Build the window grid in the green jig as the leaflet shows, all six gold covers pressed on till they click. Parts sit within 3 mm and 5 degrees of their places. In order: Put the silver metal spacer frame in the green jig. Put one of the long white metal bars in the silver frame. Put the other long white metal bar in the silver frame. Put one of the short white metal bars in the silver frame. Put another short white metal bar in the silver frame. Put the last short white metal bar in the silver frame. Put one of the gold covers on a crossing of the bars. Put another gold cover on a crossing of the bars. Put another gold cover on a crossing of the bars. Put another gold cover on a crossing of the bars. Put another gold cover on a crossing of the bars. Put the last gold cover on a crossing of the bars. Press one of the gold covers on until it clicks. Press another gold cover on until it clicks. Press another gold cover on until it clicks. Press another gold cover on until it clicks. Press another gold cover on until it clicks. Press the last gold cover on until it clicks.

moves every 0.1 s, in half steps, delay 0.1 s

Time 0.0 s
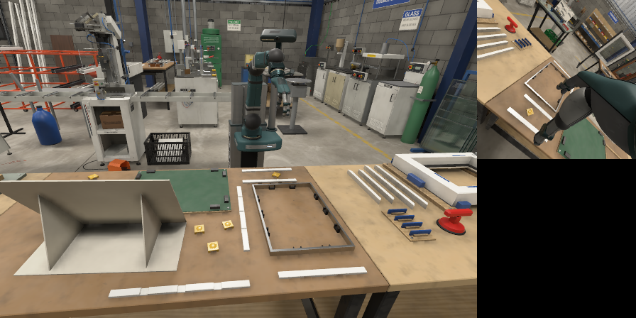C527 R549569514500600500516500401096t515488623i521606624m504606625e525536627

hold
R500496500
R500488500e500488500
R500478500e500476500
R500468500e500466500
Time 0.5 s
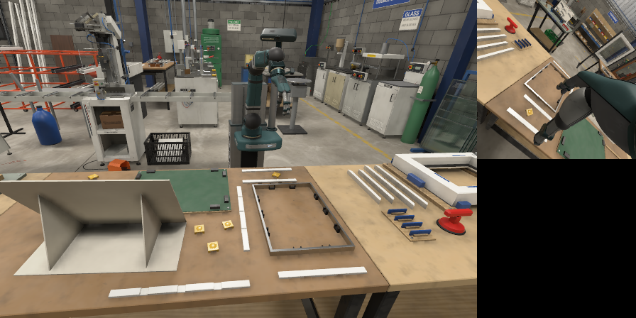C527 R549567514500600500517500401096t515488623i521606624m504606625e525536627

R500460500e500462500
R500450500e501460497
R498452501e501460497
R500458500e500460500
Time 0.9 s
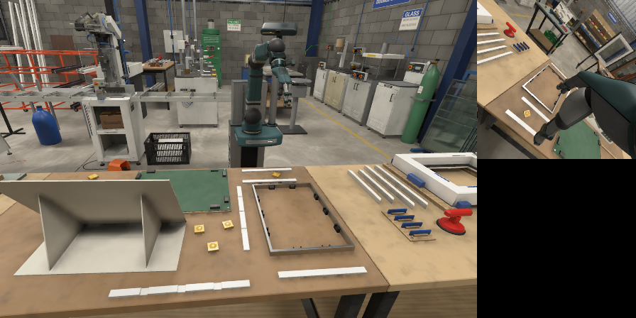C527 R548556514500600500516500401096t515488623i521606624m504606625e525525627

R500460500e500460500
R500460500e500460500
R500462500e500460500
R500460500e500460500
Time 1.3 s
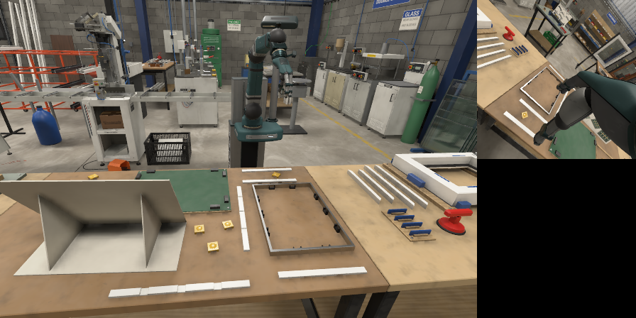C527 R549549514500600500517500401096t515488623i521606624m504606625e525519627

R500460500e500460500
R500460500e500460500
R500458500e500460500
R500462500e500460500
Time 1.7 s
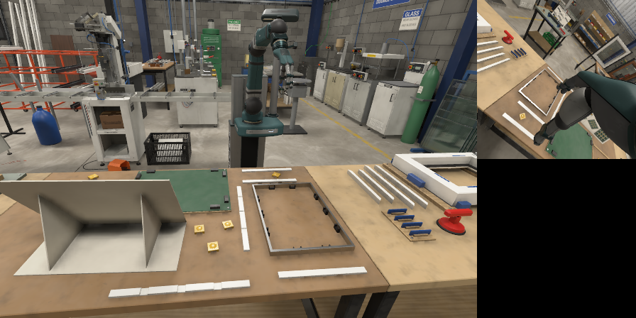C527 R549539514500600500517500401096t515488623i521606624m504606625e525508627

R499462498e500460500
R499458498e500460500
R500460500e500460500
R500462500e501460502
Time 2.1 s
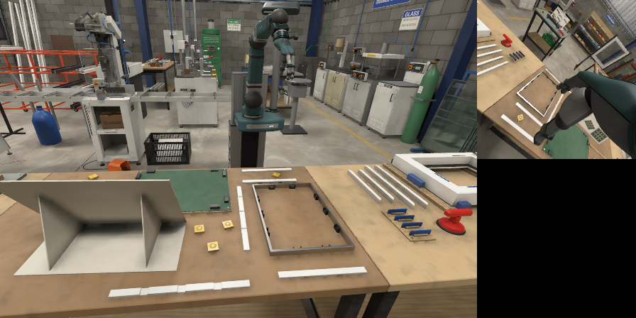C527 R548531514500600500516500401096t515488623i521606624m504606625e525501627

R500462500e500460500
R500460500e500460500
R500462500e499460503
R500470500e499458503
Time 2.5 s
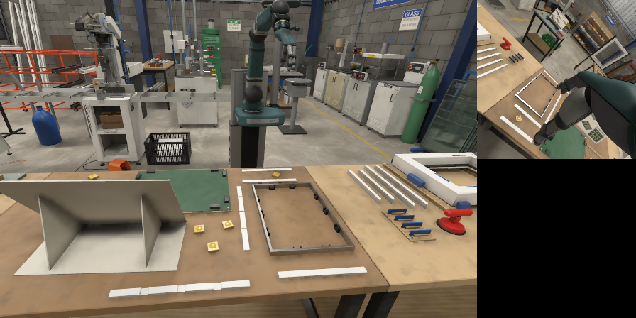C527 R549521514500600500517500401096t515488623i521606624m504606625e525490627

R498482501e499470503
hold
hold
hold
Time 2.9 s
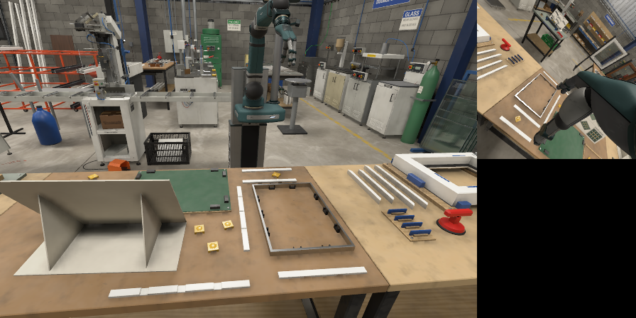C527 R548519514500600500516500401096t515488623i521606624m504606625e525486627

hold
R499500498t500501500i500499500m500499500
R494512494t500512501i500488501m500488500
R487526487499500503500t500512501i500486501
R474548479499498506500t500514501i500487500m500488500
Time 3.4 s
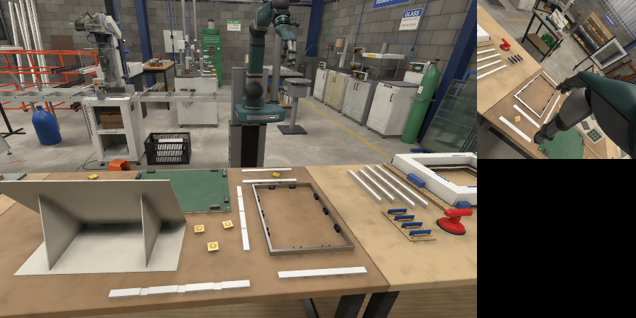C527 R548521513500600500516500401088t515495624i521597625m504599625e525487627

R462568470498498508500t500504500i500498500m500499500
R454578465498498508500t500516501i500491501m500494500
R451582465498498508500t500503500i500497500
R447586465498500508500
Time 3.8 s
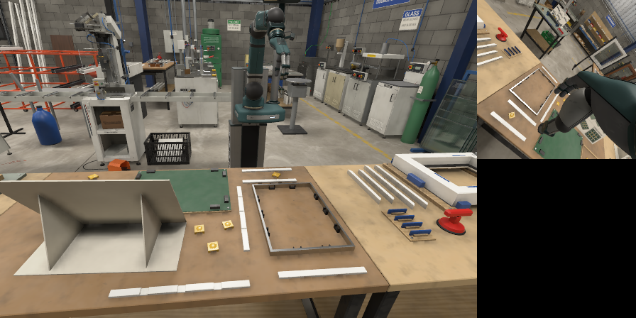C527 R541534508495600499518500402071t515505625i521589626m504593625e525487624

R445584466498500508500t500506500i500497500m500497500
R443584468497498509500t500498500i500501500m500499500
R442584469497498509500
R441584471498500508500
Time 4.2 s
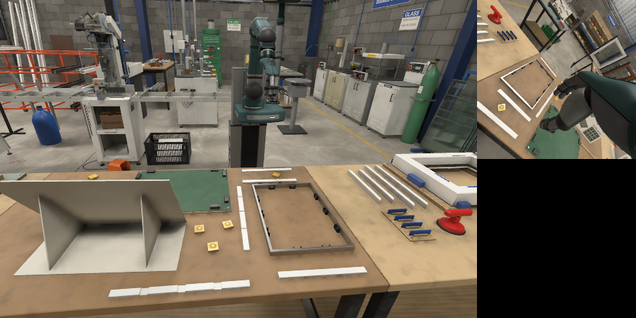C527 R528555499487599498518500402062t515510625i521586626m504588625e524488614

R441584471498500508500
R439582473497498509500
R439582475498498511500
R438582478498500508500
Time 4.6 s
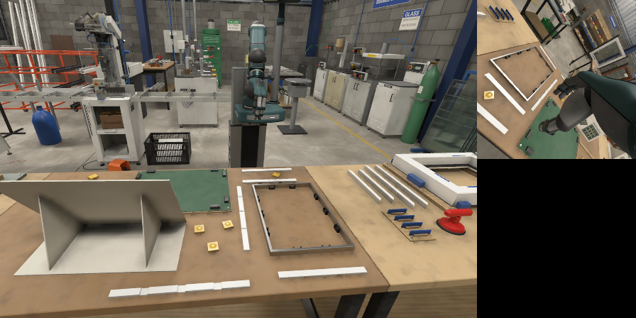C527 R517571494481598497518500402066t515506625i521587626m504588625e522491607

R437582479498502508500
R435582480497500509500
R434582483497500509500
R434580483497500509500
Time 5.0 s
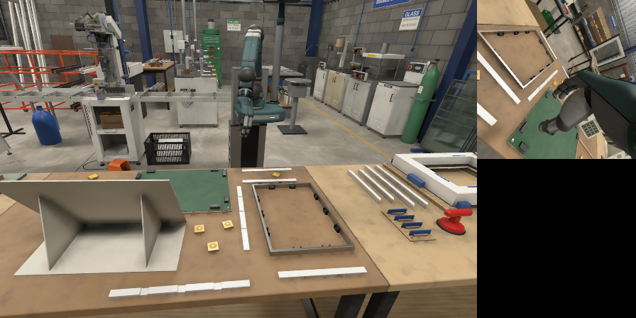C527 R503589489475597496518500402066t515506625i521587626m504588625e518495596

R433580484498500508500
R432580487498502508500
R433580488497502509500
R436578489497500509500
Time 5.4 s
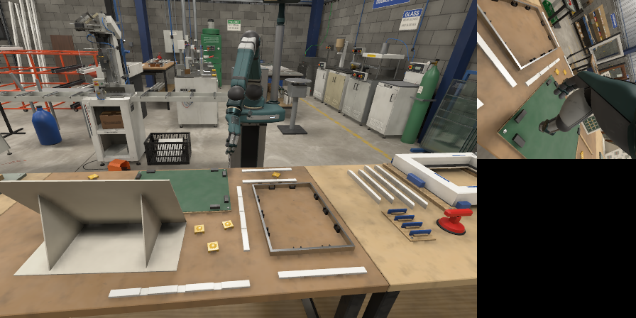C527 R487609485468595495517500401066t515506625i521587626m504588625e511505582

R440570491498502508500
R455550496499502506500
R471532500
R486514500499500503500
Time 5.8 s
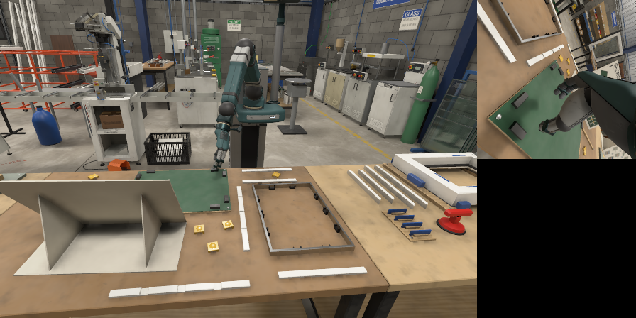C527 R475622483463593494516500401066t515506625i521587626m504588625e505512575

R494504499
hold
hold
B501500501
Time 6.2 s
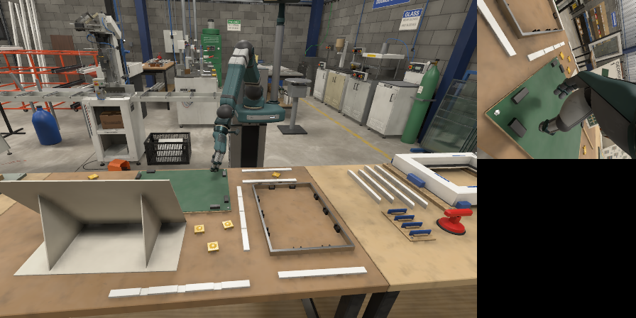C527 R474624483462592494516500401066t515506625i521587626m504588625e505513575

B506500508
B516500521
B528501536
R504502495 B539502549
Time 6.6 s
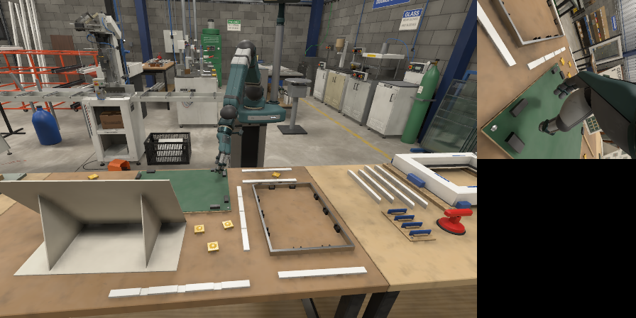C527 R482623477463593492520500402066t515506625i521587626m504588625e508513571

B548502559
R502500499 B554503566
B557504572
B557504572
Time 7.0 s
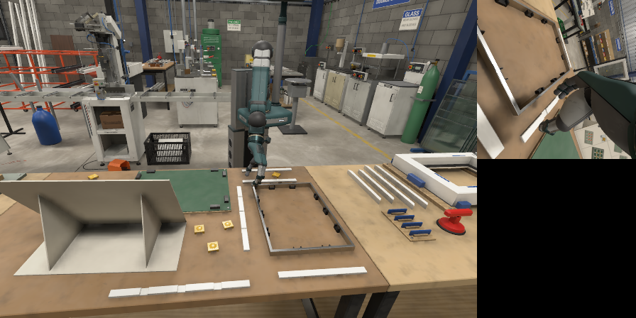C527 R527624448465593485541500409066t515506625i521587626m504588625e533513545

B555504568
B551503562
B544502554
B535502543
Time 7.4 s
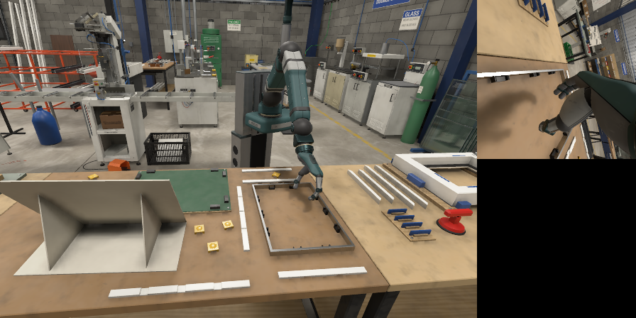C527 R571624431469593479558501418066t515506625i521587626m504588625e558513528

R498498504 B524501531
B513501514
R496498500
hold
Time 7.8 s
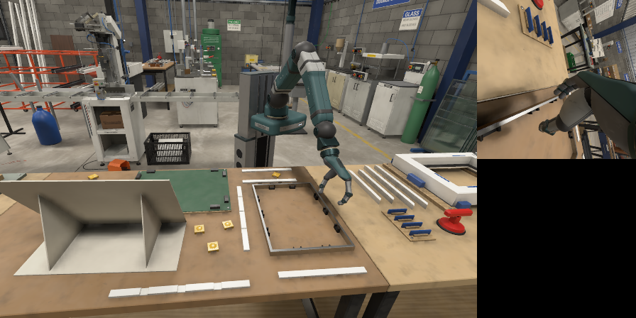C527 R584624428470592477562500422066t515506625i521587626m504588625e566513523

hold
hold
hold
hold
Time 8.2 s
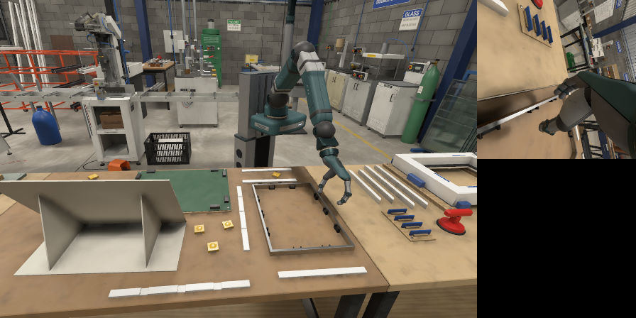C527 R584624428470592477562500422066t515506625i521587626m504588625e566513523

R501506502
R502516503
R503530505500498500500
R504540507498498501500
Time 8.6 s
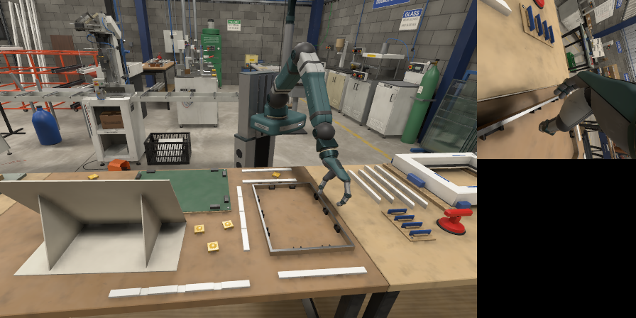C527 R584626429470592477562500422066t515506625i521587626m504588625e567513523

R504540507
R504538507
R502530503
R501524502500500500500
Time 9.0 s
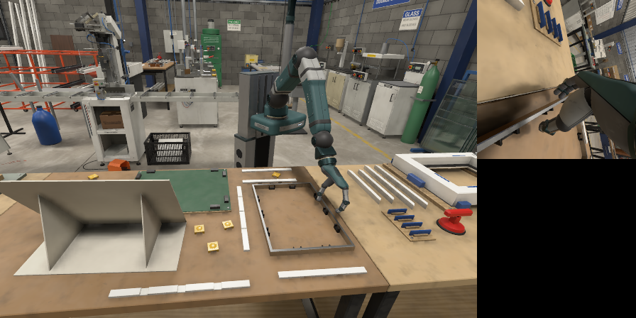C527 R585635430470592476563500422066t515506625i521587626m504588625e568517520

R500514500
R500508500
R500504500
hold
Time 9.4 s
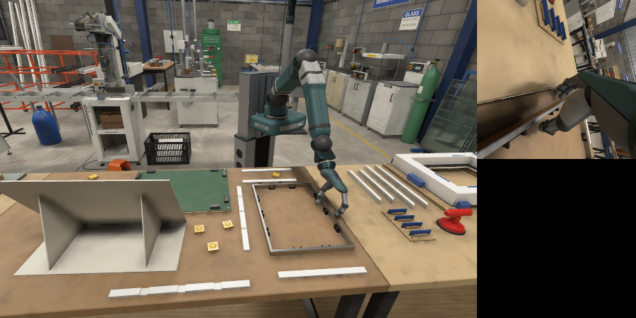C527 R585638430470592476563500422066t515506625i521587626m504588625e568520518

hold
hold
R499500498502504499500
R499500498506508494500
R499498498508516490500
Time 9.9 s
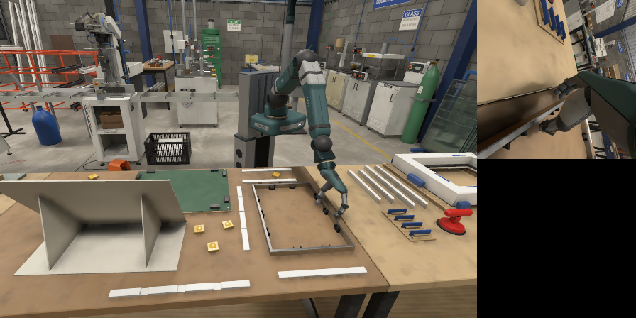C527 R585638430471593478561500421066t515506625i521587626m504588625e568520518

R498498497509522485500
R498498494510526482500
R502500492511528481500
R505500485511528481500
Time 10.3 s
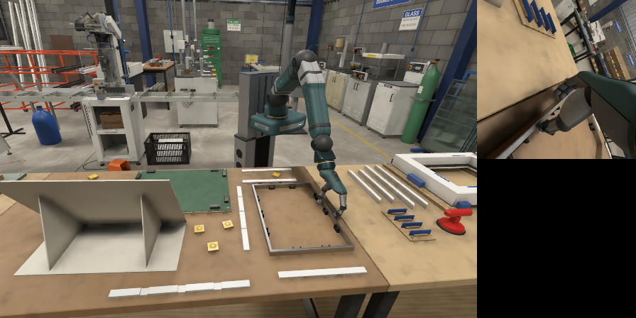C527 R585638429480597488548500412066t515506625i521587626m504588625e567520517

R508498476509528480500m500499500
R510500467508530478500t501506500i500496500m500497500
R511500462506530480500t501512500i500492500m500495500
R508500461504528481500t502516499i500490499m500494499
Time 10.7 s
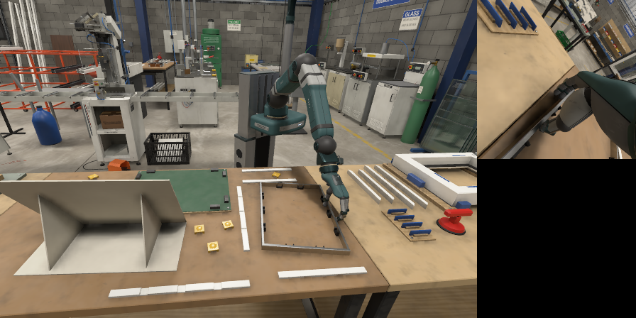C527 R588638423496600499525500403060t514510625i521583626m505586625e568525514

R506498461503530479500t502510499i500495500m500496499
R504500462503530479500t501502500i500501500m499499500
R502500463500530478500t501496500i500505500m499501500
R501500464499530479500t501494500i500505500m499502500
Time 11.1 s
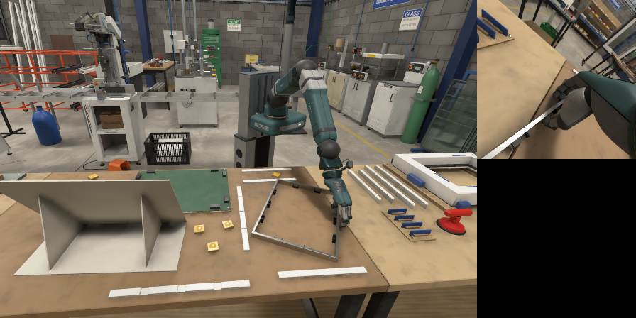C527 R590638416509600501506501400049t514517624i521579625m504584625e568529511

R499500465498528478500t501494500i500504500m500502500
R495500467498528478500t501495500i500503500
R492500469496528479500t501496500
R490498470495528477500i500502500m500501500
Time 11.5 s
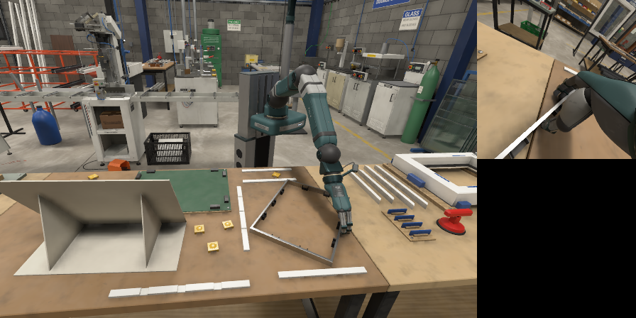C527 R591637407527596495481500402060t514510624i521585625m505586625e567535508

R487500473492528477500t501498500
R484502475492528477500
R482500476492526477500
R481500479490524478500
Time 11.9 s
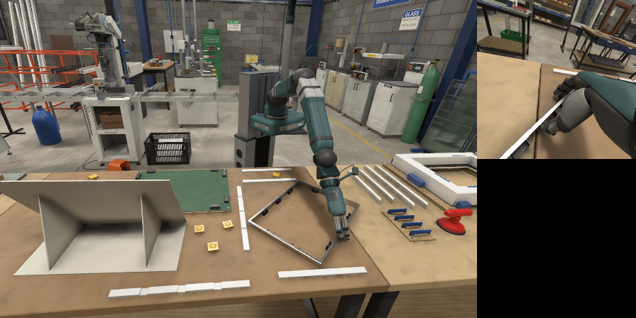C527 R589637401542589483461500408064t513508624i521586625m505587625e565538507

R484502482491520482500
R489502486
R493498490501500502500i500501500
R497492492506488513500t501500500
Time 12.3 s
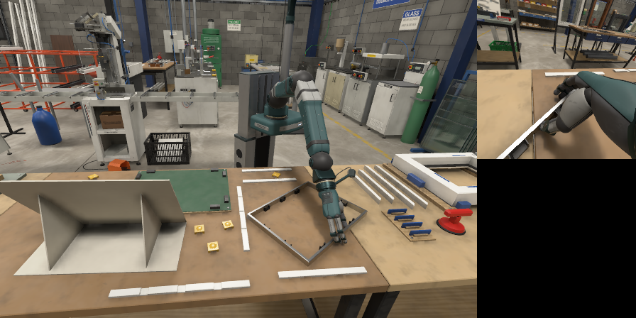C527 R587637398547585476454500411064t514507624i521586625m505587625e564539506

R500484496509480521500
R501476497510478522500t501499500
R502468499509478521500
R502468499505484516500
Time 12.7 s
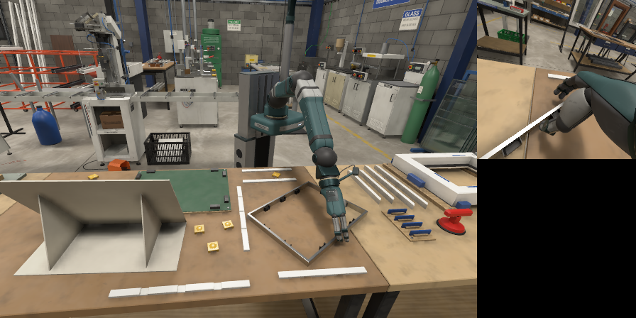C527 R586633397535593488468500405065t515507624i521587625m504587625e564538506

R502476499504490509500
R502488499502494506500
hold
R500500500500500500500
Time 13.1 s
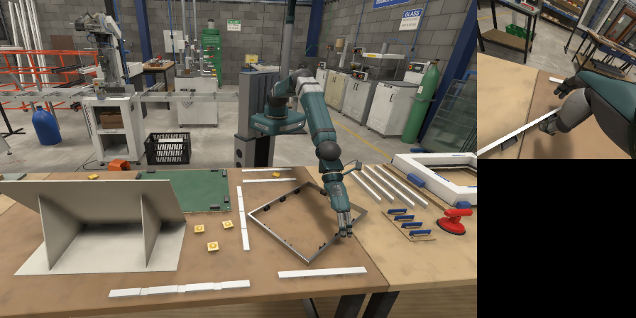C527 R586629397531595491474500404065t515507624i521587625m504587625e564537507

hold
R497500502t500507500i500494500m500494500
R487492506499498503500t500513500i500488500m500488500
R474482515498494508500t500512500i500488500m500488500
R454470528497490514500t500511500i500488500m500488500
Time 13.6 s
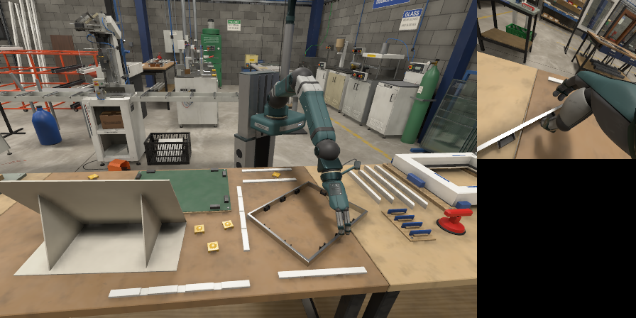C527 R584628398529595491475499403048t515515624i521578625m505579625e564536507

R434460538496486519500t500509500i500495500m500494500
R425452546494484523500t500502500i500495500m500495500
R423450554494484523500t500502500i500496500m500496500
R425450558494484523500t500502500i500498500m500499500
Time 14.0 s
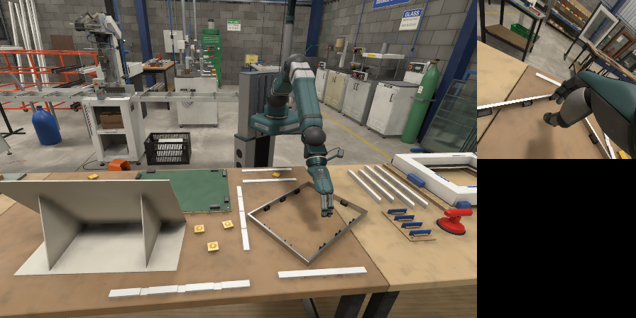C527 R567618408514598489487490401030t515523624i521569625m505569625e557520516

R425450558493486526500t501514497i500492498m500496499
R426452559492486524500t500504499i500497499m500499499
R434456557492490522500t501510497i500492498m500495499
R452466543494492516500t499495501i500504501m500501501
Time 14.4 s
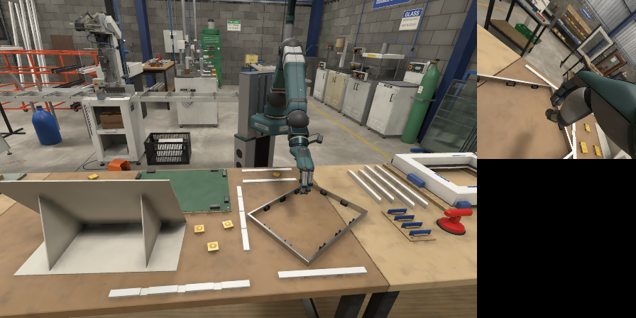C527 R552607421498598482499482402017t516532623i521563624m505566624e552507528

R470480527498496511500
R483492514499498506500t499493502
hold
hold
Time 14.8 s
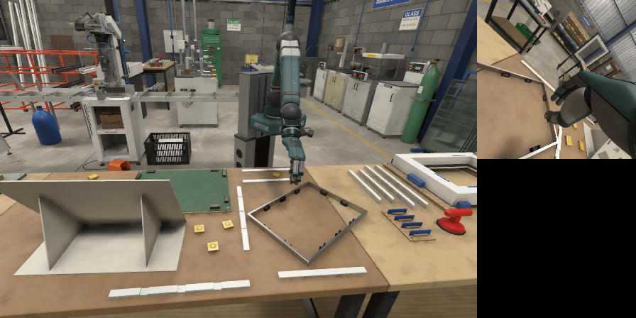C527 R547605425493598480502480402025t515527624i521567625m505567625e551504532

hold
R502500499 B500500502
B500500511
B500500524
R503500501 B501500536
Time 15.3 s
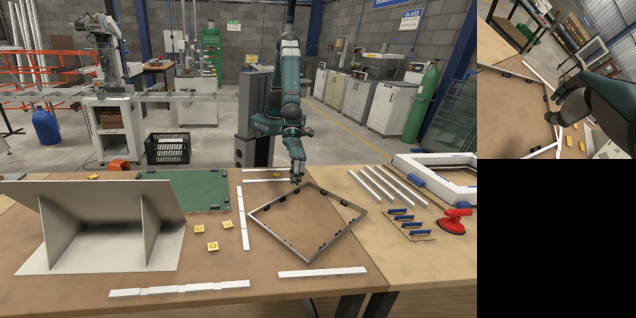C527 R549605425493598480503480402026t515526624i521567625m505567625e552504532

B500500547
B500500555
R500500500 B500500564
R503500501 B500500570
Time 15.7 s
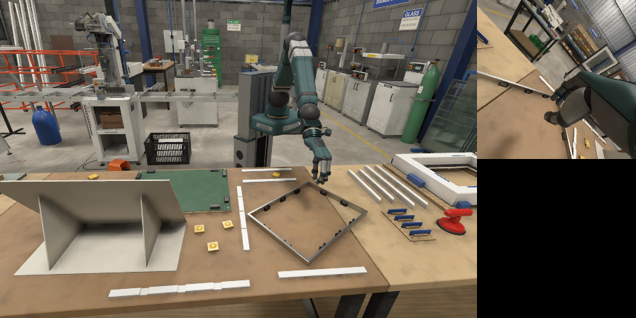C527 R577605427497598479519480404026t515526624i521567625m505567625e564504534

R503500501501498502500 B499500574
B499500576
R498498501500500500500 B499500577
R500500500 B499500575
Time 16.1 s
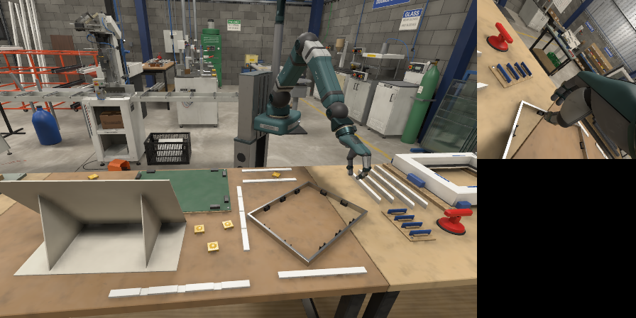C527 R615605439501598479541481411026t515526624i521567625m505567625e577504540

B499500570
B499500563
B499500556
B499500546
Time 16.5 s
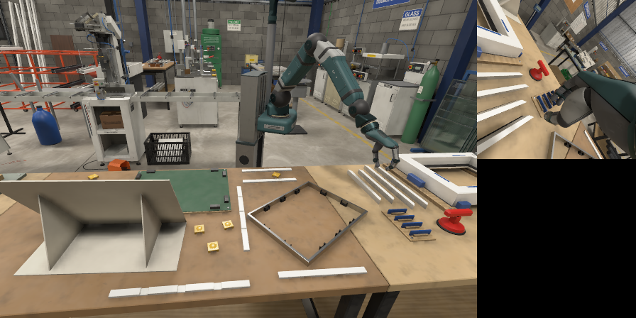C527 R645605457505598480558481421026t515526624i521567625m505567625e588504548

R500500500 B499501536
B499501524
R499500498 B499501512
R498500497
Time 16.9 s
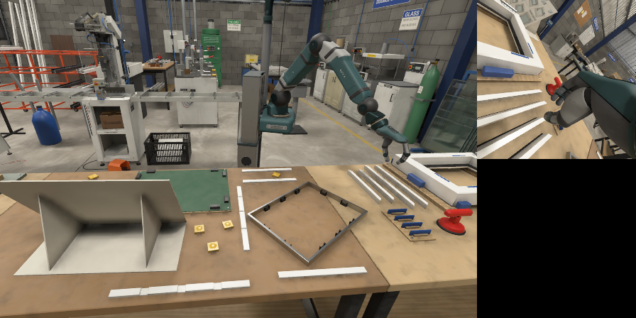C527 R658605467507598481566481427026t515526624i521567625m505567625e591504551

R499500498
hold
hold
B499500500
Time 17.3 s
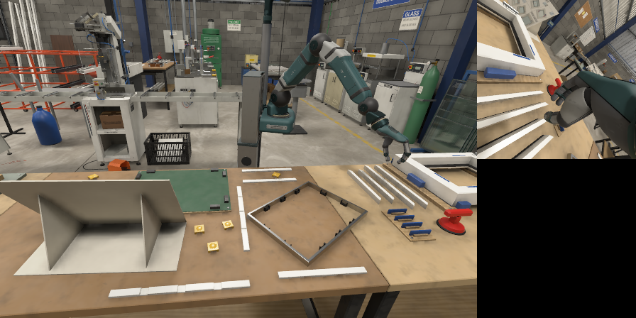C527 R658605467507598481566481427026t515526624i521567625m505567625e591504551

B495500502
B488500504
B480500508
B473499514
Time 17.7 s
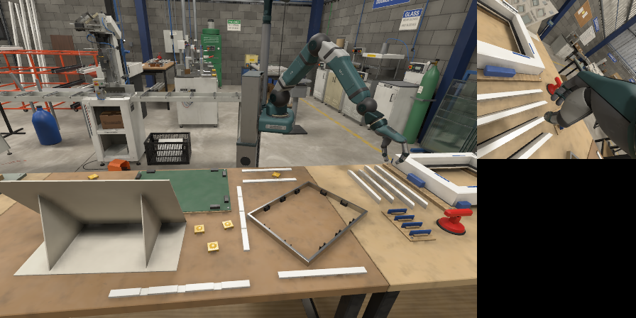C527 R654605467506598481565481427026t515526624i521567625m505567625e586504552

B466499519
B459499520
B453498522
B447498524
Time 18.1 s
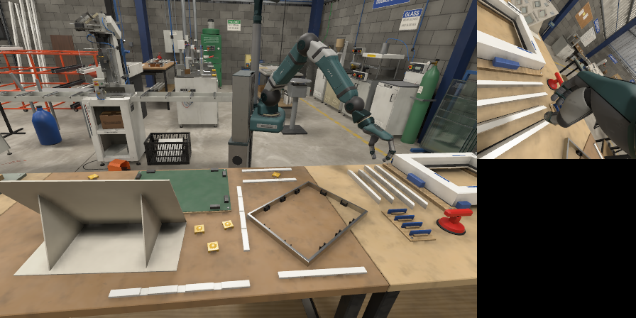C527 R642605474507598481568481429026t515526624i521567625m505567625e571504557

B442497522
B438497522
B435497522
B432497521
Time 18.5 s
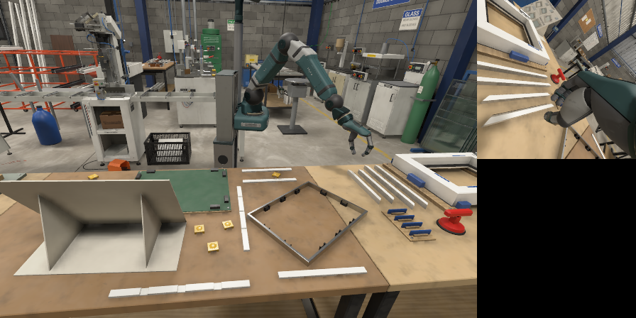C527 R624605485508598481572481433026t515526624i521567625m505567625e547504563

B430497521
B428497520
B428497519
B429497518
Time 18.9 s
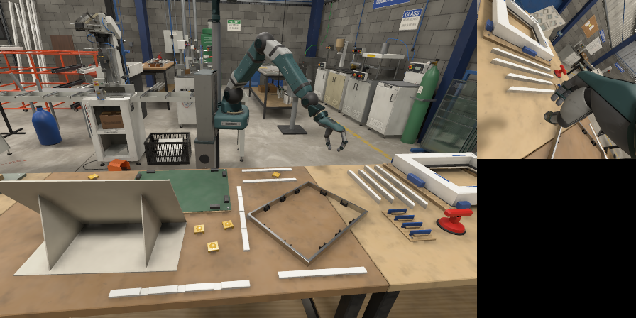C527 R601605496510598482576481438026t515526624i521567625m505567625e518504569

B431498516
B433498515
B436498516
B440498516
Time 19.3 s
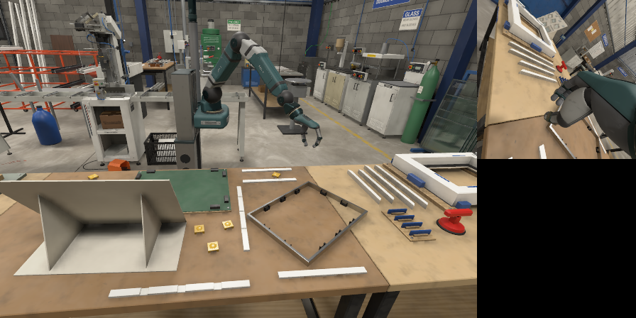C527 R577605504511598482580481443026t515526624i521567625m505567625e491504572

B445498514
B450498512
B455499510
B461499508
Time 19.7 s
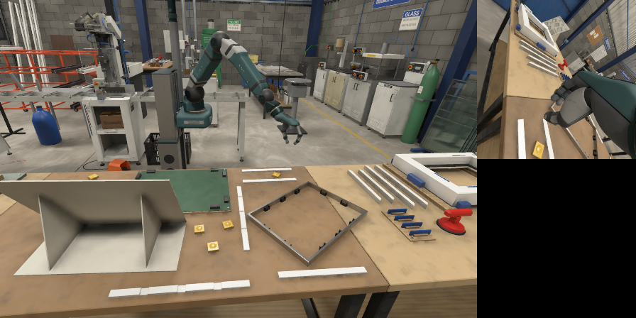C527 R561605509512598483582481446026t515526624i521567625m505567625e474504573

B468499507
B476499505
B484499502
B491499500
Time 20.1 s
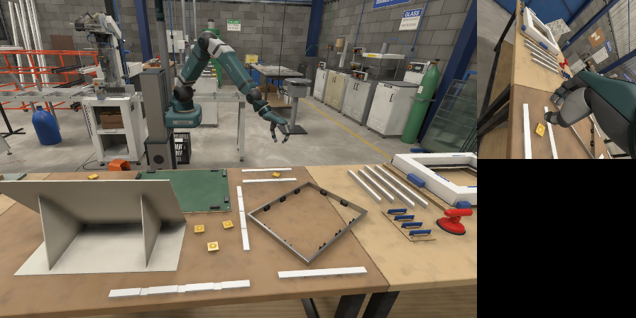C527 R549604512512598483584481449026t515526624i521567625m505567625e461504574

hold
hold
hold
hold
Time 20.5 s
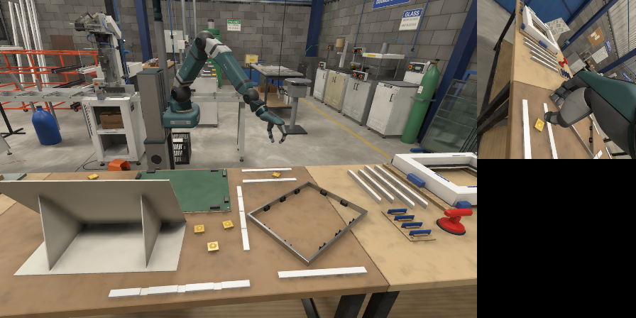C527 R546605511512598483583481448026t515526624i521567625m505567625e458504573

hold
hold
hold
hold
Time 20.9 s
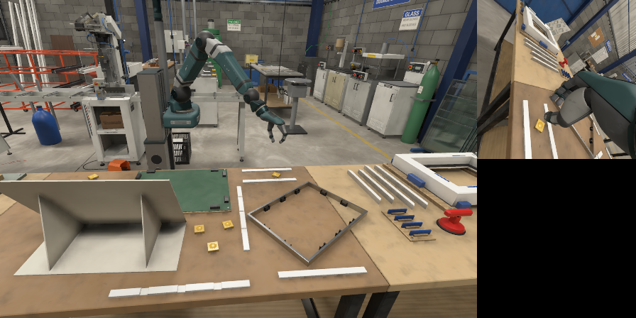C527 R547605512512598483584481449026t515526624i521567625m505567625e458504573

hold
R500504486500502500500 B500500500
R503512467500504500500
R505520442500508500500
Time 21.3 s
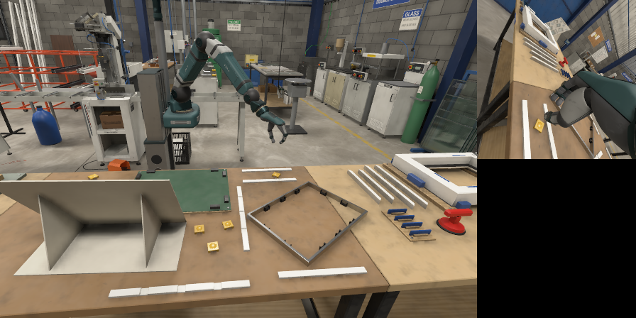C527 R547606509512598483583481448026t515526624i521567625m505567625e459506572

R504528419500510500500
R503532405500512500500
R500534400499512498500
R496534398499512498500
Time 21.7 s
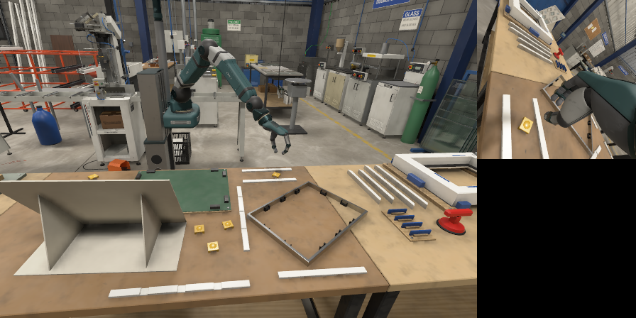C527 R548612492510598483579482441026t515526624i521567625m505567625e463513564

R490532397499512498500
R487532394499512498500
R483532397499512498500
R480532399499512498500
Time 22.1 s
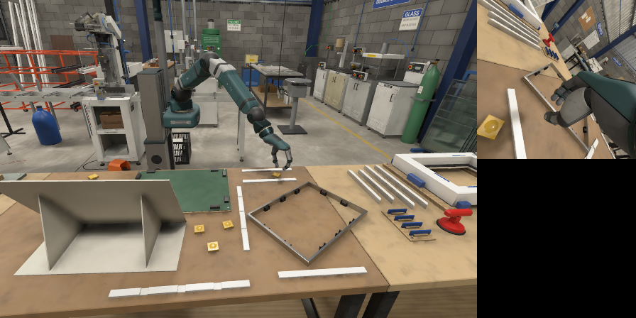C527 R545620467508598482572482433026t515526624i521567625m505567625e466529550

R478532400499512498500
R476534404499512498500
R475534414497510499500
R479526435497506499500
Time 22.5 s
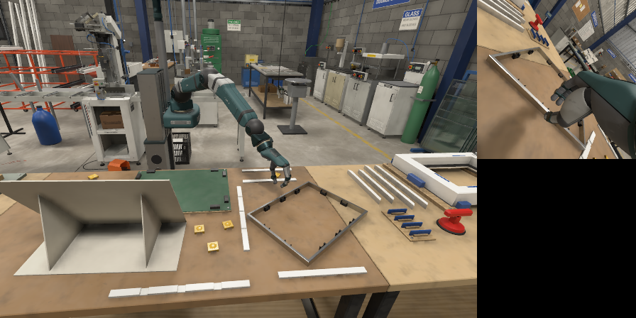C527 R541626449507598482567482428026t515526624i521567625m505567625e466542542

R486516457500504500500
R493508478
hold
R497500499499500498500
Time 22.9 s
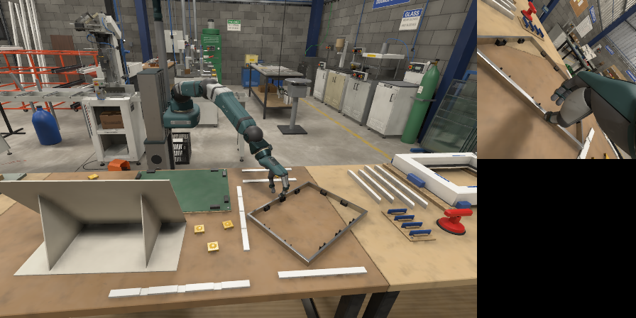C527 R539630441506598481565482426026t515526624i521567625m505567625e465553537

hold
hold
R500506500
R499514498
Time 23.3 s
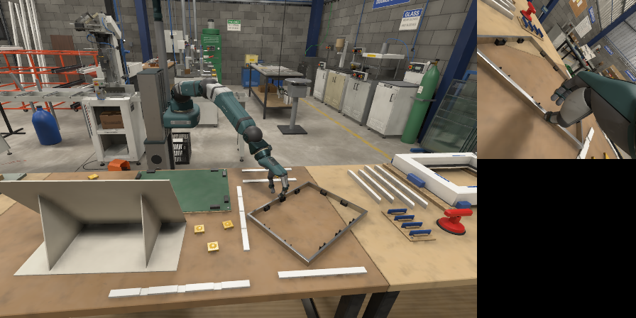C527 R539630441506598481564481426026t515526624i521567625m505567625e465553537

R499522498
R497526499497500499500
R497524499
R498520501500500500500
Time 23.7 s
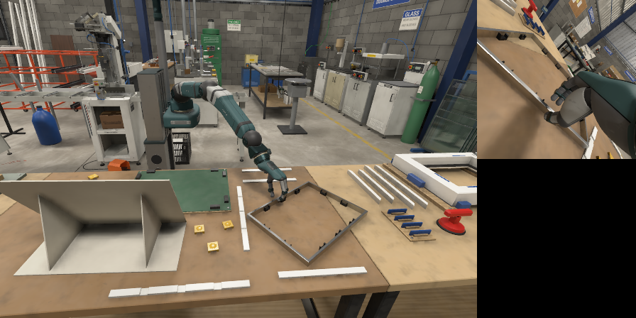C527 R538635441507598480564480426026t515526624i521567625m505567625e465555537

R500514500
R500510500
R500504500
hold
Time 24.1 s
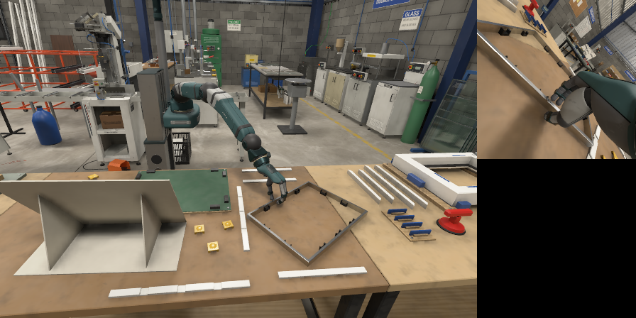C527 R538637441506598480564481426026t515526624i521567625m505567625e466557536

hold
Rt500505500i500496500m500495500
hold
Rt500505500i500496500m500495500
Rt500504500i500496500m500495500
Rt500504500i500496500m500495500
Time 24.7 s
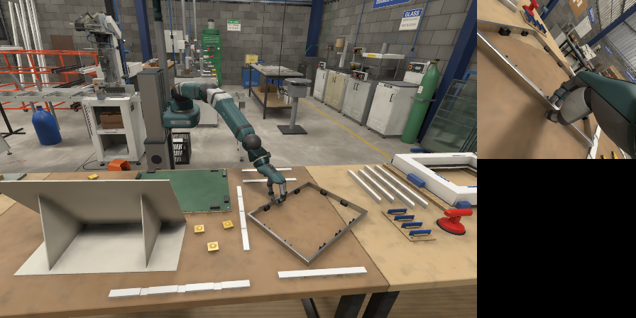C527 R538638441506598480564481426017t515531624i521564625m505562625e466557536

Rt500504500i500495500m499495500
Rt500504500i500495500m499495500
Rt500504500i500495500m500495500
Rt500504500i500495500m500499500
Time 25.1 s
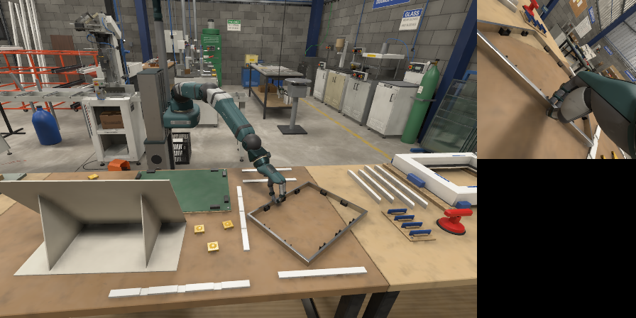C527 R538637441506598480564481426007t515535624i521558625m504557626e466557536

Rt500499500i500495500
Rt500507497i499496498m500496498
Rt502521492i499487494m501490496
Rt504534484i498480490m501487494
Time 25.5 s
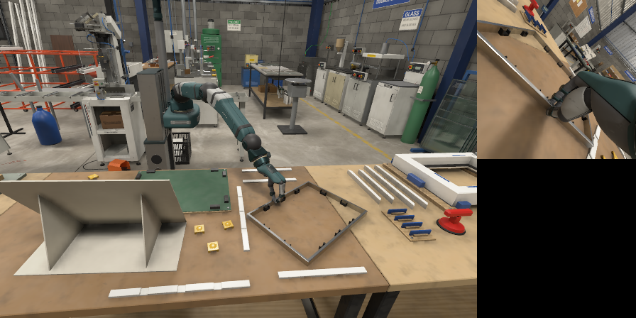C527 R538638441506598480564481426003t515536624i521555625m504555626e466558536

Rt505536481i498478488m501487493
Rm501487493
Rt504534482
hold
Rt504534482m499486492
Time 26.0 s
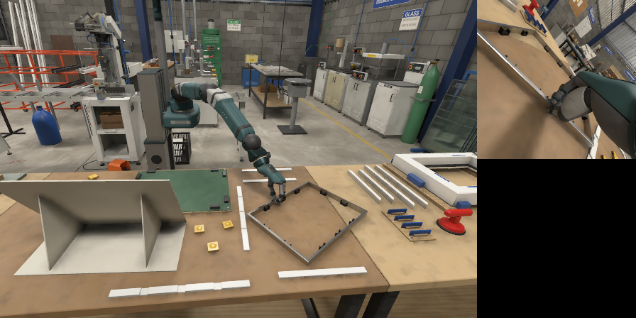C527 R538638441506598480564481426001t516539624i522554625m506554626e466558536

hold
Rt505534482
hold
hold
hold
Rt504534482
Rm496486492
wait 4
R501498502
R500494500
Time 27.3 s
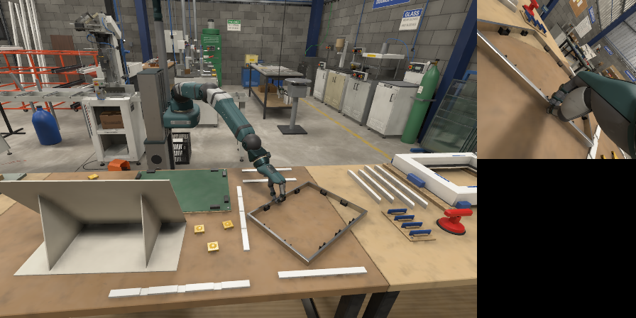C527 R538638441506598480564481426001t516539624i522554625m509554625e466558536

R500488500
R500484500499500498500
R501478502497502495500
R499470503496502493500
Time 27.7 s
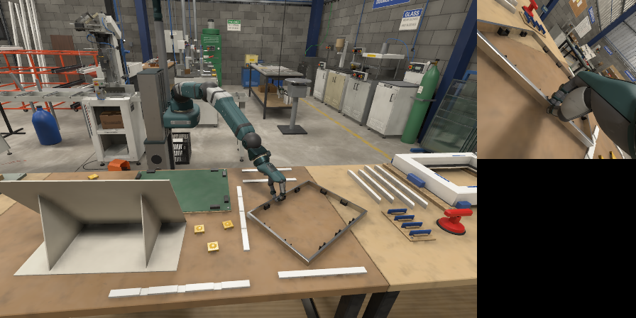C527 R538636441507598480564480426001t516539624i522554625m509554625e465556536

R499464503493504490500
R498460501489504486500
R498460501487504484500
R498464504490504488500
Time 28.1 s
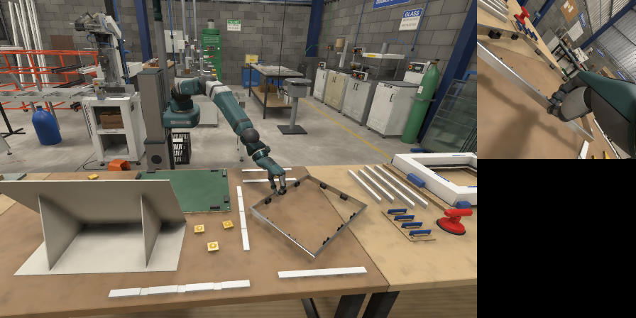C527 R538627441515595473560470426001t515539624i522554625m509555626e464546538

R499474503493502490500
R501484502496502493500
R500492500
hold
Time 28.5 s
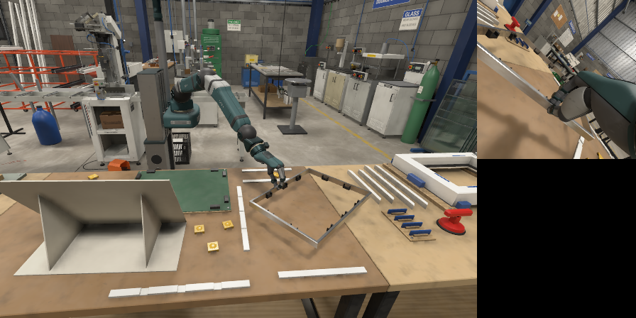C527 R538622441520593469557463426001t515539624i522554625m509555626e463542539

R500498500499500498500
R501500502
hold
hold
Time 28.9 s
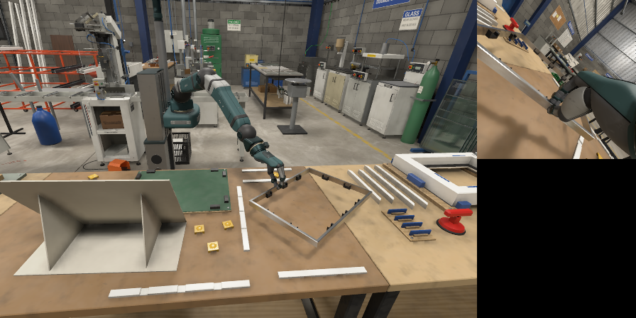C527 R538622441520593468556463426001t515539624i522554625m509556626e463542539

hold
R494494502
R483490504
R468484506500502500500
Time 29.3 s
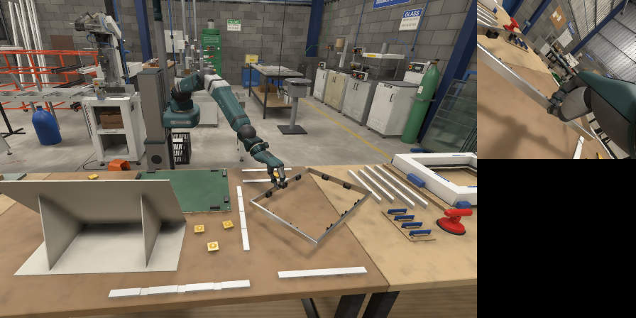C527 R538622441520593468556463426001t515539624i522554625m510556626e463541540

R456480509500504500500
R443478511499506498500
R430482514500506500500
R424488518500508500500
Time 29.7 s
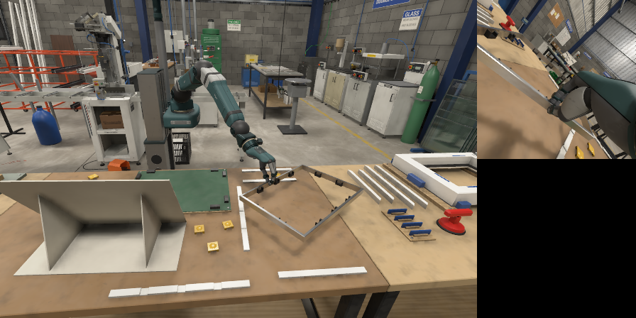C527 R528618443519593467554462425001t515539623i522554625m510556626e458533541

R420494520500508500500
R420496523501508502500
R418498524501508502500
R419498526499508503500
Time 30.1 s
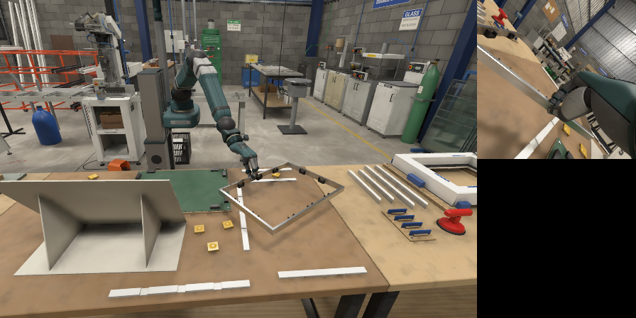C527 R511616447516593466550463422001t515539623i522554625m510556626e451522544

R420498528498508501500
R422498531500508500500
R424500533501508502500
R425500534501508502500
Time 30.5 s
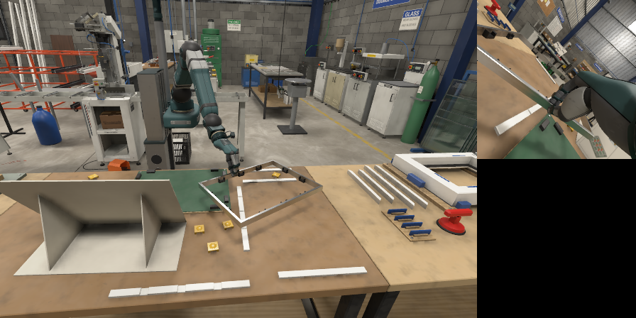C527 R492616455513593465544463418001t515539623i522554625m510556626e442512549

R424498537501508502500
R425498539501508502500
R426498541500510500500
R427498542500510500500
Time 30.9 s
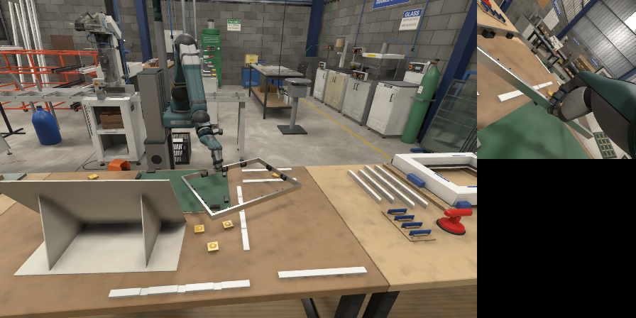C527 R478616462510593465540464416001t515539623i522554625m510556626e437507553

R430498543501508502500
R428500539499510503500
R425500534500512500500
R423500528500514500500
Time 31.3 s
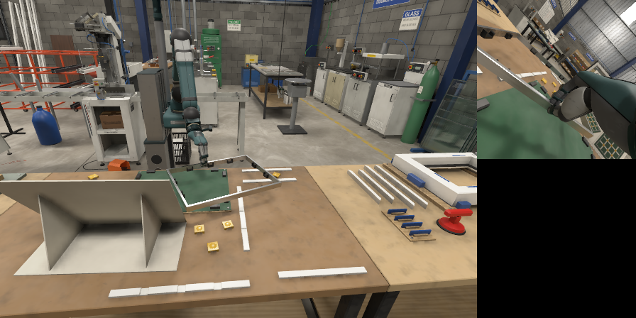C527 R462616471507593464534464413001t515540623i522554625m510556626e431502558

R421498522500514500500
R419498519500516500500
R417500515500516500500
R417500518500518500500
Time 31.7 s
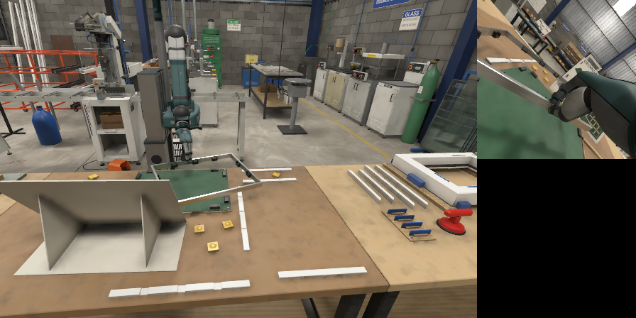C527 R445616477503593464524464410000t513540623i522554625m510557627e425499561

R416500521500518500500
R418500524500518500500
R424498526500516500500
R434498523498514501500
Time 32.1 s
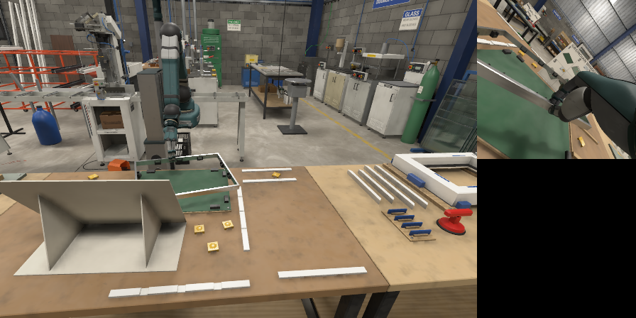C527 R425616482497593464511464407000t513540623i522554625m510557627e418496564

R445500521498512501500
R460500516500510500500
R475498509500506500500
R486500504
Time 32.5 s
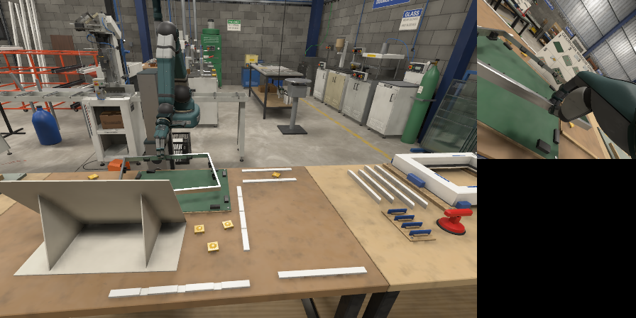C527 R415616486494593464503464407000t513540623i522554625m510557627e415495566

hold
R500500500
hold
B501500500
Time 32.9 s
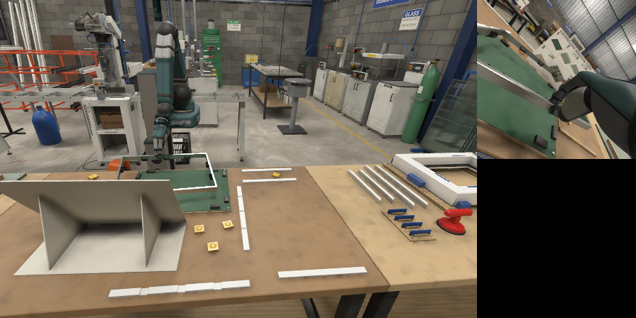C527 R414616487493593464503464407000t513540623i522554625m510557627e415495566

B510500501
B524500503
B534500504
B533500504
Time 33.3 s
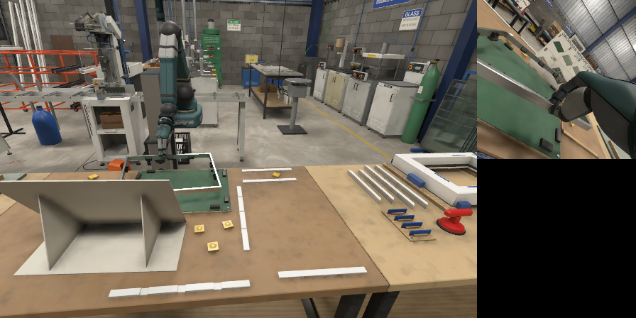C527 R421616487494593464503464407000t513540623i522554625m510557627e419495567

B521500504
hold
hold
hold
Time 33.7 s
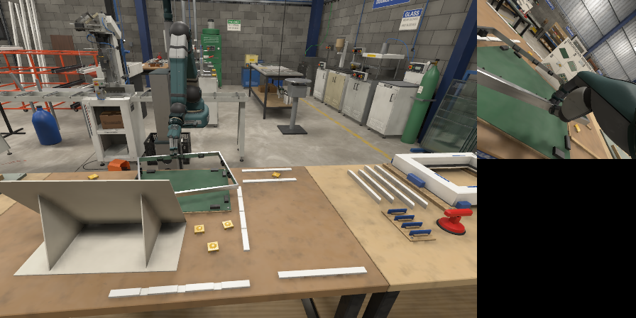C527 R429616488494593464504464407000t512541623i522554625m510558627e429495568

hold
hold
hold
R494500499499502498500
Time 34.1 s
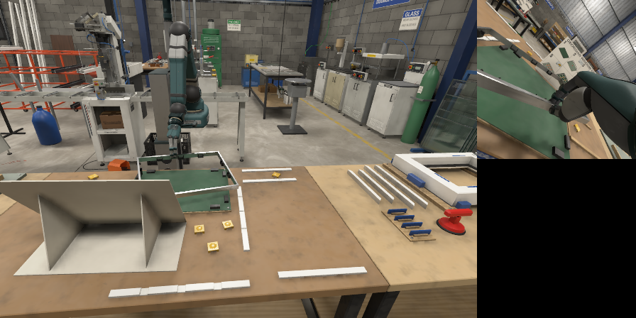C527 R429616488494593464504464407000t512541623i522554625m510558627e429495568

R489500498500506496500
R479498497499512491500
R469498496499516487500
R459500496497520485500
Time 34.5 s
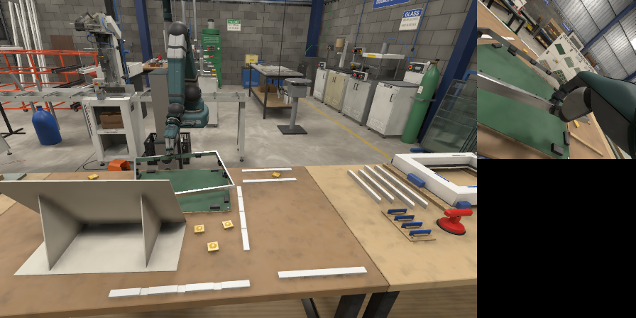C527 R426616487496593464496464407000t511541623i522554625m510558627e428495567

R453500494496524483500
R456500495496522483500
R463500498496518486500
R474500500496512491500
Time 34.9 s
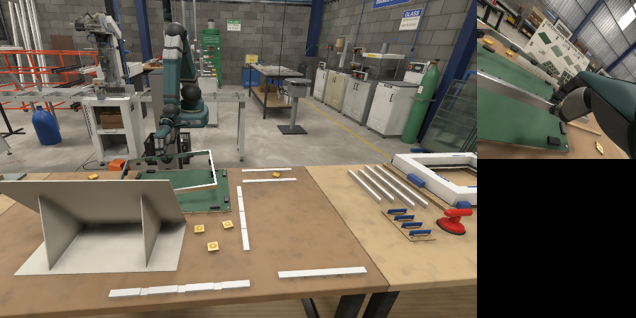C527 R416616486502593463475464410000t511541623i522554625m510558627e424496566

R483498499498508494500
R490498499
hold
hold
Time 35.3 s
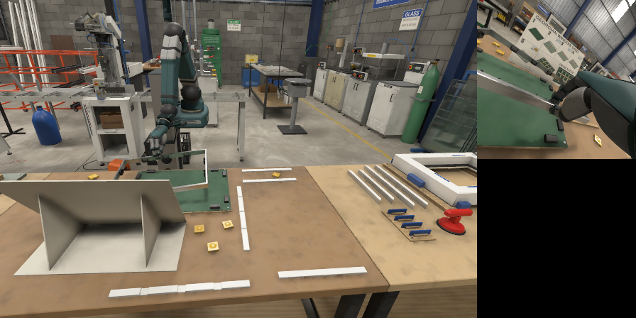C527 R414616486503593462471465411000t511541623i522554625m510558627e423496566

hold
hold
hold
hold
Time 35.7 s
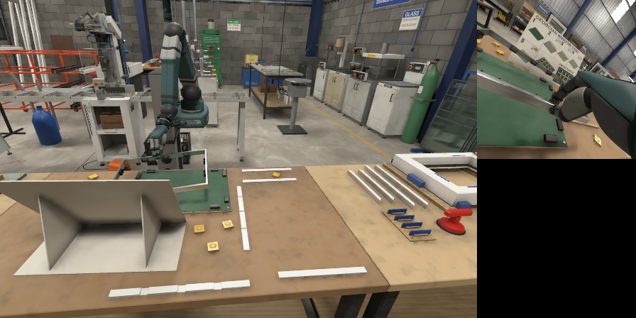C527 R414616486503593462471465411000t511541623i522554625m510558627e423496566

hold
B505500500
B517500500
R506500501 B532500501
B541500501
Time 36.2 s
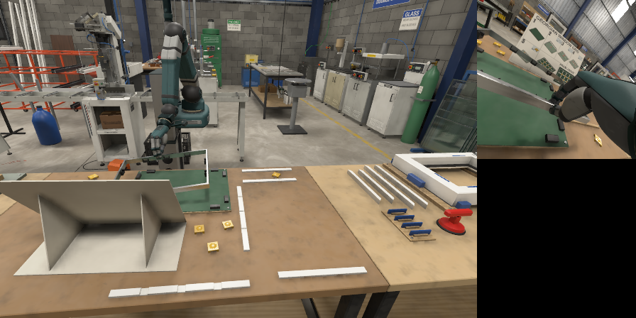C527 R416616486503593462471465411000t511541623i522554625m510558627e426496566

B541500501
B532500501
B515500501
hold
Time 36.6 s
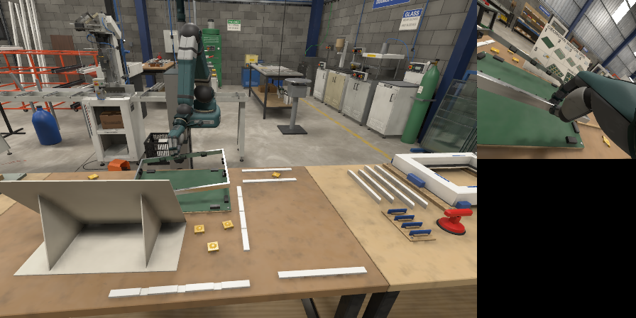C527 R435616488503593462471465411000t511541623i522554625m510558627e444497568

hold
hold
hold
hold
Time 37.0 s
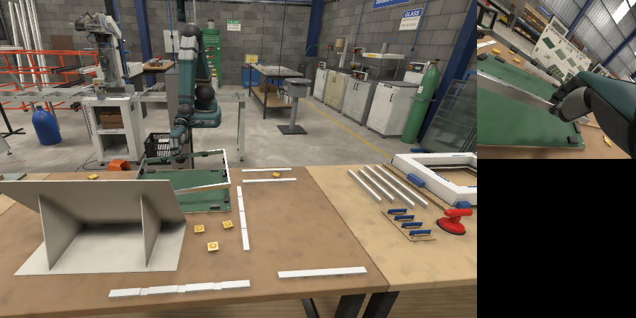C527 R434616488503593462471465411000t511541623i522554625m510558627e443497568

hold
R498506501497502499500
R495514503494502499500
R491524504492504498500
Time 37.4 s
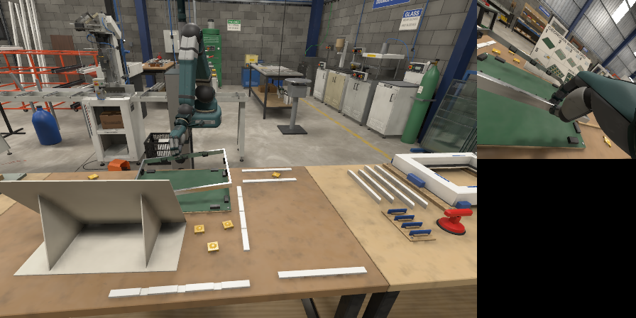C527 R434617489503592461471464411000t511541623i522554625m510558627e443498566

R487534506489506498500
R485540507489506498500
R487538506489506498500
R489528505492504498500
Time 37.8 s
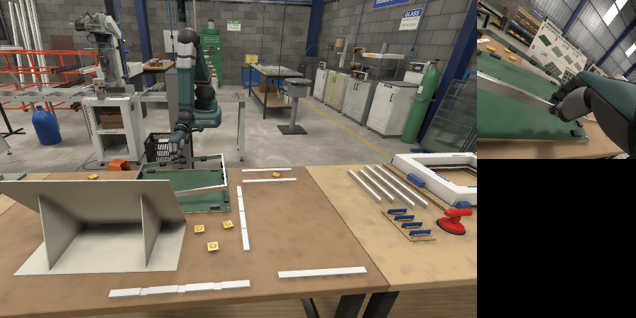C527 R431625490503589455467458415000t511541623i522554625m510558627e439505556

R493518504494504499500
hold
R500502500497500499500
hold
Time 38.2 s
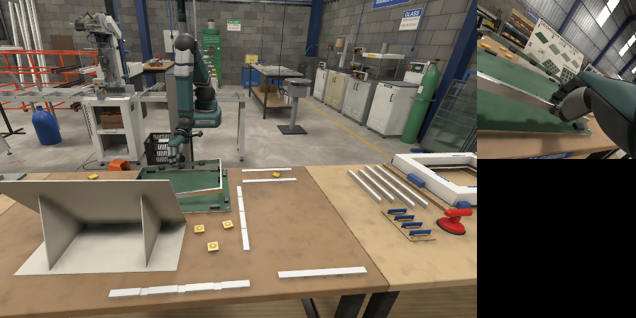C527 R430628490502588452465456417000t511541623i522554625m510558627e438508553

hold
R503502501
R503506501500498500500
R503510498
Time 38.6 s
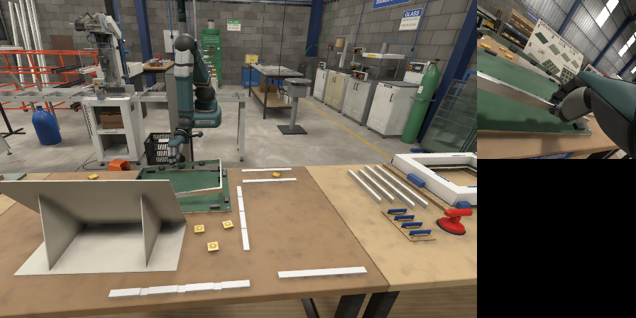C527 R430629490502588452465456418000t511541623i522554625m510558627e438509552

R502514499
R500516500
R500516500
R501518502
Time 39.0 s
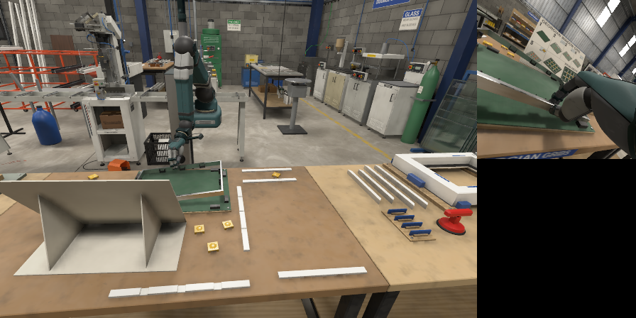C527 R430631490502588452465456417000t511541623i522554625m510558627e438511550

R501518502
R502512499
R500508500
R500504500
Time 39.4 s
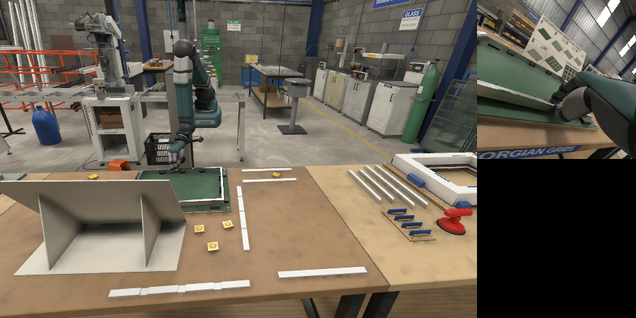C527 R430635490502588452465456417000t510542622i522554625m511558627e437514546

hold
hold
R502502499500500500500t506516494i498489495m497490496
Rt500499500i500500501m500499500
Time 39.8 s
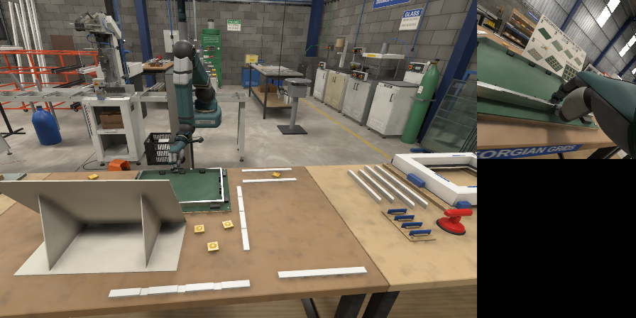C527 R430635490502588452465456417000t510542622i522554625m511559627e437514546

Rt500498500i500502500m501502500
Rt500496500i501503499m501503499
Rt502491500i500507499m500506498
Rt504489502i500507500m496504499
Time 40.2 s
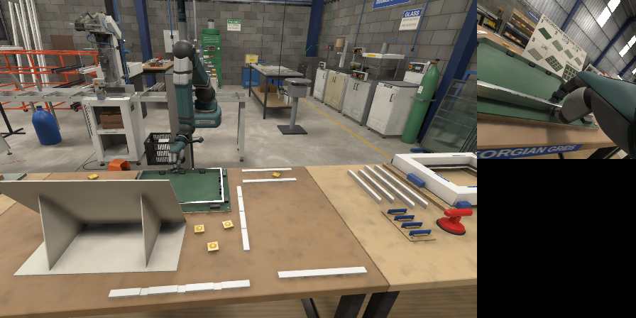C527 R430635490502588452465456417007t510538622i523558624m511563627e437514546

Rt505488503m495502499
Rt505488503i499503501m496499499
Rt505488502m497499499
Rt504488502i499501500
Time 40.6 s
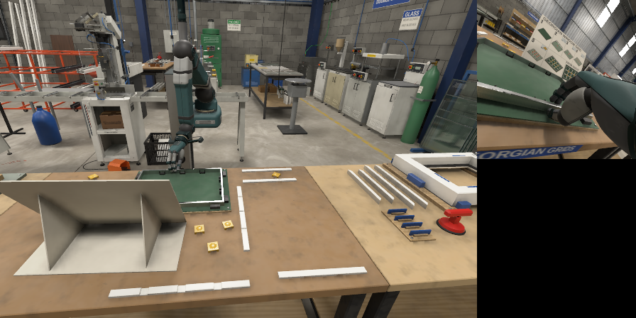C527 R430635490502588452465456417015t514534623i522564625m506565626e437514546

Rt503488503m498500500
Rt503488503
Rt502488503
R501500502t502487503m499499500
R501492502
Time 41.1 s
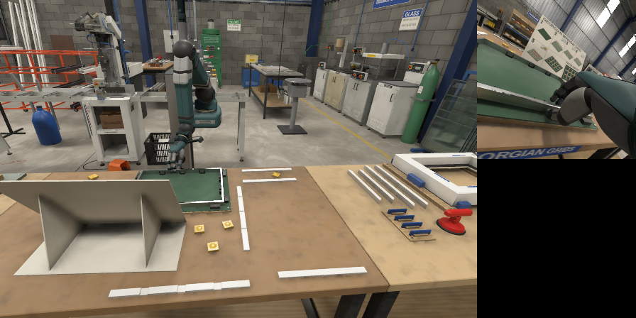C527 R430635490502588452465456417018t516531624i521564625m504565626e437514547

R501478502t501488502
R501462502t499492501m501500500
R500456500t498503499
R500464500t498509499
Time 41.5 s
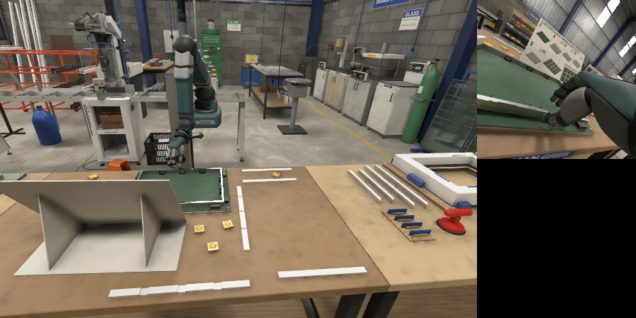C527 R430627490502588452465456417029t517520626i521564625m504564626e438507553

R500478500
Rt499506499
R500498500
hold
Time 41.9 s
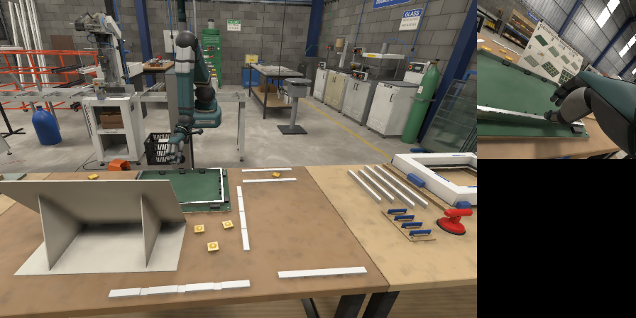C527 R430625490502588452465456417020t515529625i521564625m504564626e439505556

hold
Rt504502500i500505501m500501500
Rt527514497i501522501m499512503
Rt546532484i503550493m499543503
Rt544548468i504562480m500570489
Rt520555458i504553472m501565479
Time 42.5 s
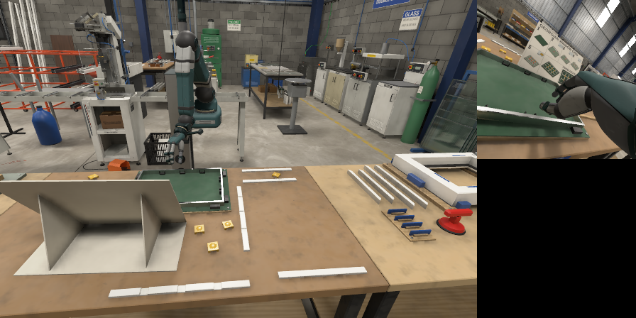C527 R430624490502588452465456417028t543542621i522589626m504581630e439505556

Rt497545462i502528480m501544475
Rt487527479i501512489
Rt491509494i499500501m500506494
Rt498494506i494478518m499478515
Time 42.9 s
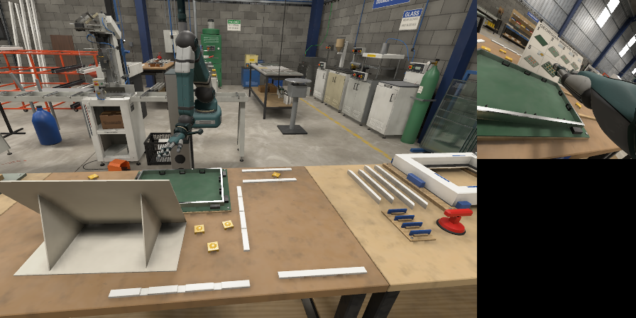C527 R430624490502588452465456417030t562600575i526641600m504650606e439505556

Rt495479512i491445529m499430519
Rt485466512i492421521m501402486
Rt472457502i497432506m503422457
Rt472462494m502465457
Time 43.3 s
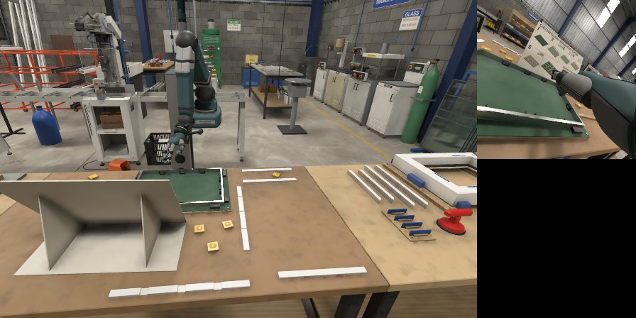C527 R430625490502588452465456417000t551583587i516589628m504579622e439505556

Rt480475495i502483496
Rt489488497i500495499m500498493
Rt497497498m500500495
R506500494502498499500t497498498i500501500
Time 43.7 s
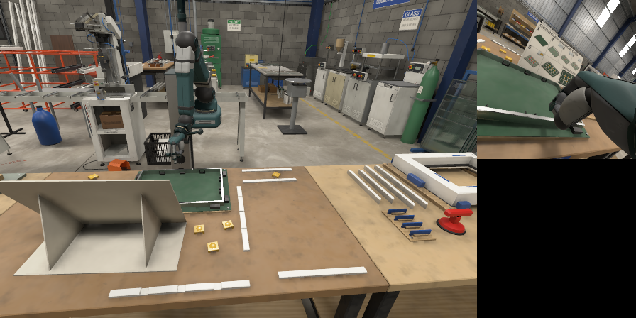C527 R430625490502588452465456417000t523546582i517549625m506543578e439505556

R516500485503494501500t499499499i500499500
R534502468507488503500t499499499
R557502451511482502500
R575502442514478503500
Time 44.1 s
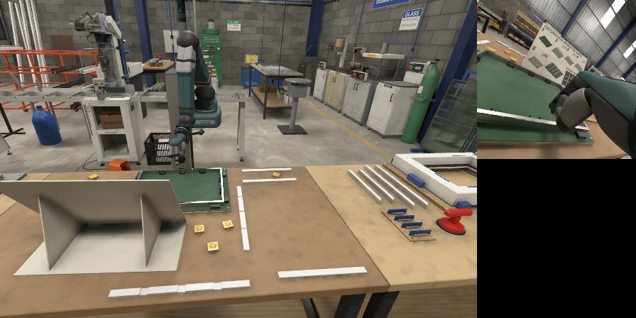C527 R434625486504589455469458415000t522544581i517548625m506544575e441505556

R585502440515476505500
R592502443516474506500
R596502445514474507500
R599504450513476506500
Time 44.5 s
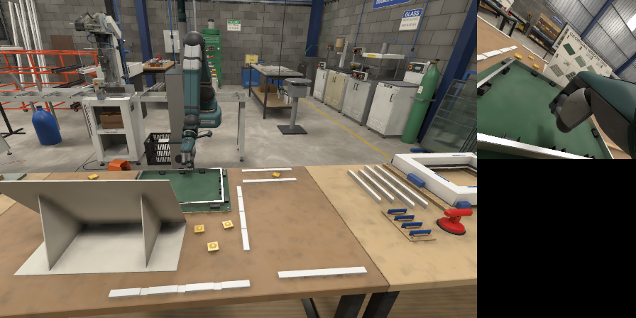C527 R454626473507594467489468406000t522544580i517548625m506544575e451506554

R602504455513476506500
R604504459512474507500
R606504465512474507500
R604508469510476508500
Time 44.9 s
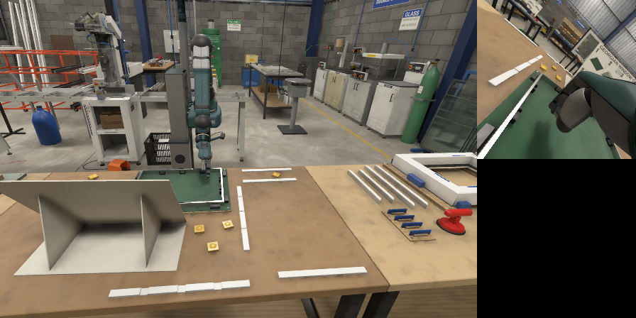C527 R472627464507597477506477403000t522544580i517548625m506544575e457509551

R598512475510478508500
R583512482509480506500
R560510490505486504500
R536508496501492502500
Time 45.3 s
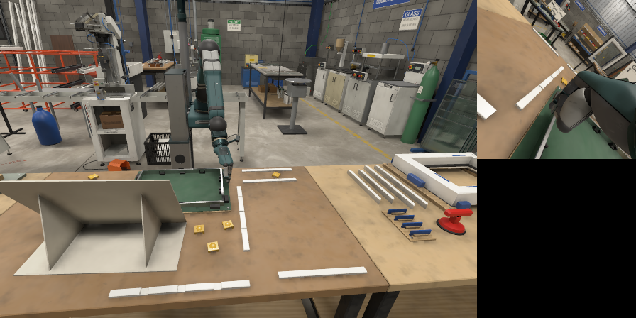C527 R494630458504599486525486404000t522544580i517548625m506544575e467515547

hold
hold
hold
R500508500
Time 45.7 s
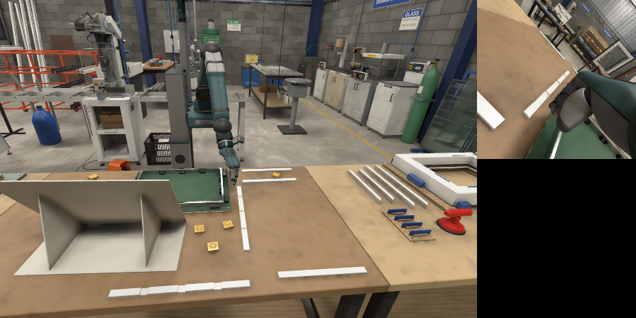C527 R497630458504599486527486405000t522544580i517548625m506544575e468515547

R500518500
R499528498
R501532497
R502530499
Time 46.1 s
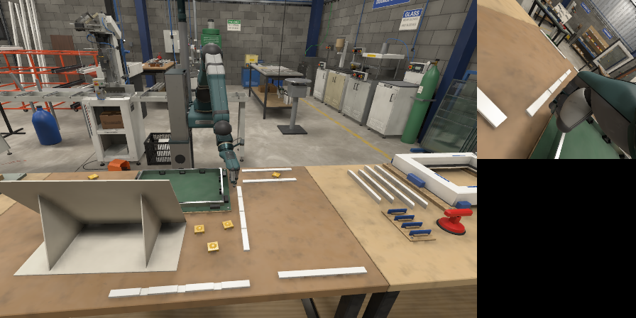C527 R497634458504599486527486405000t522544580i517548625m506544575e468517545

R506522501
R514512503500498500500
R524504504500496500500
R540500507500494500500
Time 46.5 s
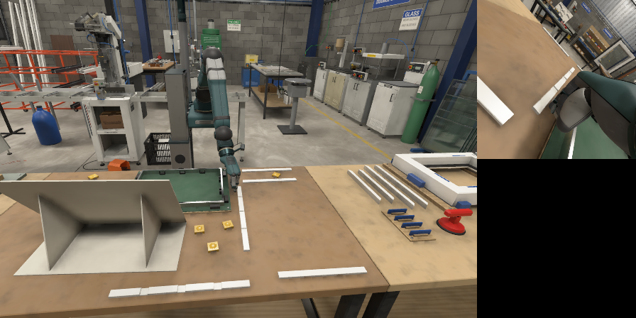C527 R498639458504599487528486405000t522544580i517548625m506544575e470521542

R553500511500490500500
R559500510500490500500
R562500508500490500500
R563500505500490500500
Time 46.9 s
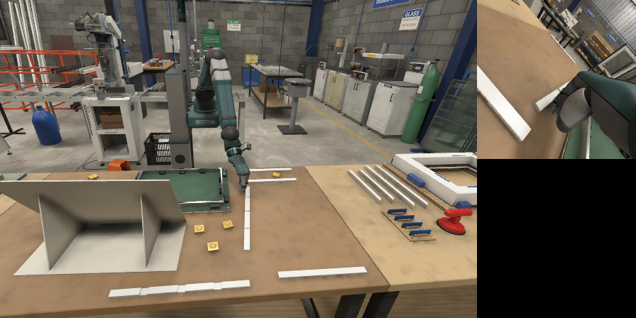C527 R510639460505599487535486407000t522544580i517548625m506544575e475522543

R563500502500490500500
R564498496500490500500
R563500495500490500500
R563500490500492500500
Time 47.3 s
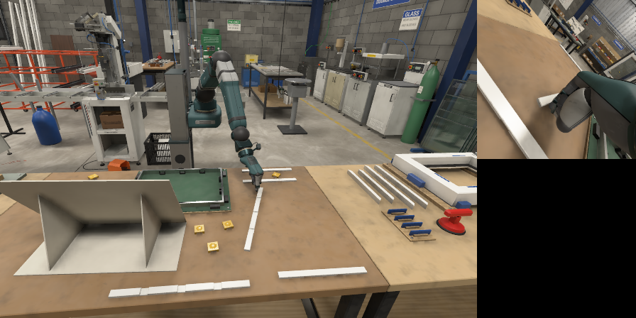C527 R524639460506599488542486410000t522544580i517548625m506544575e481525543

R562498489499492498500
R562498486499492498500
R560500483500494500500
R558500479500494500500
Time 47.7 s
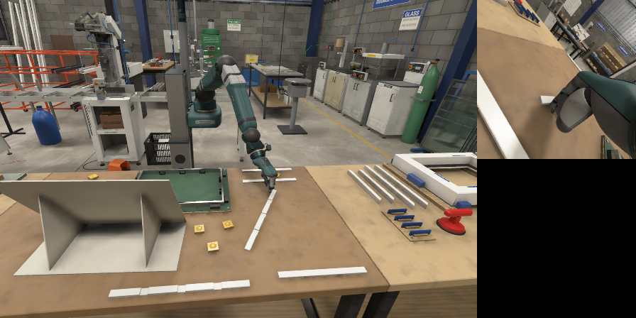C527 R537639457507599488547486413000t522544580i517548625m506544575e487531542

R556500476500494500500
R550498477499496498500
R540496481499496498500
R524486489
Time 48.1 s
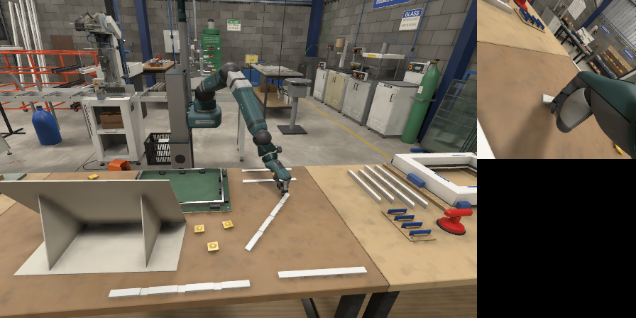C527 R548639451507599489550487415000t522544580i517548625m506544575e491538541

R508478497
R498474501
R497480502
R498488501
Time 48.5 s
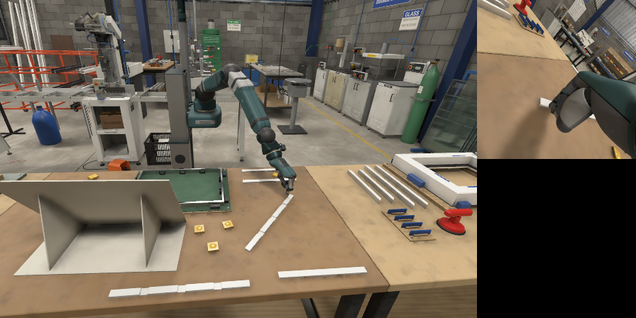C527 R550634451507599488551486415000t522544580i517548625m506544575e490536542

hold
hold
hold
R503492501
R506484506500498500500
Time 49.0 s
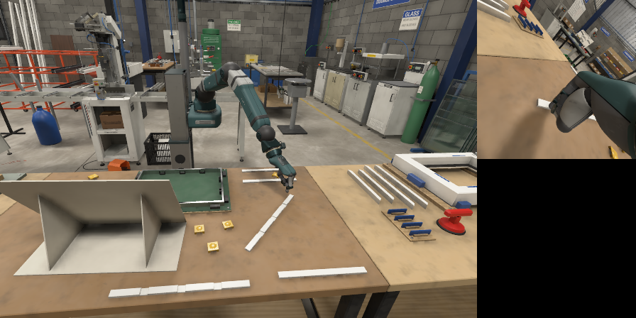C527 R550633451507599488551486415000t522544580i517548625m506544575e490535542

R521476522499496498500
R537474538497492499500
R551478557497488499500
R565488575497486499500
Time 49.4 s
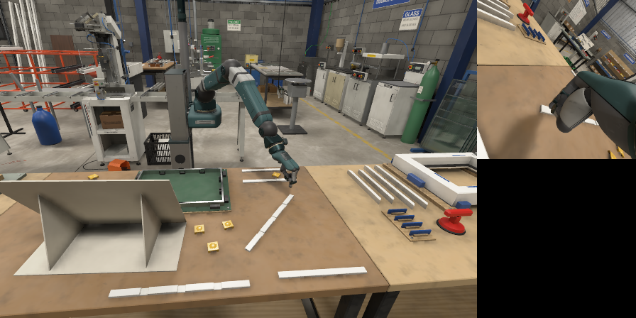C527 R556628457509599487555485418000t522544580i517548625m506544575e493530547

R568494583496484498500
R568498587496484498500
R566500591498484497500
R561498591498484497500
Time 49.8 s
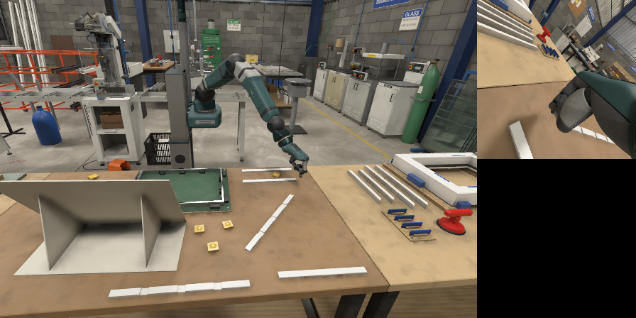C527 R568627472511598486563482424000t522544580i517548625m506544575e497526552

R559500595498482497500
R556498597498482497500
R552500599498482497500
R550498599498482497500
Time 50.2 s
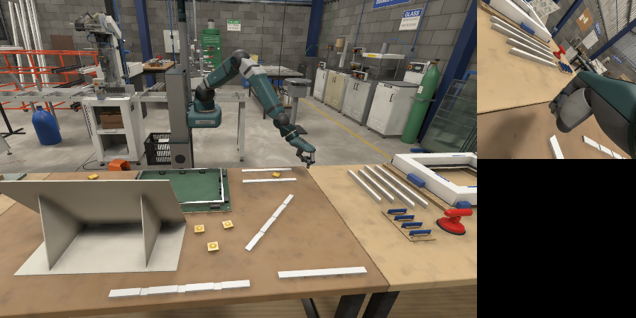C527 R582627495516598485573478435000t522544580i517548625m506544575e503521563

R546500601498482497500
R543500603498482497500
R540498605497482495500
R535500606500482496500
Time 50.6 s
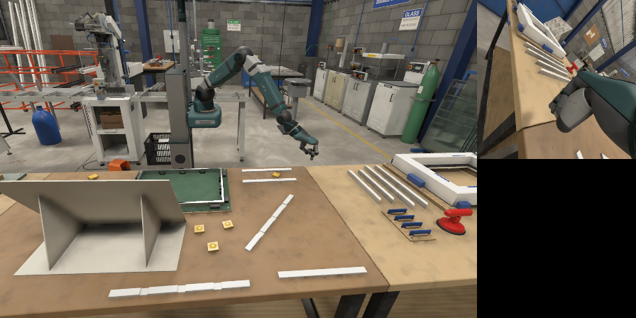C527 R592626516521597486580475446000t522544580i517548625m506544575e506518572

R531500606500482496500
R526500607498482497500
R522500605498482497500
R518498598500484496500
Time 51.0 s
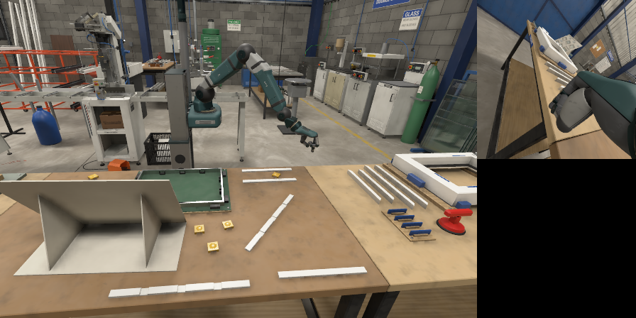C527 R598626539526596487586471458000t522544580i517548625m506544575e508516580

R513498575500488496500
R508500549501492497500
R505502526500496500500
hold
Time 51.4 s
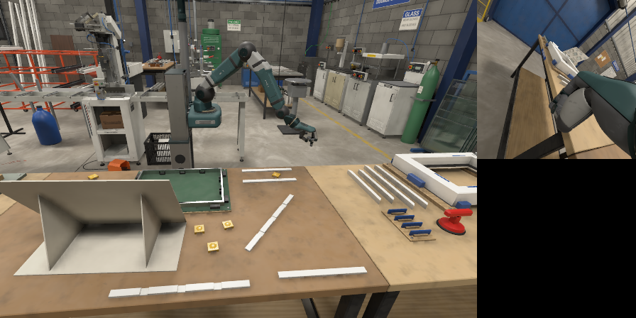C527 R600626552529595488588469465000t522544580i517548625m506544575e509514584

hold
hold
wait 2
B500500496
B500500488
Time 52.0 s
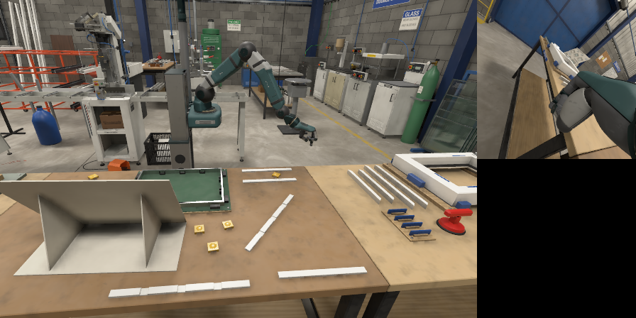C527 R600626553529595488588469465000t522544580i517548625m506544575e509514585

B500500478
R499498498 B500500469
B500500460
R499500498 B500500452
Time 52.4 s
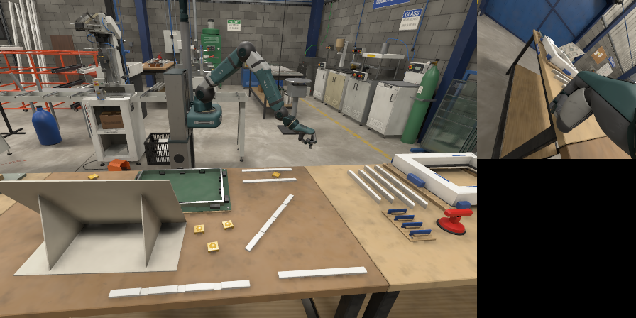C527 R596626541528595486586469459000t522544580i517548625m506544575e508514581

B500500446
B500500440
B500500434
B500500428
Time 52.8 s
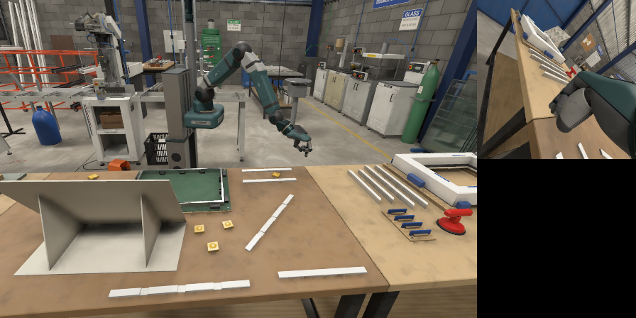C527 R582626514525595482577469445000t522544580i517548625m506544575e503514569

R499500498 B500500425
B500500422
B500500420
B500500419
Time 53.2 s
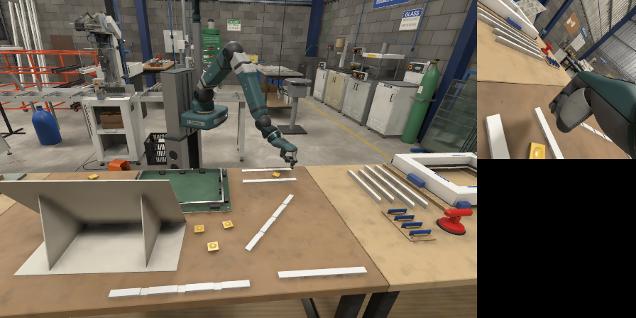C527 R557626483520595477562469428000t522544580i517548625m506544575e492514555

B500500419
B500500419
B500500421
B500500425
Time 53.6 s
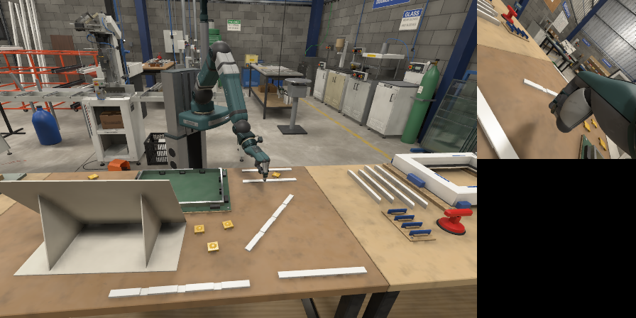C527 R523626457514595472543469415000t522544580i517548625m506544575e478514542

B500500430
B500500435
B500500440
B500500446
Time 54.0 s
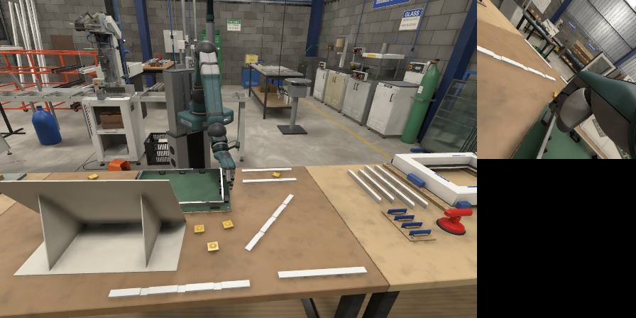C527 R486626441507595470522469408000t522544580i517548625m506544575e460514534

R500500500 B500500454
B500500462
R501500502 B500500470
B500500479
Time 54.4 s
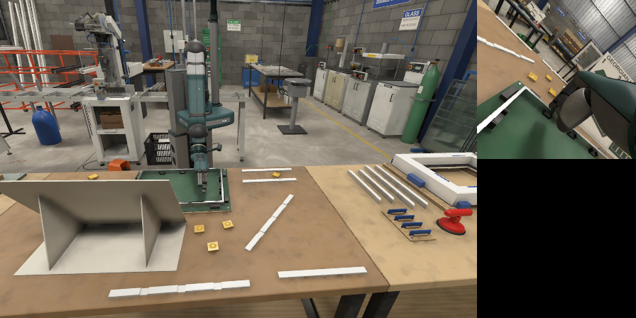C527 R466626436503595469511469406000t522544580i517548625m506544575e451514531

B500500489
R503498501
hold
R500500500
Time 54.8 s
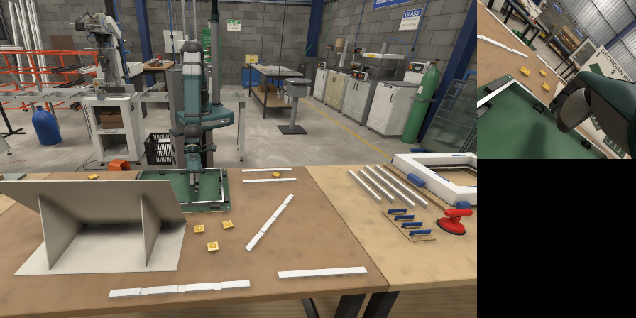C527 R463626436503595469509469405000t522544580i517548625m506544575e450514531

hold
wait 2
B507500500
B521500500
B537500500
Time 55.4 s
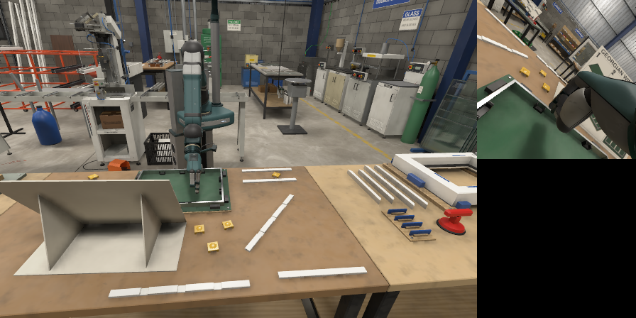C527 R464625434503595469509469405000t522544580i517548625m506544575e452514528

B547500500
B550500499
B545500499
B534500500
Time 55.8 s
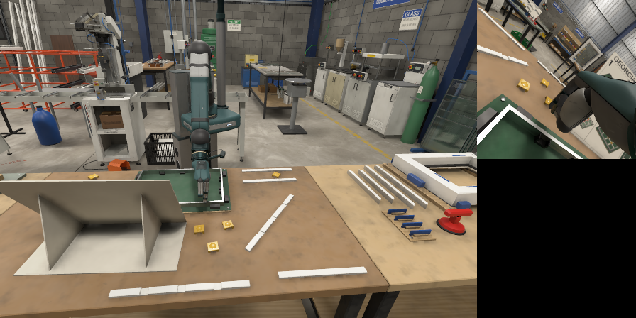C527 R475626417503595469509469405000t522544580i517548625m506544575e463514511

B517500500
hold
hold
hold
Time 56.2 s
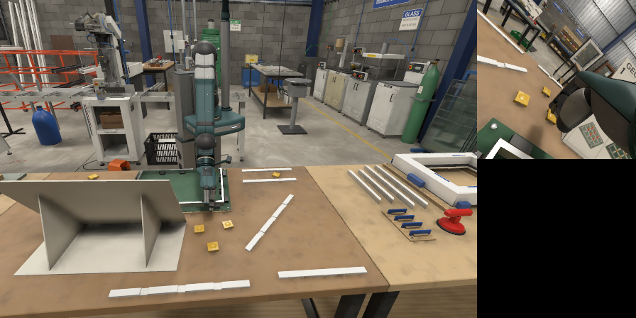C527 R478626412503595469509469405000t522544580i517548625m506544575e465514507

hold
hold
hold
R511500491500498500500
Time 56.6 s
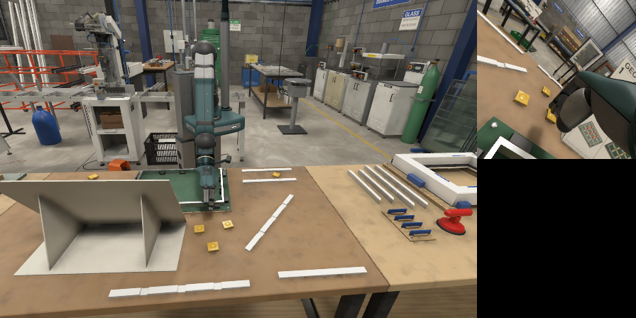C527 R478626411503595469509469405000t522544580i517548625m506544575e465514507

R525502479500496500500
R541502464500494500500
R557502451500492500500
R571502444500490500500
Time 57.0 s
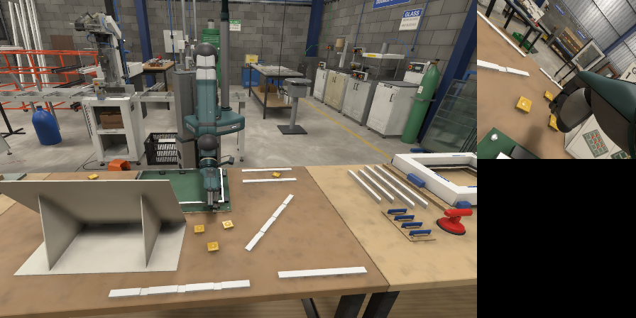C527 R485626406504595469513469406000t522544580i517548625m506544575e469519504

R580502443500488500500
R583504444500488500500
R584506446499490498500
R581510452497490499500
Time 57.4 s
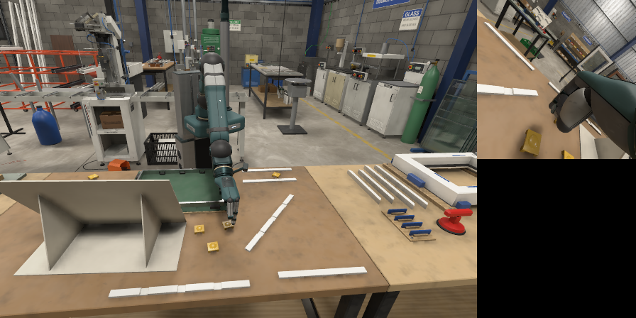C527 R499627395506595471520470407000t522544580i517548625m506544575e474526499

R574512459497490499500
R557510470499494498500
R539508482499496498500
R517504494
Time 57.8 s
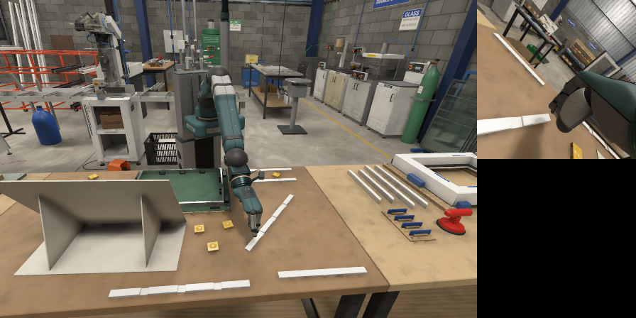C527 R515629386508595471526470408000t522544580i517548625m506544575e480536495

R506502498
hold
R500500500
hold
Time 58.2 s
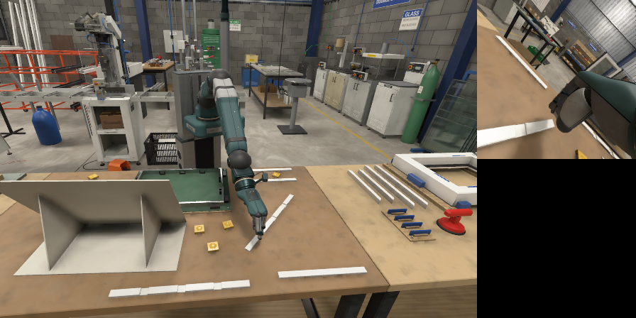C527 R517630385509595470526469409000t522544580i517548625m506544575e481538495

hold
hold
R498500501
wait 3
R500508500
R502518499
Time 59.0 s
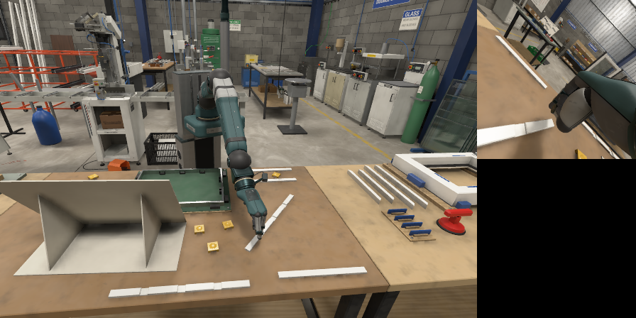C527 R517630385509595470526469409000t522544580i517548625m506544575e481538494

R502526499
R502532499501498502500
R500530500
R497522502500500500500
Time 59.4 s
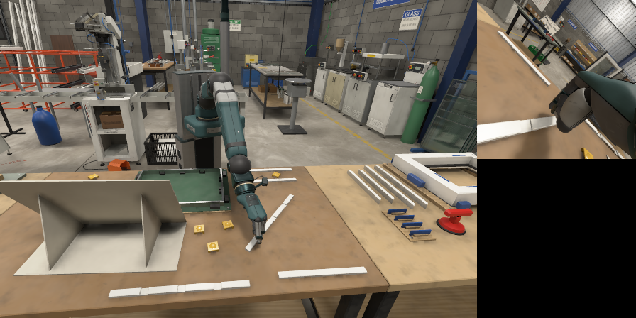C527 R517636385508595471527470409000t522544580i517548625m506544575e482543493

R490514507
R482506512500502500500
R471500518500504500500
R461500525500504500500
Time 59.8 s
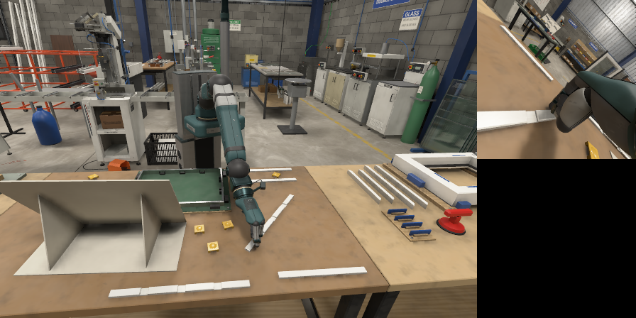C527 R515639386508595471526469408000t522544580i517548625m506544575e481542493

R456500528500506500500
R456500531500506500500
R462498527500504500500
R471496521500504500500
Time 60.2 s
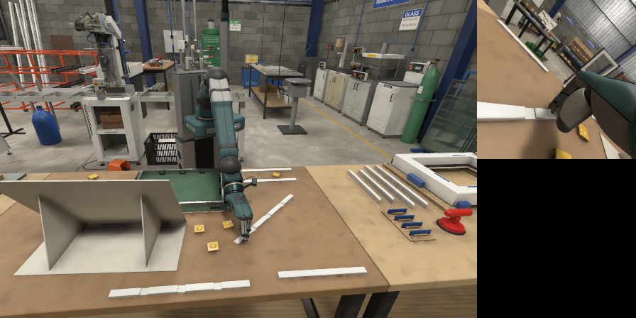C527 R505639393507595470522469408000t522544580i517548625m506544575e477535495

R485490510
R498480497
R504478476494500499500
R505478456486500497500
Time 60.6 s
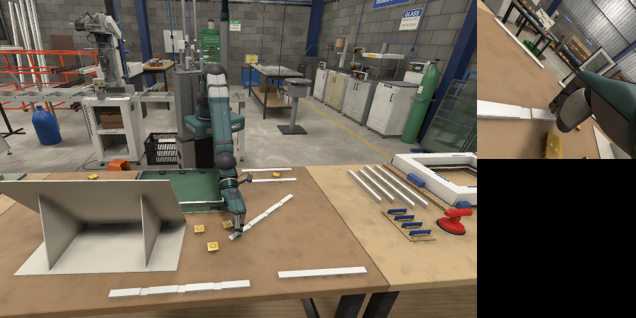C527 R503636394507595469521468407000t522544580i517548625m506544575e476533496

R505488435481502496500
R504494419475502495500
R504500410472502494500
R504500410471502495500
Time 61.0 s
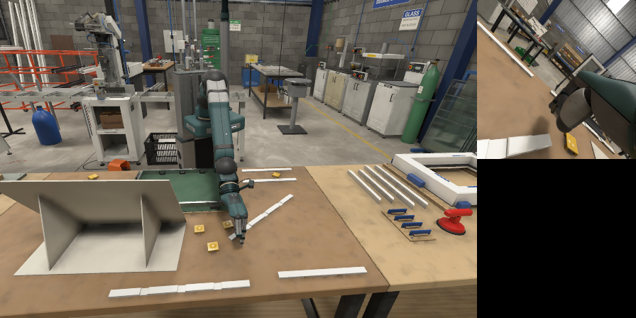C527 R504633378509589455519454413000t522544580i517548625m506544575e476545491

R502500411470502493500
R502502415472502494500
R501502435478502495500
R501500457483502496500
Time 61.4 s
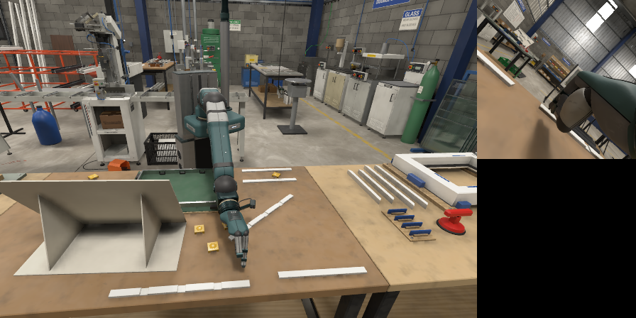C527 R505633358512578439516438423000t522544580i517548625m506544575e476567486

R500498478
hold
hold
hold
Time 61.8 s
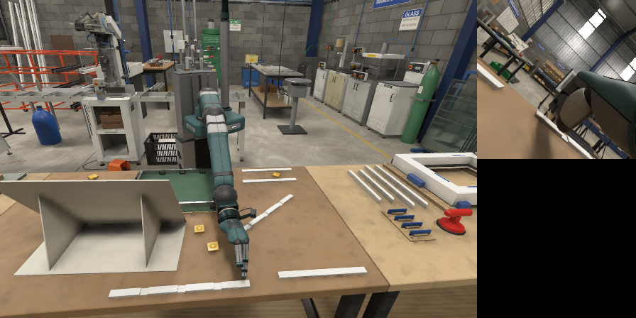C527 R505632354513575435514434427000t522544580i517548625m506544575e475573486

R497506499
R497512499
R497518499497500499500
R496522498
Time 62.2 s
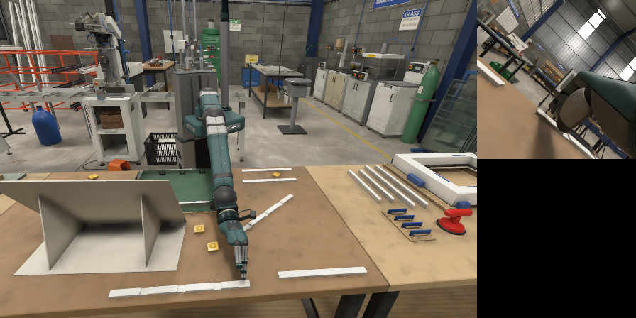C527 R504635354513574434514433427000t522544580i517548625m506544575e475575486

R496522498
R500518500
R500512500
R500508500i500499500
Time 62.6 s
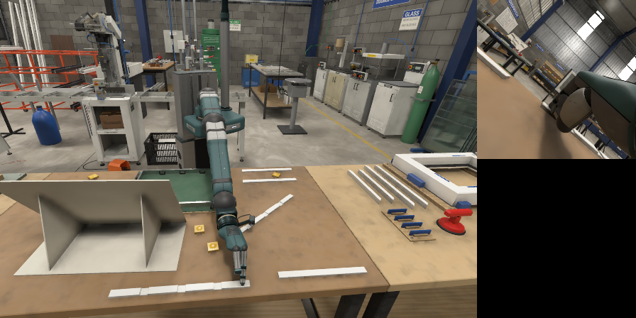C527 R504638354512574434514432428000t522544580i517548625m506544575e475580487

hold
hold
R500506500502500499500
R500506500503500501500
R500506500503500501500
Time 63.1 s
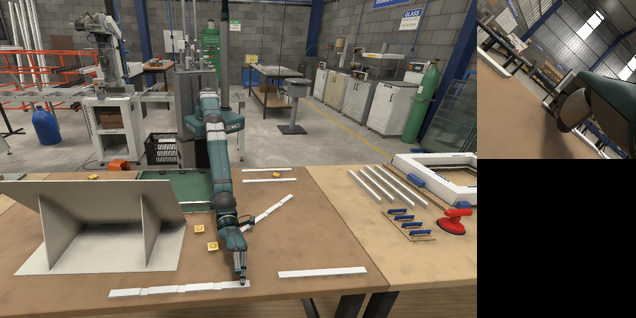C527 R504638354513574434514432428000t522544580i517548625m506544575e475581487

hold
hold
R503506505
R508506509
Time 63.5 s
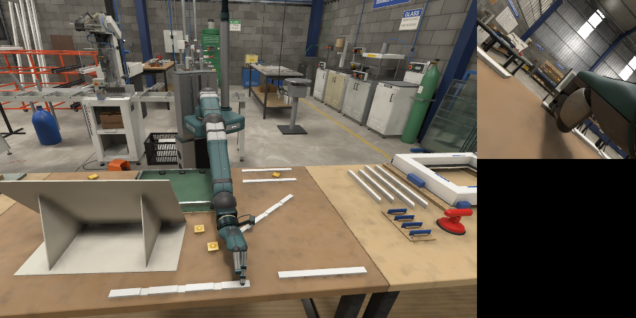C527 R504638354513574434514433427000t522544580i517549625m506544575e475580487

R517506515500498500500i500498499
R524506523501496502500
R528506529503496501500
R531506530503496501500
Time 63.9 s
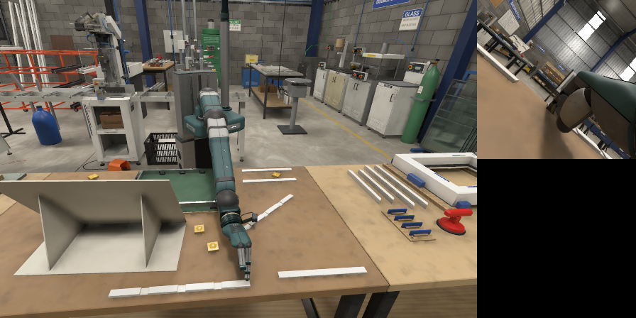C527 R509639359514575435516433427000t521544580i518546624m506544575e477573487

R535500528500494500500
R540498529500494500500
R547500529500494500500
R549500528500492500500
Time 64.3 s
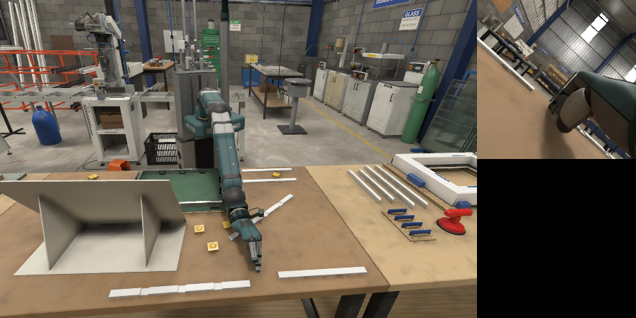C527 R516639364517574435518433428000t521544580i518545624m506544575e480569487

R553500527500492500500
R554498525500492500500
R555500526500492500500
R555500526500492500500
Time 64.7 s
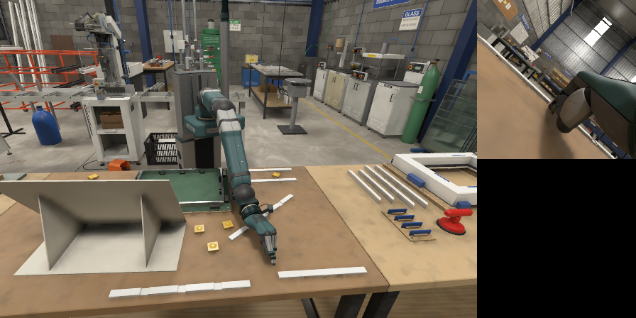C527 R527639370520574436523433429000t521544580i518545624m506544575e485566489

R557500525502492499500
R558498527502492499500
R556500531500492500500
R552500533500492500500
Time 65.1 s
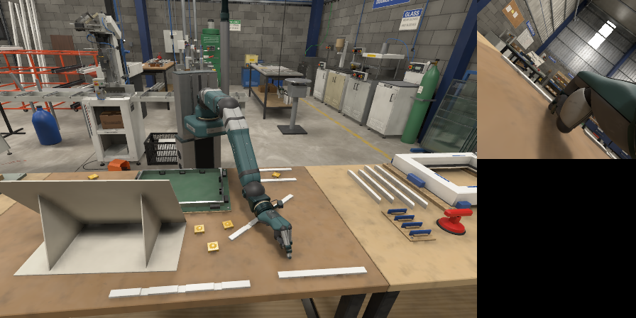C527 R540639376525575438527433430000t521544580i518545624m506544575e490564491

R550500537500492500500
R549500540500492500500
R548500541500492500500
R544500543500492500500
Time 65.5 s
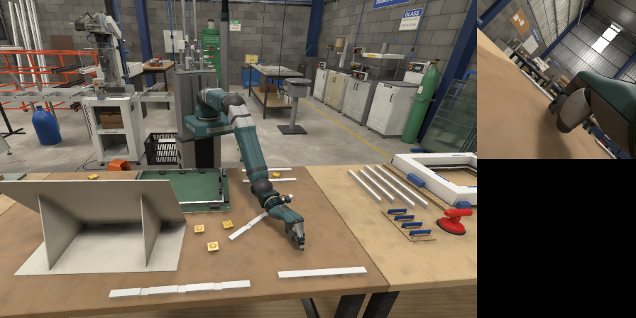C527 R550639384528574440531433432000t521544580i518545624m506544575e494561493

R541500545500492500500
R538498547500492500500
R532500553500492500500
R527500556500492500500
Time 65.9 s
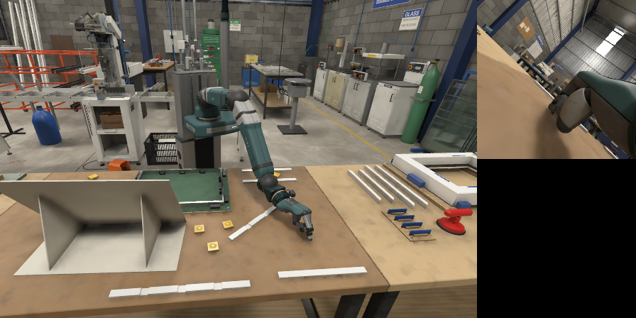C527 R560639396532574441536433435000t521544580i518545624m506544575e500555497

R522500557500494500500
R521498558500494500500
R517500560503494501500
R517500560502494499500
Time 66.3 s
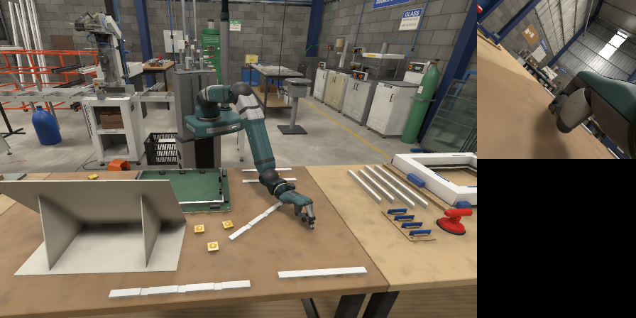C527 R563639407535574443539433437000t521544580i518545624m506544575e502551499

R515500557500494500500
R514500551500494500500
R511500538500496500500
R507500526500496500500
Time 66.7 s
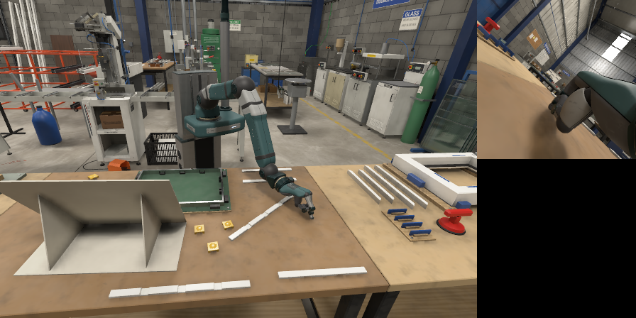C527 R566639419538574445541433438000t521544580i518545624m506544575e505545503

R506500513
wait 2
R500500500
hold
R499492498501500502500
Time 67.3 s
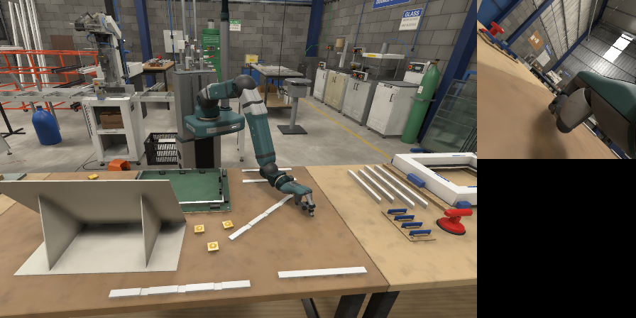C527 R567639421538574445542433439000t521544580i518545624m506544575e505544503

R496484493
R488474477504504502500
R479470456508506505500
R465476435513510509500
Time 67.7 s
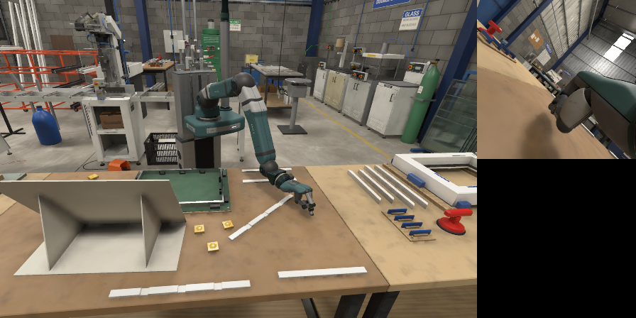C527 R566636419537576446542434437000t521544580i518545624m506544575e504542504

R454484418515512509500
R445490412516514511500
R440496410516514511500
R438496411517514508500
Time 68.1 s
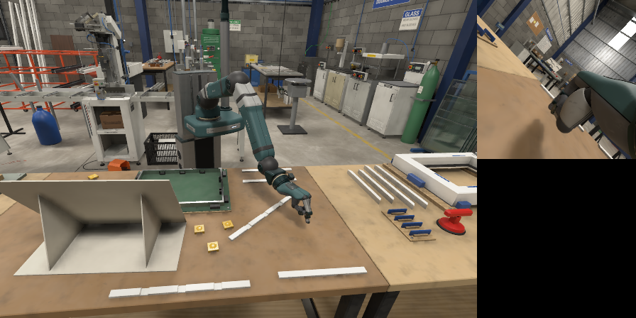C527 R555632400525584453540446426000t521544580i518545624m506544575e496542499

R435498414517514508500
R431500416517514508500
R428502418517514508500
R431506423514512507500
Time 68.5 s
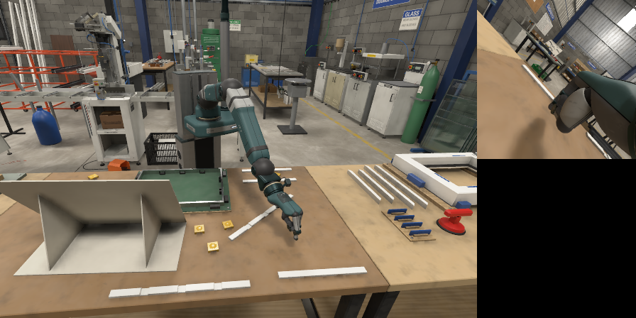C527 R541632382516591462535459415000t521544580i518545624m506544575e490551493

R438512433513510506500
R450512452509508503500
R466508470506506501500
R483504485
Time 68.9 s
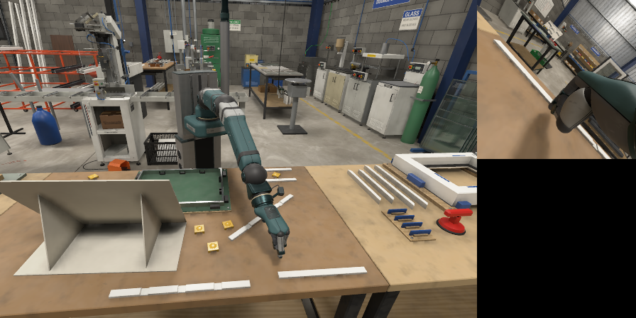C527 R529635370510595470530469410000t521544580i518545624m506544575e485566489

R494502494
hold
hold
hold
Rt505505503i498513504m500500505
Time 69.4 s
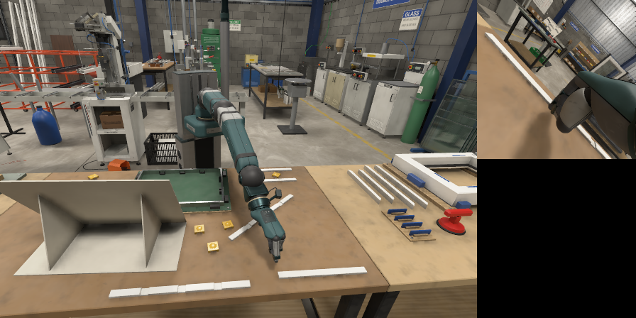C527 R527635368509595470529469409000t521544580i518545624m506544575e485567489

Rt519520508i497548504m499508529
Rt529534507i503577490m498551550
Rt529543498i510578474m498595530
Rt517542485i506553470m499594498
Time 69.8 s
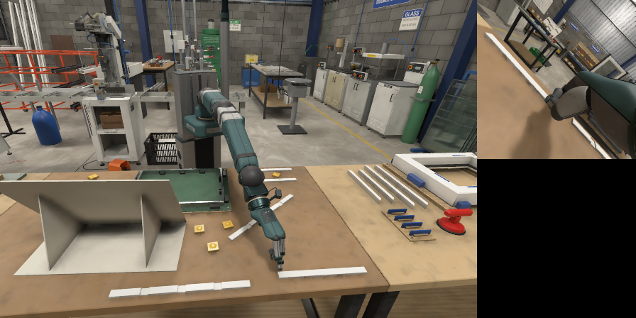C527 R527635368509595470529469409004t546568591i517604624m504571621e485567489

Rt502529483i507523482m501555480
Rt496514489i504507493
Rt497501501i504502498m501500500
Rt498492510i503492507m500453519
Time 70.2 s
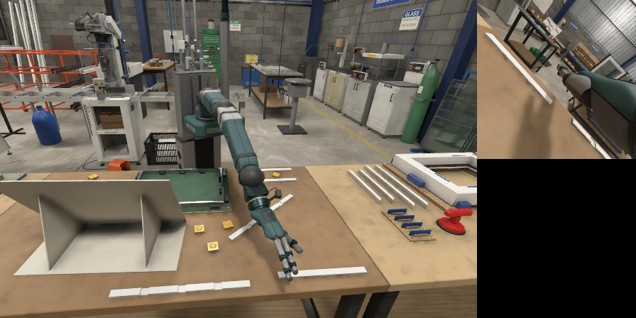C527 R528635368509595470529469409024t556603574i526639603m504648608e485567489

Rt492484516i503478515m501404499
Rt483480515i503480514m501405458
Rt480483509i501486508m500444442
Rt486493503i501495502
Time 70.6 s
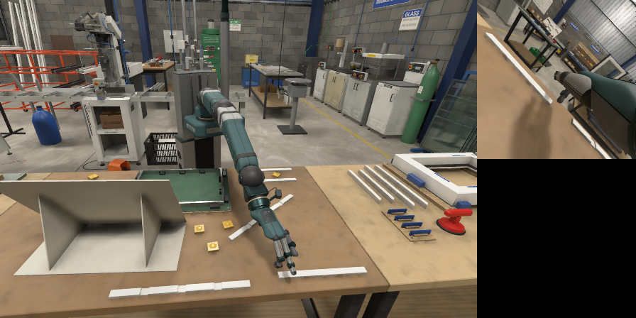C527 R528635368509595470529469409000t543586592i529616620m505544592e485567489

Rt494497500i500498500m500499487
Rt499497502i500499500m500500493
Rt500499500i500500499m500501495
R498508501501500502500t500498501i500502498
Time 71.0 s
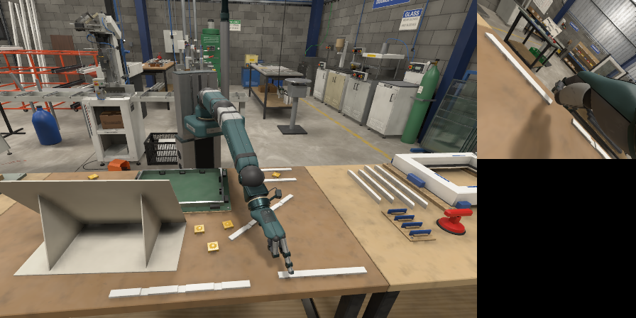C527 R528635368509595470529469409000t533580594i529608623m505540567e485567489

R498518501i500503498
R496528500i501504497
R497534502i501504497
R498530504i501504497
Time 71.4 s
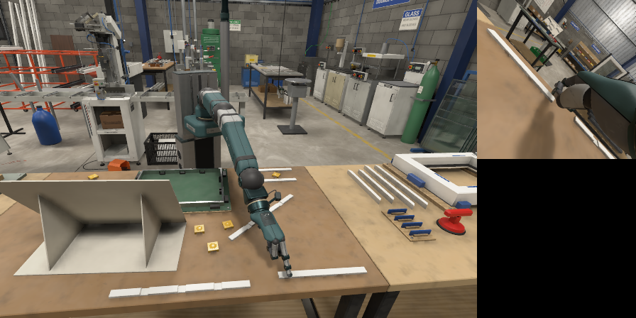C527 R527640369509595471529470409000t533578595i528606624m505540564e485571489

R499522506i500504497
R498514511i500504497
R499506520i500504497
R496500534i501504497
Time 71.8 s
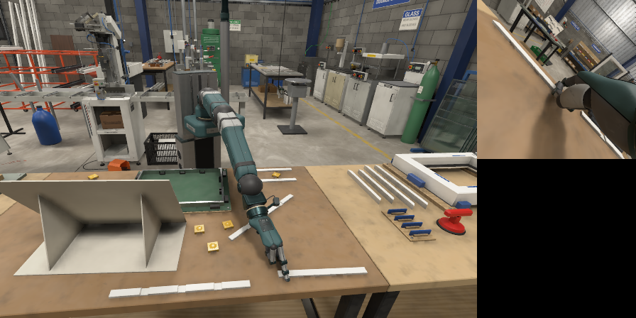C527 R527644370509595471529470409000t533578595i528606624m505540564e485571489

R494500547500498500500i501504497
R496500553i501504497
R497500554i500503498
R500498555503498501500i500503498
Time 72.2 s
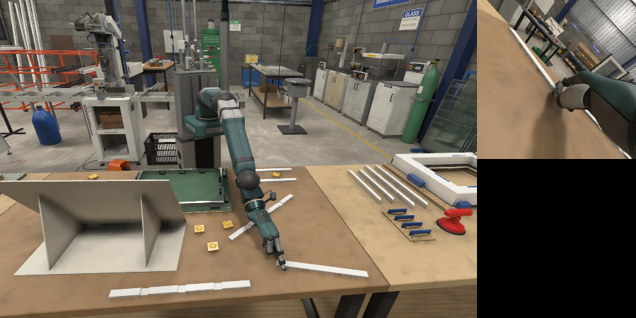C527 R526644379509595470530469410000t533578595i528607624m505540564e485556490

R503498553i500503498
R503496538500498500500i501504497
R501492521i501504497
R498484501i501504497
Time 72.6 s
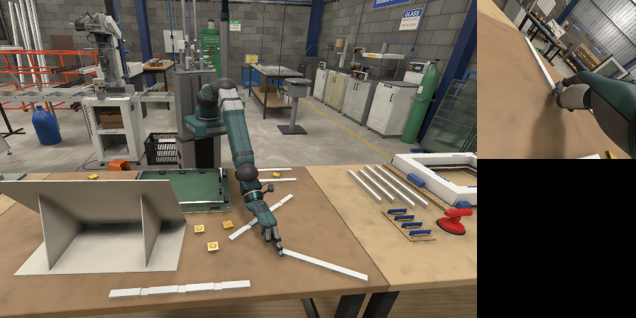C527 R526644390510595471531469410000t533578595i528606624m505540564e486546493

R491476487
R478476469501504502500i500504497
R461484454500508500500i500504497
R450492444500510500500
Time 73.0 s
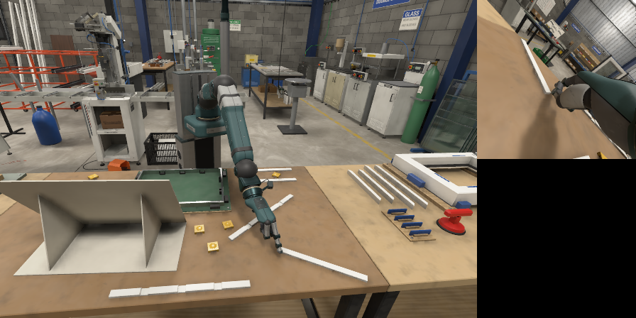C527 R522639386509595471530469410000t533578595i528606624m505540564e483545492

R442496440500510500500i501504497
R438498438500512500500i501504497
R435498440500512500500i501504497
R435498444500510500500i500504497
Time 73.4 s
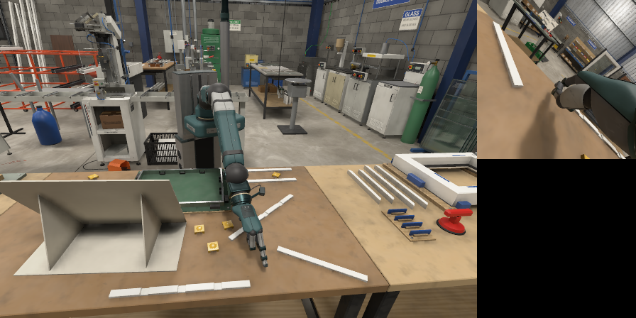C527 R510638373507595471522470407000t533578595i528606624m505540564e478555488

R438498448498510501500i500504497
R448498460498508501500i500504497
R467498474i501504497
R482498488i501504497
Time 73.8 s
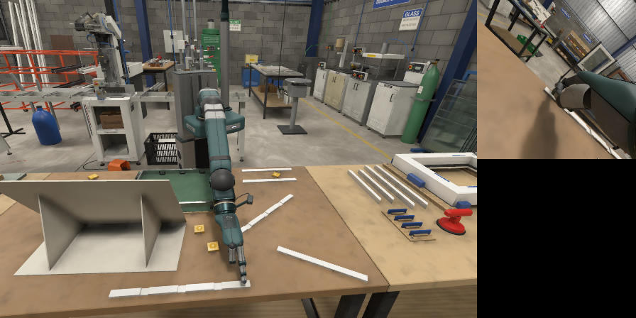C527 R498638363505595471516470406000t533578595i528606624m505540564e473565486

R495500496499502498500i501504497
Ri501504497
Ri500504498
hold
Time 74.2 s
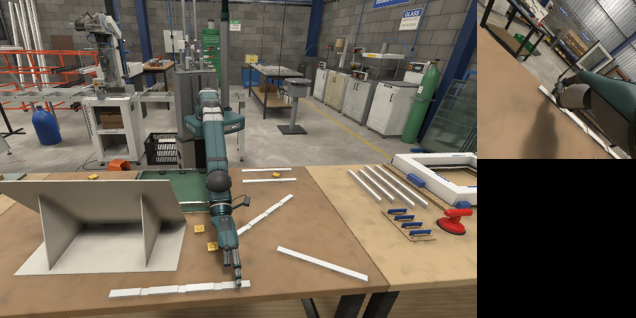C527 R497638362505595470515470406000t533578595i528606624m505540564e473566486

R498506501
R498514501
R501522502498500501500
R501526502
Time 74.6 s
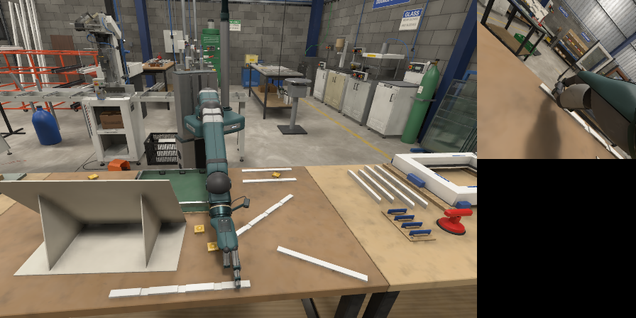C527 R497640362505595470515469406000t533578595i528606624m505540564e473568486

R500522504
R500516507500500500500
R498508516
R499504527i501504497
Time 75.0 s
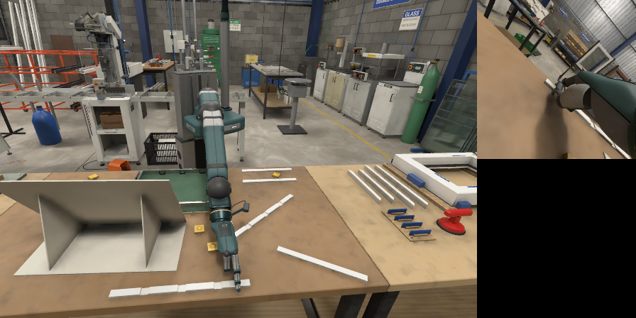C527 R496644364505595469516469406000t533578595i528607624m505540564e473567486

R497500540i501504497
R495500548i501504496
R493500552
R491500553i500499499
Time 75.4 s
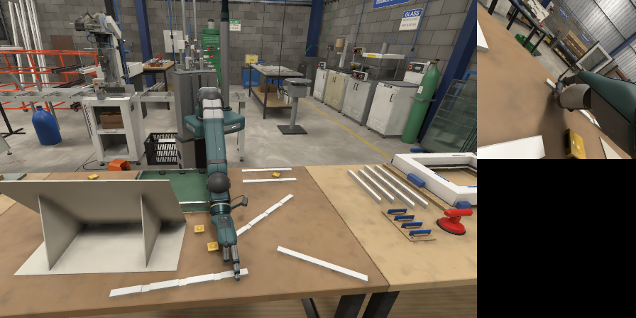C527 R496644372505595469516468406000t533578595i529609623m505540564e473557487

R490498551i500501500
R492498546
R493496530
R497490514
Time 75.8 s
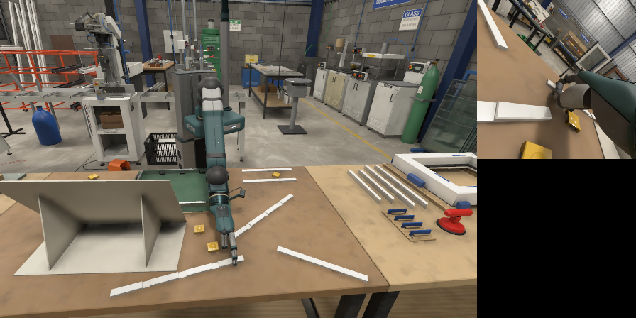C527 R494644383505595469516469406000t533578595i529610621m505540564e472544490

R498476501504498502500
R501464494508498505500
R501452487513496509500
R502444482518492512500
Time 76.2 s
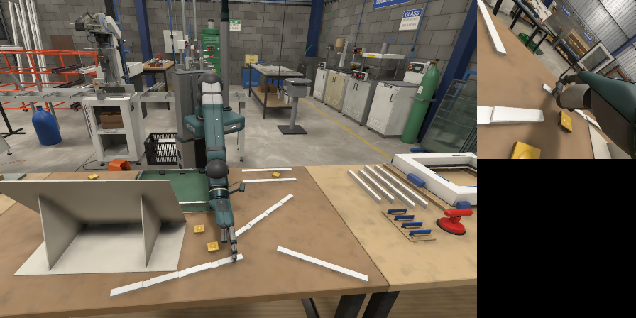C527 R493637382502597474518474405000t533578595i529610622m505540564e472540492

R502446482524490515500
R502448482524488515500
R502460484518490512500
R501474490511492510500
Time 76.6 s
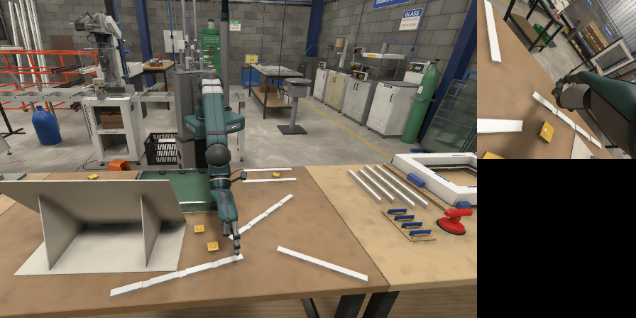C527 R494626379493599489528492404000t533578595i529610622m505540564e472541491

R500486496
hold
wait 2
Rt499498502i499500500
Rt499484516i496499501m500500502
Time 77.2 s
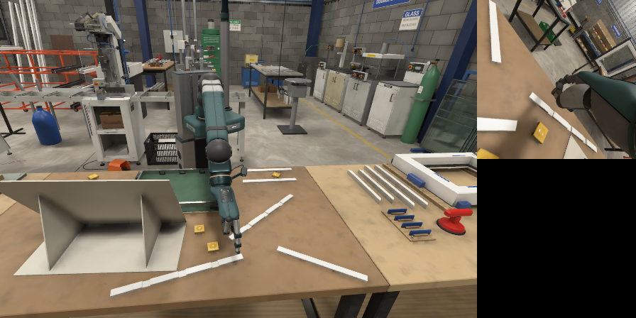C527 R493624379491599491530494405000t533578595i528610622m505540564e472542491

Rt494457529i491497502m501501505
Rt489432527i491496502m501502507
Rt487433514i492496502m501501506
Rt488450500i495498500m500502505
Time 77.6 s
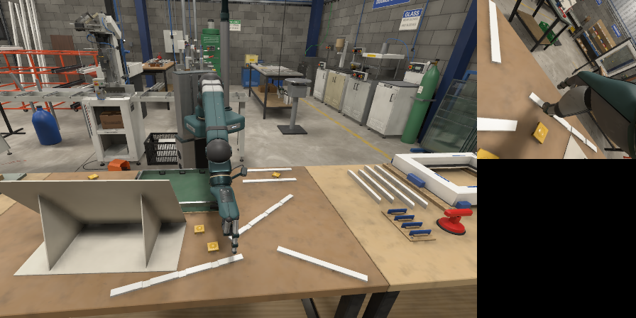C527 R493624379491599491530494405033t525526626i519607623m506541570e472542491

Rt492473496i497499500
Rm500502502
hold
hold
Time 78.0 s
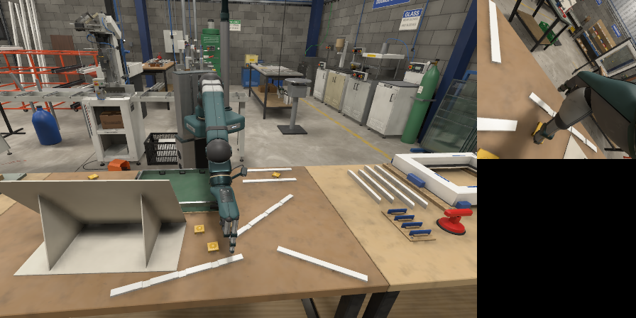C527 R493624379491599491530494405070t515488623i515603624m506544574e472542491

R501504497t500506501i500496501
R503510493t500515501i500487501
R505518490501498502500t500515499
R509524487499496503500t500512495i500492498
R509530485499496503500t500510488i500492488
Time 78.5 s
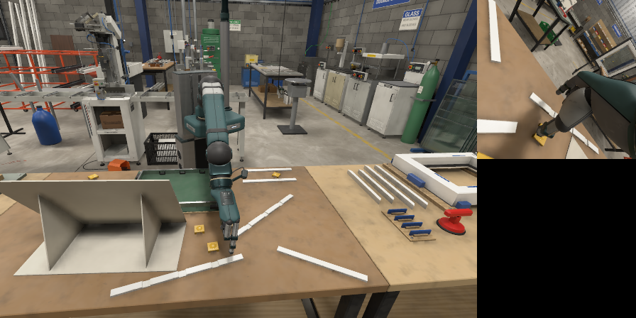C527 R494626377491599492530495405051t516501624i515591626m506544574e473545490

R510532482499496503500t500511484i500489482
R510530482499496503500t501510488i501490485
R507526486499496503500t501512493i501491493
R505518490499496503500t500505499i500500501
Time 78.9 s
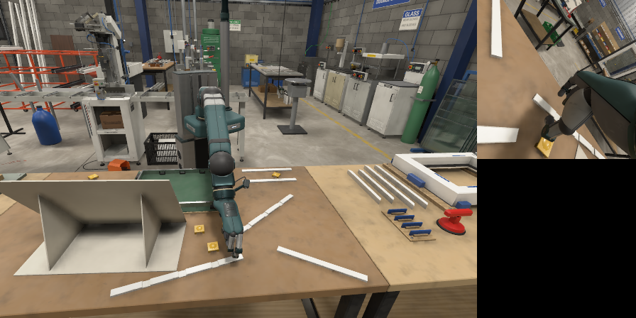C527 R496634373489599491534496406028t516517608i516577608m506544574e474558487

R503512493498498501500t500506498i501494498m500500499
R501506494t500501499i501494499m499500500
Rt500501499m500500501
R500500500m500500501
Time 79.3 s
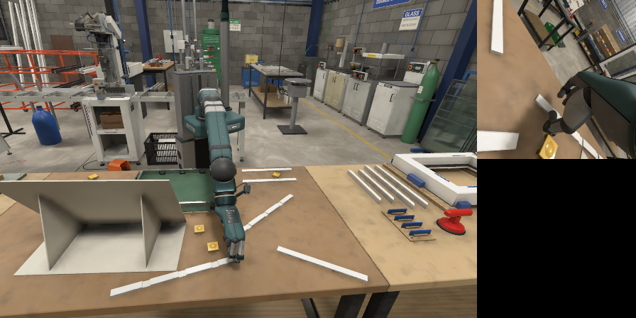C527 R497636372488599491535495406018t517523606i517570607m506544574e474562486

Rt500501500i500499500
Rt501507498i501492497m500500498
R500506500t500502500i500497499m500500499
R500512500i499502501
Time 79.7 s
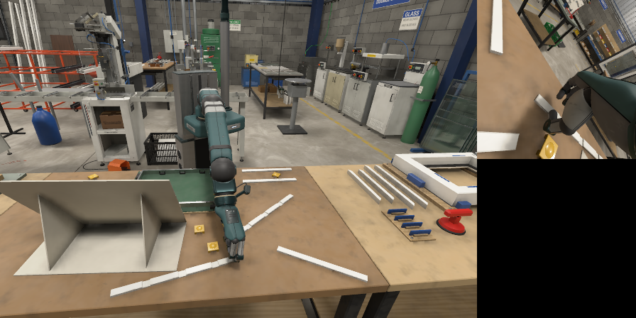C527 R497636372488599490535495406012t517527605i518565606m506544573e474562487

R500518500t500498501m500500501
R500524500498498501500
R501524502i500501500
R501520502500500500500
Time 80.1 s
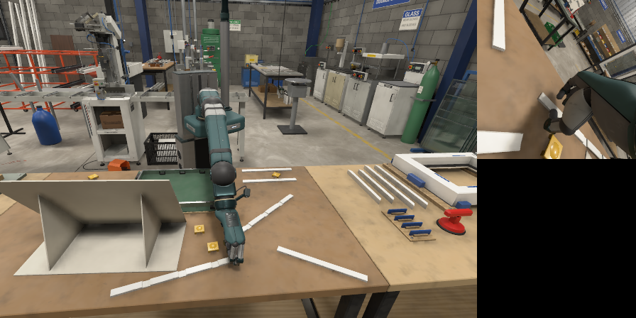C527 R497640372488599490536495407015t517525606i517569608m506544574e474564486

R500514500
R499508498
R500504500
hold
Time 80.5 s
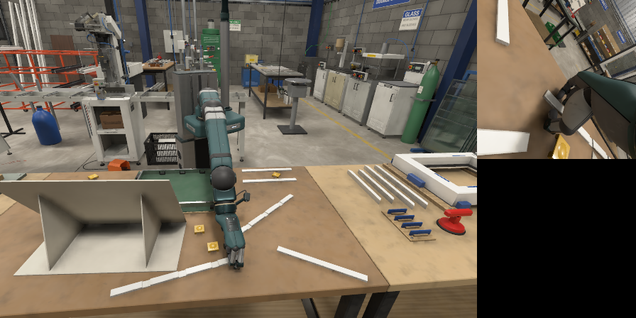C527 R497643372488599490536495407016t517525606i517569608m506544574e474567486

hold
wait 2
Rt501505500i501495500
hold
Ri500495500
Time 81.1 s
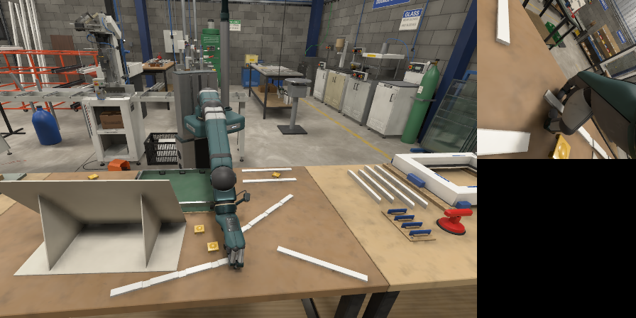C527 R497643372488599490536495407011t517528606i518565608m506544574e474567486

Ri500495500
Ri500495500
Rt500502500i501495500
Rt500499500i500499500
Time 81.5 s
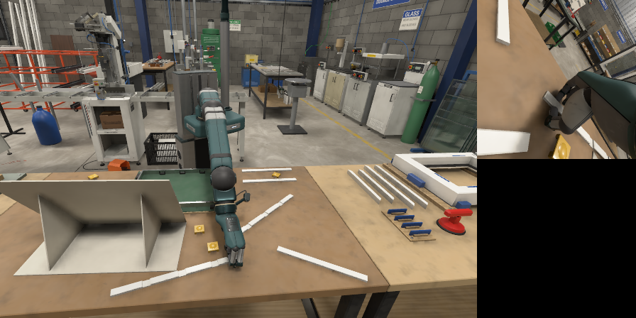C527 R497643372488599490536495407006t518530606i518561608m506544574e474567486

Rt500503499i501496498m500500499
Rt500508496i501492495m500500497
Rt501511495i502489494
Rm500500497
Rt501512495i502488494m500500497
Rt501512494m500500497
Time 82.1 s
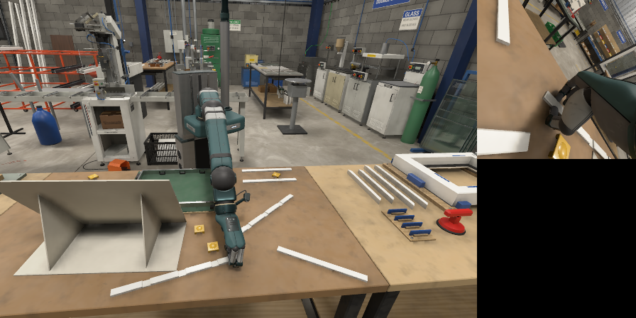C527 R497643372488599490536495407005t518531606i518560608m506544570e474567486

Rm500500497
hold
Rm500500497
R507500503
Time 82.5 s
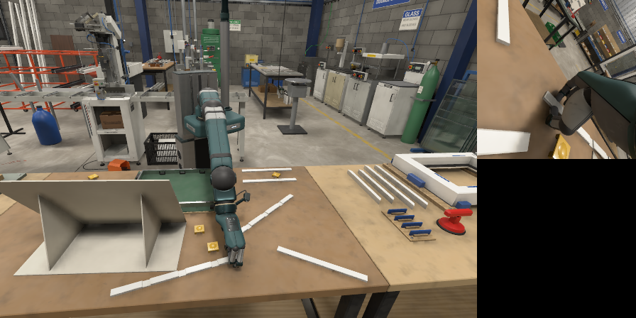C527 R497643372488599490536495407005t518532607i518560608m506544567e474567486

R516500506m500500497
R530498514501498497500
R542496521501496497500
R548492523501496497500i503487493m500501499
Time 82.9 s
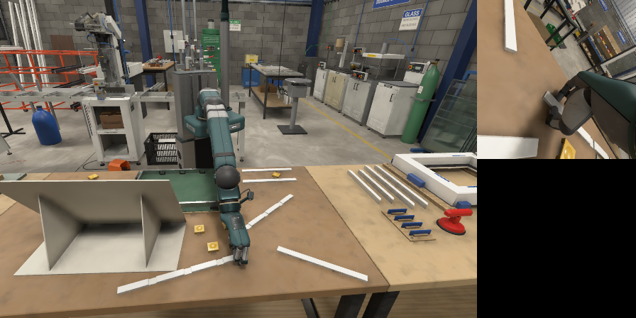C527 R503643375489599490537495407005t518532607i518560608m506544564e477562487

R548492526501496497500
R549494528501494497500
R551494527502494499500
R552494528502494499500
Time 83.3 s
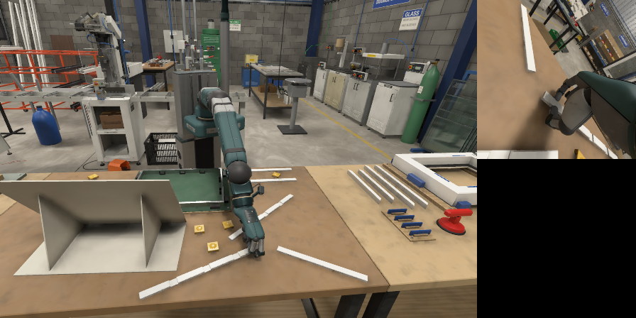C527 R512642380491599490540494408005t518532607i521560608m506545563e480557489

R550494530502494499500
R548498531502494499500
R549498532501494497500
R549500532501494497500
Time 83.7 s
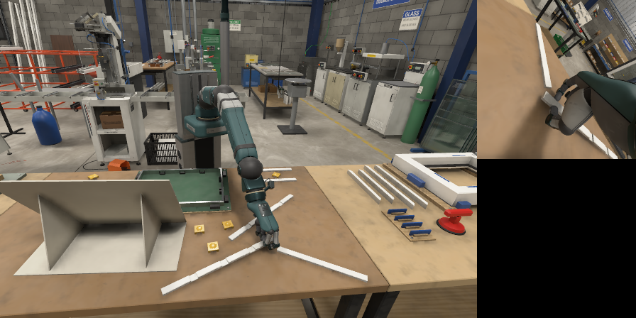C527 R524641387493599490544495411005t518532607i521560608m506545563e486551492

R549500532501494497500
R548504533503494498500
R548506533503494498500
R544508531502494499500
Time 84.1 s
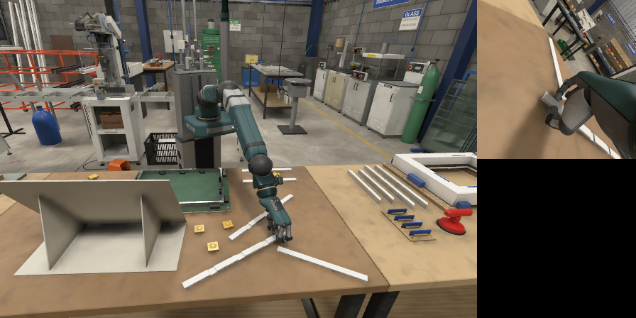C527 R535642394495599491548495413005t518532607i521560608m506545563e491548494

R541508531501494497500
R531506523
R521504515502496499500t502512494
R510502508
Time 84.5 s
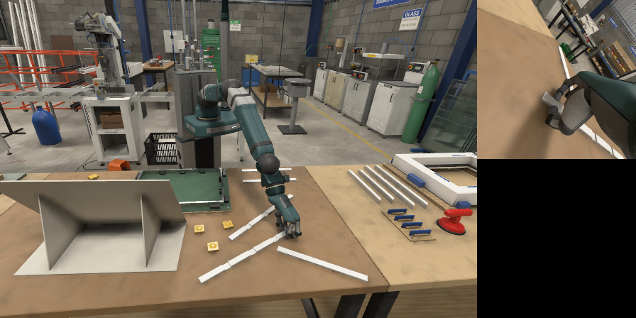C527 R541643399496600491551495414005t518532607i521560608m506545563e494547496

hold
hold
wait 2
R500500500499500498500t502509495i500490494
Rt501503499i500497499
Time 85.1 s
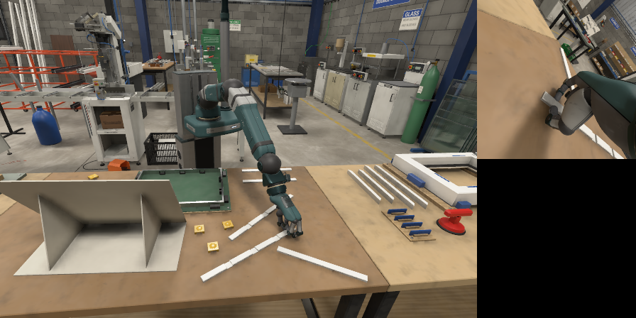C527 R542643400496600492551495414005t518532607i521560608m506545563e494547496

R500500500500500500500t500499500i500501500
Rt500496501i500503500
R500502500t499494501i500505500
Rt499494499i499507499m500499505
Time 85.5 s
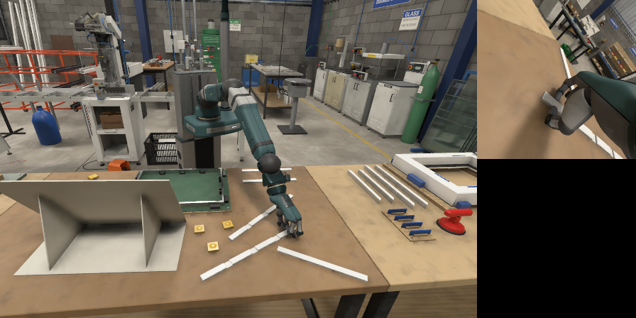C527 R542643400496600491551495414007t519530607i521562609m506545563e494547496

Rt499496500i498505499m500500506
Rt499498499i498502499m500500506
Rt500501500i498500500m500500506
Rt500502500m500499505
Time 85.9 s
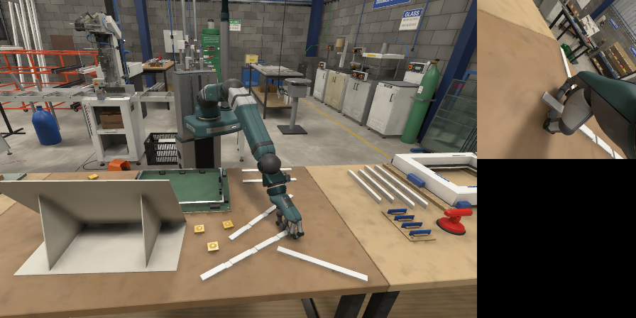C527 R542643400496600491551495414016t517525607i519568608m506544570e494547496

hold
hold
R499492498t499499500i499501500m500500501
R494484494
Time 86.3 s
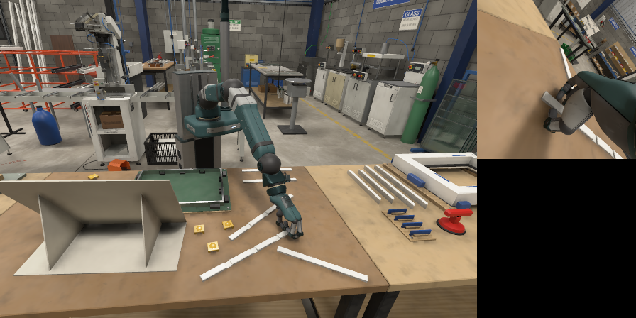C527 R542643400496600491551495414013t518527607i518567608m506543574e494547496

R479478485498500504500
R461474473496500505500t500499500i500501500
R441480457495500508500
R427488450495500510500
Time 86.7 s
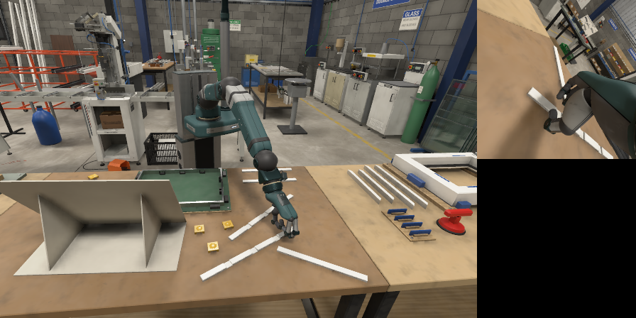C527 R534638394492599489551495414015t517525607i517569608m506543574e490546495

R421496448495500510500
R425498453495500510500
R442500466495500508500
R461500477496500505500
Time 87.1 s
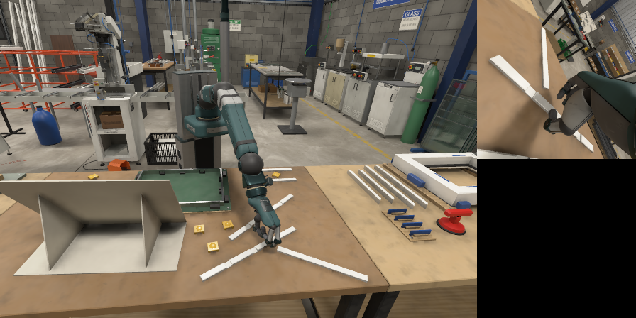C527 R519637384486598486552495415016t517525607i517569608m506543574e484550491

R478500488
hold
hold
hold
R500506500
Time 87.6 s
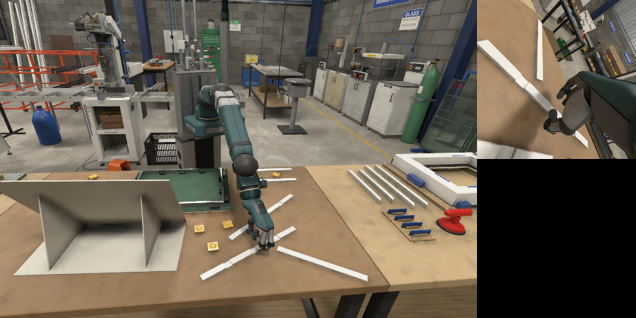C527 R516637382484598485552495415016t517525607i517569608m506543574e483551491

R500510500
R500516500
R500518500
R500520500
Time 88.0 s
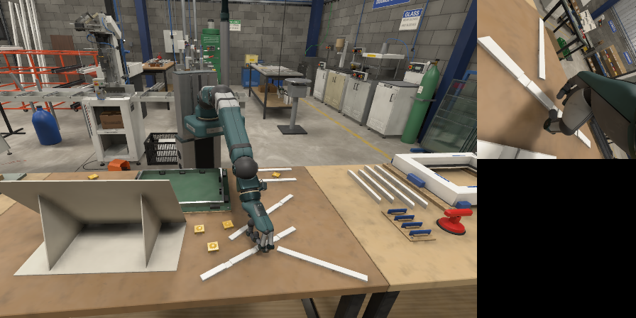C527 R516640382484598485552495415016t517525607i517569608m506543574e483552490

R500518500
R500512500
R500506500
R500504500
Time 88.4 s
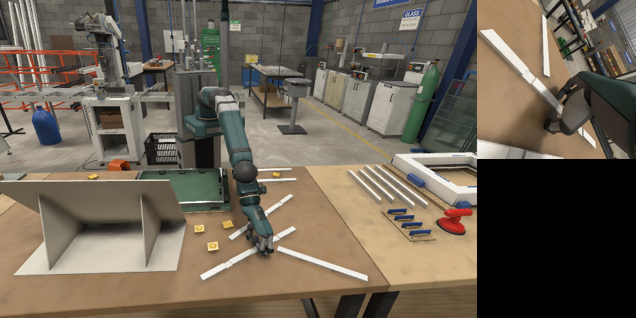C527 R516643382484598485552495415016t517525607i517569608m506543574e483555490

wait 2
Rt501505500i501495500
hold
Ri501495500
Ri500495500
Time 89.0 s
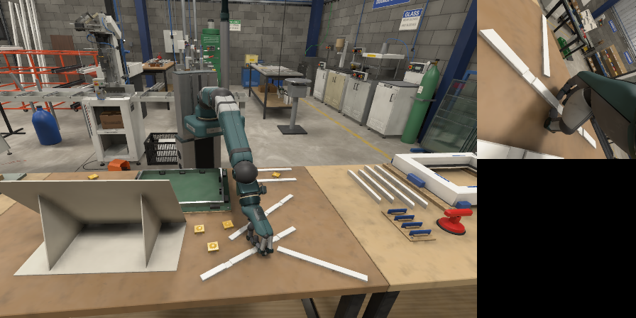C527 R516643382484598485552495415010t517529606i518565608m506543574e483555490

Ri500495500
Rt500502500i500495500
Ri500499500
Rt501503499i501496498m500500499
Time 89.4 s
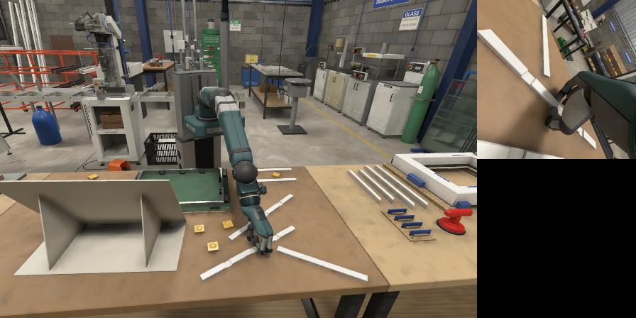C527 R516643382484598485552495415005t518531606i518560608m506543573e483555490

Rt501507496i502492495m500500497
Rt501510495i502489494
Rm500500497
Rt501511495i502487494m500500497
Rm500500497
Rm500500497
hold
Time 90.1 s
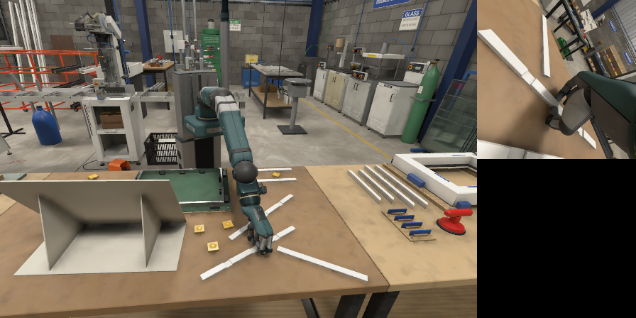C527 R516643382484598485552495415005t518532607i518560608m506543569e483555490

R498502501m500500497
R498500501
R497496499m500500497
R499490498
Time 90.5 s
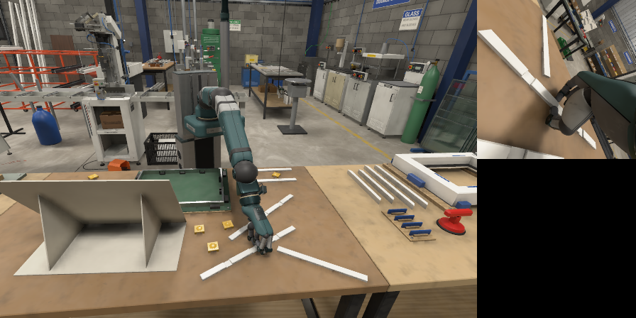C527 R516643383484598485552495415005t518532607i518560609m507543565e483555490

R499480498t500508496i502490495m500501498
R500472500t499505497i501494496
R500464500m500501499
R500462500m500501499
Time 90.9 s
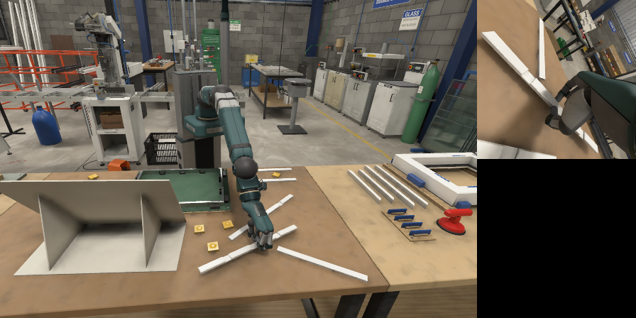C527 R516638382484598485552495415005t518532607i518560609m507544563e483552490

R500464500
R500474500
R500484500
hold
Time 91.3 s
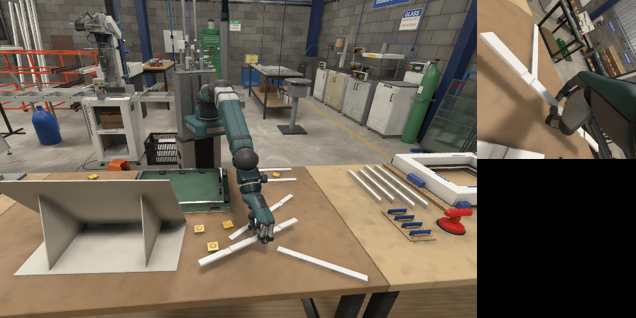C527 R516632382484598485552495415006t518532607i518560608m506545562e483548491

hold
hold
R498496508
R496492517
R493486530
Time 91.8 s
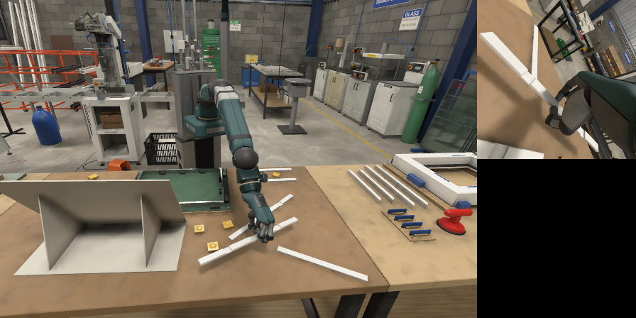C527 R516631383484598485552495415006t518532607i518560608m506545562e482546492

R492484546
R490484561
R487486572t500505497i501492496
R484490579502500499500t500506497i502491496
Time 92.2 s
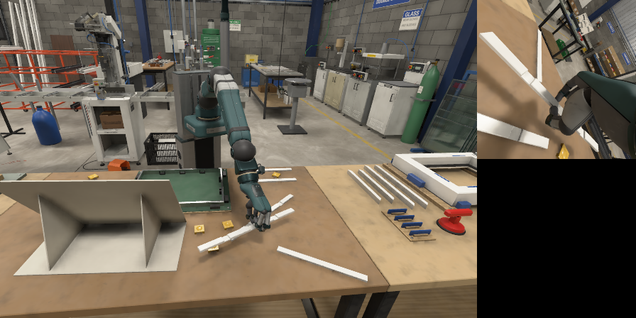C527 R514628395485598484552494415006t518532607i518560608m506545562e481530499

R483496580t500507496i502490495
R484498582t500509495i502489494
R482500583503500501500t500510494i502488493
R481500581503500501500t501511494i503487493
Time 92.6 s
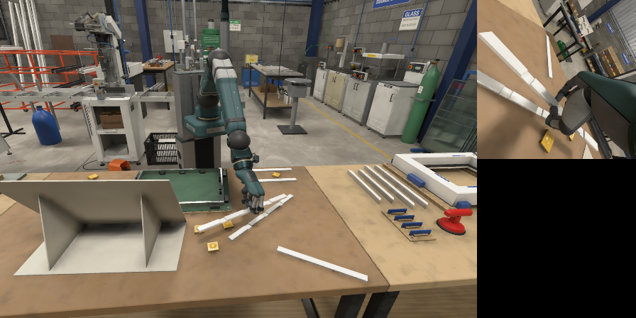C527 R511627410486598484552494415006t518532607i518560608m506545562e480520505

R479500578
R472500571502502499500
R463502560502506499500t500511494
R450502544503508501500t500509495i499489493
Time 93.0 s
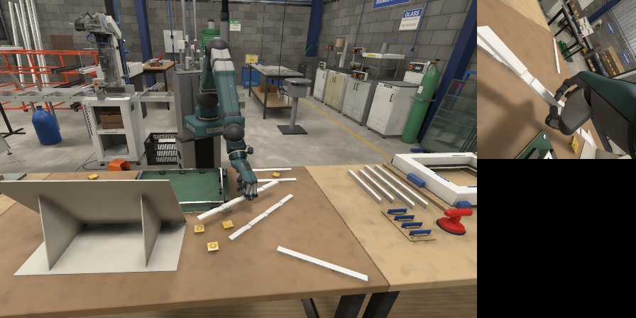C527 R505627429486598485551494414005t519532607i521560609m506545562e476509515

R440500529503510501500t500508496i499490494
R430500517502514499500t500507496i500491495
R418500510502518499500t499504497i501493496
R413500509502518499500
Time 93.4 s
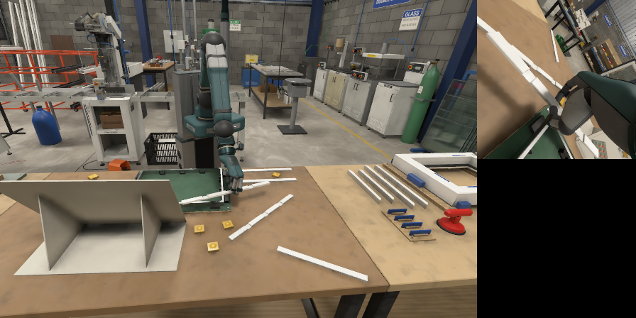C527 R491627435486598487543494410005t518532607i518560609m506545562e470505517

R413500509502518499500t500505497
R414498510500518500500
R414500515500518500500
R415502519502518499500
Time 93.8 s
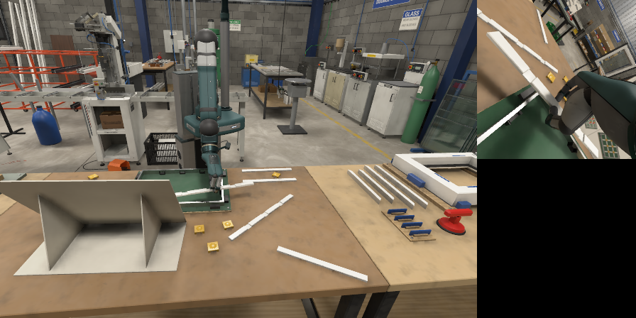C527 R475627437485598489532494405006t518532607i518560608m506545562e465504518

R414504522502520499500t499505497
R417508523500518500500t500506496i502492496
R421512525500518500500t499505497
R433516525500516500500i501493497
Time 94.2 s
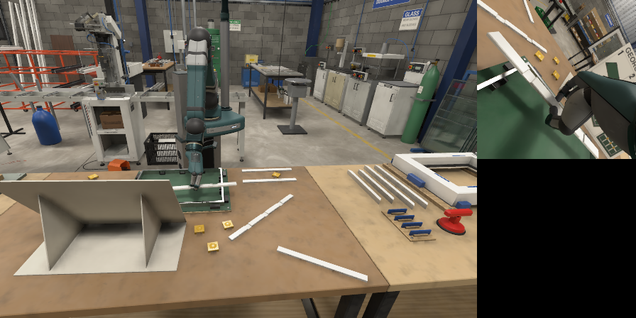C527 R458628442485598492518495402006t518532607i518560608m506545562e458502520

R446516520500512500500
R462512515501508502500
R475508509501506502500t500504497
R486504504
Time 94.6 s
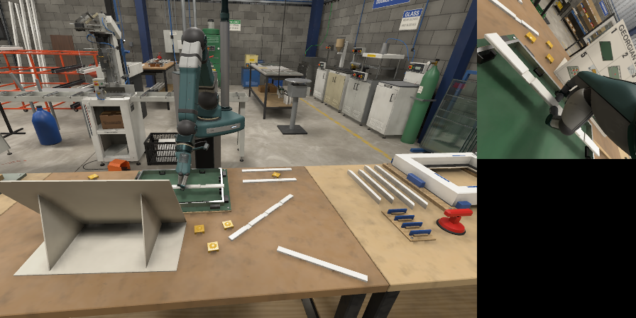C527 R446631446484599494508495400006t518532607i518560609m506545562e453503520

hold
R498500501
hold
hold
R497500499500496504500
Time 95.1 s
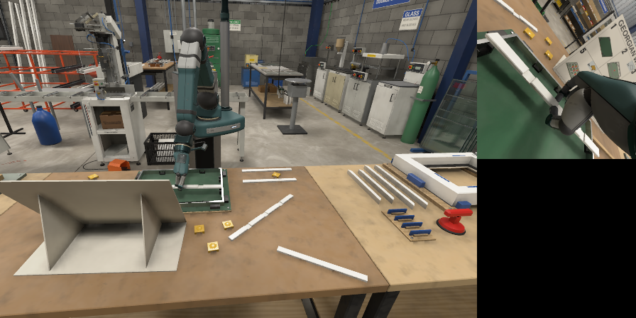C527 R445632447484599494507495400006t518532607i518560609m506545562e453503519

R496502500498492508500
R496510500498492508500
R498516501
R500518500
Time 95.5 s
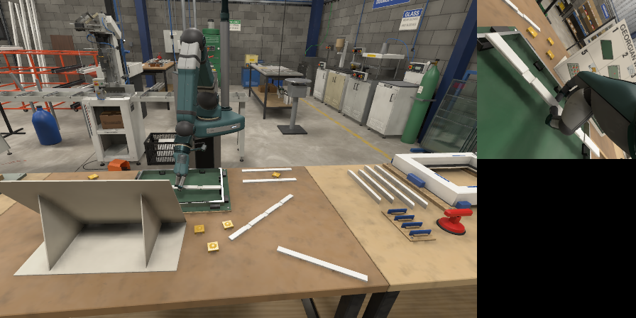C527 R444633447480598492512495401006t518532607i518560609m506545562e453504519

R500516500
R503510501
R504506502
R504504502500500500500
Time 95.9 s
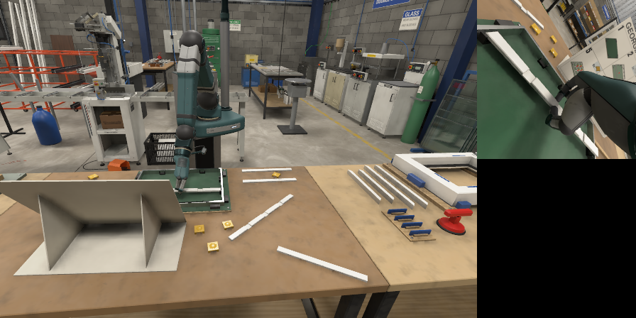C527 R444636447480598492513495401006t518532607i518560609m506545562e452506516

R503506501
R502508499
R500508500
R500508500
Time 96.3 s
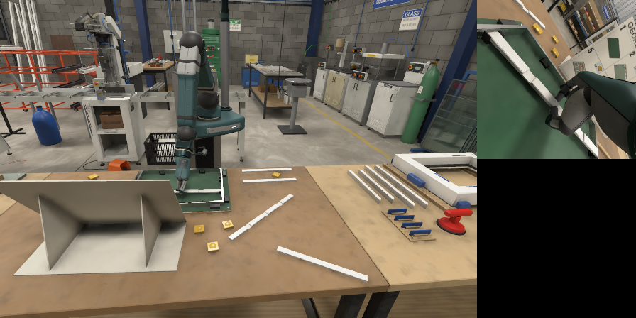C527 R445638447480598492513495401006t518532607i518560609m506545562e452507515

R500506500
hold
Rt500505497i502492495
Rt500507497i502490495
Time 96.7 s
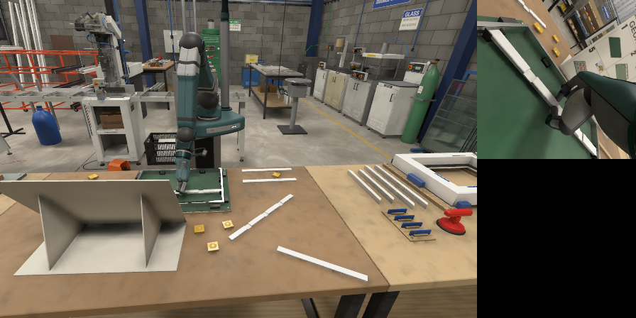C527 R445638447480598492513495401006t518532606i518560609m506545562e452507514

Rt500508496i502489494
R500504500t500506497i502491495
Rt500502499i501497499
Rt500499500i500501500
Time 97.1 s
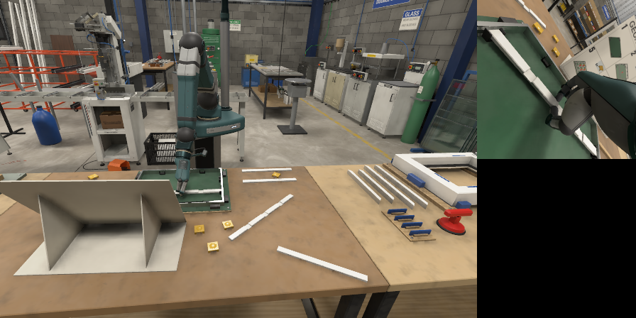C527 R445638447480598492513495401006t518532606i519560609m506545562e452507514

Rt500496501i499503500
Rt500494501i499505499
Rt499493502i499507499m500499505
Rt499498499i499504499m500498507
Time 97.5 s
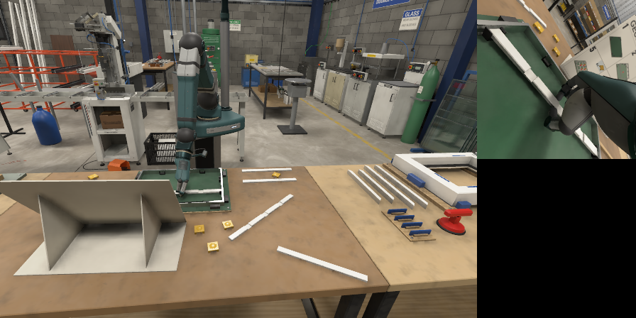C527 R445639447480598492513495401012t518527607i518565608m506545563e452507514

Rm500499508
Rt500502499m500500506
Rm500500505
hold
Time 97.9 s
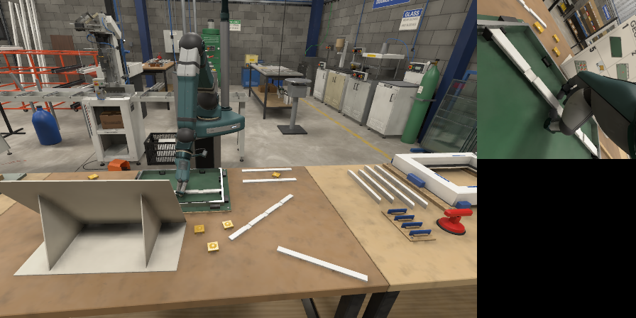C527 R445639447480598492513495401014t517527606i517568608m506544573e452507514

hold
R502492499t500498500i500501500
R507482496500498500500
R522472486500494500500
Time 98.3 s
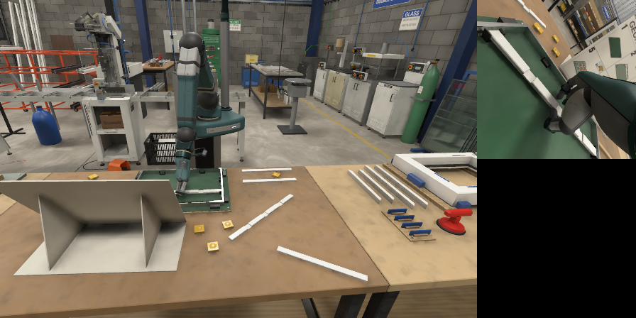C527 R445637447480598492513495401015t517526607i517568608m506543574e453506515

R539468475500490500500
R560474464501484502500
R581482455499480503500
R592490455498478501500
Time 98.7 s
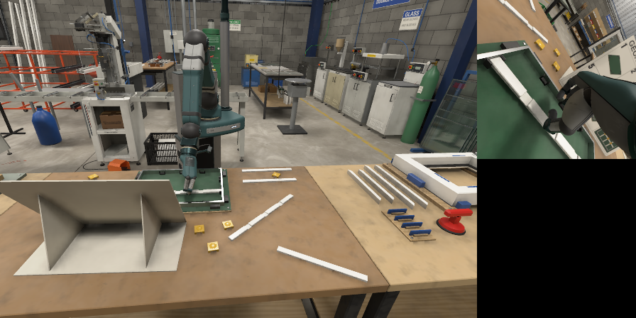C527 R457632439480597490524495403016t517525607i517569608m506543574e458505516

R599496458498478501500
R601500461500478500500
R603502464500478500500
R605502470498478501500
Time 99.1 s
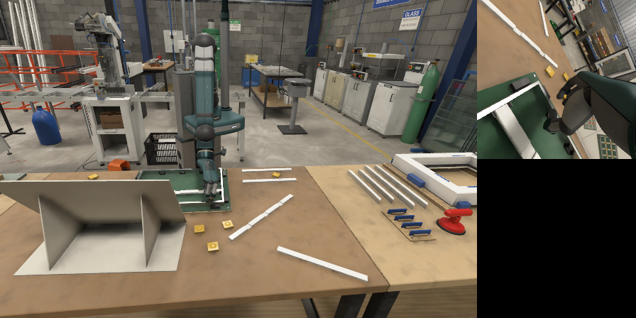C527 R476631431481597487538495408016t517525607i517569608m506543574e465508514

R606500477498478501500
R607500481500480500500
R609500484500480500500
R609502489498480501500
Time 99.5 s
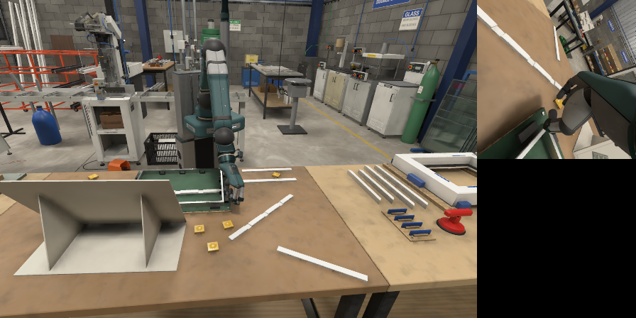C527 R498631426482597484552496415016t517525607i517569608m506543574e474512511

R607506493497480499500
R600512497497482499500
R591518501498484501500
R568518502500488500500
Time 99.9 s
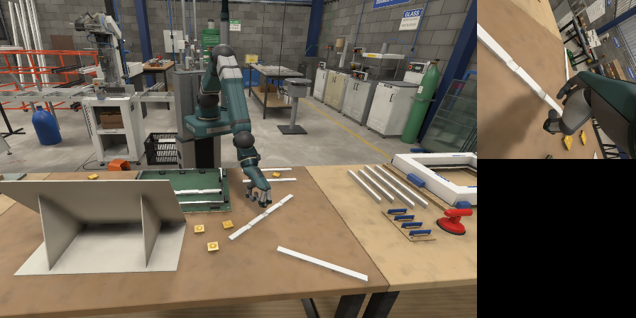C527 R520633424484597480564495423016t517525607i517569608m506543574e483517509

R544514502500492500500
R522506505
R508500502
hold
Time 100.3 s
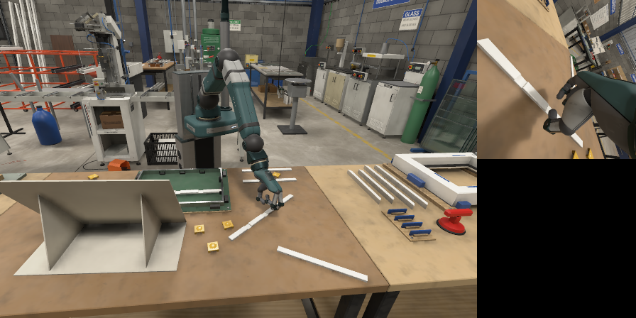C527 R528636424484597479568496427016t517525607i517569608m506543574e488521508

hold
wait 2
R498506501
R498514501
R500522500499500498500
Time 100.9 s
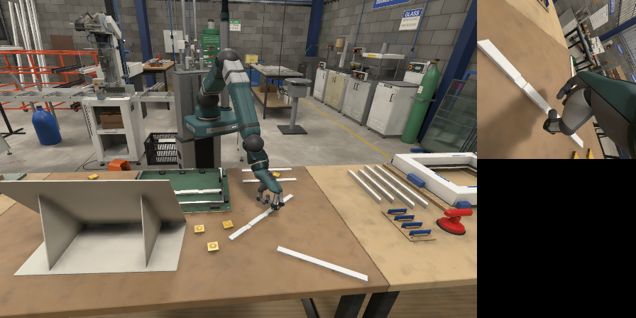C527 R528636424484597479568495427016t517525607i517569608m506543574e488521508

R499526498
R499524498
R500522500
R500516500
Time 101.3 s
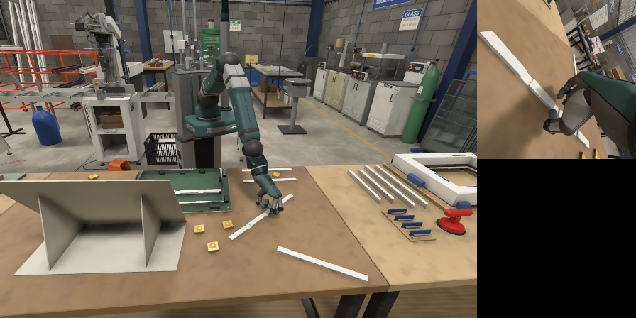C527 R528642424485597479568495427016t517525607i517569608m506543574e490525505

R500508500
hold
hold
Rt500505500i500495500
hold
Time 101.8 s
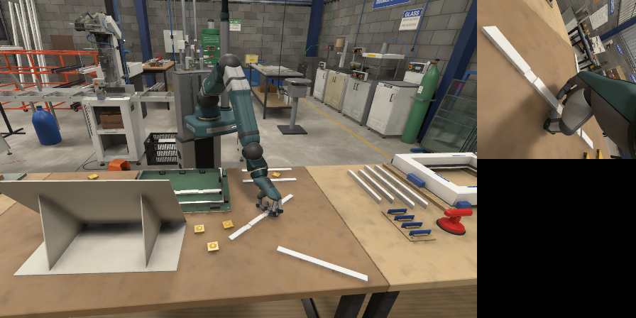C527 R528643424485597479568495427015t517525606i517568608m506543574e490525505

Ri501495500
Ri501495500
Ri501495500
Rt501502500i501495500
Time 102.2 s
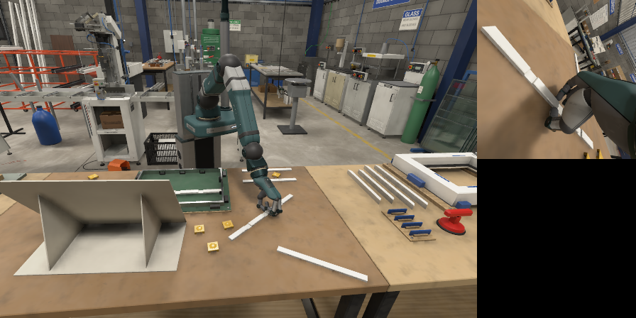C527 R528643424485597479568495427007t517530606i518562608m506543574e490525505

Rt501501500i499500500
Rt501503499i500497498m500500499
Rt501508497i501492496m500500497
Rt501510495i502489494
Rm500500497
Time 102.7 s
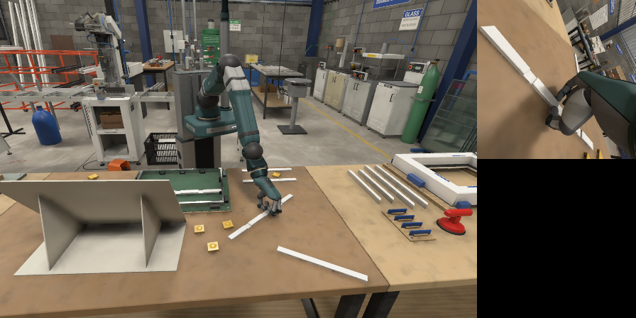C527 R528643424485597479568495427005t517532606i518561608m507543571e490525505

Rt501511495i502487494m500500497
Rm500500497
Ri503487493m500500497
hold
Rm500500497
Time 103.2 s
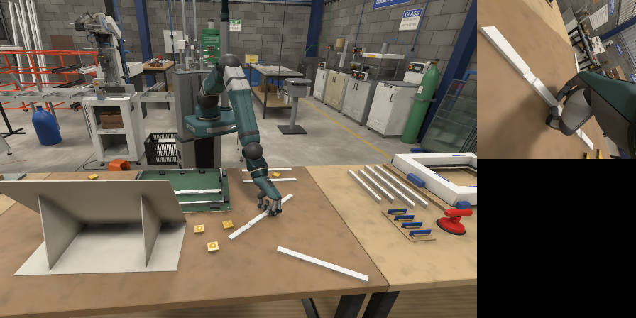C527 R528643424485597479568495427005t517532607i518560608m507543568e490525505

R500500500
R500496500500500500500t500511494m500500497
R500490500
R500482500t500509495i499489494m500501498
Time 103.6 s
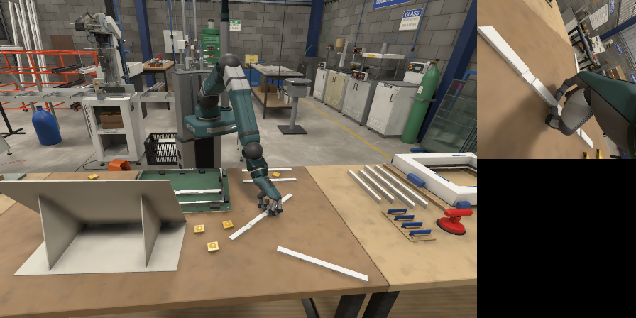C527 R528643424485597479568495427004t518532607i521560608m507544565e490525505

R500472500t500506497i499492496
R500466500t500504498i500493497m500501499
R500462500t500504497
R500464500
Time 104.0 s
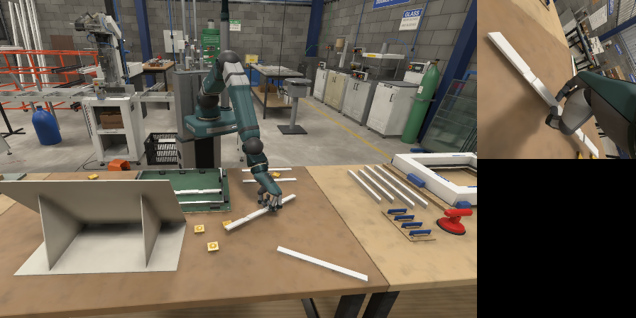C527 R528636424485597479568494427005t518532607i518560609m507545563e488520508

R500474500
R499486498
R499494498
hold
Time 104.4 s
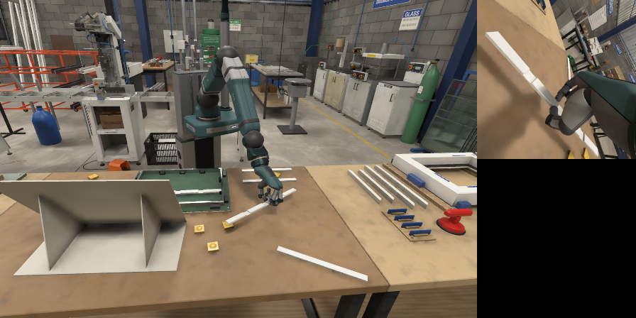C527 R528632424485597479568494427005t518532607i518560609m507545563e488518509

hold
hold
R492496503500502500500
R482492505
R468488509500504500500
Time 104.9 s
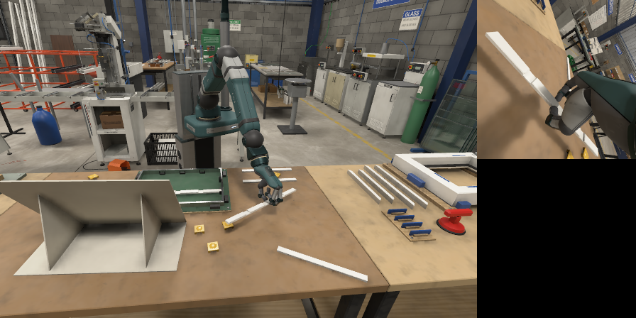C527 R527631424485597479567494426005t518532607i518560609m507545563e487517510

R455486512500508500500
R440484517500510500500
R428486521501510502500
R423492524501512502500t499505497i501492496
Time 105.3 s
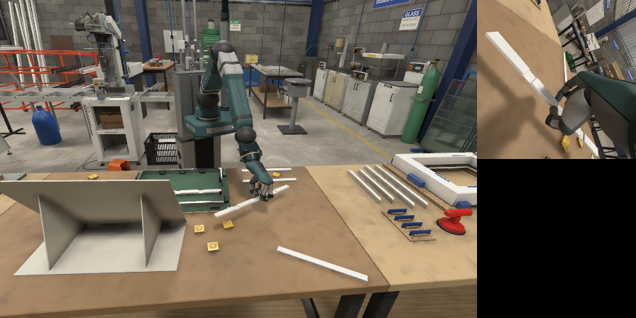C527 R518628427484597479564494423005t518532607i518560609m507545563e483513512

R420496528500514500500t499504497i501493496
R421498532500514500500
R420500535501512502500
R421500537501512502500
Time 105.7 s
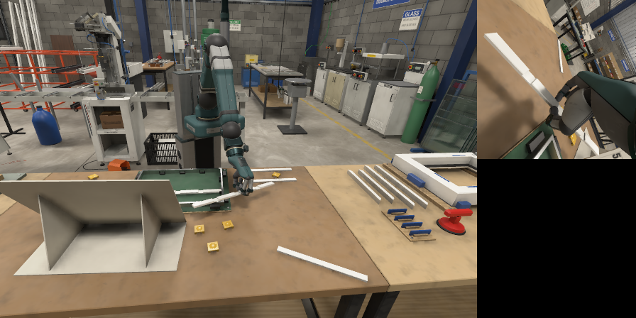C527 R499627434482597481555494417005t517532607i518560609m507545563e474506517

R422500538500514500500t500505497i501492496
R423500540500514500500t500506496i502491495
R423500543501514502500t500508496i502490495
R423500540501514502500t500506496i502491495
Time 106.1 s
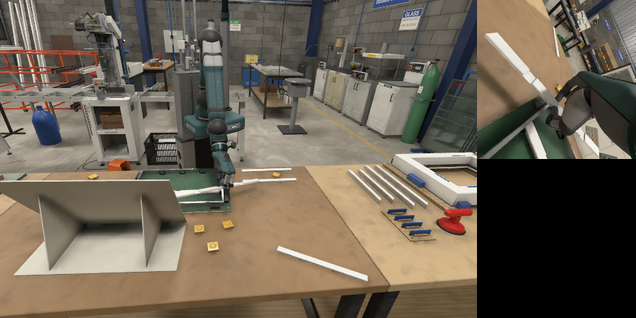C527 R485627442481597483548494412005t517532607i518560608m507545563e469503521

R423500540501516502500t500507496i502490495
R422500541503518501500t500509495i502489494
R421500539503518501500t501510494i502488493
R422500541501518502500t501511494i502487492
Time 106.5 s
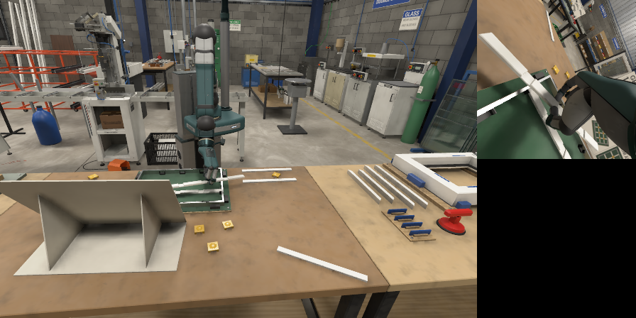C527 R467627453479597487535495407005t517532607i519560609m507545563e461498526

R425502542500518500500
R426506543500520500500
R428508544501518502500
R441510541501516502500
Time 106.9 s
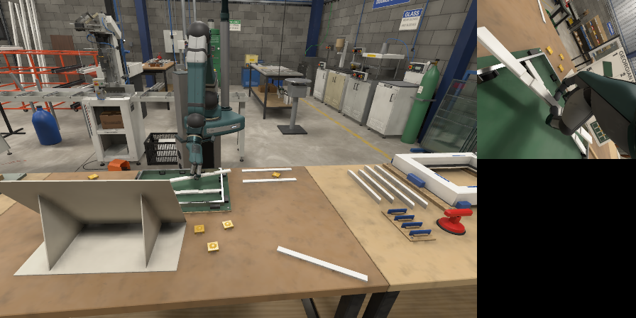C527 R453628461478597489523494403005t518532607i522560609m507545563e457497529

R453510535501514502500
R467508526501510502500t501509495i498489494
R478506517501506502500t501505497i497492496
R487504509t501504497i498493496
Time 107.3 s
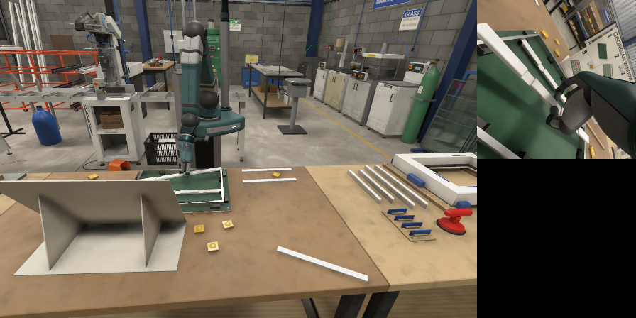C527 R444630468476597492514495401005t517532607i522560609m507545563e453496530

hold
Ri501493496
hold
R500500500
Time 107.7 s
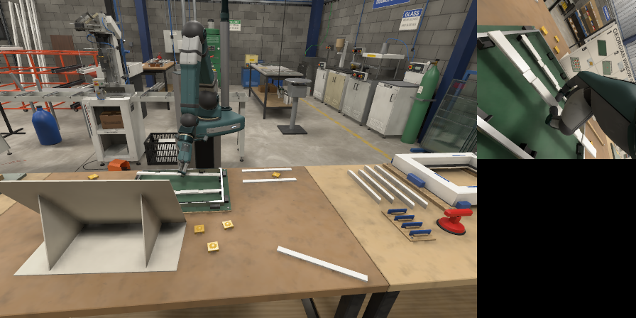C527 R442630470476597492513495401005t518532607i518560608m507545563e452496530

R500506500499498503500
R499514498
R499522498499498503500
R500522500
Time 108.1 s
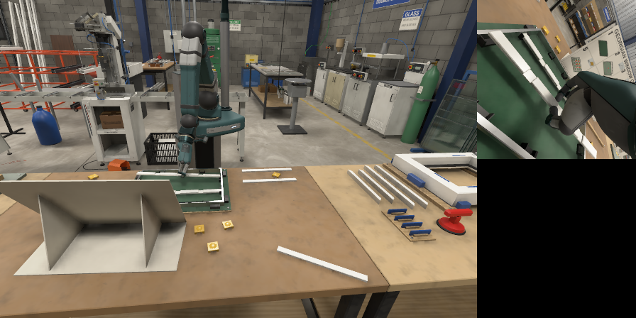C527 R442632469475596492514495401005t518532607i518560608m507545563e452498528

R503518501500500500500
R504512500
R506508501
R503504501499500498500
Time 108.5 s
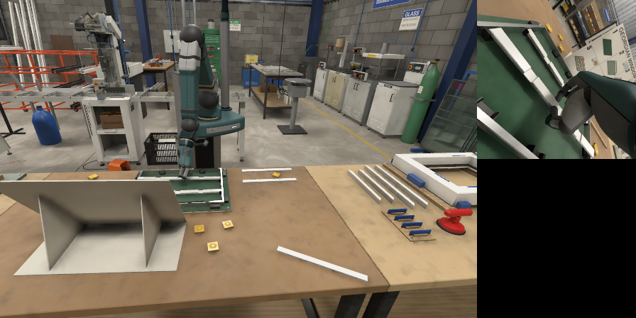C527 R442636469475596492515495401005t518532607i518560608m507545563e451500523

R503506501
R500510500500500500500
R500510500
R500508500
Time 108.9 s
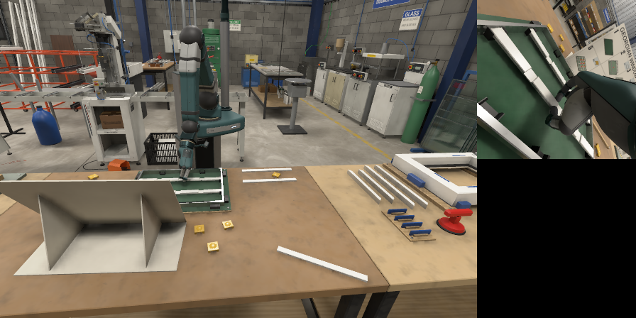C527 R443637469475596491514495401005t518532607i518560608m507545563e451501522

Rt499505496
Rt499506497i501491496
Rt500507496i502490495
Rt500509496i502489494
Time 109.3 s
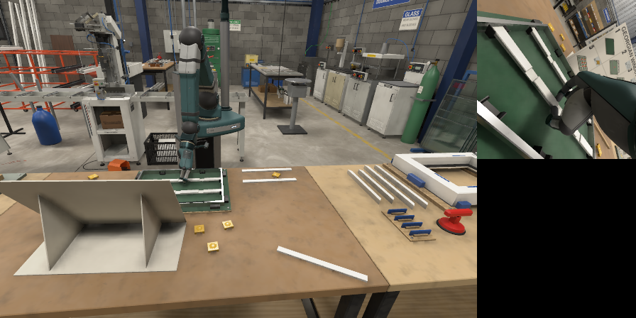C527 R443638469475596491514495401005t517532606i518561609m507545563e451502521

R500500500t500510495i502487493
hold
hold
hold
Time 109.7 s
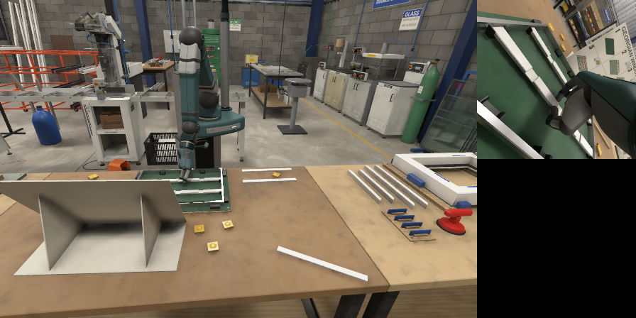C527 R443638469475596491514495401005t517532607i518560609m507545563e451502521

Rt500508496i502489494
Rt500504498i501495498
Rt500499500i500501500
Rt500497501i500503500
Rt499495501i499505500
Rt500494500i499507499m500499504
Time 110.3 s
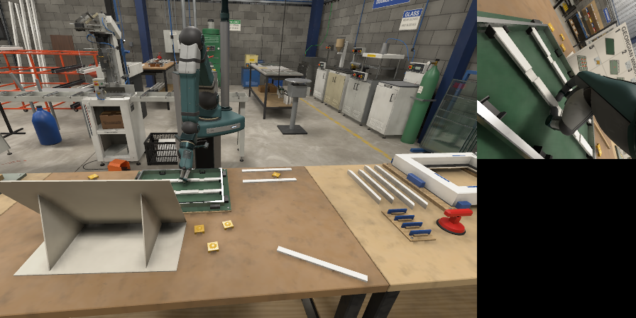C527 R443638469475596491514495401010t517529607i518563609m507545563e451502521

Rt500497499i499504499m500499506
Ri500502499m500500506
Rt500501500m500500506
Rm500500506
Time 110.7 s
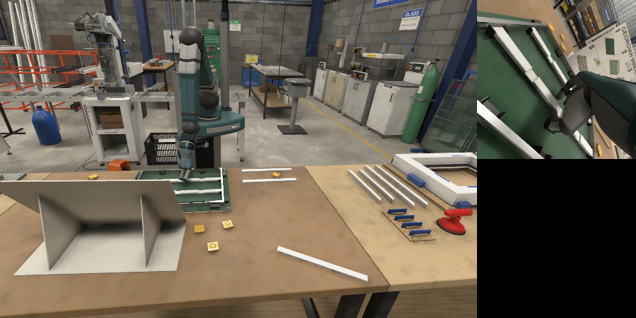C527 R443638469475596491514495401014t517526606i517567608m507544569e451502521

hold
hold
R502494499t500498500i500501500
R506486498501500497500
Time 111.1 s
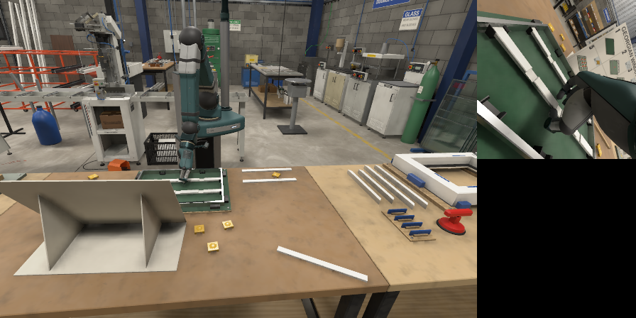C527 R443638469475596491515495401014t517526607i517568608m507544574e451502522

R523476495501502494500
R546472490501502487500
R571476488502502482500
R591484489504504476500
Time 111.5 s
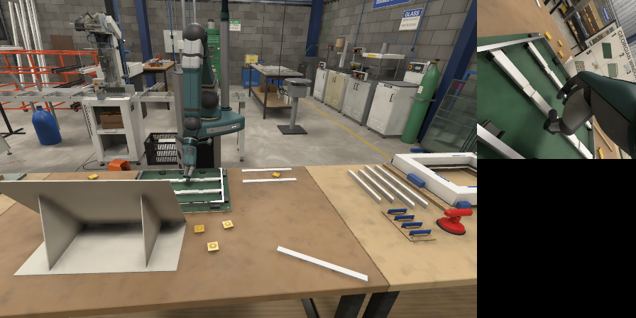C527 R452633468484598493513495401016t517525607i517568608m507544574e456498527

R602492491504506473500
R605496497504506473500
R606498503501506473500
R608500509501506473500
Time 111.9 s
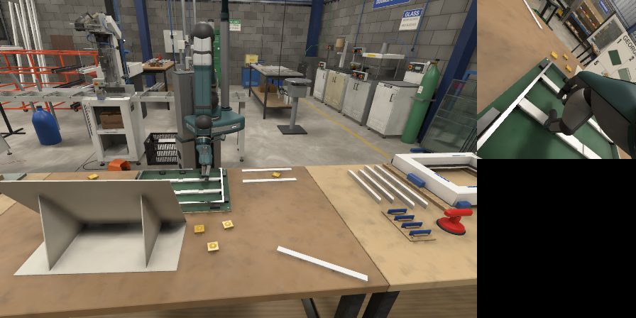C527 R474631467503600495507495400016t517525607i517568608m507544574e464498528

R609500513503506472500
R607500519501504473500
R606500527501502473500
R604502533501502473500
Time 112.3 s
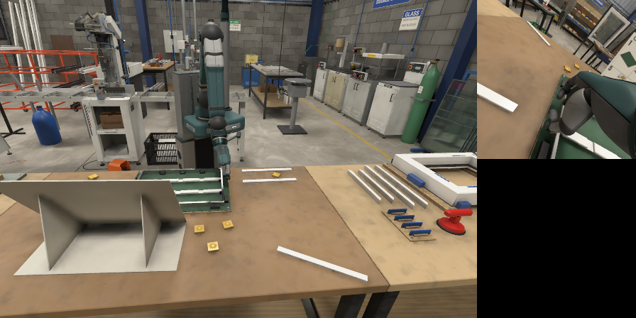C527 R497631471522597497503496400016t517525607i517568608m507544574e472498528

R603500538501502473500
R601500542501500473500
R598500549501498473500
R596500552501496473500
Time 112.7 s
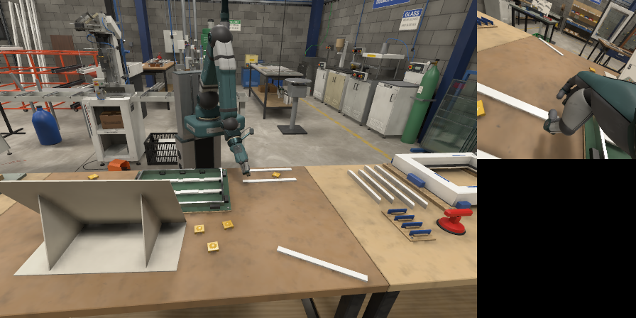C527 R518631479541591498502497400016t517525607i517568608m507544574e482500529

R590500554503494475500
R580502553502494477500
R559502543501494480500
R539500532501496487500
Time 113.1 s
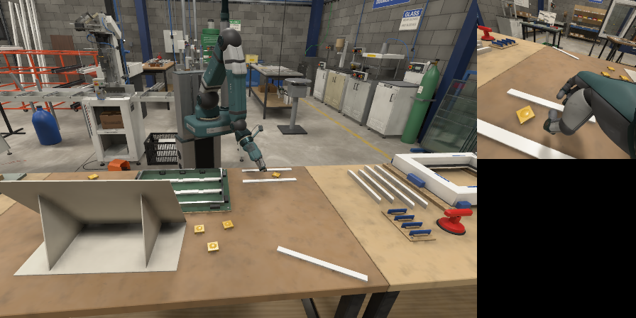C527 R535631489555584501505497400016t517525607i517568608m507544574e491503530

R521500517
R507500507
hold
hold
hold
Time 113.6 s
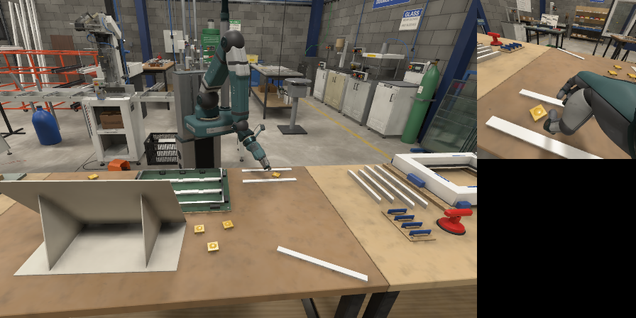C527 R537631491557582502507497400016t517525607i517568608m507544574e492503531

hold
B496500500
B487500500
B479500500
B480500500
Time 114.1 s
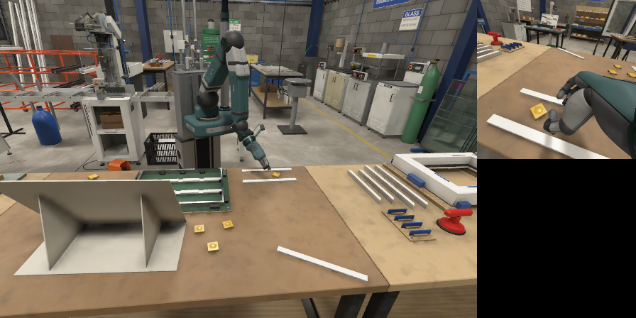C527 R536631493557582502507498400016t517525607i517568608m507544574e491503533

hold
R502502496500500500500
hold
hold
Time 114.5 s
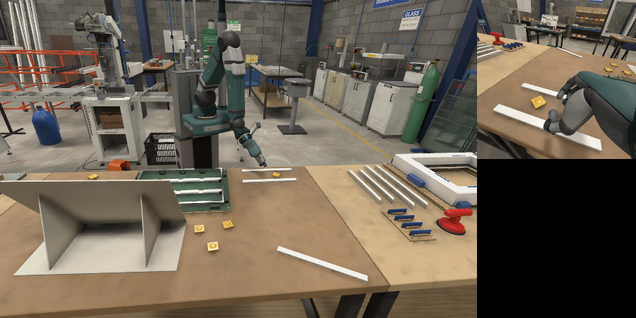C527 R533631497557582502507497400016t517525607i517568608m507544574e488503537

hold
hold
R502502499
R503506505500498500500
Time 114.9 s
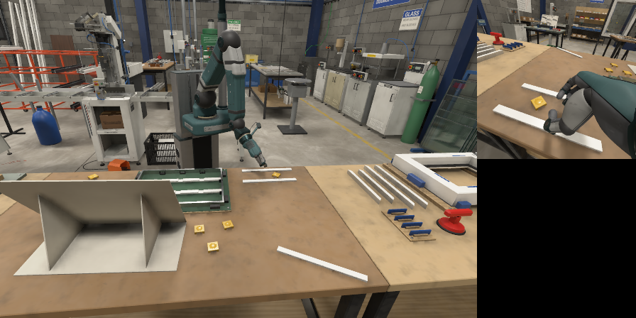C527 R533631498557582502507497400016t517525607i517568608m507544574e488503537

R507512510
R512524518500494500500
R516532525500492500500
R515534524500492500500
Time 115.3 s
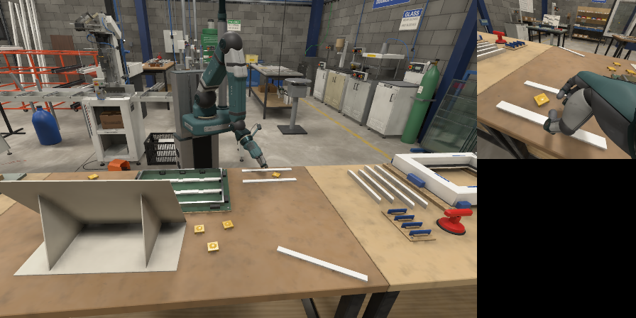C527 R535634501557582503510497401016t517525607i517568608m507544574e493507535

R511534521500494500500
R507530515
R504524507
R501516502
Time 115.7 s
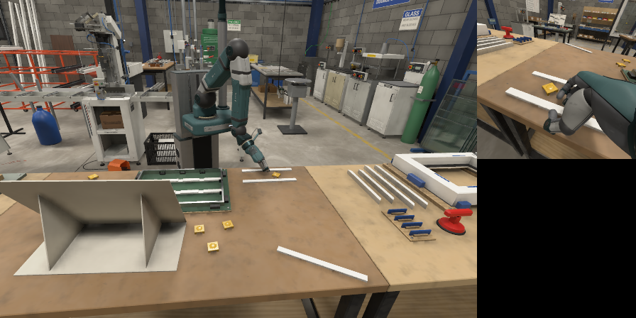C527 R537641504557582506514497401016t517525607i517568608m507544574e499513531

R500510500
hold
hold
R500502500500500500500t500505500i500495500
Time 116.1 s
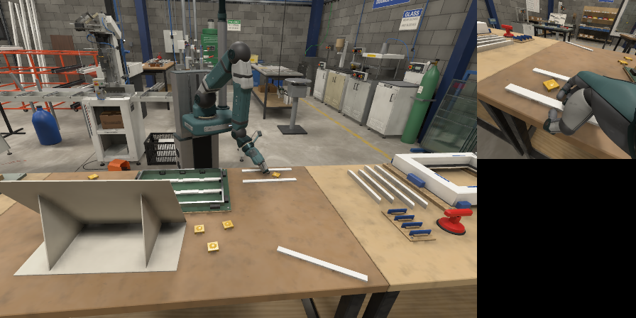C527 R537643504557582506514497401016t517525607i517568608m507544574e499515531

hold
Ri500495500
Ri500495500
Rt500502500i501495500
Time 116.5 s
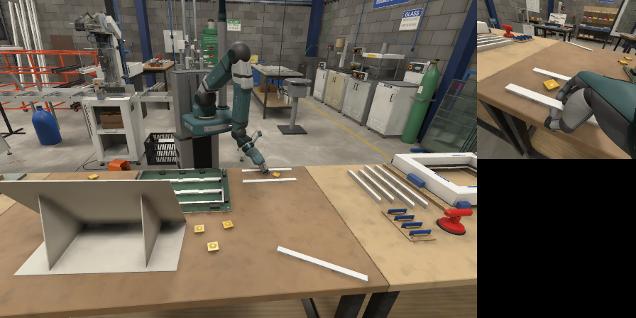C527 R537643504557582506514497401008t517530607i518563608m507544574e500515531

Rt500502500i500500499
Rt500503500i500502500
Rt500500499i500497499
Rt500503498i501493498m500500498
Rt501506496i502491496m500500497
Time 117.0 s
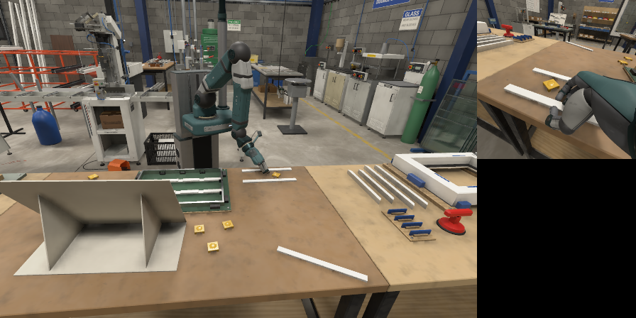C527 R537643504557582506514497401006t518531606i518561608m507544574e500515531

Rt501507497m500500497
Rt500505498i501495498m500500497
Rt500502499i500497499m500500497
Rm500500497
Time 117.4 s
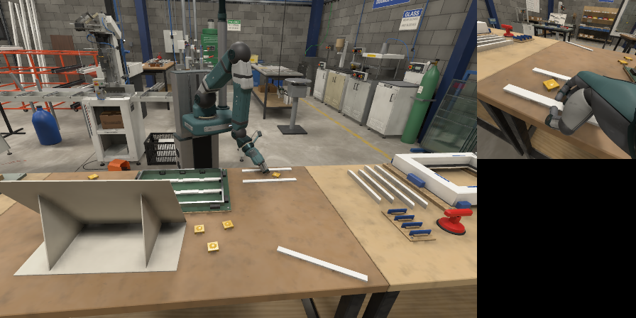C527 R537643504557582506514497401005t518532606i519560608m507544570e500515531

Rm500500497
Rm500500497
R500498500
R500496500m500501498
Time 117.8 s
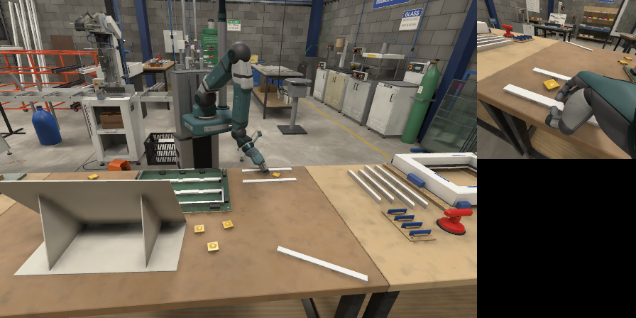C527 R537643504557582506514497401005t518532606i518561608m507544566e500515531

R502490499
R500484500
R500478500
R500470500
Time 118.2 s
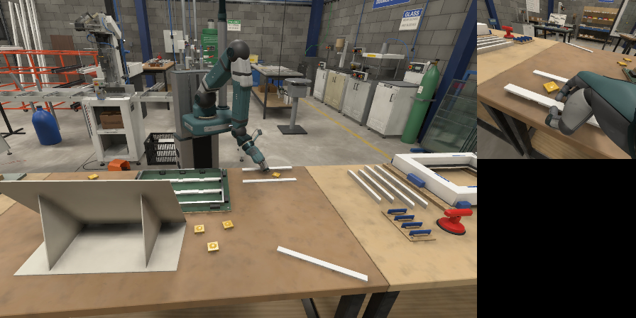C527 R537640504557582506514497401006t518532606i518561608m507545564e498512533

R500464500
R498462501
R500470500
R502480499
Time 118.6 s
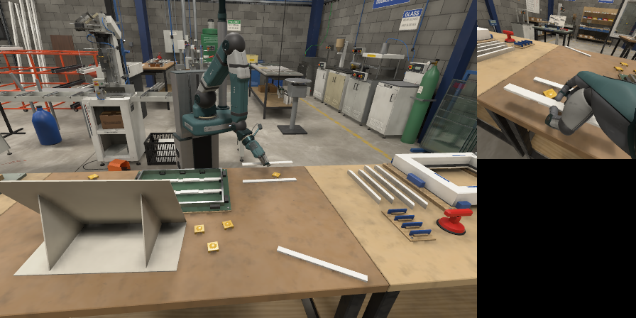C527 R537633504557582505514497401006t518532606i518561608m507545564e493506537

R500490500
R500496500
hold
hold
hold
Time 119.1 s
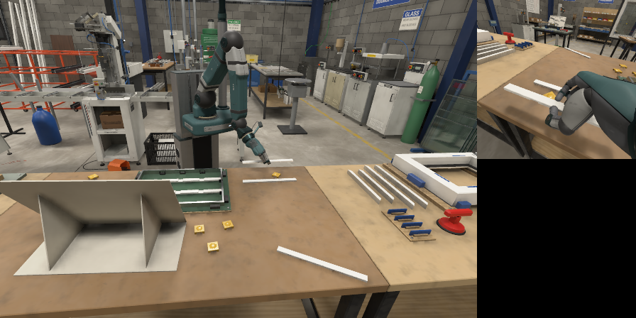C527 R537631504557582506514497401006t518532606i518561608m507545564e491504539

R494496494500502500500
R486492485500506500500
R474486471500510500500
R461482458500514500500
R446480447500520500500
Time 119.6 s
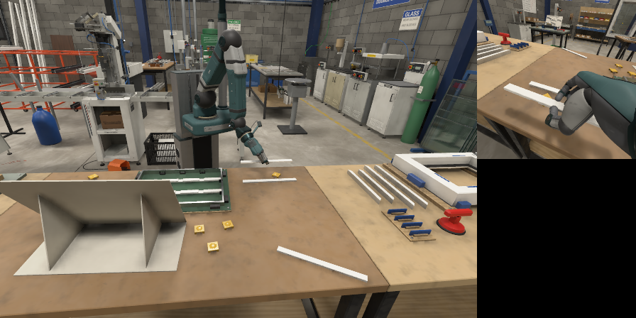C527 R534629500557582502508497400006t518532606i518561608m507545564e487502539

R434480438500524500500
R424482435500526500500i501495498m500500499
R418482436498526501500t499503498i501494497
R412484440498526501500
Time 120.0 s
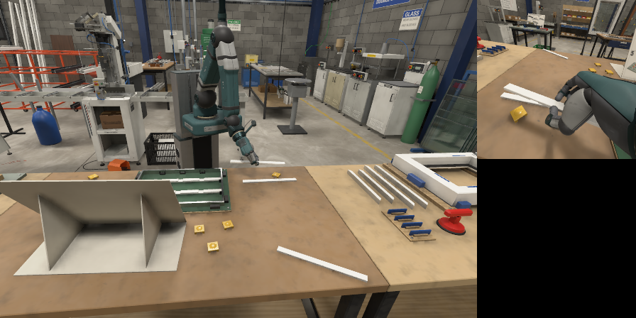C527 R522625488557582494493498400006t518532606i518561608m507545564e480499538

R408484445500528500500t499504497i501493496m500500499
R405486449500528500500t500505497i501492496
R403486453498528501500t500506496
R399484458498528501500i502491495
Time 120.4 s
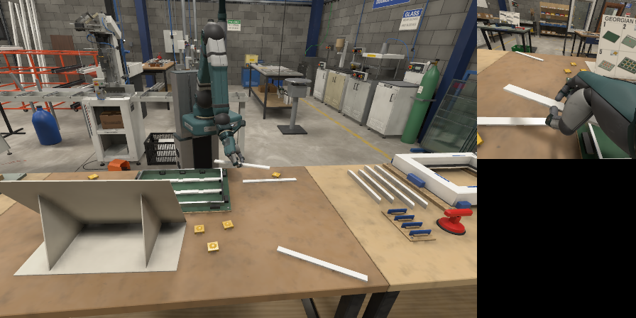C527 R501621475555581481470498405006t518532606i518560608m507545563e468497537

R398484464498528501500
R397486469499528503500
R396486475501528502500
R393484481501528502500
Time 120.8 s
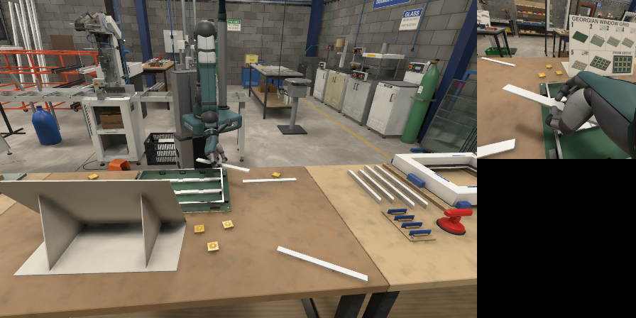C527 R482619468551581471454497411005t518532606i518561608m507545563e462495538

R391484487498528501500
R390486492498528501500
R391486497499526503500
R391484501501526502500
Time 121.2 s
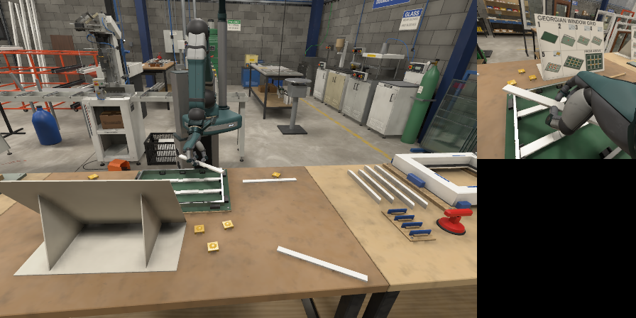C527 R457615465543581461435498424005t518532606i519561608m507545563e452493543

R391486508500528500500
R393486515498528501500
R393486519501526502500
R395486525501526502500
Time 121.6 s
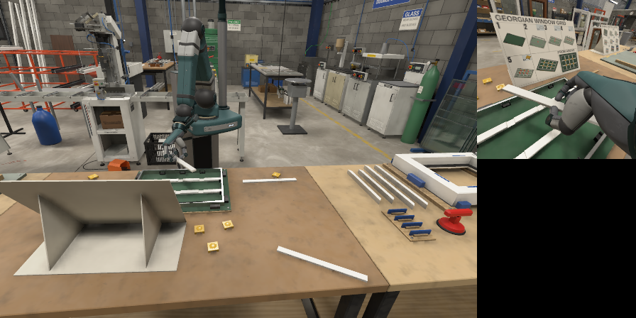C527 R438612466536581453423498437005t518532606i519561608m507545563e448492546

R400484529499526503500
R414488529501522502500
R431490526500518500500
R450494518500514500500
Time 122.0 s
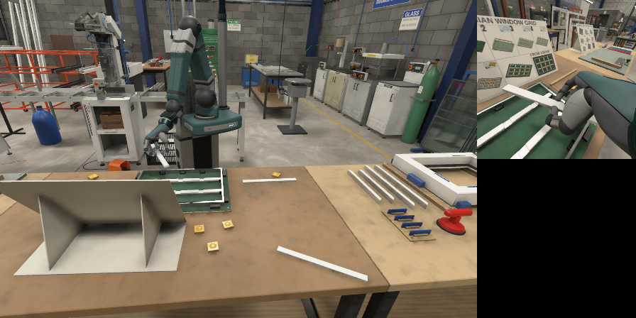C527 R416609472526581448412498453005t518532606i519561608m507545563e444490552

R467496514501508502500
R482498509t500504498i501492496
Rt500502499i501495497
Rt500501499
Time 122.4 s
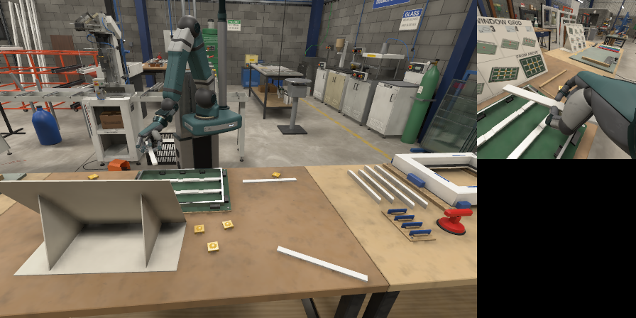C527 R410608474523582447409497458005t518532606i518560608m507545563e443490553

hold
Ri500496498m500500501
B500500504
B500500512
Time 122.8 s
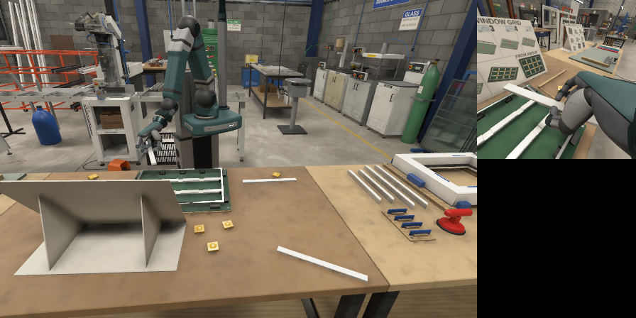C527 R410608474522582447409497458006t518532607i519560608m507545563e443490553

B500500522
B500500531
B500500539
R502500499 B500500547
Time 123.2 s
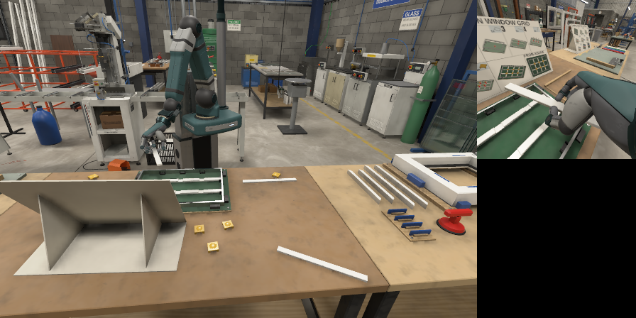C527 R417608472525582448412497452006t518532607i518560608m507545564e445490553

B500500554
B500500561
B500500566
B500500571
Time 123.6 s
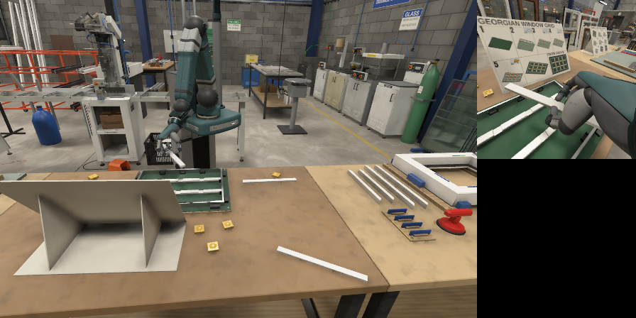C527 R439608468535582454423497437006t518532607i518560608m507545564e453490553

B500500575
B500500578
B500500580
B500500581
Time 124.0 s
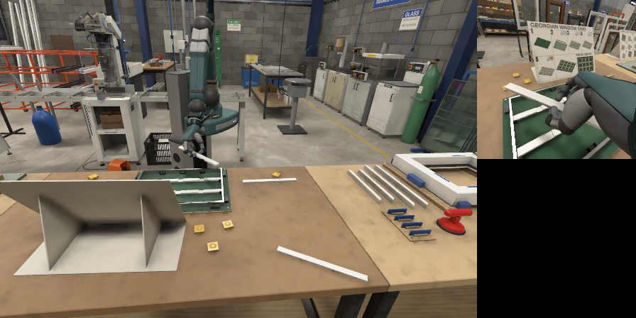C527 R467608470544582463439497421006t518532607i518560608m507545564e461490556

B500500581
B500500581
B500500579
B500500576
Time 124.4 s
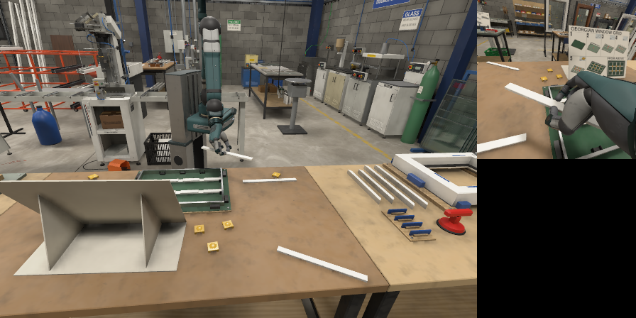C527 R496608478552582475460497408006t518532607i518560608m507545564e468490560

B500500572
B500500568
B500500562
B500500555
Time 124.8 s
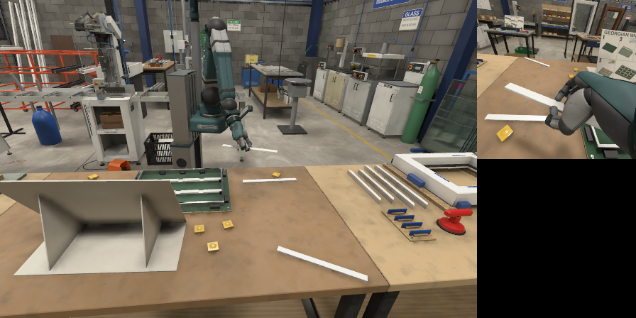C527 R518608491556582487481497402006t518532607i518560608m507545564e474490565

B500500548
B500500541
B500500533
B500500524
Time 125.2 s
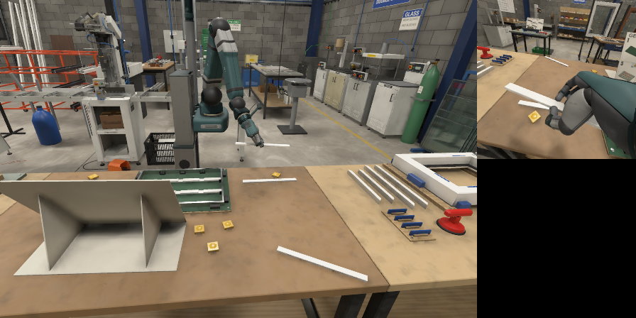C527 R530608501557582494494497400006t518532607i518560608m507545564e476490568

B500500515
R499500498 B500500507
hold
hold
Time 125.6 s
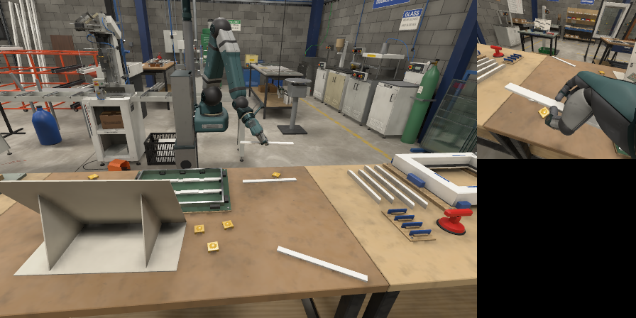C527 R534608506558582497499497400006t518532607i518560608m507545564e477490569

hold
B504500500
B513500500
B523500500
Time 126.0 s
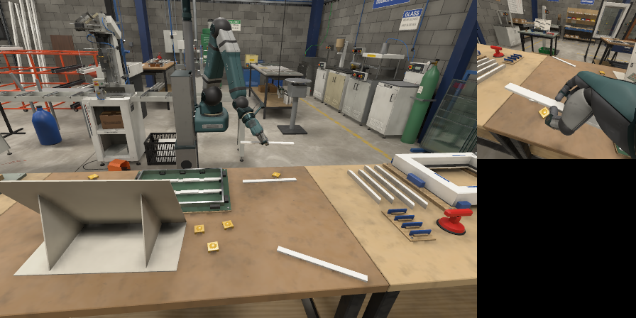C527 R535608506558582497499497400006t518532607i518560608m507545564e478490569

B533500500
B542500500
B549500500
B555500500
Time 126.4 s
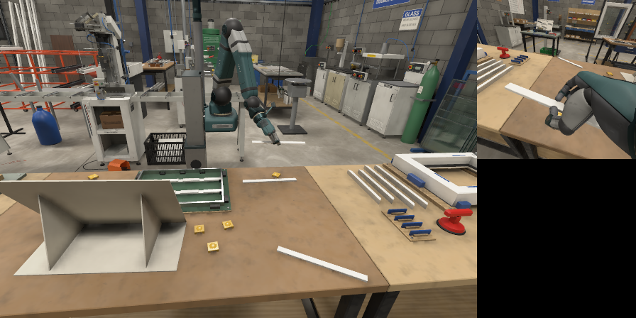C527 R554608508558582497499497400006t518532607i518560608m507545564e497490572

B560500500
B564500500
B567500501
B568500501
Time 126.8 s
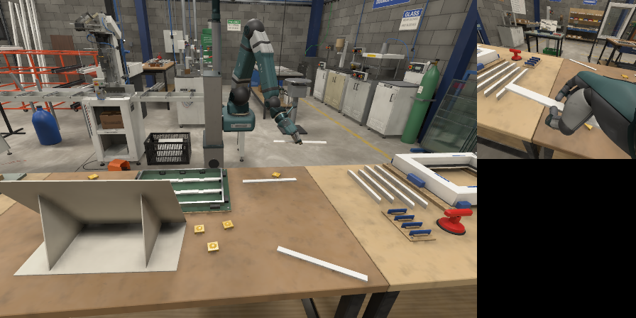C527 R581608512558582497499497400006t518532607i518560608m507545564e524490575

B568500500
B565500500
B561500500
B556500500
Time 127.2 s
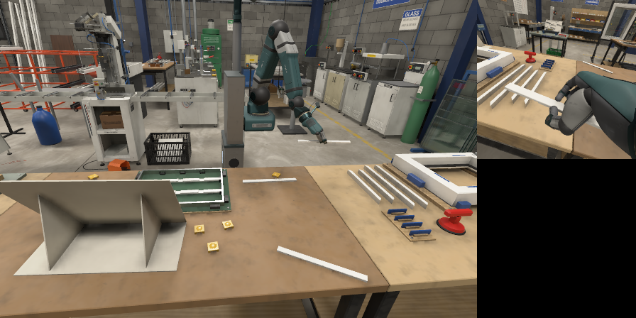C527 R610608515557582497499497400006t518532607i518560608m507545564e553490579

B550500500
B542500500
B533500500
B524500500
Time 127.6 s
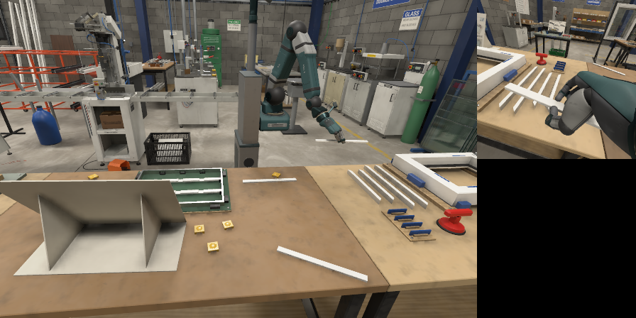C527 R627608518557582497499497400006t518532607i518560608m507545564e568490581

B514500500
B505500499
B501500494
B502500486
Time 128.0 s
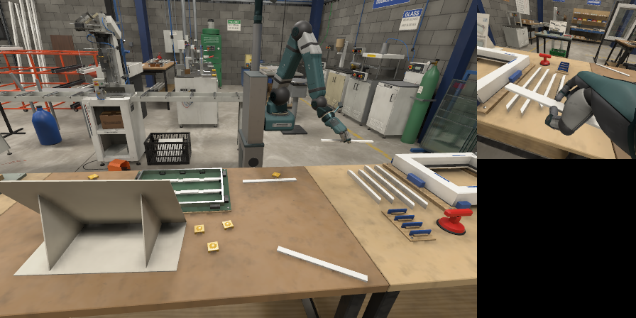C527 R632608518558582497498497400006t518532607i518560608m507545564e575490582

B504500476
R502500499 B506500466
B507500458
B508500450
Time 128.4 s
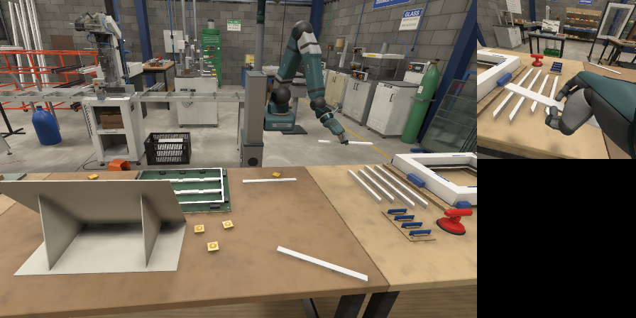C527 R626608510557582491489497401006t518532607i518560608m507545564e575490579

R500500500500500500500 B509500443
B511499437
B512499431
R499500498 B512499427
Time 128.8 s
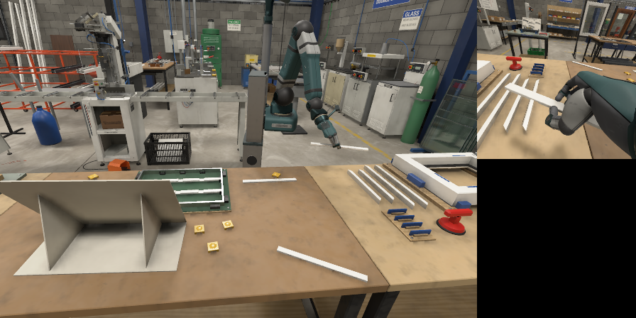C527 R614608498555582482473497404006t518532607i518560608m507545564e575490576

B513499424
B514499421
B514499420
B513499419
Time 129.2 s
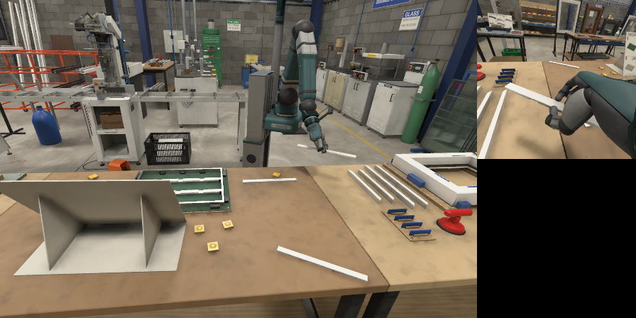C527 R591608483548582468448497414006t518532607i518560608m507545564e574490568

B513499419
B513499421
B513499424
B512499428
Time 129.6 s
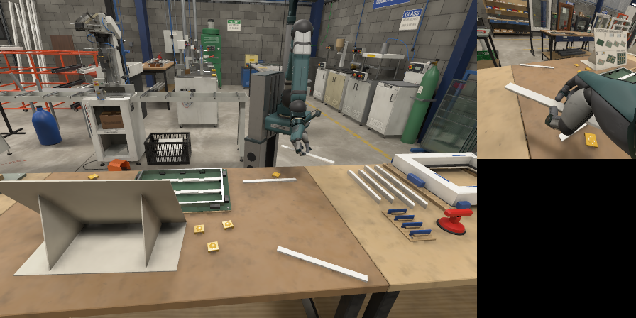C527 R567608476539582458429497429006t518532607i518560608m507545564e570490562

B512499433
B511499439
B509499445
R500500500 B508499453
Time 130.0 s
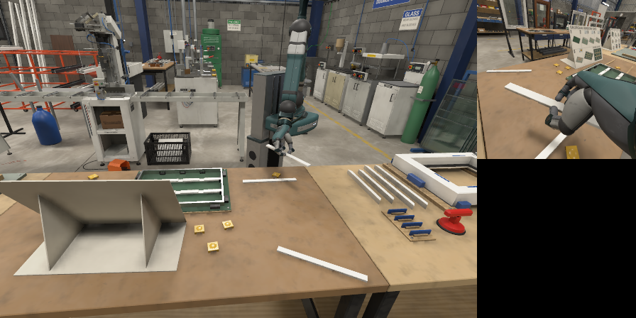C527 R547608474530582451417497444006t518532607i518560608m507545564e567490558

B507499461
B505500469
R501500502 B503500478
R501500502 B502500487
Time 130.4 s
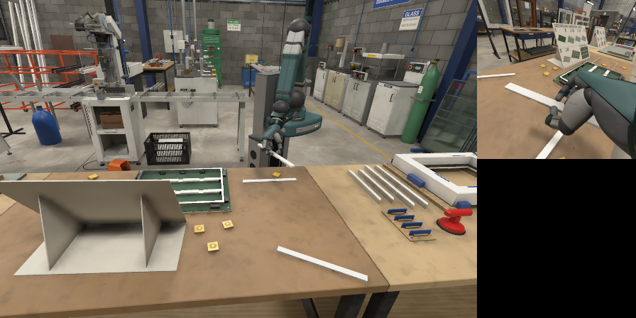C527 R538608475526582448412497452006t518532607i518560608m507545564e565490556

Rt499501498
hold
hold
R491502497500502500500
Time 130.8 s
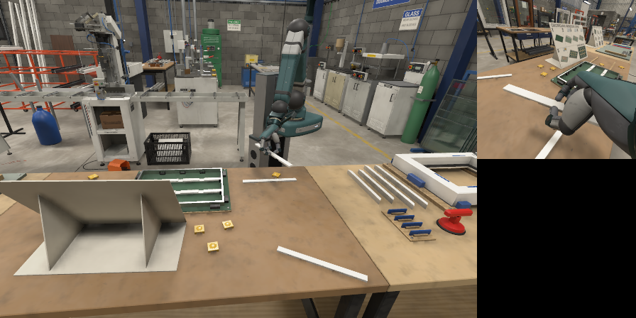C527 R536608475525582448412497453006t518531606i518560608m507545564e565490556

R481508489500504500500
R463514479500506500500
R444518472500510500500
R426524467500512500500
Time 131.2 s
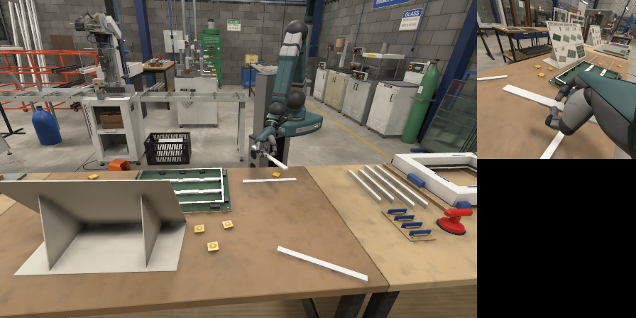C527 R529611471523582447410498457006t518531606i518560608m507545564e561493550

R413530465498514501500t499502499
R403532468498516501500t499503499i501495498
R398530471498516501500t499504498i501494497m500500499
R397530476498516501500t500505497i501493496
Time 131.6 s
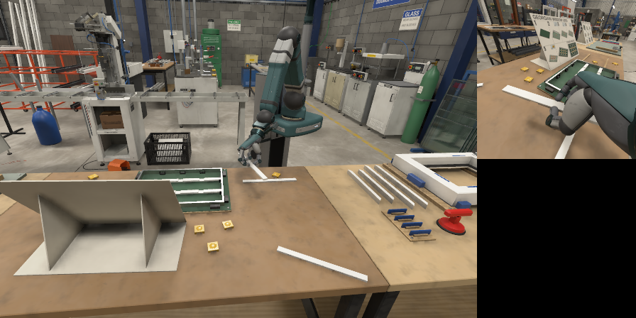C527 R512617464518581445406498466006t517531607i518560608m507545564e553499542

R395530482498516501500i502492496
R393530486500516500500t501506497i502491495
R391528490500516500500
R392530496498514501500
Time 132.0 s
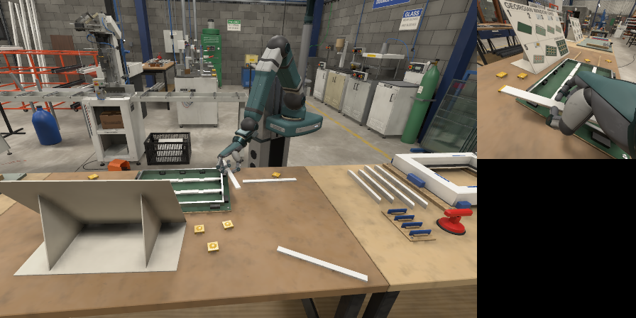C527 R487624458511581442402498478006t517532607i519560608m507545563e538510534

R397530500498514501500
R408526502498512501500
R424522504498510501500
R447516506498508501500
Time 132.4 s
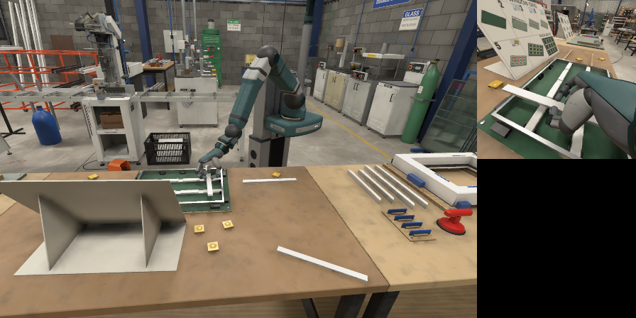C527 R467630458506581441401498487006t518532607i519560608m507545563e529519532

R467510507
R482502505t500505497i501493496
Rt500502498i501495497
R498500501500500500500i501496498
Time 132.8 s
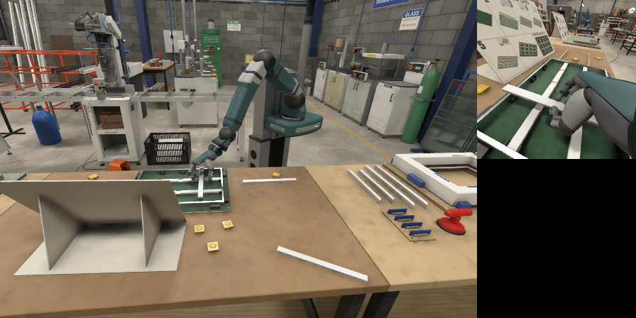C527 R463632458504580441401497489006t518532607i519560608m507545563e526521532

Ri500496498
Rt500501499m500500501
hold
R499498503497502499500
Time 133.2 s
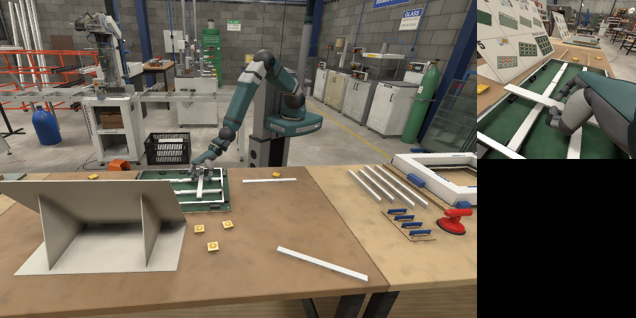C527 R463632458504580441401497489006t518532607i518560608m507545563e526521532

R500498504493506500500
R500504504493506500500
R499514503494504499500
R500520500
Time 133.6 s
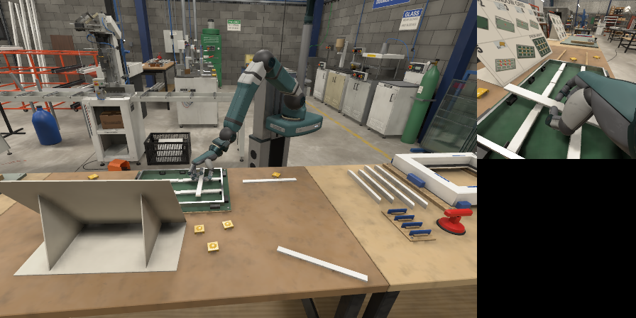C527 R463633459503577437400498492006t518532607i518560608m507545564e526522531

R500518500
R501514502
R500508504
R499504506
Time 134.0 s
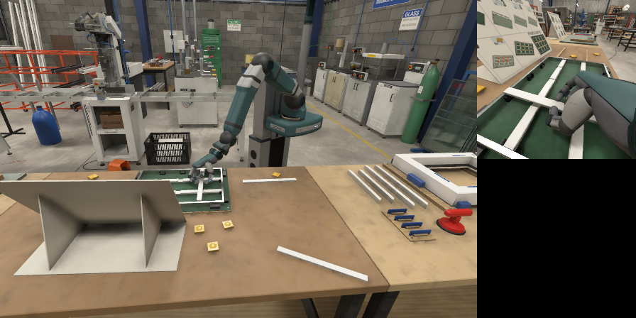C527 R463636459503577437400498493006t518532607i518560608m507545564e525524530

R498504504
R499506503
R500510500
R500510500
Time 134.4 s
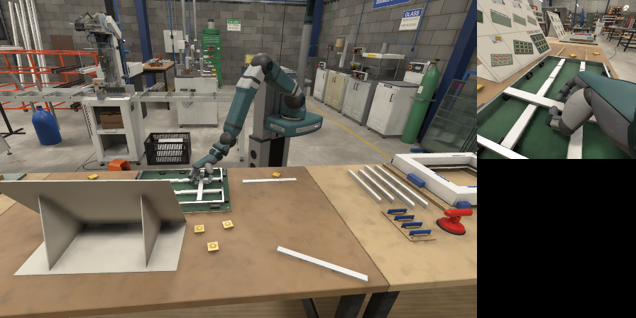C527 R463637460503577437400497493006t518531607i518560608m507545564e524525530

R500508500
R500504500
R500502500
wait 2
Ri501498499
Rt499500500i500499500
Rt500498500i500502500
R500502500t500495501i499505500
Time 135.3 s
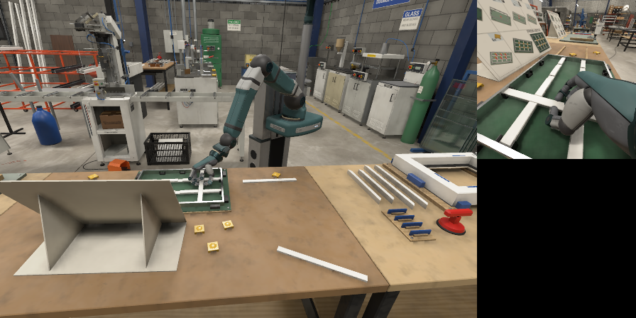C527 R463638459503577437400497493007t518531607i518561608m507545564e524526530

Rt500495500i499505500
Ri499504500m500500501
Rt500499499m500499505
Rm500500506
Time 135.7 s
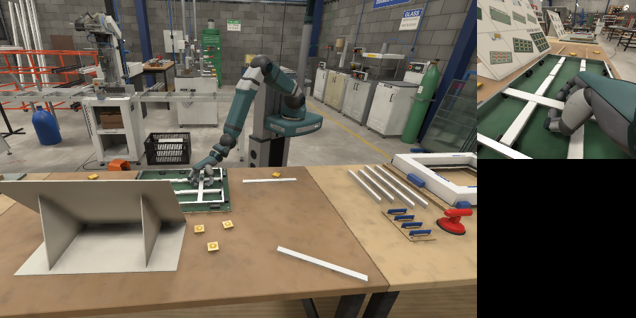C527 R463639459503577437400497493014t518526607i517566608m507544565e524526530

Ri500501500m500500506
Rm500500503
Rm499500503
Rm499500504
hold
R502498499t499499500i500502500m500500504
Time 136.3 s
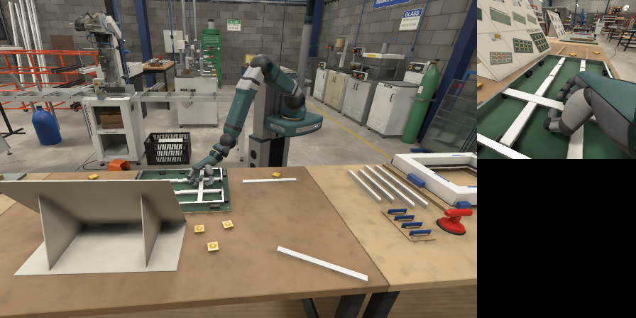C527 R463638460502577437400497493014t518526606i517567608m506544571e524526530

R503492498502498499500m500500505
R513482499506494501500
R531470499510490501500m500500501
R548470500516484502500m500500498
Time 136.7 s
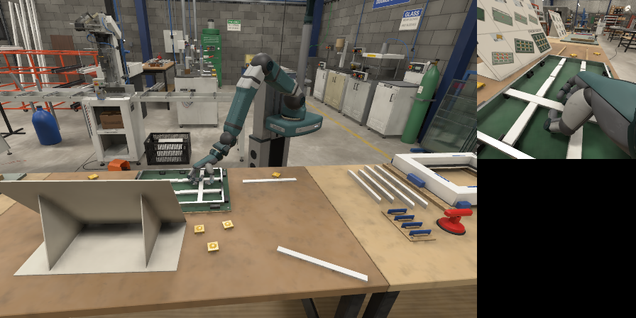C527 R464636460503579438400497491016t517525606i517569608m506544577e525524530

R559478500519478504500
R567486500523474506500
R569494503525472505500
R567498504523470506500
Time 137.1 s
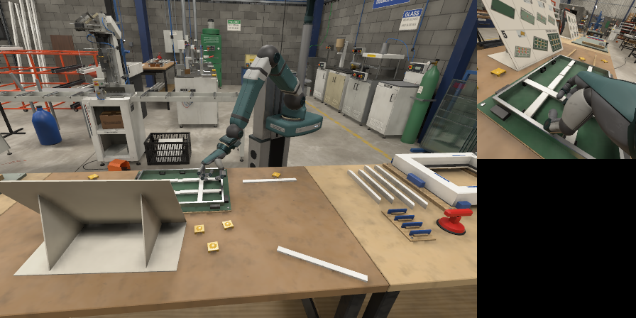C527 R476632461509587451403496475016t517525606i517569608m506544575e532516532

R564500504522470508500
R563498505520470509500
R559498507520470509500
R558500508518470510500
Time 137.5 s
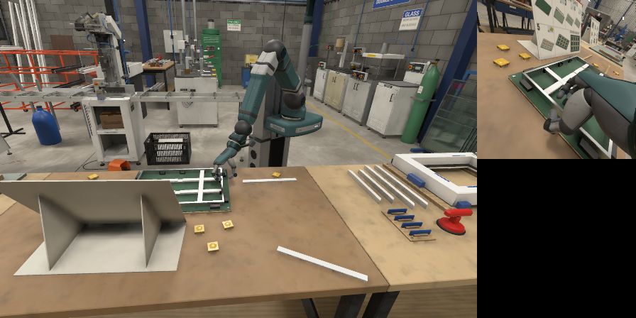C527 R491632463512595471413496451016t517525606i517569608m506544575e539510533

R556500509516470511500
R556500509518468512500
R554498510516468514500
R553500511513468513500
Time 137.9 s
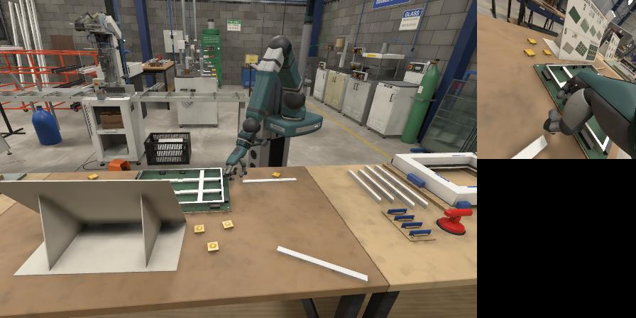C527 R503632466508599486427496432016t517525606i517569608m506544575e545507534

R548500512513470513500
R549500513511468514500
R549498513510468515500
R548498515510468515500
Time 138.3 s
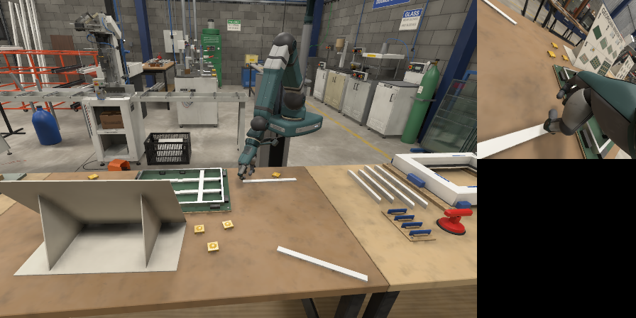C527 R512632469501600495443496418016t517525606i517569608m506544575e548504535

R546500516510468515500
R547500517508468516500
R546502520506468517500
R546504520506468517500
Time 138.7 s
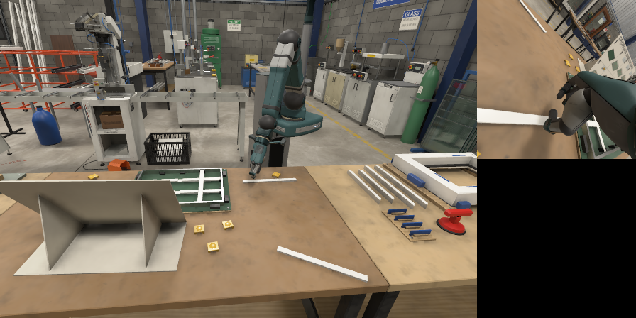C527 R522632474486599501468497405016t517525606i517569608m506544575e554501537

R546508520505468518500
R544512519502470518500
R542516521502472518500
R534516519503476515500
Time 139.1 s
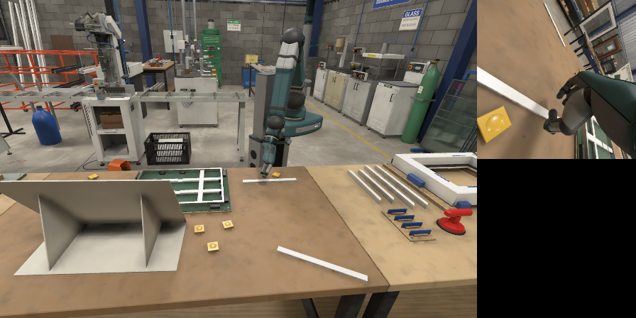C527 R531634478472596499492496400016t517525606i517569608m506544575e557501536

R525512513502484511500
R514506507500490504500
R508502505
R503500501
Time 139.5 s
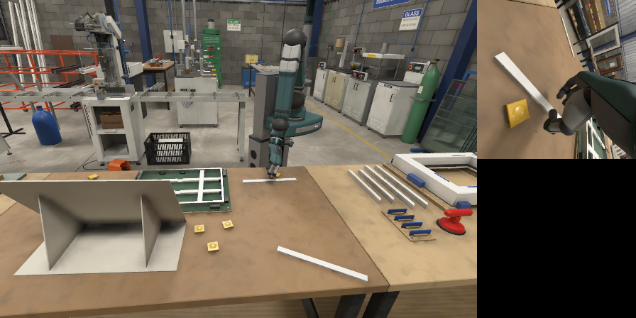C527 R535636481466594497503497400016t517525606i517569608m506544575e558501535

R502500499500500500500
hold
R499504498
R499510498
R500516496
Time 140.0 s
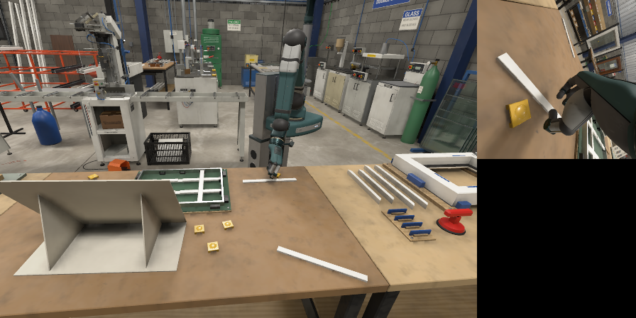C527 R535636481466594496503497400016t517525606i517569608m506544575e558501534

R501522494497500499500
R501526497
R500524500
R500516500500500500500
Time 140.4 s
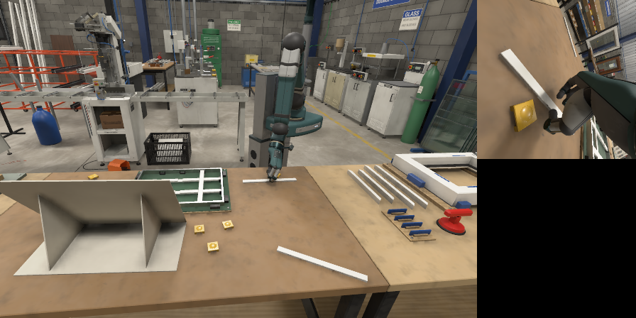C527 R535641480466594496503496400016t517525606i517569608m506544575e556506529

R500510500
R499506498
hold
hold
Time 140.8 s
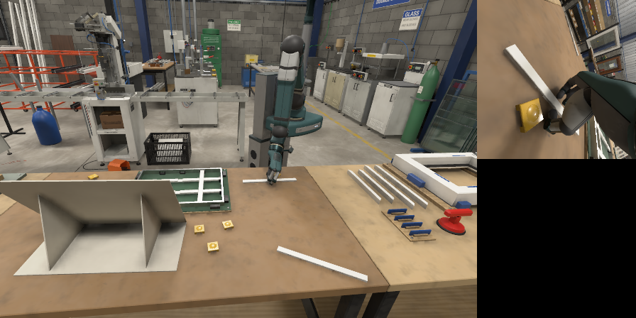C527 R535643480466594496503496400016t517525606i517569608m506544575e555507527

Rt501505500i500495500
hold
Ri501495500
Ri500495500
Ri500495500
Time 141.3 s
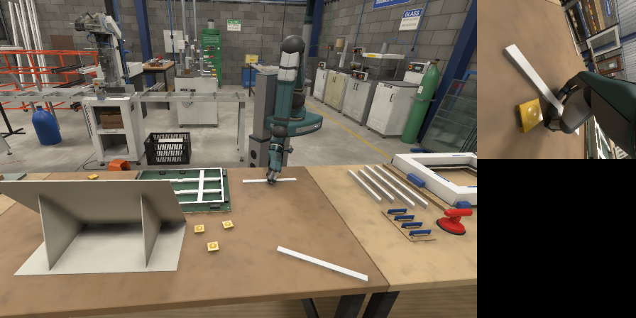C527 R535643480466594496503496400010t517529606i518565608m506543574e555507528

Rt500502500i500495500
R501502502t500503500i501495500
Rt500500499i500499500
Rt501503498i501496497m500500498
Rt501506497i501493496m500500497
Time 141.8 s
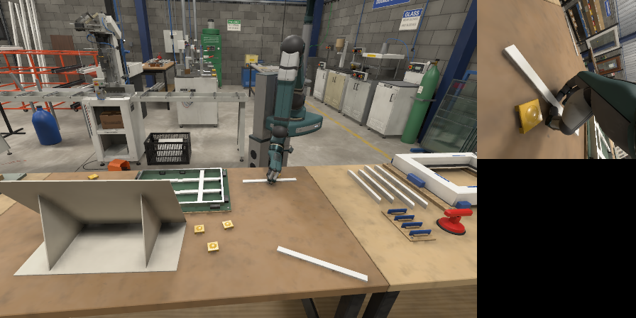C527 R535643480466594495503496400006t517531606i518561608m506543574e555507528

Rt500507497i501493496m500500497
Rt500505498i501493497m500500497
Rt500506497m500500497
Rm500500497
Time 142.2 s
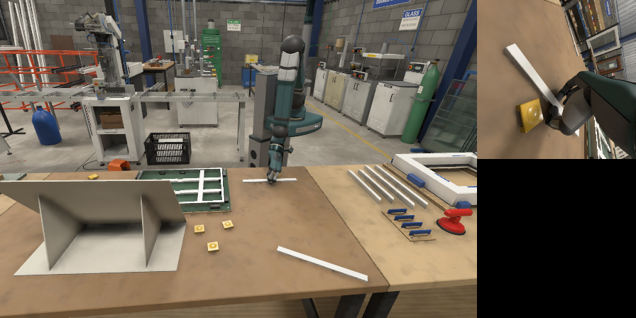C527 R535643480466594495503496400005t518532606i518561608m506543570e555507527

Rm500500497
R499502498i502492496m500500497
R498502497500506496500
R497502495501512490500m500500497
R495502489499518484500
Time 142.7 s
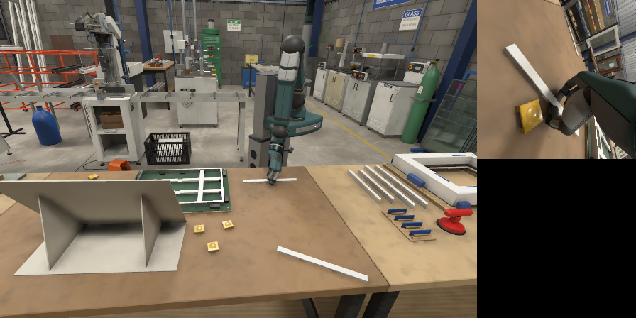C527 R535643480467594496501496400005t518532606i519561608m506544566e555507528

R494502487499524479500
R494502487498528478500m500501498
R494502487498528478500
R496502486495528477500t501505498i500493497m500501499
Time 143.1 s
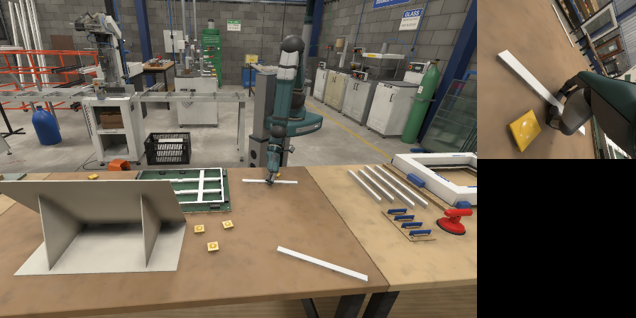C527 R535643477483598499482496402005t517532606i519561608m506544563e555507528

R496502486493528478500t501504498
R494502487493528478500t501505497
R494502487491528479500t501506497i501492496
R494502487490528480500
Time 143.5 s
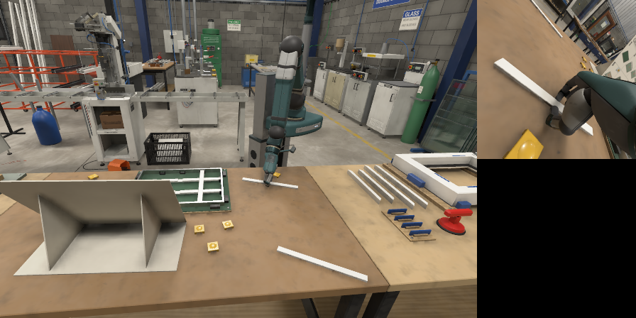C527 R535643474498600497461496408005t518532606i518561608m506545563e554508527

R495502489490528480500
R495502489490528480500
R496502486488528482500
R496502486485528481500
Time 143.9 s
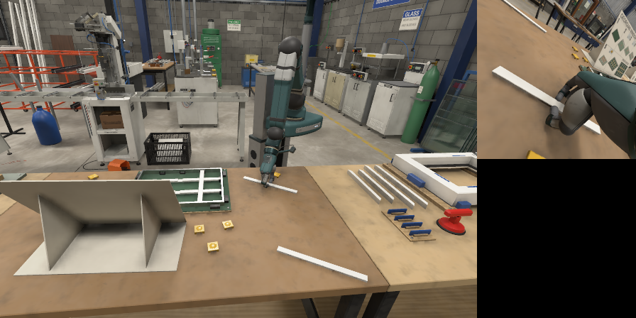C527 R535643471511599488442496419006t518532606i518561608m506545563e553509526

R496502486484528482500
R496502486482526483500
R496502486482526483500
R496502486482524483500t500504497i501493497
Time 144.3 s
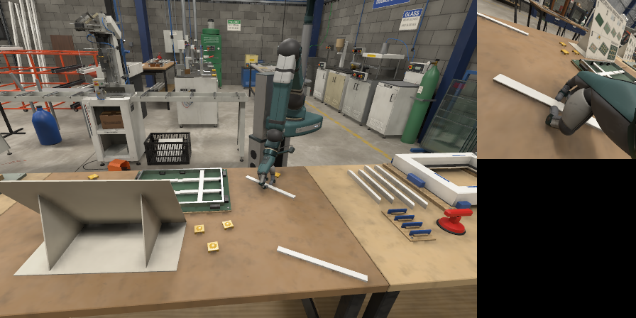C527 R534643467520594472426496432006t518532606i518561608m506545563e551512524

R496502486480522484500t501505497
R496502486482518488500t501506497i502492496
R498502489487512491500t500504497i501493496
R500502496492506495500t500505497
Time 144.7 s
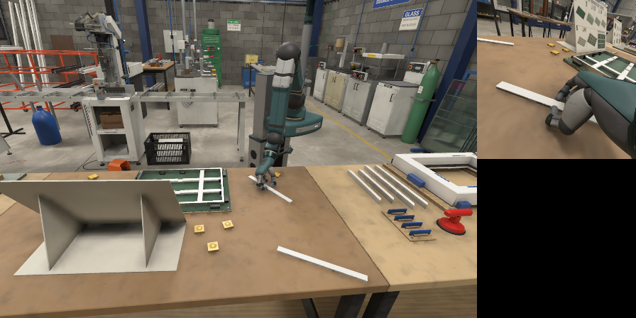C527 R534643464525587457417497445005t518532606i518561608m506545563e550514522

Ri501492496
Ri501493497
Rt500504497i501494497
Rt500503499i501495498
Rt500501499i500498499
Rt500499500i500501500
Rt500496501i500503500
Rt500496501i500504500
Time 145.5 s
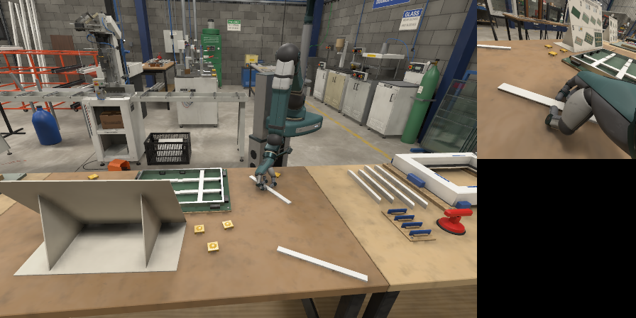C527 R534643463525586455416497446006t518531606i518562608m506545563e550515521

Rt500497500
Rt499497500
hold
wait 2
R502500496
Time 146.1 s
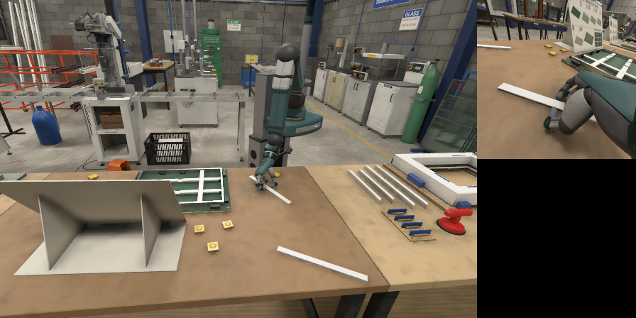C527 R534643463525586455416497446012t518528606i518565608m506545563e550515521

R504500495
hold
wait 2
Rt500504500i500495500m500499512
hold
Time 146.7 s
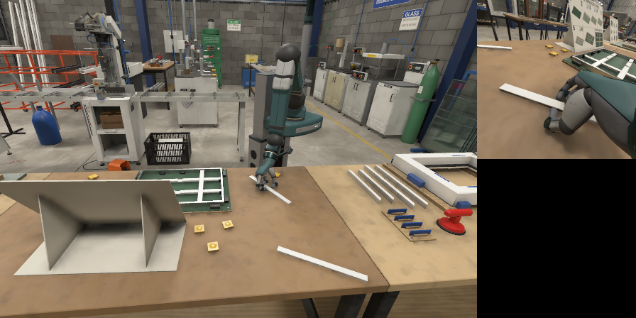C527 R534643463526586455416497446012t518527606i518565608m506545563e550515521

Rt500504500i500495500
Rt500503500i501495500
Rt499499500i500499499
Rt500503498i501496497m500500498
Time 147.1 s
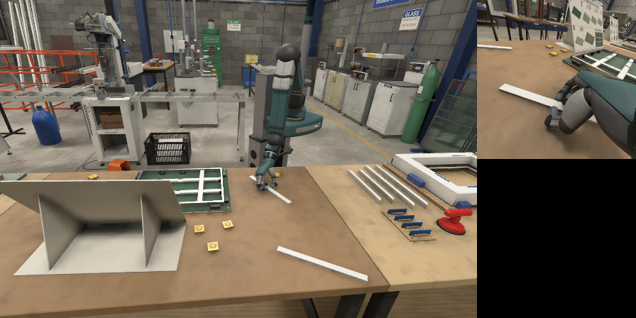C527 R534643463526586455416497446006t518531606i518560608m506544574e550515521

Rt500506497i501494496m500500497
Rt501504498i501496498m500500497
Rt500501499i500497499m500500497
Rm500500497
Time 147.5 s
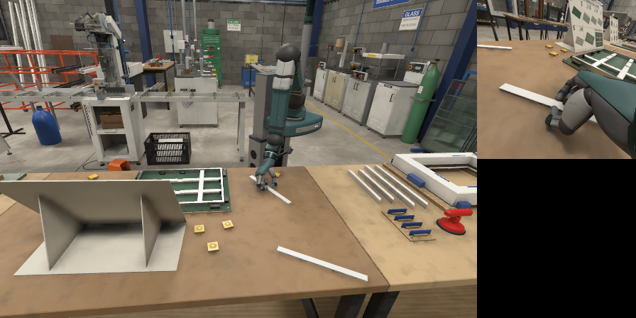C527 R534643463526586455416497446005t518532606i518561608m506544571e550515521

Rm500500497
Rm500500497
hold
Rm500500497
R500498500
R500494500
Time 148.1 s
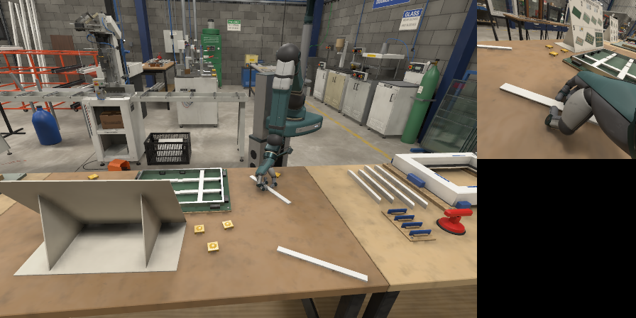C527 R534643463526586455416497446006t518531606i518561608m506544566e550515521

R499488498t500503499i501495498m500501498
R493476497
R486464493500502500500
R474456489500506500500
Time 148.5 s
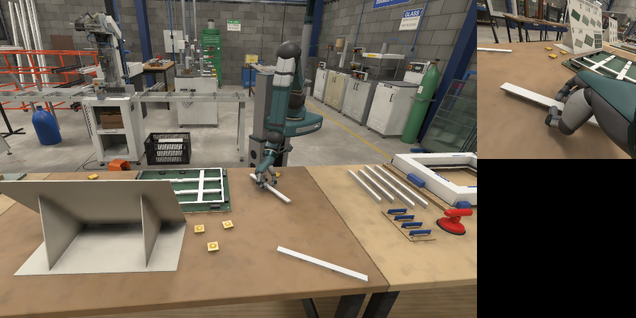C527 R533639462525586455416497446006t518532606i518560608m506545564e551513523

R459452484500508500500
R442456480500510500500
R427464476500512500500
R414476474499514498500
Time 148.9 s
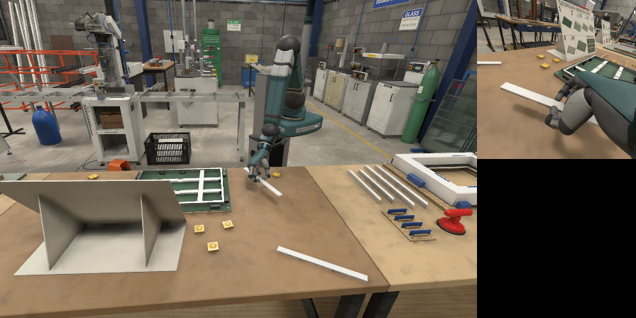C527 R521629457522585453412497453006t518532606i518560608m506545564e550507530

R404488476499516498500
R398496482498516501500
R396498486498516501500t500504498i501494498
R394500490498516501500t500505497i501493497
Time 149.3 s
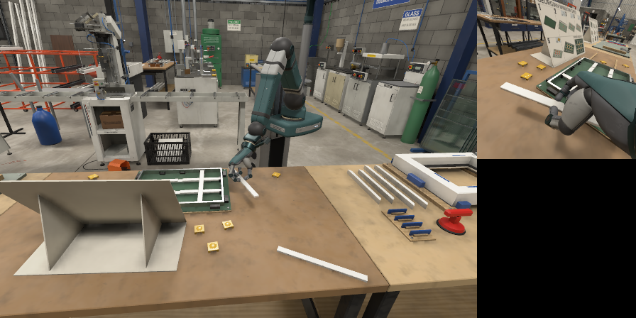C527 R502627453518585450407497462006t518532606i518560608m506545564e545509530

R394500495498516501500t500506497m500500499
R393500500500516500500t500507496i502492496
R393500505500516500500t500508496i502491496
R393500507498516501500
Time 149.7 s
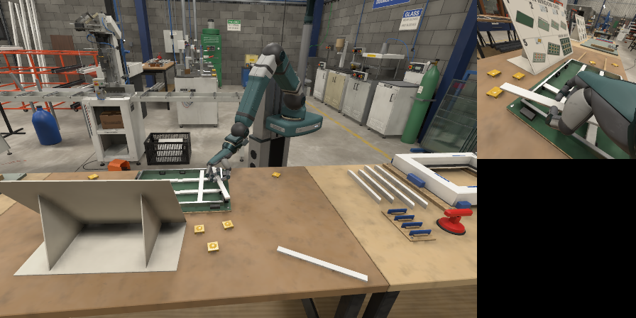C527 R479627451512585448404498473005t518532606i519560608m506545563e536515530

R395502511498516501500i501491495
R397506514498516501500
R400510519498514501500
R410512520498512501500
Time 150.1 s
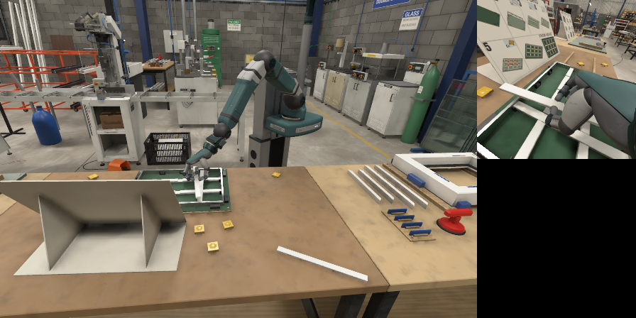C527 R454629453506584446401498486005t518532607i518560608m506545563e524524531

R424514518498510501500
R443514515498508501500
R463510512500506500500
R478504510t500506496i501492496
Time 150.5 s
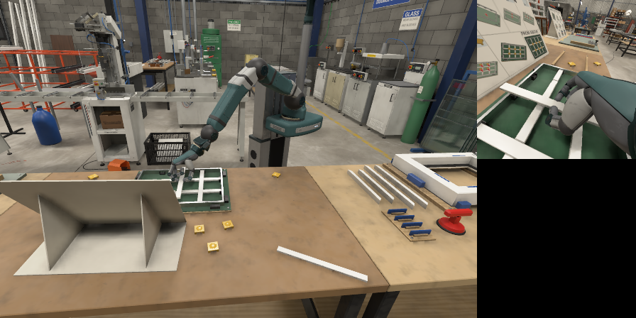C527 R442632456503584446400498492005t518532607i518560608m506545563e519531532

R492502505t500504497i501495497
Rt500503498i501495498
hold
Rm500500501
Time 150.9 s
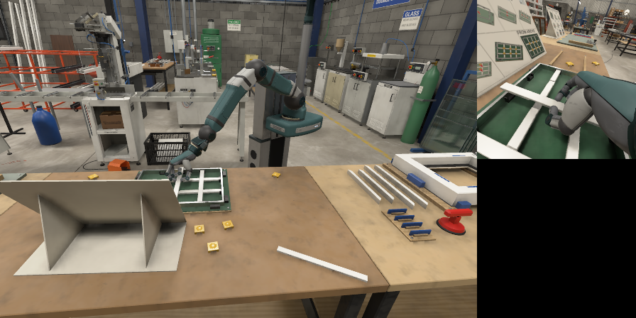C527 R441632457502584446400498492005t518532607i518560609m506545563e518531532

R500502500498502501500
R498508501497502502500
R499514503
R501518502
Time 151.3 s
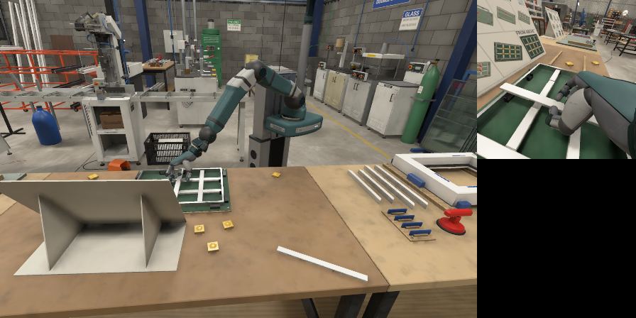C527 R440634457501583444400497493005t518532607i518560609m506545563e518532532

R501516502
R499510503
R498506504
R499506503
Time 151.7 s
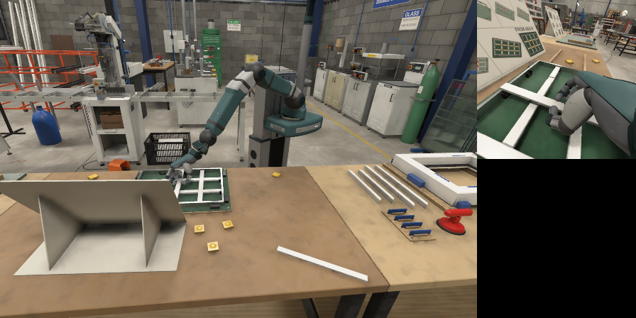C527 R440636457501583444400497493005t518532607i518560609m506545563e517534531

R501506502
R501508502
R500510500
R500508500
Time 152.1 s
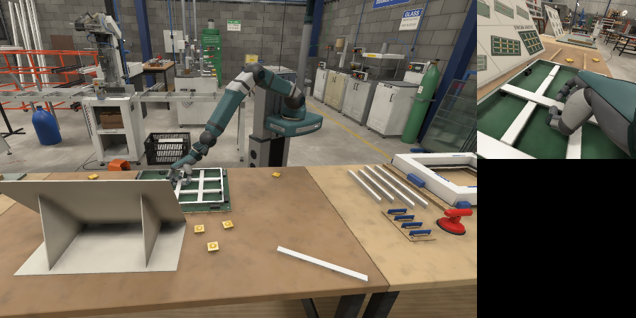C527 R440638458501583444400496493005t518532607i518560609m506545563e516535531

R500506500
hold
Rt499503498i501495497
Rt499504498i501494497
Rt499505497i501493496m500500499
Rt500502498i501496498
Rt501500500i500499500m500500501
Rt500498500i500502500m500500501
Rt499495501i499504500
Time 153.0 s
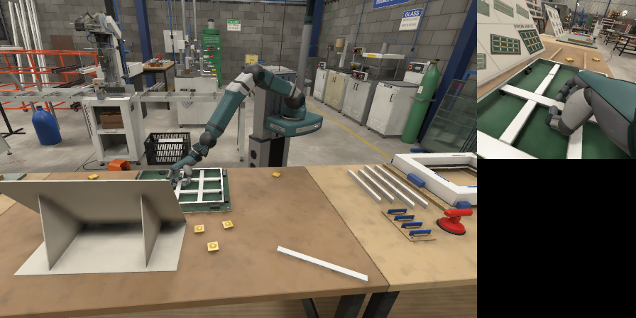C527 R440639458501583444400496493005t519532606i518561608m506545563e516535531

Rt499493500i499507499m500499502
Rt499496500m500499505
Rt499499500m500500506
Rt499501500i500501500m500500506
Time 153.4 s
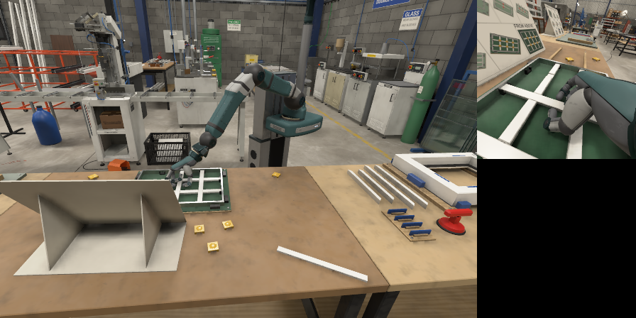C527 R440639458501583444400496493015t518525607i517567608m506544567e516535531

Ri500499500m500500505
Rm500500504
hold
hold
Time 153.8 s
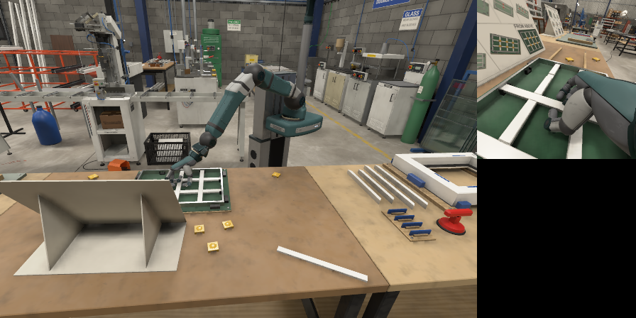C527 R440639458501583444400496493013t517527607i517567608m506543574e516535531

Rm500500501
hold
Rm500500502
R502502499
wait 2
R501494497t500498500i500502500
R505486492
R517474475502496499500m499500500
R528468455502490499500m500500499
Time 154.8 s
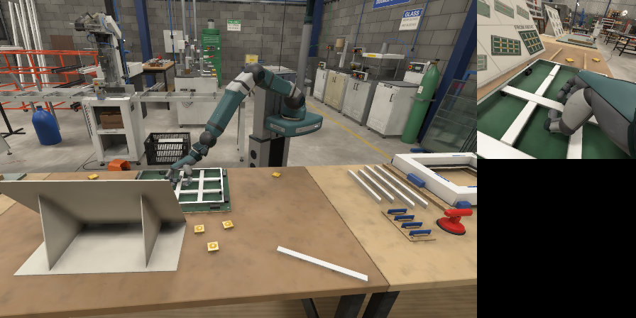C527 R441637456501583445400497493016t517525607i517569608m506544575e518534530

R541472435503486501500
R555484419503484501500
R562492412503482501500
R567498412503482501500
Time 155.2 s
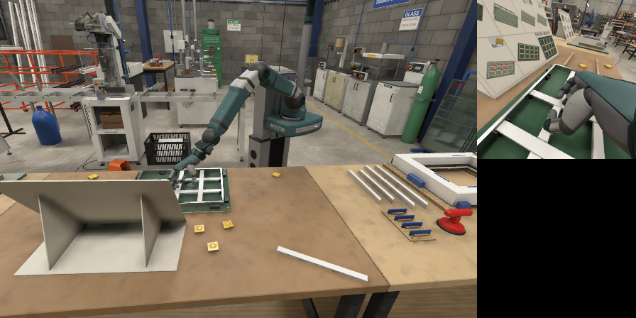C527 R449632444506584446401497484016t517525607i517569608m506544575e522533526

R572500416503482501500
R576500418503482501500
R577498420501482502500
R578498421501482502500
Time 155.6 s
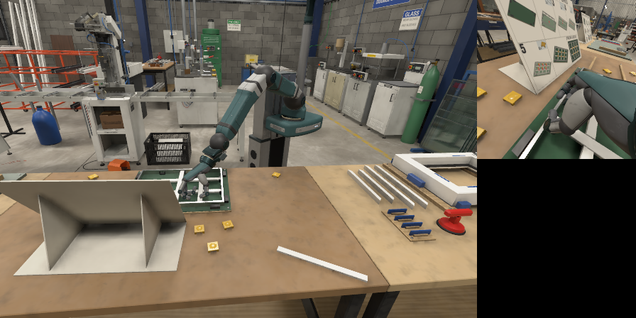C527 R465632426514585450405497470016t517525607i517569608m506544574e528536519

R582500424503482501500
R585500426503482501500
R586498430501482502500
R588498434501482502500
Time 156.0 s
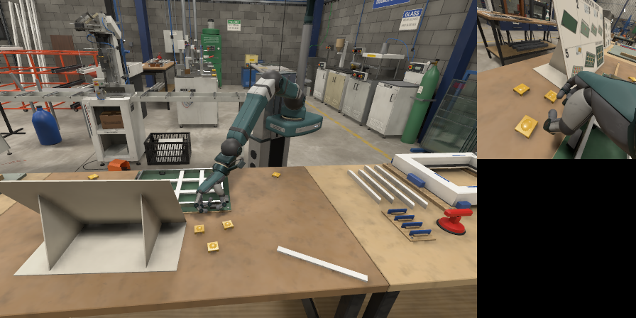C527 R484632407520587454411497455016t517525607i517569608m506544574e537541510

R591498434501482502500
R593500438503482501500
R595500441503482501500
R595500444501482502500
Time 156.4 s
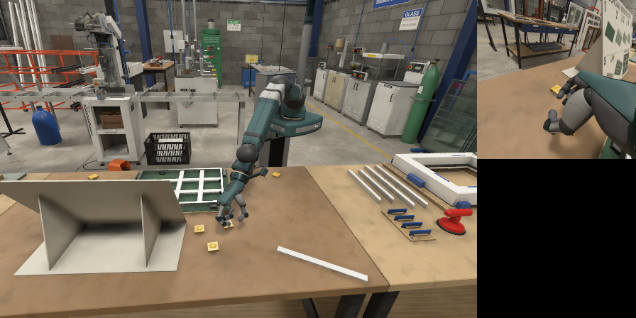C527 R504632394525588459418497443016t517525607i517569608m506544574e545546504

R597498447501482502500
R601498449501484502500
R601500454501484502500
R602500455501482502500
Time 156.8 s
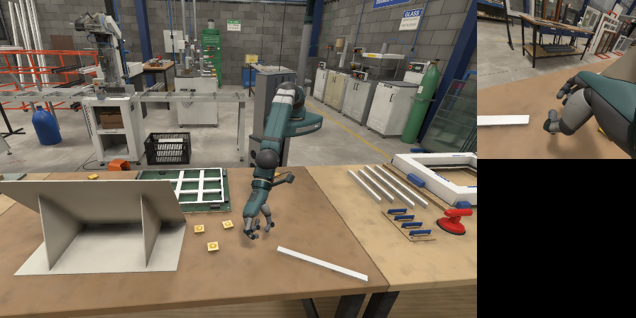C527 R525632383530588464426497433016t517525607i517569608m506544574e553552500

R603500457501482502500
R604504462501484502500
R600510466501484502500
R590516473501486502500
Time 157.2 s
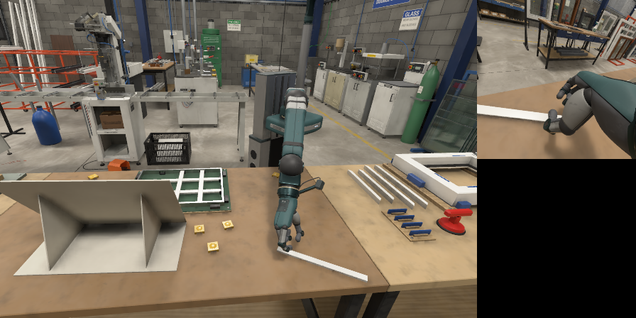C527 R545632375532589469434497425016t517525607i517569608m506544574e560558497

R568516480500490500500
R546512487500494500500
R524506494500496500500
hold
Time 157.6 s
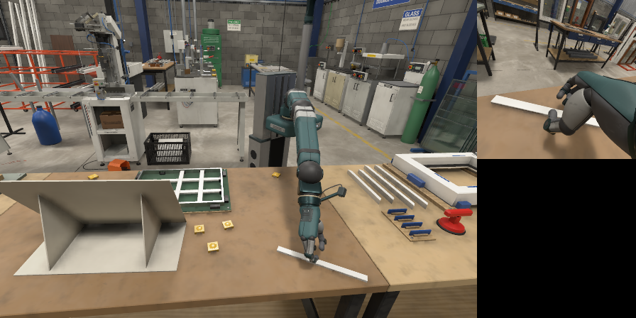C527 R560635371534590472441498419016t517525607i517569608m506544574e566567495

hold
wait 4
R497498499
hold
R500500500
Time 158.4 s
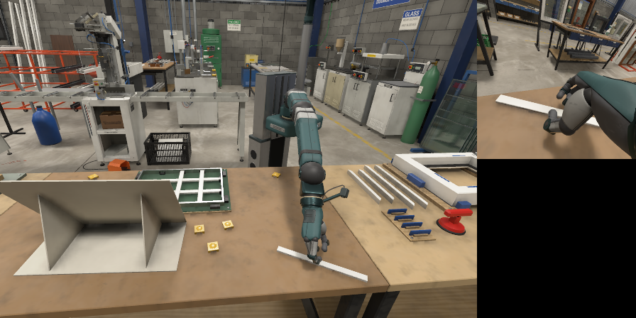C527 R560635370534590472441497419016t517525607i517569608m506544574e566568495

hold
hold
R500506500
R500514500
R501522502
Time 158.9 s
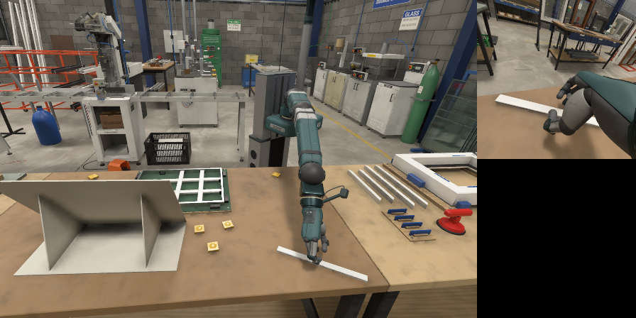C527 R560636370534590472441497419016t517525607i517569608m506544574e567568495

R501526502498500501500
R503524501
R502520499
R500516500500500500500
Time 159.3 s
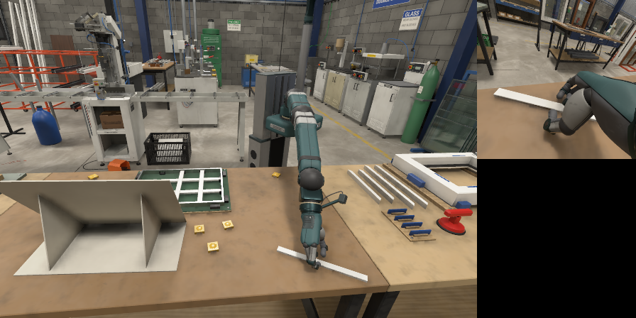C527 R561641370534590472442497419016t517525607i517569608m506544574e567572495

R500508500
R500504500
hold
hold
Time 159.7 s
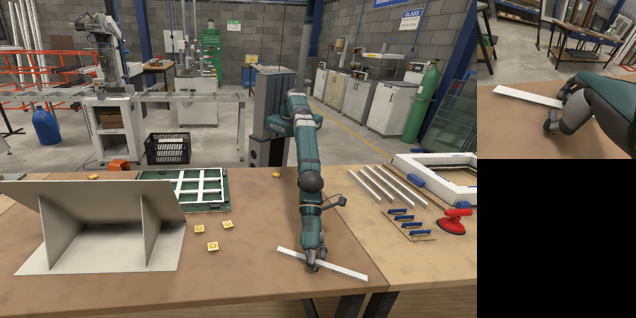C527 R561643370534590472442497419016t517525607i517569608m506544574e567574495

Rt500505500i500495500
hold
Ri500495500
Rt500502500i500495500
Ri500495500
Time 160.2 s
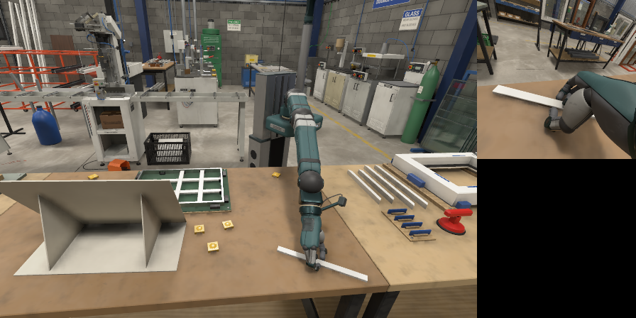C527 R561643370534590472442497419010t517529607i518564608m506544574e567574495

Rt500502500i500495500
Rt500503500i500499500
Rt500501499i500498499m500500499
Rt500504498i501495497m500500497
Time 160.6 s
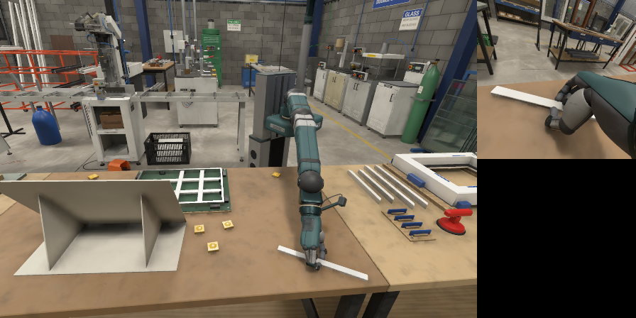C527 R561643370534590472442497419006t517531607i518561609m506544574e567574495

Rt500504497i501494496
Rt501502498i501496498m500500497
Rm500500497
Rt500501499m500500497
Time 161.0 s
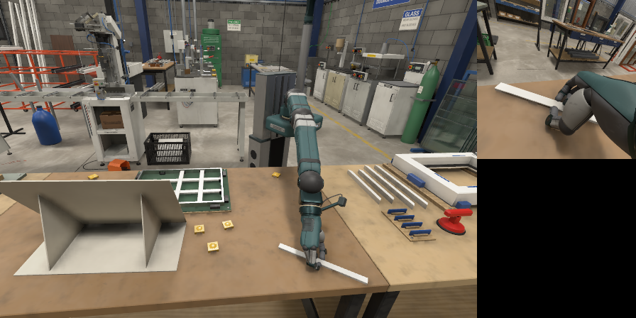C527 R561643370534590472442497419006t518531606i518560608m506544571e567574495

Rm500500497
hold
Rm500500497
R500496500
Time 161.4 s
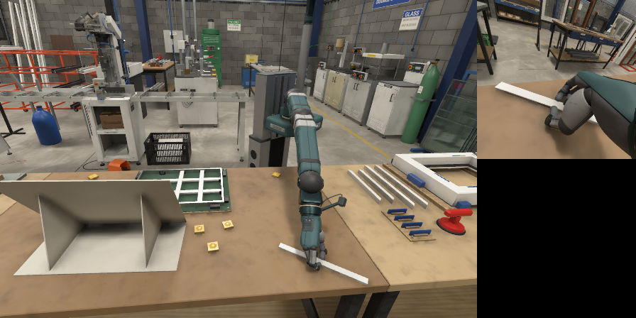C527 R561643370534590472442497419006t518531606i518560608m506544567e567574495

R498492501
R498486504m500501498
R497480507
R492472517500502500500
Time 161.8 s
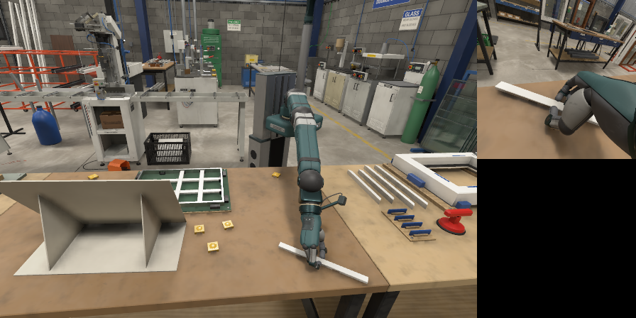C527 R561641371534590472441497419006t518531606i518560608m506544565e566569495

R487466528
R483460537500502500500
R484462541502502499500
R486470533502502499500t499502499
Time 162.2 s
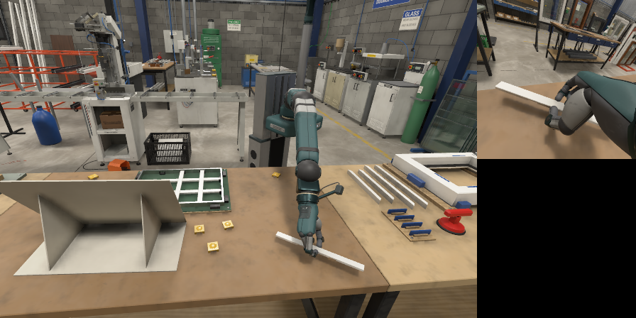C527 R557634377533590471440496420006t518531606i518560608m506545564e565550498

R491480523t499503498i500495498m500500499
Rt499502498i500496498
Rt499501499
Ri501496498
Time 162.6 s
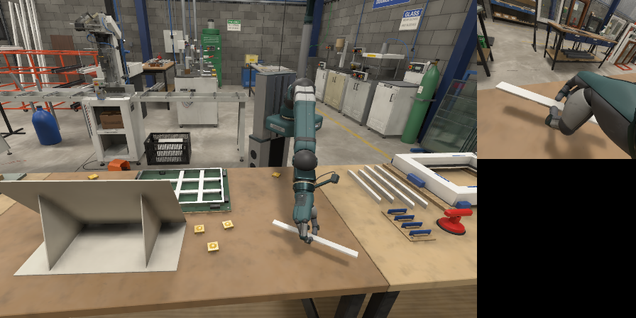C527 R556630381533590471439497421006t518531606i518561608m507545563e565546499

R500500500500500500500
R498498501
R491496504500502500500
R479494509
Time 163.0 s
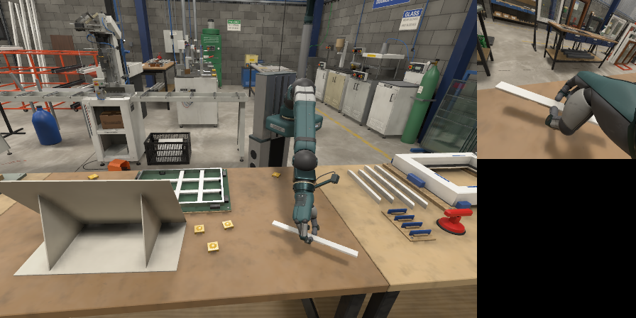C527 R556630381533590471439497421006t518531606i518560608m507545563e565545499

R460490516500506500500
R444488524500508500500t500503498i501495498m500500501
R428490532500512500500
R415492541500514500500
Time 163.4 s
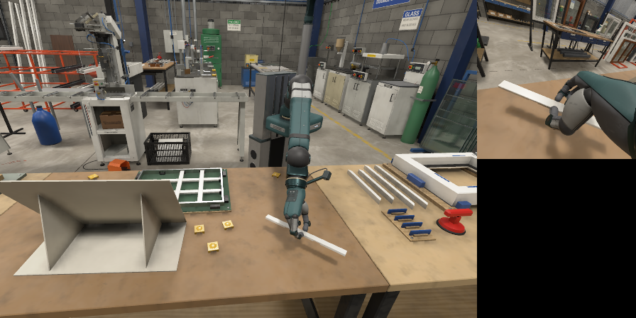C527 R548628384532590469436497423006t518531606i518560608m507545563e561542501

R409494547502514499500
R407496551502514499500
R407500555500516500500
R408500557500516500500
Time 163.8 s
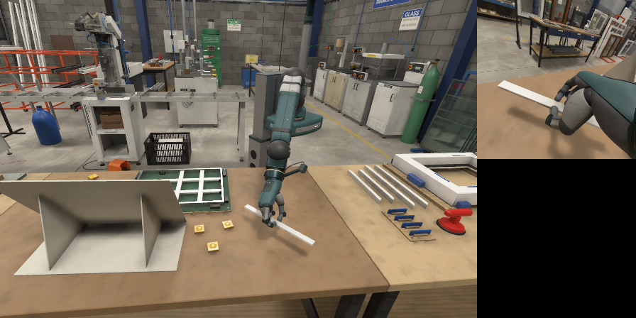C527 R526627395528590466427497432005t518532606i519560608m506545564e552534507

R411500562501516502500
R413500564501516502500m500500499
R414500565500516500500
R416500566502516499500
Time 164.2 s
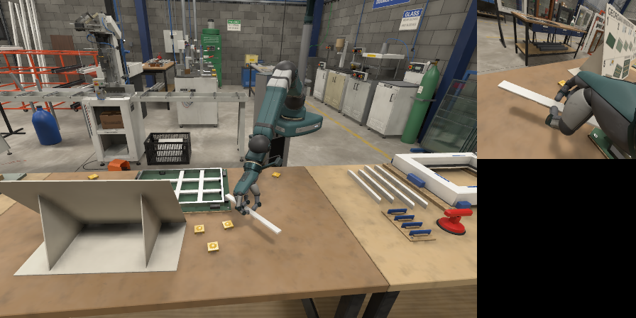C527 R509627407524590463420497440005t518532606i519560608m506545564e546530511

R415498564500516500500
R412500559500518500500
R408500550497518499500
R406502542496520498500
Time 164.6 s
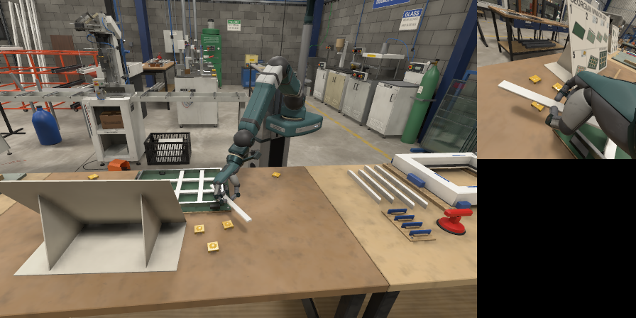C527 R491627420520589460413497451005t518532606i519560608m507545563e539527517

R401502538496522498500
R397502536494522499500
R397500536494522499500
R398500537494520499500t500503498i500493497
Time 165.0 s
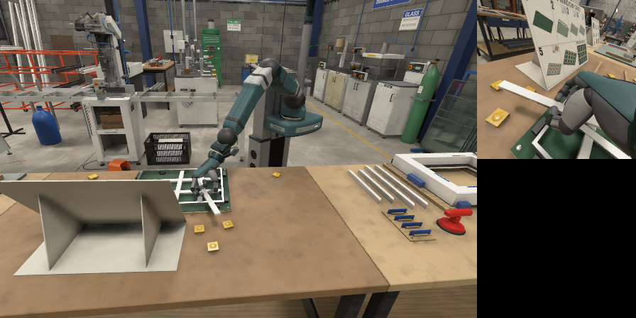C527 R467627429514587453406497467005t518532606i519560608m507545563e528531521

R400500541494520499500t500504498i501493497
R401500545493522500500t500503498
R402500547493520500500i501494497
R404502550493520500500
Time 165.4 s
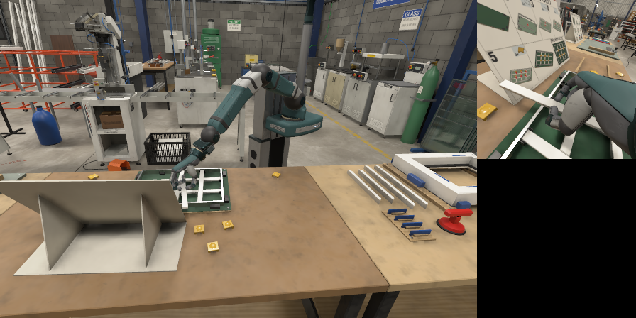C527 R448627436508585448402497480005t518532607i518560609m507545563e522535524

R406502554493520500500t500504498i501493497
R412502555493518500500t500505497i501492496
R424500549496516500500t500504497i501493496
R441498541496512500500t500503498i501494497
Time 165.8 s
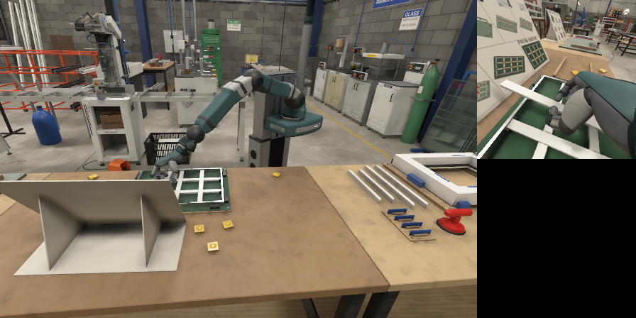C527 R428628447501582443400497495005t518532607i518560609m507545563e514542529

R458500532497510499500
R473500520498506501500
R486500511
R496500505
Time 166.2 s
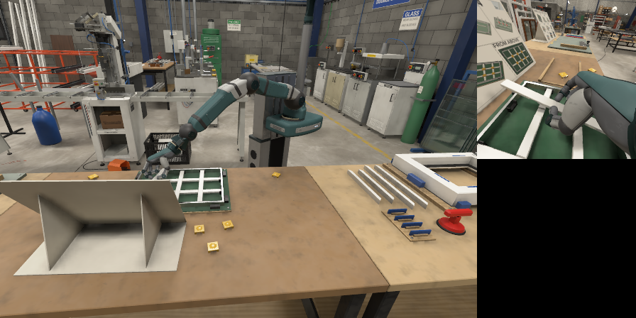C527 R418627453497581441400498502005t518532607i518560609m507545563e511545532

hold
hold
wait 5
R503504501503498501500
R503508501507494500500
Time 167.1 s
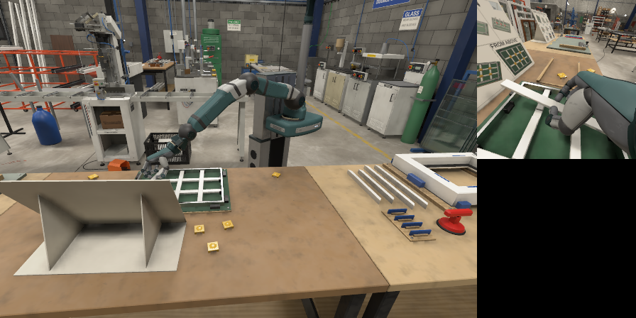C527 R417628454496581442400497502005t518532607i518560609m507545563e510545532

R503512501514490500500
R503514501519486500500
R503510501517488501500
R503508501510492501500
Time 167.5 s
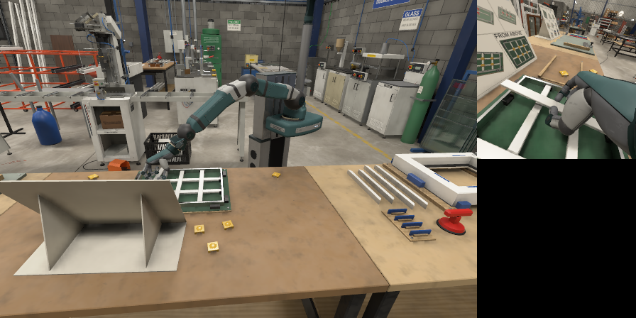C527 R418631454501587451400497493005t518532607i518560609m507545563e510548531

R500504500506496501500
hold
hold
hold
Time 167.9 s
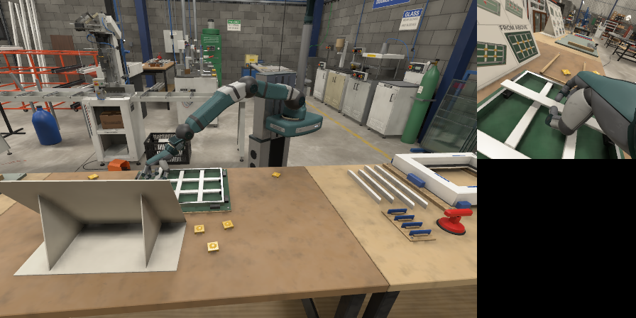C527 R418632454502589454401497490005t518532607i518560609m507545563e510549531

R500506500
R500514500
R500518500
R501516502
R499512503
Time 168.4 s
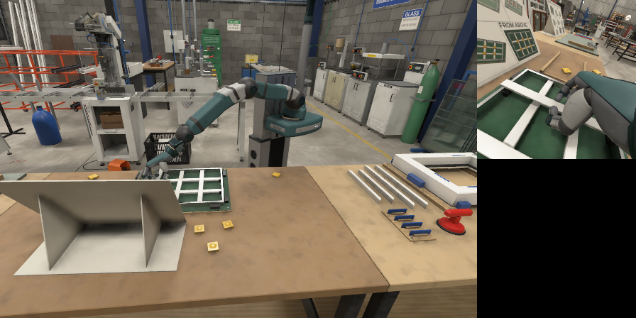C527 R418635454502589454401497490005t518532607i518560609m507545563e509551531

R499506506
R500504504
R499504503
R500506500t499502498m500500501
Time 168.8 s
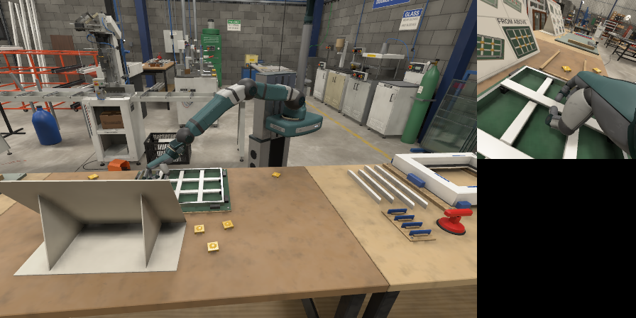C527 R418636455502589454400497491005t518532607i518560609m507545563e509551531

R500508500
R500508500
R500506500
R500504500
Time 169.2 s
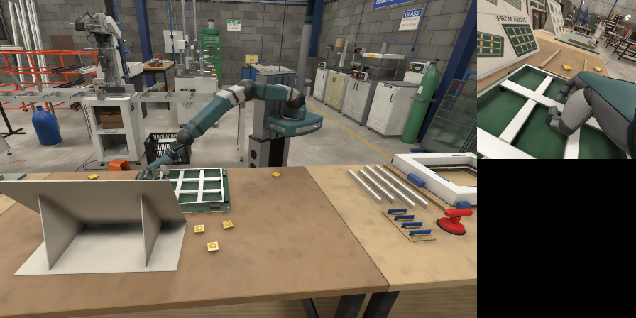C527 R418638455502589454400497491005t518532607i518560609m506545564e509552531

hold
hold
Rt499501499i500497498
Rt500500501i500499500
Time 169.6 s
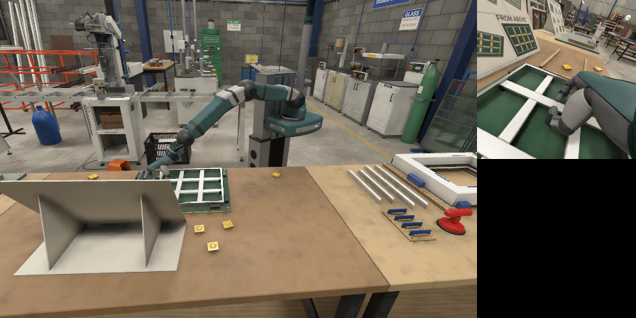C527 R418638455502589454400497491005t518532607i518560609m506545564e509553531

Rt500498500i500502500
Rt500495500i500504500
Rt499493501i499508499m500499503
Rt499497500i499506499m500499506
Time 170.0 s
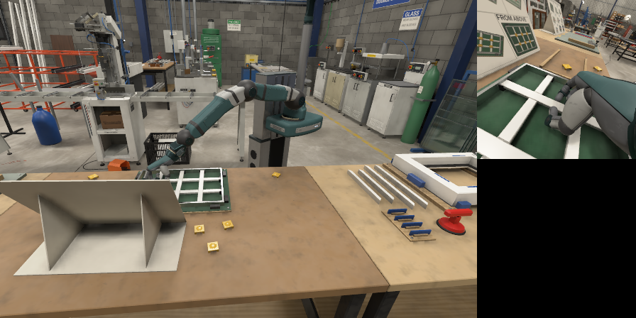C527 R418638455502589454400497491010t518528607i518563609m506545564e509553531

Rm500500506
Ri500501500m500500506
Ri500499500m500500504
Rm500500503
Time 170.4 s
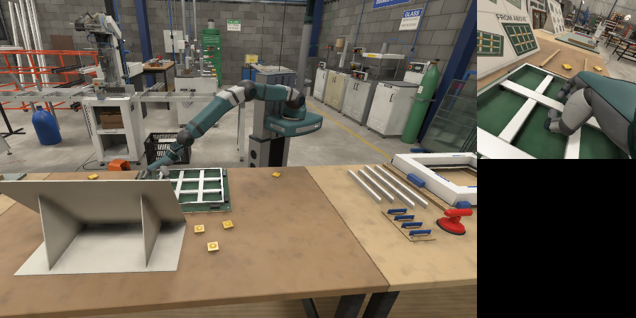C527 R418638455502589454400497491014t517526607i517568608m506544571e509553531

hold
hold
R503492501503498501500t499492500i499509500
R510482501503496501500m500500501
R528474506507492500500
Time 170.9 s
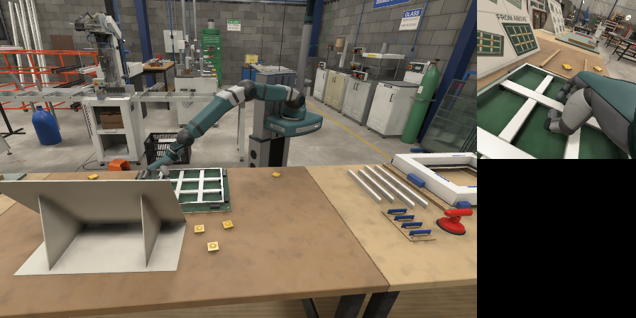C527 R418637455502589455401497490020t517522607i517572608m506544574e509551531

R549468513513486501500
R571472518517480501500
R586482523523476502500
R589490528524472504500
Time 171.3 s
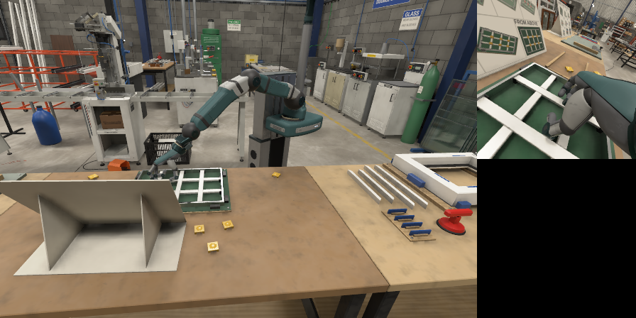C527 R428632458505593463402497480026t516519607i516576608m506544574e513539532

R587496527524470504500
R583498525524470504500
R575496523519472504500
R555498519514480503500
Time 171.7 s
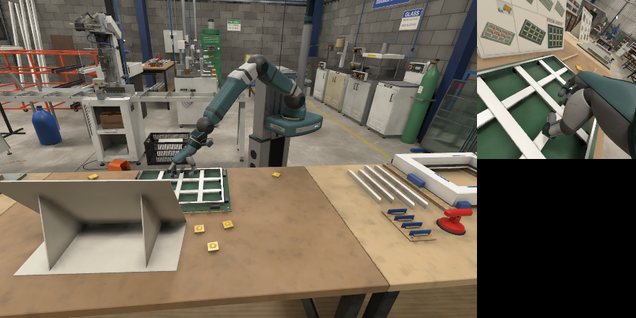C527 R449631466507598482410498457026t516519607i516576608m506544574e522523535

R536500512510486501500
R517500504
hold
hold
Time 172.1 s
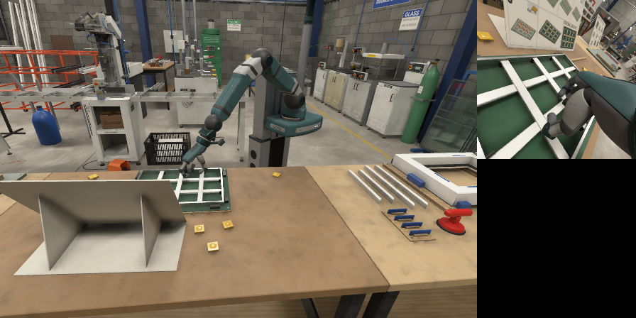C527 R455631468507599488414500449026t516519607i516576608m506544574e524520535

hold
hold
B499500504
R501500502 B498500513
B497500523
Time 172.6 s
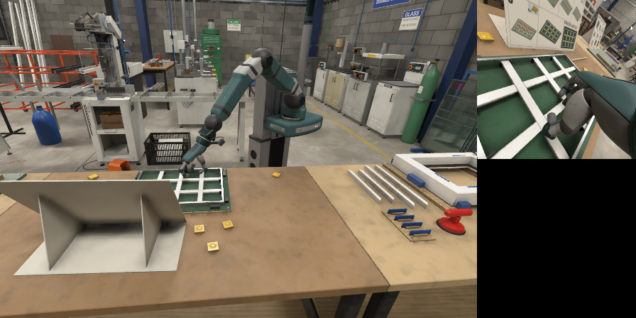C527 R456630467507599488414500449026t516519607i516576608m506544574e525520535

R502500499500498500500 B496500532
B495500541
B493500549
B492500556
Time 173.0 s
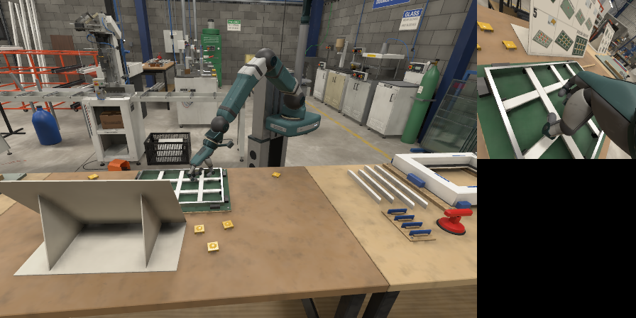C527 R469631458508599490420500439026t516519607i516576608m506544574e531520532

R500498500 B491499563
R502498499 B491499569
B490499573
B489499576
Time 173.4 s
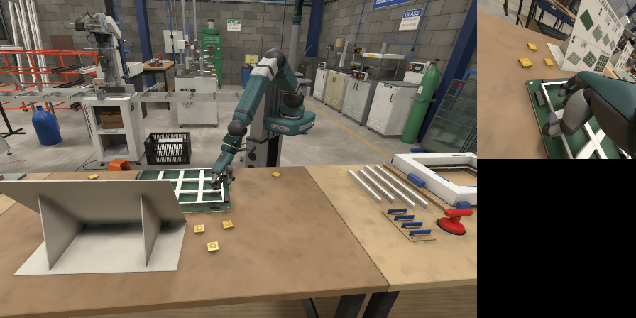C527 R495630444510599491434500425026t516519607i516576608m506544574e541520529

R500500500 B489499579
B489499580
B489499581
B489499580
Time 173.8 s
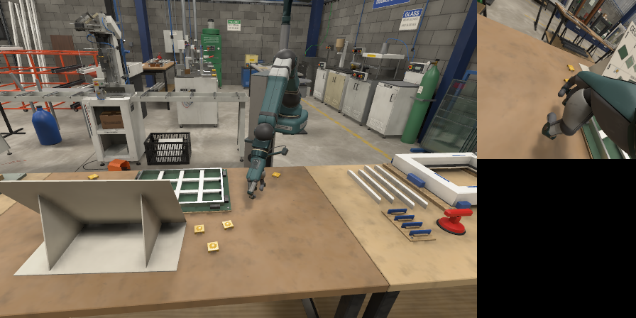C527 R524630435512599494451500413026t516519607i516576608m506544574e551520528

R501500502 B489499578
B490499575
B490499571
B491499565
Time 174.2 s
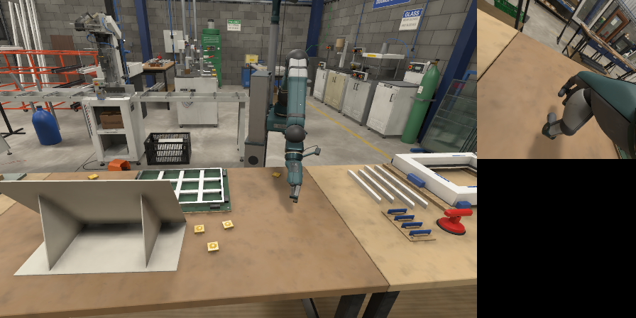C527 R564630433513599497476500403026t516519607i516576608m506544574e566520530

B492499560
R500500500 B493499553
R500500500 B494499545
R499500498500500500500 B495500536
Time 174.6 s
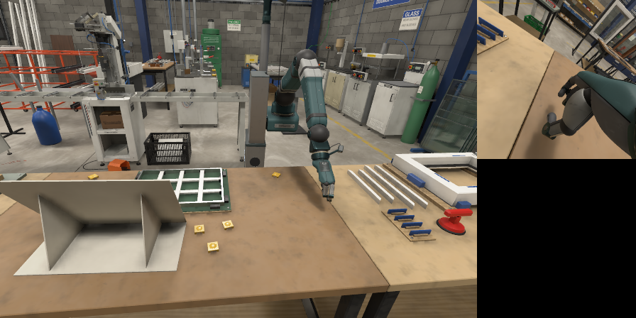C527 R589630438513599499493500400026t516519607i516576608m506544574e574520533

R499500498 B496500528
B497500519
B499500510
R498500501
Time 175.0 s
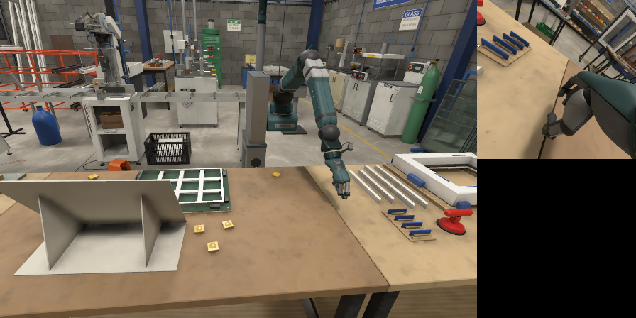C527 R599630440513599500500500400026t516519607i516576608m506544574e576520534

hold
hold
B499500500
B495500500
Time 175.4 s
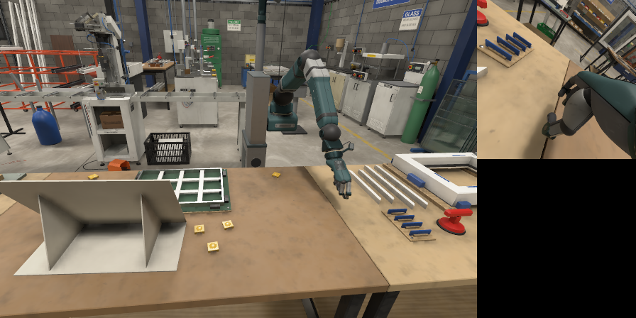C527 R600631441513599500501500400026t516519607i516576608m506544574e577520534

B487500500
B477500500
B468500499
B459500499
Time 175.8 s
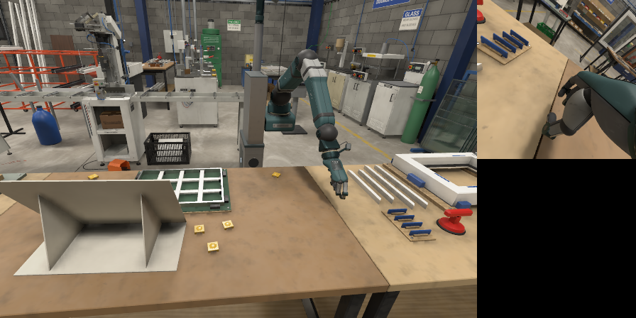C527 R593631440513599500501500400026t516519607i516576608m506544574e568520533

B452500499
B446500500
B441500500
B437500501
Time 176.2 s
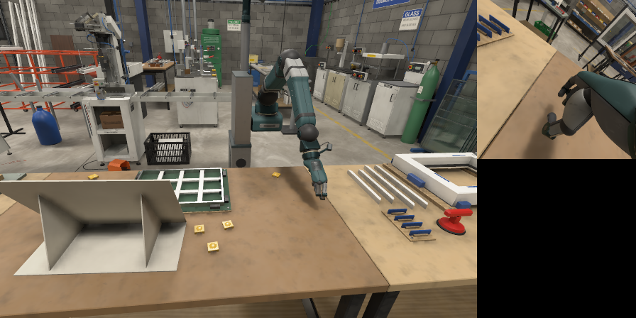C527 R571631438513599500501500400026t516519607i516576608m506544574e545520531

B434500501
B432500501
B431500501
B431500501
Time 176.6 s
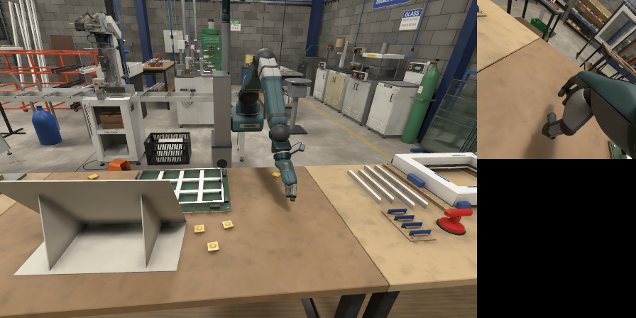C527 R543630435513599501501500400026t516519607i516576608m506544574e515520528

B433500501
B437500500
B441500500
B447500501
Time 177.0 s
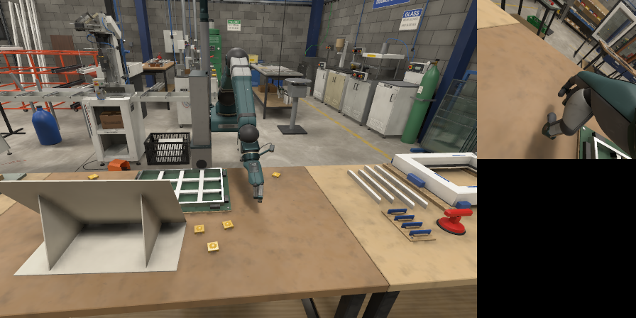C527 R514630432513599501501500400026t516519607i516576608m506544574e488520525

B454500501
B461500500
B469500500
B477500500
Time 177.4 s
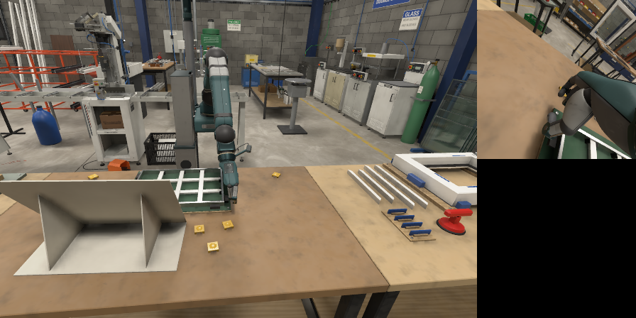C527 R495630430513599501502500400026t516519607i516576608m506544574e470520523

B487500500
B496500499
B500500493
B500500483
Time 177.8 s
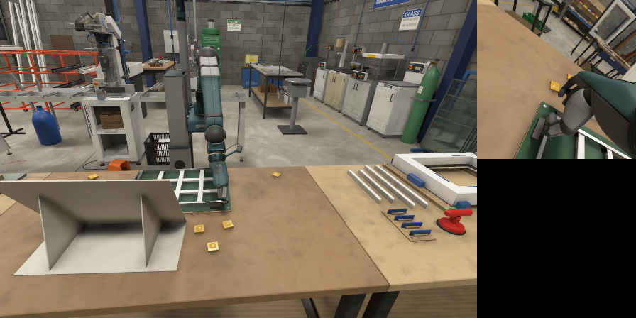C527 R490630429513599501501500400026t516519607i516576608m506544574e467520523

B500500471
R497500499 B500500459
R500500500 B500500449
R497500499 B500500441
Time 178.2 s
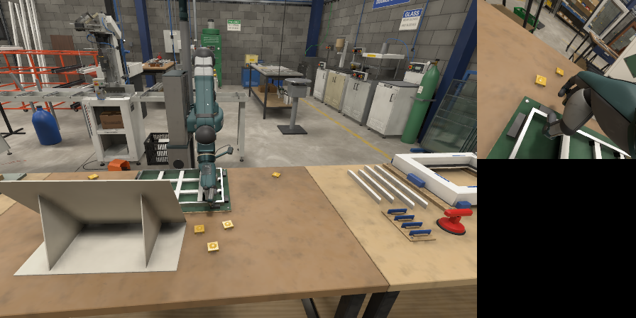C527 R474631425513599499491500400026t516519607i516576608m506544574e458520520

B500500434
B500500429
B500500424
B500500422
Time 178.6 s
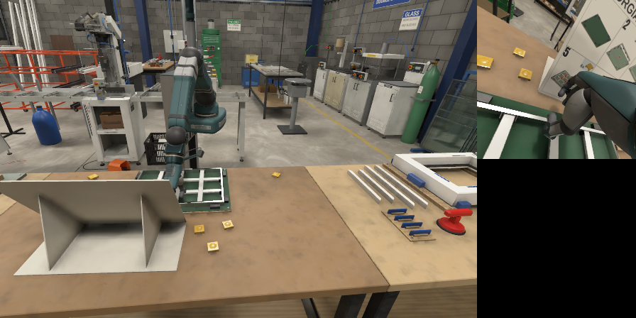C527 R439631421513599497471500404026t516519607i516576608m506544574e443520517

R498500501 B500500422
B500500424
R500500500500500500500 B500500426
B500500431
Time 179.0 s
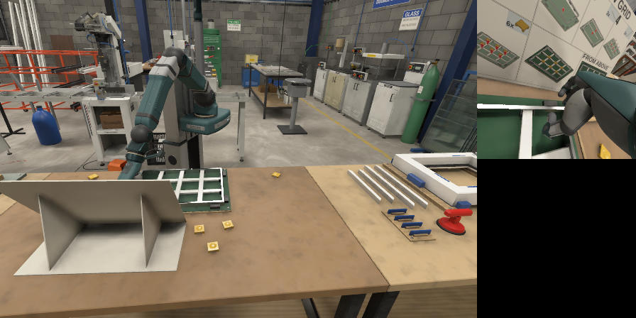C527 R400631426511599494449500414026t516519607i516576608m506544574e427520518

B500500438
B500500446
B500500456
B500500466
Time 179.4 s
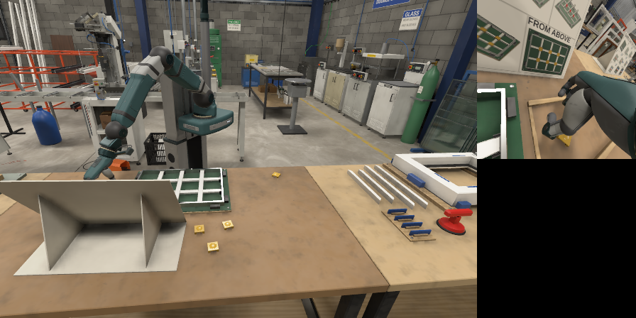C527 R374631434510599492436500423026t516519607i516576608m506544574e417520520

R502498499 B500500477
B500500488
R503500501
hold
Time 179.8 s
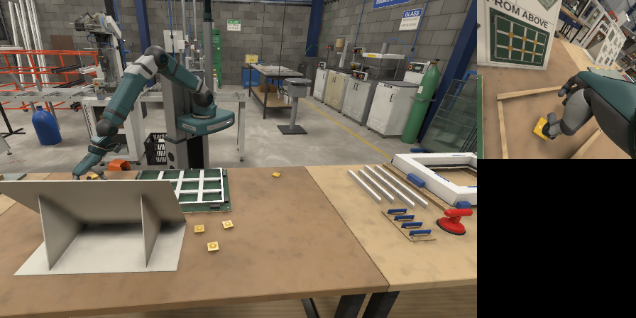C527 R363630440510599491430500428026t516519607i516576608m506544574e412520522

hold
R501500502 B500500500
R503506505
R505512511
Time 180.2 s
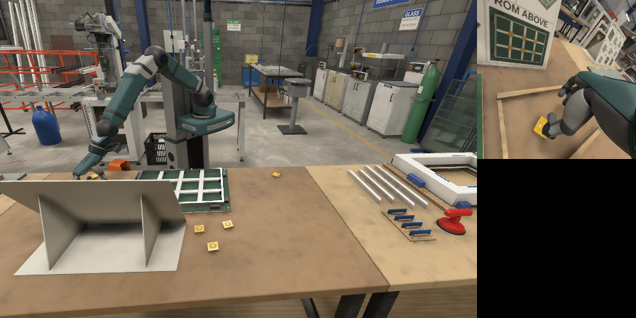C527 R363631440510599491430500428026t516519607i516576608m506544574e412520522

R511522521
R514532529500502500500
R513534527
R512534523498502501500
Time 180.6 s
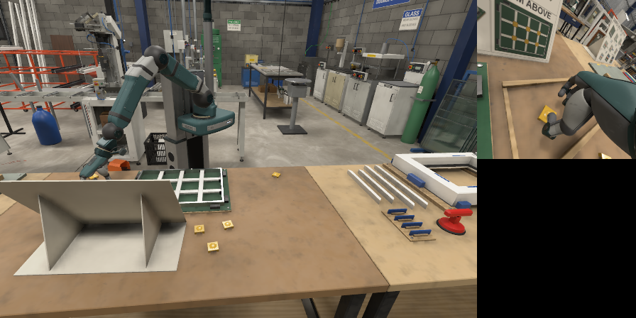C527 R366637445510599491430500429026t516519607i516576608m506544574e412520522

R507528515
R503524508
R501518502
R500510500
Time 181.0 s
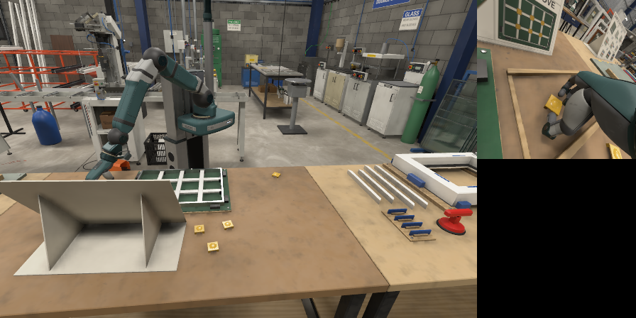C527 R367642447509599490429500429026t516519607i516576608m506544574e411522521

hold
R500500500
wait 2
Rt501505500i501495500
hold
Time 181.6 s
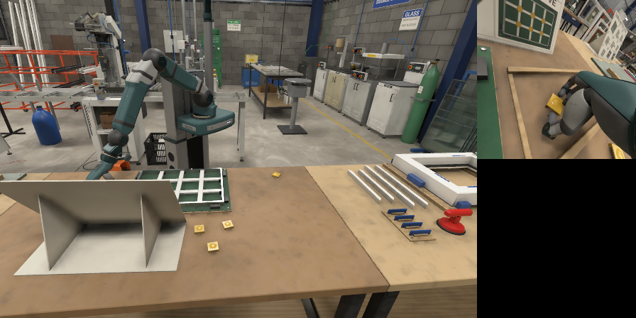C527 R367643447509599490429500429025t516519607i516575608m506544574e411523521

Ri500495500
Ri500495500
Ri501495500
Rt500502500i501495500
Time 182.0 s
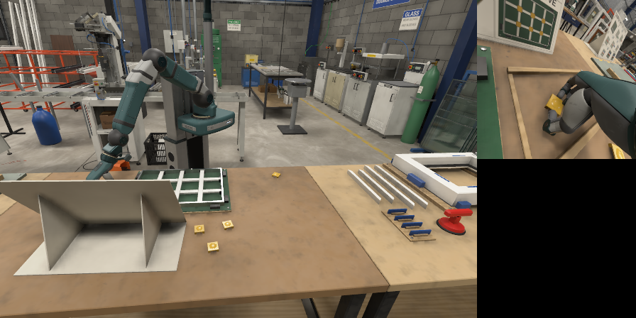C527 R367643447509599490429500429017t517523607i517568608m506544574e411523521

Rt499499499i500499499
Rt500500499m500500498
Rm500500497
Rt500502500i500498500m500500497
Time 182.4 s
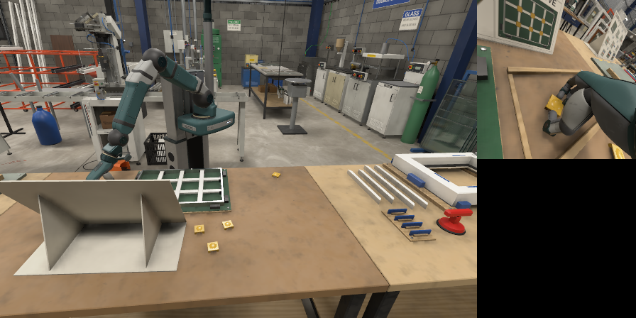C527 R367643447509599490429500429018t517523606i517568607m506544573e411523521

Rm500500498
hold
Rm500500499
R500498500
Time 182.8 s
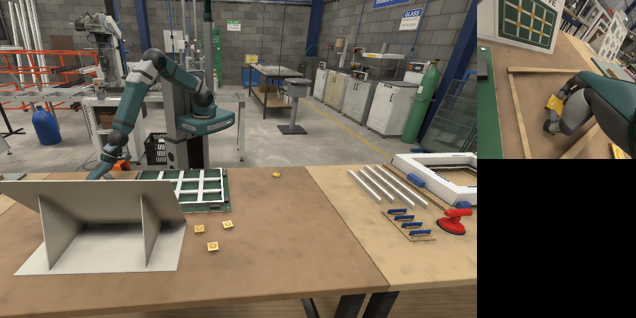C527 R367643447509599490429500429016t517524607i517567608m507544571e411523521

R500496500
R506488498
R514476496500498500500
R528468492503494501500
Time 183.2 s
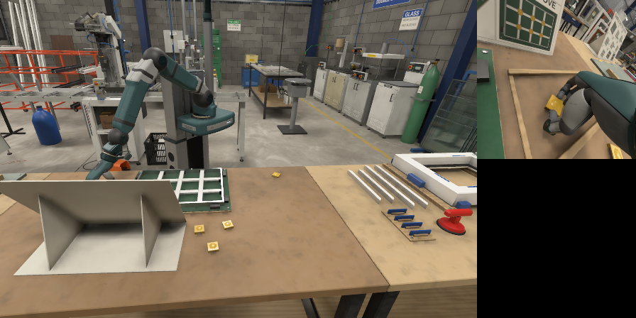C527 R368640447510599490430499429016t517524607i517567608m507544570e412521522

R545464485503488501500
R564464480501484502500
R581470478502480503500
R596480479504476502500
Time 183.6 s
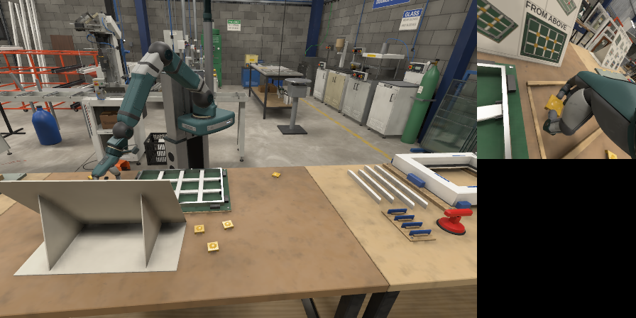C527 R379634444509599492437500422016t517524607i517567608m507544570e417516523

R603490479504476502500
R607494481502474503500
R608498487502474503500
R611500490502474503500
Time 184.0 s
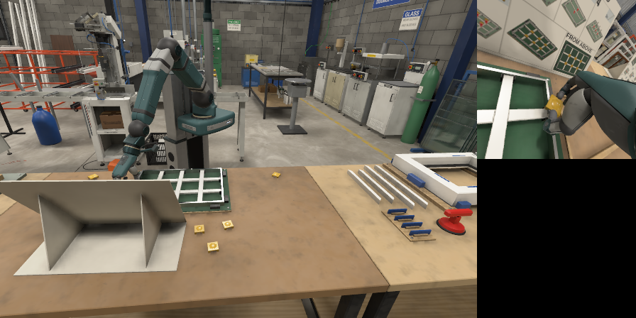C527 R403631440507600496455500411016t517524607i517567608m507544570e429511522

R611500495502474503500
R613500498502472503500
R612498504502472503500
R611500509502472503500
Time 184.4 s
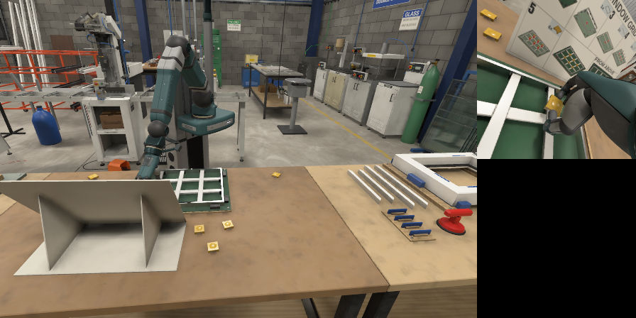C527 R426631440504600499474500403016t517524607i517567608m507544570e439509522

R611500514500472504500
R611500517500472504500
R607504522500472504500
R597506525500474504500
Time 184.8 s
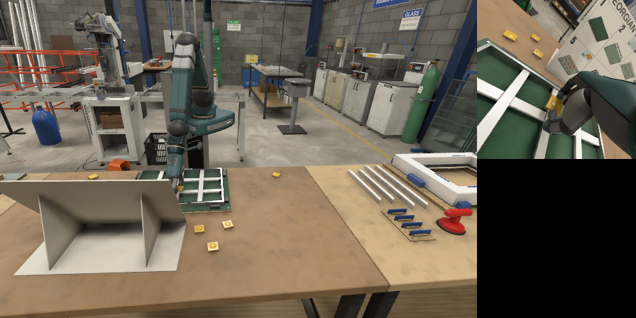C527 R449632444500600500496500400016t517524607i517567608m507544570e449507523

R582506523501478502500
R562506519501484502500
R542506513500490500500
R526504507500494500500
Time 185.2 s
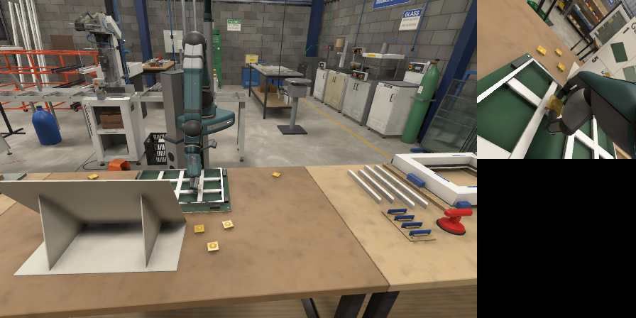C527 R462633448498600500509500400016t517524607i517567608m507544570e454506524

R512502504
R506500501
hold
hold
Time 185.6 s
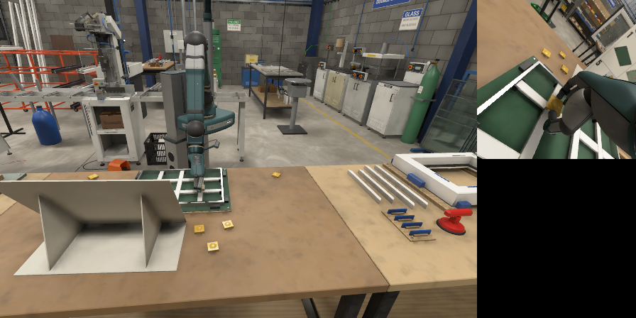C527 R464633449498600500510500400016t517524607i517567608m507544570e455506524

hold
R500504500
R498508501
R499510503
R499510503
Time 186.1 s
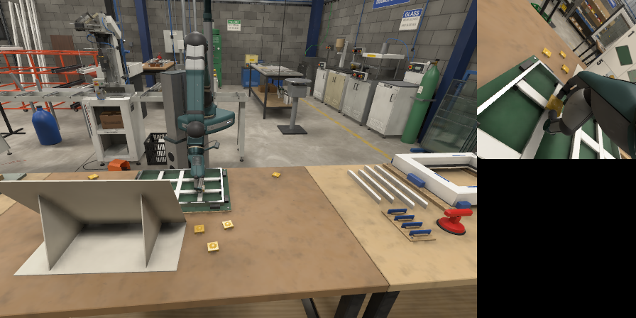C527 R464634449498600500510500400016t517524607i517567608m507544570e455507523

R500510500
R500510500
R500508500
R500504500
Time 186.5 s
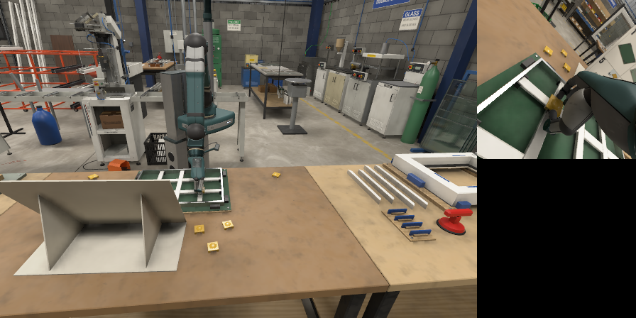C527 R464637449498600500510500400016t517524607i517567608m507544570e455508522

R500502500
hold
hold
Rt500501500
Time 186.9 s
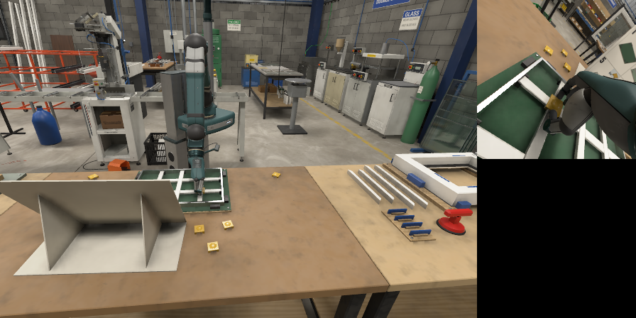C527 R464637449498600500510500400016t517524607i517567608m507544570e455508521

Rt500501500i500499500
Rt500499500i500501500
Rt500496501i500503500
Rt499494501i499505500
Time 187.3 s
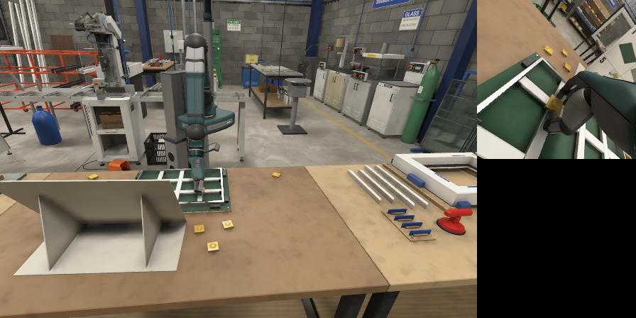C527 R464637449498600500510500400018t517523607i517568608m507544570e455508521

Rt499496499
Rt500498499
Rt500500499i500502500
Rt500501500
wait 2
R499494498t500498500i499504500m500500502
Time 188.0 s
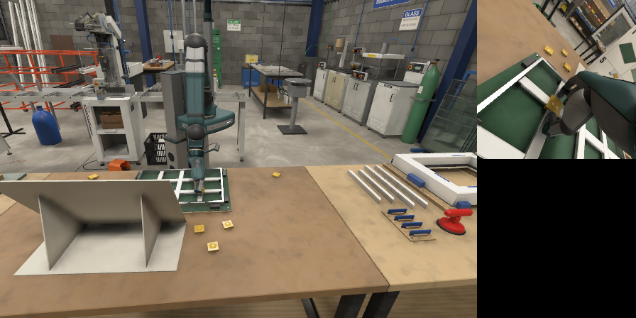C527 R464637449498600500510500400023t516520607i517573608m507544570e455508521

R503486493498498501500i499505500m500500503
R510478479498496501500i500502500
R521476463499494503500m500500502
R534482442500490504500
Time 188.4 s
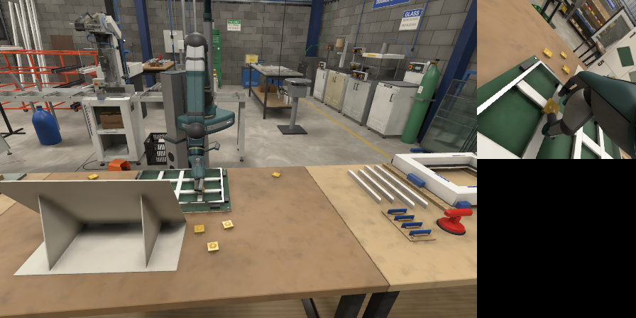C527 R464634447497600499511499401027t516518607i516577608m507544573e455507522

R545488426500486504500
R554494418499486506500
R557498418498486504500
R559502419498486504500
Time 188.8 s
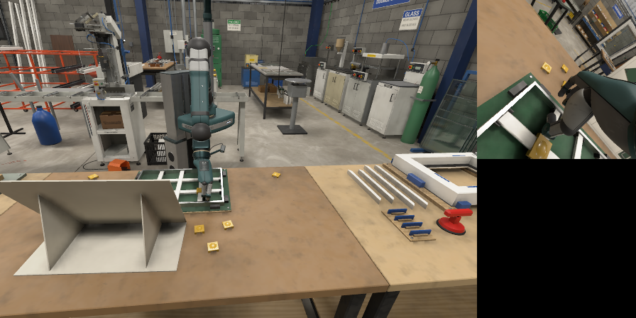C527 R473631432494600499521500402027t516518607i516576608m507544574e459513517

R561504420498486504500
R560510428496486505500
R554514436495488503500
R542514454497492502500
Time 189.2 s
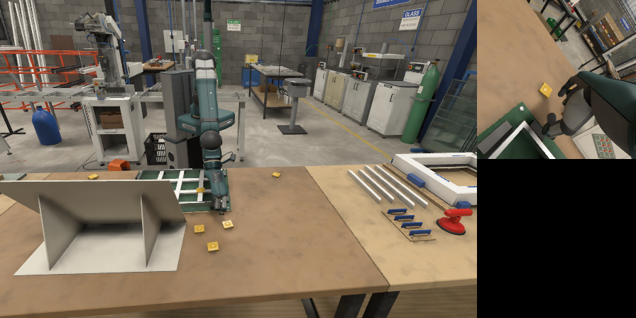C527 R486632414491600498531501405027t516518607i516576608m506544574e465524509

R528512473498494501500
R513506487
hold
hold
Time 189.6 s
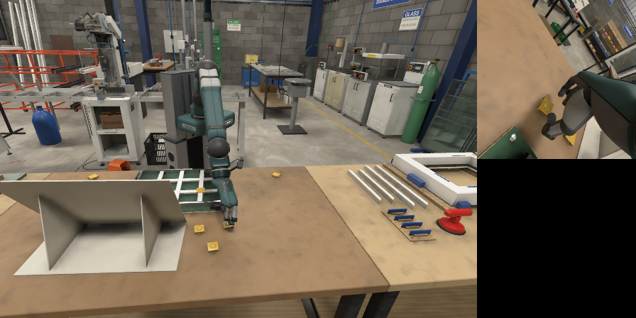C527 R492635407490599496536500407027t516518607i516576608m506544574e467531505

hold
R500506500
R500514500
R500522500501502497500
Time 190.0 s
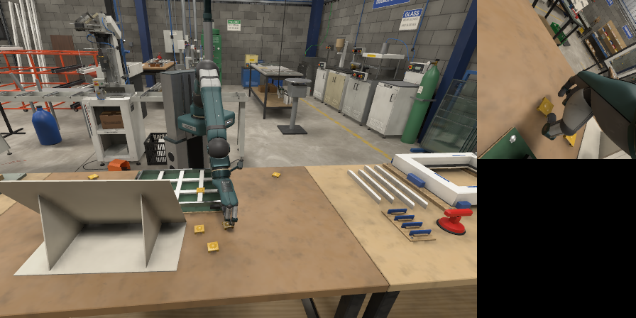C527 R492635407490599496536500407027t516518607i516576608m506544574e468532505

R502528499
R502526499
R500520500
R500514500
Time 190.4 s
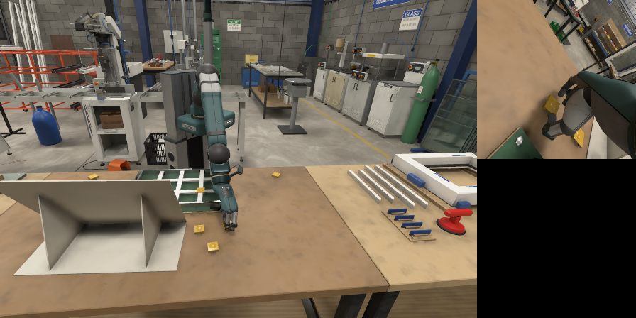C527 R492641407491600496535500406027t516518607i516576608m506544574e468535503

R500510500
hold
hold
hold
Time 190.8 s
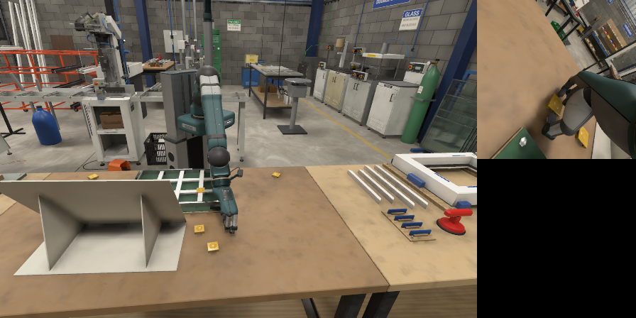C527 R492643407491600496535500406027t516518607i516576608m506544574e468536503

Rt500505500i500495500
hold
Ri500495500
Ri501495500
Ri501495500
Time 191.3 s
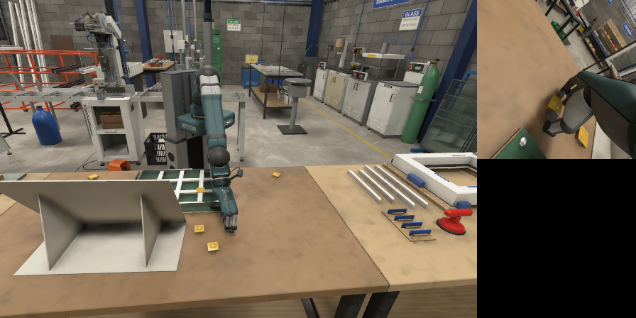C527 R492643407491600496535500406019t516522607i517571608m507544574e468536503

Rt500498500i500495500
Rt500496500i500498500
Rt500501499m500500499
Rm500500498
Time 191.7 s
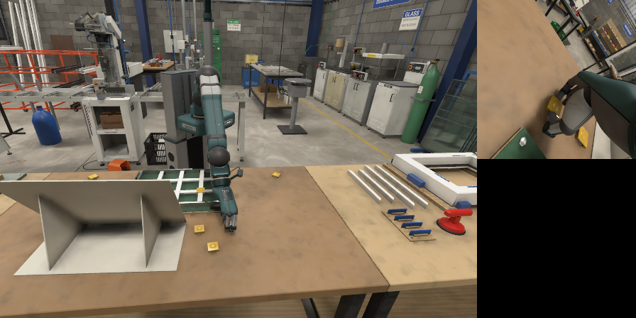C527 R492643407491600496535500406019t516520607i517566608m507544574e468536503

Rm500500497
Rt500502500i500499499
hold
Ri500498499m500500499
hold
R500496500
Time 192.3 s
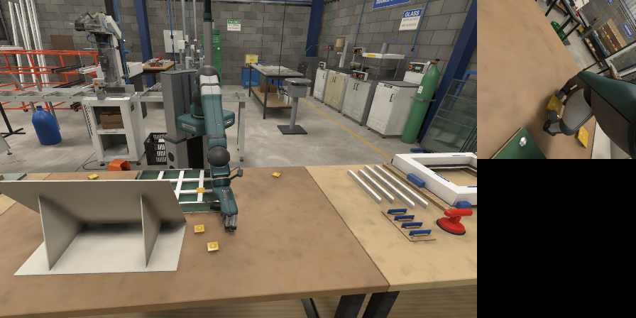C527 R492643407491600496535500406017t516523606i517567607m507544570e468536503

R495488503500502500500
R488478508
R478472517500502500500
R466466524501504502500
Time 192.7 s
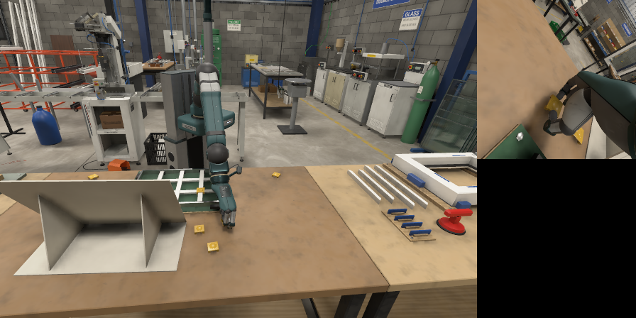C527 R491639408491600496534499406016t516523606i517566607m507544570e467534504

R452464536501506502500
R438468547501506502500
R430478557501508502500
R426488562501510502500t501501500i500499500
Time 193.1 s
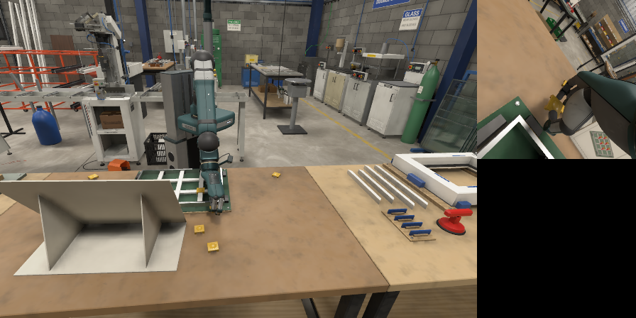C527 R479632417490599496530500404016t516524606i517566607m507544570e463523509

R425496568499510503500
R425500572499508503500
R426500574502510503500t500501499i500498500
R430500576501510502500
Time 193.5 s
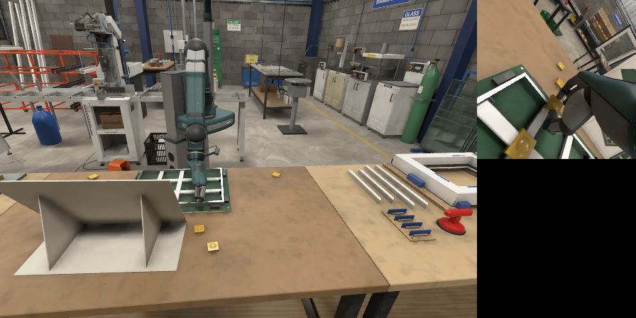C527 R462631434488599497522499402015t517524607i517566608m507544570e455511519

R434500578501510502500
R436500582502510503500
R439502582502510503500
R444504584501510502500
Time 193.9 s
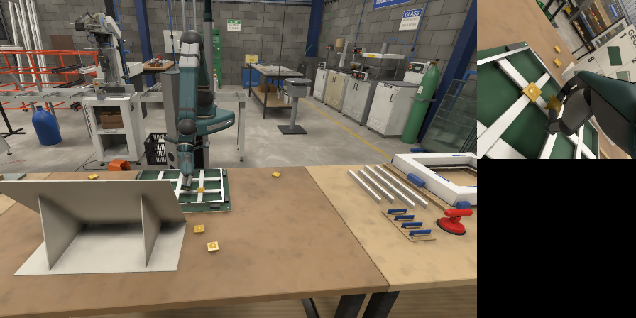C527 R449631452487599498514500401015t517524606i517566608m507544570e449504527

R452506576501510502500
R461508565501508502500
R470506550501506502500
R481506534
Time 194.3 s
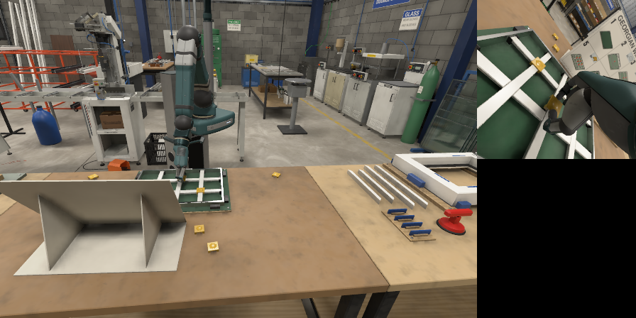C527 R441633467486599498508500400015t517524606i517566608m507544570e446500532

R488504518501502502500
R493502507
hold
hold
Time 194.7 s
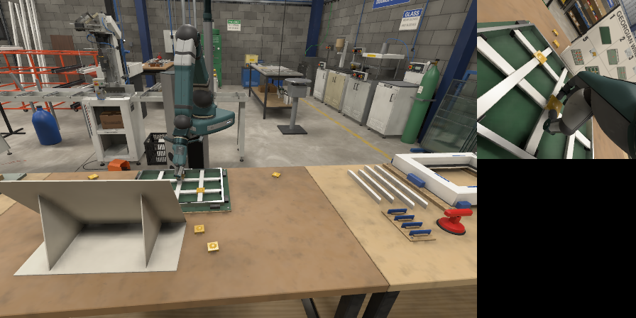C527 R439633469485599499507500400015t517524606i517566608m507544570e445500533

hold
R499502498501498502500
R499506498500496504500
R499510498499496503500
R499512498499498503500
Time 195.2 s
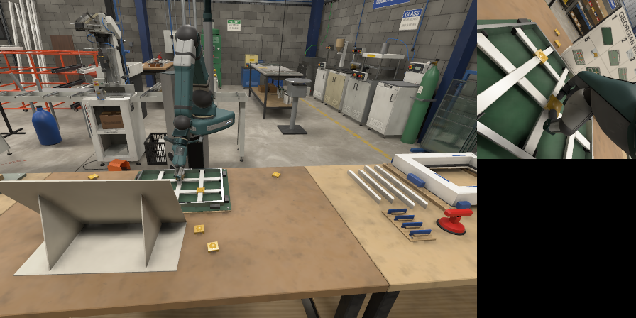C527 R439634469484599499509500400015t517524606i517566608m507544570e445500532

R499510498
R500510500
R500508500
hold
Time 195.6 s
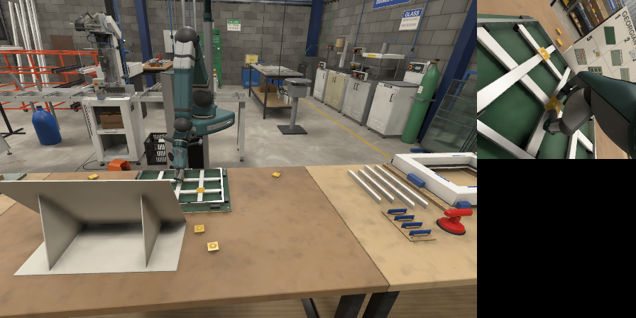C527 R438636469483599499510500401015t517524606i517566608m507544570e445502529

R500504500
hold
hold
Ri500499499
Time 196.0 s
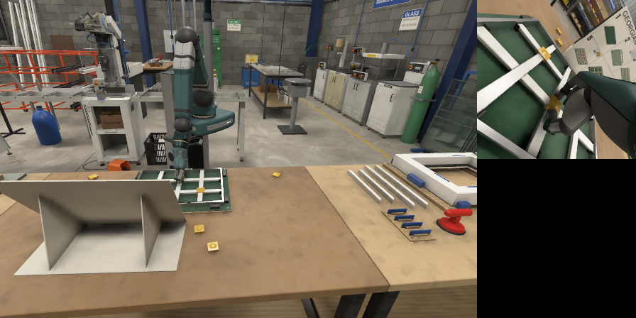C527 R439637469483599498510500401015t517524606i517566608m507544570e445502529

Ri500499500
Rt500499500i500501500
Rt499497500i499503500
Rt499494500i499506500
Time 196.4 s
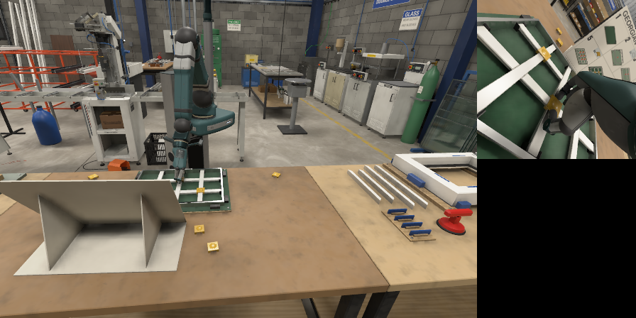C527 R438637469483599498510500401016t517524606i517566608m507544570e445502529

Rt498494501i499509500m500500502
Rt500498500i499508500m500500503
Rt500501500i499506500
Rm500500502
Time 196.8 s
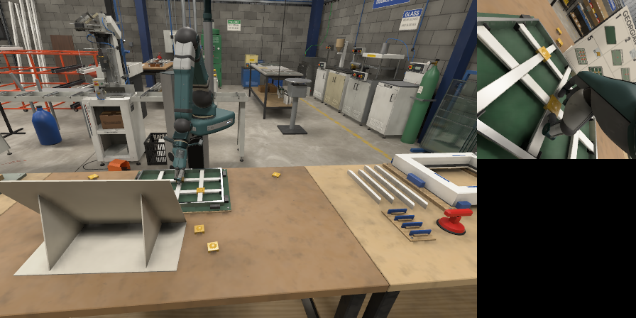C527 R438637469483599498510500401025t516519606i516575607m507544573e445502529

hold
Ri500501501
Ri500500501
hold
R499500498t500498500i500501500
R501494497
R503486493500498500500
R506478477i500499500
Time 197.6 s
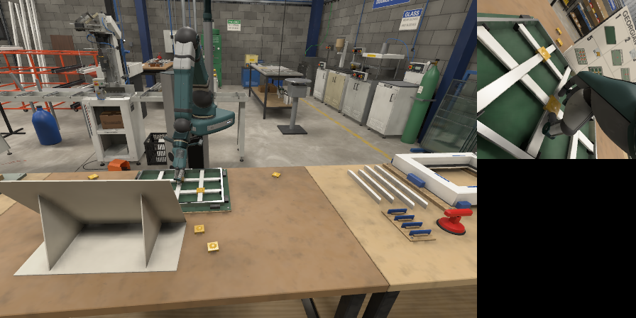C527 R439636468483599498510500401027t516518606i516577607m507544574e445501530

R514476455500496500500
R523482433500492500500
R531490416500490500500
R537494407500490500500
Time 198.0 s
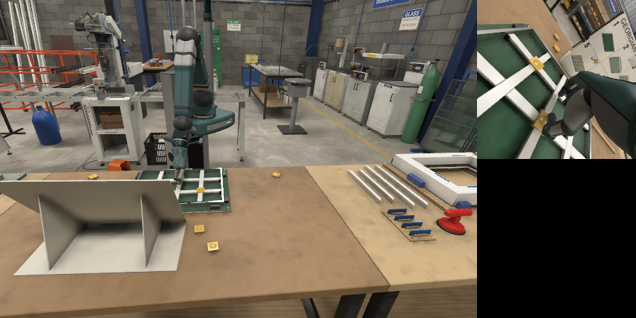C527 R442632457483598498515500401027t516518606i516576607m507544574e447503528

R542498406500490500500
R547500407500490500500
R551500410499490498500
R552500411497490499500
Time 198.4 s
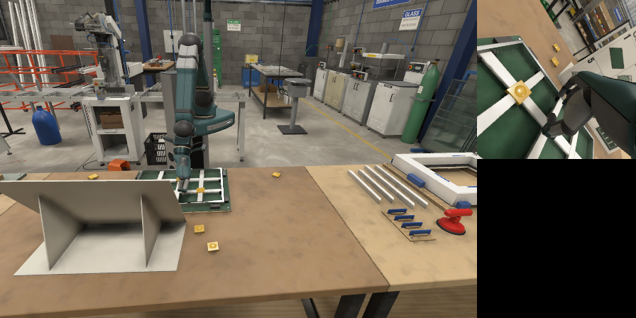C527 R450631439483598498521501402027t516518606i516576607m507544574e450509521

R552500411497492499500
R554500410500494496500
R551502413501500494500
R542508418500506493500
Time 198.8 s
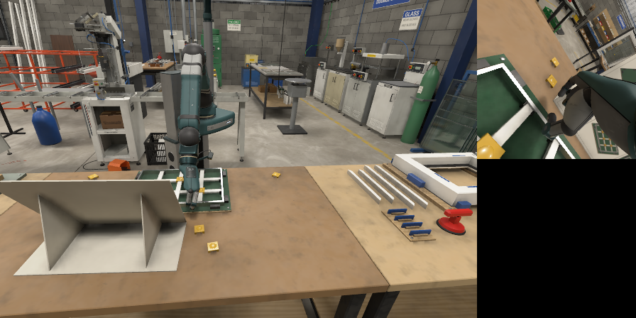C527 R461631419484599497527501404027t516518606i516576607m507544574e454518512

R532514424501510490500
R521516444499510491500
R513516465498508494500
R506508484
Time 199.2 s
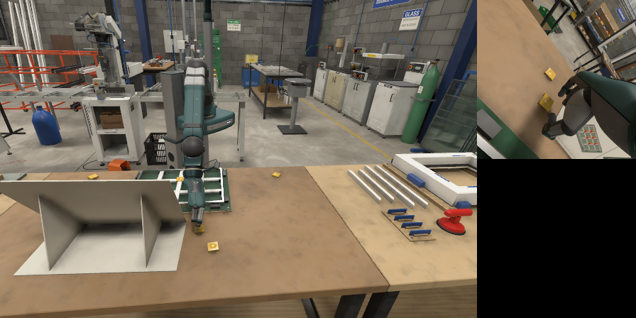C527 R468634402491600499521501402027t516518606i516576607m507544574e457533503

R502502496
hold
hold
R500506500
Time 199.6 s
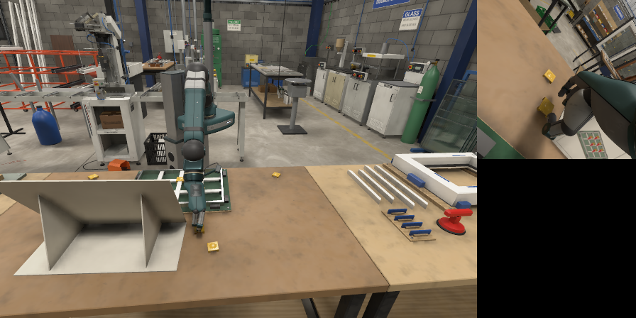C527 R469635401491600499520500402027t516518606i516576607m507544574e458533502

R500514500
R500520500
R500524500498498501500
R500524500
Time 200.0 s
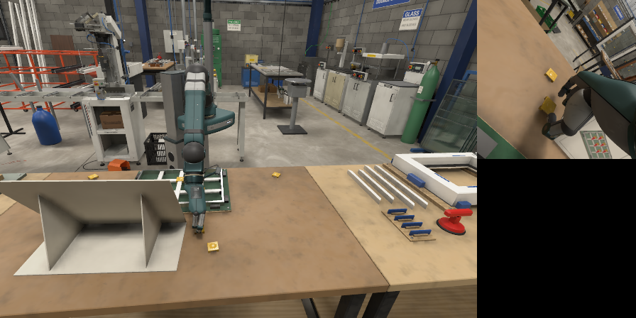C527 R469638401491600499520500402027t516518606i516576607m507544574e458535502

R500522500
R500514500
R500508500
R500504500
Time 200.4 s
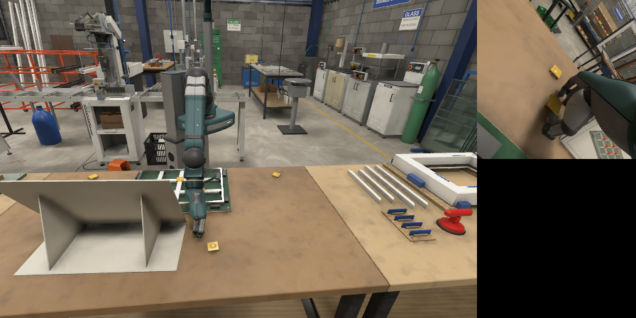C527 R469642401491600498521500402027t516518606i516576607m507544574e458538500

hold
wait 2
Rt500504500i500495500
hold
Rt501504500i501495500
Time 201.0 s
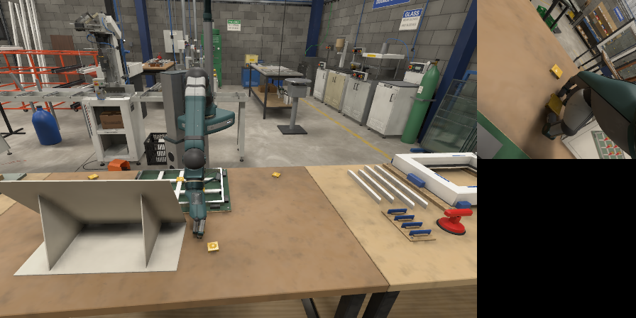C527 R469643401491600498521500402023t516520606i516573607m507544574e458538500

Ri501495500
Rt501502500i501495500
Rt499498500i500495500
Rt499496500i500498500
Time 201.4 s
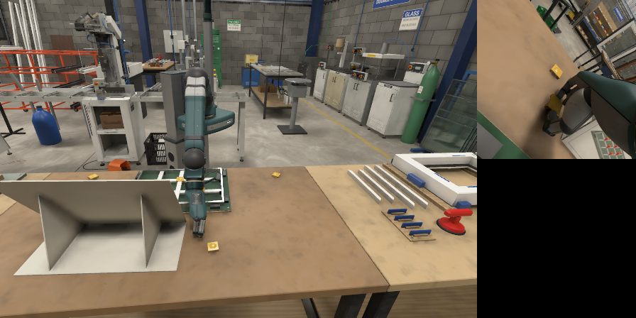C527 R469643401491600498521500402017t517523606i518567608m507544574e458538500

Rt500501500m500500499
Rm500500498
Rm500500497
Rt500502499i500499499
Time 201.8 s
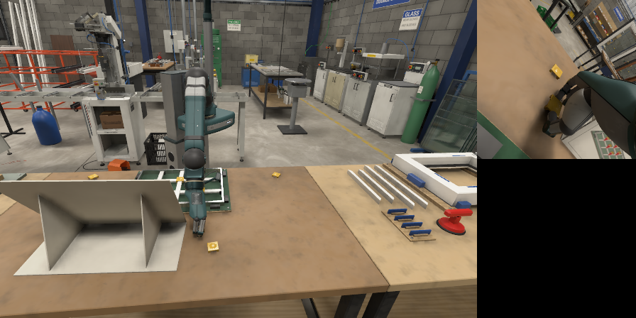C527 R469643401491600498521500402017t517522607i517566608m507544572e458538500

Ri500498499
hold
Rt500501500
R501496502
R500488504
R498478508
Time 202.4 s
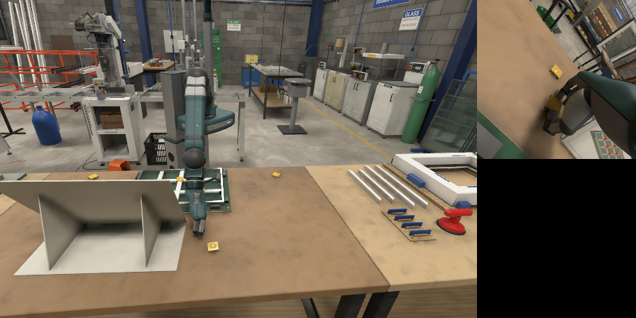C527 R469642401491600498521500402016t517524606i517566607m507544571e458537501

R496468517
R493464530
R489464545500502500500
R479470559
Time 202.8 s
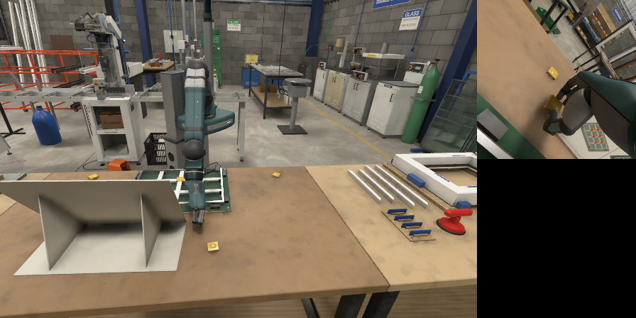C527 R468634408491600497520499402016t517524606i517566607m507544571e457527506

R466478569501502502500
R455488574501504502500
R446496575501506502500m500500499
R439500575502506503500
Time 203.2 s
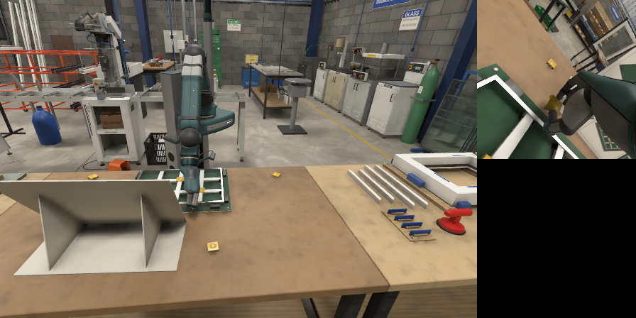C527 R460631422490599497518499402016t517524606i517566607m507544571e454518512

R438502573502506503500
R440504572500508504500
R445506566
R456506557502506503500
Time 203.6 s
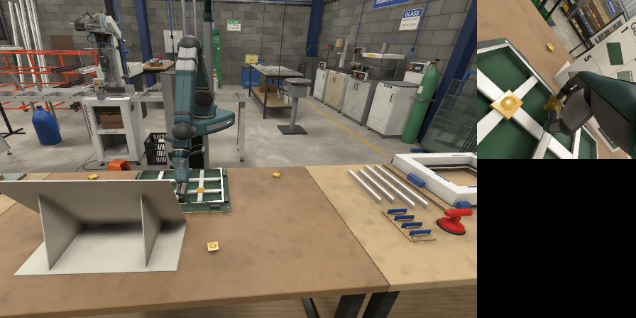C527 R446632439487599497513499401016t517524606i517566607m507544570e448509521

R466506543
R478504529501502502500
R486504516
hold
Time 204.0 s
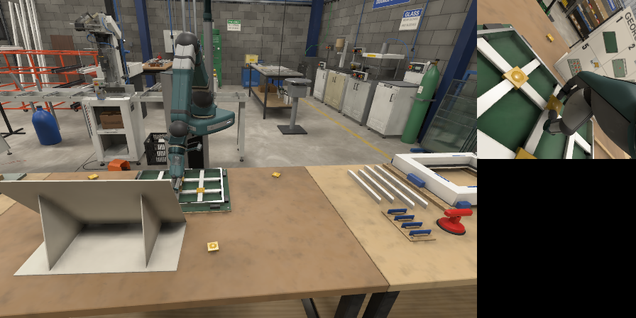C527 R441633446486599498510500401016t517524606i517566607m507544570e446507523

R498500501
hold
R498500501500500500500
R498502501500502500500
R499504498501504497500
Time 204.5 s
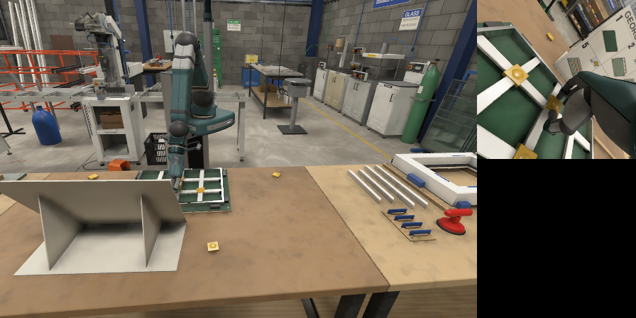C527 R441633447486599499510500400016t517524606i517566607m507544570e446507523

R499508498501504497500
R499510498501504497500
R499512498
R499512498
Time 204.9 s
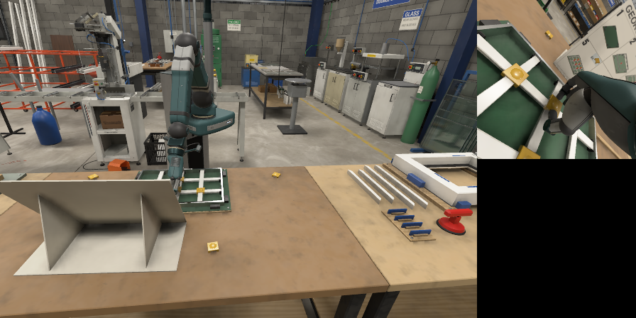C527 R441635446488599499507500400016t517524606i517566607m507544570e446508522

R500508500
R500504500
R500504500
hold
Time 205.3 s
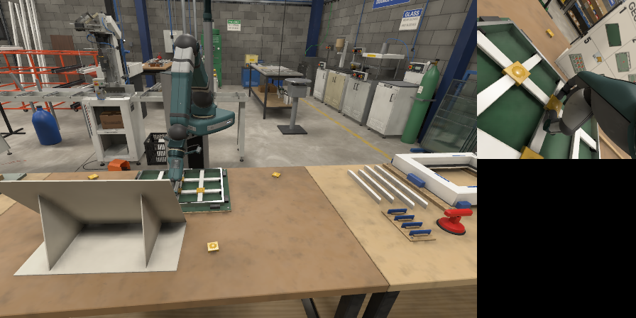C527 R441637446488599499507500400016t517524606i517566607m507544570e445509521

hold
hold
Ri500499500
Ri500499500
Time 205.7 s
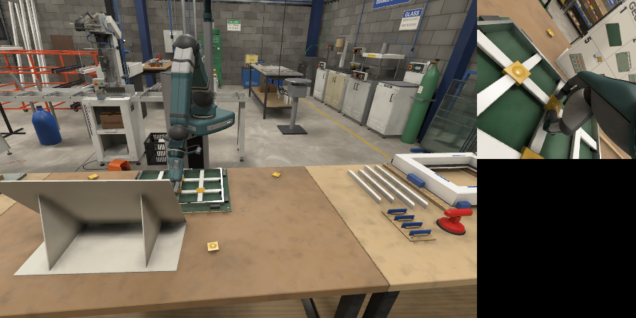C527 R441637446488599499507500400016t517524606i517566607m507544570e445509521

Rt500498500i500502500
Rt499495501i499505500
Rt499495501
Rt499497500i499505500m500500501
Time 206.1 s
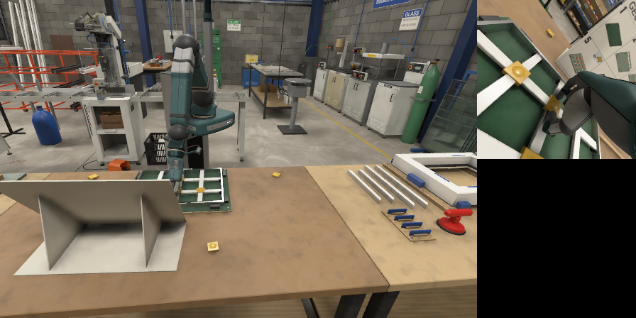C527 R441637446488599499507500400020t516521607i517569607m507544570e445509521

Rt500500499m500500502
Ri500503500
hold
Ri500501500
hold
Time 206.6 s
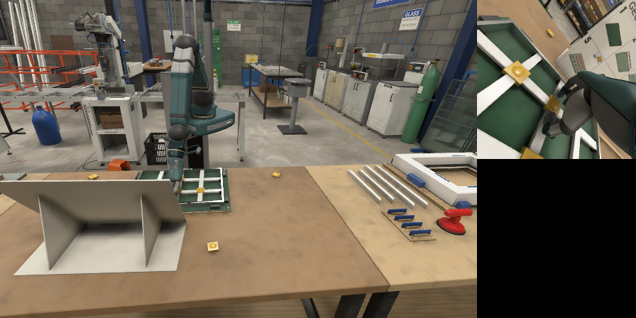C527 R441637446488599499507500400024t516519606i517573607m507544572e445509521

hold
R502492499t500498500i500502500m500500501
R504484495m500500502
R517478479500496500500t500499500
R532476461500492500500
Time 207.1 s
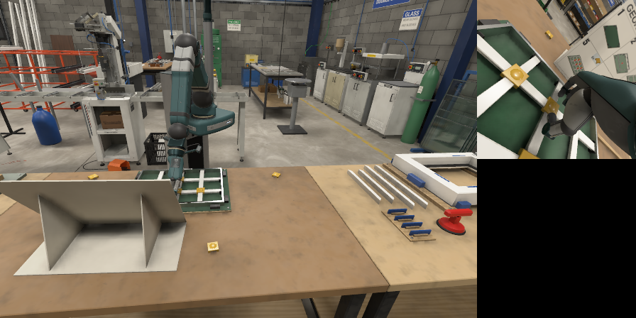C527 R441635445488599499508500400026t516518606i517575607m507544573e446508522

R549482442500490500500
R564490430500488500500
R574496426500486500500
R579498427500486500500
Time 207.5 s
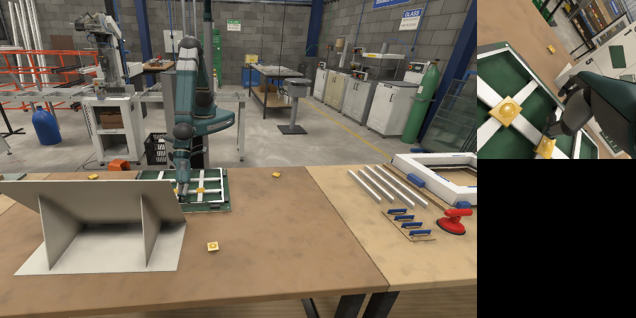C527 R453631432488599499516501401026t516518606i517575607m507544574e450511519

R580500429499486498500
R578500428499488498500
R567500423499492498500
R554500415498498497500
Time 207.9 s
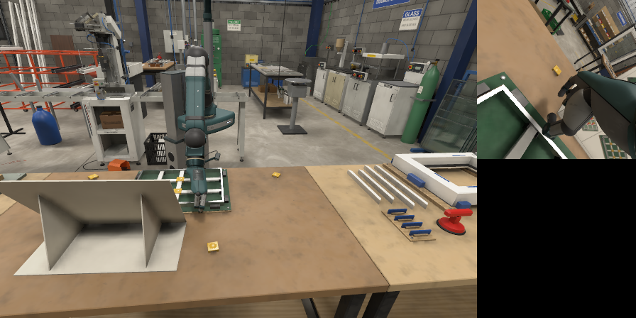C527 R470631414488599498526501403026t516518606i517575607m507544574e458522509

R543502408498502494500
R534504402498504494500
R529510405501506494500
R527516413500506496500
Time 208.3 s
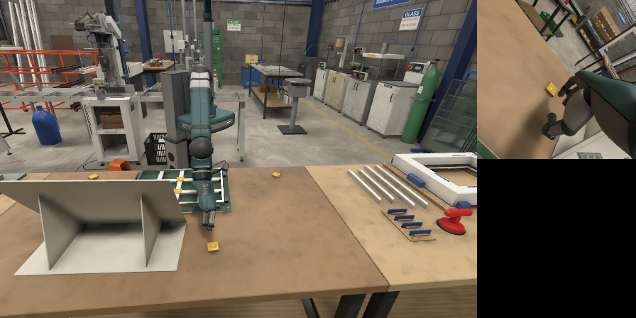C527 R479632393492600500523501403026t516518606i517575607m507544574e462541499

R521516437498504497500
R512512459498502497500
R506506480
hold
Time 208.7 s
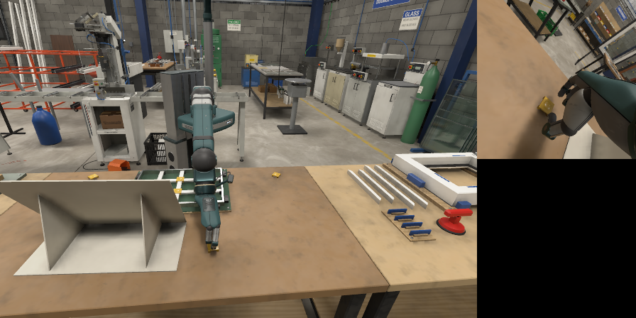C527 R482635383494600500522501402026t516518606i517575607m507544574e463557495

hold
hold
R500506500
R500514500
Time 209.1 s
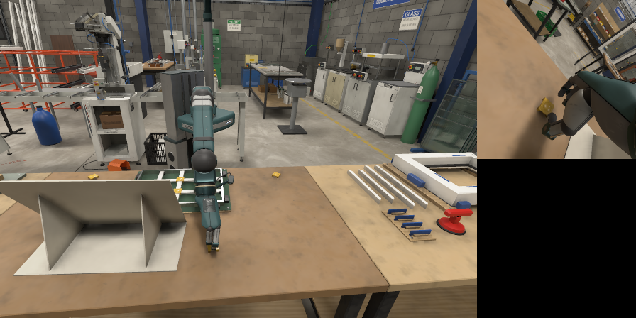C527 R482635383494600499522500402026t516518606i517575607m507544574e463558495

R500522500
R499526498499502498500
R499524498
R500522500
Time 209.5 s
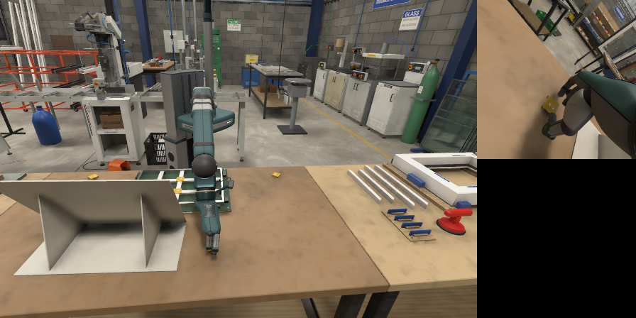C527 R482640383495600499521500402026t516518606i517575607m507544574e463561495

R502514499
R500508500
R500504500
R500502500
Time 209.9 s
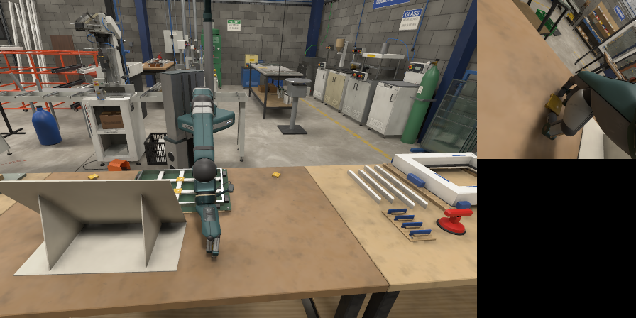C527 R482643383495600499521500402026t516518606i517575607m507544574e463564494

hold
hold
Rt500504500i500495500
hold
Ri500495500
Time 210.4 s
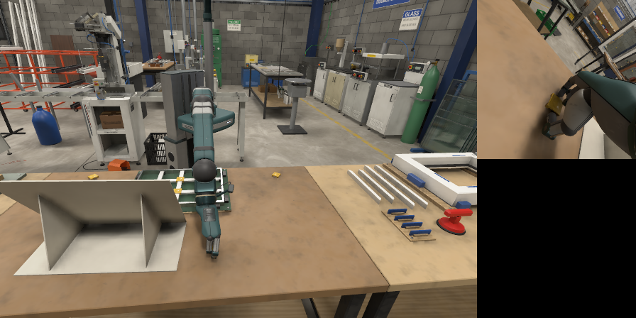C527 R482643383495600499521500402025t516519606i517574607m507544574e463564494

Rt501502500i501495500
Rt501502500i501495500
Rt501503500i501496500
Rt500499500i499500500
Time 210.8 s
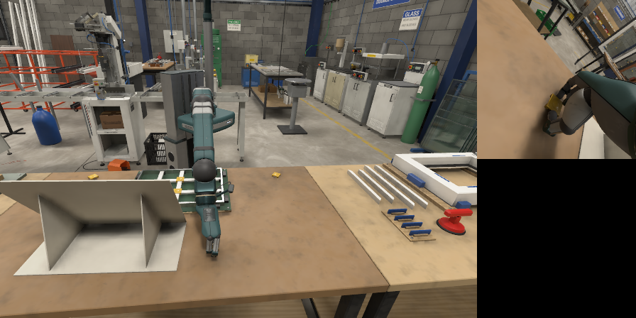C527 R482643383495600499521500402017t517523606i518567607m507544574e463564494

Rt499500500m500500499
Rt500501500i500499500m500500498
Rm500500497
hold
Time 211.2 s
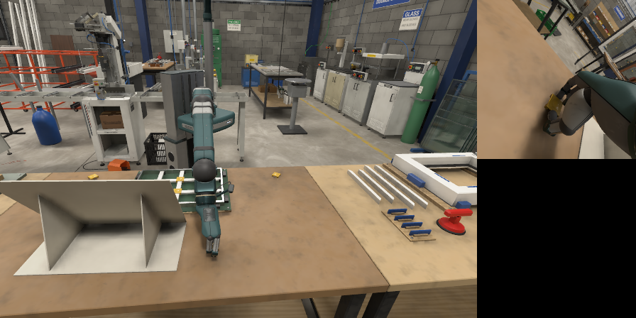C527 R482643383495600499521500402017t517523607i517567608m507544572e463564494

Ri500498499
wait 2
R501496502
R499490503
R497480509
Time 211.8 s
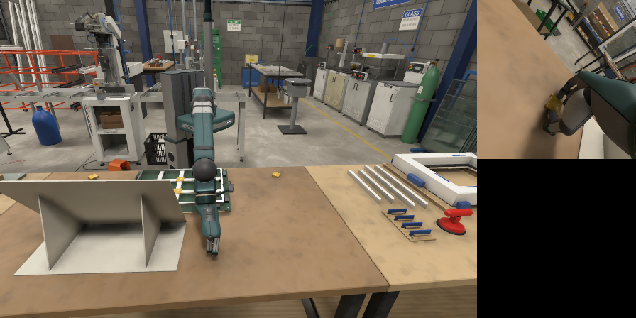C527 R482642383495600499521500402017t517523607i517567607m507544571e463562495

R492472522
R487462539
R482460557500502500500
R478466576
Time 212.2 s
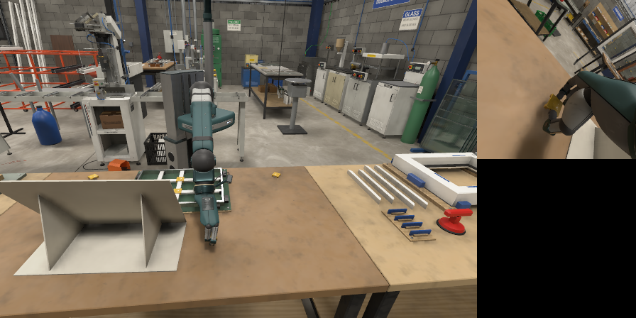C527 R480635391495600498520499402017t517523607i517567607m507544571e462544498

R476476592502504499500
R472486601
R470496605503504501500
R470500605
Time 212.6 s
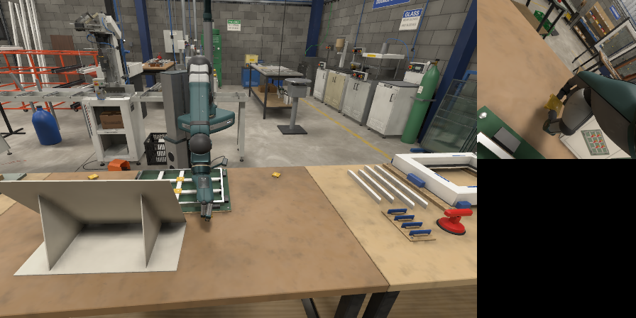C527 R475631409496600498518498402017t517523607i517567607m507544571e460527506

R473500606503504501500
R474500607502504499500
R474502607502504499500
R475502604504504500500
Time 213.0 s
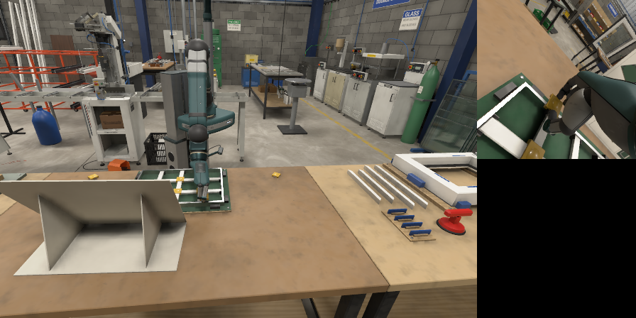C527 R469631433496600498515498401017t517523607i517567607m507544571e457513517

R476502606504504500500
R477504605502504499500
R477506601502504499500t500501499i500499500
R482506586t500505500i500496501m500500504
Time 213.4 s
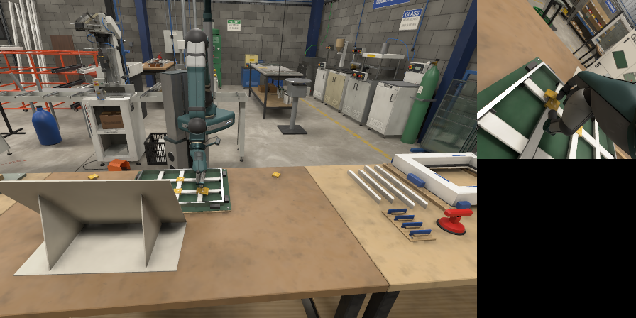C527 R464632456497600498512499401015t517524607i518565607m507544571e455504527

R490504547503502501500
R497502514t500504500i500496500
Rt501504500i501495500
Ri501495500
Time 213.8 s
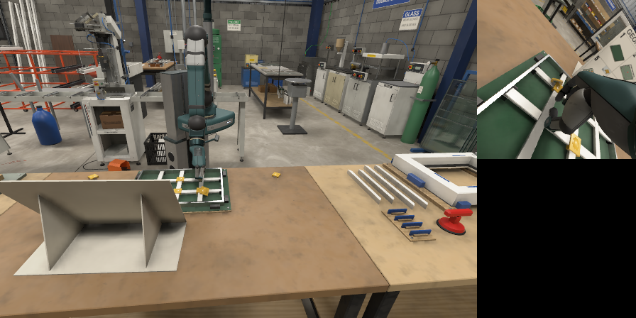C527 R462632465497600500511500401007t517529606i518560608m507543574e454500532

R500500500500500500500t500503500i500495500
Rt500503500i501495500
R500500500t500504500i501495500
Rt500504500i501495500
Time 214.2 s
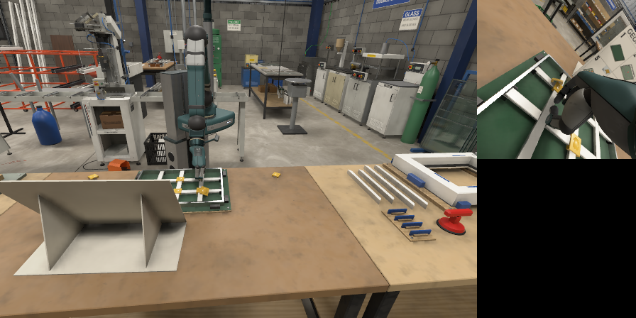C527 R462632465497600500511500401001t518533607i519555608m507544574e454500531

Rt500504500
Rt500498500i499508500
R502496499t499484500i497522500
R502492496501502497500t498483501i497522500
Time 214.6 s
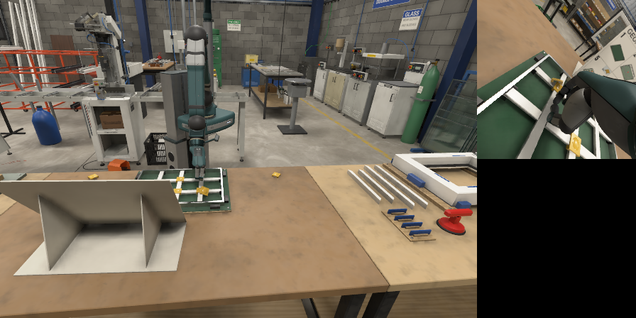C527 R462632465497600500511500401006t518531607i518561608m507544575e454500532

R505488490501504497500i498515499
R508484483500504496500t499494499
R513486475
R514492470501500497500
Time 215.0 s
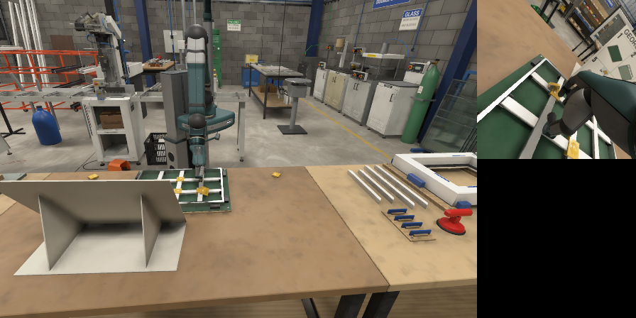C527 R464629461499600499509500400026t516518607i516576607m507544575e455500533

R514498467
R515498469500498500500
R513498475
R509500485500498500500
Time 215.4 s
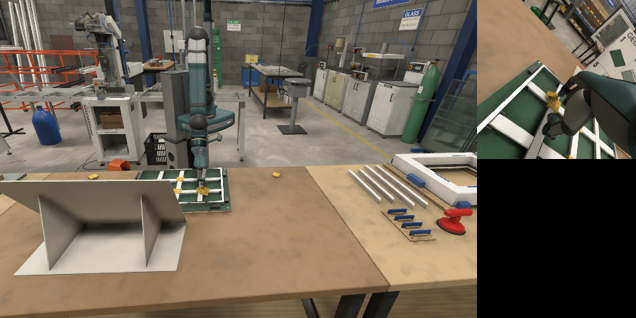C527 R467629455500600500510500400026t516518606i516576607m507544575e456502530

R505500492
hold
hold
R500504500
R502510499
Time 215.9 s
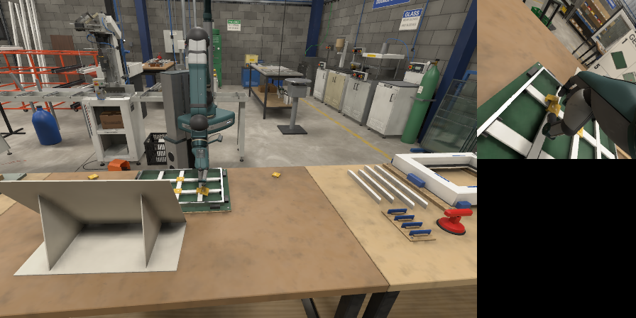C527 R467629454500600500510500401026t516518606i516576607m507544575e456502529

R500512500
R498514501
R497510502
R495506503500502500500
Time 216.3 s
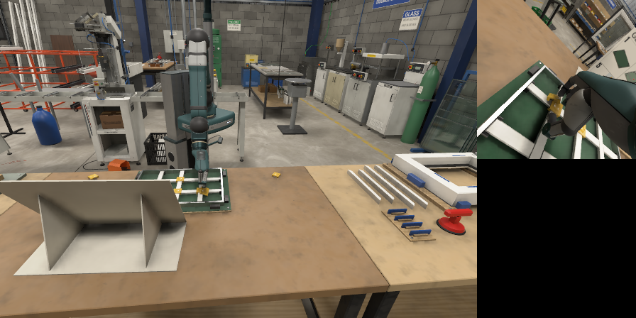C527 R467631454500600500510500401026t516518606i516576607m507544575e456503527

R496504505
R494502506
R493502504500502500500
R493502504
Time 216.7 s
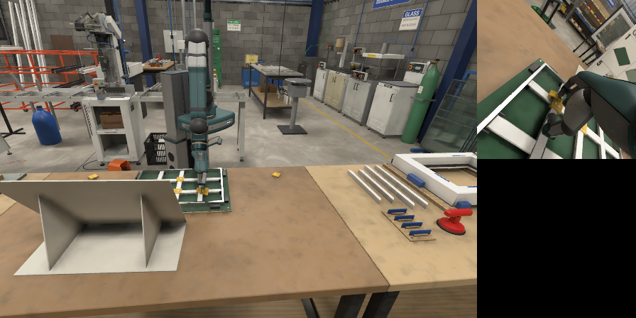C527 R466632455500600500509500400026t516518606i516576607m507544575e456504527

R494502506
R494500506
R495498503
R497494499
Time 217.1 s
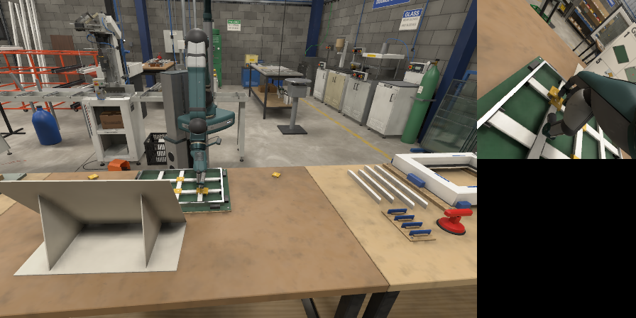C527 R465633456500600500509500400026t516518606i516576607m507544575e455503528

R502492492
R505490482503500501500
R506494472504500500500
R507498467507500500500
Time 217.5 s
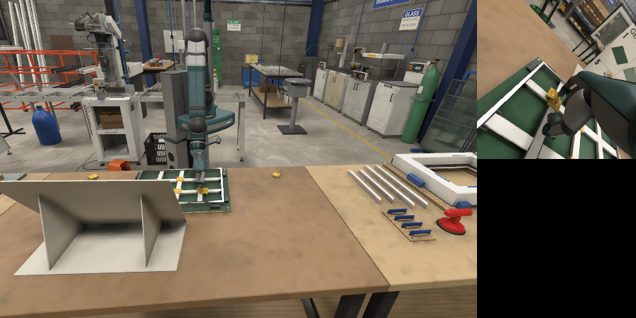C527 R465631454500600501509501400026t516518606i516576607m507544575e455503528

R508500471
R506500480503498501500
R504498488
hold
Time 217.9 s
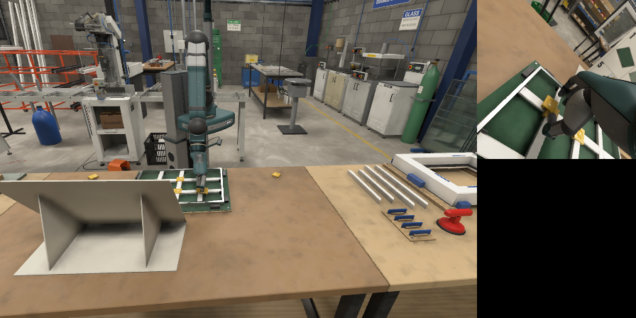C527 R467631448500600505509505401026t516518606i516576607m507544575e456505525

hold
hold
R502506499506504498500
R503512498511508495500
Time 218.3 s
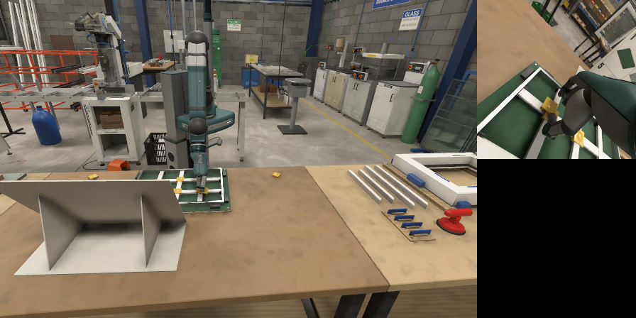C527 R467631448500600506508506401026t516518606i516576607m507544575e456506524

R503516498513510494500
R503518498511508495500
R504518500508506497500
R503516501
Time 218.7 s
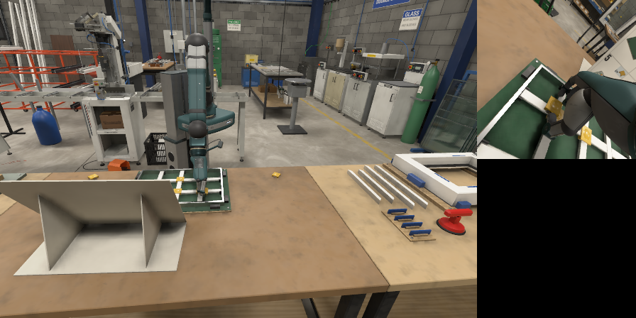C527 R468635448504599514502514401026t516518606i516576607m507544575e456509521

R500510500
R500506500
hold
hold
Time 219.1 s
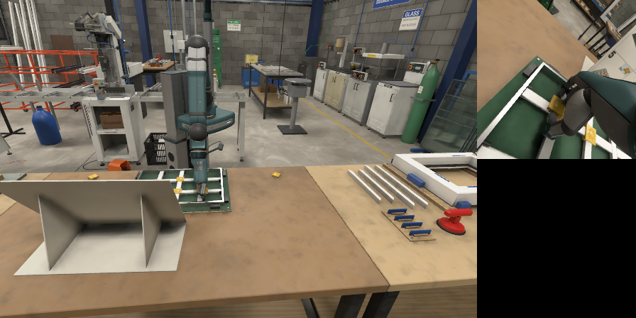C527 R468637448504599515502514401026t516518606i516576607m507544575e457509520

hold
Rt500504500i500495500
hold
Rt501504500i501495500
Ri501495500
Rt501502500i501495500
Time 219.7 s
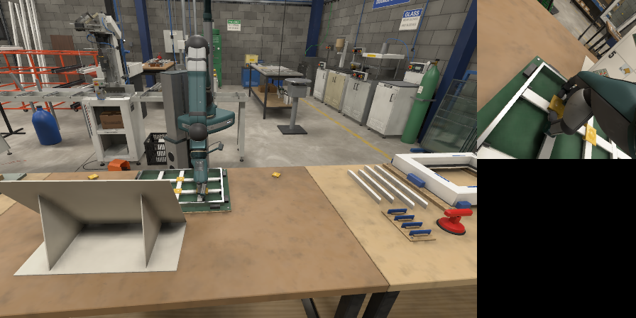C527 R468637448504599515502514401020t516522606i517571607m507544575e457509520

Rt500498500i500496500
Ri499500500
Rt500501500i500499500m500500498
Rm500500497
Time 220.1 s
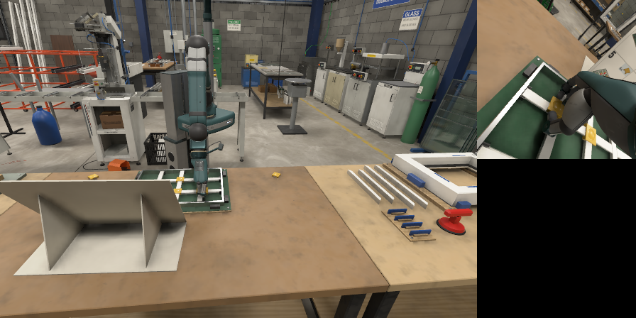C527 R468636448504599515502514401019t517521606i517567607m507544575e457509520

Rm500500497
Rt500502499i500498499m500500497
hold
hold
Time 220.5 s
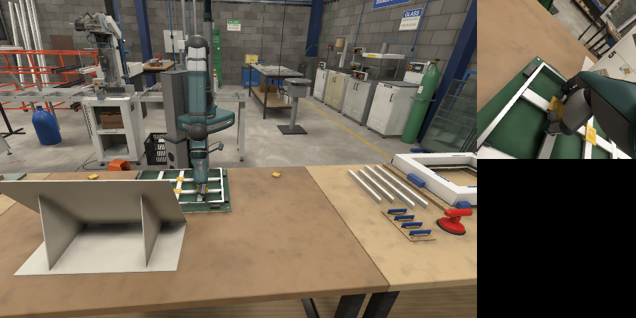C527 R468636448504599515502514401017t517523606i517567607m507544571e457509520

R500498500t500501500i500498500m500500499
R498496501
R498490504
R497486509498500501500
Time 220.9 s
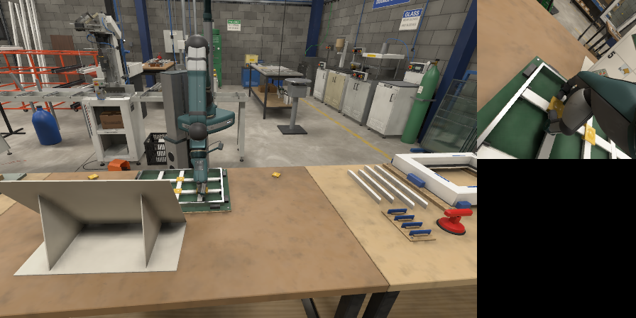C527 R468635448504599514502514401016t517524606i517567608m507544569e456509521

R495486525496498500500
R489486543492498503500
R484490560489498502500t500502499i500498499
R482494571488496503500
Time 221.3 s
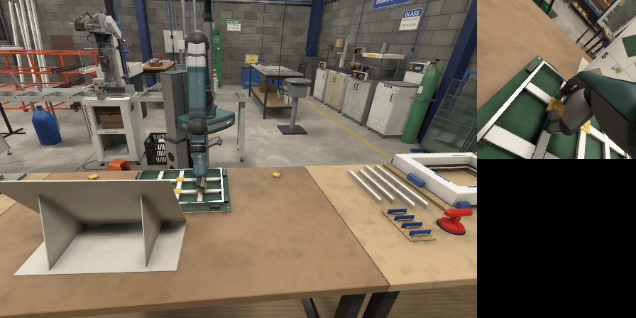C527 R466633454503599510503510401016t517524606i517566608m507544569e456505525

R485500572488496503500
R486506564489498502500
R489508545494500502500
R492506529497500502500
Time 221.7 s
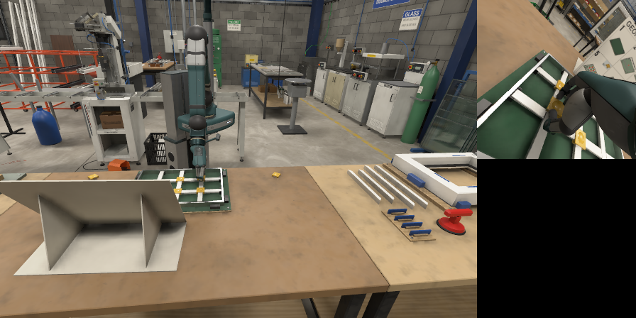C527 R463633469501600501505501400015t517525606i517567608m507544569e454500532

R497502514
R500502504500500500500
R500500500
hold
hold
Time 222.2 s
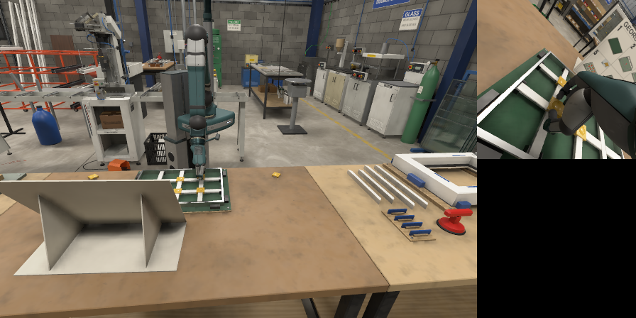C527 R462634471501600500506500400016t517525606i517567608m507544569e454499533

R502502499500494504500
R502504496501488509500
R501504497499484510500
R502506499499486510500
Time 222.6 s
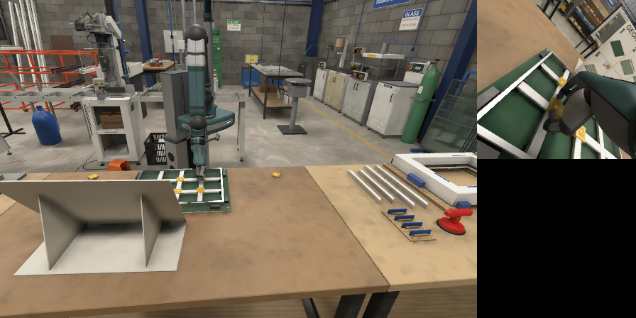C527 R462634471497600500512500401016t517525606i517567608m507544569e454500532

R500510500499490506500
R500512500499496503500
R498510501
R498508501
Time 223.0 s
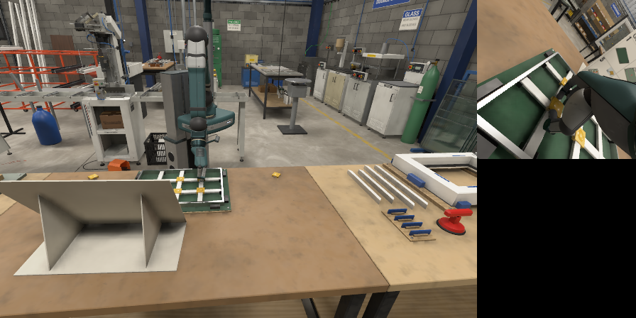C527 R462636471493600499517500402015t517525606i517567608m507544569e455501531

hold
hold
R500500500
hold
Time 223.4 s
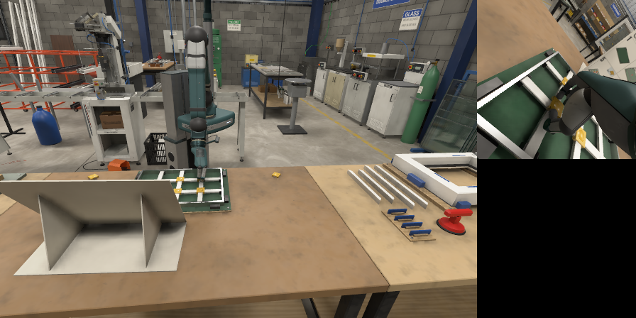C527 R462636471493600499517500402015t517525606i517568608m507544569e455501531

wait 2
Rt499500500
Ri500499500
Rt500499500i500501500
Rt500497500i500503500
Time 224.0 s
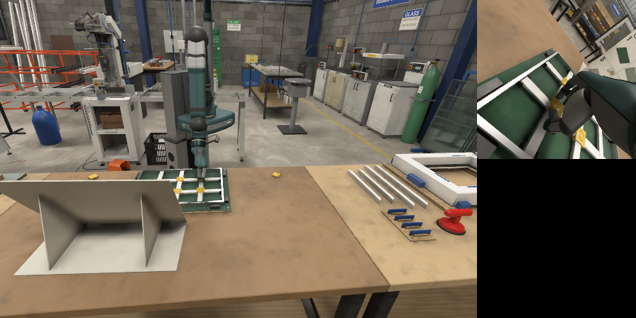C527 R462636471493600499517500402015t517525606i517568608m507544569e455501531

Rt500495500i500505500
Rt500497500i499505500m500500501
Rm500500503
Rt500499501m500500504
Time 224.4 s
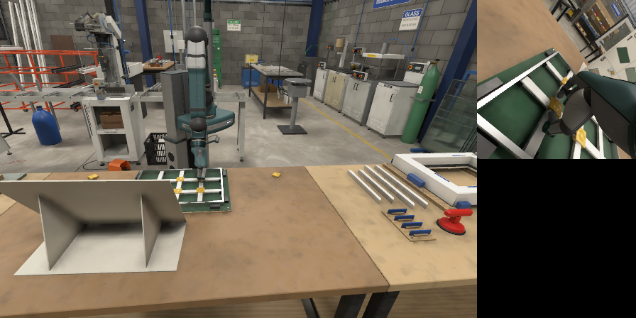C527 R462636471493600499517500402022t517521606i517572608m507544569e455501530

hold
hold
R497506502m500500501
R494510506500502500500
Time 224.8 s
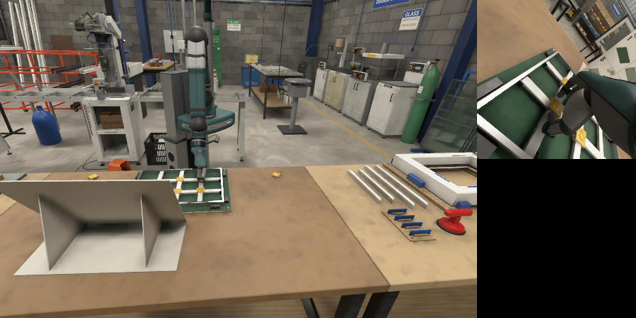C527 R462636471493600499517500402023t517520607i516574608m507544573e455501530

R495508508
R497504509
R497504509
R498504508t499500500
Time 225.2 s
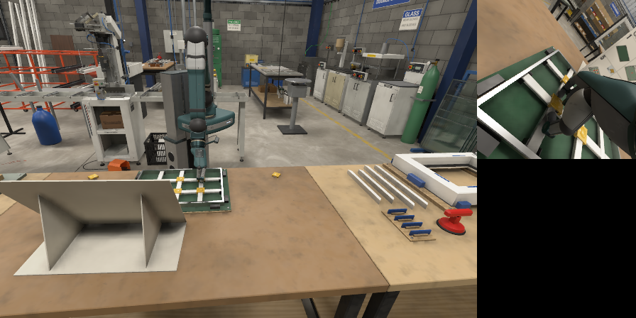C527 R461637472493600499516500401024t517520607i516574607m507544574e454501530

R499504506
hold
R499504498
R498502494
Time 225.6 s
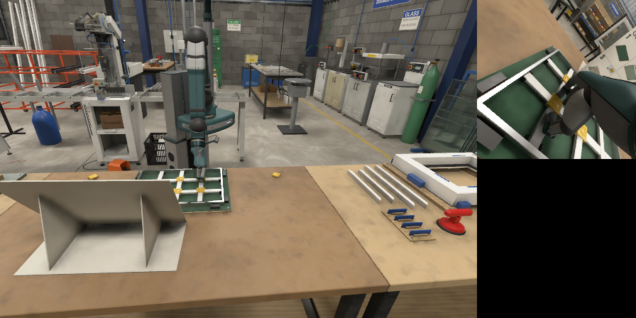C527 R461637473493600499516500401023t516520607i516574607m507544574e454501530

hold
hold
hold
R502494499t500498500i499505502
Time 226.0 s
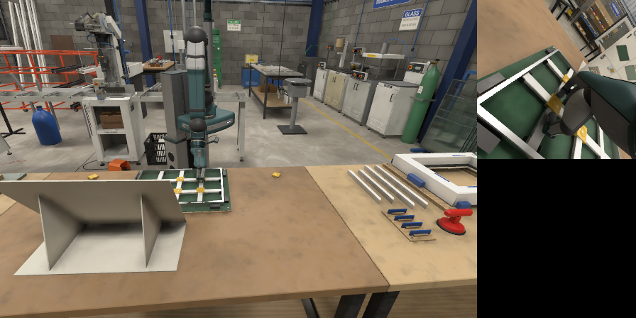C527 R461637472493600499516500401023t516520607i517572607m507544574e454501530

R508486497500498500500
R527478494500492500500i500503500
R549474495499484503500i500500499
R575480494499478503500
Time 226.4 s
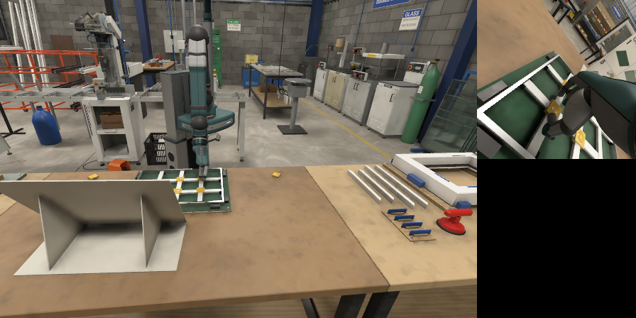C527 R465634471493600499521500402027t516518607i516577608m507544574e455500532

R595490496499472503500
R606496498499470503500
R610498505499470503500
R610498512498470501500
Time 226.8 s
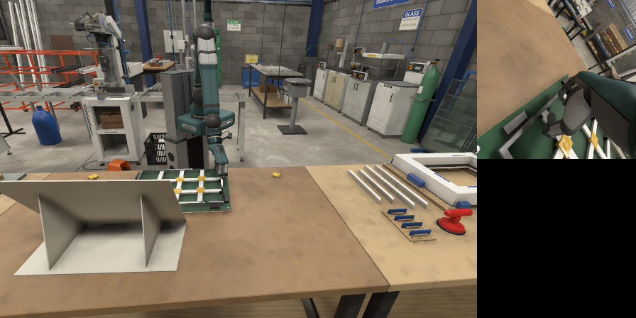C527 R487631470490599496543501410027t516518607i516576608m507544574e465500535

R610500519498470501500
R611500524497470502500
R609500529497470502500
R608500535498470501500
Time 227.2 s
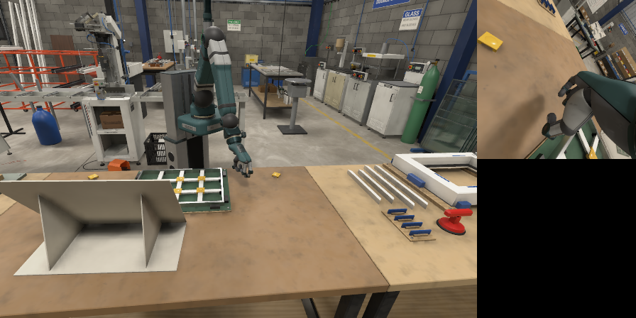C527 R510631475489599492563500422027t516518607i516576608m507544574e474501536

R607502540498470501500
R603502545498472501500
R600504547498472501500
R593510552497474499500
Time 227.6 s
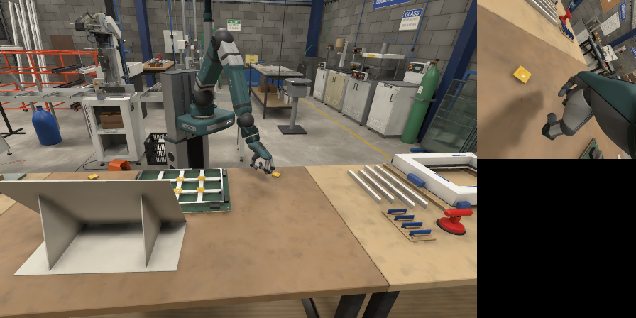C527 R531632483490599488578501437027t516518607i516576608m507544574e483503539

R585516550497476499500
R562516541498482501500
R540512529500488500500
R520506516
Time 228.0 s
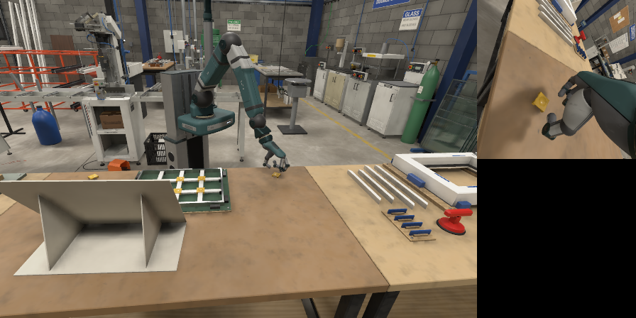C527 R544635491491599485586501449027t516518607i516576608m507544574e490506541

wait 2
R501500502
hold
R501506502
R501514502
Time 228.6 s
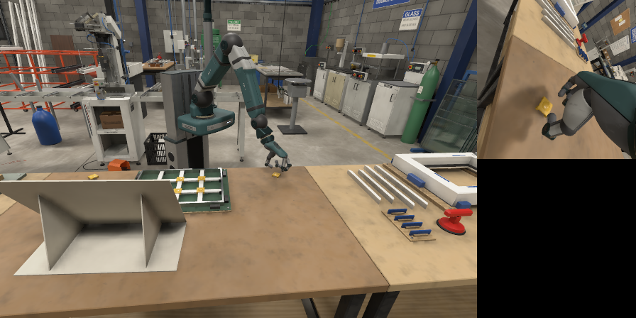C527 R545635492491599486586500449027t516518607i516576608m507544574e491507541

R503522501497498499500
R503526501
R501526502
R500522500
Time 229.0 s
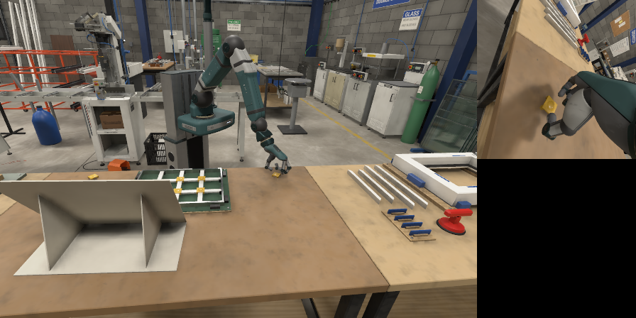C527 R546639492492598485587499450027t516518607i516576608m507544574e493509539

R500516500
R500508500
hold
hold
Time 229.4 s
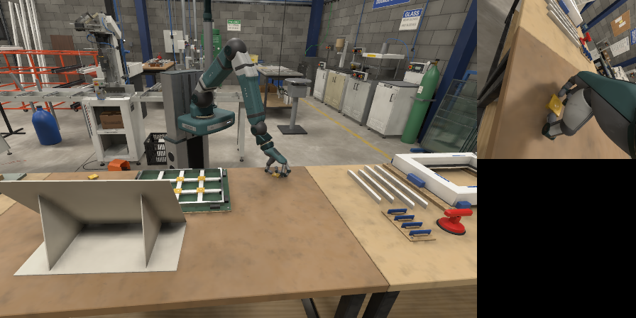C527 R546643492492598485587499450027t516518607i516576608m507544574e495511537

Rt501505500i501495500
R500502500
Ri501495500
R500500500i500495500
Rt500501500i500495500
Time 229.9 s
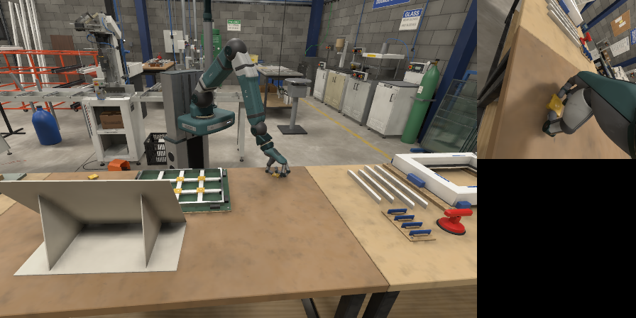C527 R546643492492598485587499450019t517523607i517571608m507544574e495511537

Ri501495500
Rt499499500i500499500
Rt500500499i500500499m500500499
Rt500501499m500500498
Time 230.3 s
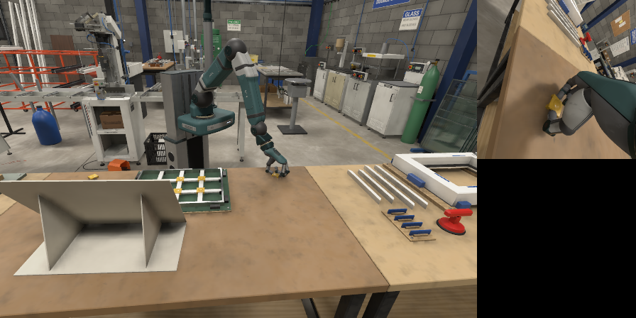C527 R546643492492598485587499450018t517522607i517567608m507544574e495511537

Rt500503499i500498499m500500497
hold
Rt500501500
hold
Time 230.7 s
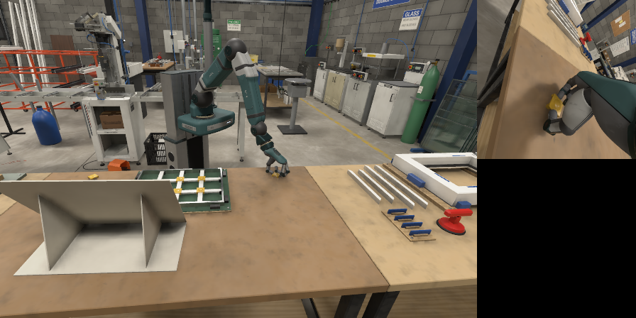C527 R546643492492598485587499450016t517524606i517568607m507544571e495511537

hold
R500496500m500500499
R497490499
R491480494500502500500
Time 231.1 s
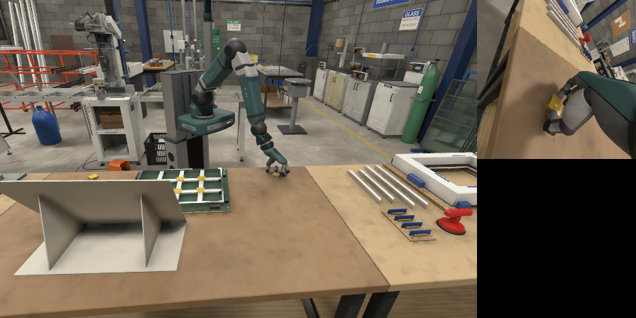C527 R546642492492598484587499450017t517524606i517567607m507544570e495511538

R483470485500504500500
R470464472500508500500
R453462461498512501500
R437468450499514503500
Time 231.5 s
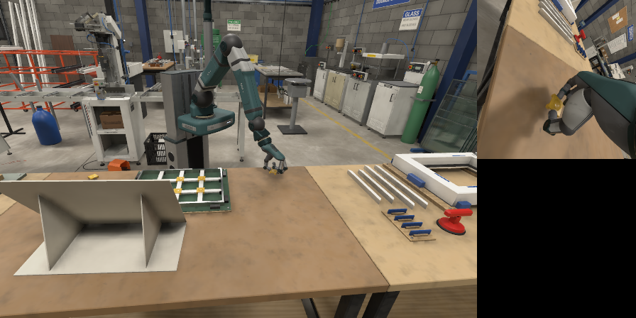C527 R539635487491598484584499445017t517524606i517567607m507544570e488506539

R424476442498518504500
R412486438497520502500
R404494440497520502500
R400498445498520504500
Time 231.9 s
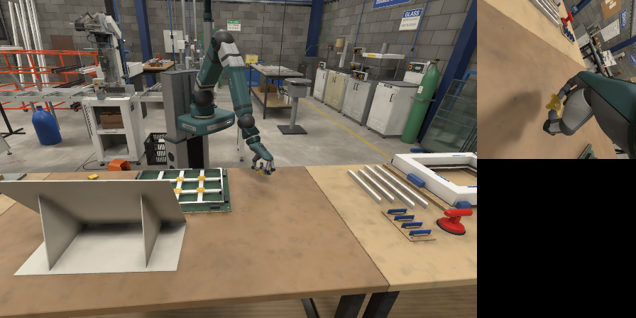C527 R522631474487598485575499434017t517524606i517567607m507544570e479503536

R397500447498522504500
R393500452498522504500
R392500458498522504500
R391500463498522504500
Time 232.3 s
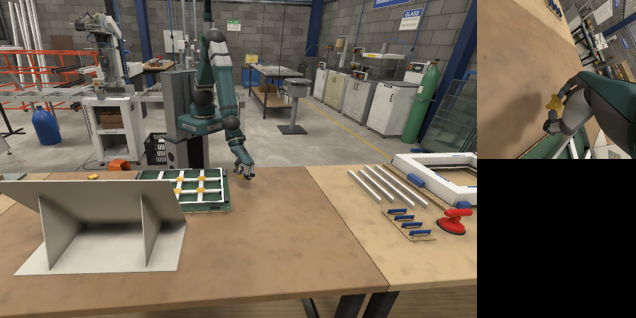C527 R500631465483598486563500423017t517524606i517567607m507544570e470503532

R389500469498520504500
R386500474498520504500
R384500479498522504500
R383502485498522504500
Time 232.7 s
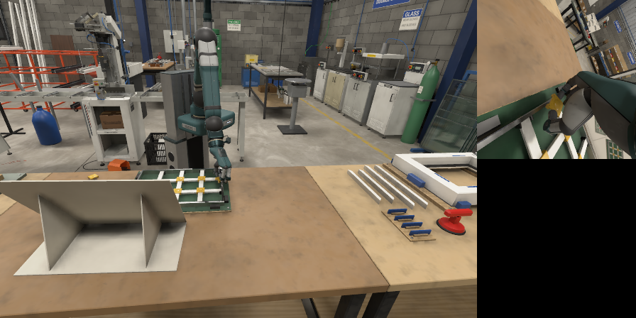C527 R476631459479597488550500413017t517524606i517567607m507544570e461502530

R383502492498522504500
R384500497498522504500
R382498502499522506500
R384500508499522506500
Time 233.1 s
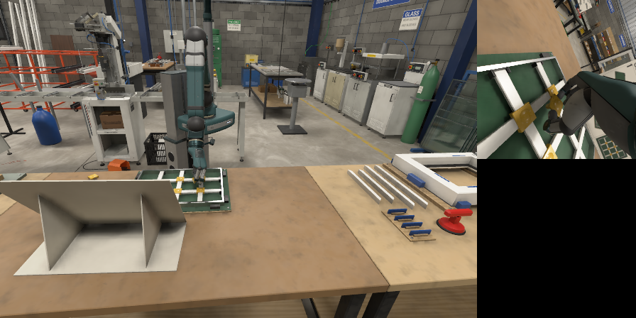C527 R452631459475596490535500406017t517524606i517567607m507544570e451501530

R386500514499522506500
R387502521500522504500
R391506523500522504500
R404508524499520503500
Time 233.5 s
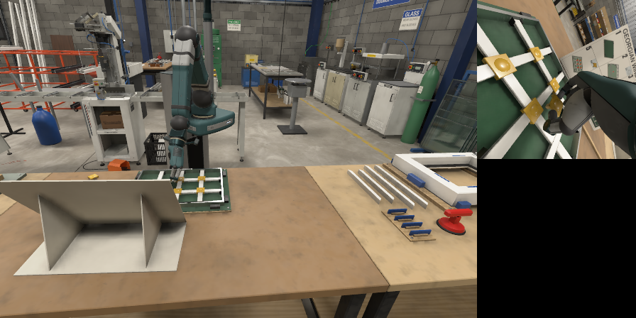C527 R432632462471596494521500402017t517524606i517567607m507544570e444501531

R421508525499516503500
R444508520499510503500
R464506514499506503500
R481504507
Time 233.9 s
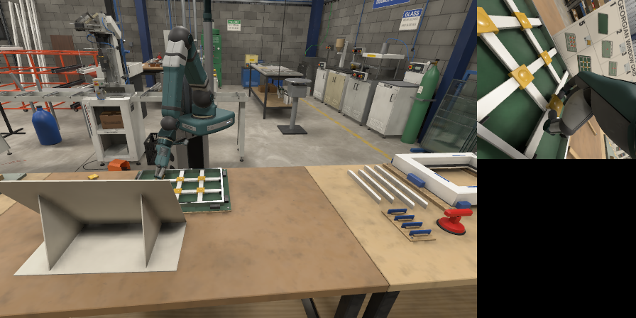C527 R418633466469595497511500401017t517524606i517567607m507544570e438502531

hold
hold
hold
R497504499500502500500
R499506498
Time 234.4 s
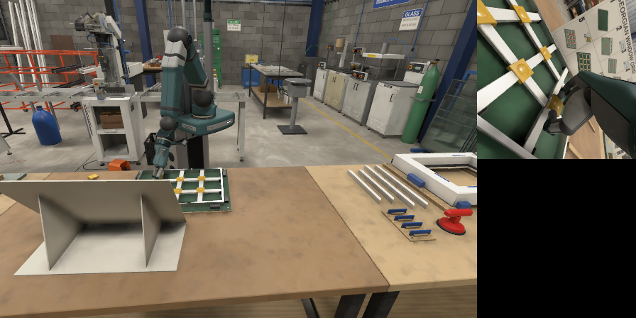C527 R416634467469595497510500401017t517524606i517567607m507544570e436502531

R500510500
R500512500
R500510500
R500506500
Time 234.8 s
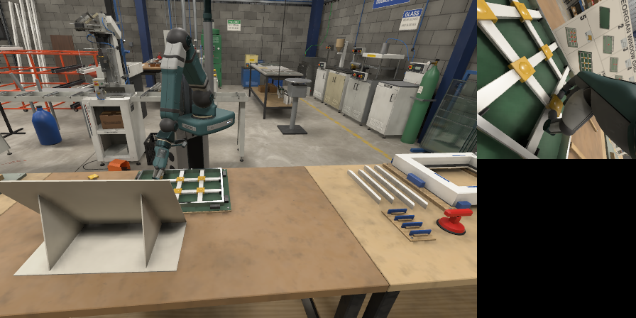C527 R416636467469595497509500400017t517524606i517567607m507544570e436504529

R500504500
hold
hold
R501500502500500500500t501501500i500499500
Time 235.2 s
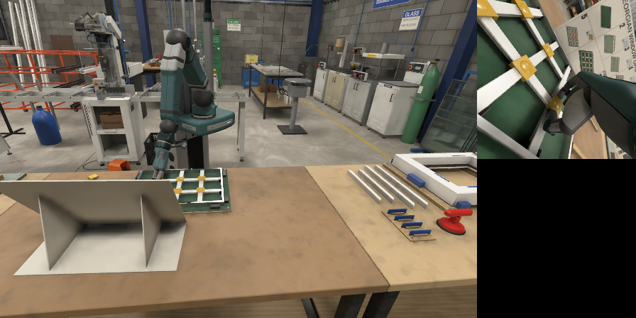C527 R416637467469595497509500400016t517524606i517567607m507544570e435504529

Rt500501500
R500500500t500499500i500501500
Rt499496501i500503500
Rt499495501i500504500
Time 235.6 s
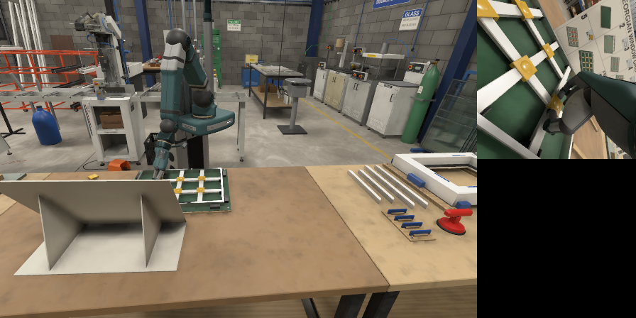C527 R416637467469595497509500400018t517523607i517568608m507544570e436504529

Rt499496500
Rt500499499
Rt500500499i499501500
Ri499501500
Rt500501500
hold
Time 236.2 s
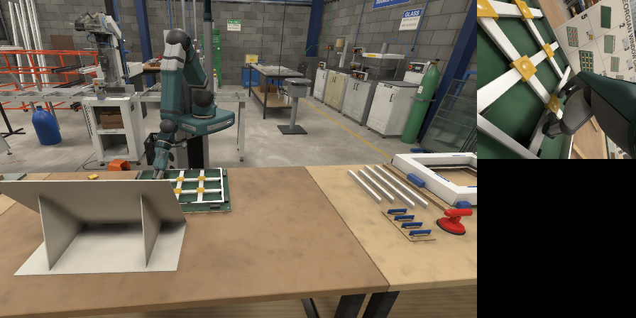C527 R416637467469595497509500400022t517520606i517572607m507544570e436504529

hold
R497494499t499498500i499505500m500500502
R492486498500502500500m500500503
R472480497499508498500t500498500i500503500m500500503
R448480493501516497500
R422488493500522496500i500499500m500500501
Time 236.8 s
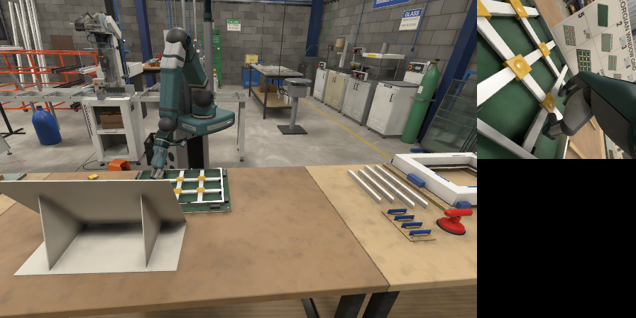C527 R413634466469595498507500400027t516518606i516576607m507544573e435503531

R401494495500526496500
R390496500500528496500
R387496506500530496500
R389498512500528496500
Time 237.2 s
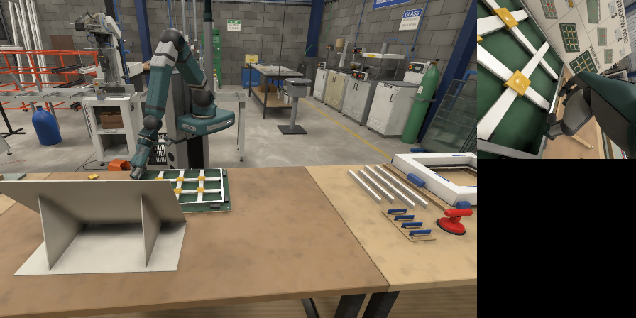C527 R391632465474596504485500401026t516518606i516576607m507544574e425505532

R389498517500528496500
R388498522498528497500
R390498528498528497500
R393500533498526497500m500500501
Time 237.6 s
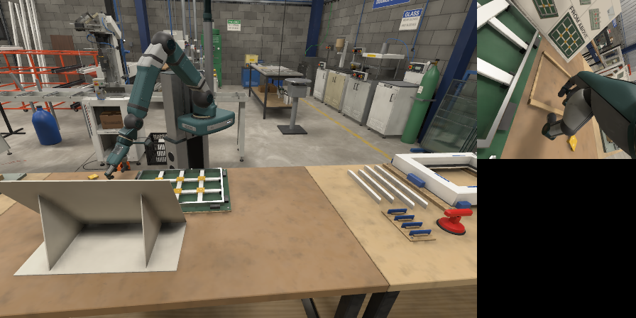C527 R371632468478597508467500406026t516518606i516576607m507544574e418507533

R395502537498526497500
R399508539498524497500
R411514539499522498500
R435514532497516499500
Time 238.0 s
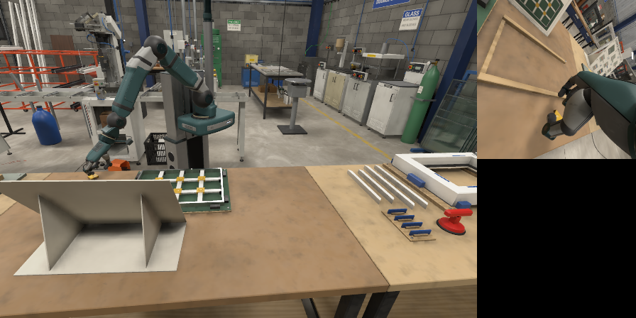C527 R346633476484598510447501415026t516518606i516576607m507544574e405513536

R459510522498510501500
R480506513
R492502505500502500500
hold
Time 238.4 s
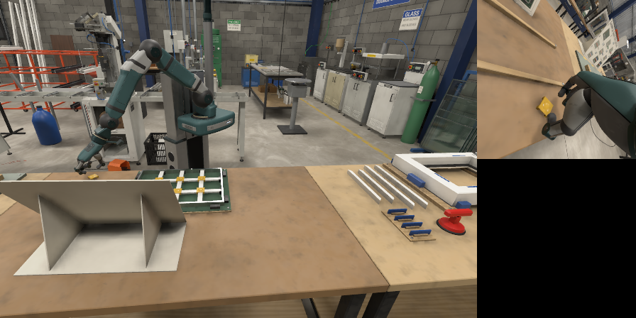C527 R339635480485598511442500419026t516518606i516576607m507544574e403515537

hold
R501506502
R501514502
R500522500
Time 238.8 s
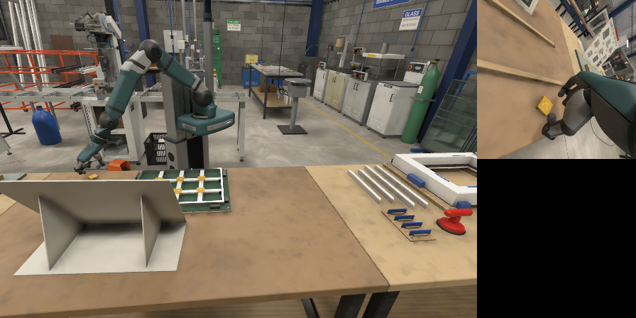C527 R339636480485598511442500419026t516518606i516576607m507544574e402516537

R500526500
R500524500
R500520500
R500514500
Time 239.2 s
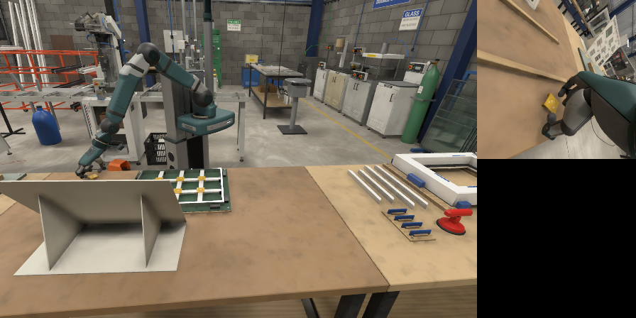C527 R339641481485598511442500419026t516518606i516576607m507544574e400518535

R500510500
hold
hold
hold
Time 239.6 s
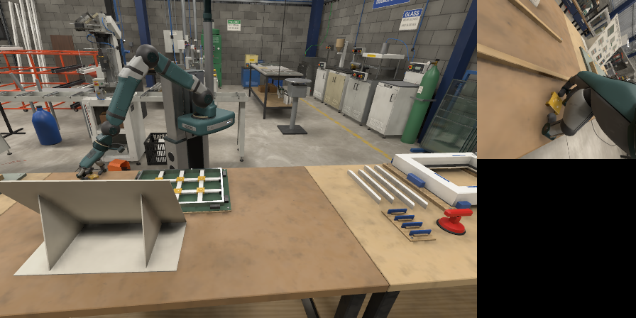C527 R339643481485598511442500419026t516518606i516576607m507544574e399520534

Rt501505500i501495500
hold
Ri500495500
Rt500502500i500495500
Ri501495500
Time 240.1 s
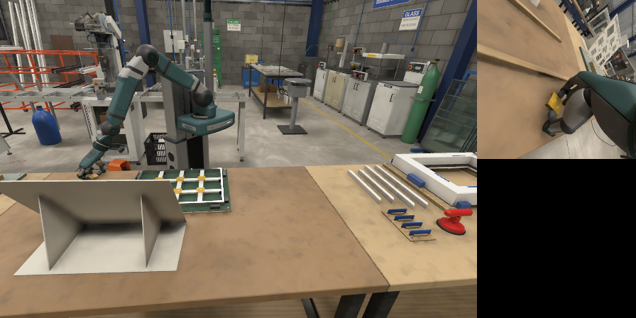C527 R339643480485598511442500419018t517523607i517569608m507544574e399520534

Rt500498500i501495500
Rt500500499i500499500m500500499
Rm500500498
Rt500503500i500500499m500500497
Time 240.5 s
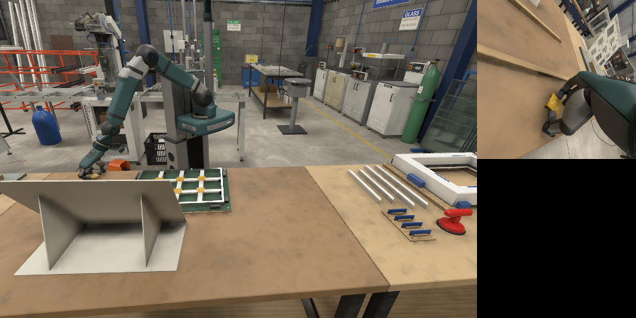C527 R339643480485598511442500419018t517522606i517567608m507544574e399520534

hold
Rm500500498
Ri500498500
hold
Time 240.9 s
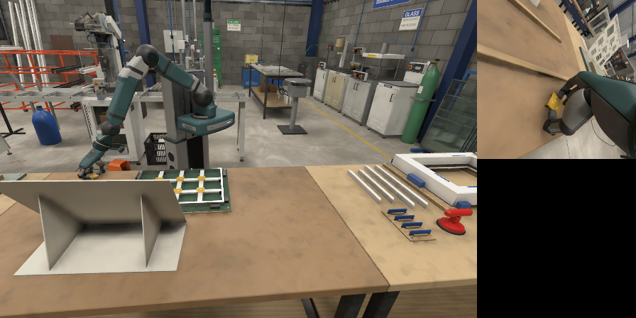C527 R339643481485598511442500419017t517524607i517568607m507544571e399520534

R500498500
R502494499
R505488497500498500500
R512478492501496502500
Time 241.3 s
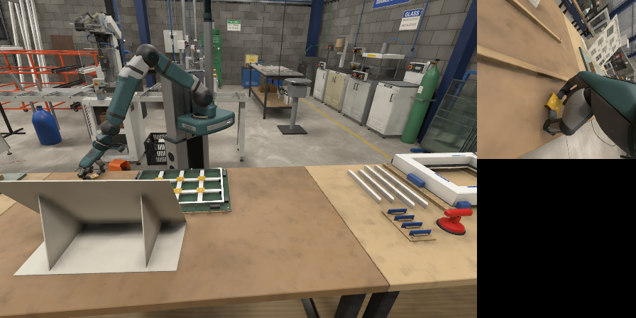C527 R339642480485598511442500419016t517524607i517567608m507544571e400519535

R524468482501492502500
R538462471501490502500
R552464459501486502500
R567470449501482502500
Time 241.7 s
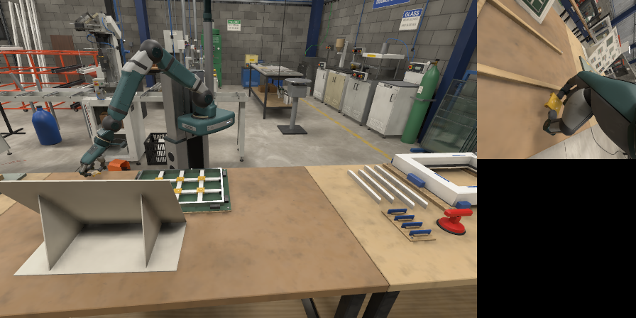C527 R346634474483598510449500414016t517524607i517567608m507544571e406513535

R580480443501478502500
R589490442501476502500
R595496444501474502500
R598500446501474502500
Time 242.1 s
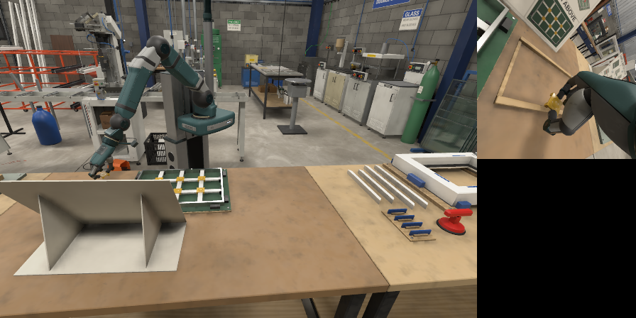C527 R365631462479598508465500406016t517524607i517567608m507544571e415511531

R601500449501474502500
R604500454501474502500
R604500459501476502500
R605502463499476503500
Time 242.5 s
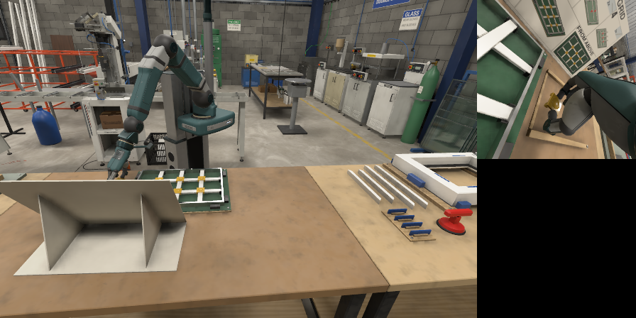C527 R383631454476597505481500402016t517524607i517567608m507544571e422510528

R605504468499474503500
R607504471499474503500
R600506478501478502500
R586508485500482500500
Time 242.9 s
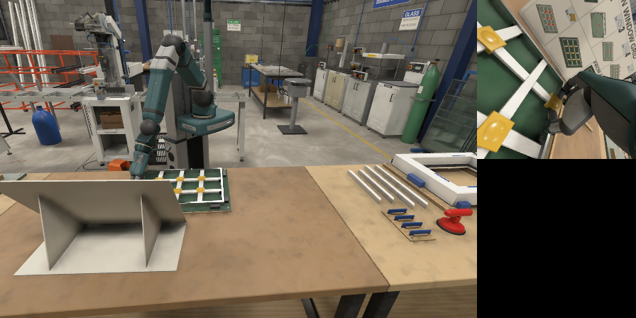C527 R405632447474596500500500400016t517524607i517567608m507544571e431509524

R565506489500486500500
R545506492500490500500
R527504497500494500500
R512502500
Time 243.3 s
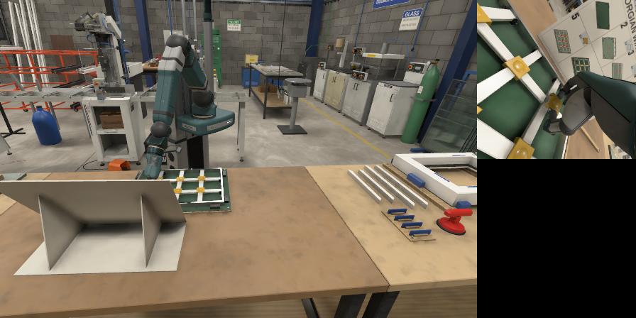C527 R417634445473596498510500400016t517524607i517567608m507544571e436509522

hold
hold
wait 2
R501504497498498501500
R500506496
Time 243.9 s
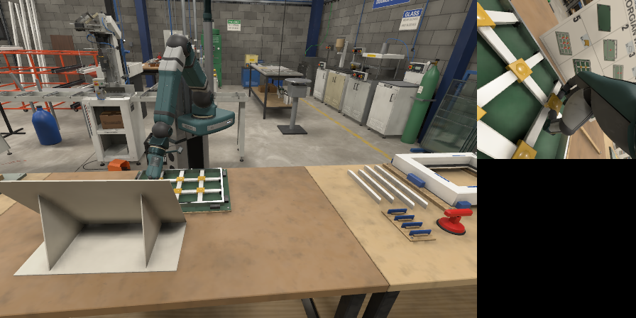C527 R418634445473596498510500401016t517524607i517567608m507544571e437509522

R500510496499498503500
R499512498
R500510500500500500500
R500508500
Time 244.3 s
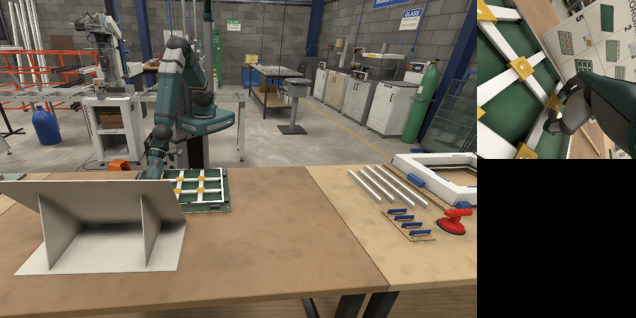C527 R418636444472596496512500401016t517524607i517567608m507544571e437510521

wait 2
Ri500499500
hold
Rt500499500i500501500
Rt500496500i500503500
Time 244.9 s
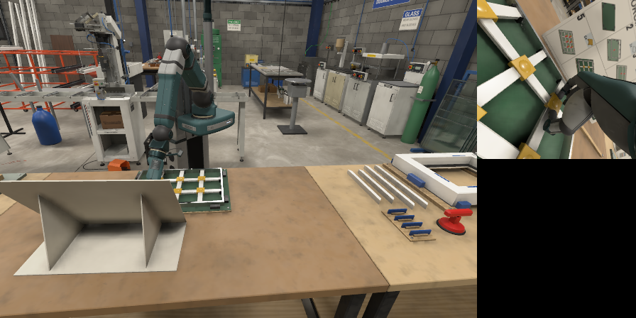C527 R418637444472596496512500401016t517524607i517567608m507544571e437511520

Rt499494501i499505500
Rt499496500
hold
Rt500499500i500502500
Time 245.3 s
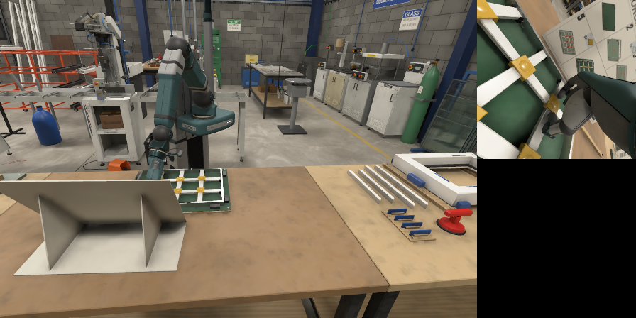C527 R418637444472596496512500401024t516518607i517572607m507544571e437511520

hold
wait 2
R500492500
R500484500
R500476500t500501499m500500501
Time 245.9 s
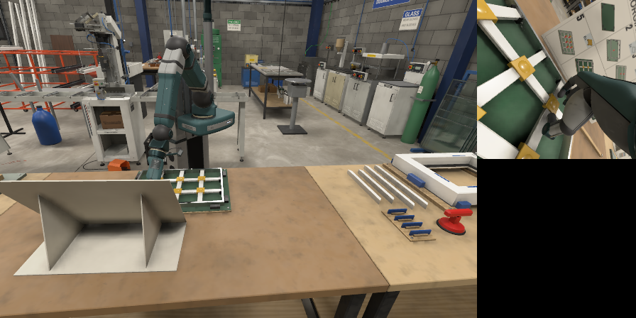C527 R418635444472596496512500401025t516518607i517573607m507544571e437510521

R500472500t500502499m500500502
R500476500m500500503
R500482500t500501500
R500490500
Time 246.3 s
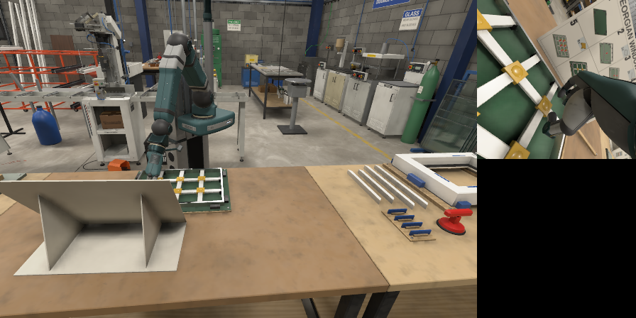C527 R418630444472596496512500401023t516520606i517573607m507543573e437508524

R500496500
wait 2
Rt504502501i499504502m499500502
Rt522513504i499519508m499499515
Rt543532498i501545504m497528545
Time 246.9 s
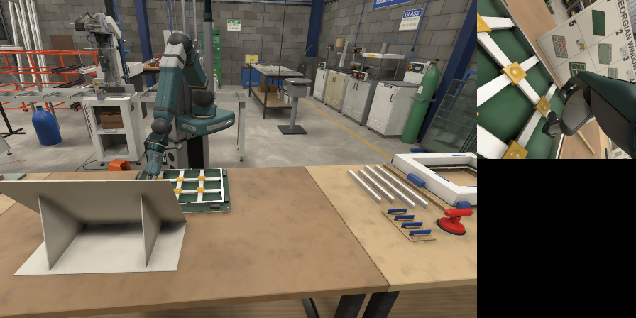C527 R418630444472596496512500401023t519521607i516576609m506543575e438507524

Rt546551484i505554494m498581544
Rt527560470i508547482m499601513
Rt497555467i509523487m501575486
Rt487534479i507511491m501532482
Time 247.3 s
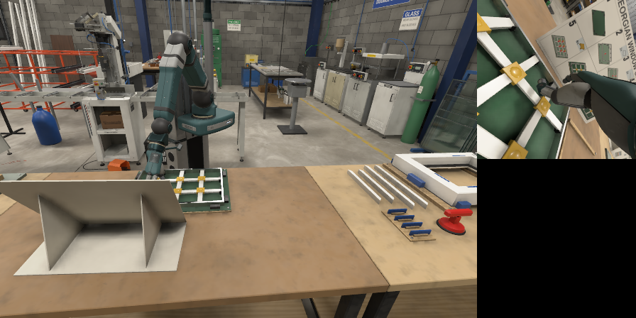C527 R418630444472596497512500401040t572579589i522637603m504631619e438507524

Rt492512491i502500501m500507494
Rt496495505i494478518m499479512
Rt493478513i491445530m499431514
Rt482465513i492420522m501405480
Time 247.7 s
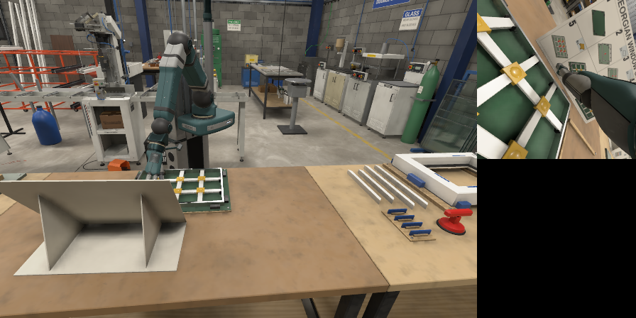C527 R418630444472596496512500401018t559598579i522629611m504633617e438507524

Rt470456502i497435508m503426454
Rt472466495m502468460
Rt480477493
Rt492491496i500496499m500498493
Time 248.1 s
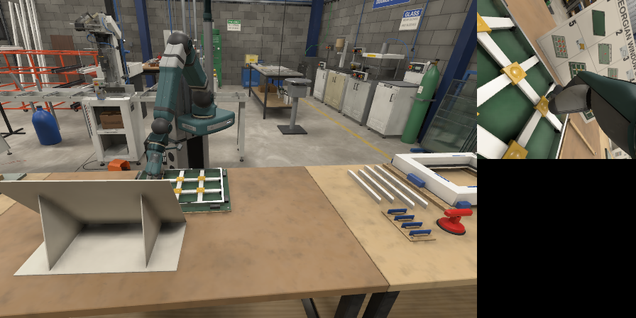C527 R418630444472596496512500401000t529551585i517555626m506544581e438507524

Rt496497497i500496499m500499494
R498500501499502498500t498498498i500496499
R498498501498508494500
R501498502495516489500i501497499
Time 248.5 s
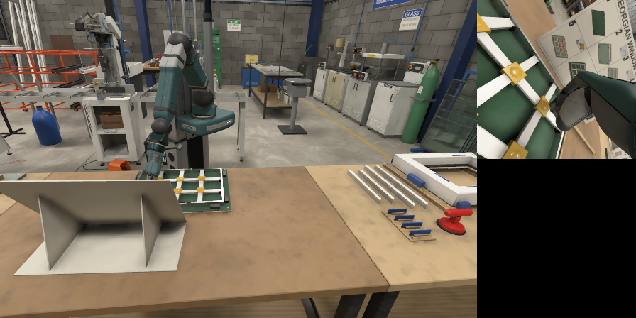C527 R418630444473596496510499401000t522545581i517550625m506543574e438507525

R501498502492522484500
R499498503490526480500i500499500
R499498506490526480500
R499500506488526482500
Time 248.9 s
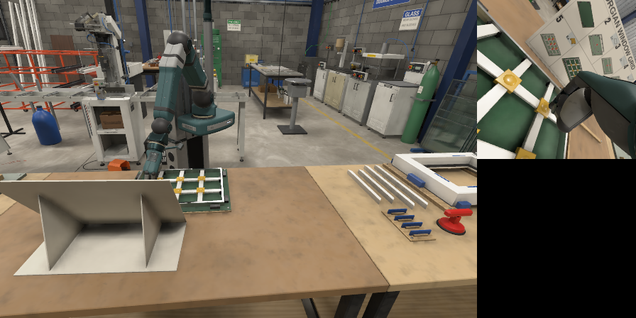C527 R418629445485599494493493401000t521545580i517548625m506543574e437506525

R500502504488524482500
R500508504490520485500
R500516504492512491500
R501520502
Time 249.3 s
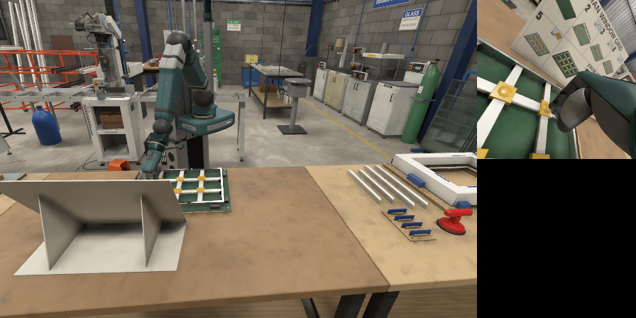C527 R419630445496599488476487404000t521544580i517547624m506543574e436507525

R500520500
R500518500
R501522502
R501522502
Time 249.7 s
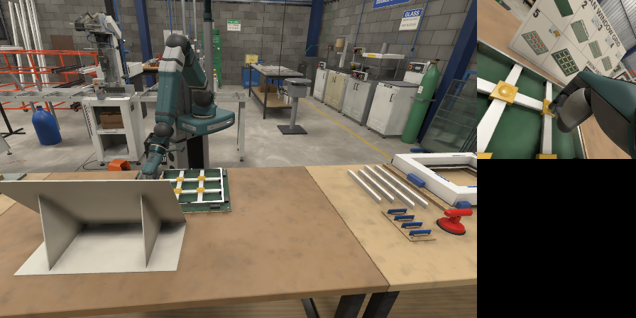C527 R419632445496599485474485405000t521544580i518546624m506543574e436508523

hold
hold
R500504507504500500500i499503501
R498490518506502498500i499504501
R493484545504504500500i500503501
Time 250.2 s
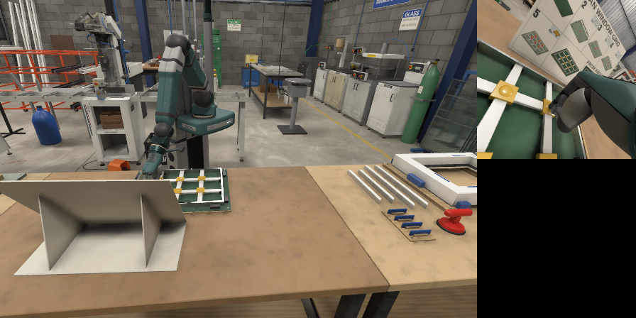C527 R419632446496599487474486404000t521544580i517547624m506543574e436507525

R491482570503506501500i500501500
R491490582500506500500
R493498581500506500500
R496508560502504499500
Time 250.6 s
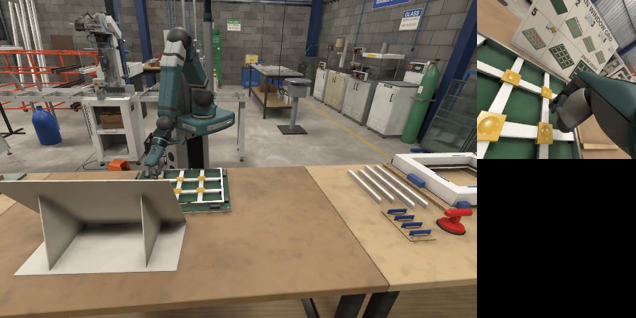C527 R417629461496599487470487406000t521544580i518546624m506543574e436501533

R497516535502504499500i500502501
R496520517
R498520504
R498516501
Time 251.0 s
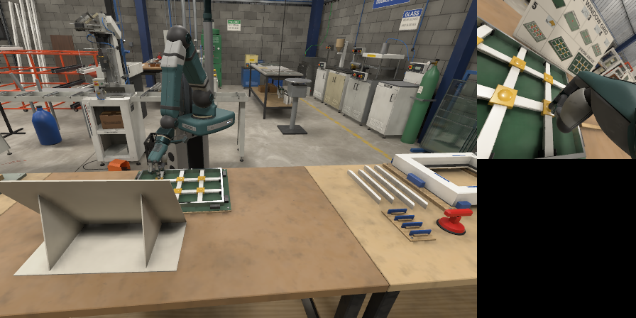C527 R417632468496599488467487406000t521544580i518547624m506543574e435501533

R499520503i499502501
hold
R501520502503498501500i499503501
R499520503
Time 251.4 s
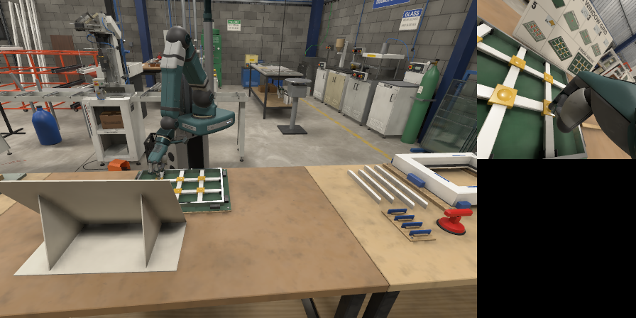C527 R417632468496599487467486406000t521544580i518546624m506543574e435502532

hold
R499516503i499504501
R505502504i499505502
R516488502503496501500
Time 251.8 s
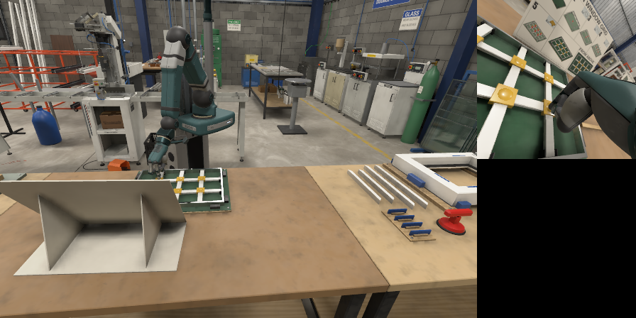C527 R417632468496599488468487406000t521544580i517548624m506543574e435501533

R543482501503490501500i499504501
R570484505500484500500i500499500
R581490507500480500500
R579498508500480500500
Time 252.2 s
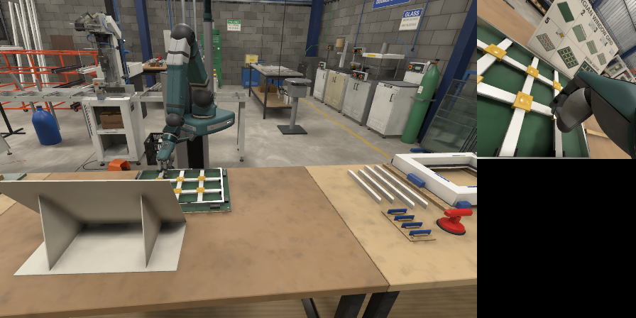C527 R430629469497599488479487403000t521544580i517549625m506543574e441498536

R561508506500486500500
R539518506502492499500i500499500
R520520501
R507518500
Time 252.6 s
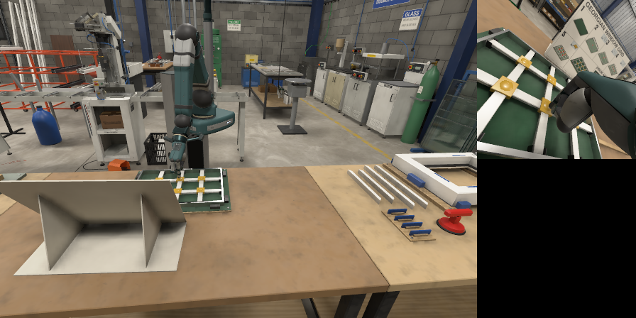C527 R438632470498599488486488402000t521544580i517548624m506543574e444500533

R503516501500500500500
R504520502
hold
hold
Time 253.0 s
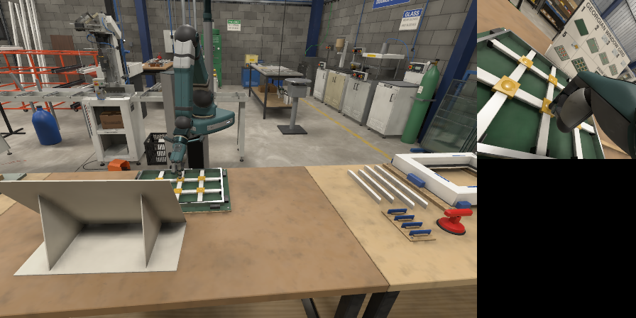C527 R439632470498599487486486402000t521544580i517547624m506543574e444500532

Ri500502501
Ri500503501
R503516501
R502502496
R505488485503498501500
R505482456500498500500i500501500
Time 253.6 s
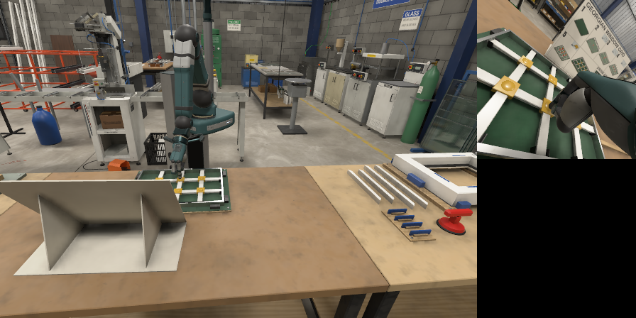C527 R439632470498599488486487402000t521544580i517548624m506543574e444500533

R506486432500496500500
R509494418500496500500i500499500
R512500419500496500500i500498499
R510508441498496501500i500499500
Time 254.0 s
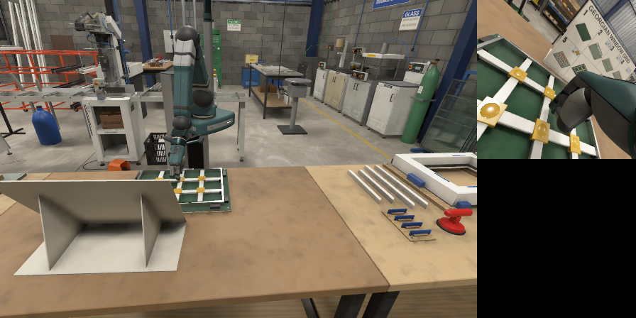C527 R441630455499599488489488401000t521544580i517549625m506543574e445503528

R504514466
R502518484
R501518494
R501518502
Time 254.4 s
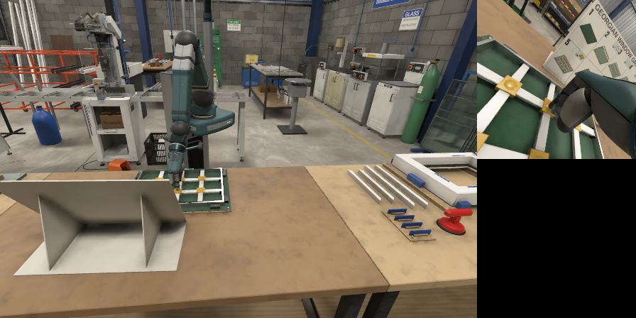C527 R441632447498599487490487401000t521544580i518546624m506543574e445506524

R502522503i499502501
hold
Ri499504501
R500520504i499503501
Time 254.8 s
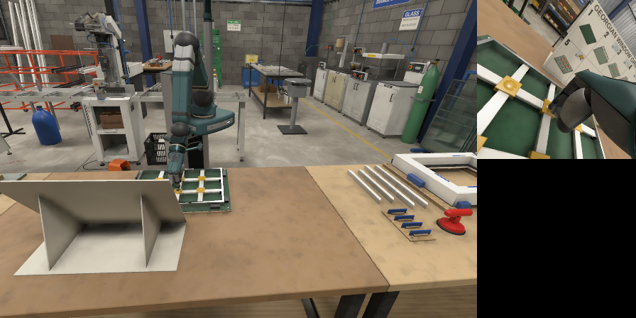C527 R442632447499599486490486401000t521544580i518545624m506543574e445506524

hold
R500516504i499504501
R505504504i499505501
R517488504503496501500
R543482503502490499500i499505502
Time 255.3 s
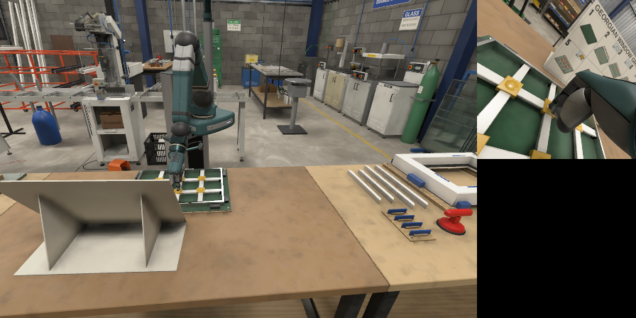C527 R443631448499599487492487401000t521544580i517547624m506543574e446505525

R568484509500486500500i499503501
R580492510500482500500i500501500
R580500510500482500500i500498499
R560508509502488499500
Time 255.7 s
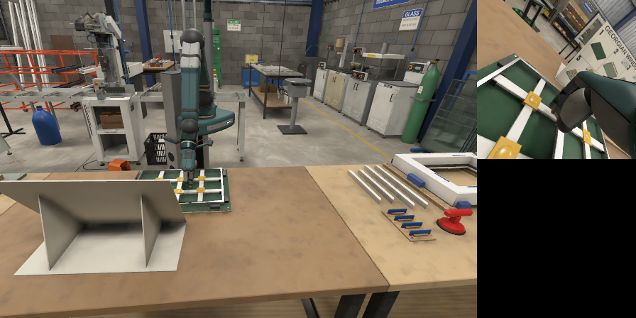C527 R459629450500599487504487401000t521544580i517548624m506543574e452504527

R538516507502492499500i500498500
R518520502i500498500
R507520500i500499500
R504518502i500502501
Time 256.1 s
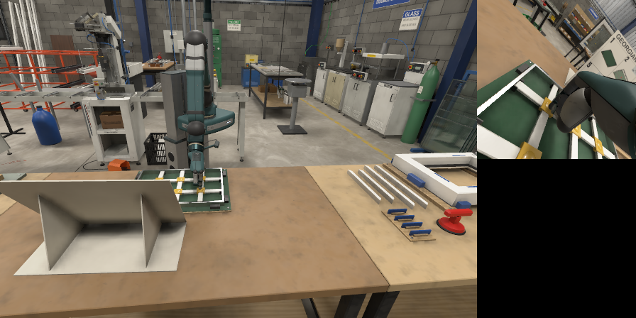C527 R463632450501599487507487401000t521544580i518546624m506543574e454505525

R504520502
R502520503
hold
Ri499504501
hold
R502516503
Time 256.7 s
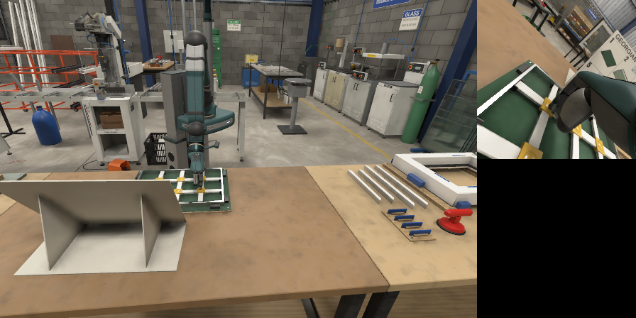C527 R463632450501599486507486401000t521544580i518546624m506543574e455505525

R503502508
R501486516500500500500i499505502
R497480543i499505502
R492484569i500502501
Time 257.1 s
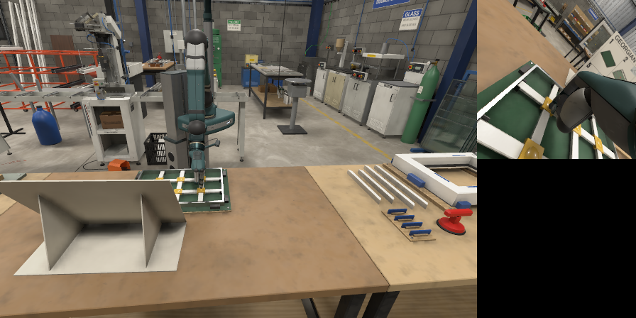C527 R464631453501599487507486401000t521544580i517548625m506543574e455504526

R490492580i500499500
R492500576
R494508556
R496516534
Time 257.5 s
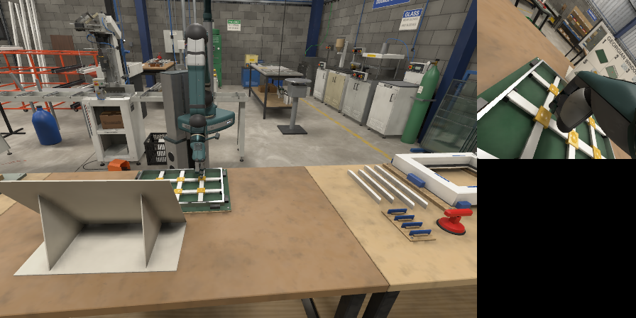C527 R462630471501599486507486401000t521544580i517548625m506543574e454498535

R499520513
R499520503
R500516500i500499500
R499520503
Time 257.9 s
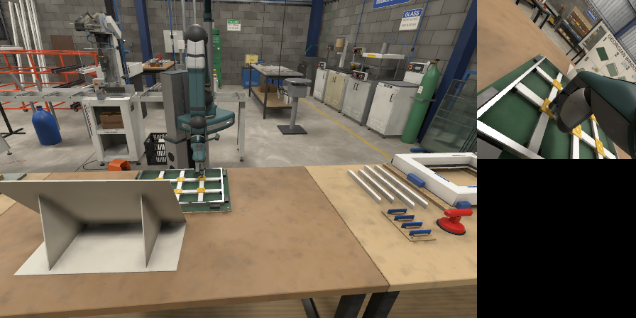C527 R462632472501599486506486401000t521544580i517547624m506543574e454500532

R501518502503500501500i500501500
R499518503
hold
Ri500501500
R501514502
R501500502
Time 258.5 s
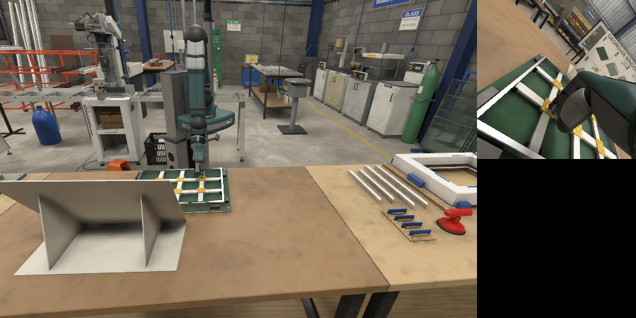C527 R462632472501599485506485401000t521544580i518546624m506543574e454500532

R501482502
R501462497
R500448493i500501500
R500436486
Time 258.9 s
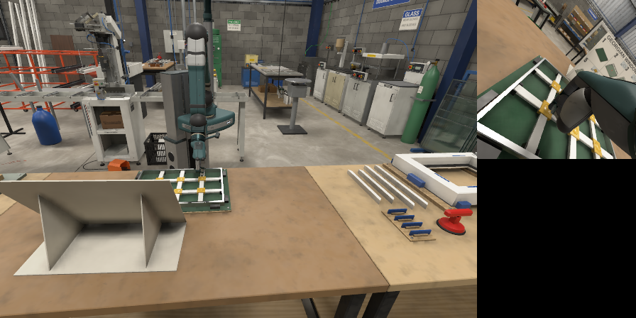C527 R462627472501599487507487401000t521544580i518545624m506543574e453496540

R501426480
R502422477i500501500
R502426477
R502444482
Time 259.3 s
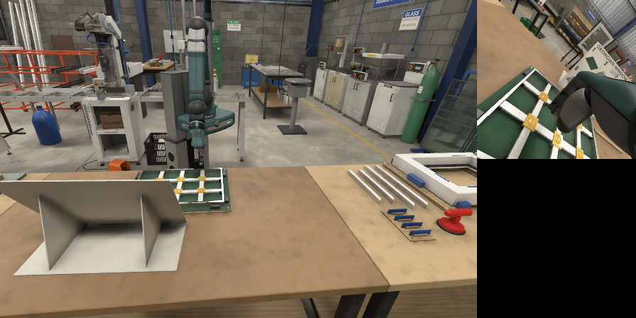C527 R462613468501599487507487401000t521544580i518545623m506543574e453491551

R501466487
R501484494
hold
hold
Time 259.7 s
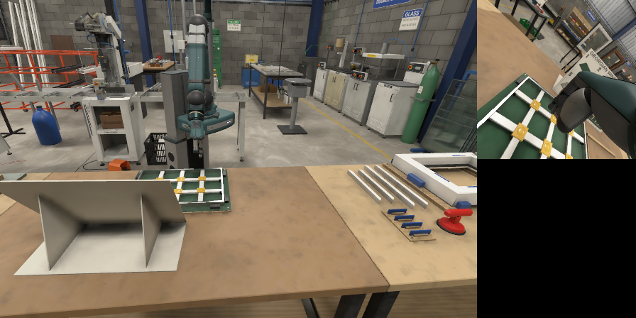C527 R462604466501599487507487401000t521544580i518545623m506543574e452489558

hold
Rt500501502i499504501m500500501
Rt499499517i498518505m500501512
Rt497482538i497539505m499512533
Rt494454540i502547502m498542546
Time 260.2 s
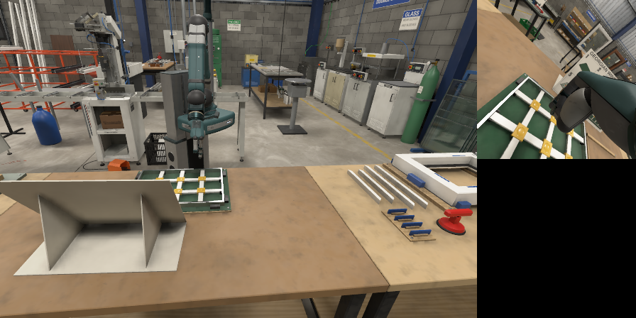C527 R462604466501599487507487401000t520542599i516562628m506544590e452489558

Rt496450525i502538498m499554537
Rt498462506i502524496m499544516
Ri503514496m500524501
Rt500493498m500513499
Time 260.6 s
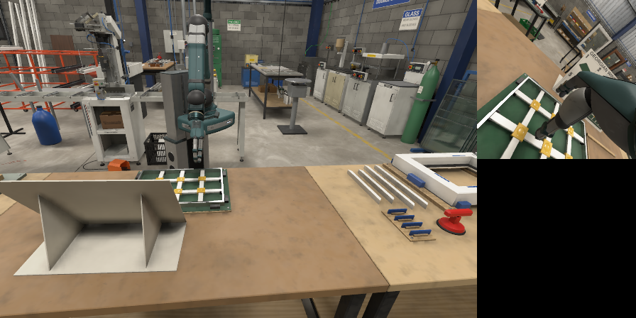C527 R462604466501599487507487401094t516491624i519602625m504599626e452489558

hold
hold
hold
hold
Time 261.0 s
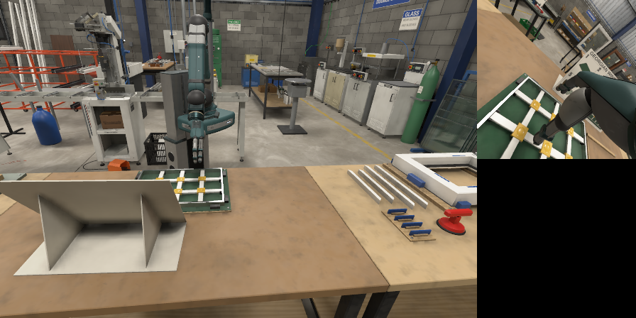C527 R462604466501599487507487401096t516488623i521602625m504606625e452489558

hold
hold
hold
hold
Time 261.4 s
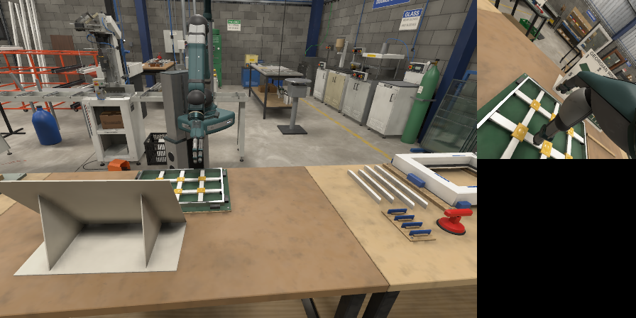C527 R462604466501599487507487401096t516488623i521602625m504606625e452489558

hold
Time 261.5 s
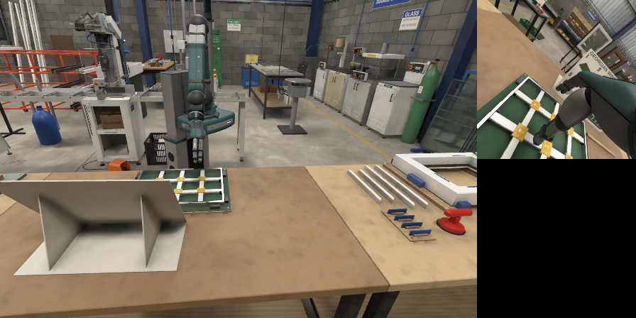C527 R462604466501599487507487401096t516488623i521602625m504606625e452489558

hold
hold
hold
hold
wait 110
done
